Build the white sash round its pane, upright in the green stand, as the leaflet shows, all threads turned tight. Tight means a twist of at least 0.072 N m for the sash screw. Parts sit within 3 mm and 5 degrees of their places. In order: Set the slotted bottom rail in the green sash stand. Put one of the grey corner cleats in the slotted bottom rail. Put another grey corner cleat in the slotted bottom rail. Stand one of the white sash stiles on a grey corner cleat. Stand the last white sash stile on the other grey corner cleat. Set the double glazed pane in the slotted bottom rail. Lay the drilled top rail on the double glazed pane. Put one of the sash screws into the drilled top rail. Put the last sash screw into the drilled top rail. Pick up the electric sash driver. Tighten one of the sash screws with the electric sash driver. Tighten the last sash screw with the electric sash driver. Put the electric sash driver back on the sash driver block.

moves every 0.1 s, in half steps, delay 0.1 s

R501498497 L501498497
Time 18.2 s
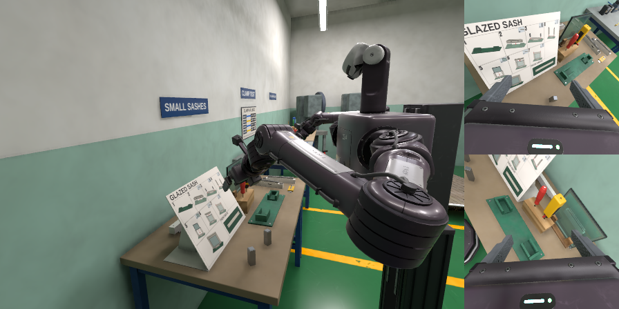C512 R569571576425563479444457571110e676520533 L504565439476560577587478544110e552541319

R501494497 L501496497
R502486499e498486501 L502486499e500488500
R504472498e498474501 L504472498e500474500
R504460498e500464500 L503462496e500464500
R501452497e500462500 L503454496e498462501
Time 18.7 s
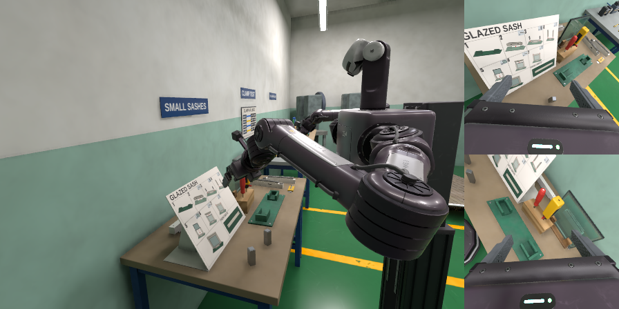C512 R569566576425563479444457571110e676515533 L504560439476560577587478544110e551536319

R501458497e499466503 L501458497e496466502
R501460497e499464503 L501460497e498464501
R501460497e498460501 L502460499e500460500
R503462496e500462500 L502462499e500464500
R504460498e500464500 L503462496e500464500
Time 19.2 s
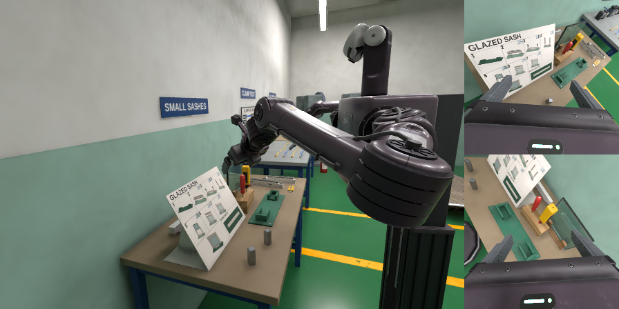C512 R569555576425563479444457571110e676504533 L504549439476560577587478544110e551525320

R502464499e499466503 L503466496e500466500
R501464497e499464503 L501464497e500466500
R501460497e499462503 L501462497e498462501
R501460497e498460501 L501460497e500460500
R503464496e498464501 L504464498e500466500
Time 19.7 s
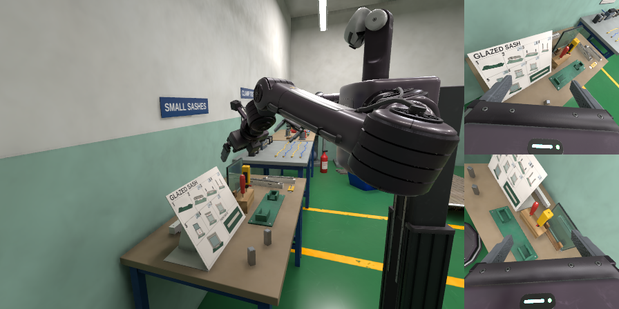C512 R569544576425563479444457571110e676494533 L504538439476560577587478544110e551515319

R503462496e501466502 L504464498e498466501
R502460499e499462503 L501460497e500462500
R502458499e499460503 L501458497e500460500
R501462497e499460503 L501464497e500460500
R501472497e499464503 L504474498e502466499
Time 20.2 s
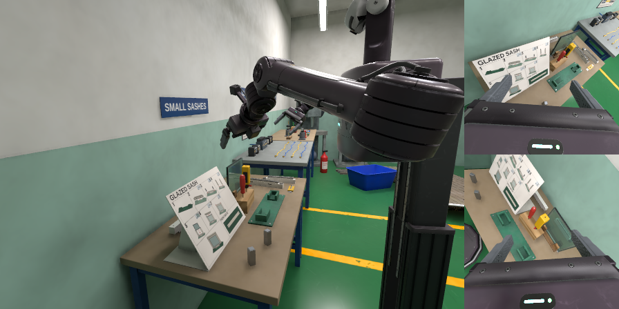C512 R569535576425563479444457571110e676486533 L504529439476560577587478544110e551507320

R503488496e499480503 L503488496e501482497
hold
hold
hold
hold
hold
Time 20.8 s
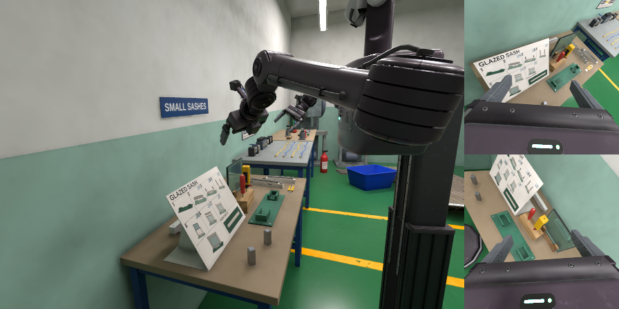C512 R569533576425563479444457571110e676481533 L504527439476560576587478544110e552502319

B498496503
B493487509
B487475518
B482464526
B478455531
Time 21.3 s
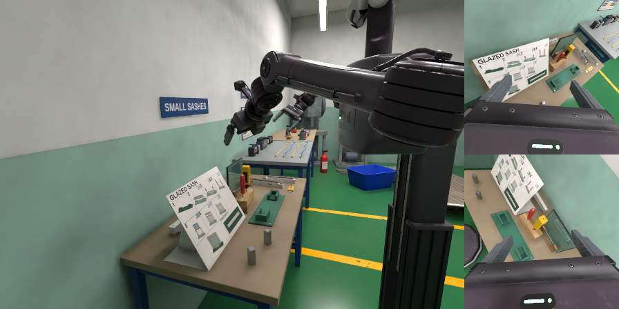C512 R568532580426563476441457568110e678481545 L510527440472559575584478549110e564502325

B475449535
B474447538
L497500499 B475447538
B476450536
B478455532
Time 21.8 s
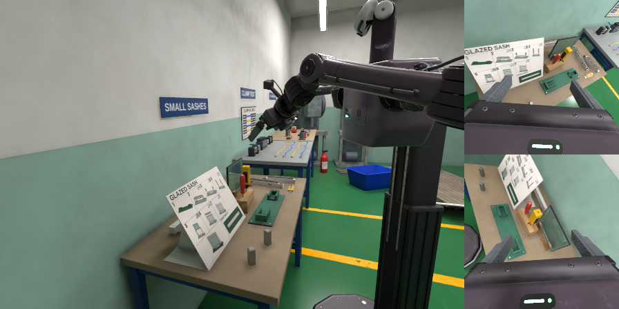C512 R566533599430563465432457559110e679481578 L529526452462560570577478560110e598502344

B482464526
B487473519
B492485511
hold
hold
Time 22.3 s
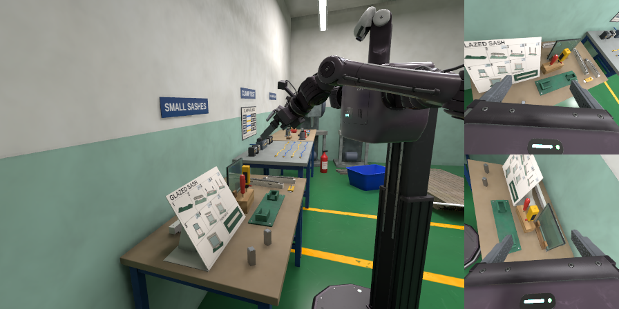C512 R564533607433563461428457555110e679481592 L536526458457560568573478565110e612502354

hold
hold
hold
hold
hold
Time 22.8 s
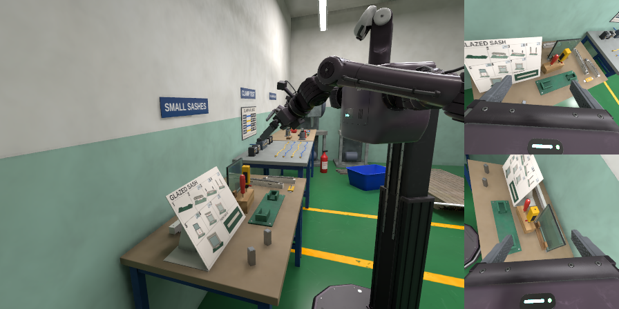C512 R564533606433563461428457555110e678481592 L536526457457560568573478565110e611502354

hold
hold
hold
R487516504497510499460
R470538512493520499460
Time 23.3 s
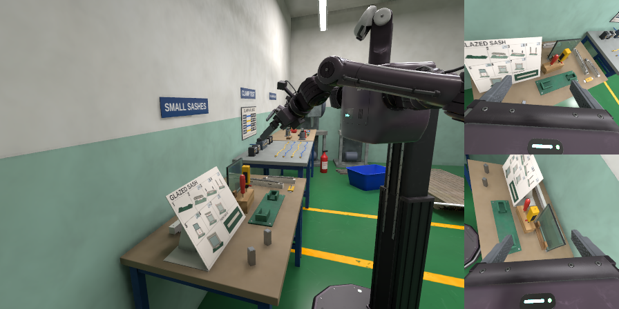C512 R562534607432563463430458558110e678482593 L536527457457560568573478565110e611502354

R457552517490526498460
R447560519490530498500
R444564518490534498500
R445564520490536498462e468540525
R448566521490536498500
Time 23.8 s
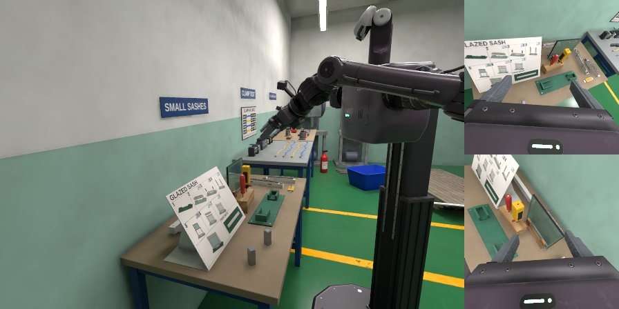C512 R548551612424561477449467579072e670491599 L536527457457560568573478565110e611502354

R452570521490534498500
R460574524489534496500
R470578526489536496500
R483580528490536498500e465526515
R497582530490536498500e468526511
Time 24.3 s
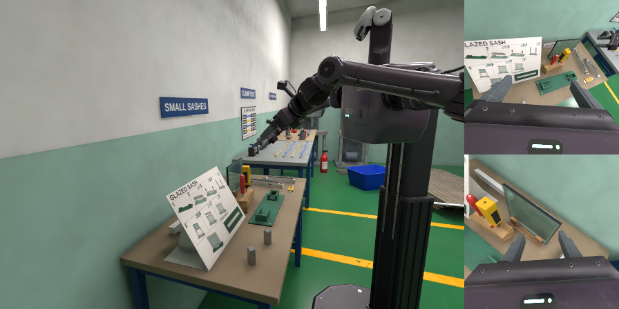C512 R537573619422562496477477594062e659498605 L536527457457560568573478565110e611502354

R514580529490534498500e475522508
R527580529490534498500e478516506
R541580529489536496500e490518503
R547572528489536496500e494518501
R553572527488534499500e496516500
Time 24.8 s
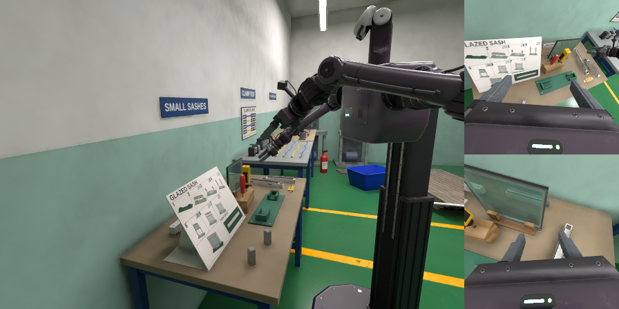C512 R543593627425565513505487599062e655502606 L536527457457560568573478565110e612502354

R553568527490532498500e490510503
R545560525492530497500e452482516
R536550520492526497500e415458526
R532550520492524497500e400464522
R519556522492526497500e391488513
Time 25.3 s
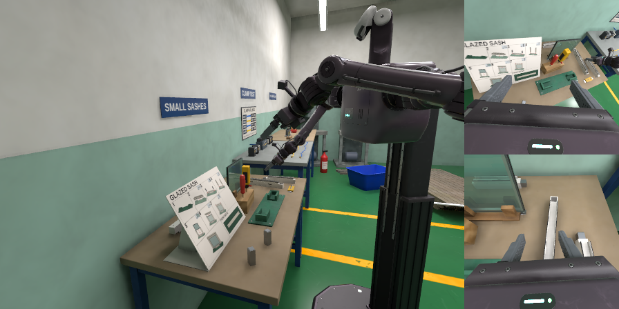C512 R556612635433569528535496594062e640498610 L536526457457560568573478565110e611502354

R507558523493526499500e391510504
R491550522495518498500
R481536516497510499500
R487516506
R498502501
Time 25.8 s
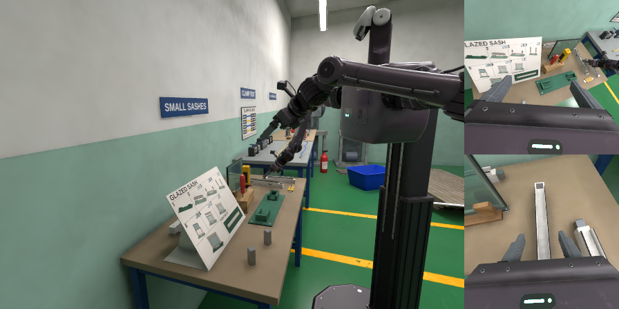C512 R553624640438571534548500588062e618502609 L535527457457560568573478565110e612502353

hold
hold
hold
R501498497
hold
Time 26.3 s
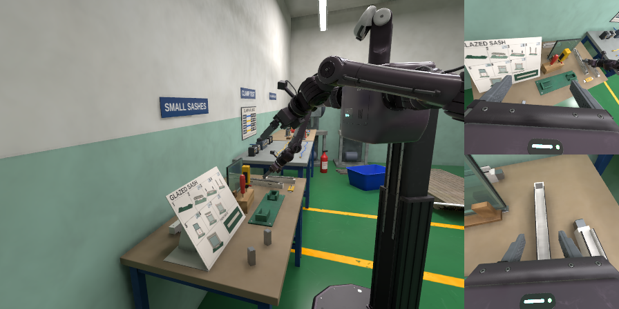C512 R553624640438571534548499588062e618502609 L536526457457560568573478565110e612502354

R503496496
L504498498
hold
hold
hold
R492516506498500501500e479516493
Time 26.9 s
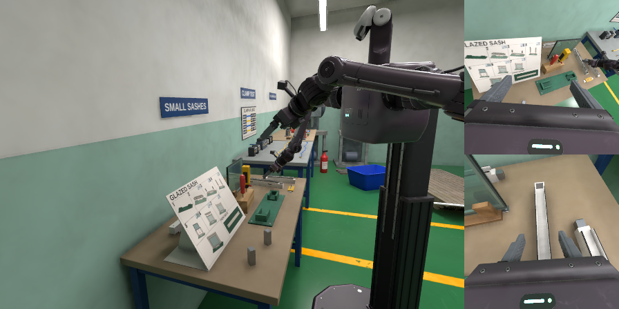C512 R553624640438571534548499588062e619502609 L536526457457560568573478565110e612502354

R481534511e458534487
R475542512e452546483
R471540514e464546482
R476534514e476544483
R483526511e481536485
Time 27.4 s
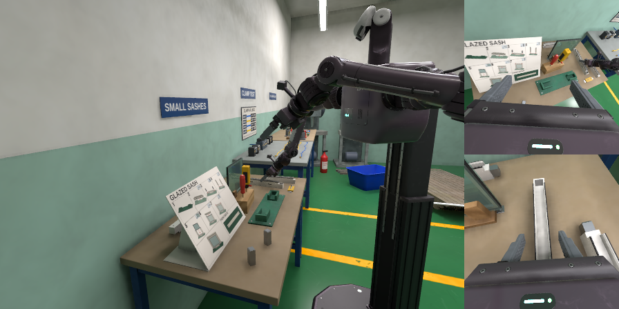C512 R548633643438571533548501588062e610511606 L535527457457560568573478565110e612502354

R486516507e488528488
R489510505e496520491
Re496510495
hold
hold
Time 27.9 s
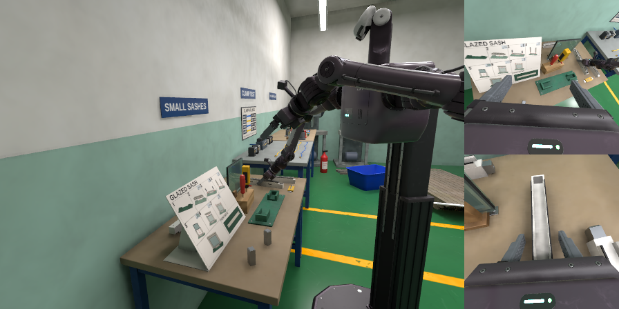C512 R544638646438571534548500588062e607517604 L536527457457560568573478565110e612502354

R502498499500500500460
R502498499500500500460
R502498499500500500460
hold
R501496497500500500460
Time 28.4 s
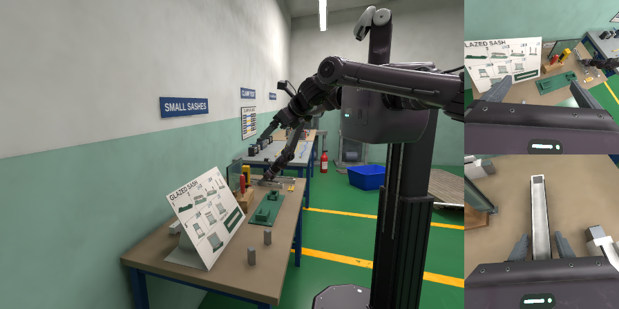C512 R544638646438571534548500588034e607518603 L536526457457560568573478565110e612502354

R501496497500500500466
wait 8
R504496500
hold
hold
hold
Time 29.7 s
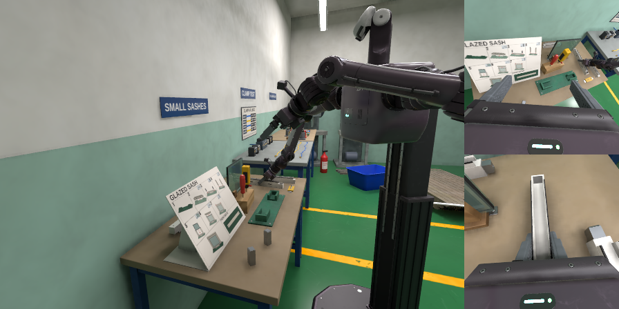C512 R544638646438571533548500588030e608517604 L536526457457560568573478565110e612502354

R502470499500498500500
R501442497500494500500
R501418497501486502500
R501404493499480503500
R499396494498476501500
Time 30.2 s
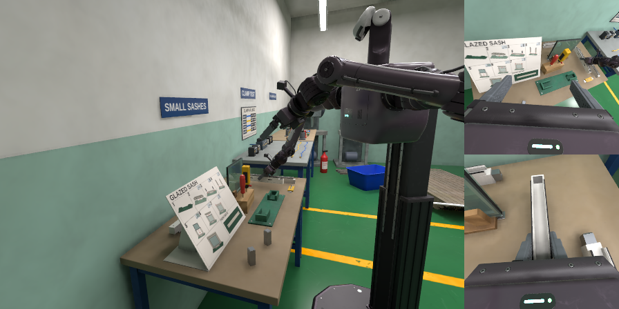C512 R544625645436571529541500591030e618504609 L536526457457560568573478565110e612502353

R499392494500474500500
R499392494501474502500
R499392494501474502500
R499392494501474502500
R499392494500474500500
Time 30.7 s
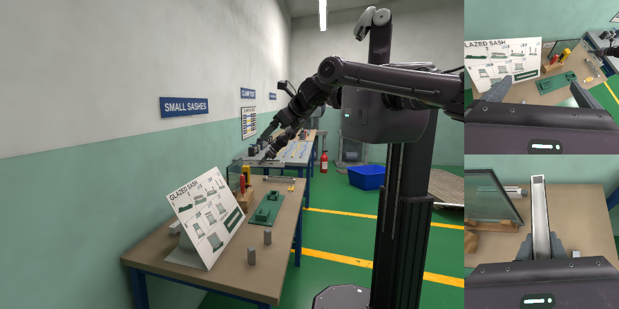C512 R544596644431571513518500598030e640490610 L536526457457560568573478565110e612502354

R501392488500474500500
R501394479499474503500
R500402462499474503500
R499412443500474500500
R499434420500472500500
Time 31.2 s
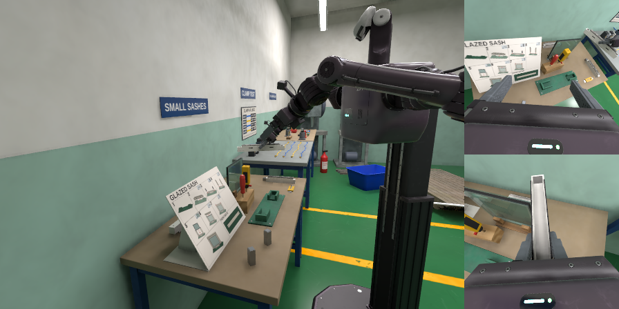C512 R543569638429571495494501600030e651480606 L536526457457560568573478565110e612502354

R498456403500472500500
R498480394500474500500
R500498391500474500500
R500508391498474501500
R501514393498474501500e491506504
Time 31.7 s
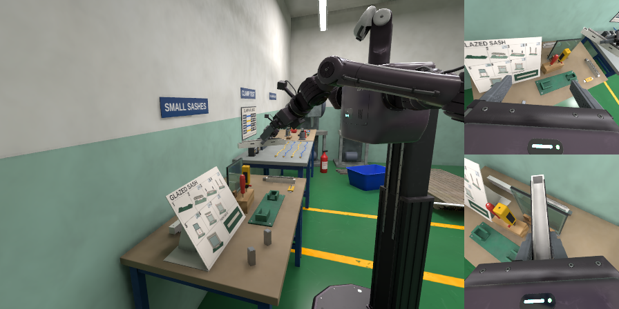C512 R543562611433571478469500595030e653475604 L536526457457560568573478565110e611502354

R500514391500474500500e490510507
R500512391500474500500
R501512393500474500500
R501516393498474501500
R500518395499476503500
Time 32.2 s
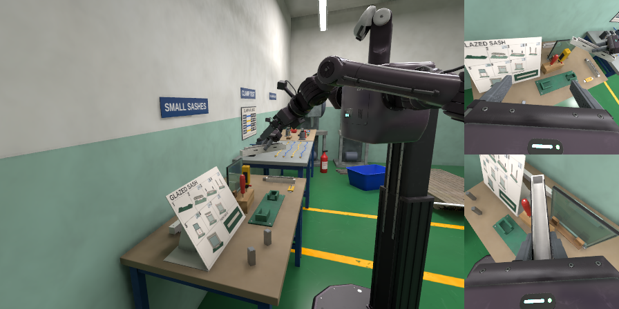C512 R542567581441571462446501584030e648477606 L536526457457560568573478565110e611502354

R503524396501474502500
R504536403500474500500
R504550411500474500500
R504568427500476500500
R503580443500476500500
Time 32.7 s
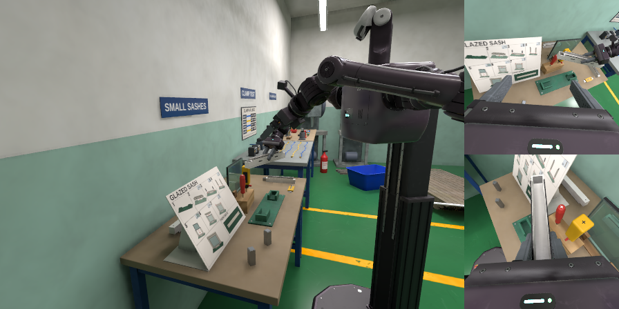C512 R542579555452571448427500569030e634487610 L536526457457560568573478565110e611502354

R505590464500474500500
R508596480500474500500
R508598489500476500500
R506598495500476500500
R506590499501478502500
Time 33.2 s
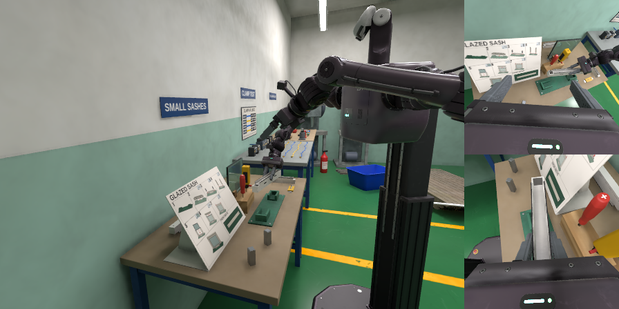C512 R543603547464570438414501551030e621500610 L536526457457560568573478565110e612502354

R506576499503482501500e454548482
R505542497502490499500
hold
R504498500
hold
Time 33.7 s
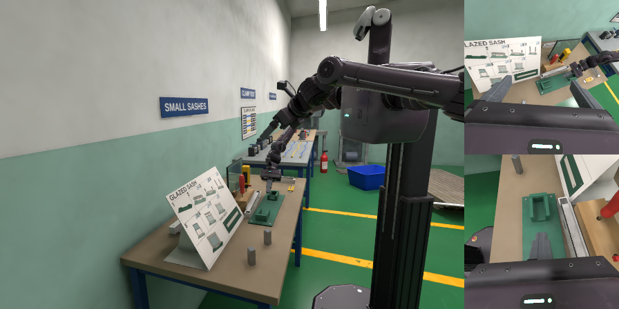C512 R544619547473570434408501539000e612510607 L536526457457560568573478565110e612502354

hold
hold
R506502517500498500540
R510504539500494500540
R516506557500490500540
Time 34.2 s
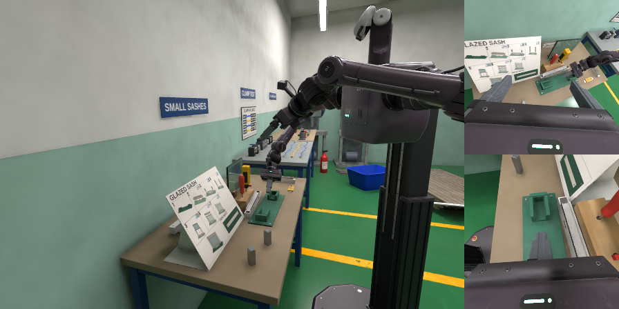C512 R545619550474571434407501538000e612510607 L536526457457560568573478565110e612502354

R519506566501490502540
R518508565501490502537
R515506555500492500500
R508502530500496500500
R503500507
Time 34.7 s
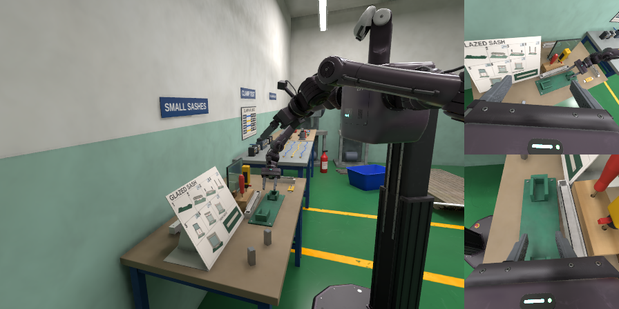C512 R548621566479571432405500530052e613509607 L536526457457560568573478565110e612502354

hold
hold
R502498499
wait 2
R502500499
hold
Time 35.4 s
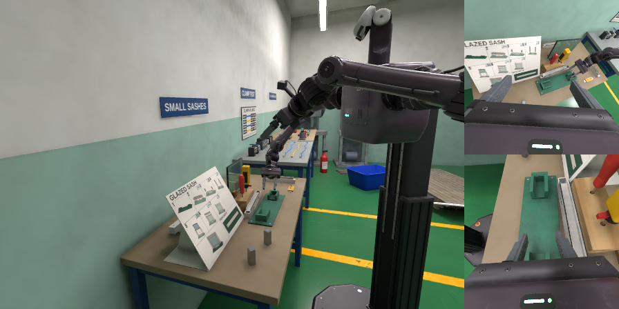C512 R548621567479571432404500530052e613509607 L536526457457560568573478565110e612502354

hold
hold
B501497500
B504487500
B508473500
B511461500
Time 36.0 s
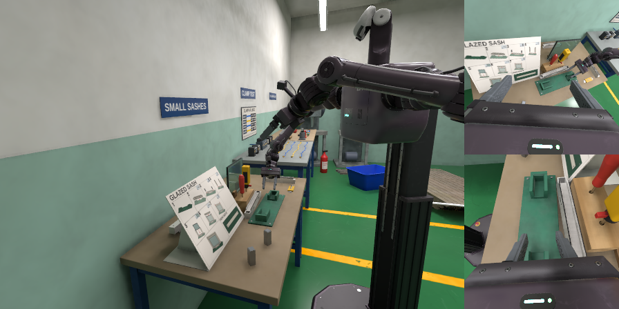C512 R548621569479571433404499530052e611510613 L535526459457559568573478565110e609502359

B513454499
B513452499
B513455499
R504494494 B510464500
B507476500
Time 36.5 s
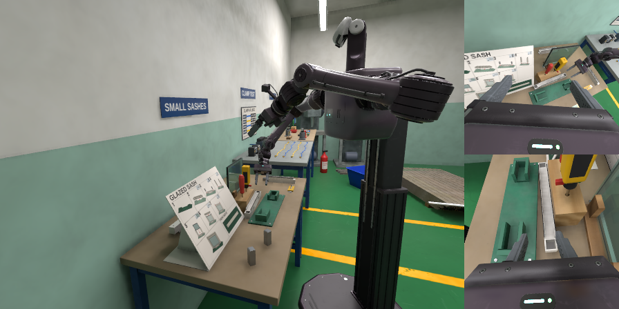C512 R538622596479570432405500530052e603509637 L525526487458560568573478565110e601502383

B503490500
hold
hold
hold
hold
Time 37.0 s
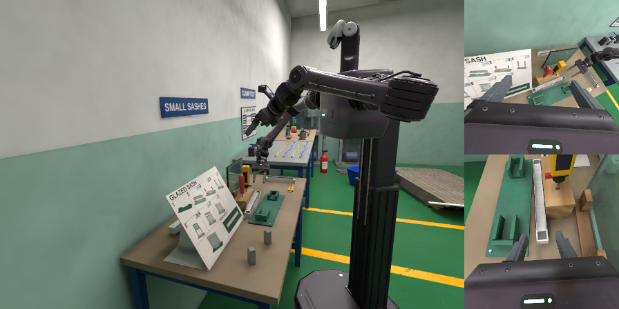C512 R537621598479571433405500530052e602509639 L525526488457559568573478565110e600502385

hold
hold
hold
hold
hold
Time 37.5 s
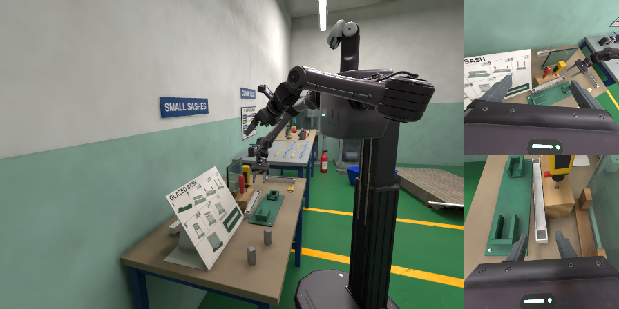C512 R537622599479571432405500530052e602510639 L524526490458560568573478565110e600502385

R506484508
R508476516
R503492501
R498514477500498500500
R494524470
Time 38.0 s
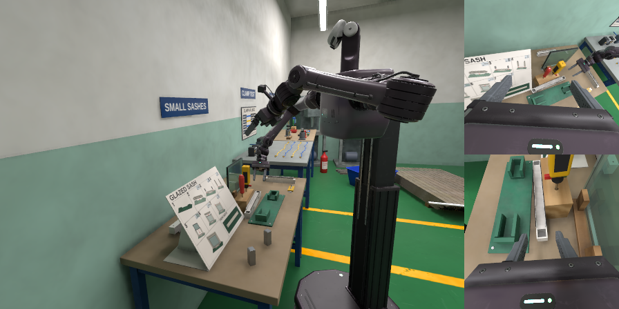C512 R538620599479571432404500530052e602509639 L524526489458560568573478565110e600502385

R494522474
R497512486
R502502495
hold
hold
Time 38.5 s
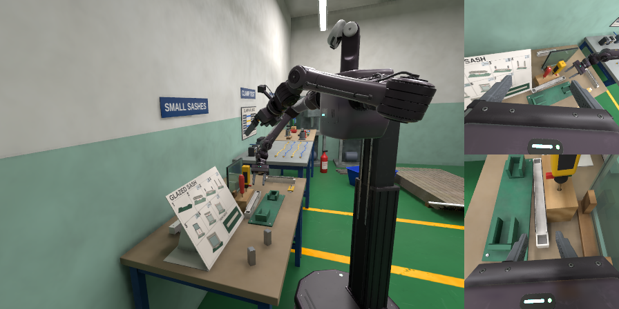C512 R536624595479571432404500529052e600511638 L524526489458560568573478565110e600502385

R497524484
R491550469
R490554461
R489544463
R491530469
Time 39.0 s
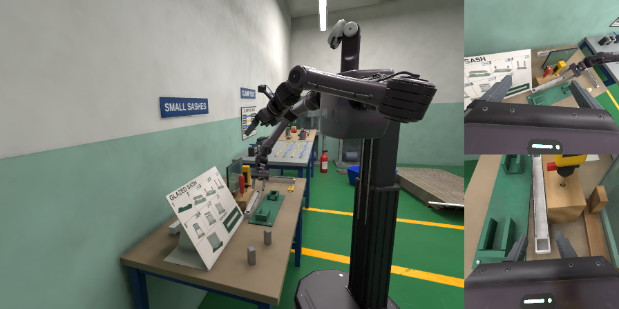C512 R534634589480571432404500529052e594520634 L524527489458560568573478565110e600502385

R496520478
R501510488
hold
hold
R500498500500500500460
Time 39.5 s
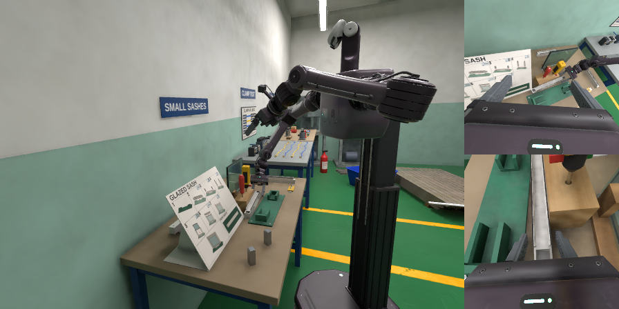C512 R533638585479571432404500529052e593523632 L524526489458560568573478565110e600502385

R500498500500500500460
R502498499501500502460
hold
R502498499500500500460
R502498499500500500467
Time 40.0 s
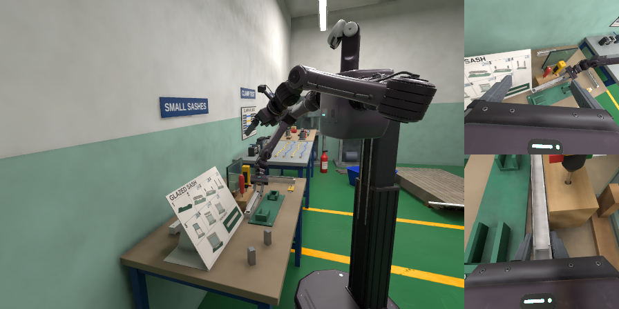C512 R533638585479571433404500529030e593523632 L524526489458560568573478565110e600502385

hold
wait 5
R509498518
R515496540
R522496558
R524496564
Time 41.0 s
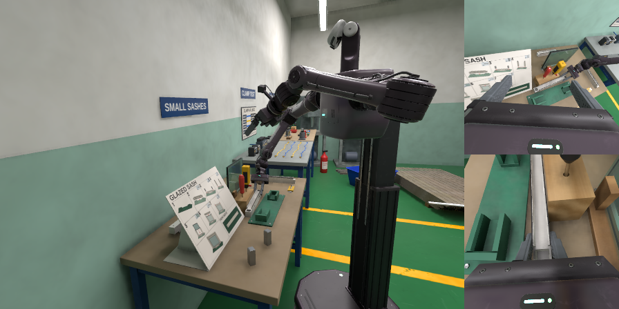C512 R536638592479571432404499529030e595522633 L524526489458560568573478565110e600502385

R526496567
R526496567
R524498568
R524498568
R526498567
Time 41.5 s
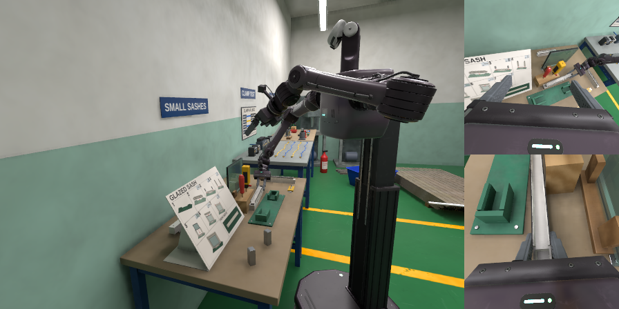C512 R542637610479571432404499529030e597520635 L524526489458560568573478565110e600502385

R525498566
R523500562
R523500556
R518498547
R514498533
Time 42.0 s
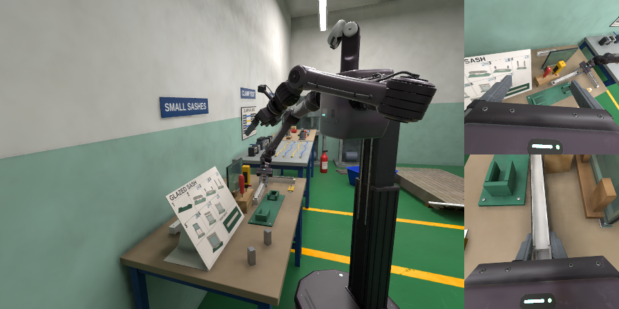C512 R548638629479570432404500529030e598523634 L524526489458560568573478565110e600502385

R508498516
hold
hold
R502498499502500499522
hold
hold
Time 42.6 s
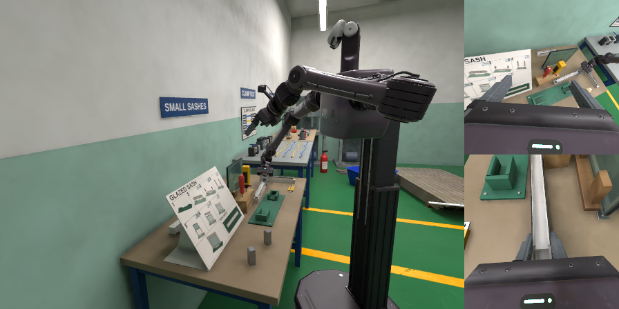C512 R549638631479570432404500529030e598524634 L524526489458560568573478565110e600502385

hold
hold
hold
R502498495
R496492478
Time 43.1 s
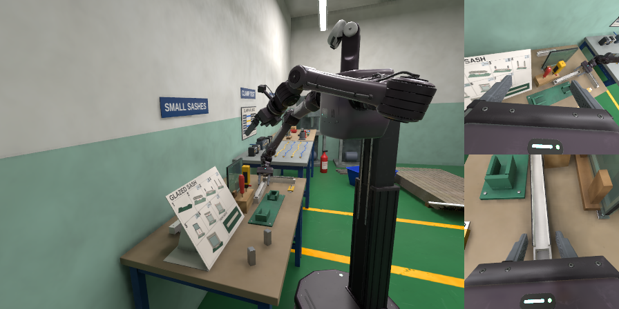C512 R549638631479571433404500529052e598524634 L524526489458560568573478565110e600502385

R488486457
R482486435
R479490426
R479494426
R480498432
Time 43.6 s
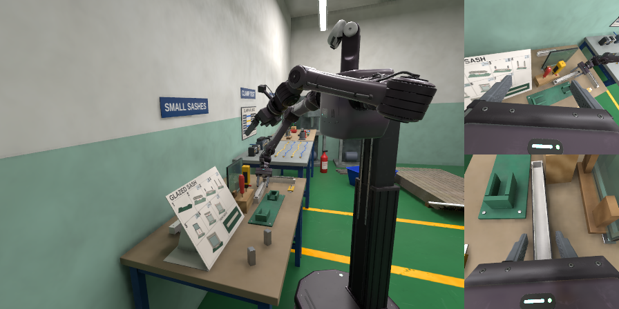C512 R544635614479571433404500529052e599518636 L524526489458560568573478565110e600502385

R483504442
R486508453
R491508467
R495506476
R498504487
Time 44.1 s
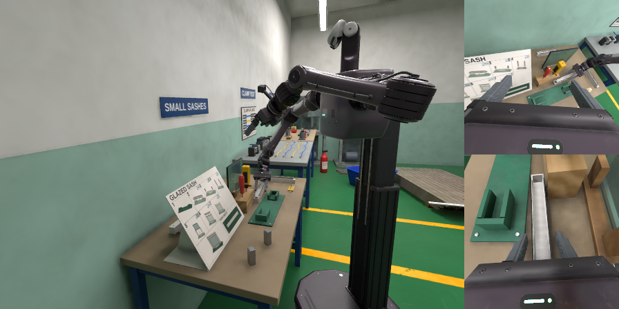C512 R540638603479571433404500529052e597520635 L524526489458560568573478565110e600502385

hold
hold
R504498498500502500460
R504498498500502500460
R502498499501500502460
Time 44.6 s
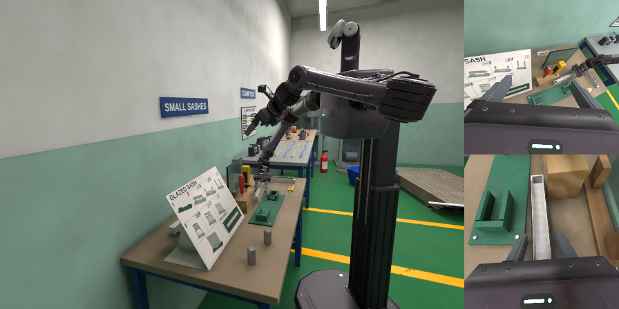C512 R540638602479571433405500530052e597520634 L524526489458560568573478565110e600502385

hold
R502498499500500500460
R502498499500500500469
hold
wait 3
R502474499
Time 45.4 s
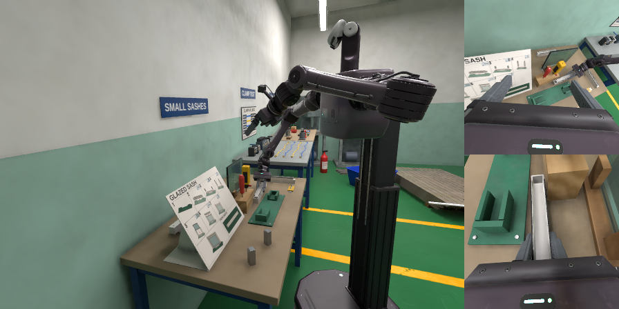C512 R540638602479571433405499530030e597520634 L524526489458560568573478565110e600502385

R502452495
R504442471500502500500
R506444444
R506452421500502500500
R507464410
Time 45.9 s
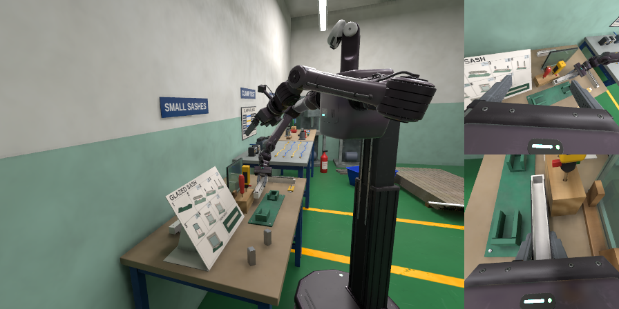C512 R541625592478572434405499531030e602511639 L524526489458560568573478565110e600502385

R509470404498502501500
R509474404497504499500
R509476404
R508478403498502501500
R510480402498502501500
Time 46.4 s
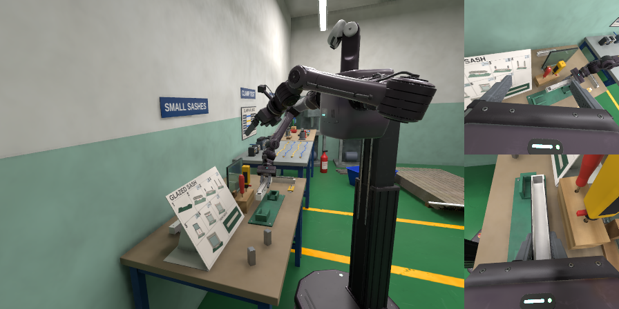C512 R543619565476571434406500534030e602511639 L524526489458560568573478565110e600502385

R510484406498502501500
R507500423500502500500
R506520444500502500500
R505532469498502501500
R503536492
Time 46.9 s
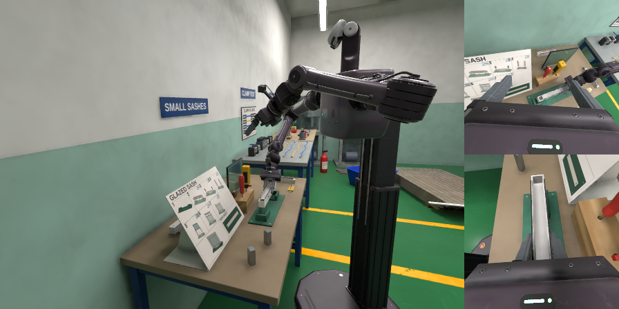C512 R544622547475571434407500536030e597519635 L524526489458560568573478565110e600502385

R501522502e487512491
R503506501
hold
hold
hold
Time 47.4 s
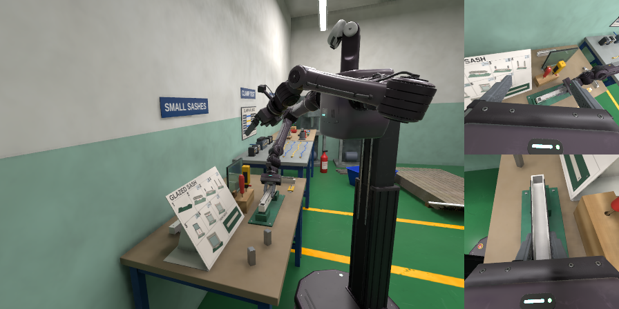C512 R544625547475571434407500536030e596521634 L524526489458560568573478565110e600502385

hold
R502500499502500499500
R502504499
R500506500
R503508501
R503508501
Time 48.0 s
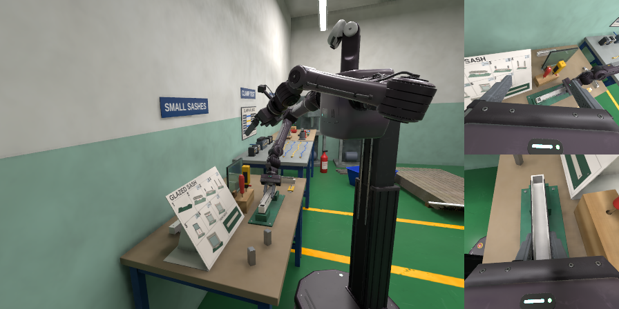C512 R544627547475571434407500536030e595522633 L524526489458560568573478565110e600502385

R503508501
R502508499
R502510499
R502508499
R502508499
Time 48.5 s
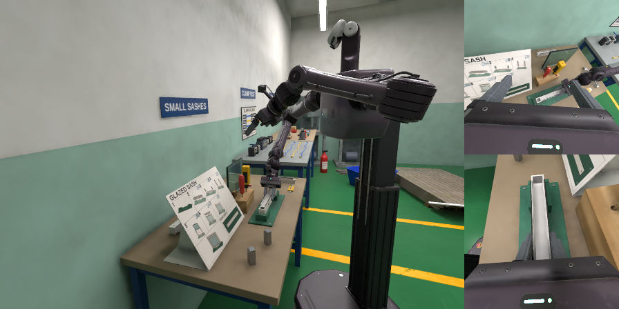C512 R544630547475571434407500536030e594524632 L524526489458560568573478565110e600502385

R503510501
R503510501
R502508499
R502508499
R503508501
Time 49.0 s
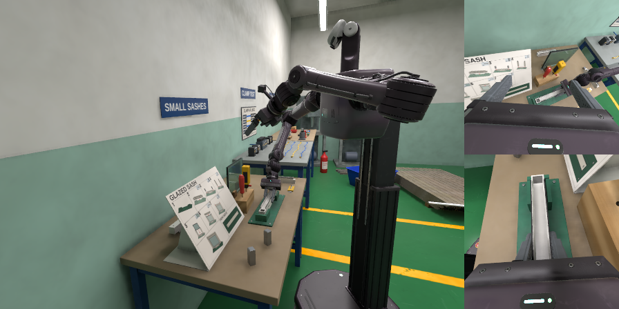C512 R544633547475571434407500536030e594526631 L524526489458560568573478565110e600502385

R503506501
R502504499
R502502499502500499500
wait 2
R502498499500500500500
hold
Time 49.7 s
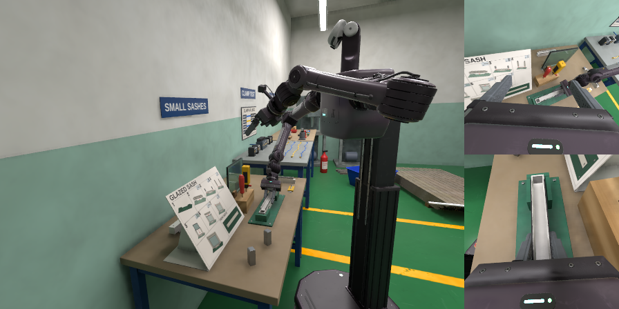C512 R544634547475571434407500536030e594526631 L524526489458560568573478565110e600502385

hold
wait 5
R502498499500500500522
hold
hold
hold
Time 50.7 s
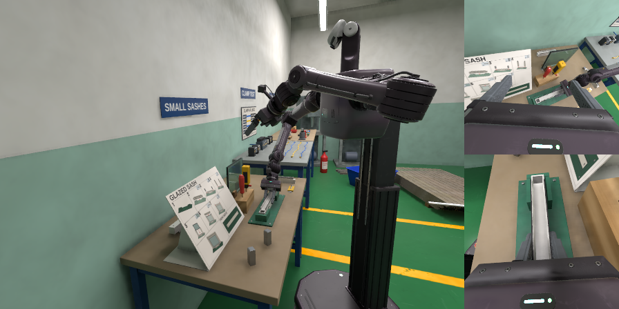C512 R544634547475571434407500536032e594526631 L524526489458560568573478565110e600502385

hold
hold
hold
R502484504
R503464507
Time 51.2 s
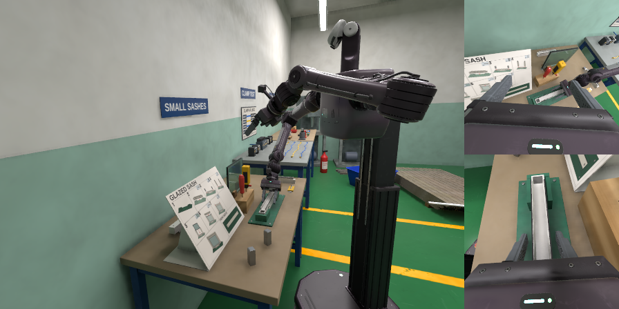C512 R544633547475571434407500536052e594525631 L524526489458560568573478565110e600502385

R505442511500504500500
R506426513500508500500
R497434484499516503500
R481456443497524504503
R471476418496530502500
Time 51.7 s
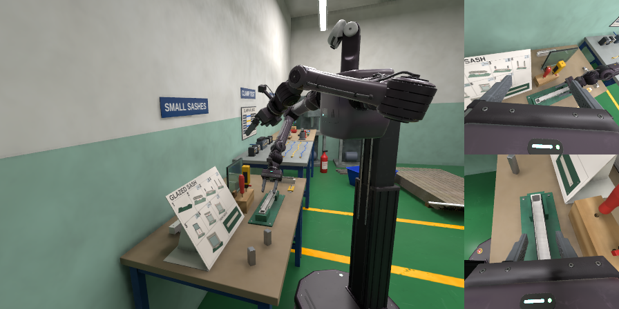C512 R543617544466570437412499547052e598519635 L524526489458560568573478565110e600502385

R469488413496530502500
R471494412495530504500
R471496412495530504500
R474498415497530504500
R473496417497528504500e466564434
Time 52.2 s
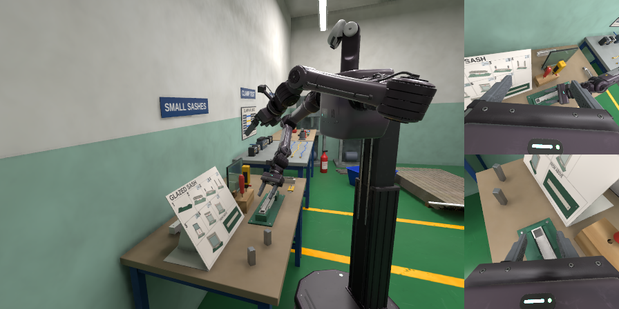C512 R534615519447567447429500570055e590536623 L524526489458560568573478565110e600502385

R475496425497526504500
R478498437497522504500
R490500461498514501500
R497498486
hold
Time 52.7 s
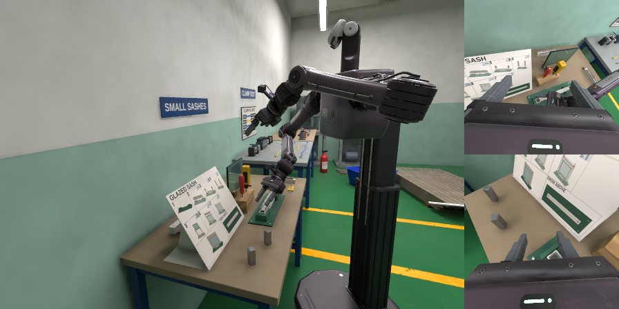C512 R529615505438565456442500581055e585546611 L524526489458560568573478565110e600502385

hold
hold
hold
B500502500
B497510500
B494523501
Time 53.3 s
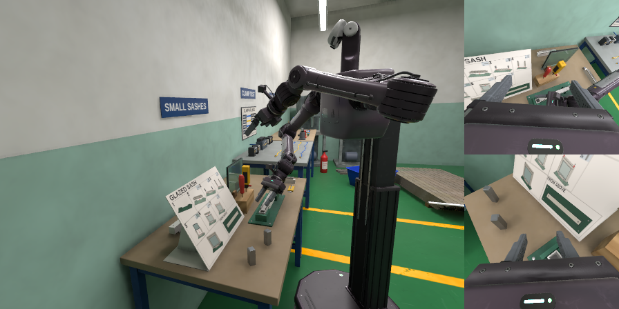C512 R530615505439565455441500581055e586546609 L524526489458560568573478565110e600502384

B490536501
B488546501
B487550502
B487548502
B489541501
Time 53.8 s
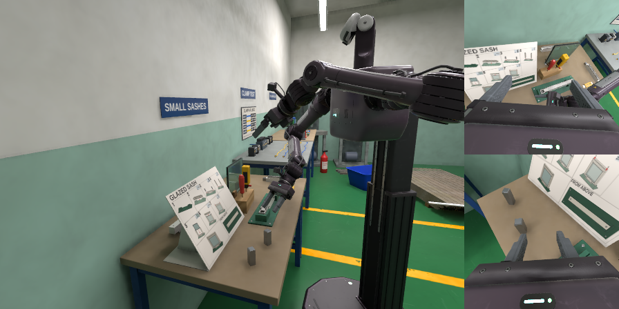C512 R538615481439565455441500581055e593546585 L532526465457559568573478565110e609502360

B492530500
B496515500
hold
hold
hold
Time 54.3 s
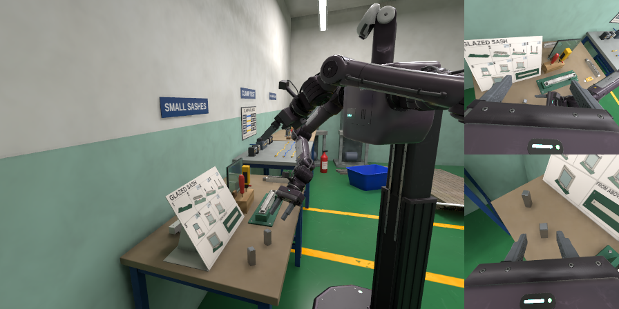C512 R541615472439565455441500581055e596546578 L536526455457560568573478565110e611502352

hold
hold
hold
hold
hold
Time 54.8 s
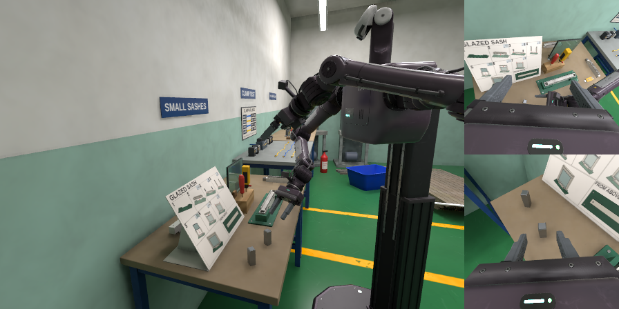C512 R541615471439565455441500581055e596546577 L536526455457559568573478565110e612502352

hold
hold
R513488509
R521480516
R506494508
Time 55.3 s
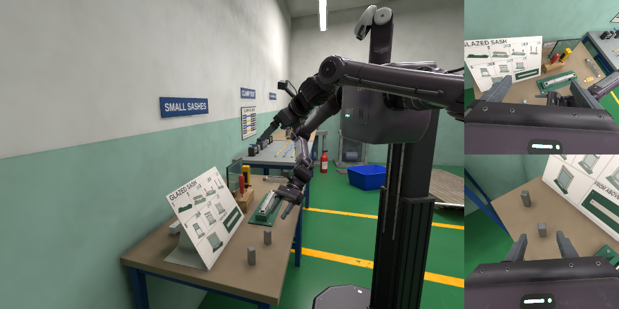C512 R542614473439565455441500581055e597545580 L536527455457560568573478565110e612502352

R488514493499500503500
R477522485
R480522485
R489512492
hold
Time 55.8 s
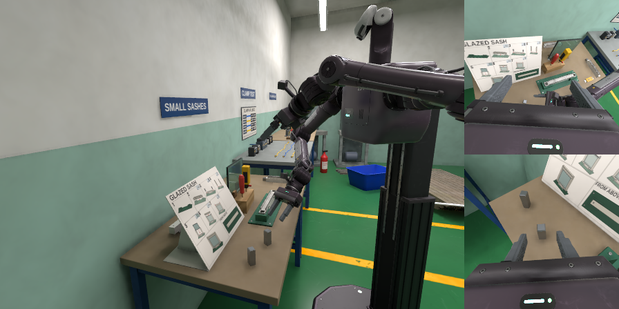C512 R539618471438564455441500581055e595547575 L535527455457560568573478565110e612502352

R503496501
hold
R499502498
R486524489500502500500
R472544480
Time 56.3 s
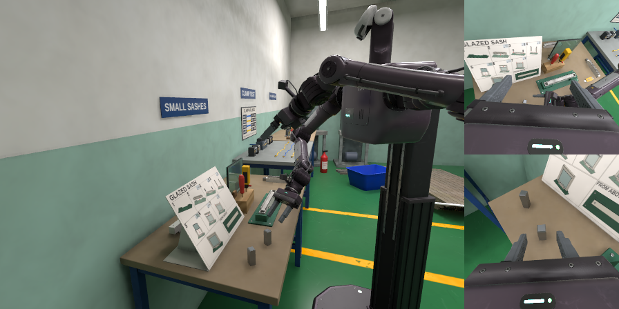C512 R538618470438564455441500581055e595549573 L536526455457560568573478565110e612502352

R468548475
R468540475
R475528481499500498500
R483518488
R494508496
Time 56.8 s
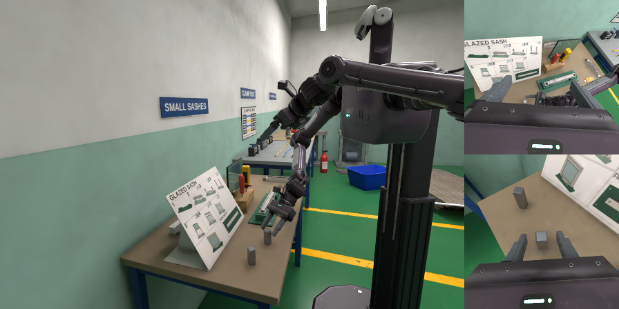C512 R529629463438564455442500581055e592553563 L536527455457560568573478565110e612502352

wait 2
R503498501500500500460
R503500501500500500460
R501498502500500500460
R501498502
hold
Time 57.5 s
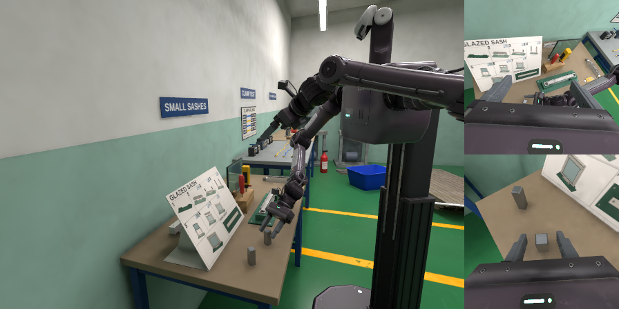C512 R529630463438565455442500581048e592553563 L536526455457560568573478565110e612502352

R503500501500500500460
hold
hold
hold
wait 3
R501474502500502500500
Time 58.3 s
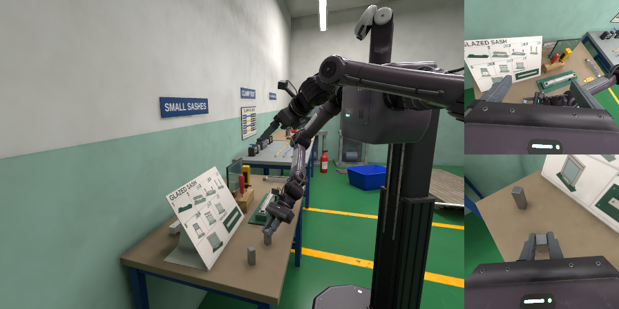C512 R529630463438565455442500581021e592553563 L536526455457560568573478565110e612502352

R501444502500506500500
R497418504499512503500
R501408511501518502500
R506408530500520500500
R512420556500522500500
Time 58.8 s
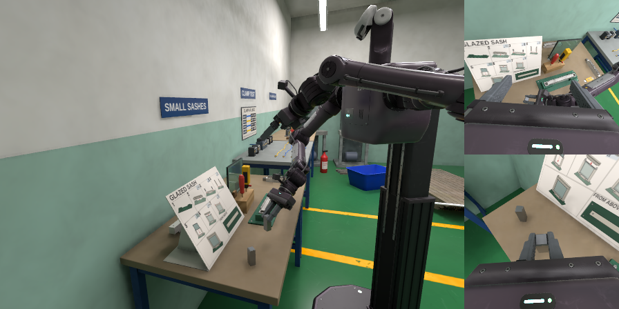C512 R529610466433565464452500588021e592549569 L536526455457559568573478565110e612502352

R518444582498522501500
R521468599499522503500
R525488606501520502500
R526498609500522500500
R526502609500522500500
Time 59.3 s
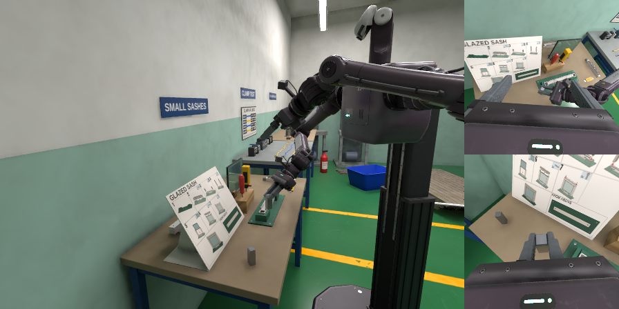C512 R535601493427565478471500596021e599540586 L536526455457560568573478565110e612502352

R525502606501522502500
R527504607501522502500
R526502608500522500500
R527502607500522500500
R527502605501522502500
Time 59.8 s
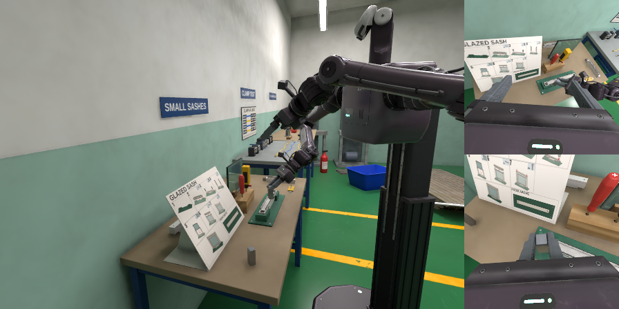C512 R542602522424565493491500600021e610528599 L536526455457560568573478565110e612502352

R525504606501520502500
R527504605500520500500
R527502607500522500500
R527502607502522499500
R529504606502522499500
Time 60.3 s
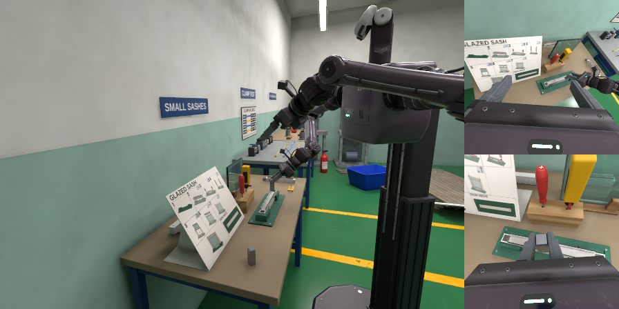C512 R548603552424564509511500599021e619513606 L536526455457560568573478565110e612502352

R528504604501522502500
R527506605501522502500
R527510602500520500500
R525520588502518499500
R521532566502516499500
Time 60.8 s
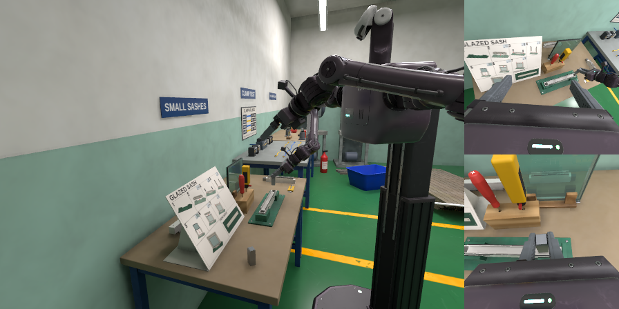C512 R555607580427564523530500595021e623502609 L536526455457560568573478565110e612502352

R512542534500512500500
R505542511500508500500
R503526501
hold
hold
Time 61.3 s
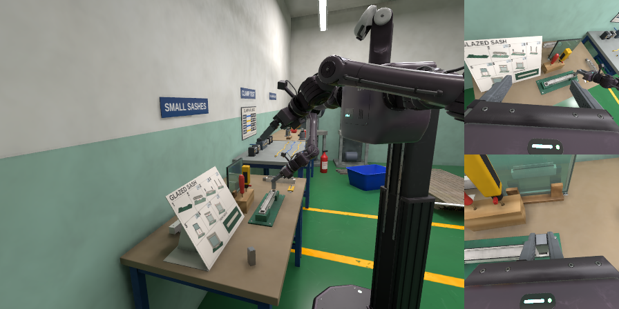C512 R556615585429564528537500593021e622508608 L535526456457560568573478565110e612502352

hold
hold
R501498497
R498500496
R498504496498500501500
R501506497
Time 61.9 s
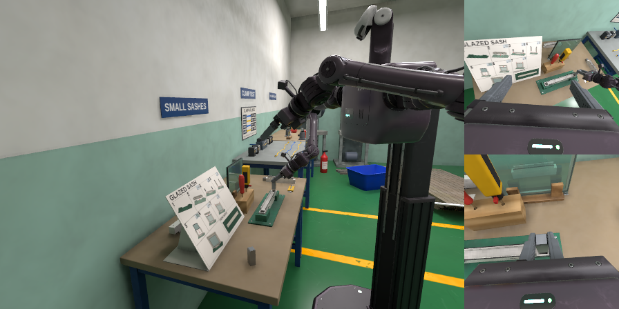C512 R556615585429564528537500593021e622509608 L536526455457560568573478565110e612502352

R503508496
R503510496
R502510499
R502510499
R502508499
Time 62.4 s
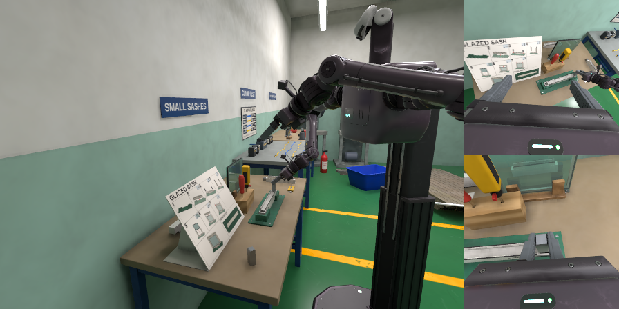C512 R556618584429564528537501593021e621511607 L536526455457560568573478565110e612502352

R504508498
R502510499
R502510499
R502508499
R502508499
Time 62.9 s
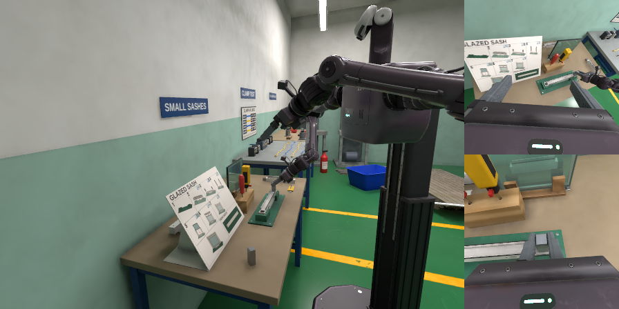C512 R556622584429564528537501593021e621514606 L536526455457560568573478565110e612502352

R502510499
R502510499
R502508499
R502508499
hold
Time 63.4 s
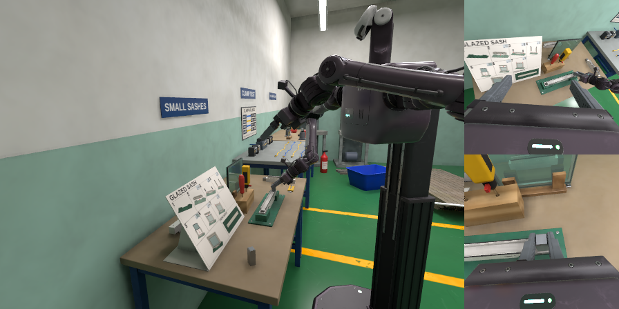C512 R556625584429564528537501593021e620516606 L536526455457560568573478565110e612502352

hold
hold
R504502498500500500523
hold
hold
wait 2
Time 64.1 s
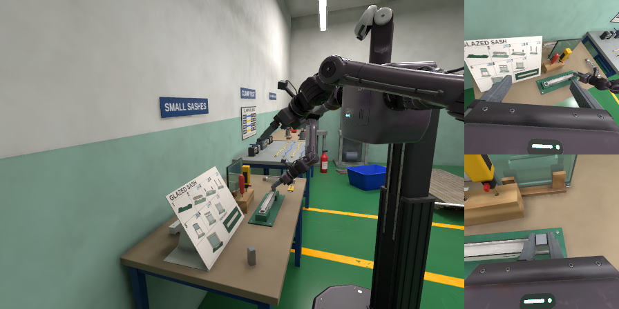C512 R556625584429564528537500593032e620517605 L536526455457560568573478565110e612502352

hold
R502492499 L502502495500498500460
R507470497 L496518478498494501460
R513448494500498500500 L488534461498488501460
R515440490500486500500 L482550444498482501500
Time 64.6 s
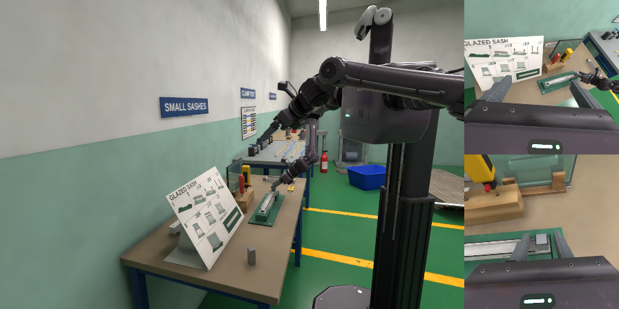C512 R557621584429564528536501593044e622512607 L534529453455560566571479568110e615502351

R512444488501474502500 L478560433496478500460
R505448487501468502500 L476566427494474501462
R496452487500466500500 L473570426494474501500
R489452487500464500500 L473570426496474500500
R489454486500462500500 L477570425496474502500
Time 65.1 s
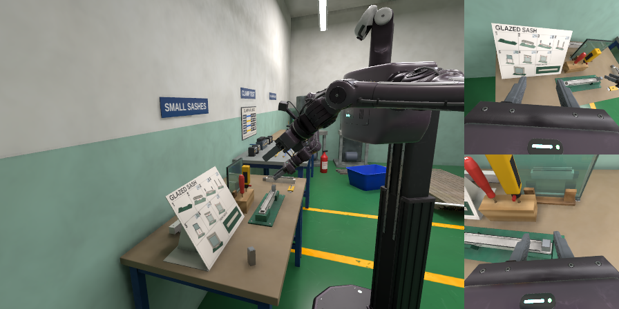C512 R558606581424564508511500599044e625494609 L527547434442563552554482582054e625503348

R490454485498462501500 L482570422495474503500
R490454485498464501500e522444496 L488570421494474501500
R489454486500464500500 L499572425496474500500
R489454487500464500500 L510572424494474501500
R489454487500464500500 L522568427494476501500
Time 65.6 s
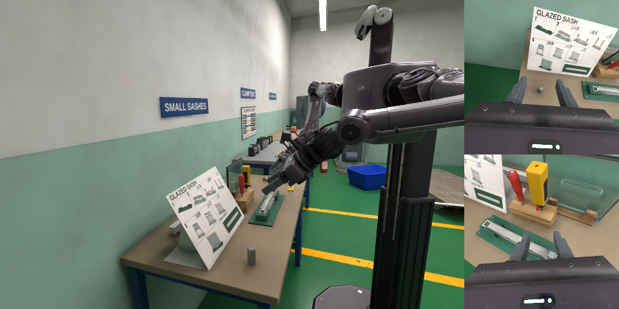C512 R554594577426564481476500597044e630479608 L524567413431564533532486594054e633503347

R489454487500464500500 L532568429496476500500
R489454487500464500500 L544566430496474500500
R491454486500464500500 L553562434495474503500
R491454486500464500500 L560560440495474503500
R489454487500462500500 L563558443496474500500
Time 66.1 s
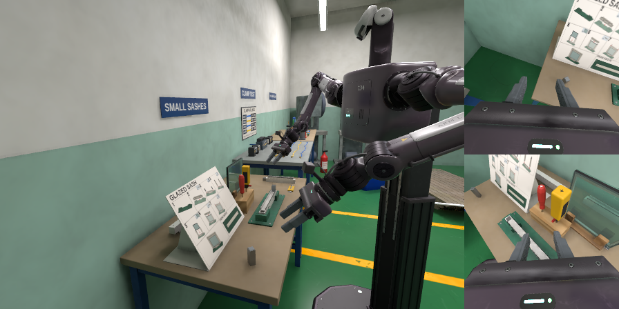C512 R551581573436564457444500583044e633469605 L535586394425565512509491599054e640499347

R490456489500464500500 L565558442496474500500
R490456489500464500500 L565558442494474501500
R492454488500464500500 L567558441494476501500
R492454488498464501500 L566556443494476501500
R492454488500464500500 L566556443495474503500
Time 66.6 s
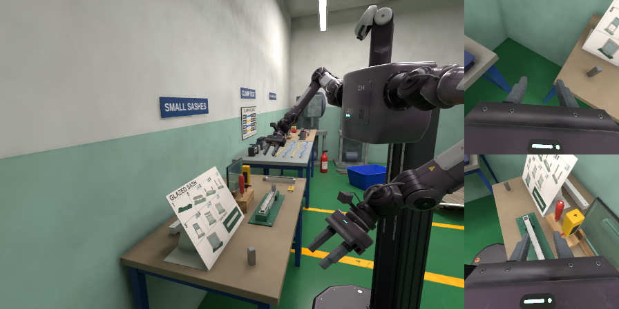C512 R548569570455564438419500559044e632465603 L553602378425565491485497599054e642500347

R493456490500464500500 L563554447496476502500
R493454490500464500500 L555546453496480500500
R493454490500464500500 L545536460496482500500
R494456492500462500500 L525520479
R494456492500462500500
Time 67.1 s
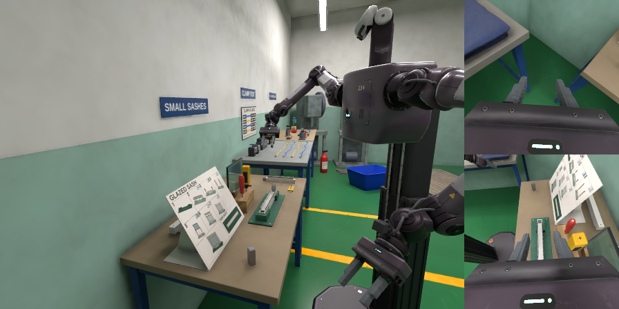C512 R546557567479564426404500527044e625463602 L568615365428564474466500594054e641506348

R494454492500464500500
R495458494500468500500 L503500501
R497476495500482500500
R503492496
hold
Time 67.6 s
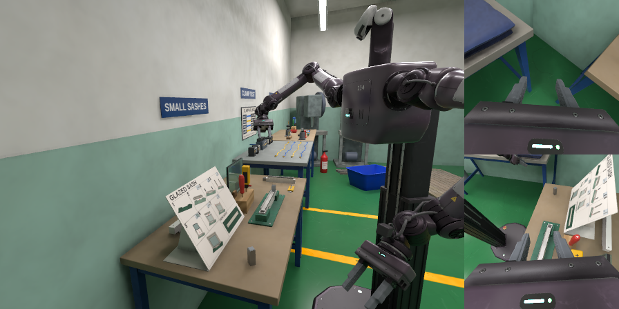C512 R544548566499564424400500501044e617459599 L568615365428564474466500594054e641507348

hold
hold
hold
B501497500
B505490500
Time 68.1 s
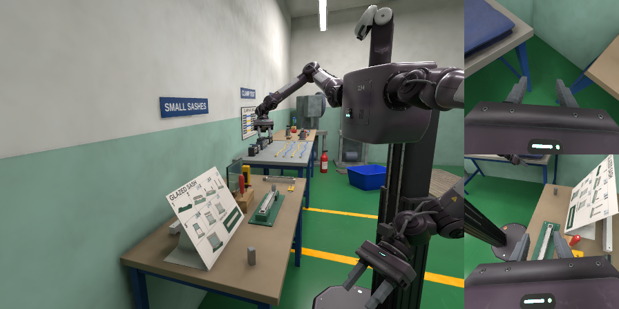C512 R544548566499564423400500502044e617459599 L568615365428564474466500594054e641507348

B510481500
L498496505 B515471500
B519462500
B523455499
B525450499
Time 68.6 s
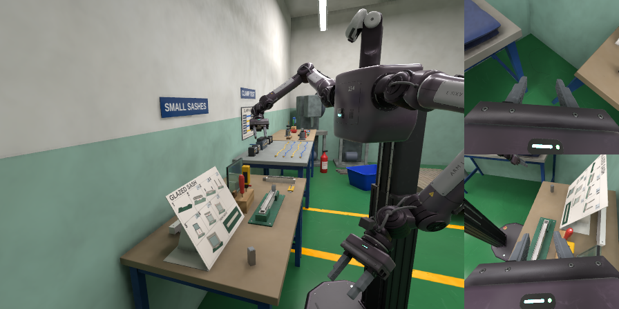C512 R535547580499564424400500502044e607459616 L559615379428564474466500594054e630507365

B527445500
B529443500
B530442499
B529442499
B528445500
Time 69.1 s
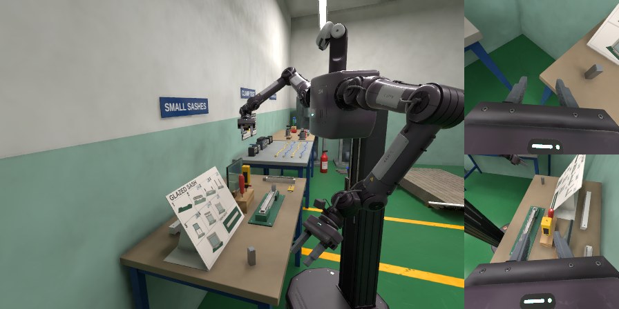C512 R518548610498564423400500502044e590459646 L541615409428564474466500594054e612506395

B526449500
B523454499
B519461500
B515469500
B511478500
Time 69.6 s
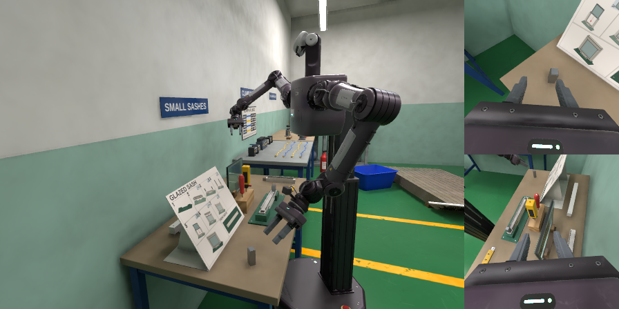C512 R503548636499564423400500502044e576459669 L526615435428564474466500594054e598506418

B507488500
hold
hold
hold
hold
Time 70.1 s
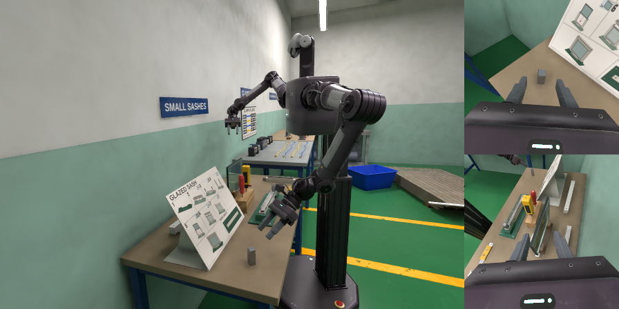C512 R501547639498564424400500502044e574459672 L524615438428564474466500594054e597506421

hold
hold
hold
hold
hold
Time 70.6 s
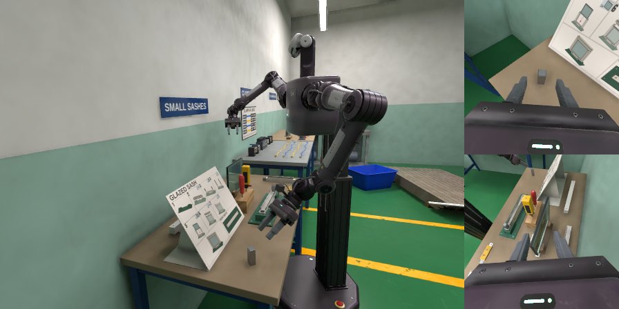C512 R500548640499564423400500502044e574459672 L523615438428564474466500594054e596507421

L515488504
L525480510
L509496505
L487516495
L473522491
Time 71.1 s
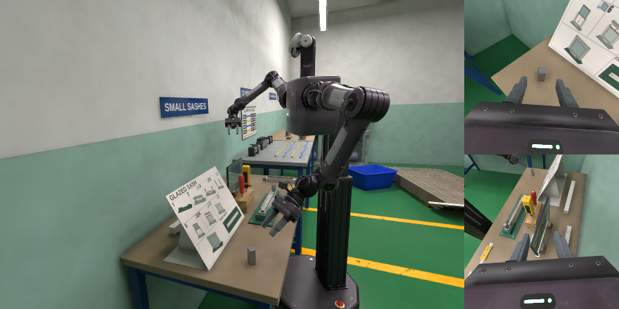C512 R501548640498564423400500502044e574459672 L525614439428564474466500594054e597506421

L477520489
L488512495
L497502499
hold
hold
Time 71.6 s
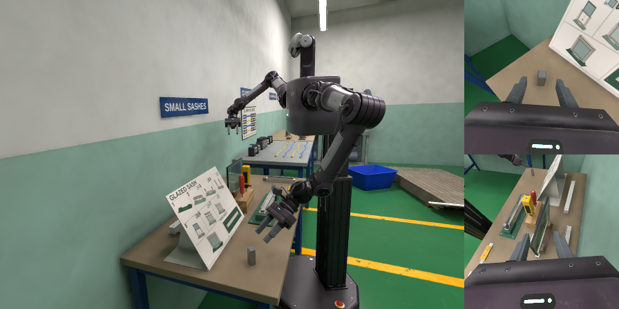C512 R500548639498564423400500502044e574459672 L521617438428564474466500594054e595509421

hold
hold
L489518496
L479536493
L471540490501498502500
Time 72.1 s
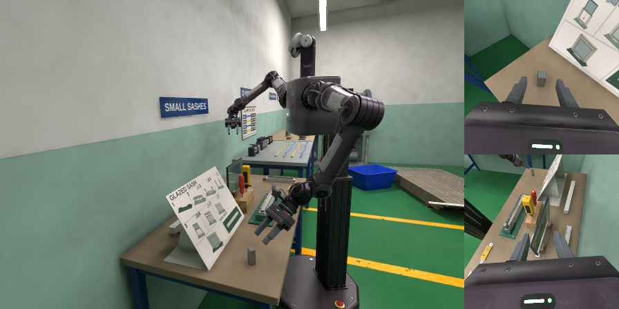C512 R500548639498564423400500502044e574459672 L518621437428564474466500594054e594512422

L468538489
L471532490
L476526492
L483518493
L489510496
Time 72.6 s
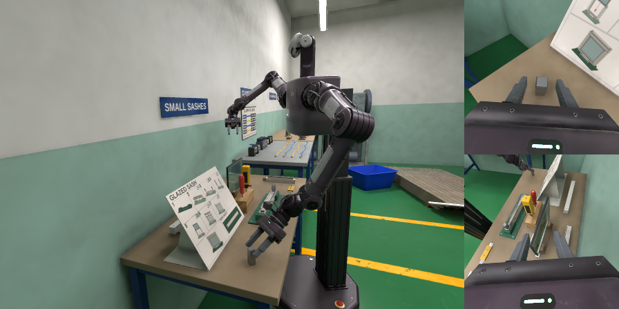C512 R500548639498564423400500502044e574459672 L510630434428564473465500594054e590520424

L496504497
L500500500
hold
L502498499500500500460
L502500499500500500460
L502500499500500500460
hold
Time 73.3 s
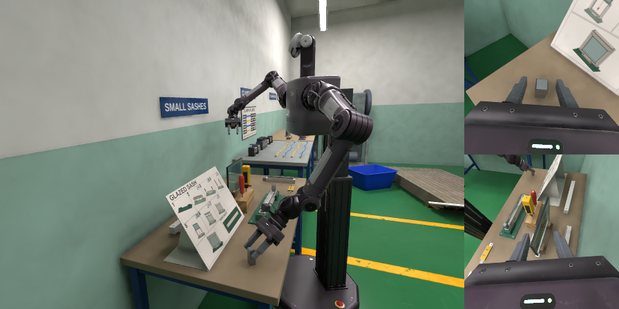C512 R500548639498564423400500502044e574459672 L510631434428564473465500594047e590521425

L502498499500500500460
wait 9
L503498501
hold
hold
hold
L503474501500504500500
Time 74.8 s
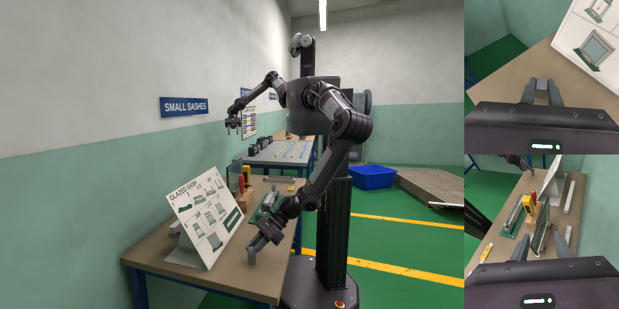C512 R500548639498564423400500502044e574459672 L510630434428564473465500594021e590521425

L503450505500506500500
L508444530500512500500
L516448561500518500500
L521460585501522502500
L525470597501524502500
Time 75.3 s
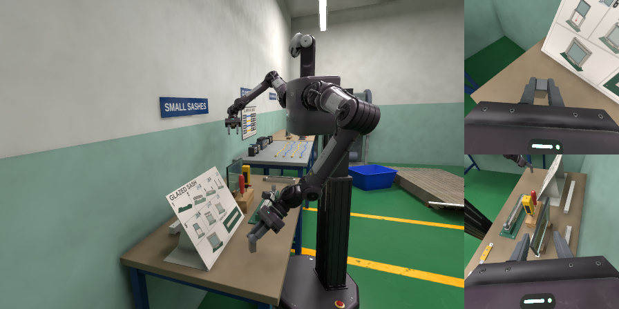C512 R500548639498564423400500502044e574459672 L512618443426564481476500597021e594512422

L526476599500524500500
L527480600500524500500
L527482600500524500500
L527482600501522502500
L527482602501522502500
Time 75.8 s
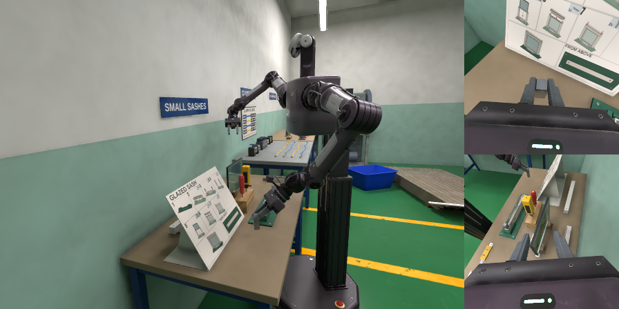C512 R500548639499564423400500502044e574459672 L519612471424564499498500600021e594515423

L527482602500524500500e488526508
L527480600500524500500e485528510
L527482600500524500500
L528486600502524499500
L529490597502522499500
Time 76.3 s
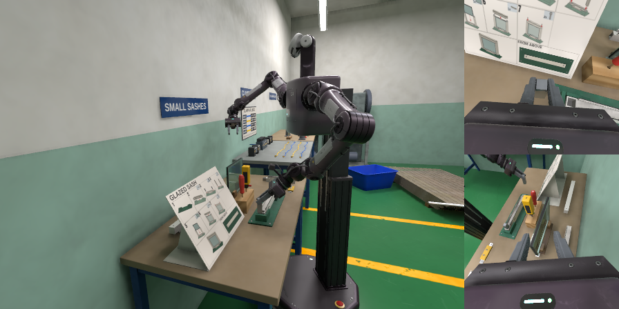C512 R500548640499564423400500502044e574459672 L526608500425565516521500598021e591524426

L525504583500520500500
L520522564501518502500
L511534532501512502500
L504538509500508500500
L502526499
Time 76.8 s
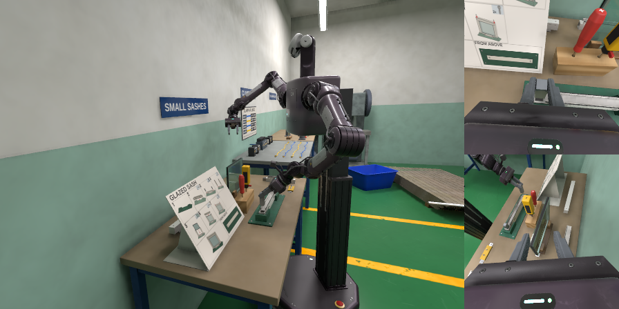C512 R500548640498564423400500502044e574459672 L530613517428564527536500593021e588534431

hold
hold
L504498498
hold
L502502499501498502500
L502504499
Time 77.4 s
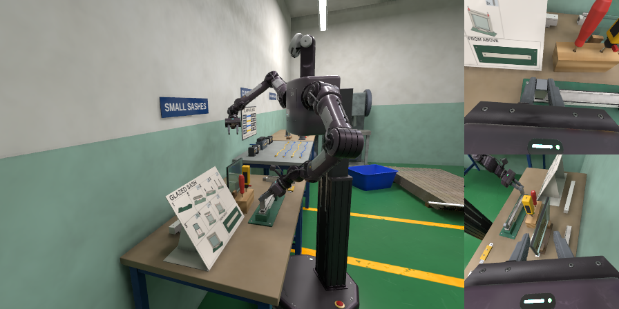C512 R500548640498564423400500502044e574459672 L530615517429564528537500593021e588535431

L504508498
L504510498
L502510499
L501510497
L502510499
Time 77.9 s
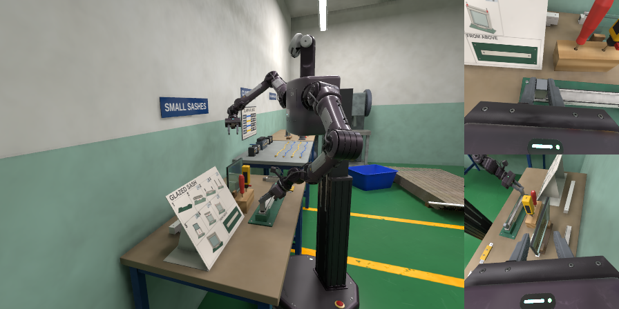C512 R500548640498564423400500502044e574459672 L530618517428564528536500593021e588536432

L502510499
L501510497
L502510499
L502510499
L504510498
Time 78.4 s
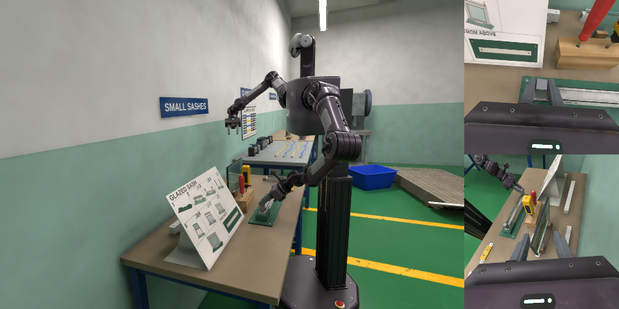C512 R500548640498564423400500502044e574459672 L530621517428564528536500593021e588538433

L502508499
L502510499
L502510499
L504510498
L504510498
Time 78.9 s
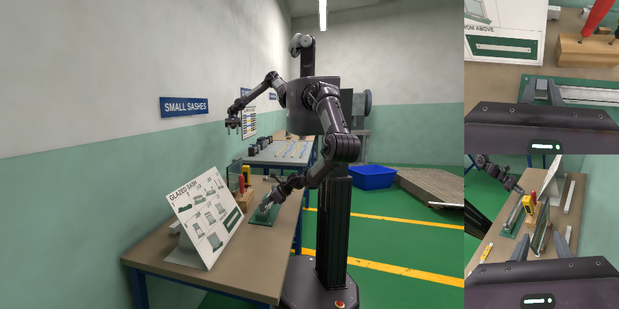C512 R500548640498564423400500502044e574459672 L530623517428564528536500593021e588539434

L502508499
L502506499
hold
hold
L502500499
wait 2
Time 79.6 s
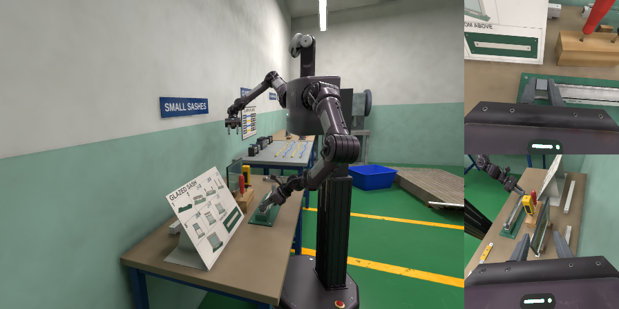C512 R500548640498564423400500502044e574459672 L530625517428564528536500593021e588540435

hold
hold
hold
hold
hold
hold
L502500499500500500523
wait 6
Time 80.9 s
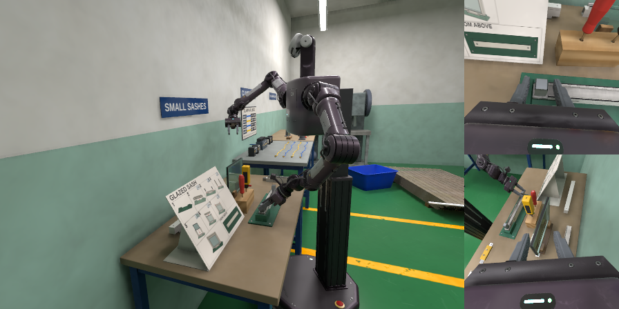C512 R500548640498564423400500502044e574459672 L530625517428564528536500593044e588540435

hold
R506504499501502497518 L504492498
R522518505506512490500 L509470496
R536530509512520483500 L515448490500502500500
R540536509515524481500 L521432483501508502500
R543538510515524480500 L517424472501514502500
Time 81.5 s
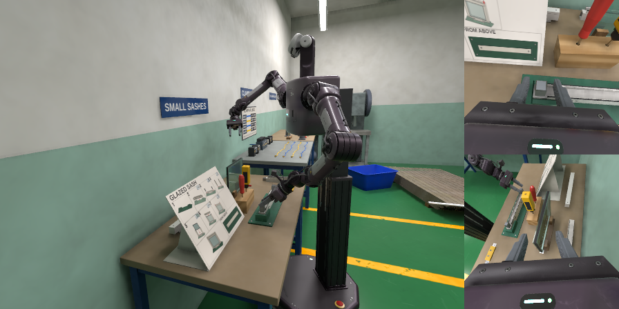C512 R505553641497569428401509513062e577457671 L532617516429564529537500593044e590532430

R543538510515524480500 L509428451500520500500
R541540511515524480500 L503434434502524499500
R542540513514524478500 L502438426502524499500
R542538513514524478500 L501440424500524500500
R544538512516524479500 L501442424500524500500
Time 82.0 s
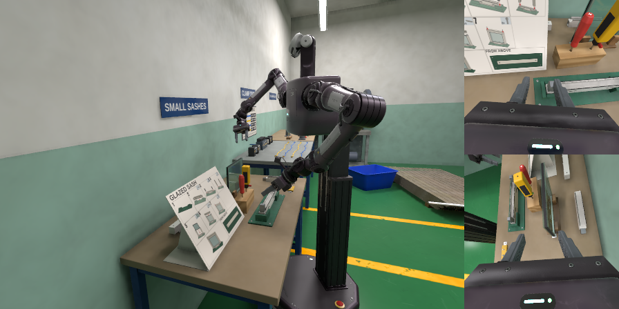C512 R516564645496579439411525538062e580455670 L534598500436564542555500584044e600498420

R545538514516524479500 L500442422500524500500
R545538514515524480500 L500444422500524500500
R544540512515526480500 L500444422500524500500
R544540512515526480500 L497444421500524500500
R543538515515524480500 L498444423502526499500e530456521
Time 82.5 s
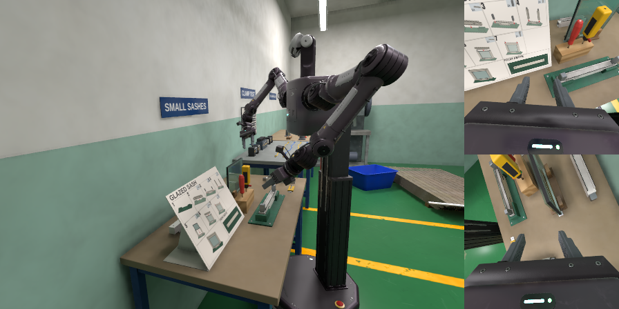C512 R528575649499587451429534562062e580454670 L534582479447564555572500569044e611472425

R545538514515524480500 L500444422501526502500
R544538512515524480500 L500444422501524502500
R545538514515524477500 L500442422500524500500
R545538514514524478500 L500442422500524500500
R544538512515524480500 L500444422500524500500
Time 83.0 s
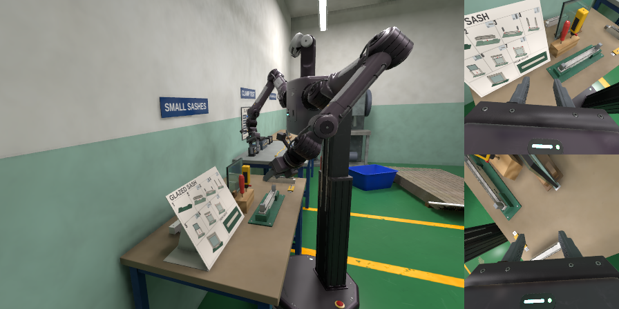C512 R540586653508593463453536581062e577458672 L534567457462564566587500550044e615464430

R545536514515524480500 L501444424502524499500
R546536513515524480500 L502444421502524499500
R546536513515524480500 L503446423500524500500
R545538511514524478500 L501448424500524500500
R544538512515524480500 L501456428500522500500
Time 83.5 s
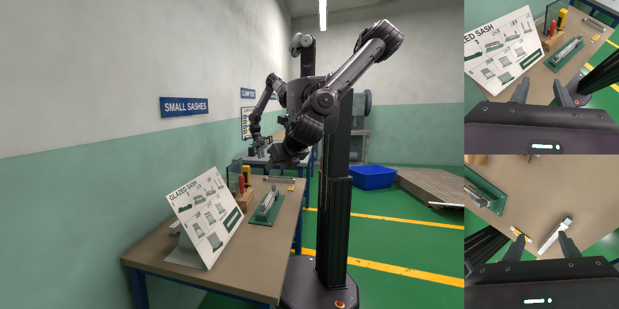C512 R552597656520594473481531593062e575465675 L534551435478564573596500529044e604459430

R545538514516524479500 L502478441500520500500
R546536513516524479500 L504496458500516500500
R545536511515524480500 L504502480
R545538511515526480500
R547538510515524480500
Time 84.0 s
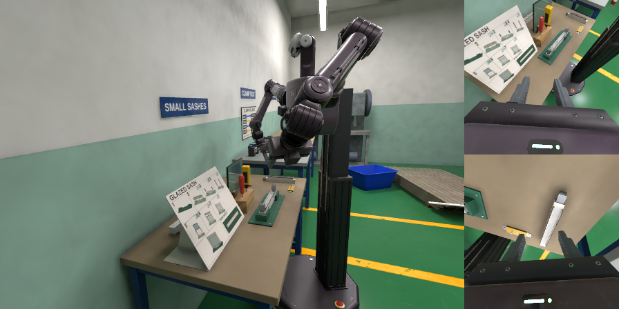C512 R564608659533592480509518598062e574477679 L534547423488564576599499516044e594458430

R544538508515524480500
R539542503514524478500
R535542499513522480500 L500500500
R530540494509514487500
R524534495504506494500
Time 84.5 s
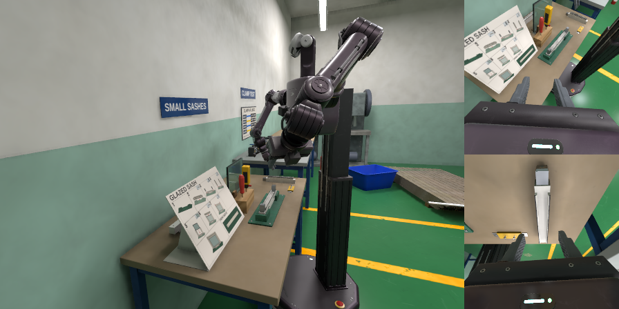C512 R574619660546587482533502594062e577495682 L534547423488564576599499516044e594458429

R513518496502502499500
hold
R500500500500500500500
hold
hold
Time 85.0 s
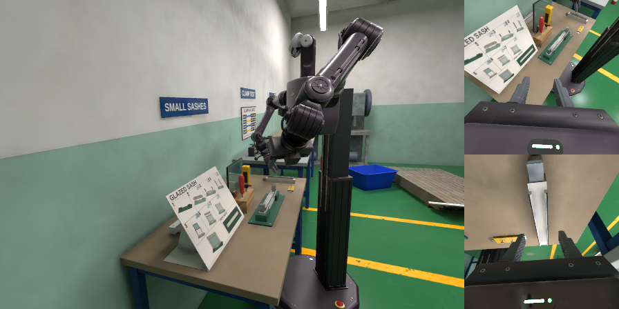C512 R577623660547586483534500594062e578498682 L534547423488564576599499516044e594458429

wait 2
R503500501
hold
R501500502
R501500502
hold
R503500501
R508514498
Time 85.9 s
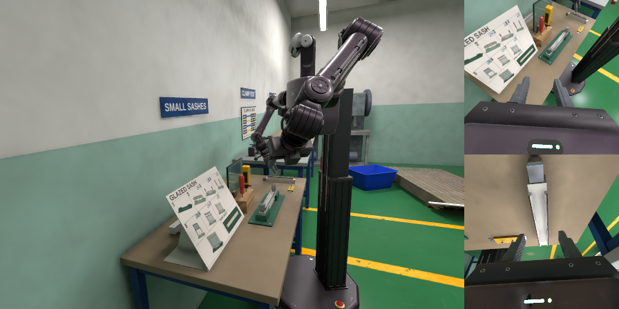C512 R576623660547586483534500594062e578498682 L534547423488564576599499516044e594458429

R514534497
R520546495
R522550494
R522544494
R522536494
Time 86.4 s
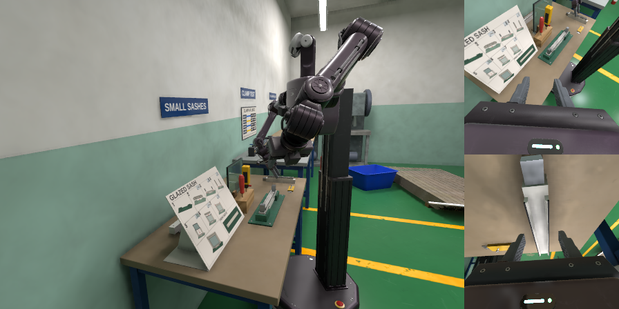C512 R581634658547586482534500594062e582509681 L534547423488564576599499516044e594458429

R517528494
R512520497
R506510499
hold
hold
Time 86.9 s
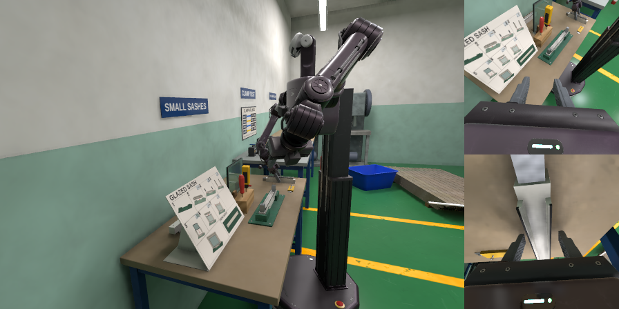C512 R584639657547586483534500594062e584513680 L534547423488564576599499516044e594458429

R503500501500500500460
R503500501500500500460
R500500500500500500460
R500498500
hold
R503500501501500502460
R503500501501500502468
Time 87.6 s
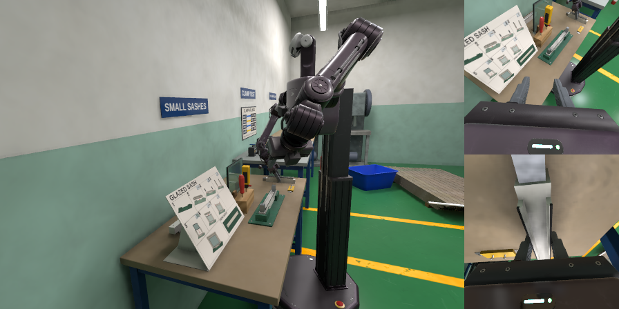C512 R584639657547587483534500594030e584513680 L534547423488564576599499516044e594458429

hold
hold
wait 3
R500476500
R500452500
R501438502
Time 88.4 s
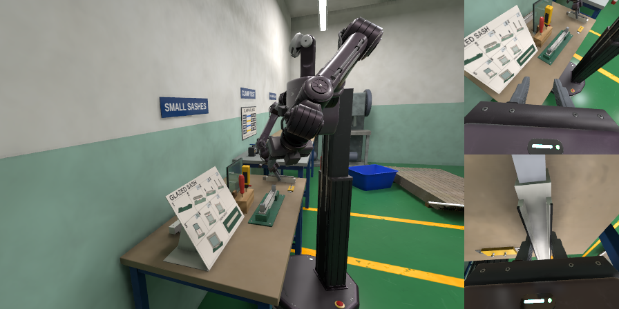C512 R584634657547587483534500594030e582507681 L534547423488564576599499516044e594458429

R503436501
R502458499
hold
R503498501497500499500
hold
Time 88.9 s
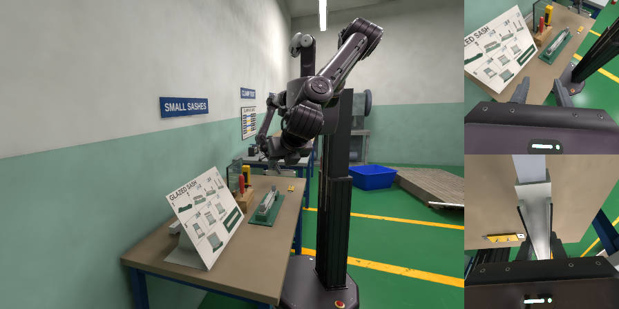C512 R584625657547587483534500594030e578497682 L534548423488564576599499516044e594459429

hold
hold
R502490499e500492500 L502492499e497494499
R502476499e500478500 L503476501e497480499
R500462500e500464500 L503462501e497464499
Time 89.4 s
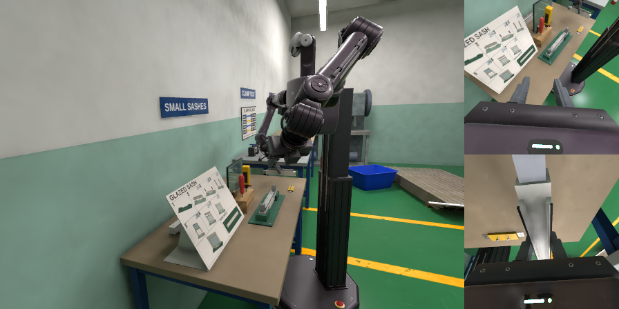C512 R584623657547586482534500594030e578494682 L534545423488564576599499516044e594456429

R503452501e497452499 L503452501e498456501
R503444501e493442499 L504444500e500452504
R501450502e496450500 L503450501e499456503
R503456501e500458500 L503456501e497460499
R502458499e503460501 L503458501e497460499
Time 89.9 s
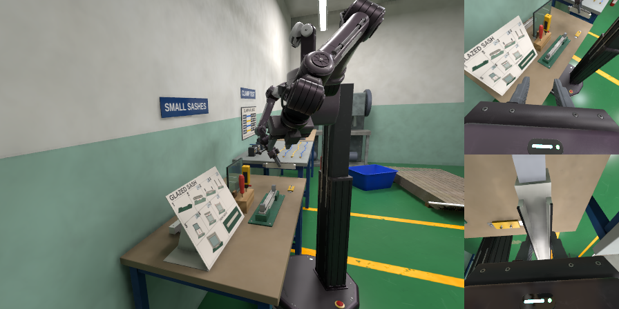C512 R584609657547586482534500594030e577480682 L534531423488564576599499516044e595444430

R502458499e500458500 L503458501e497460499
R503458501e500460500 L503458501e497460499
R503460501e504464500 L503462501e497460499
R500472500e507478501 L503472501e494466496
R503486501e503490501
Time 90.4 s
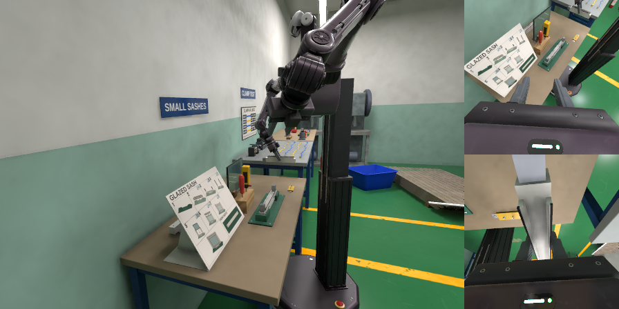C512 R584599657547587482534500594030e578470682 L534521423488564576599499516044e594433430

Re501498502
hold
hold
hold
R487492482498496505500
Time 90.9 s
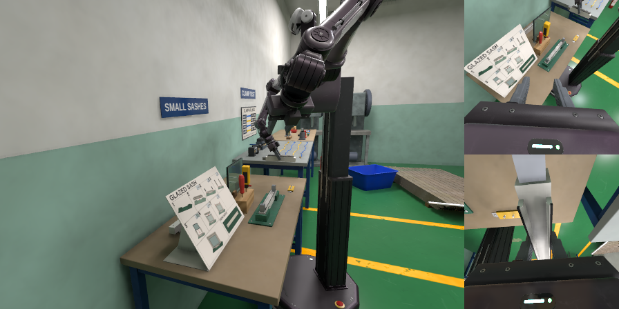C512 R584599657547586482534500594030e578470682 L533521423488564576599499516044e594432429

R467488460495492513500
R453482445494486519500
R443478432490484520500
R437476426489482523500
R436476424488482526500
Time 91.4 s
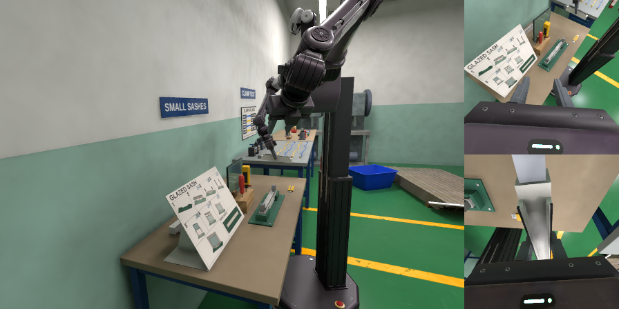C512 R570594641534592481521512597030e577468682 L533521423488564576599499516044e594432429

R437476421488482526500
R436476422487482524500
R436476422489482523500
R436474422490482525500
R436474422488482526500 L503498501
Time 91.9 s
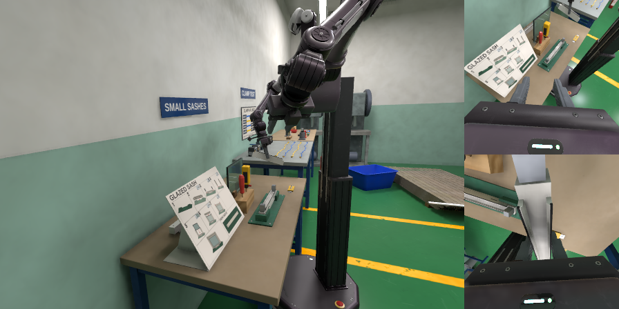C512 R552588619516596476499525597030e579476682 L534521423488564576599499516044e594432429

R437474421488482526500
R439474421488482526500
R441474420488482526500
R445472415489482523500
R453470412489482523500
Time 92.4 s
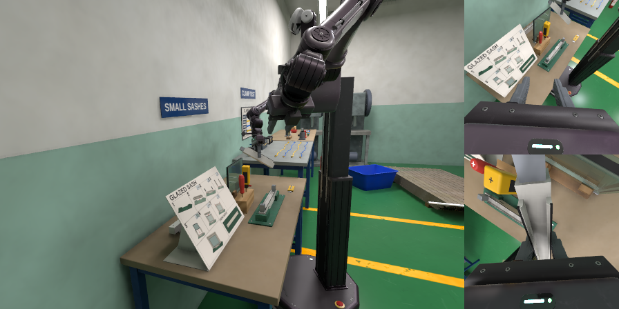C512 R535581596498594466475532591030e580496677 L534521423488564576599499516044e594432429

R461468410488482526500
R469466408488482526500
R479464406488482526500
R489464403488480526500
R496464404490482525500
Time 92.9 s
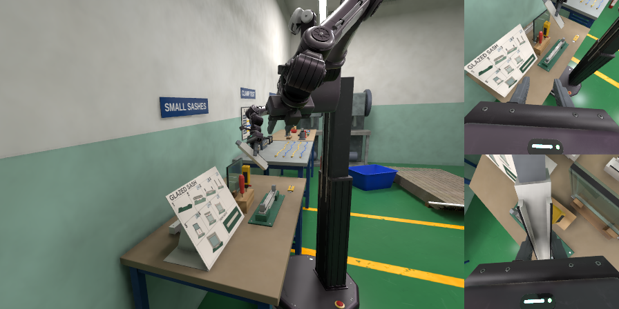C512 R527572570483588455451532581030e575513667 L534521422488564576599499516044e594432429

R502464403489482523500
R508462403487482524500
R511462404488482526500
R514464404488482526500
R515468404487482524500
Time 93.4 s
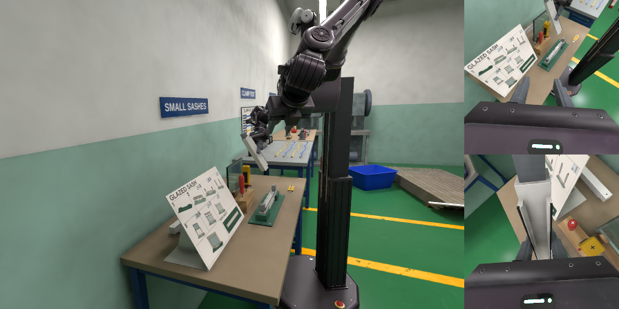C512 R529563542473577443431526568030e573526654 L534521422488564576599499516044e594432429

R515480404487480524500
R514498404488480526500
R511528417487482524500
R511558439485482525500
R507580468486482527500
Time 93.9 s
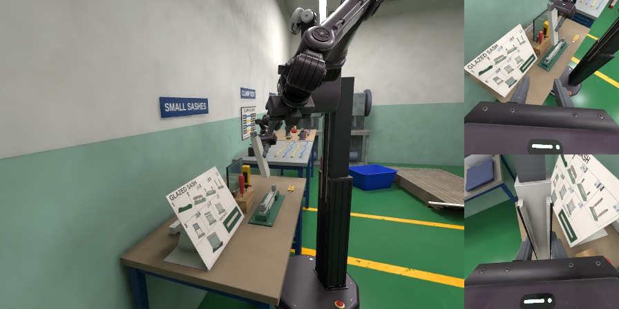C512 R532567517469564429415515551030e572533644 L534521422488564576599499516044e594432429

R503590492488482526500
R504588503489484523500
R503578505492486520500
R504564503495490513500
R502548504496494506500
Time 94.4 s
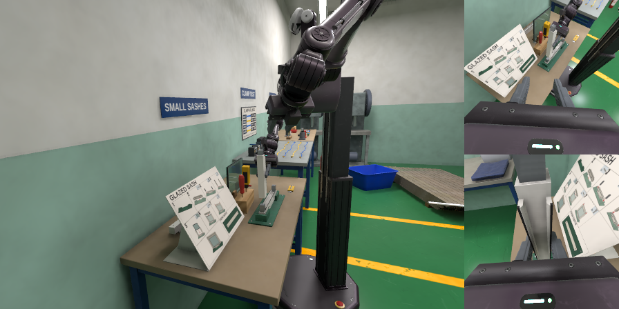C512 R532589515468551420407501538030e573533643 L534521423488564576599499516044e594432429

R502526504
R502508504498500501500
hold
hold
hold
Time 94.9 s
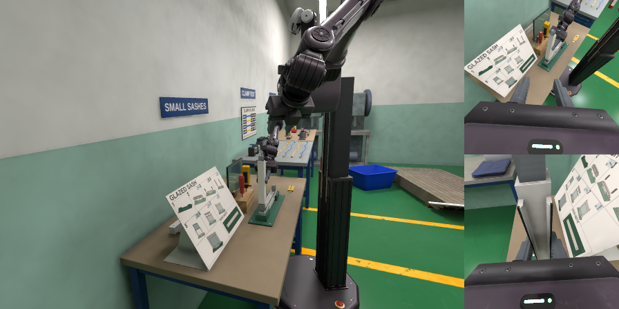C512 R532592516468550419407500537030e573534642 L534521423488564576599499516044e594432429

hold
R502500504
R504502505501498502500
R504504505
R502506504500498500500
R502506504
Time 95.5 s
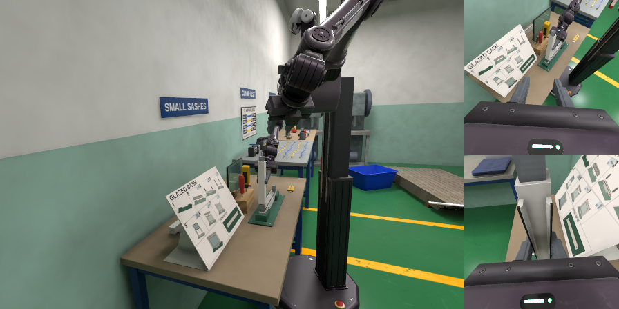C512 R532594516469550419407500535030e572534642 L534521422488564576599499516044e594432429

R502508504
R503510501e507506492
R503508501
R504508503
R502510504
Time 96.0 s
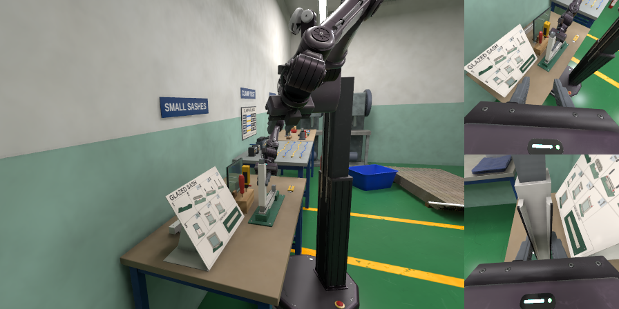C512 R532597516469550419406500535030e573535641 L534521422488564576599499516044e594432429

R501510502
R501508502
R501508502
R502508499
R502508499
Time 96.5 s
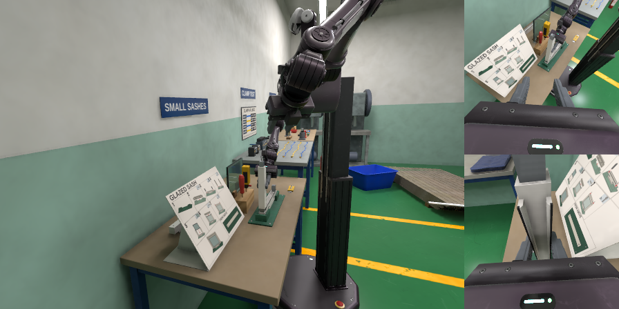C512 R532600516469550419406500535030e573535639 L534521423488564576599499516044e594432429

R501510502
R502510504
R504508503
R504508503
R501510502
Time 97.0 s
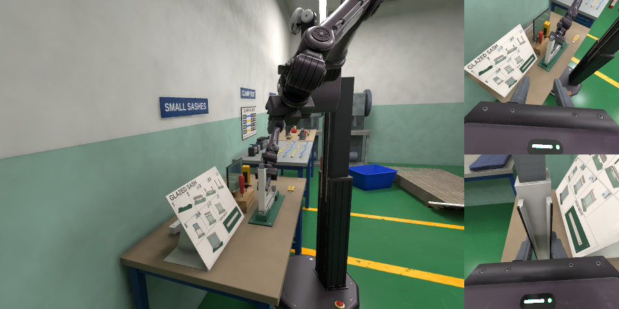C512 R532603516469550419406500535030e574536638 L534521422488564576599499516044e594432429

R501508502
R503506501
hold
hold
R502502504500500500522
hold
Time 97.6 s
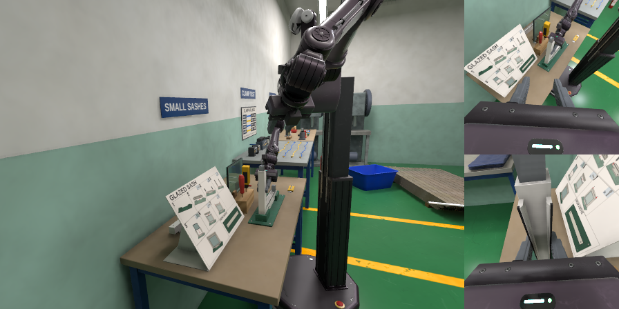C512 R532604516469550419406500535030e574536638 L534521423488564576599499516044e594432429

hold
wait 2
R503500501
hold
hold
R504490509
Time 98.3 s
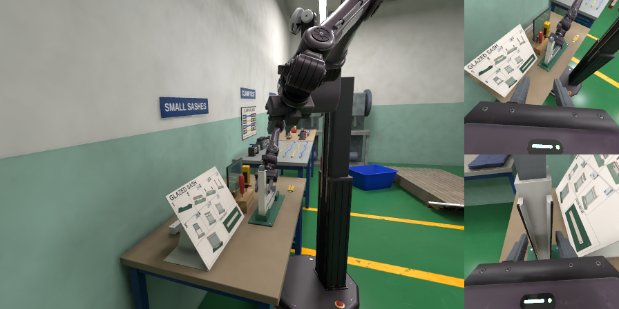C512 R532605516469550419406500535052e574536637 L534521422488564576599499516044e594432429

R510474524
R514454538
R518438547502500499500
R516426548
R510418544504500498500
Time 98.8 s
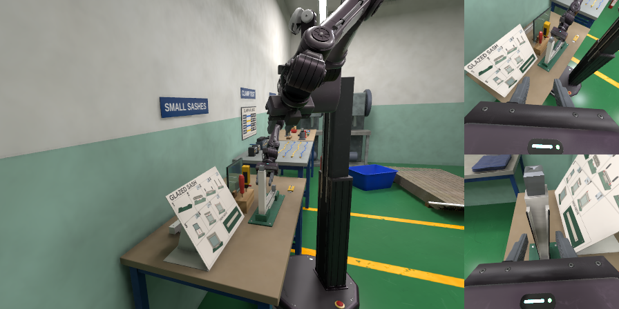C512 R535594524470551420406500535052e575529651 L534521423488564576599499516044e594432429

R497424548504500498510
R477442562504500498500
R460464577505500497500
R451480582505500497500
R447488583504500500500
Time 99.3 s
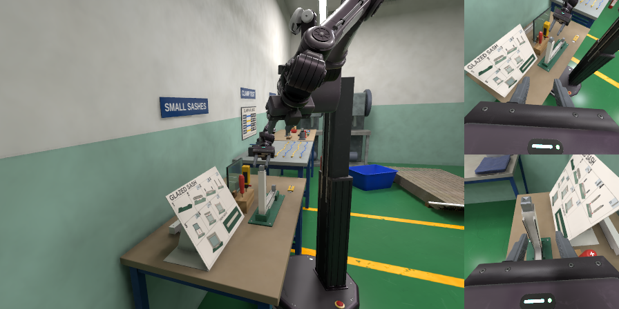C512 R530578541470555422407500536059e572514666 L534521422488564576599499516044e594432429

R447494583504500500500
R446498582505500497500
R445500583505500497500
R445502583505500497500
R446500582504500498500
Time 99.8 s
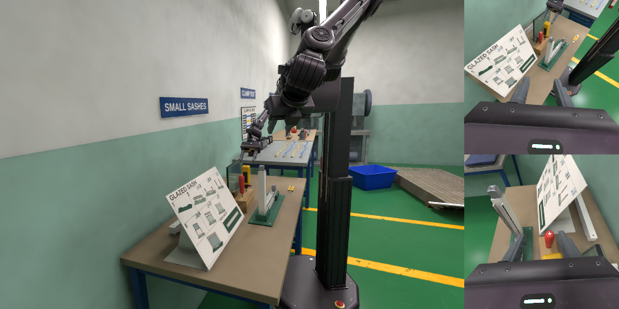C512 R514577564471560425407500536062e570500673 L534521422488564576599499516044e594432429

R447500583504500500500
R445500584506500499500
R445500584505500497500
R445500583505500497500
R446502582505500497500
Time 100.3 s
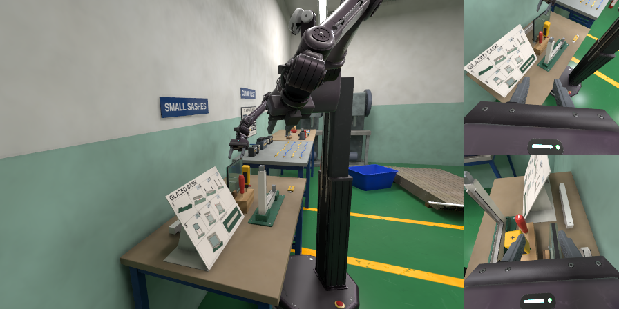C512 R498577586473564428407500536062e569493676 L534521423488564576599499516044e594432429

R446500582505500497500
R446500582506500499500
R446500582506500499500
R446500582505500497500
R448500581505500497500
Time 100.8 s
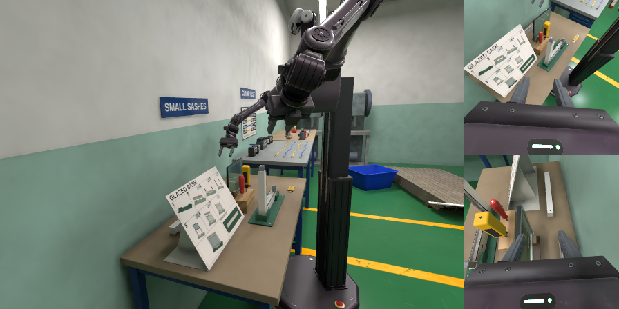C512 R482578609474568432407500536062e564493675 L534521423488564576599499516044e594432429

R452500575
R458500565504500500500
R471498545504502500500
R488498521
hold
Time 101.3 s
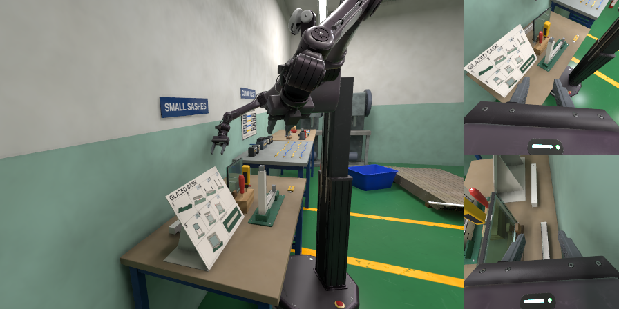C512 R471578625474571434407500536062e558494672 L533521423488564576599499516044e594432429

hold
hold
R501502502 L503502501
R501512502e494516496 L501512502e496514500
R503528501e495532498 L501526502e496530500
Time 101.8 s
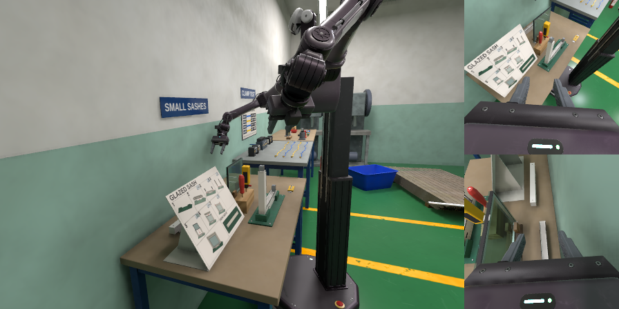C512 R471578625474571434407500536062e558494672 L534521423488564576599499516044e594432429

R503542501e494542496 L504540503e497542499
R503550501e492546493 L503548501e494548496
R502542499e493542495 L503542501e495542498
R502534499e496540497 L503534501e496538500
R503532501e496538497 L504534503e497538499
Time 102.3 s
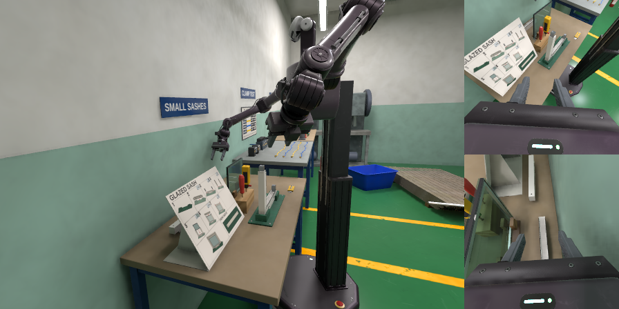C512 R471590625474571434407500536062e557506671 L533533423488564576599499516044e594444429

R504532500e495536498 L504532503e497538499
R503534501e495538498 L503534501e496538500
R501536502e495540498 L503534501e496538500
R503536501e495540498 L503534501e496538500
R502532499e495536498 L503532501e498536501
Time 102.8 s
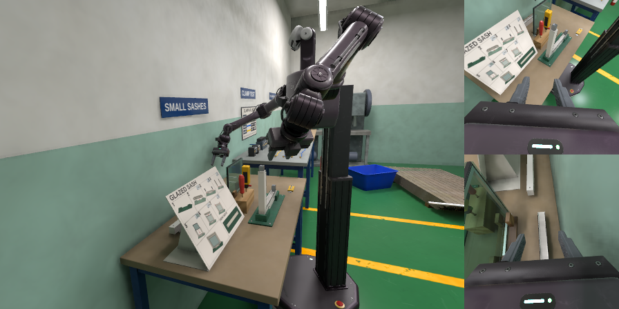C512 R471600625474571434407500536062e557516671 L534543423488564576599499516044e594454429

R503522501e498534501 L503524501e499534503
R503508501e498520501 Le499520503
hold
L504498503
hold
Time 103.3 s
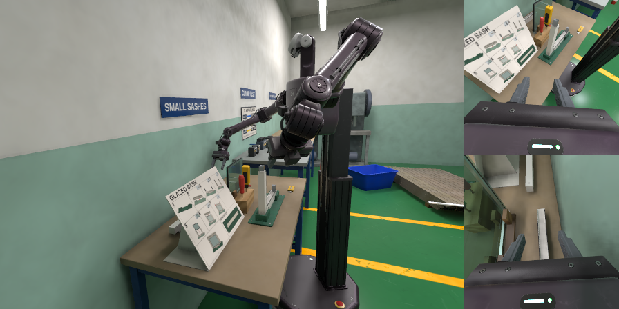C512 R471604625474571434407500536062e558520672 L534547423488564576599499516044e594458429

hold
R503518507
R507538514
R510552515
R508560512
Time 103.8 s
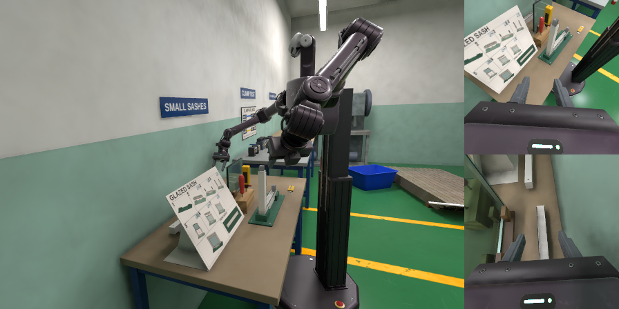C512 R472610627474571434407500536062e557523670 L534547423488564576599499516044e594459429

R501558497
R492550479500500500500
R490536474
R493526477
R498514487
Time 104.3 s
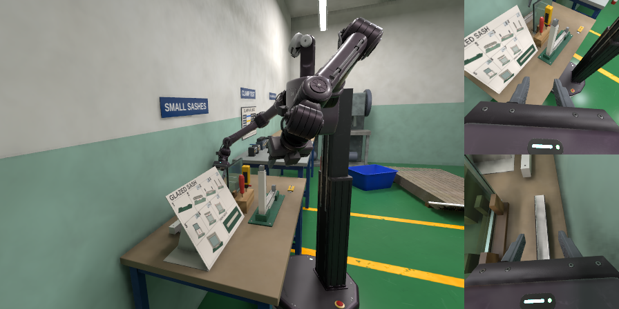C512 R470623624474571434407500536062e551530663 L533548423488564576599499516044e594459429

R501504497500500500500
hold
hold
R497522484
R489548468
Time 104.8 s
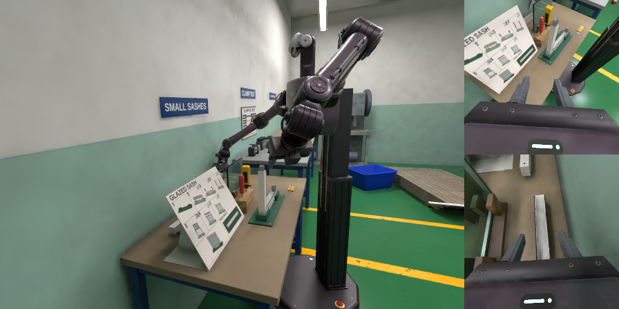C512 R470625623474571434407500536062e550532661 L534547423488564576599499516044e594459429

R487552460e463526456
R487544464e467516460
R489532472e474514466
R493520481e482512473
R500508491e490506485
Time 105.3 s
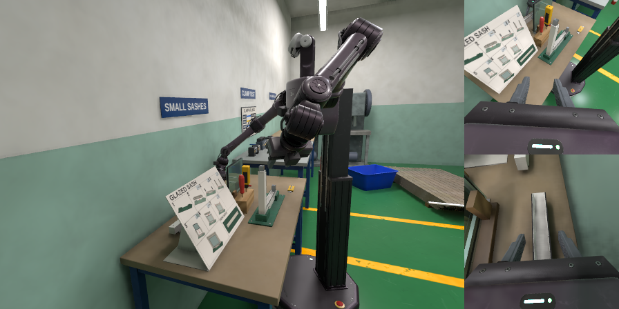C512 R466637613475571434407500536062e542537652 L533548423488564576599499516044e595459430

hold
R504500503
R504500503500500500460
R503500501500500500460
R503498501500500500460
hold
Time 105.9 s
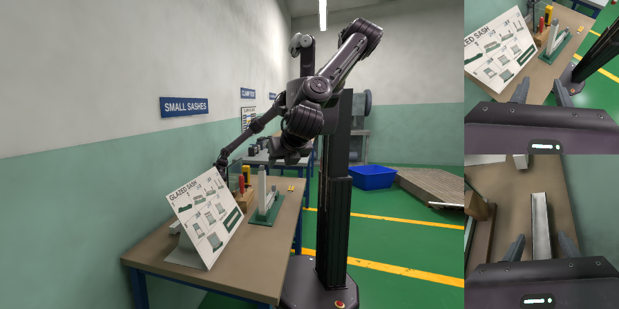C512 R466638612475571434407500536062e542537651 L534548423488564576599499516044e595459429

R501498502500500500460
R503498501500500500460
R503498501500500500469
hold
hold
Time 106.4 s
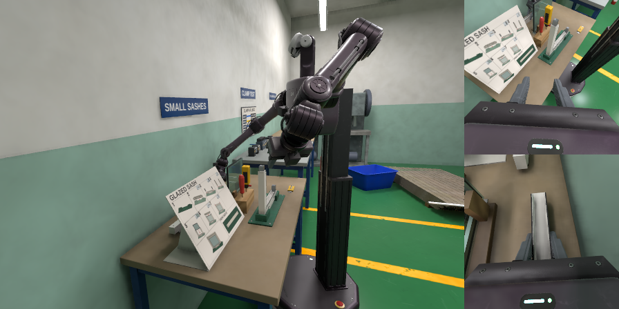C512 R466638612475571434407500536030e542537651 L534548423488564576599499516044e595459429

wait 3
R501474502
R501446502502500499500
R504422503508500498500
R504408505515500495500
R504400505519500493500
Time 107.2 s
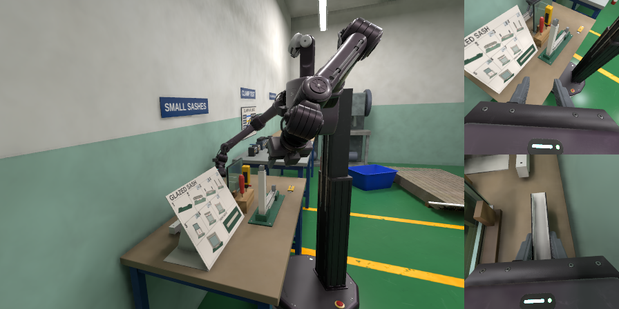C512 R466626613475574438407500537030e547528662 L533547423488564576599499516044e595459429

R504400505520498490500
R503398505520498490500
R502398504521500492500
R505398502521500492500
R507396501520500490500
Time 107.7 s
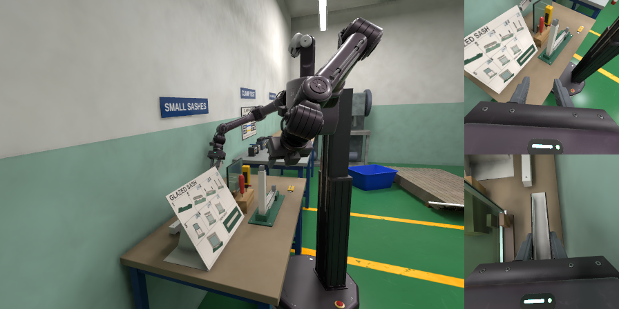C512 R467598614481587454407499536030e547514669 L533548423488564576599499516044e595459429

R509396496520500490500
R512400488520498490500
R517404476522498490500e459450480
R525410464522500491500e456434477
R535420449521500492500e456436473
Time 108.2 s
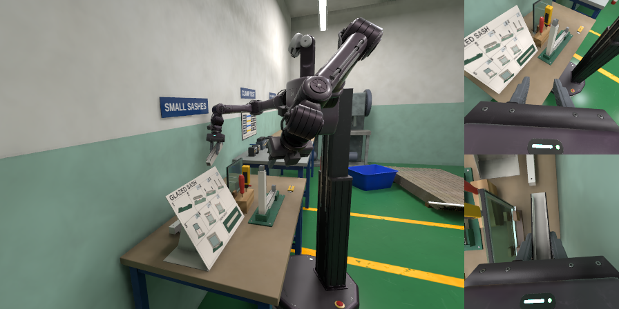C512 R470571610489595472407500536030e540501666 L533548423488564576599499516044e595459430

R548434439520500490500e457430466 Le495502498
R565448442522500490500e466414466
R578458449522500490500e474414466
R587464460520500490500e483420464
R594468470520500490500e491418462
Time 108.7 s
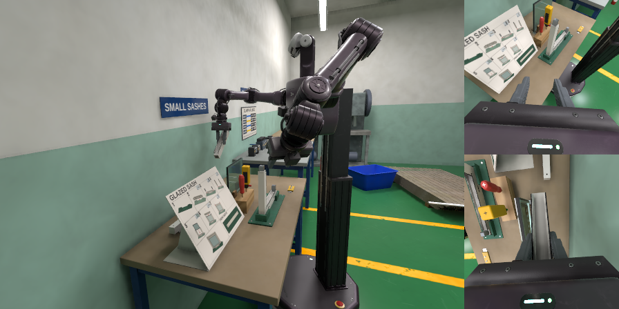C512 R486556595497600492407500536030e533480658 L534548422488564576599499516044e595459429

R600472476521500492500e494424461
R601474480522500491500e495426458
R602478481522498490500e499420447
R603478483522500490500e504418440
R605478482520500490500e511420435
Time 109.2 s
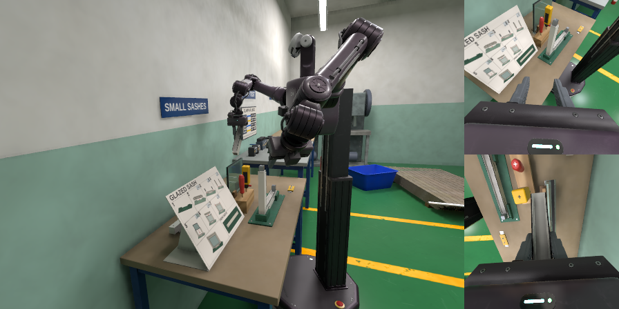C512 R511550589503599511407499536030e533463649 L534547423488564576599499516044e595459429

R604478481519500489500e516420428
R605482482519500489500e523424420
R605490482522500490500e514444420
R601506484522500490500e487478419
R595526485519500489500e466508412
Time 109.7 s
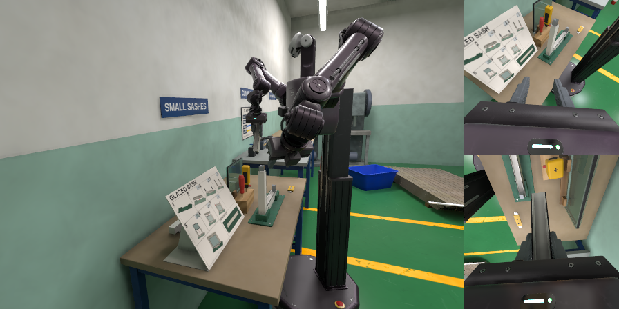C512 R541546584511594533407498536030e537442625 L534548423488564576599499516044e595459429

R578554487519500489500e447530399
R559578489519500489500e437556388
R538590495519500489500e439580392
R520594499520498490500
R511596504519498493500
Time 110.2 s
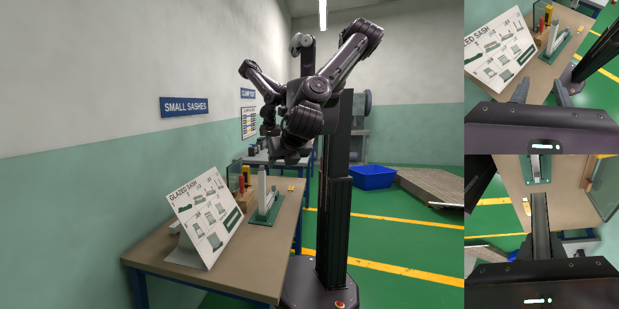C512 R557565582520584551407500536030e522458597 L533548422488564576599499516044e595459429

R507596505519500493500
R504588505517500494500e481598434
R504576505515500495500e487594451
R504562505509500496500e498572463
R502548504505500497500e498554479
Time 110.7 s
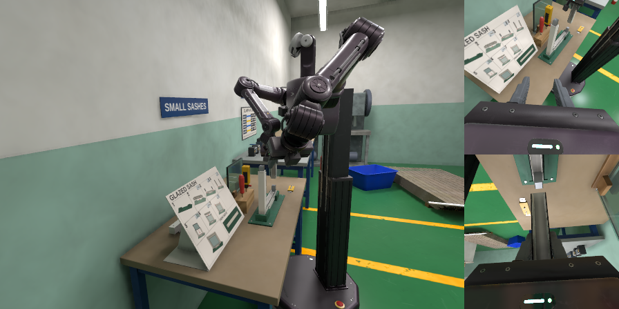C512 R558589583525572565407500536030e518482579 L534548423488564576599499516044e595458430

R501526502e498532492 L504498503
hold
hold
hold
hold
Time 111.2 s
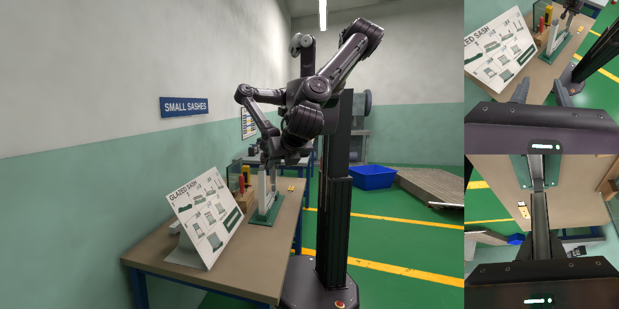C512 R558594583526571566407500536030e518487579 L534548423488564576599499516044e595459430

R503502501
R501504502
R501506502
R503510501
R504510503
R502510504
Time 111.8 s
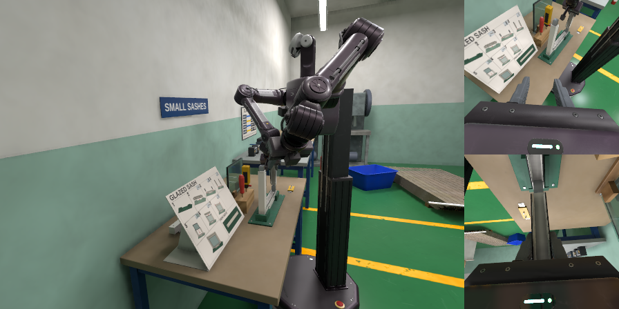C512 R558597583526571566407500536030e518489578 L534548423488564576599499516044e595459430

R501510502e501514497
R503510501e501516497
R504508503e499518498
R502508504e498518501 Le495502498
R502512504e499516503
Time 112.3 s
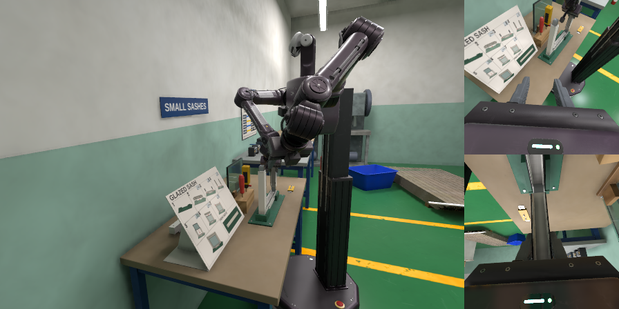C512 R558599583526571566407500536030e518492578 L534548423488564576599499516044e594458429

R504510503e499516503
R504506503
R504510503
R503510501
R503510501
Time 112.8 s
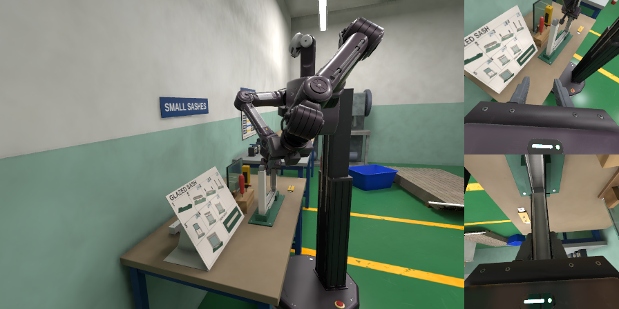C512 R558603583526571566407500536030e517496578 L534548423488564576599499516044e595458430

R501510502
R502510504
R502510504
R503508501
R503508501e502512495
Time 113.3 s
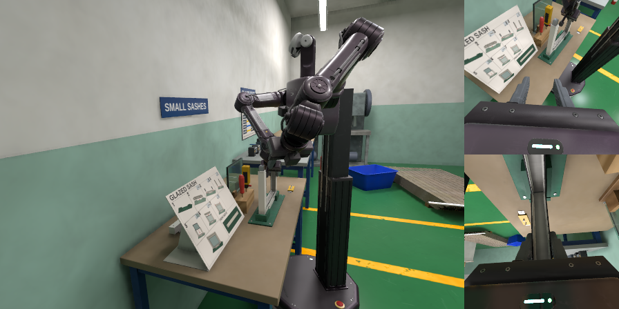C512 R558606583526571566407500536030e518498578 L534548422488564576599499516044e595458430

R501506502e499516503
R502502504
R502502504500500500500
hold
hold
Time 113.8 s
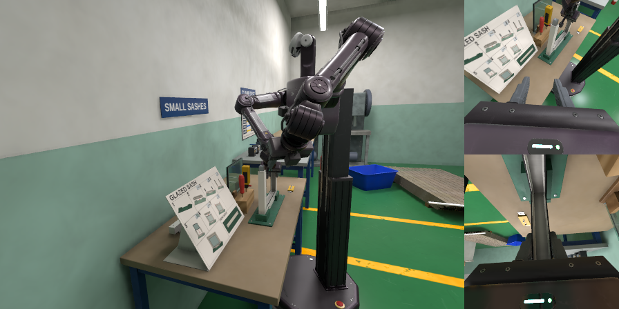C512 R558607583526570566407500536030e518500578 L534548422488564576599499516044e595458430

R501498502
hold
hold
hold
R503500501500500500522
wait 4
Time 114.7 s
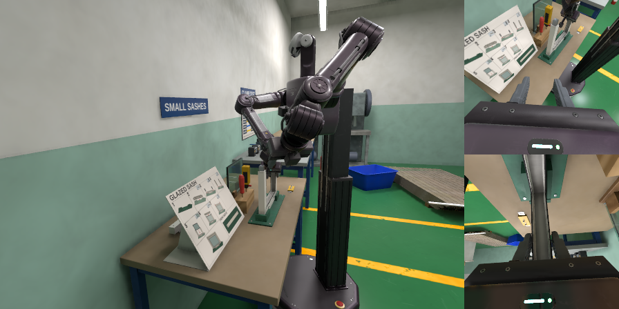C512 R558607583526570566407500536051e518500578 L534548422488564576599499516044e595458430

hold
R500494500
R497476488
R490454476
R490434469496500502500
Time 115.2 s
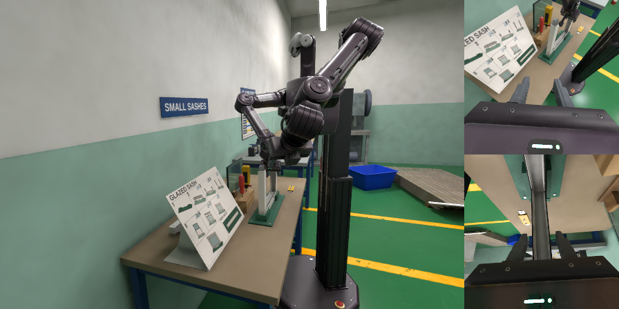C512 R557601580526571566407500536052e518496578 L534548423488564576599499516044e595458430

R490422469489500505500e495430518
R491418473478500509500e499402534
R492418479470500512500e500398555
R489418486467500514500e508396572
R482420491466500512500e518398582
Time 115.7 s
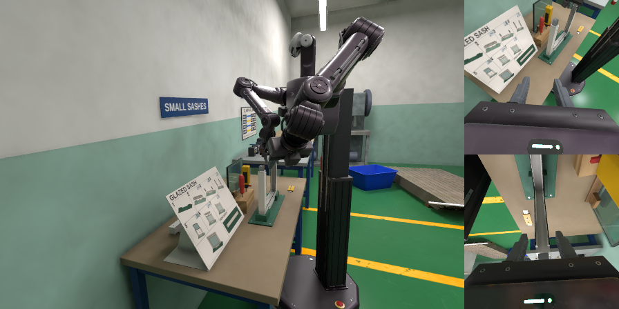C512 R554579572518585549407499536052e518471591 L534548423488564576599499516044e595458430

R464432500466500512500e520416601
R444448507466500512500e518448620
R428468517466500512500e518480629
R418488524467500514500
R416502528467500514500
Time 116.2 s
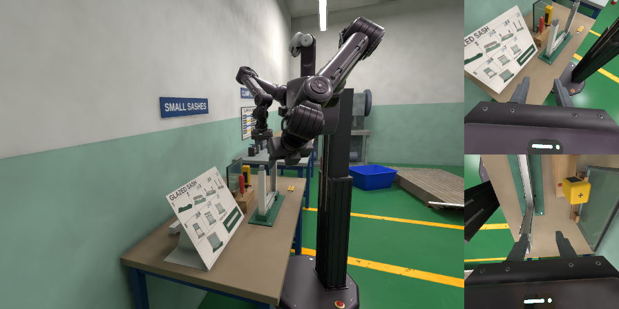C512 R540567574508597521407500536052e522458617 L534548423488564576599499516044e594458429

R418510529467500514500
R419514526467500514500
R419514526467500514500e546560618
R420516528467500514500e552578611
R418516529465500515500e561582597
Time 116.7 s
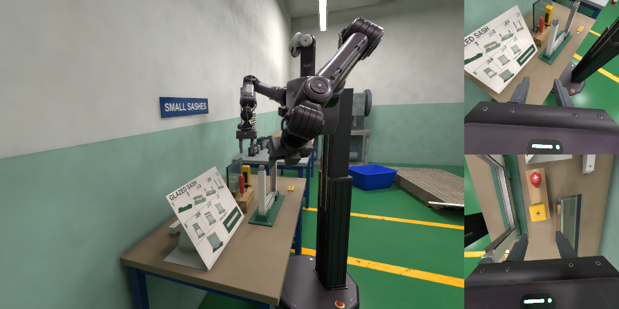C512 R516570581496599489407500536052e532467651 L534548422488564576599499516044e594458429

R418514529465502515500e562572577
R420514528467502514500e554558556
R419512526467500514500e548554543
R417512527465500515500e540550532
R418512529465500515500
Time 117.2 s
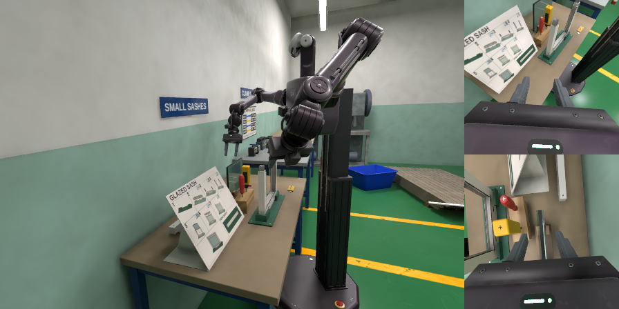C512 R490575589482587455407500537052e550488673 L534548423488564576599499516044e594459429

R421510530465500515500
R426508527469500513500
R439506521472500511500
R467502509484500508500
hold
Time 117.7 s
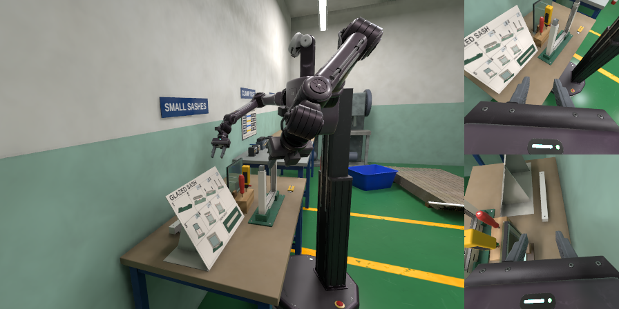C512 R472578595474571434407500537052e551494674 L533548423488564576599499516044e594459429

hold
hold
R503498501
hold
B496498500
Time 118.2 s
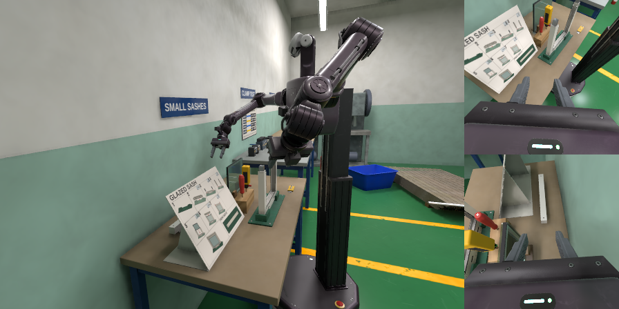C512 R473577595474571434407500537052e552494674 L534548423488564576599499516044e594458429

B485493500
B471487500
B459482500
B452478500
B450477500
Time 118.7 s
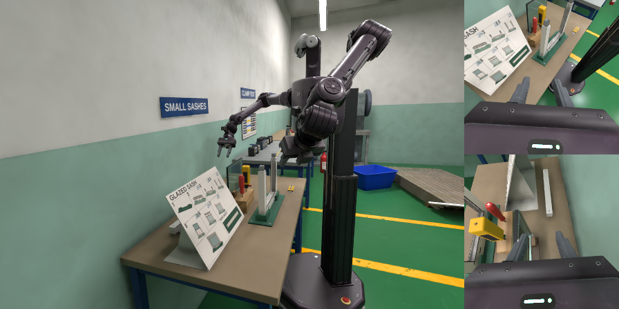C512 R489577603474571434407500537052e569494683 L550547431488564576599499516044e612458439

B454479500
B464484500
B477490500
B491496500
hold
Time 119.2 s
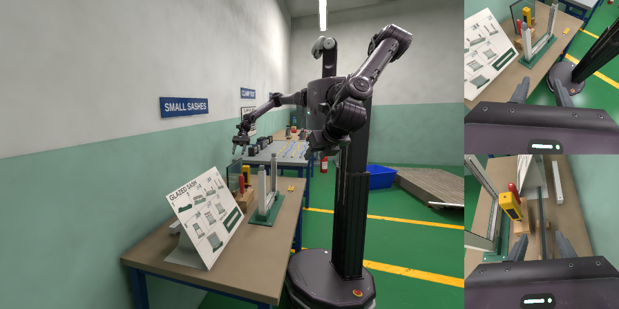C512 R506577613474570434407500537052e584494691 L567547441488564576599500516044e627459447

hold
hold
hold
hold
hold
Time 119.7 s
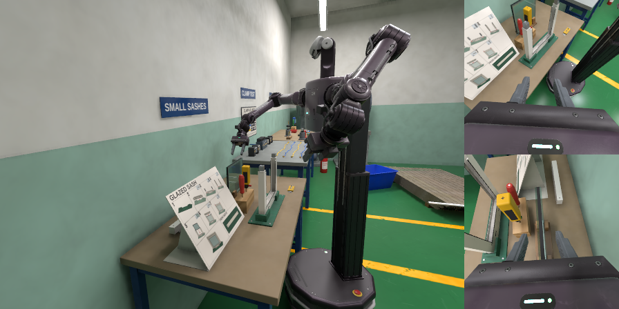C512 R505577612474571434407500537052e584494691 L566547440488564576599499516044e627458447

hold
hold
hold
R506486513
R510476522
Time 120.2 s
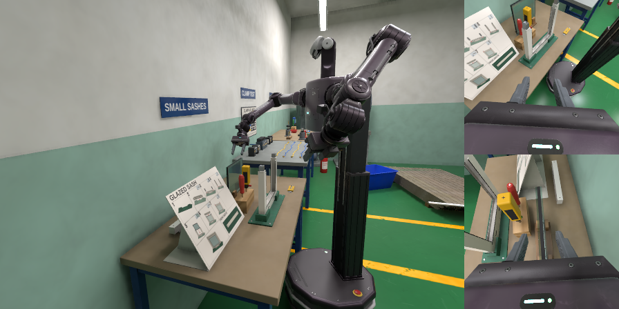C512 R505577613474571434407500537052e585494692 L566548440488564576599499516044e627459447

R504492505
R495516485
R490528476
R490524476
R496512487
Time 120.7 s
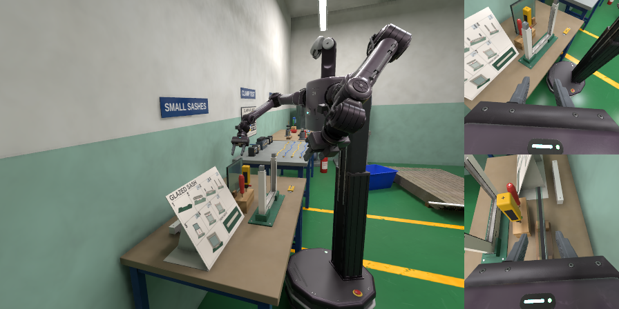C512 R504580610474571434407500537052e581495690 L566548440488564576599499516044e627459447

hold
hold
hold
hold
hold
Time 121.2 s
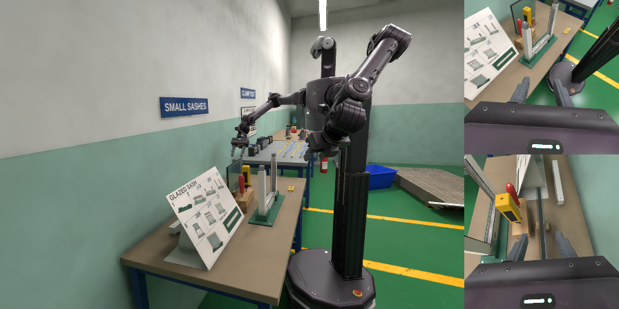C512 R504580609474571434407500537052e581495690 L566547440488564576599499516044e627458447

R496518491500498500500
R493536481
R491544473
R489542472
R490534476
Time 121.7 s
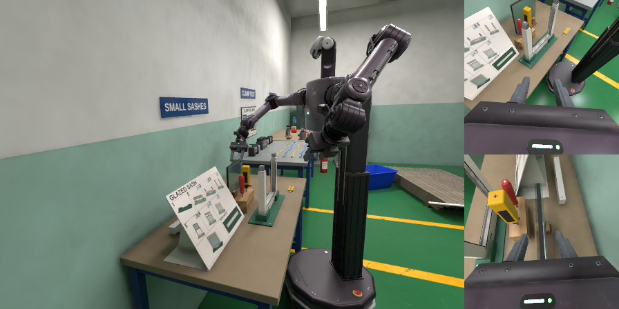C512 R501589603475571434407500536052e574498685 L566548440488564576599499516044e627459447

R494526478500500500500
R497518484
R497512490
R498506496
hold
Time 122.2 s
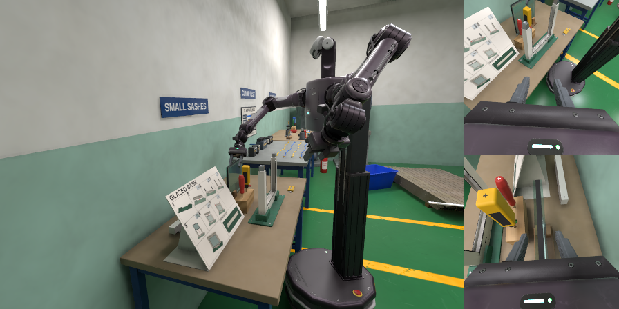C512 R500594599475571434407500536052e570501681 L566548440488564576599499516044e627458447

hold
R503498501500500500460
R503498501500500500460
R503498501500500500460
hold
R502500504500500500460
R502500504498500501466
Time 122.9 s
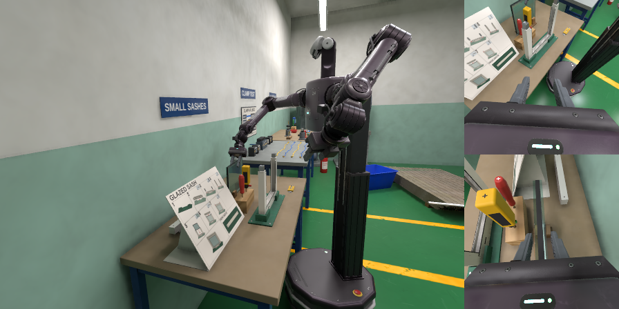C512 R500594599475571434407500536020e570501681 L566548440488564576599499516044e627458447

hold
R501500502500500500500
hold
hold
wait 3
R502474504
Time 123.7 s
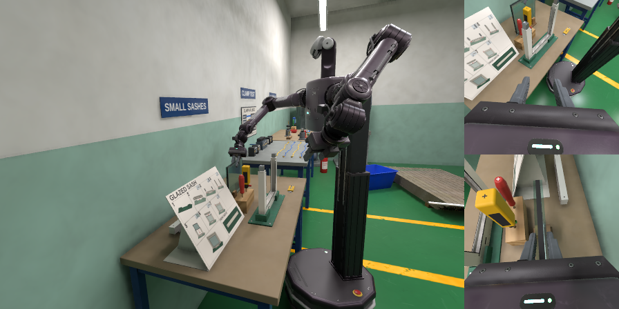C512 R500594599475571434407500536019e570501681 L566548440488564576599499516044e627459447

R502448504
R499412498e513462514
R500386496e519454517
R499380489
R493384477
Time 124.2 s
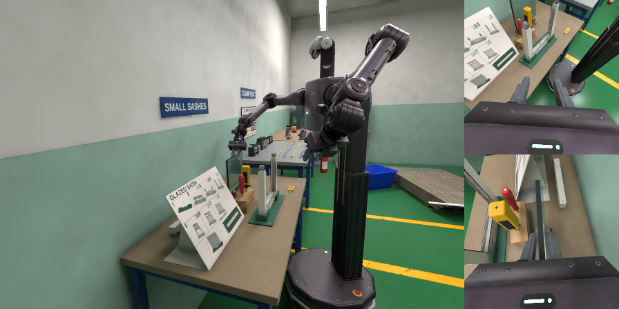C512 R500578600476573436407501536019e574492685 L566547440488564576599499516044e627458447

R483396457
R475404439
R473410431
R479416430
R497418430497500504500
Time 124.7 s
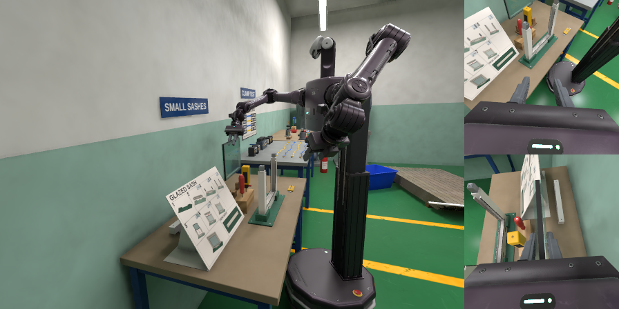C512 R495554585476572435407501536019e568485679 L566548440488564576599499516044e627458447

R515418430e478466468
R536420436
R551426444
R565434451
R575442457
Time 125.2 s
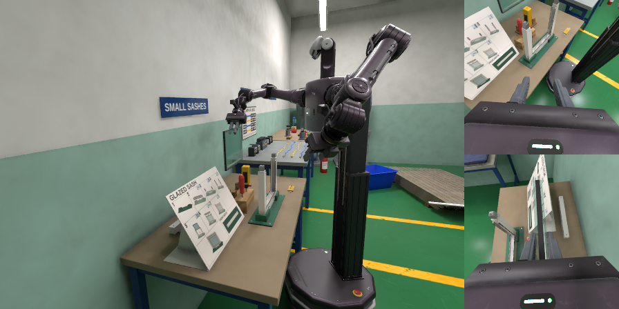C512 R502536567475572435407500536019e565477674 L566548440488564576599499516044e627458447

R582446462
R585448465
R587450464
R587452464e501472488
R586454467e501468484
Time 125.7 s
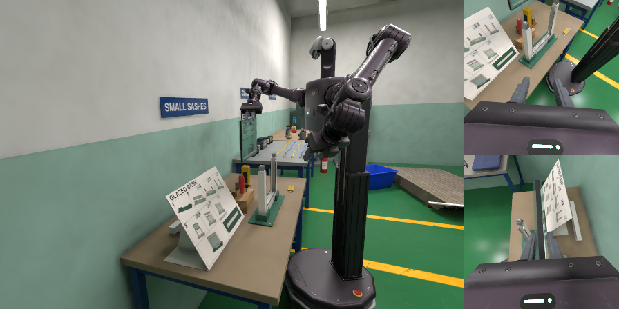C512 R522524557475571435407500537019e566472673 L566548440488564576599499516044e627458447

R584458468e499468480
R575478472e494478478
R560498477e490488478
R533520491e489502486
R510530502e490512494
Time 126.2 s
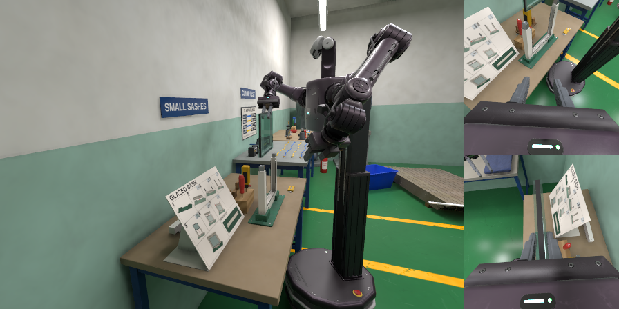C512 R544519547475571434407500536019e565466668 L566548440488564576599499516044e627458447

R501520506e493512499
R502502508e498502496
Re502496499
R506490504
hold
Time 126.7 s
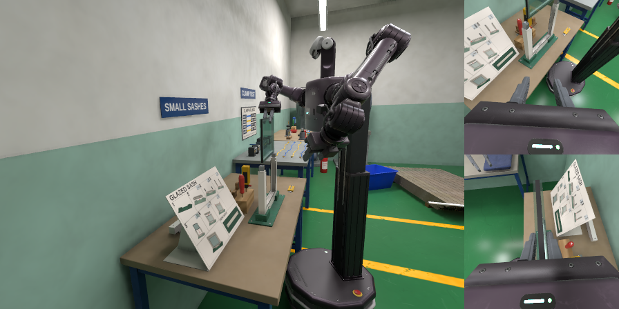C512 R544524547475571434407500536019e564467667 L566548440488564576599499516044e627458447

R506494504
R506498504496500502500
R506502504
R504502505
R505502506
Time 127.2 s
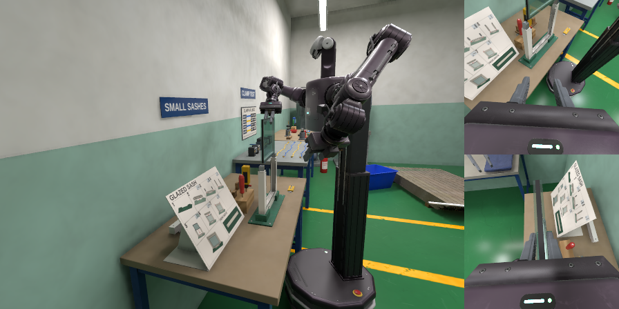C512 R544526547474570434407500536019e564468668 L566548440488564576599499516044e627458447

R506502504
R504504505
R504504505
R503504505
R504502505
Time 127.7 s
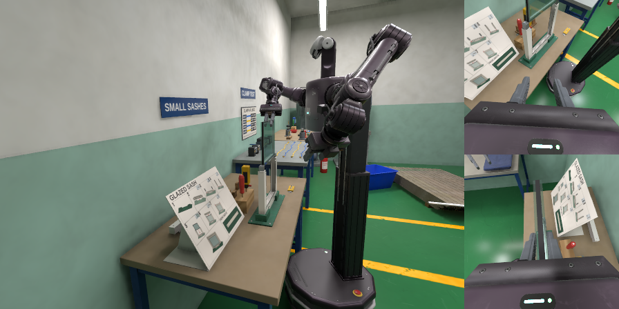C512 R545529547474570434407500536019e563470668 L566548440488564576599499516044e627458447

R504502505
R504502505
R504502505
R504502505
R504504505
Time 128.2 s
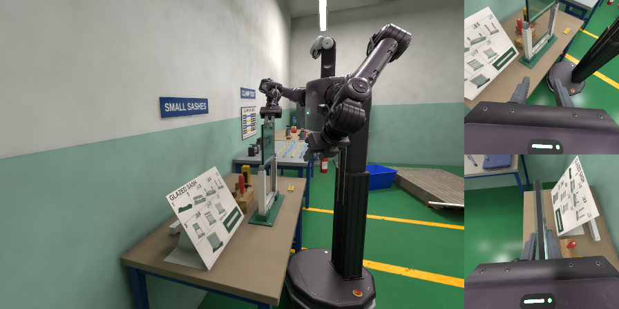C512 R545532547474570434407500536019e562472668 L566548440488564576599499516044e627458447

R504504505
R504502505
R504502505
R504504505
R504504505
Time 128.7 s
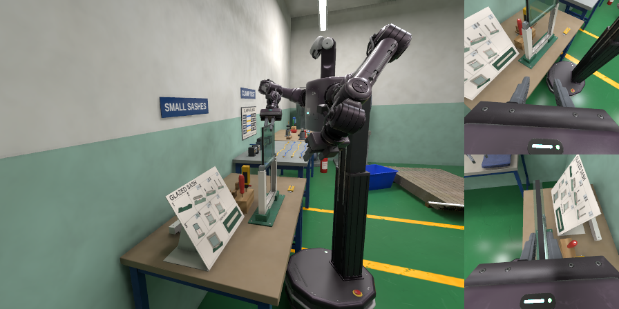C512 R545535547474570434407500536019e561473667 L566548440488564576599499516044e627458447

R504500505
hold
hold
R504492503
hold
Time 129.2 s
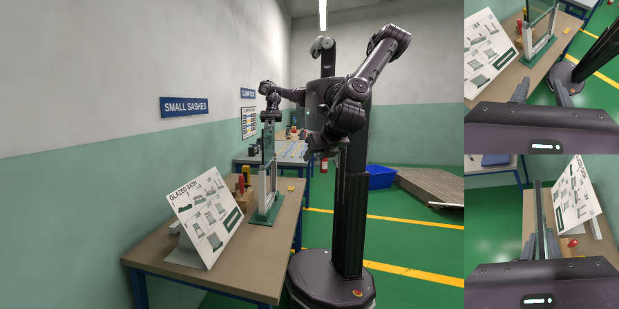C512 R545536547474570434407500536019e561474667 L566548440488564576599499516044e627458447

R504500505
R504518505e496506495
R504536505
R503550505
R503564505
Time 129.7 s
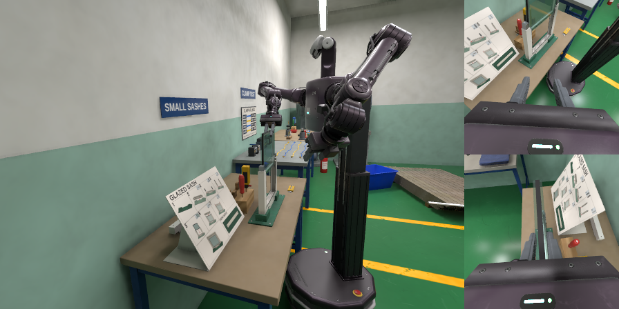C512 R545545547474570433407500536019e559478667 L566548440488564576599499516044e627458447

R504572505
R505576506e485544487
R505576506e487540486
R505572506e488540488
R507564505
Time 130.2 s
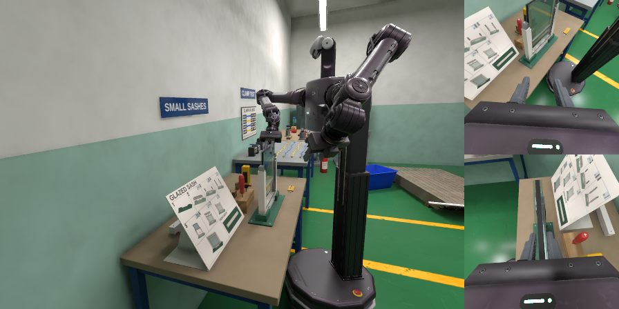C512 R544568547474570433407500536019e555492665 L566548440488564576599499516044e627458447

R507554505
R504544505
R504534505
R506524504500500500500
R506516504
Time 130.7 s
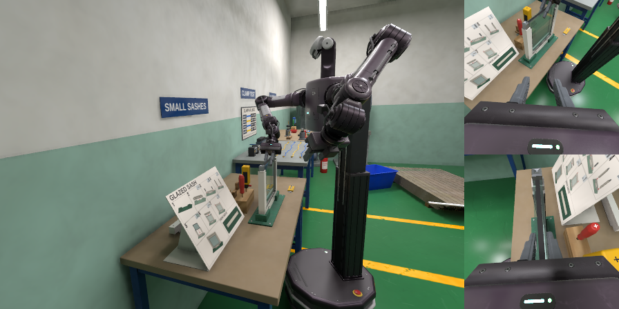C512 R544582547474570434407500536019e555500663 L566548440488564576599499516044e627458447

R506508504
R504504505
R504502505
R504498503
hold
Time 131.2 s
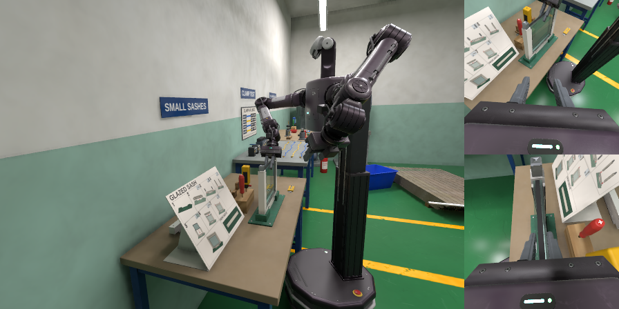C512 R545585547474571434407500536019e554502662 L566548440488564576599499516044e627458447

hold
R503492505500500500500
hold
R504492503
hold
R503498501500500500522
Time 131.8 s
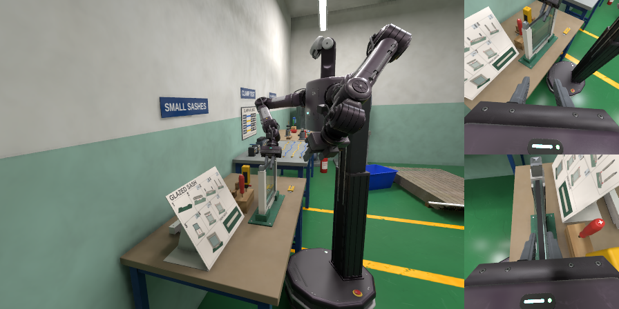C512 R545585547474571434407500536019e554502662 L566548440488564576599499516044e627458447

hold
hold
hold
hold
hold
hold
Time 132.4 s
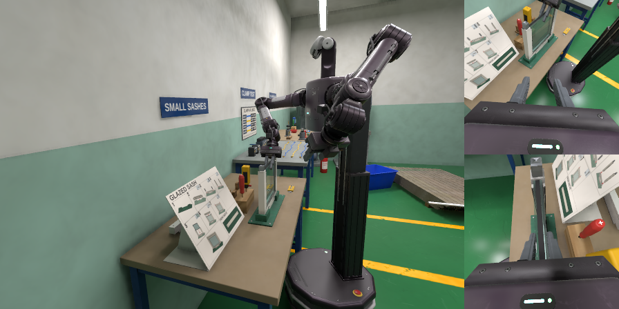C512 R545585547474571434407500536026e554502662 L566548440488564576599499516044e627458447

hold
R503496505
R506476508498500501500
R508452512499500503500
R505434520
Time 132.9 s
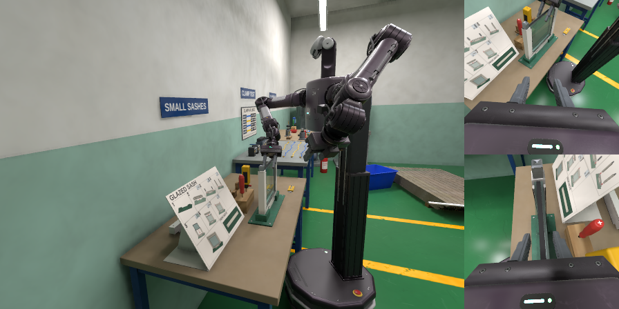C512 R545581548474570434407500536041e555499664 L566548440488564576599499516044e627458447

R496434529
R472462547
R447494566499500498521
R436512574e540494545
R437520571500502500500e532498533
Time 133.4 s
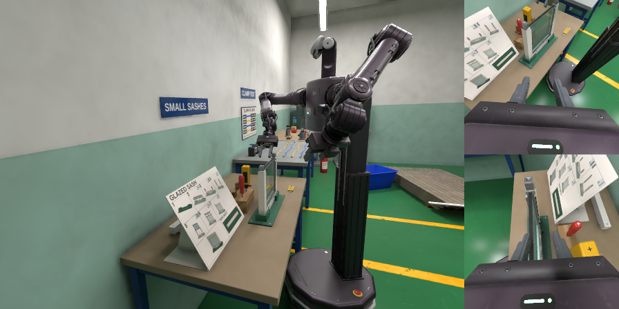C512 R537572560474570434407500536041e565493677 L566548440488564576599499516044e627459447

R438522568e526504525
R439524567e524504522
R438522568e518502518
R438522568e512500510
R436524569
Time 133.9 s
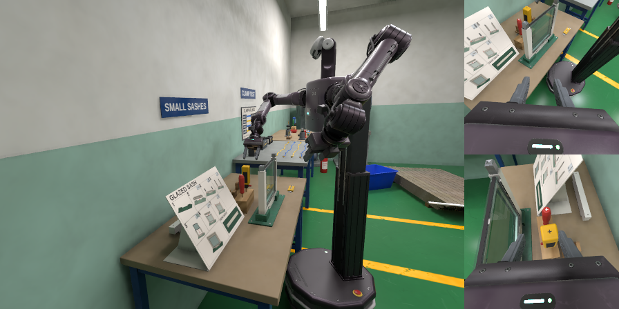C512 R519578578473570434407499537062e571493683 L566547440488564576599499516044e627458447

R438524568
R439520567
R443520566500502500500
R449518556
R461514543
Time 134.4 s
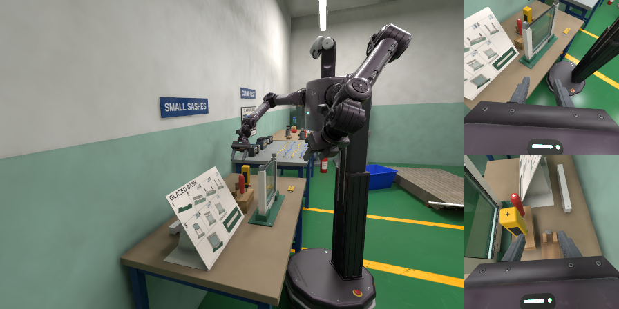C512 R502584596473570434407500538062e571495683 L566548440488564576599499516044e627458447

R479508526
hold
hold
hold
hold
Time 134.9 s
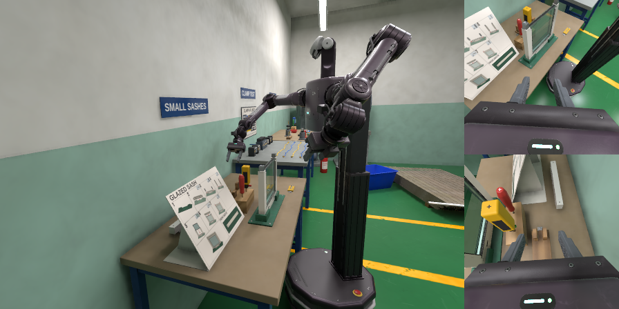C512 R498586600473570434407499538062e571496682 L566548440488564576599499516044e627458447

hold
B502502500
B507508500
B515517500
B522525500
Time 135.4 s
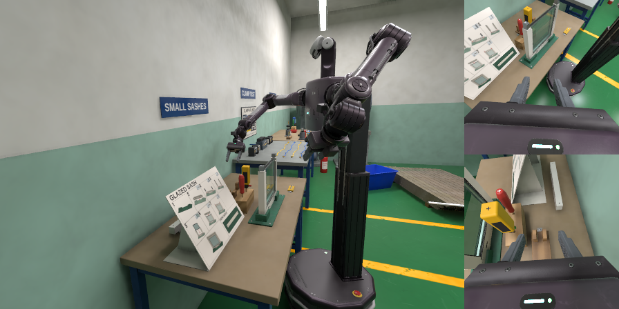C512 R496586599473570434407499538062e570496681 L565547439488564576599500516044e626458445

B528532500
B533539500
B537544499
B540546499
B542548500
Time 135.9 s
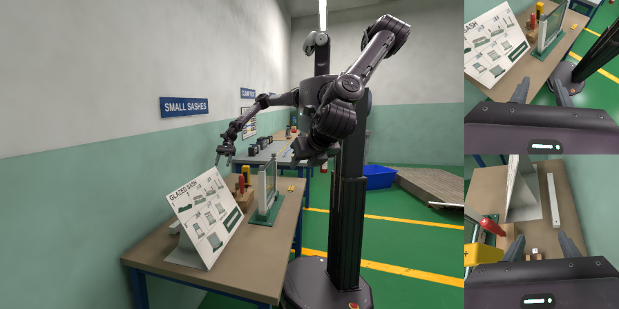C512 R477586574473570434407499538062e551496656 L546548413488564576599499516044e606459420

B543549500
B542549499
B540546499
B537543500
B533538500
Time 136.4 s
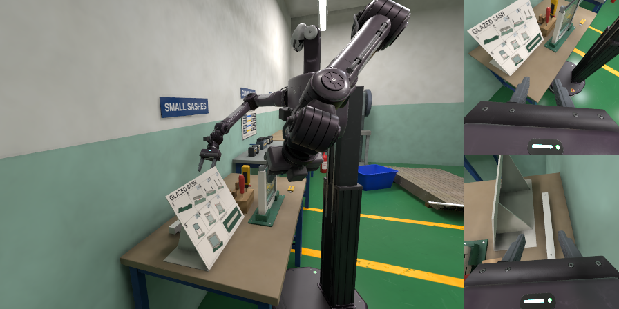C512 R456586546473570435407499538062e530496628 L524548385488564576599499516044e586458392

B528532499
B522525500
B515517500
B508509500
hold
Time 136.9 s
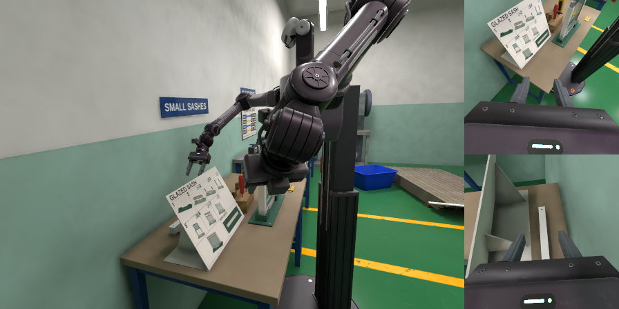C512 R446586533473571435408500538062e521496616 L514548372488564576599499516044e576458380

hold
hold
hold
hold
hold
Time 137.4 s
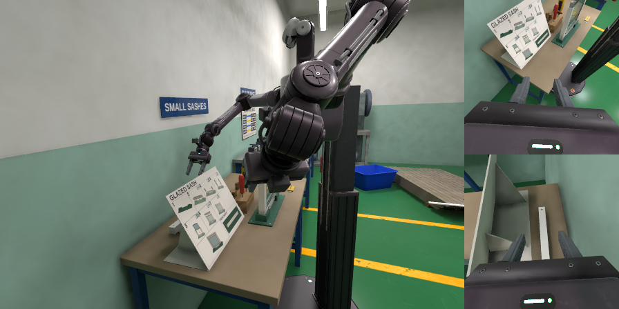C512 R447586534473570434407499538062e520496615 L515548373488564576599499516044e575459379

hold
hold
hold
hold
R503520510
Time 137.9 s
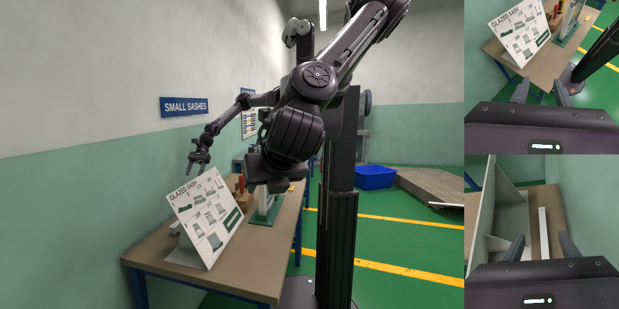C512 R447586534473570434408499538062e521496615 L515547373488564576599499516044e576458379

R504544518
R506566522
R505580515
R502590504500500500500
R497590493
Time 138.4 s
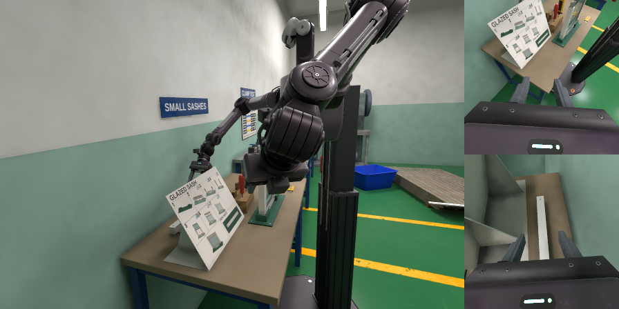C512 R447605537473570434407500538062e517505611 L515548373488564576599499516044e575458379

R496582487500500500500
R497570484
R494554483
R494538483
R497520490
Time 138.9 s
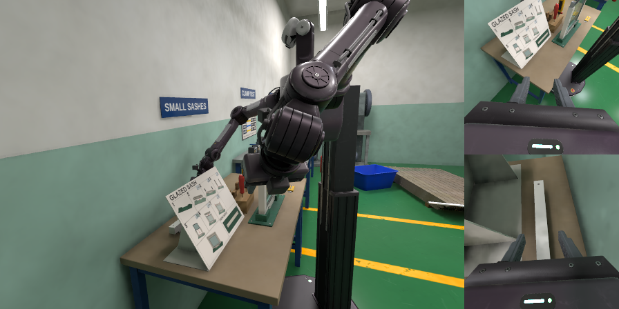C512 R445622532473570434407500537062e512516603 L515548373488564576599499516044e576458379

hold
hold
hold
hold
hold
R495522485
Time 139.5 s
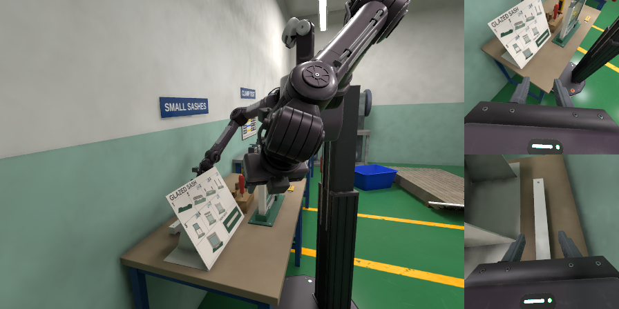C512 R445624531473571434407500538062e511518601 L515548373488564576599499516044e576458379

R490548469
R489554463
R488544466502500499500
R489532472
R494520483
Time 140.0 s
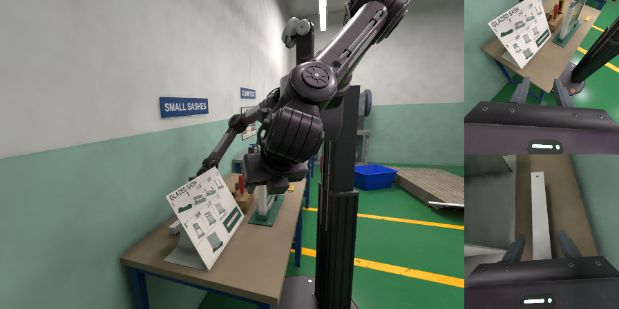C512 R441636522474571435407500537062e508529587 L515548373488564576599499516044e576458379

R499508494
hold
hold
R501498502500500500460
R501498502500500500460
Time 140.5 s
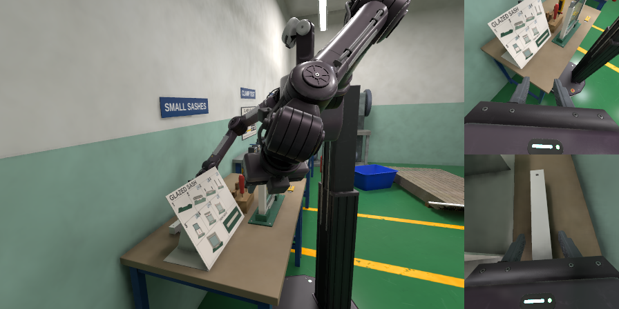C512 R441638521474571435407500538062e508530585 L515548373488564576599499516044e576458380

R503498501498500501460
R503498501
R501500502500500500500
R501498502500500500460
R503498501500500500464
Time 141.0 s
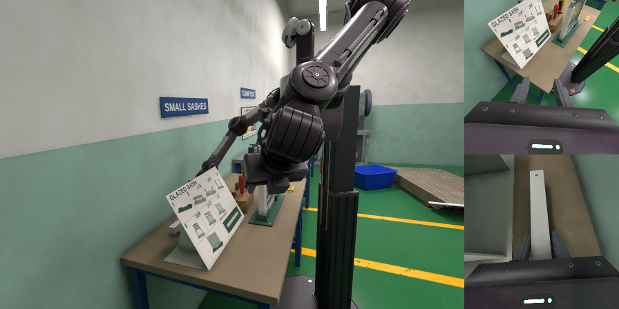C512 R441638521474571434407500538030e508530585 L515548373488564576599499516044e576458380

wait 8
R504496503
hold
R501496502
hold
R503492501
R503472501
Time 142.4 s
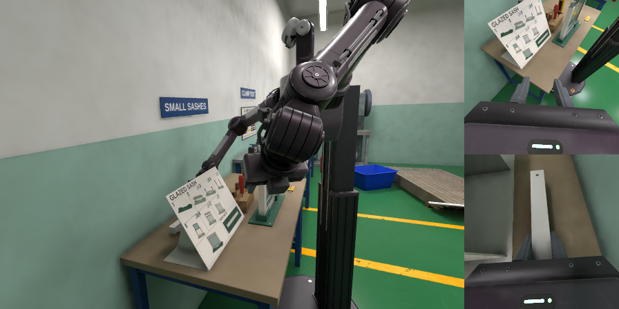C512 R441638521474571435407500538030e508530586 L515548373488564576599499516044e576458380

R504448505
R513426518
R526416532e508432563
R537414544
R543418552
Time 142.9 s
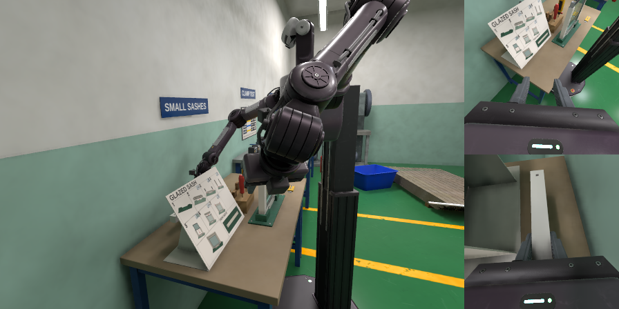C512 R445621526473571435407500538030e511514602 L515548373488564576599499516044e576458379

R544420554
R546420553
R547420555e564462562
R547420555500498500500e573468558
R547420555
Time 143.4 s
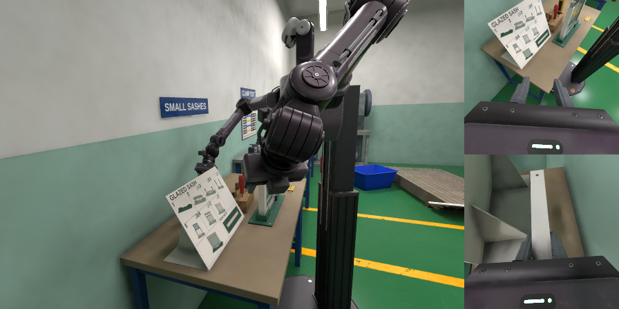C512 R457599540473571435407500538030e528500621 L515548373488564576599499516044e575458379

R545420556
R546422558
R546422558
R547422555
R547420555
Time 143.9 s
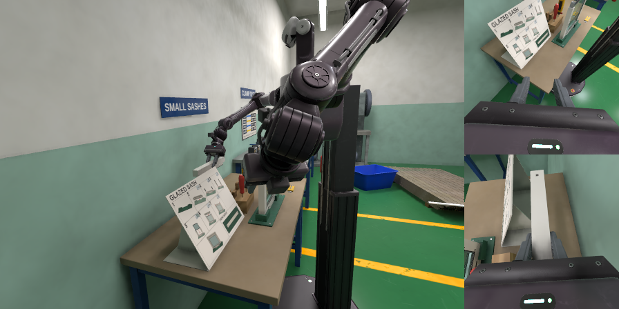C512 R469577556473571435407500538030e554495631 L515548373488564576599499516044e575458379

R547422555e584516508
R544426554
R539432548498498501500
R533444540
R519468524
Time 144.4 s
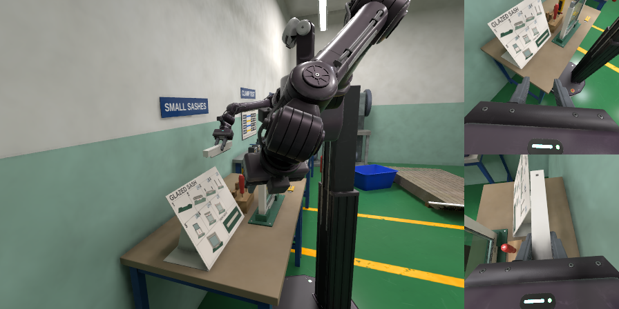C512 R480558569473571434407499537030e574500632 L515547373488564576599499516044e575459379

hold
hold
hold
hold
hold
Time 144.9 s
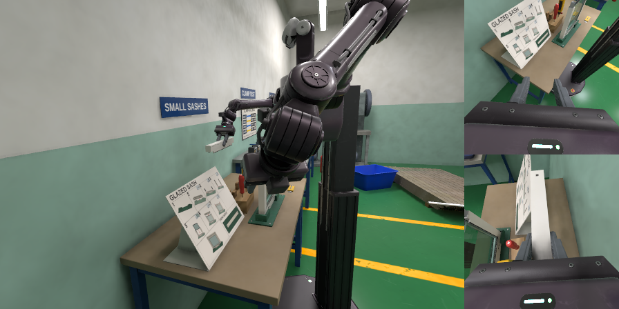C512 R481556571474571434407499537030e574500632 L514548373488564576599499516044e575459379

R503492501 L503494501
R503482501e496486500 L503484501e497486499
R503468501e496468500 L503470501e497470499
R501456502e496458500 L503456501e497460499
R503446501e496456500 L503448501e501456502
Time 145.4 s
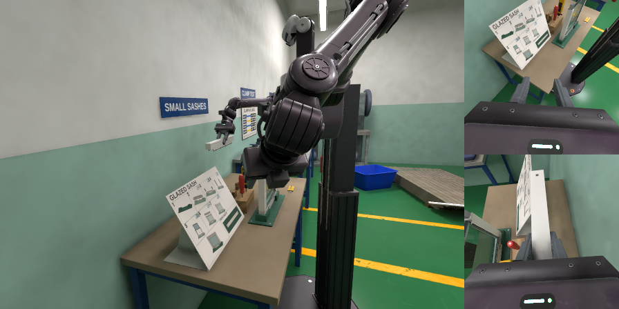C512 R481550571474571434407500537030e574494632 L515543373488564576599499516044e575453380

R503450501e496458500 L503450501e501458502
R504458500e496462500 L505456502e498462501
R503458501e496462500 L503460501e497462499
R503458501e496460500 L501462502e497462499
R503460501e496458500 L503462501e497462499
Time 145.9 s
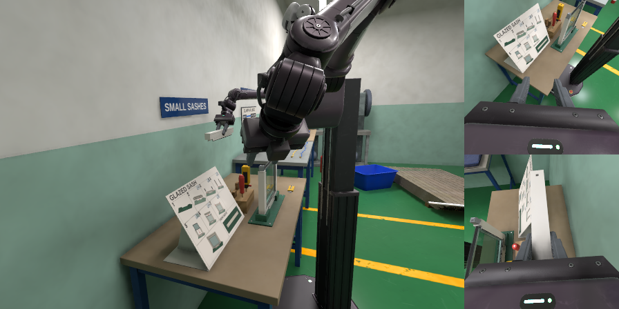C512 R482538571474571434407499537030e574483632 L515530373488564576599499516044e576441380

R503460501e496458500 L503460501e497462499
R503462501e496458500 L503462501e496464497
R504472503e496460500 L503472501e496470495
hold
hold
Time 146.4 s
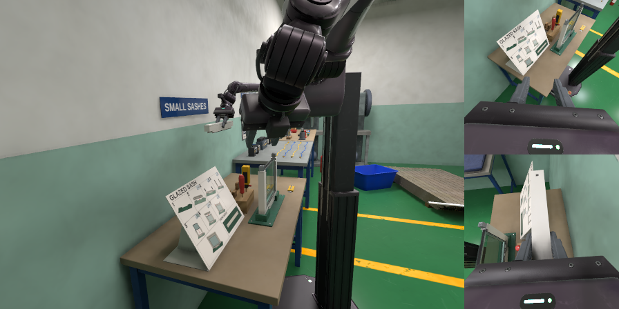C512 R482529571474571434407500537030e574474632 L515521373488564576599499516044e575432379

L503498501
hold
R503496501
hold
B494503500
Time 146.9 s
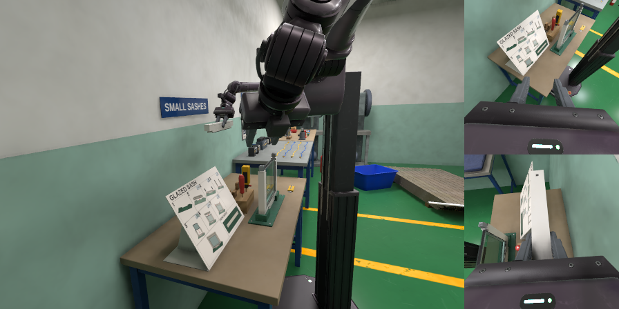C512 R481529571474571434407499537030e574474632 L515521373488564576599499516044e575432379

B484507500
B472512500
B462517500
B454521500
B448524500
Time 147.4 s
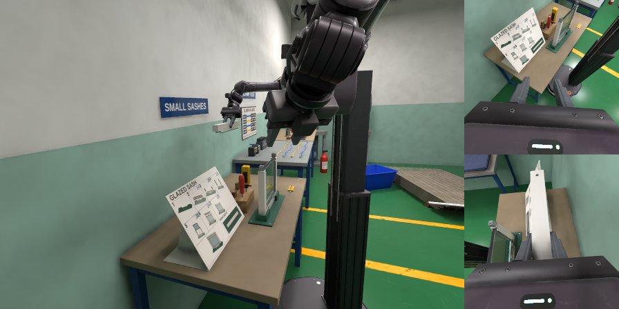C512 R499529565474571434407499537030e593474626 L532521367488564576599499516044e593432373

B444525500
B443525500
B444525500
B448524500
B453521500
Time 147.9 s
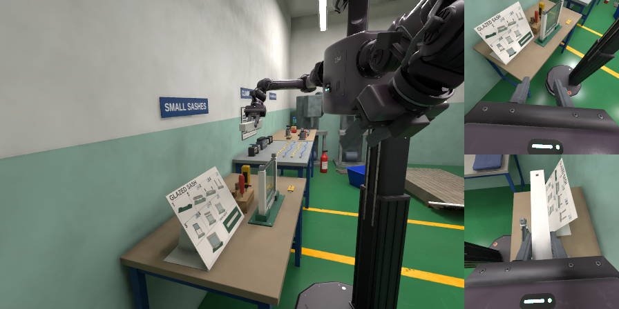C512 R527529554474571434407499537030e617474616 L561521356488564576599499516044e618432364

B460517500
B470513500
B481509500
R494502505499500498500 B492504500
hold
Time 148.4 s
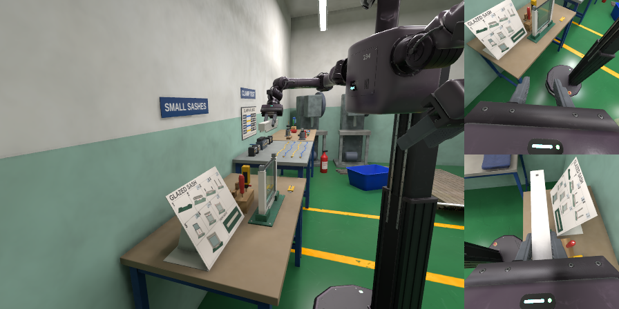C512 R546529547473571434407499537030e637474609 L579521349488564576599500516044e639433356

hold
hold
hold
hold
hold
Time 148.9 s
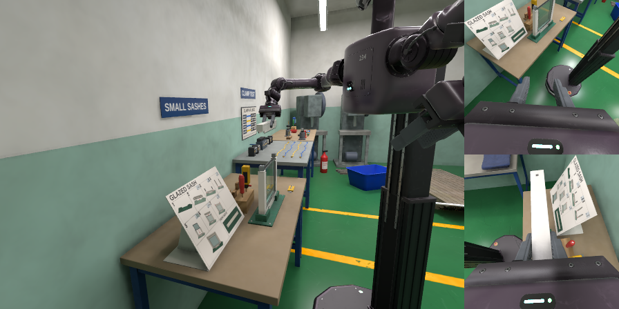C512 R545529548474571434407500537030e638474609 L578521350488564576599499516044e639432356

hold
hold
hold
R501520502
R504544503
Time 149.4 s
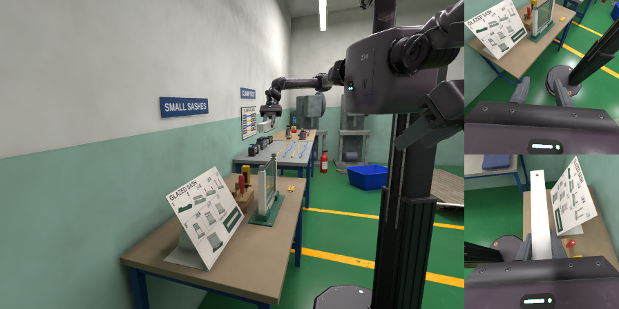C512 R544531548474571434407500537030e637474609 L578521350488564576599499516044e639432356

R504564503
R503578501
R501588502
R501588502
R501582502
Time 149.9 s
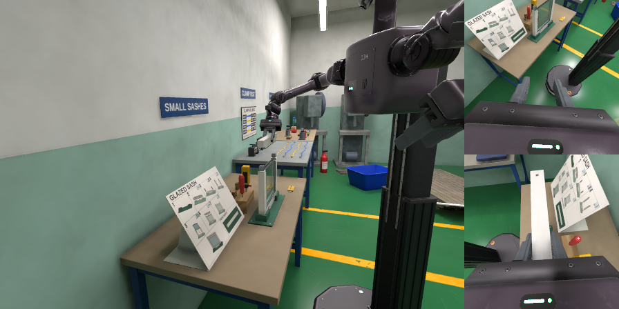C512 R544551548474571434407500536030e633472609 L578521350488564576599499516044e639432356

R502572504
R504556503
R505540502
R504520500
hold
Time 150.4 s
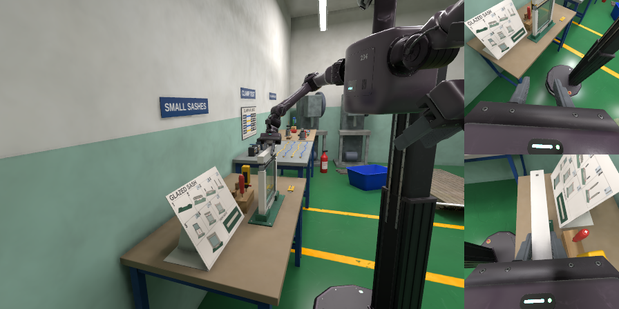C512 R544568548474571434407500537030e623472609 L578521350488564576599499516044e639432356

R503498501500498500500
hold
hold
R502498499
R503500496
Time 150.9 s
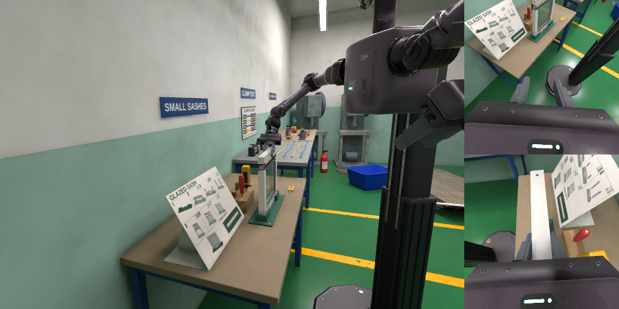C512 R544568548475571434407500536030e623472608 L578521350488564576599499516044e639432356

R504502494499500498500
R503504496
R502506499
R503506501
R504508503
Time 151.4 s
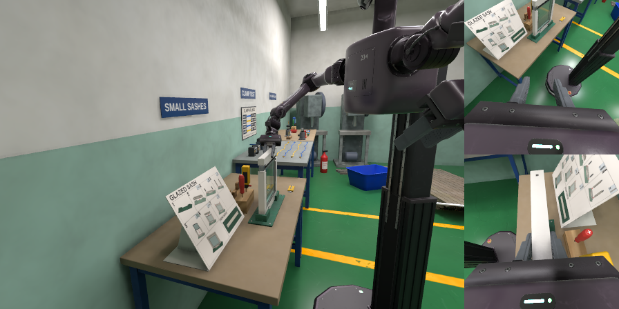C512 R544570547475571434407501536030e621472608 L578521350488564576599499516044e639432356

R504510503
R503510501
R503508501
R503508501
R503508501
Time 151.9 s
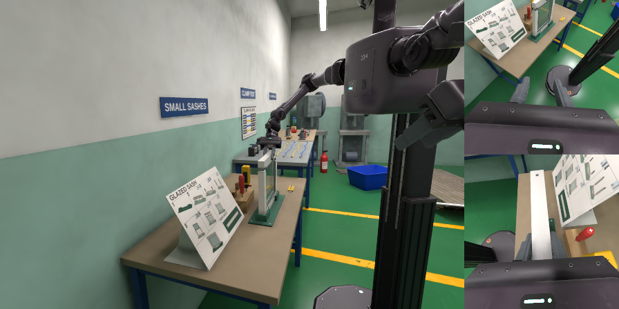C512 R544573547475571434407501536030e619472608 L578521350488564576599499516044e639432356

R503508501
R503510501
R503510501
R501508502
R501506502
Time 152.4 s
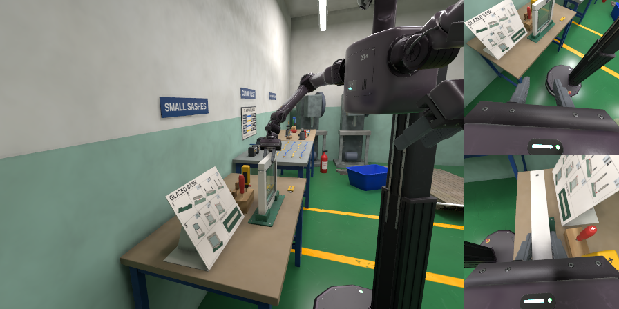C512 R544576547475571434407501536030e616473607 L578521350488564576599499516044e639432356

R503504501
hold
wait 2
R501498502500500500500
hold
hold
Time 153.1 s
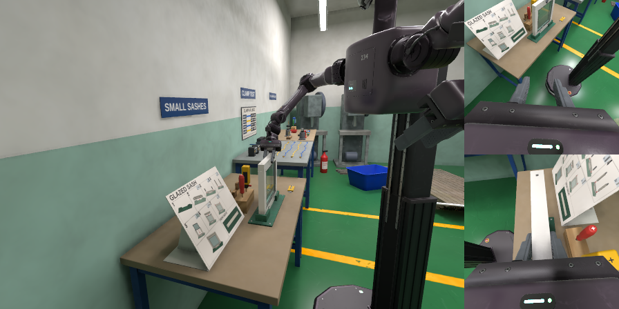C512 R544576547475571434407500536030e616473607 L578521350488564576599499516044e639432356

hold
R503500501500500500522
hold
hold
hold
hold
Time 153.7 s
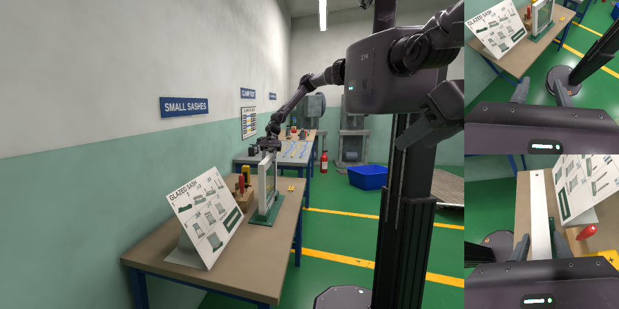C512 R544576547475571434407501536052e616473607 L578521350488564576599499516044e639432356

hold
R503496501 L504500503500500500482
R504478503 L503514514500494500500
R503456507 L501530530500486500500
R508434512498496501500 L501546544500478500500
R506420513498490501500 L502558555498472501500
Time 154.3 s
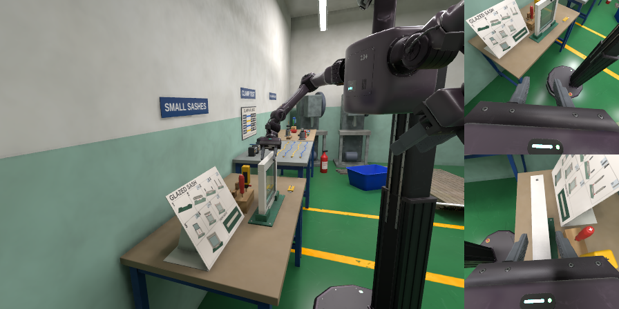C512 R544570548475571434407501536052e623472609 L577526354483564575597499523039e645436355

R478424506496480500500 L501564562498470501500
R446436499494474501500 L497568563500470500500
R423450493492472502500 L491570564500468500500
R418460491492470502500 L491572564500468500500
R427466491494474501500 L497570562500468500500
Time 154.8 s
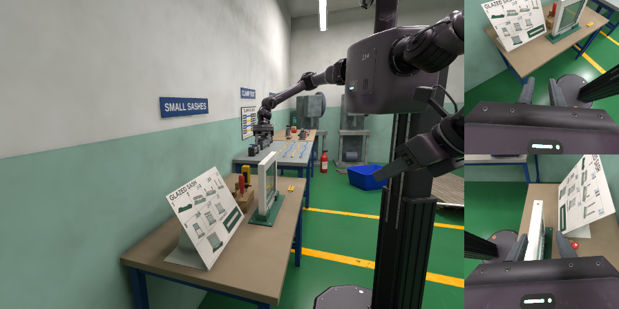C512 R533552548489567426401500515052e608470605 L576545371462564566587499550026e656445353

R444472494495480503500 L501568562498468501500
R471482496496488502500 L505568560499468503500
L505568560499468503500
L503568561498466501500
L501570562500466500500
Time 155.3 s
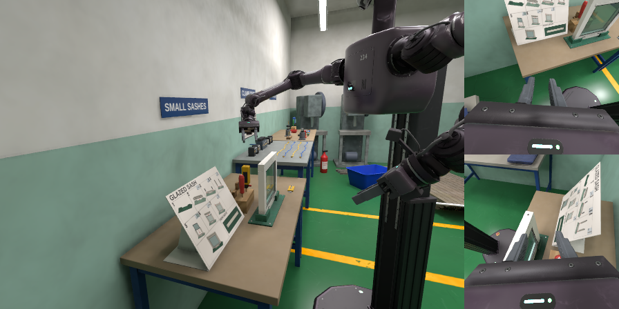C512 R522548547498564423400500503052e597469600 L575565388443564552567500574026e653455349

L500572560500468500500
L499572558498468501500
L499570558498468501500
L503566556499470498500
L504558549499474498500
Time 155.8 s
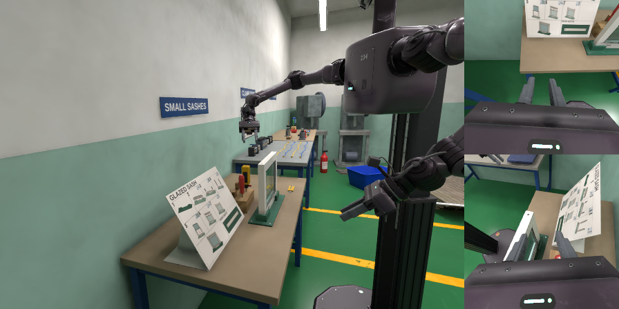C512 R522548547498564423400500503052e597469600 L574585405430564532542500591026e641479347

L505550542500478500500
L503530525498486501500
hold
R502498499 L502500499
hold
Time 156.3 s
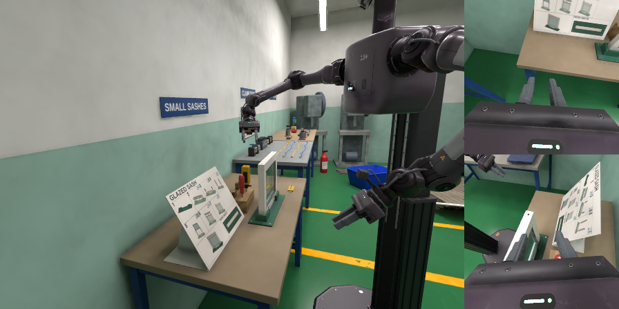C512 R522548547498564423400500503052e597469600 L575593412427565522529500596026e637491350

hold
hold
hold
R504498498
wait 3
B500497497
B500492493
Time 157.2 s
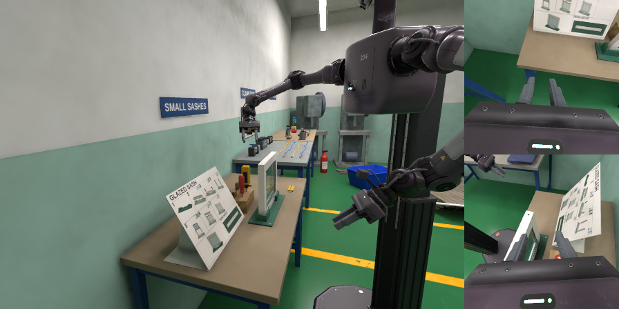C512 R522548547498564423400500503052e597469601 L575593412427565522529500596026e636491350

B500485487
B500479481
L502496508500500500500 B500473476
B499467471
B499462466
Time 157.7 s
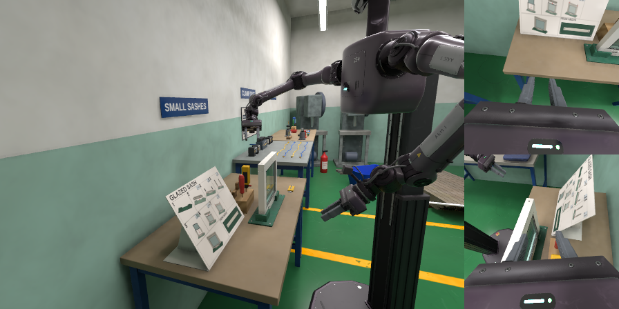C512 R527548570492564424401500511052e606469618 L569593432429565528537500593026e626491365

B499457461
B499453458
B498449454
B498446451
B498443448
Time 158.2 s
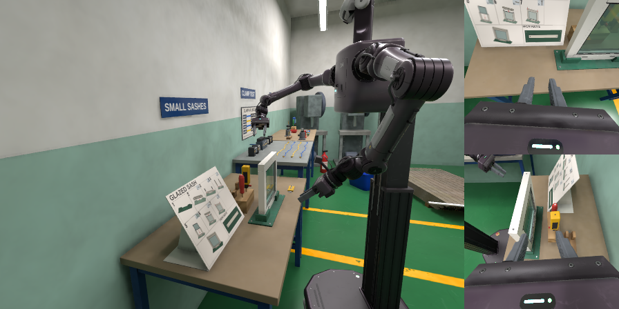C512 R542548611480564426403500526052e625469643 L563593468434565538550500586026e611491390

B497441447
B497439445
R504498498 B497438444
B498437443
B498438444
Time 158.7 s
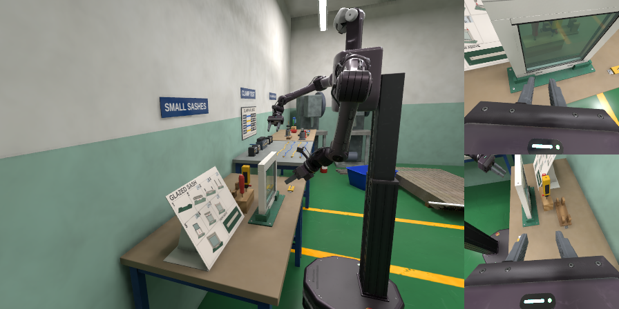C512 R578548671464564432412500547052e669469685 L564593527445565553569500572026e592491443

L502500499 B497439445
B497440447
B498442448
B498446451
B498449454
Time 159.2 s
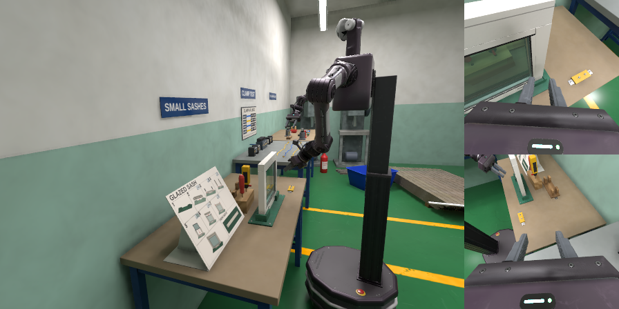C512 R620548715451564441423500564052e712469710 L577593577456565563582500557026e587491489

B498453457
B499458461
B499462466
B500467471
B500473476
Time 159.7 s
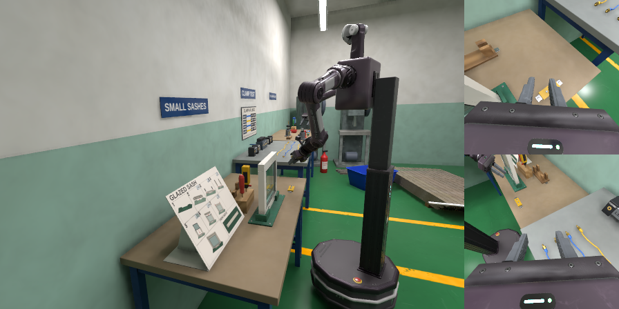C512 R654548740443564449433500575052e744469722 L592593609466565568589500545026e589491521

B500479481
B500485486
B500491492
hold
hold
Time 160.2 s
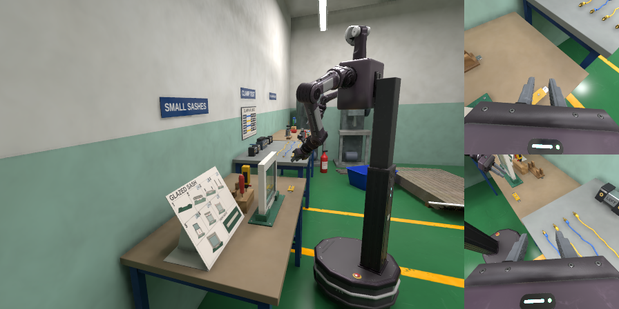C512 R665548747440564451437500578052e754469725 L598593619469565570591500540026e591491532

hold
hold
hold
L505522496
L506548490
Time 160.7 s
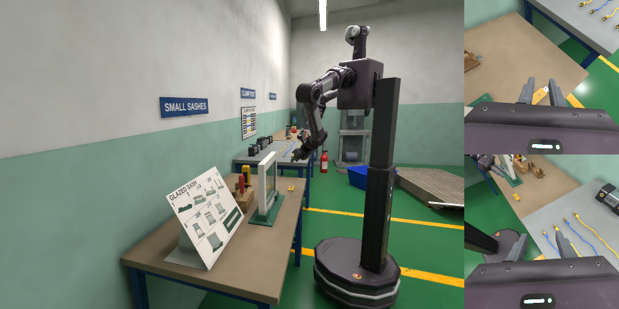C512 R665548747441564451437500577052e754469725 L597595619469565570591500540026e591492532

L508568485
L507582483
L507592483
L506594490
L500582504
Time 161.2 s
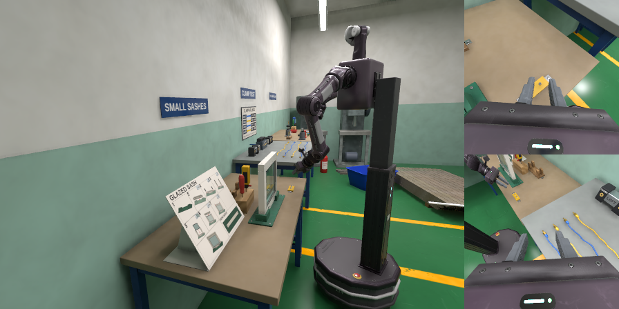C512 R665548747441564451437500577052e754469725 L599619616469564570592500540026e595509539

L494566519
L490548525
L490532525500500500500
L492516515
hold
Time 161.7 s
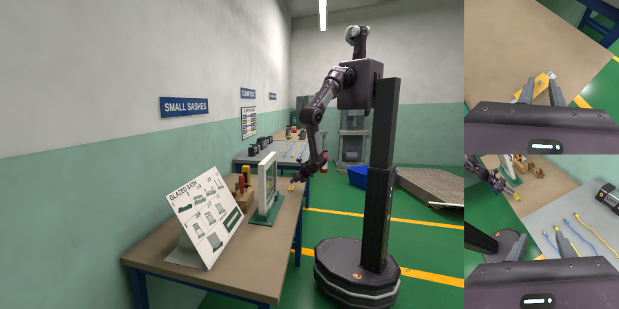C512 R665548747441564451437500577052e754469725 L597631622469564570591500540026e599519547

hold
hold
hold
hold
L496510506
L493522512
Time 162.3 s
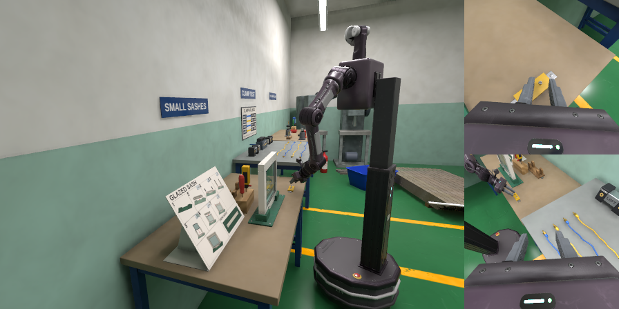C512 R665548747441564451437500577052e754469725 L597631622469564570591500540026e599520547

L494524514
L495520512
L495516507
L497512504
hold
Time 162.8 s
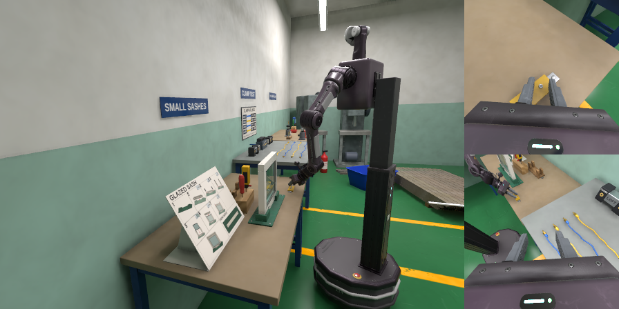C512 R665548747441564451437500577052e754469725 L595637625469564570592500540026e602524551

L502502499500502500500
L501500497500502500474
hold
hold
hold
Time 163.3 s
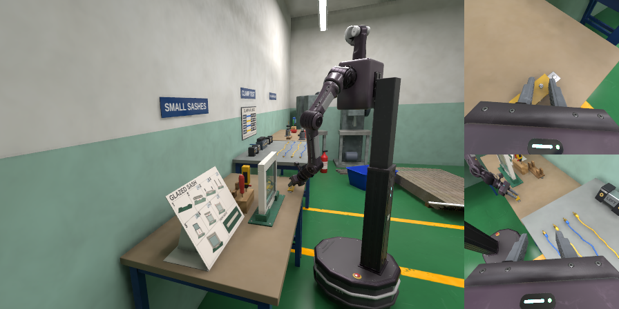C512 R665548747441564451437500577052e754469725 L595637625470564570592500539026e602524551

hold
hold
hold
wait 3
L501474497e482482495
L501448497
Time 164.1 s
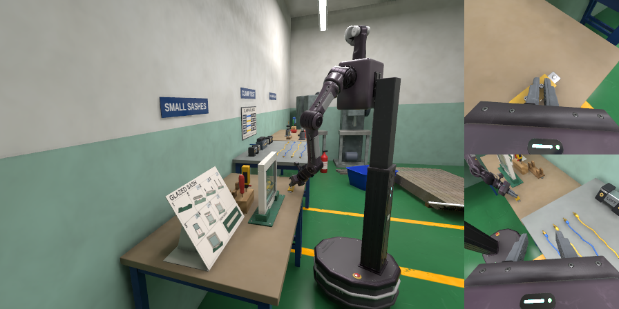C512 R665548747441564451437500577052e754469725 L595637625470564570592500540008e600522551

L499426498
L499412498
L492404493
L485402483
L474406470
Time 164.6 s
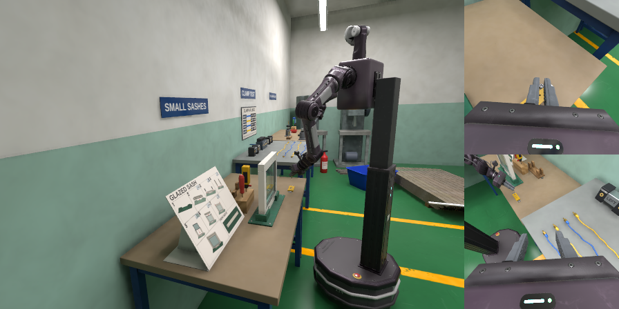C512 R665548747441564451437500577052e754469725 L594614624470565570592500540008e592504539

L464412462
L458416456
L457422452
L453424449
L451426446500498500500
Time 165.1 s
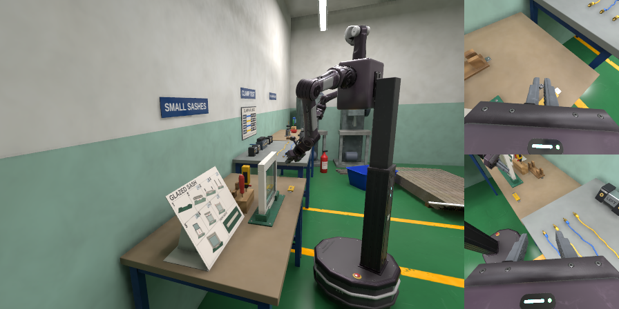C512 R665548747441564451437500577052e754469725 L583591613470564570592500540008e591479527

L451426446
L452428448
L452428448
L450428447e542426477
L449430445
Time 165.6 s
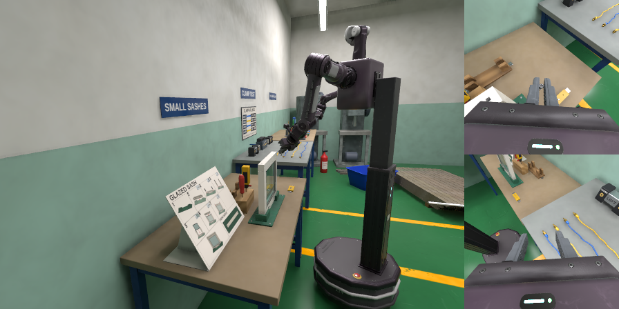C512 R665548747441564451437500577052e754469725 L570571598469565570591500540008e601455519

L453436445
L459456451
L464480462
L478512477
L494534492
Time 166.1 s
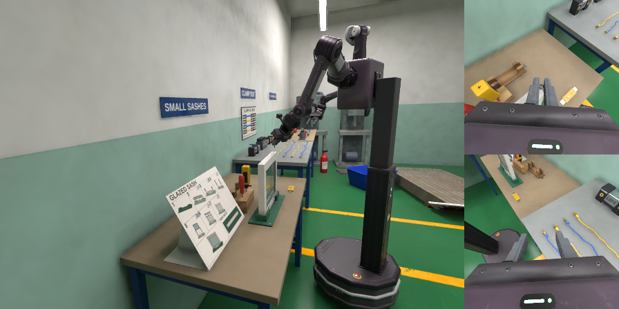C512 R665548747441564451437500577052e754469725 L558559585469565570591500540008e606446517

L501526497
hold
hold
R504498498 L504498500
hold
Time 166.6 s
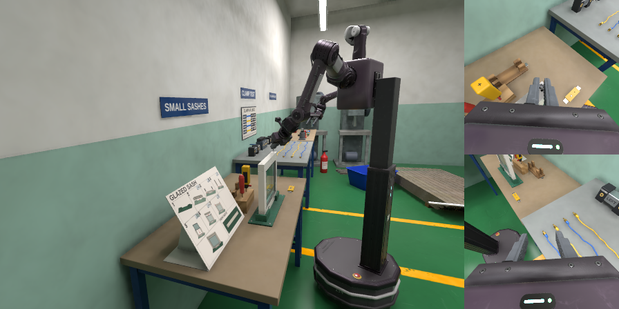C512 R665548747441564451437500577052e754469725 L557564585469565570591500540008e604449518

hold
L502502499
hold
L504502498
L505502497
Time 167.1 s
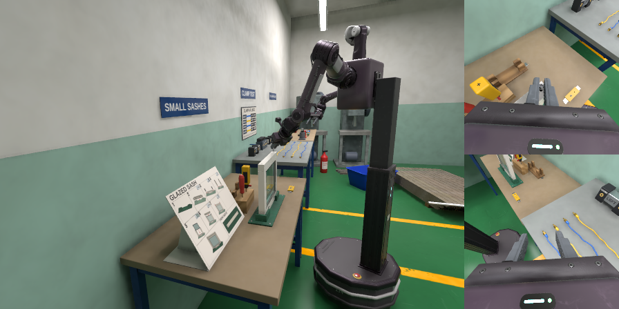C512 R664548747441564451437500577052e754469725 L558564585469565570591500540008e604449518

hold
L502500499
hold
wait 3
L502500499
L502502499
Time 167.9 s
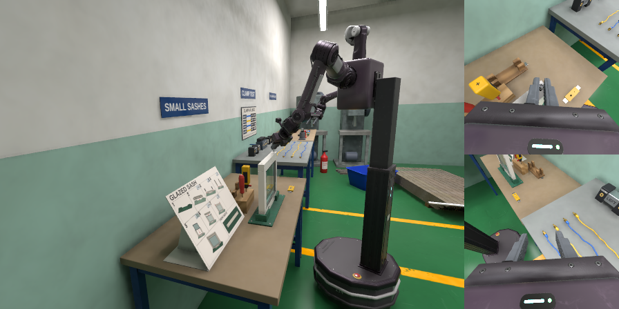C512 R665548747441564451437500577052e754469725 L558565585469565570591500540008e604450518

L502504499
L502504499
L502504499
L502504499
L502506499
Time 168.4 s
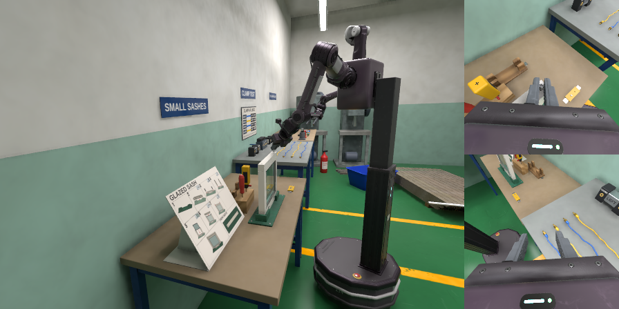C512 R665548747441564451437500577052e754469725 L558566585469565570591500540008e603451518

L504506498
L504506498
hold
hold
hold
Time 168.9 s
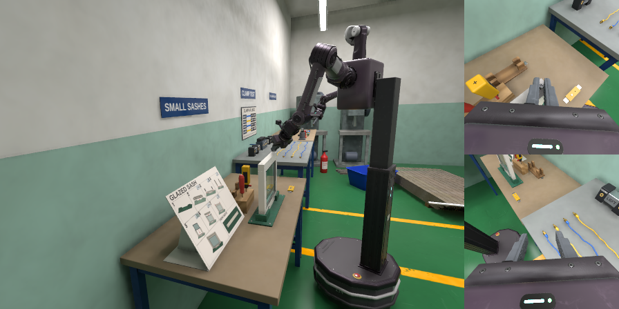C512 R665548747441564451437500577052e754469725 L558567585469565570591500540008e602452518

L501498497500500500518
hold
hold
L502500499
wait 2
L502498499
hold
L505486496
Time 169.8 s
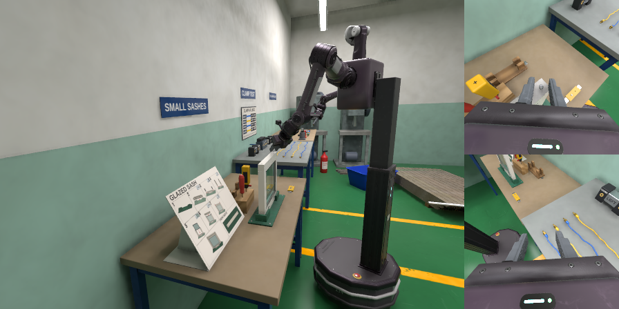C512 R665548747441564451437500577052e754469725 L558567585469565570591500540026e602452518

L508466489
L517456489
L531460496
L546490507
L555532522
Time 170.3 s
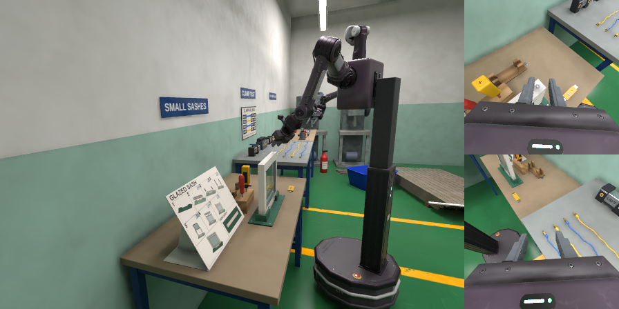C512 R665548747441564451437500577052e754469725 L563559584469565570591500541026e607444518

L559560534
L560568537
L560568536
L559568534501500502500
L559568534
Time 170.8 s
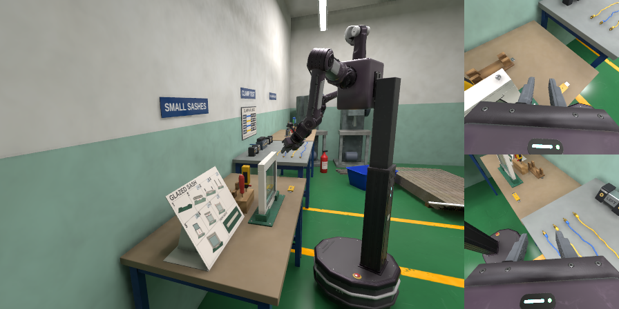C512 R664548747441564451437500577052e754469725 L579576594469564570591500540026e596463521

L557570535
L552574533
L544578532
L538584528
L531588527e497596548
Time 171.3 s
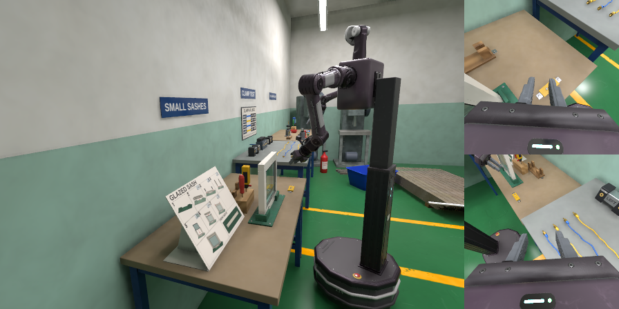C512 R665548747441564451437500577052e754469725 L592597603469564570592500540026e591489530

L519588524e502588550
L503588521e509578547
L498586514
L495576513
L494562514
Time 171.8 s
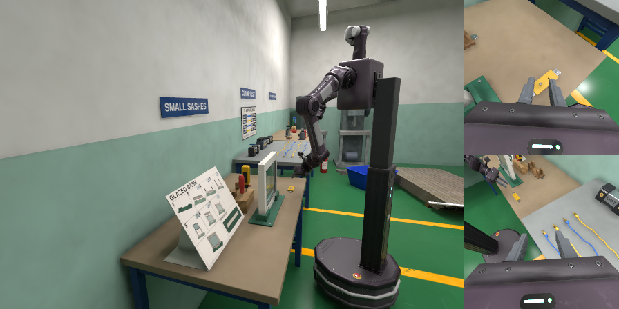C512 R665548747441564451437500577052e754469725 L595622610469564570592500540026e595511542

L493546517
L494528514
L498512505
hold
hold
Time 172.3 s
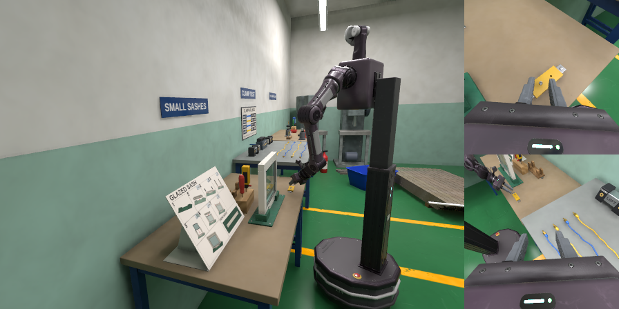C512 R665548747441564451437500577052e754469725 L593631613469564570592500540026e597517546

L498510505
L493520512
L494524514
L495522512499500498500
L497516508
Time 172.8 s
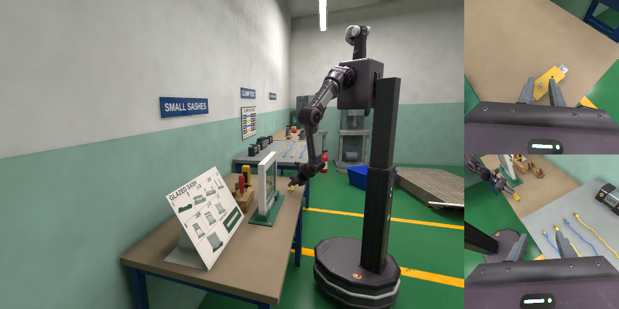C512 R665548747441564451437500577052e754469725 L592635616469564570592500540026e599520549

L497510504
L499506498
hold
hold
L502500499500502500474
hold
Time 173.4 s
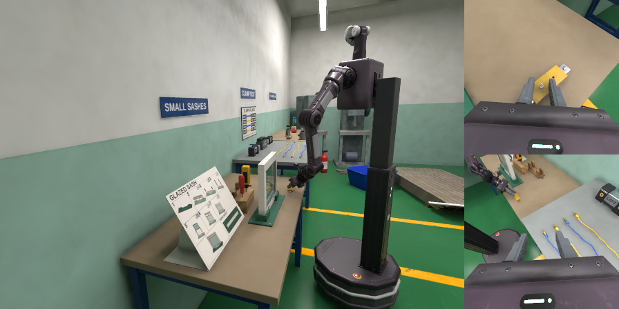C512 R665548747441564451437500577052e754469725 L592637617469565570592500540026e600521550

hold
hold
hold
hold
hold
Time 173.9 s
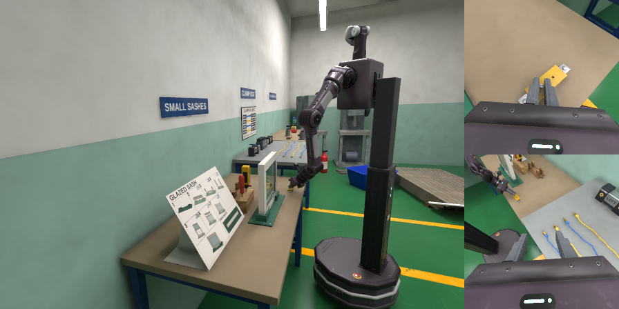C512 R665548747441564451437500577052e754469725 L592637617470565570592500540008e600521550

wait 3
L499474498502498499500
L499448498502496499500
L498426496500488500500
L498412496501480502500
L496404495501476502500
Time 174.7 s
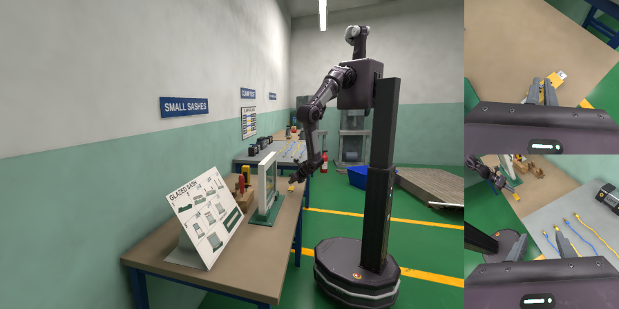C512 R665548747441564451437500577052e754469725 L591625617465565568589500546008e594511543

L494400496501476502500e479446470
L495398498502476499500
L494398496502474499500
L488398493501474502500
L480402487501474502500
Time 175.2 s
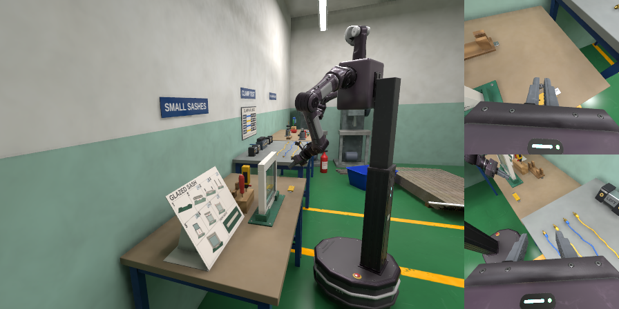C512 R665548747441564451437500577052e754469725 L590597616450565558576500565008e591497534

L467406483501474502500
L453412476501474502500
L439424470501474502500
L426440462500474500500
L417454458502474499500
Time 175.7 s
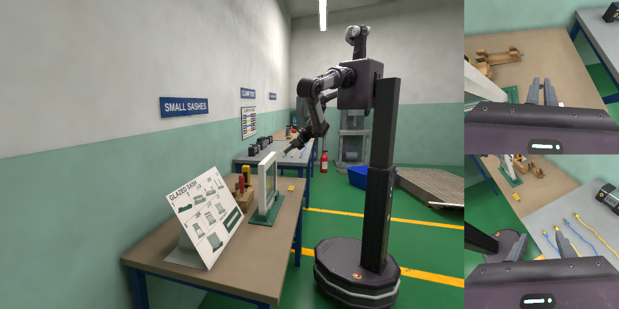C512 R665548747441564451437500577052e754469725 L578574610437564544557500582008e591479527

L413466453502474499500
L411474450500474500500
L412480447498474501500
L417482440500474500500
L423482433500474500500
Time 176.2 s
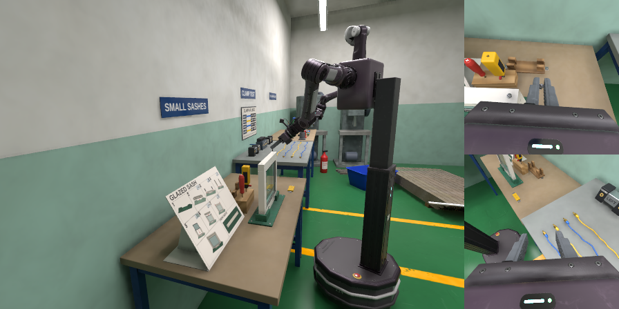C512 R665548747441564451437500577052e754469725 L553566596428564527535500594008e596464521

L431480422500474500500e523468484
L443480414500474500500e528470480
L455482406500474500500
L465484401500476500500
L475482399500476500500
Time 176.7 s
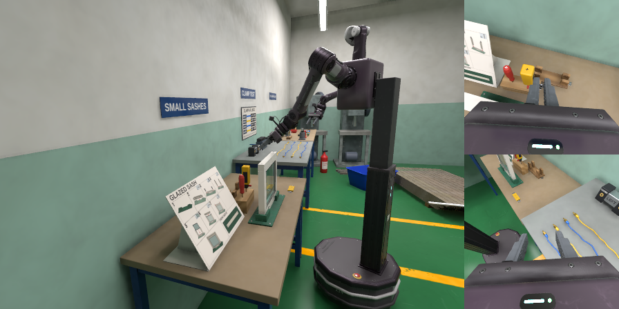C512 R665548747441564451437500577052e754469725 L536561573424564509511500599008e603454517

L485484396500474500500
L490486396498474501500
L492486397498474501500
L493486394500474500500e528480489
L493486394500474500500
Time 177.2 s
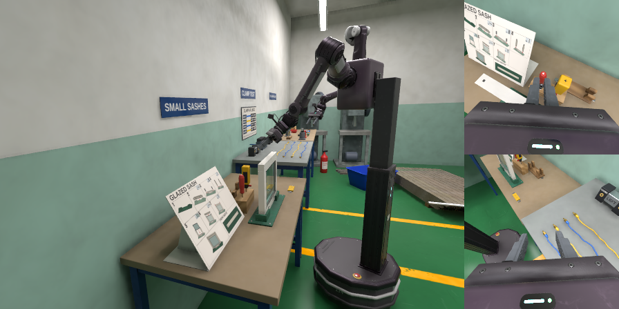C512 R665548747441564451437500577052e754469725 L532557545424564490487500599008e611446514

L493488394500474500500
L495494398500476500500
L496508413500478500500
L496522433500480500500
L500536462498486501500
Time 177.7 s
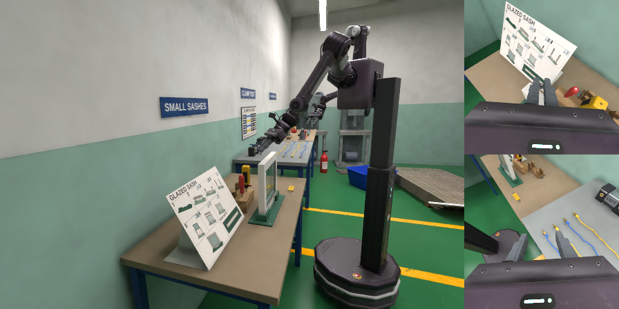C512 R665548747441564451437500577052e754469725 L530557518428564473465500594008e613445514

L501540488498492501500
L502526499500496500500
hold
hold
hold
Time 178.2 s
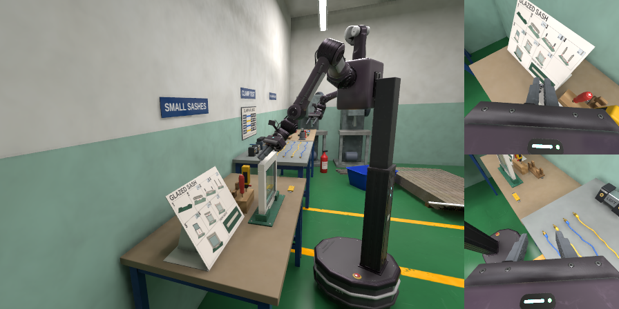C512 R664548747441564451437500577052e754469725 L530564515430564469459500591008e609449515

hold
L504500500
L504502500
L506502499
L506502499
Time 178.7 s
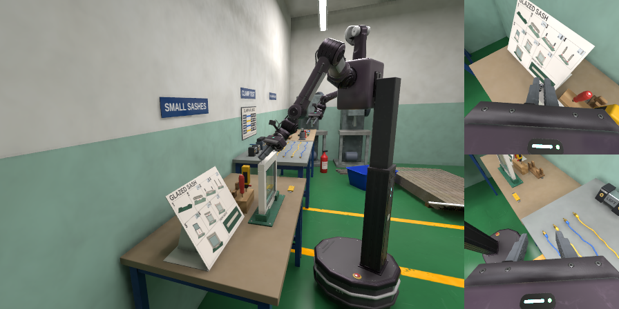C512 R664548747441564451437500577052e754469725 L530564515430564469459500591008e609449515

hold
hold
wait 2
L502500499
L504502498
L504504498
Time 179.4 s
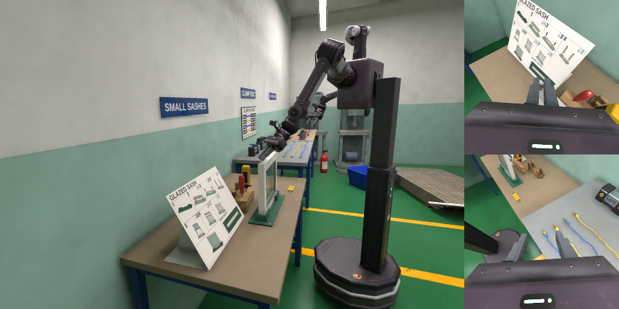C512 R665548747441564451437500577052e754469725 L531564515430564469459500591008e608449515

hold
L502502499
L502504499
L502504499
L502504499
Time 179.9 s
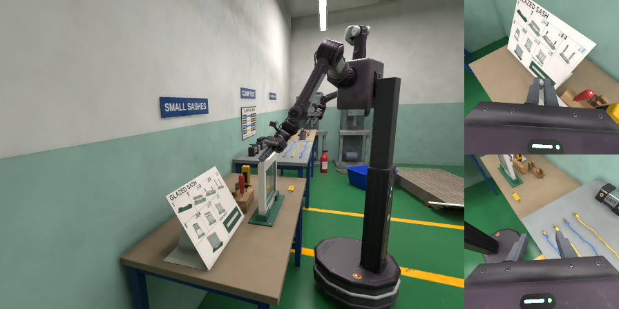C512 R665548747441564451437500577052e754469725 L531566515430564469459500591008e607450515

L502504499
L501504497
L501506497
hold
L504502500
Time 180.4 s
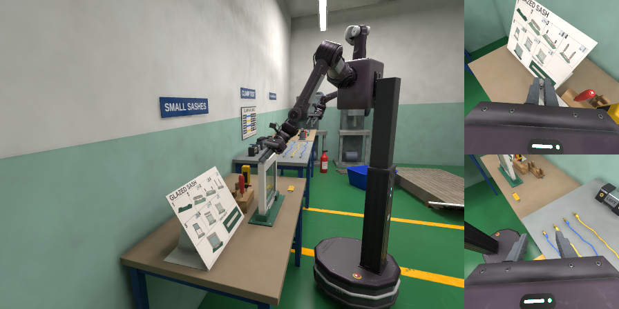C512 R665548747441564451437500577052e754469725 L531567515430564469459500591008e607451515

hold
hold
L502498499
L502498499500500500518
hold
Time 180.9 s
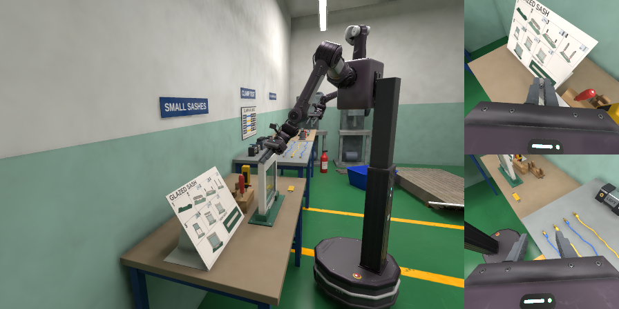C512 R664548747441564451437500577052e754469725 L531568515430564469459500591008e606452515

hold
hold
hold
hold
R502486499 L504488500
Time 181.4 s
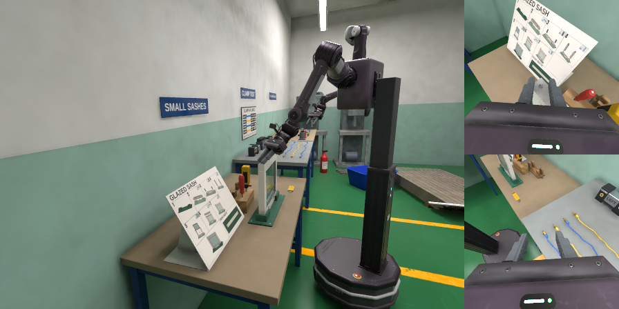C512 R665548747441564451437500577052e754469725 L531568515430564469459500591026e606451515

R502464499 L512468501e526480490
R504442498 L515446504501504497500
R505432497 L516428506503510488500
R504446498 L515416504501514479500
R502476499 L514412506501516475500
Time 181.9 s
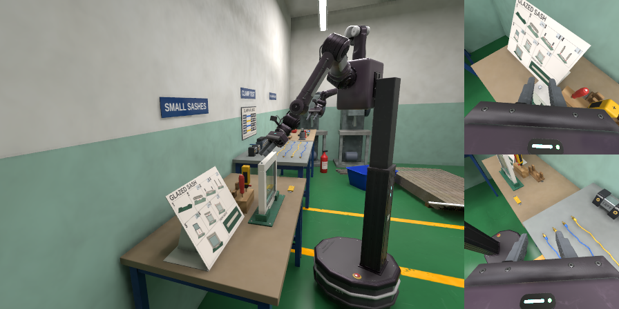C512 R665535747440564452437500578052e757465724 L534554516433569473464502593026e619439513

L511412513502518472540
L503414521502520472540
L495420536502520472540
L487430551504520471537
L480442563503518470500
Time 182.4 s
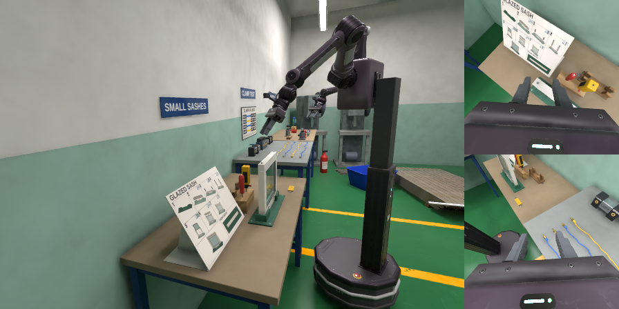C512 R665534747441564451437500577052e757465724 L534531523448584485483507598055e628427517

L475454572501518470500
L472466580502520472500
L469474582502520472500
L469478582502518472500
L471480583502518472500
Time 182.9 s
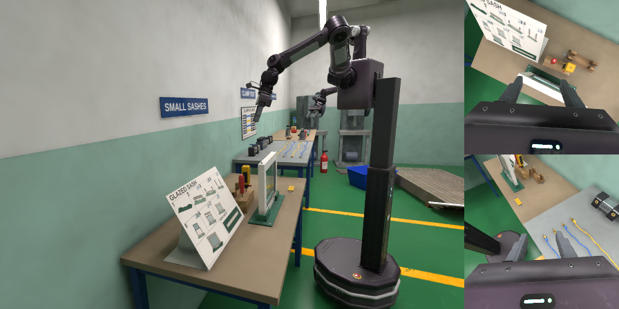C512 R664534747441564451437500577052e757465724 L526521544471596494503507600070e610427526

L472480580503518474500
L474480575504518476500e425512570
L476480569503516479500e434506579
L480484563503514479500
L485486552501512484500
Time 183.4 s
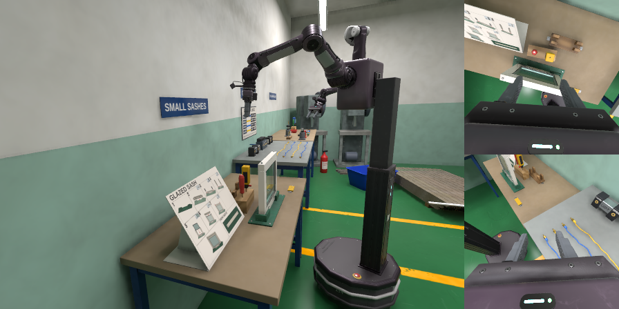C512 R664534747441564451437500577052e757465724 L519516564492600499519503598070e595429540

L495492527501508493500
hold
L505498496
hold
hold
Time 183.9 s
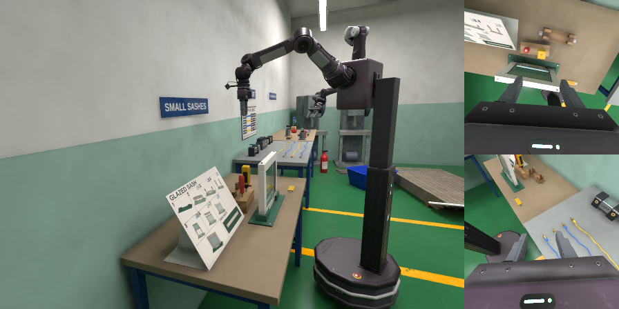C512 R665534747441564451437500577052e758465724 L516515571500600500525500597070e590428550

hold
R499502503
L502498499
hold
hold
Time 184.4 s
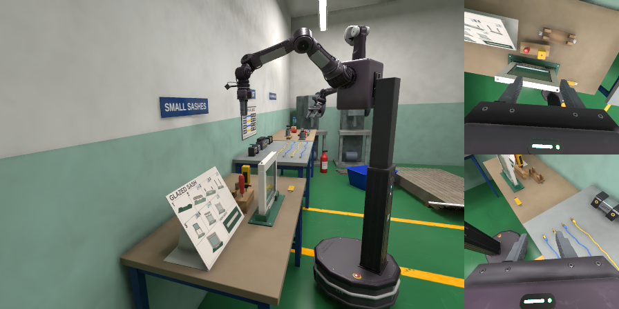C512 R664534747441564451437500577052e757465724 L516515571500600500525500597070e589428551

hold
hold
R502504499 L502506499
R502518499e493516503 L502518499e495522504
R502534499e493534503 L504532498e495538504
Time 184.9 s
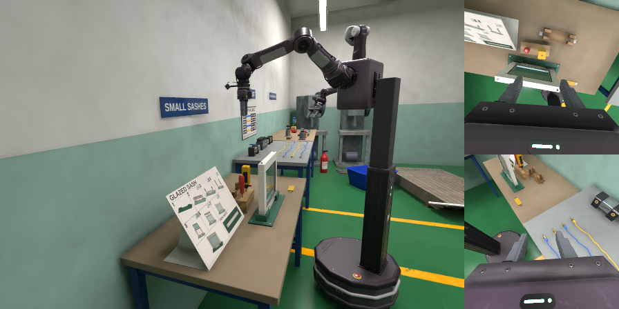C512 R664535747441564452437500577052e757467724 L516516571500600500525500597070e589430550

R502546499e493544503 L504544498e495544504
R502546499e493542503 L504546498e495544504
R503544496e493540503 L504544498e496544506
R503538496e495540503 L504540498e496542506
R504538498e495540503 L503538496e496540506
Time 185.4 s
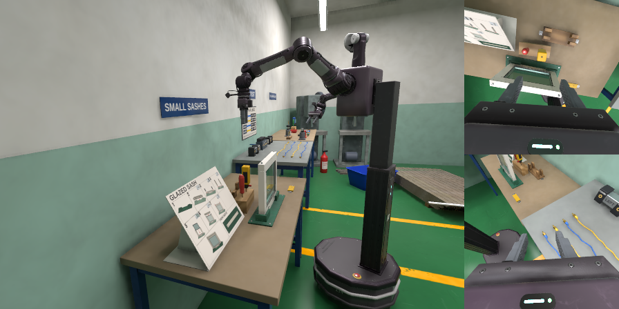C512 R664547747441564451437500577052e757478724 L516528571500600500525500597070e589442550

R502538499e493540503 L504536498e496540506
R502538499e493540503 L502536499e497540508
R502538499e495540503 L502538499e497542508
R502532499e496540502 L504532498e497540508
R504520498e496530502 L504520498e500530509
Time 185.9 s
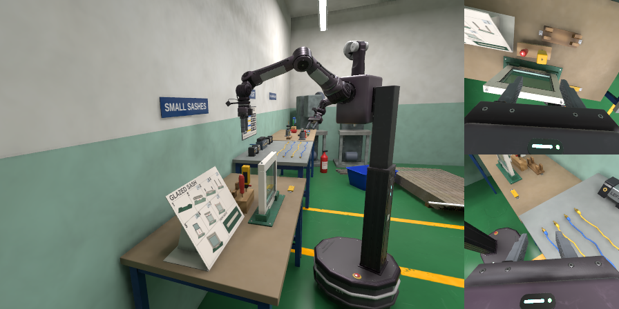C512 R664558747441564451437500577052e757490724 L516539571500600500525500597070e589453550

R504506498
L504498498
hold
hold
hold
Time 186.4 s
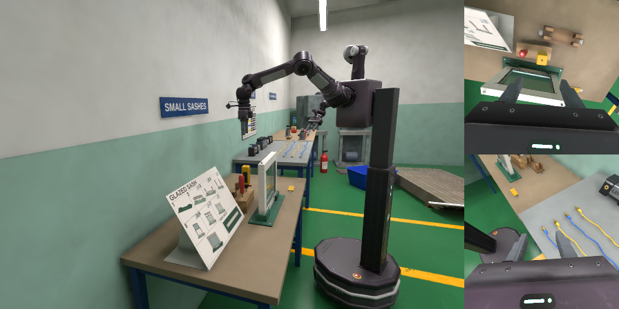C512 R665560747441564451437500577052e757491724 L516541571500600500525500597070e589454550

L502522499
L502546499
L502568499
L502582499
L501592497
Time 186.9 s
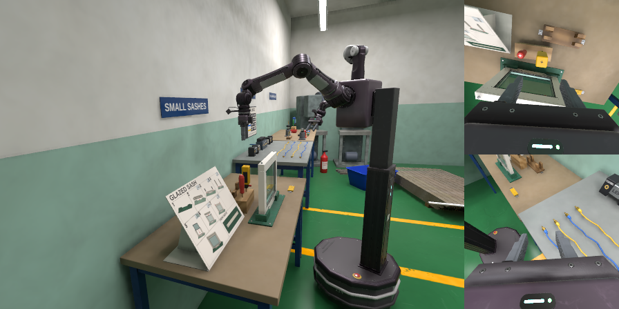C512 R664560747441564451437500577052e757491724 L516553571500600500525500597070e586460549

L502592499
L504582498
L502570499
L504558498
L504542498
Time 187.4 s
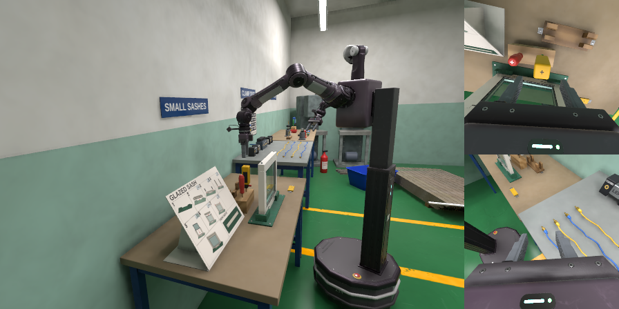C512 R664560747441564452437500577052e757491724 L516576571500600500525500597070e581470550

L504522498
hold
L502498499500498500500
hold
hold
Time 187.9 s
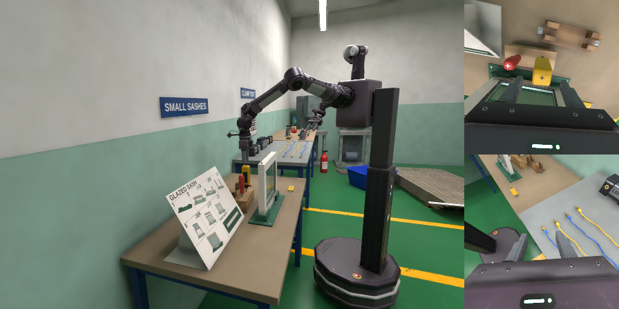C512 R664560747441564451437500577052e757491724 L516580571500600500524500597070e580472550

hold
hold
hold
L505496497
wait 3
L503526501501502502500
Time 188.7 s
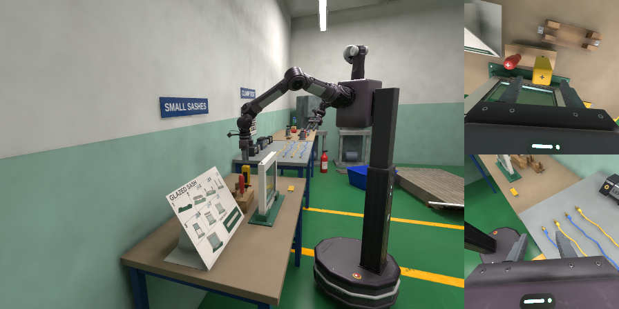C512 R664560747441564451437500577052e757491724 L516580571500600500524500597070e580472550

L503554501501504502500
L502570499498504501500
L500570500499504503500
L502564499501504502500
L502552499
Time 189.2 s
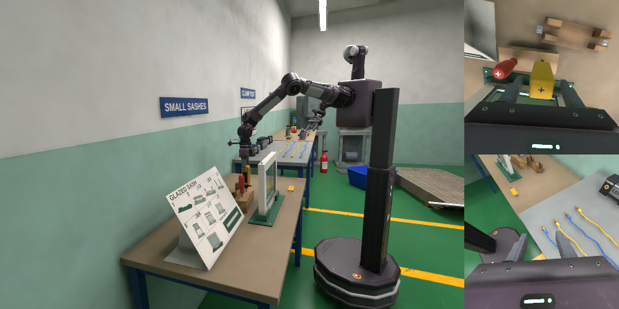C512 R664560747441564451437500577052e757491724 L516596571499600499527501596070e576481555

L502536499
L502522499
L503510501
hold
hold
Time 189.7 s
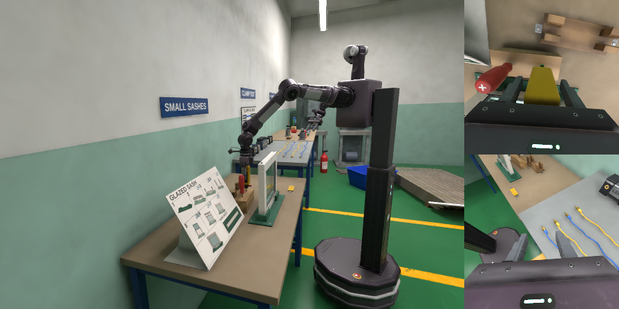C512 R664560747441564451437500577052e757491724 L516604571499600500528501596070e575484557

L504498498500500500460
L504498498500500500460
L502498499500500500460
hold
L502498499500500500460
L504498498500500500460
L504498498501500502490
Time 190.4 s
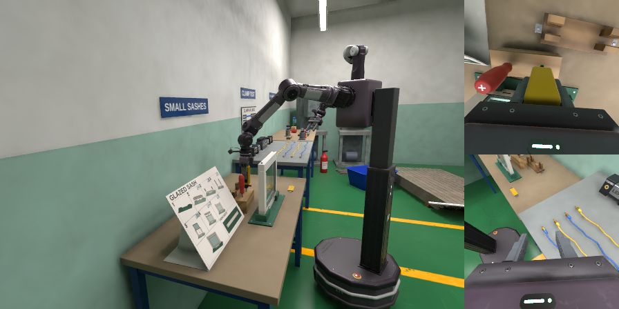C512 R664560747441564451437500577052e757491724 L516604571499600499528501596042e575484557

L504498498500500500490
L502498499500500500490
hold
hold
hold
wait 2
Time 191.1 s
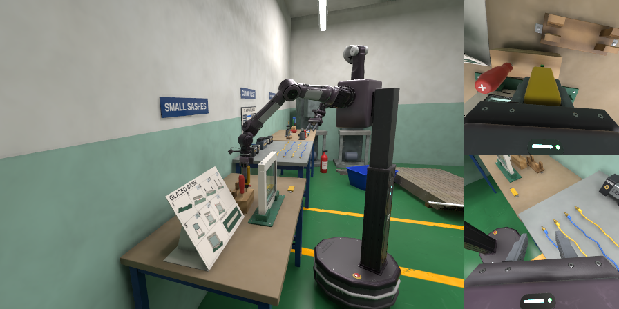C512 R664560747441564451437500577052e757491724 L516604571499600500528501596042e575484556

L502472499
L502444499
R504498498 L502416499
L504398500
L504390500
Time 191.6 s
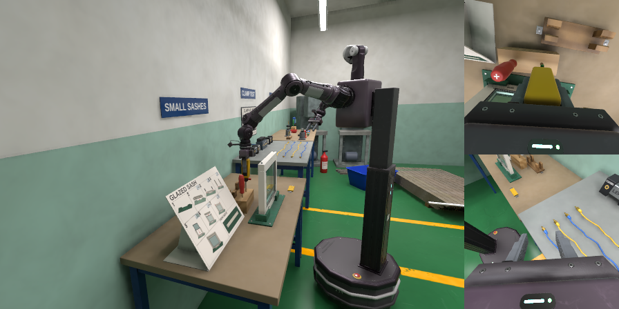C512 R664560747441564451437500577052e757491724 L516591571499600500528501596042e577478553

L502390499
L502390495
L505392488
L510396471
L517402452
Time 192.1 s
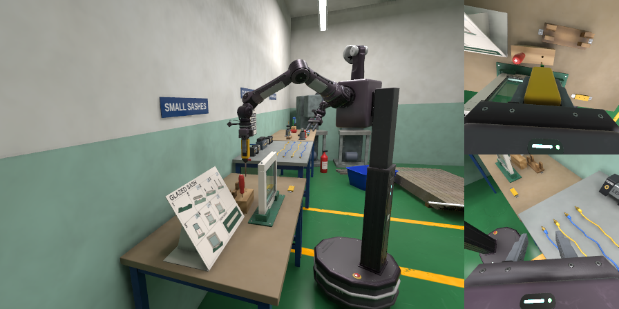C512 R664560747441564451437500577052e757491724 L517563569499600500528501596042e585464548

L520410437
L523418429
L525424423499500498500
L523428420
L524430417
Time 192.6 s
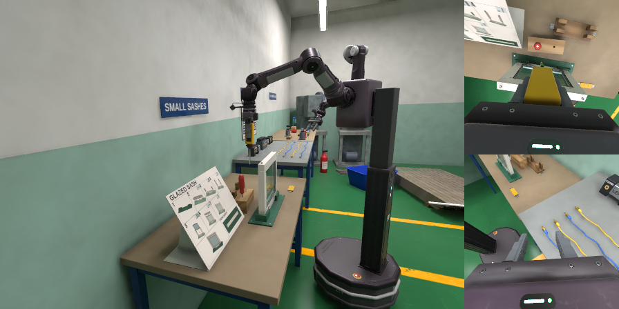C512 R664560747441564451437500577052e757491724 L523539549499600500528500596042e598451540

L526432416500500500500
L526434416
L528436415
L526438416
L525448419
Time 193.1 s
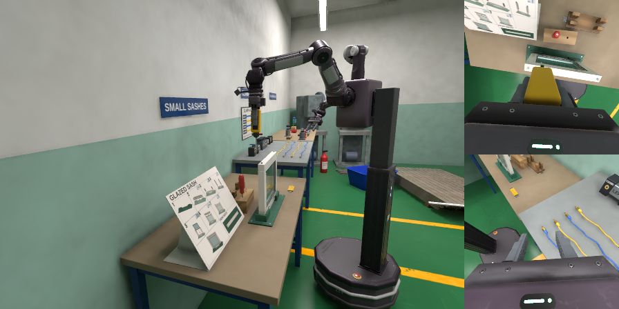C512 R664560747441564451437500577052e757491724 L529522525499600500528500596042e607444539

L519488439499500498500
L513528463
L507548483
L505544496
L504524500
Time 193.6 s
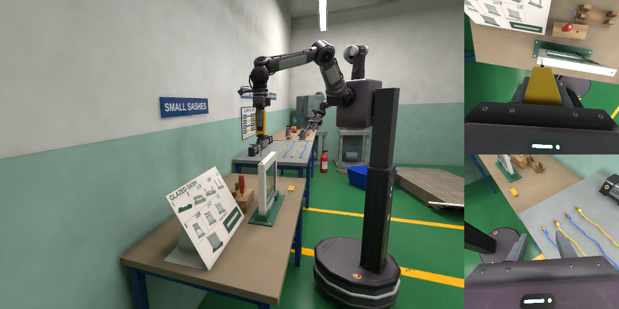C512 R664560747441564451437500577052e757491724 L532528516500600500528500596042e607447535

hold
hold
hold
hold
hold
hold
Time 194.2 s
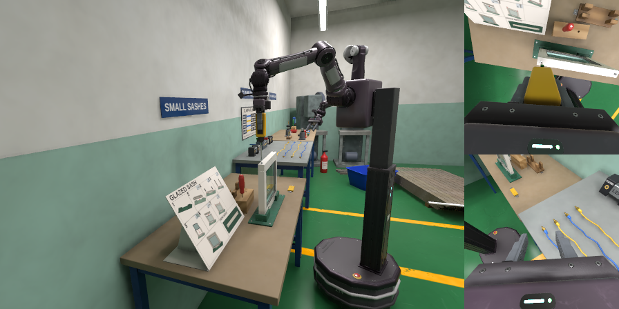C512 R664560747441564451437500577052e757491724 L532529516500600500528500596042e607447534

L504496500
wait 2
L506498499
L506502499
L505504497
L505502497
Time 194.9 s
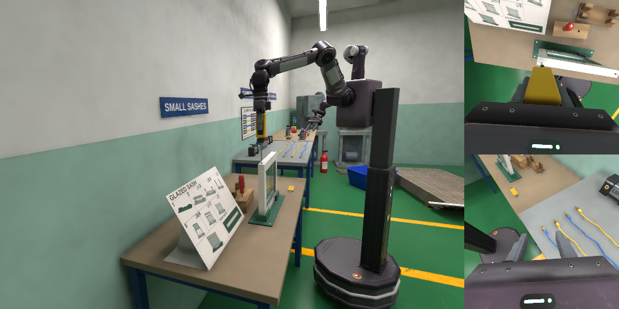C512 R664560747441564451437500577052e757491724 L532530516500600500528500596042e608447534

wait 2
L504496500
hold
L504498500
L504502500
L504506500
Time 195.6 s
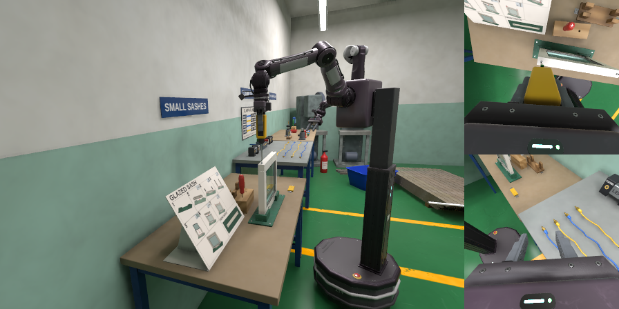C512 R664560747441564451437500577052e757491724 L533531516500600500528500596042e608448533

L504510500
L504510500
L504512500499498498500
hold
hold
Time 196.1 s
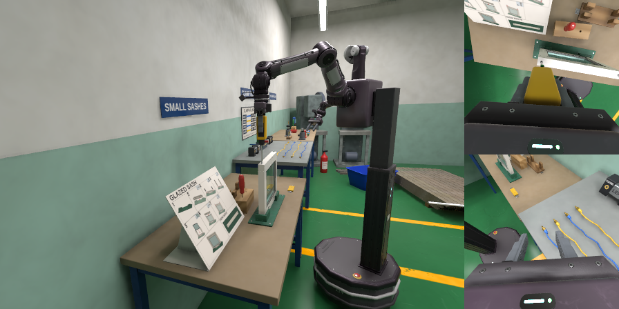C512 R665560747440564451437500578052e757491724 L533532516500600499527501596042e607448533

hold
hold
hold
hold
L504512498
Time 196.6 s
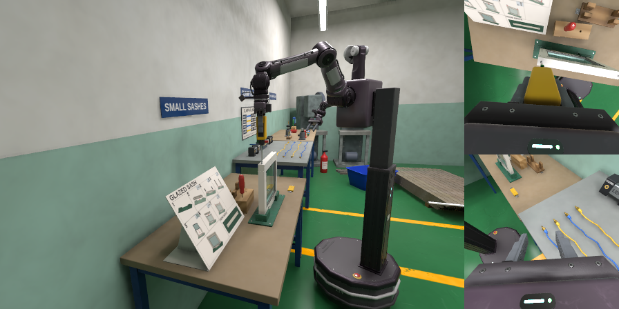C512 R665560747441564451437500577052e757491724 L533532516500600499527501596042e607448533

hold
L504512498
hold
L504512498
L504514498
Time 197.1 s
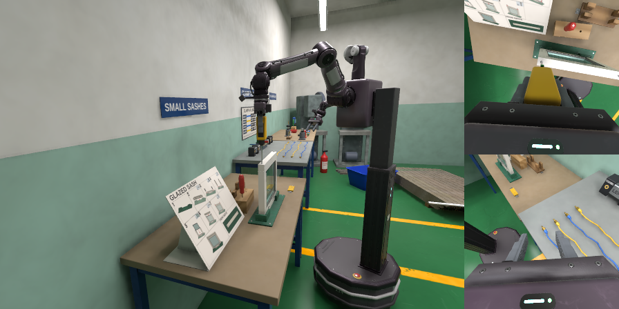C512 R665560747441564451437500577052e757491724 L533532516500600499527501596042e607448533

hold
L504512498
hold
L504512498
hold
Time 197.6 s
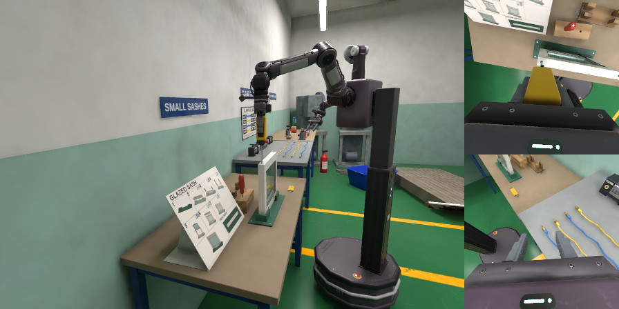C512 R665560747441564451437500577052e757491724 L533533516500600499527501596042e607448533

L504514498
hold
L504512498
hold
L504512498
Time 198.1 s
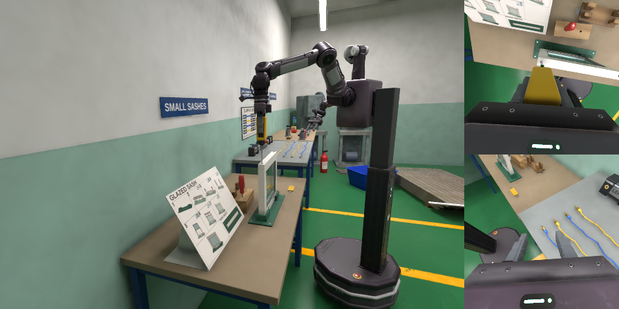C512 R665560747441564451437500577052e757491724 L533533516500600499527501596042e607449533

hold
L504512498
L504514498
hold
L504512498
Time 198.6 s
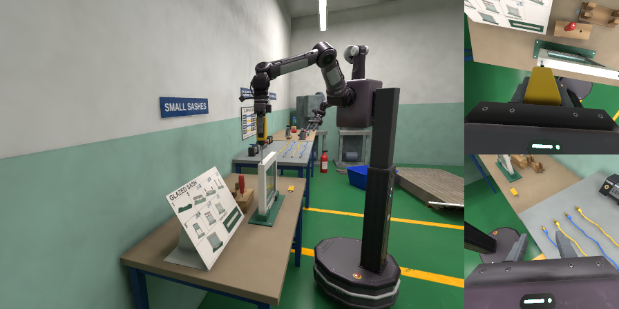C512 R665560747441564451437500577052e757491724 L533533516500600499527501596042e607449532

hold
L504512498
hold
L504514498
hold
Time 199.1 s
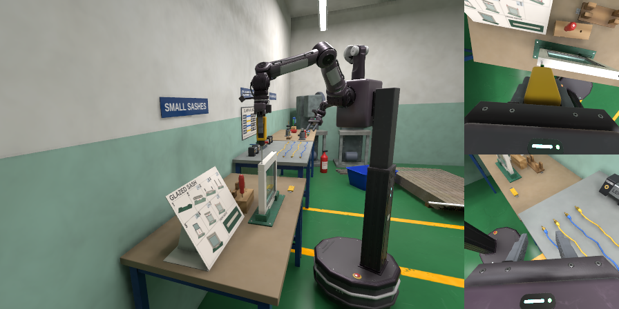C512 R665560747441564451437500577052e757491724 L533533516500600499527501596042e607449532

L504512498
L504512498501502497500
hold
L504514500
L504514500
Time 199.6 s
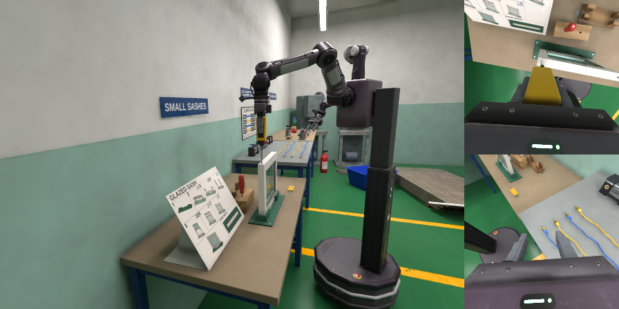C512 R665560747441564451437500577052e757491724 L533533516499600500526500597042e608449532

hold
hold
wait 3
L504512500
hold
hold
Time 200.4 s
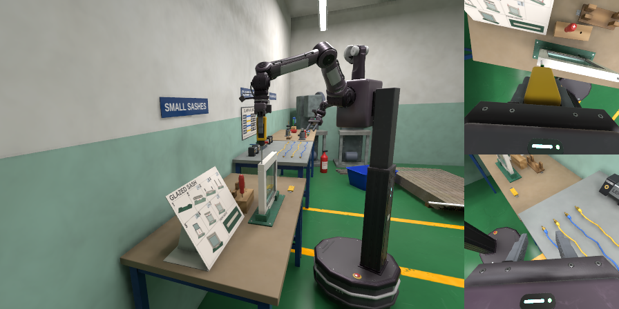C512 R665560747441564451437500577052e757491724 L533533516499600499525501597042e608449532

L504510498501500497500
L504506498501494497500
L504506498501490497500
L504504498501488497500
L504502500
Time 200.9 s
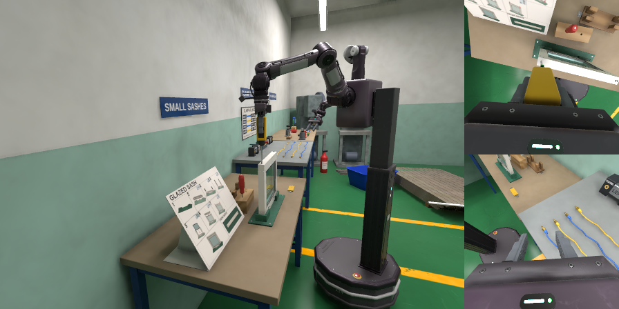C512 R664560747441564451437500577052e757491724 L533533516500600500519500598042e607449532

L504498500
L504492500
L504486500
L504486500
hold
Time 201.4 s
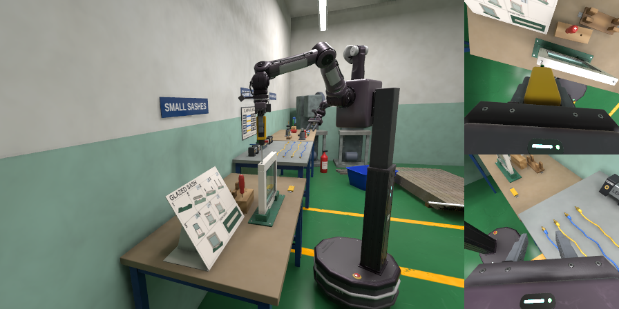C512 R664560747441564452437500577052e757491724 L533532516501600500518500598042e607449533

hold
hold
L504472500
L504448503
L511434517
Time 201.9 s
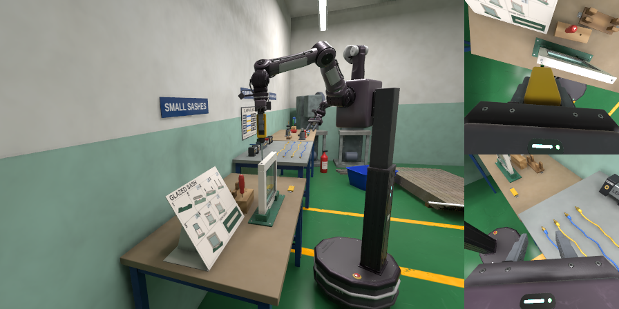C512 R664560747441564452437500577052e757491724 L533526516501600500518500598042e607446535

L520436537500502500500
L529452564500504500500
L536474583500504500500
L539486590500504500500
L540490592
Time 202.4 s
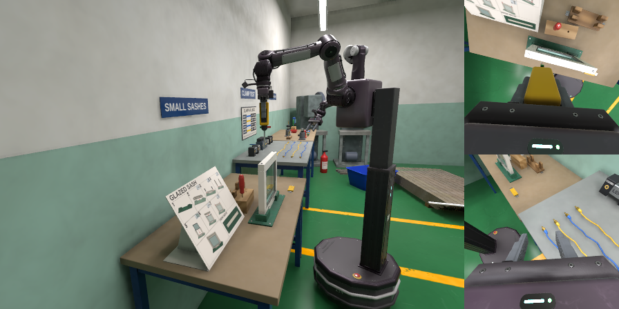C512 R664560747441564451437500577052e757491724 L540516534501600499521501598042e616439537

L538492593501504502500
L538492593
L538494593502504499500
L538494593
L537494591502504499500
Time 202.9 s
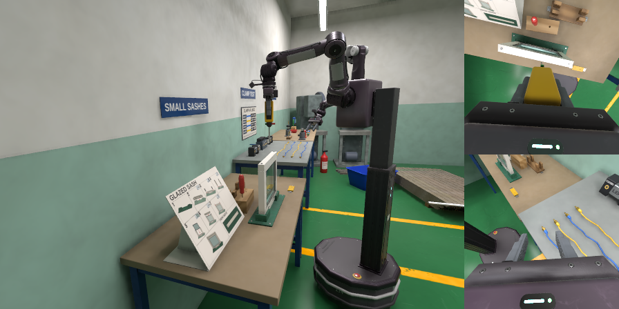C512 R664560747441564451437500577052e757491724 L550515560500600499524501597042e621438535

L537498591
L537504591502504499500
L537512584
L525534557500502500500
L512554525502502499500
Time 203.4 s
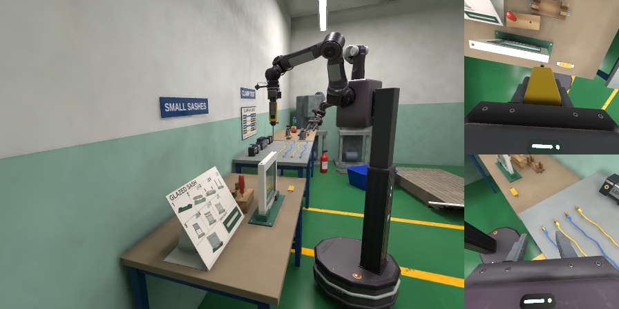C512 R665560747441564451437500577052e757491724 L558519583500600499527501596042e617439535

L503556505
L501546497
L501524497
hold
L504496498
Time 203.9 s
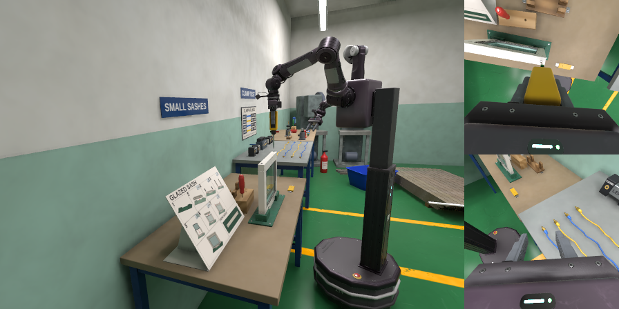C512 R664560747441564451437500577052e757491724 L558529584501600500527500596042e613444533

hold
hold
hold
L500498496
L500498496
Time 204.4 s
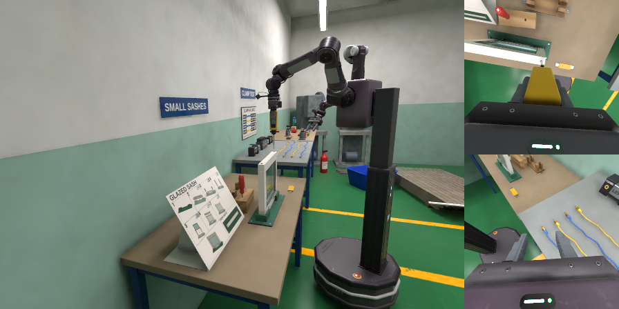C512 R664560747441564451437500577052e757491724 L558529584500600500527500596042e613444533

L501498497
hold
hold
L504500498
L503502496
L503504496499500503500
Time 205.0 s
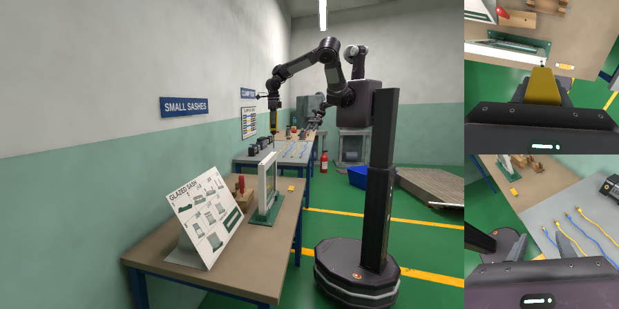C512 R664560747441564451437500577052e757491724 L558530583501600500527500596042e613444533

L504502498
L504500498
hold
hold
L504498498501502497500
hold
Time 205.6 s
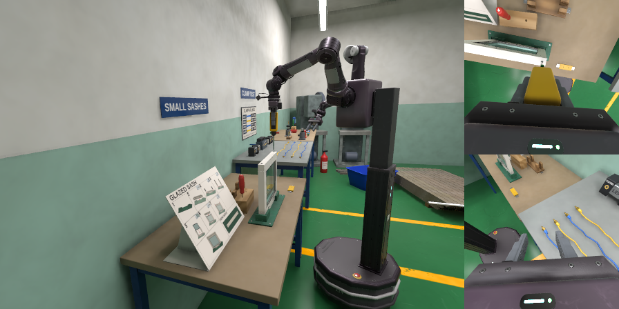C512 R664560747441564451437500577052e757491724 L559531583500600500528500596042e613444532

hold
hold
L501500497501498502500
L501504497
L501508497500498500500
L504510498
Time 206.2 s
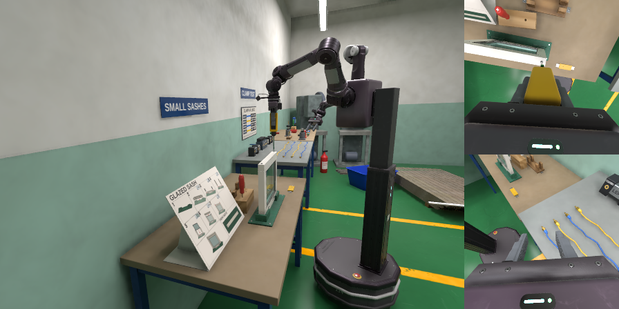C512 R664560747441564451437500577052e757491724 L559531583500600500527500596042e613445532

L504510498
L501512497
hold
L500510496
hold
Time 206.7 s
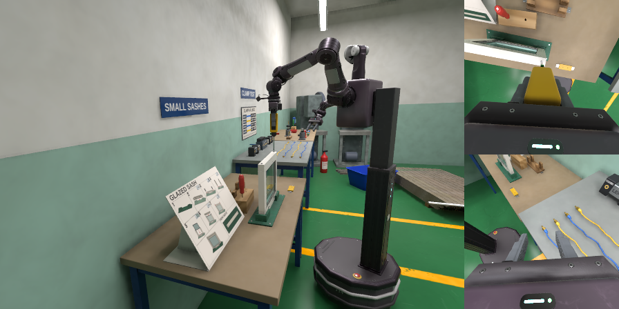C512 R665560747440564451437500577052e757491724 L559532584500600500526500596042e612445532

hold
hold
hold
hold
hold
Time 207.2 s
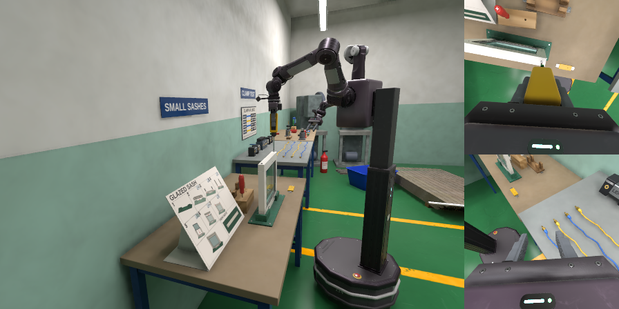C512 R665560747441564451437500577052e757491724 L559532584500600500526500596042e612445532

L500510496
hold
hold
hold
L503510496
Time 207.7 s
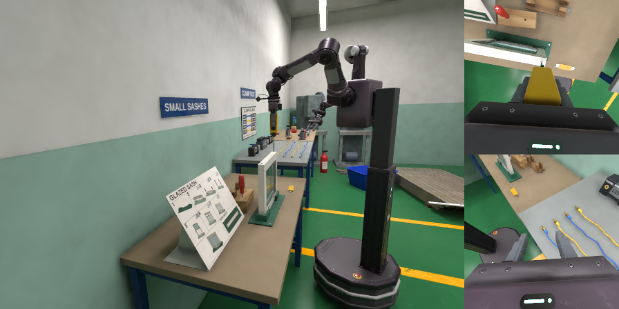C512 R665560747441564451437500577052e757491724 L559532584500600500526500596042e612445532

hold
L500510496
L500510496
hold
hold
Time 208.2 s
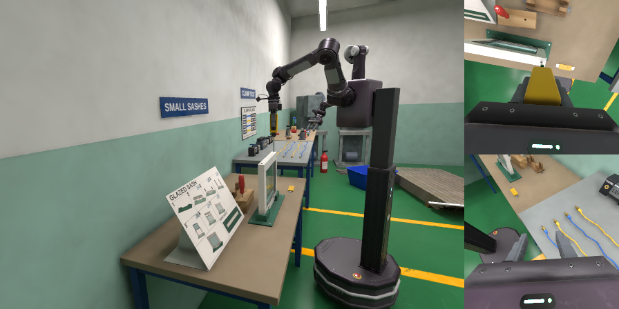C512 R665560747441564451437500577052e757491724 L559533584500600500526500596042e612445532

hold
hold
L502510495
hold
L501510497
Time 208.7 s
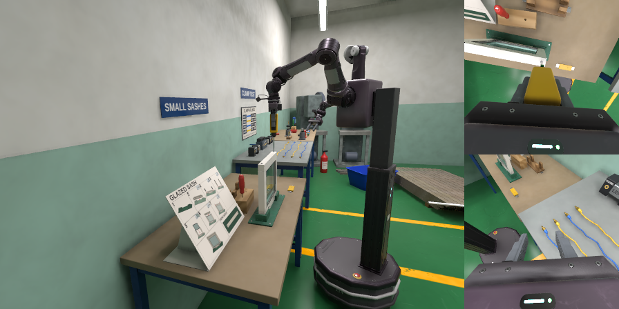C512 R665560747441564451437500577052e757491724 L559533584500600500526500596042e612446532

hold
L500510496
hold
hold
L502510495
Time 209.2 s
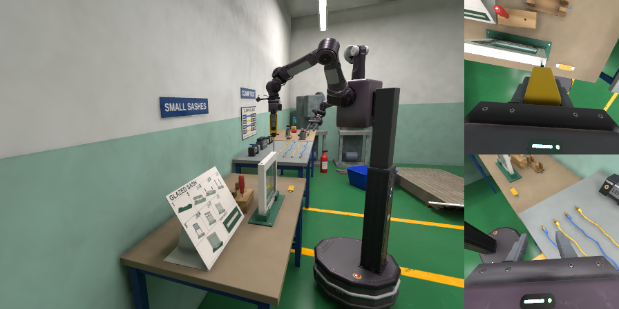C512 R665560747441564451437500577052e757491724 L559533584500600500526500596042e612446532

hold
L501512497
hold
hold
L500510496
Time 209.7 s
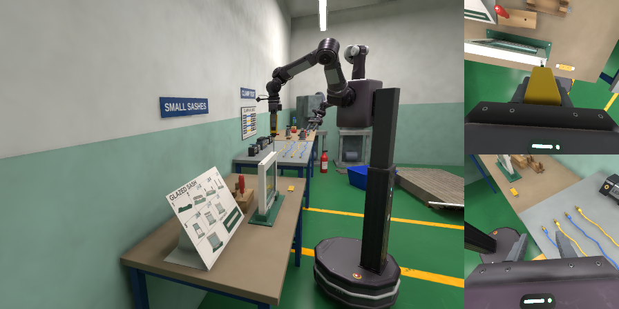C512 R665560747440564451437500577052e757491724 L559533584500600500526500597042e611446532

hold
hold
hold
L503512496
hold
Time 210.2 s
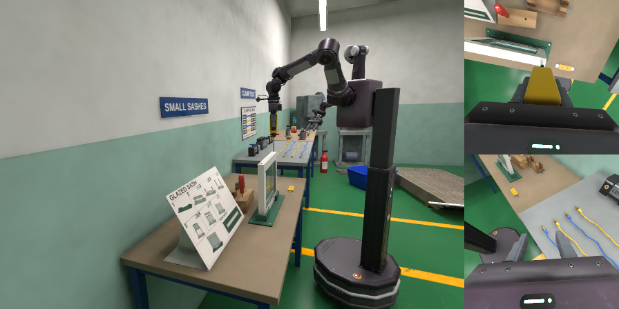C512 R665560747441564451437500577052e757491724 L559533584500600500525500597042e611446532

L501510497
hold
hold
hold
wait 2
L503508496500500500500
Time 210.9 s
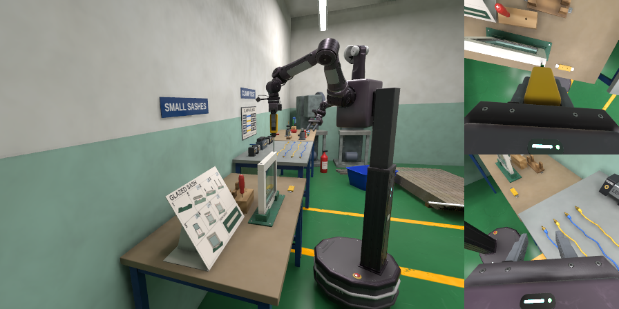C512 R665560747441564451437500577052e757491724 L559533584500600500524500597042e611446532

L503506496500494500500
L500504496500490500500
L500502496500490500500
L503500496500494500500
L503496496
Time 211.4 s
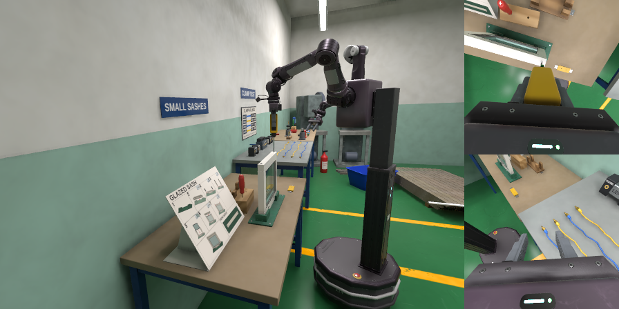C512 R664560747441564451437500577052e757491724 L559533584500600500517500599042e611446532

L501490497
L501484497
hold
L504494498
hold
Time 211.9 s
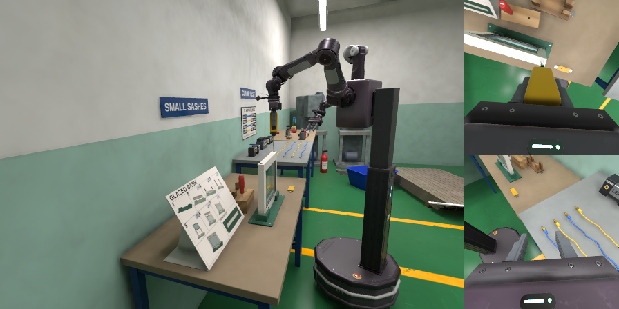C512 R664560747441564451437500577052e757491724 L559531583500600500517500599042e612446532

hold
L501474497
L498454496
L488454495
L475474490500502500500
L455514486500504500500
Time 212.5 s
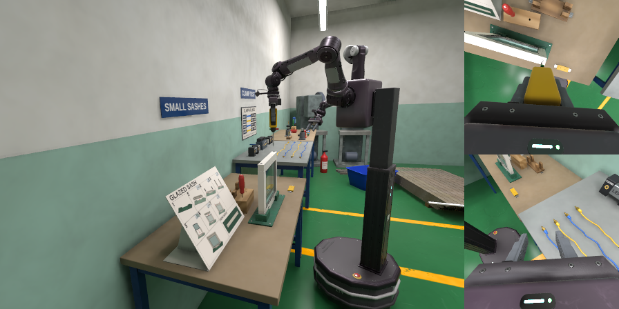C512 R665560747441564451437500577052e757491724 L557524583500600500517500599042e614442535

L441552480500504500500
L438572477500504500500
L440574478501504502500
L443572479501504502500
L444572481501504502500
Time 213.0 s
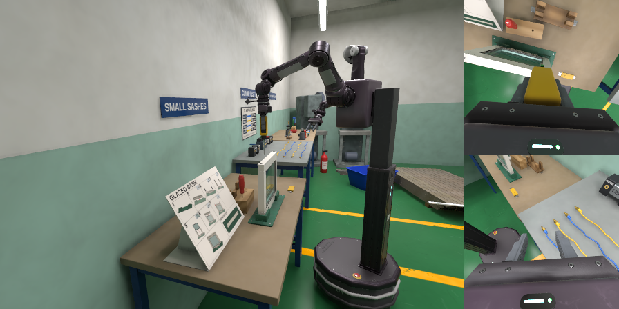C512 R664560747441564451437500577052e757491724 L540539578501600500521500598042e601449539

L445572482
L444572481499504503500
L444574481
L445574482501504502500
L450576484501504502500
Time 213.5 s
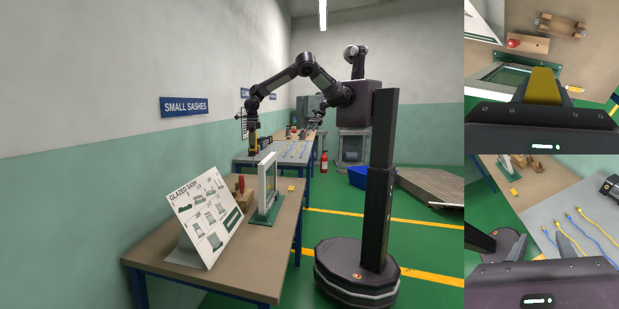C512 R664560747441564452437500578052e757491724 L524560573500600500524500597042e588460546

L457576485501504502500
L475572490
L491566495501502502500
L500556500
L504540500
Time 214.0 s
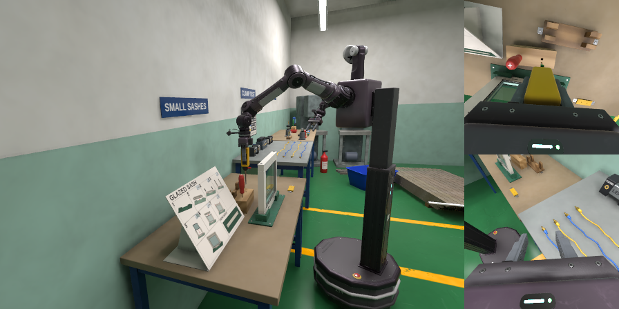C512 R664560747441564452437500577052e757491724 L516579570500600500527500596042e580470552

L504520500
L504504500500500500500
hold
hold
L502494499
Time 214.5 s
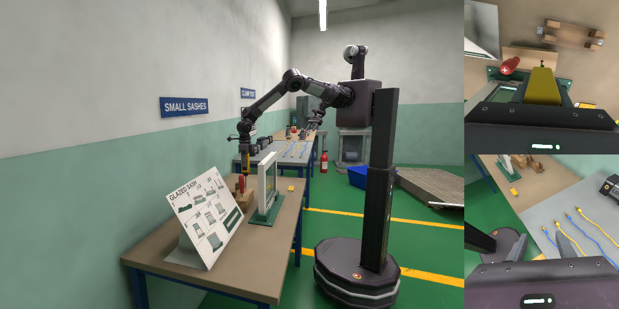C512 R664560747441564451437500577052e757491724 L516586570500600500527500596042e579473553

hold
L503496501
L504498503
L503500501
L503502501
L503506501
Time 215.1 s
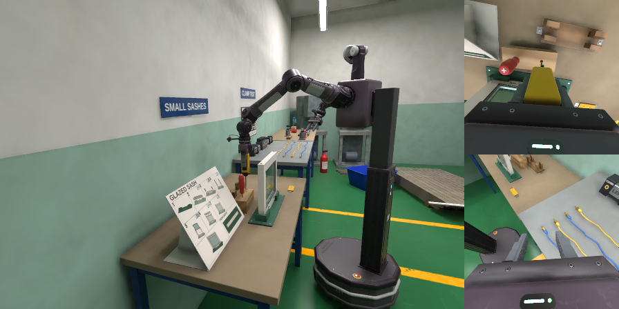C512 R664560747441564451437500577052e757491724 L516586571500600500527500596042e579473553

L502512499
L504518498
L504522498
L504528498
L504532498
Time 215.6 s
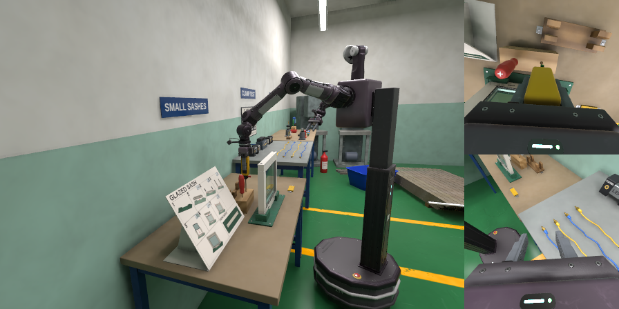C512 R664560747441564451437500577052e757491724 L516592571500600500527500596042e577477555

L504534498
L503532501
L502526499
L502520499
L504512500
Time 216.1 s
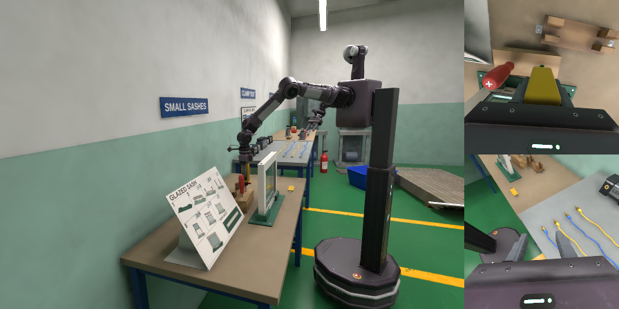C512 R664560747441564451437500577052e757491724 L515602571500600500527500596042e575483558

L504506500e494500521
hold
hold
hold
hold
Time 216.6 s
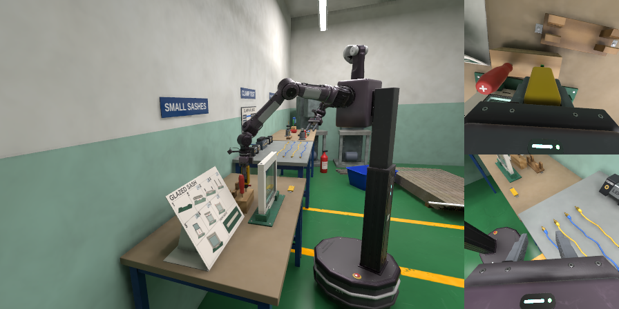C512 R664560747441564451437500577052e757491724 L516604571500600500527500596042e574483560

hold
hold
hold
L503494501
hold
hold
hold
L504496500500500500528
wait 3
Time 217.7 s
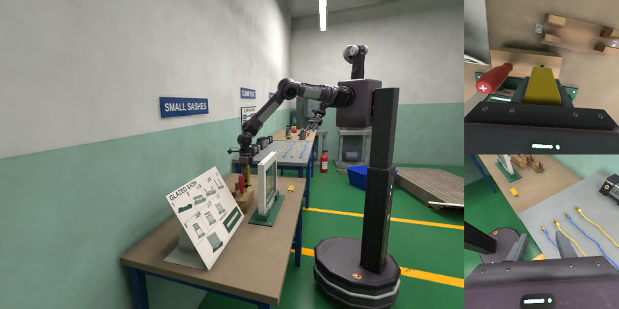C512 R664560747441564451437500577052e757491724 L516604571500600499527501596042e574483560

hold
hold
hold
hold
L502484499
L503456501
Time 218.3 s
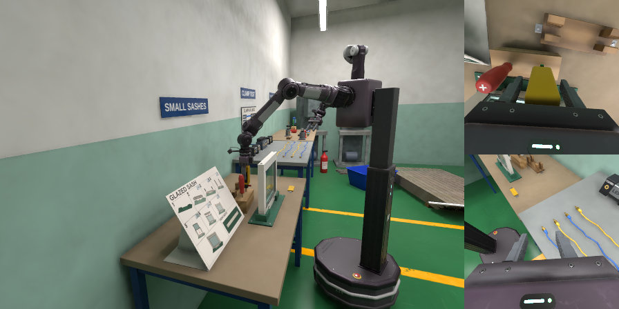C512 R664560747441564451437500577052e757491724 L516603571500600500527500596070e575482559

L504428500
L504408500
L508398498
L515396499
L533412499
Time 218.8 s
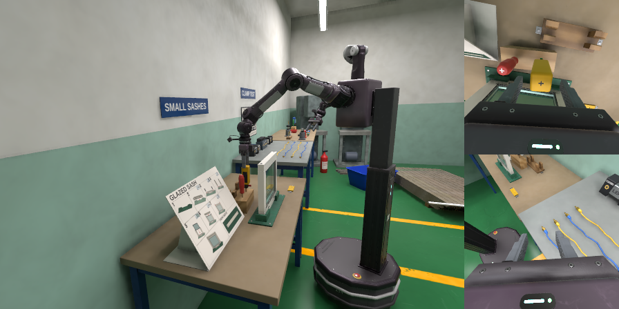C512 R664560747441564451437500577052e757491724 L516584572500600500527500596070e579470555

L560440500
L573466500
L569484500
L549494501
L522498500
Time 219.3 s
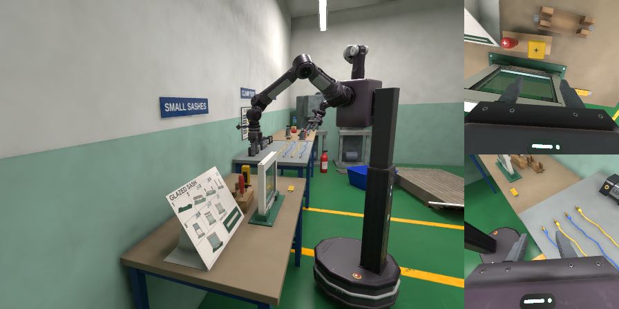C512 R665560747441564451437500577052e757491724 L532569572500600500527500596070e591458543

hold
L501500497
hold
L504498498
hold
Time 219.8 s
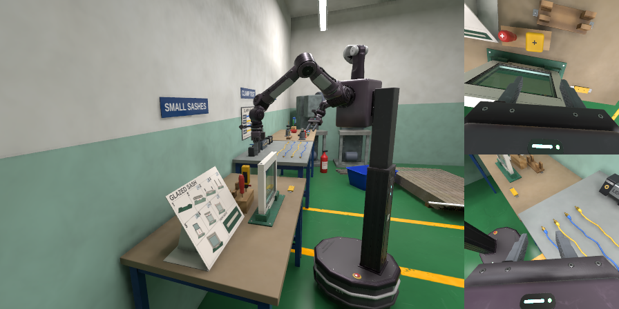C512 R664560747441564451437500577052e757491724 L533570572500600499527500596070e591457543

hold
hold
hold
hold
hold
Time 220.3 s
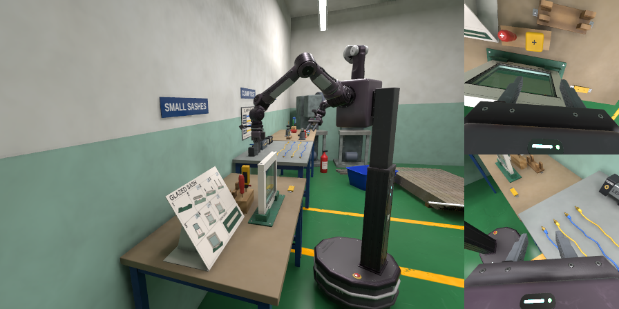C512 R664560747441564451437500577052e757491724 L533570572500600499527500596070e591457543

hold
hold
hold
hold
hold
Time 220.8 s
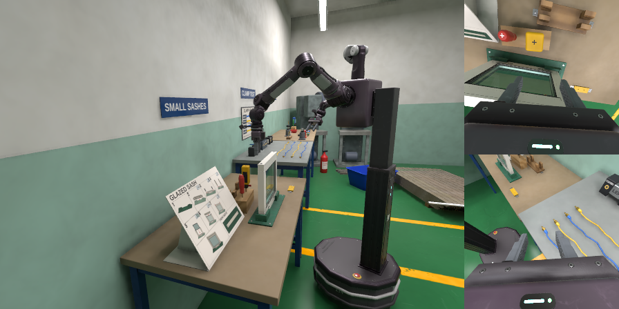C512 R664560747441564451437500577052e757491724 L534570572500600500527500596070e591457543

done
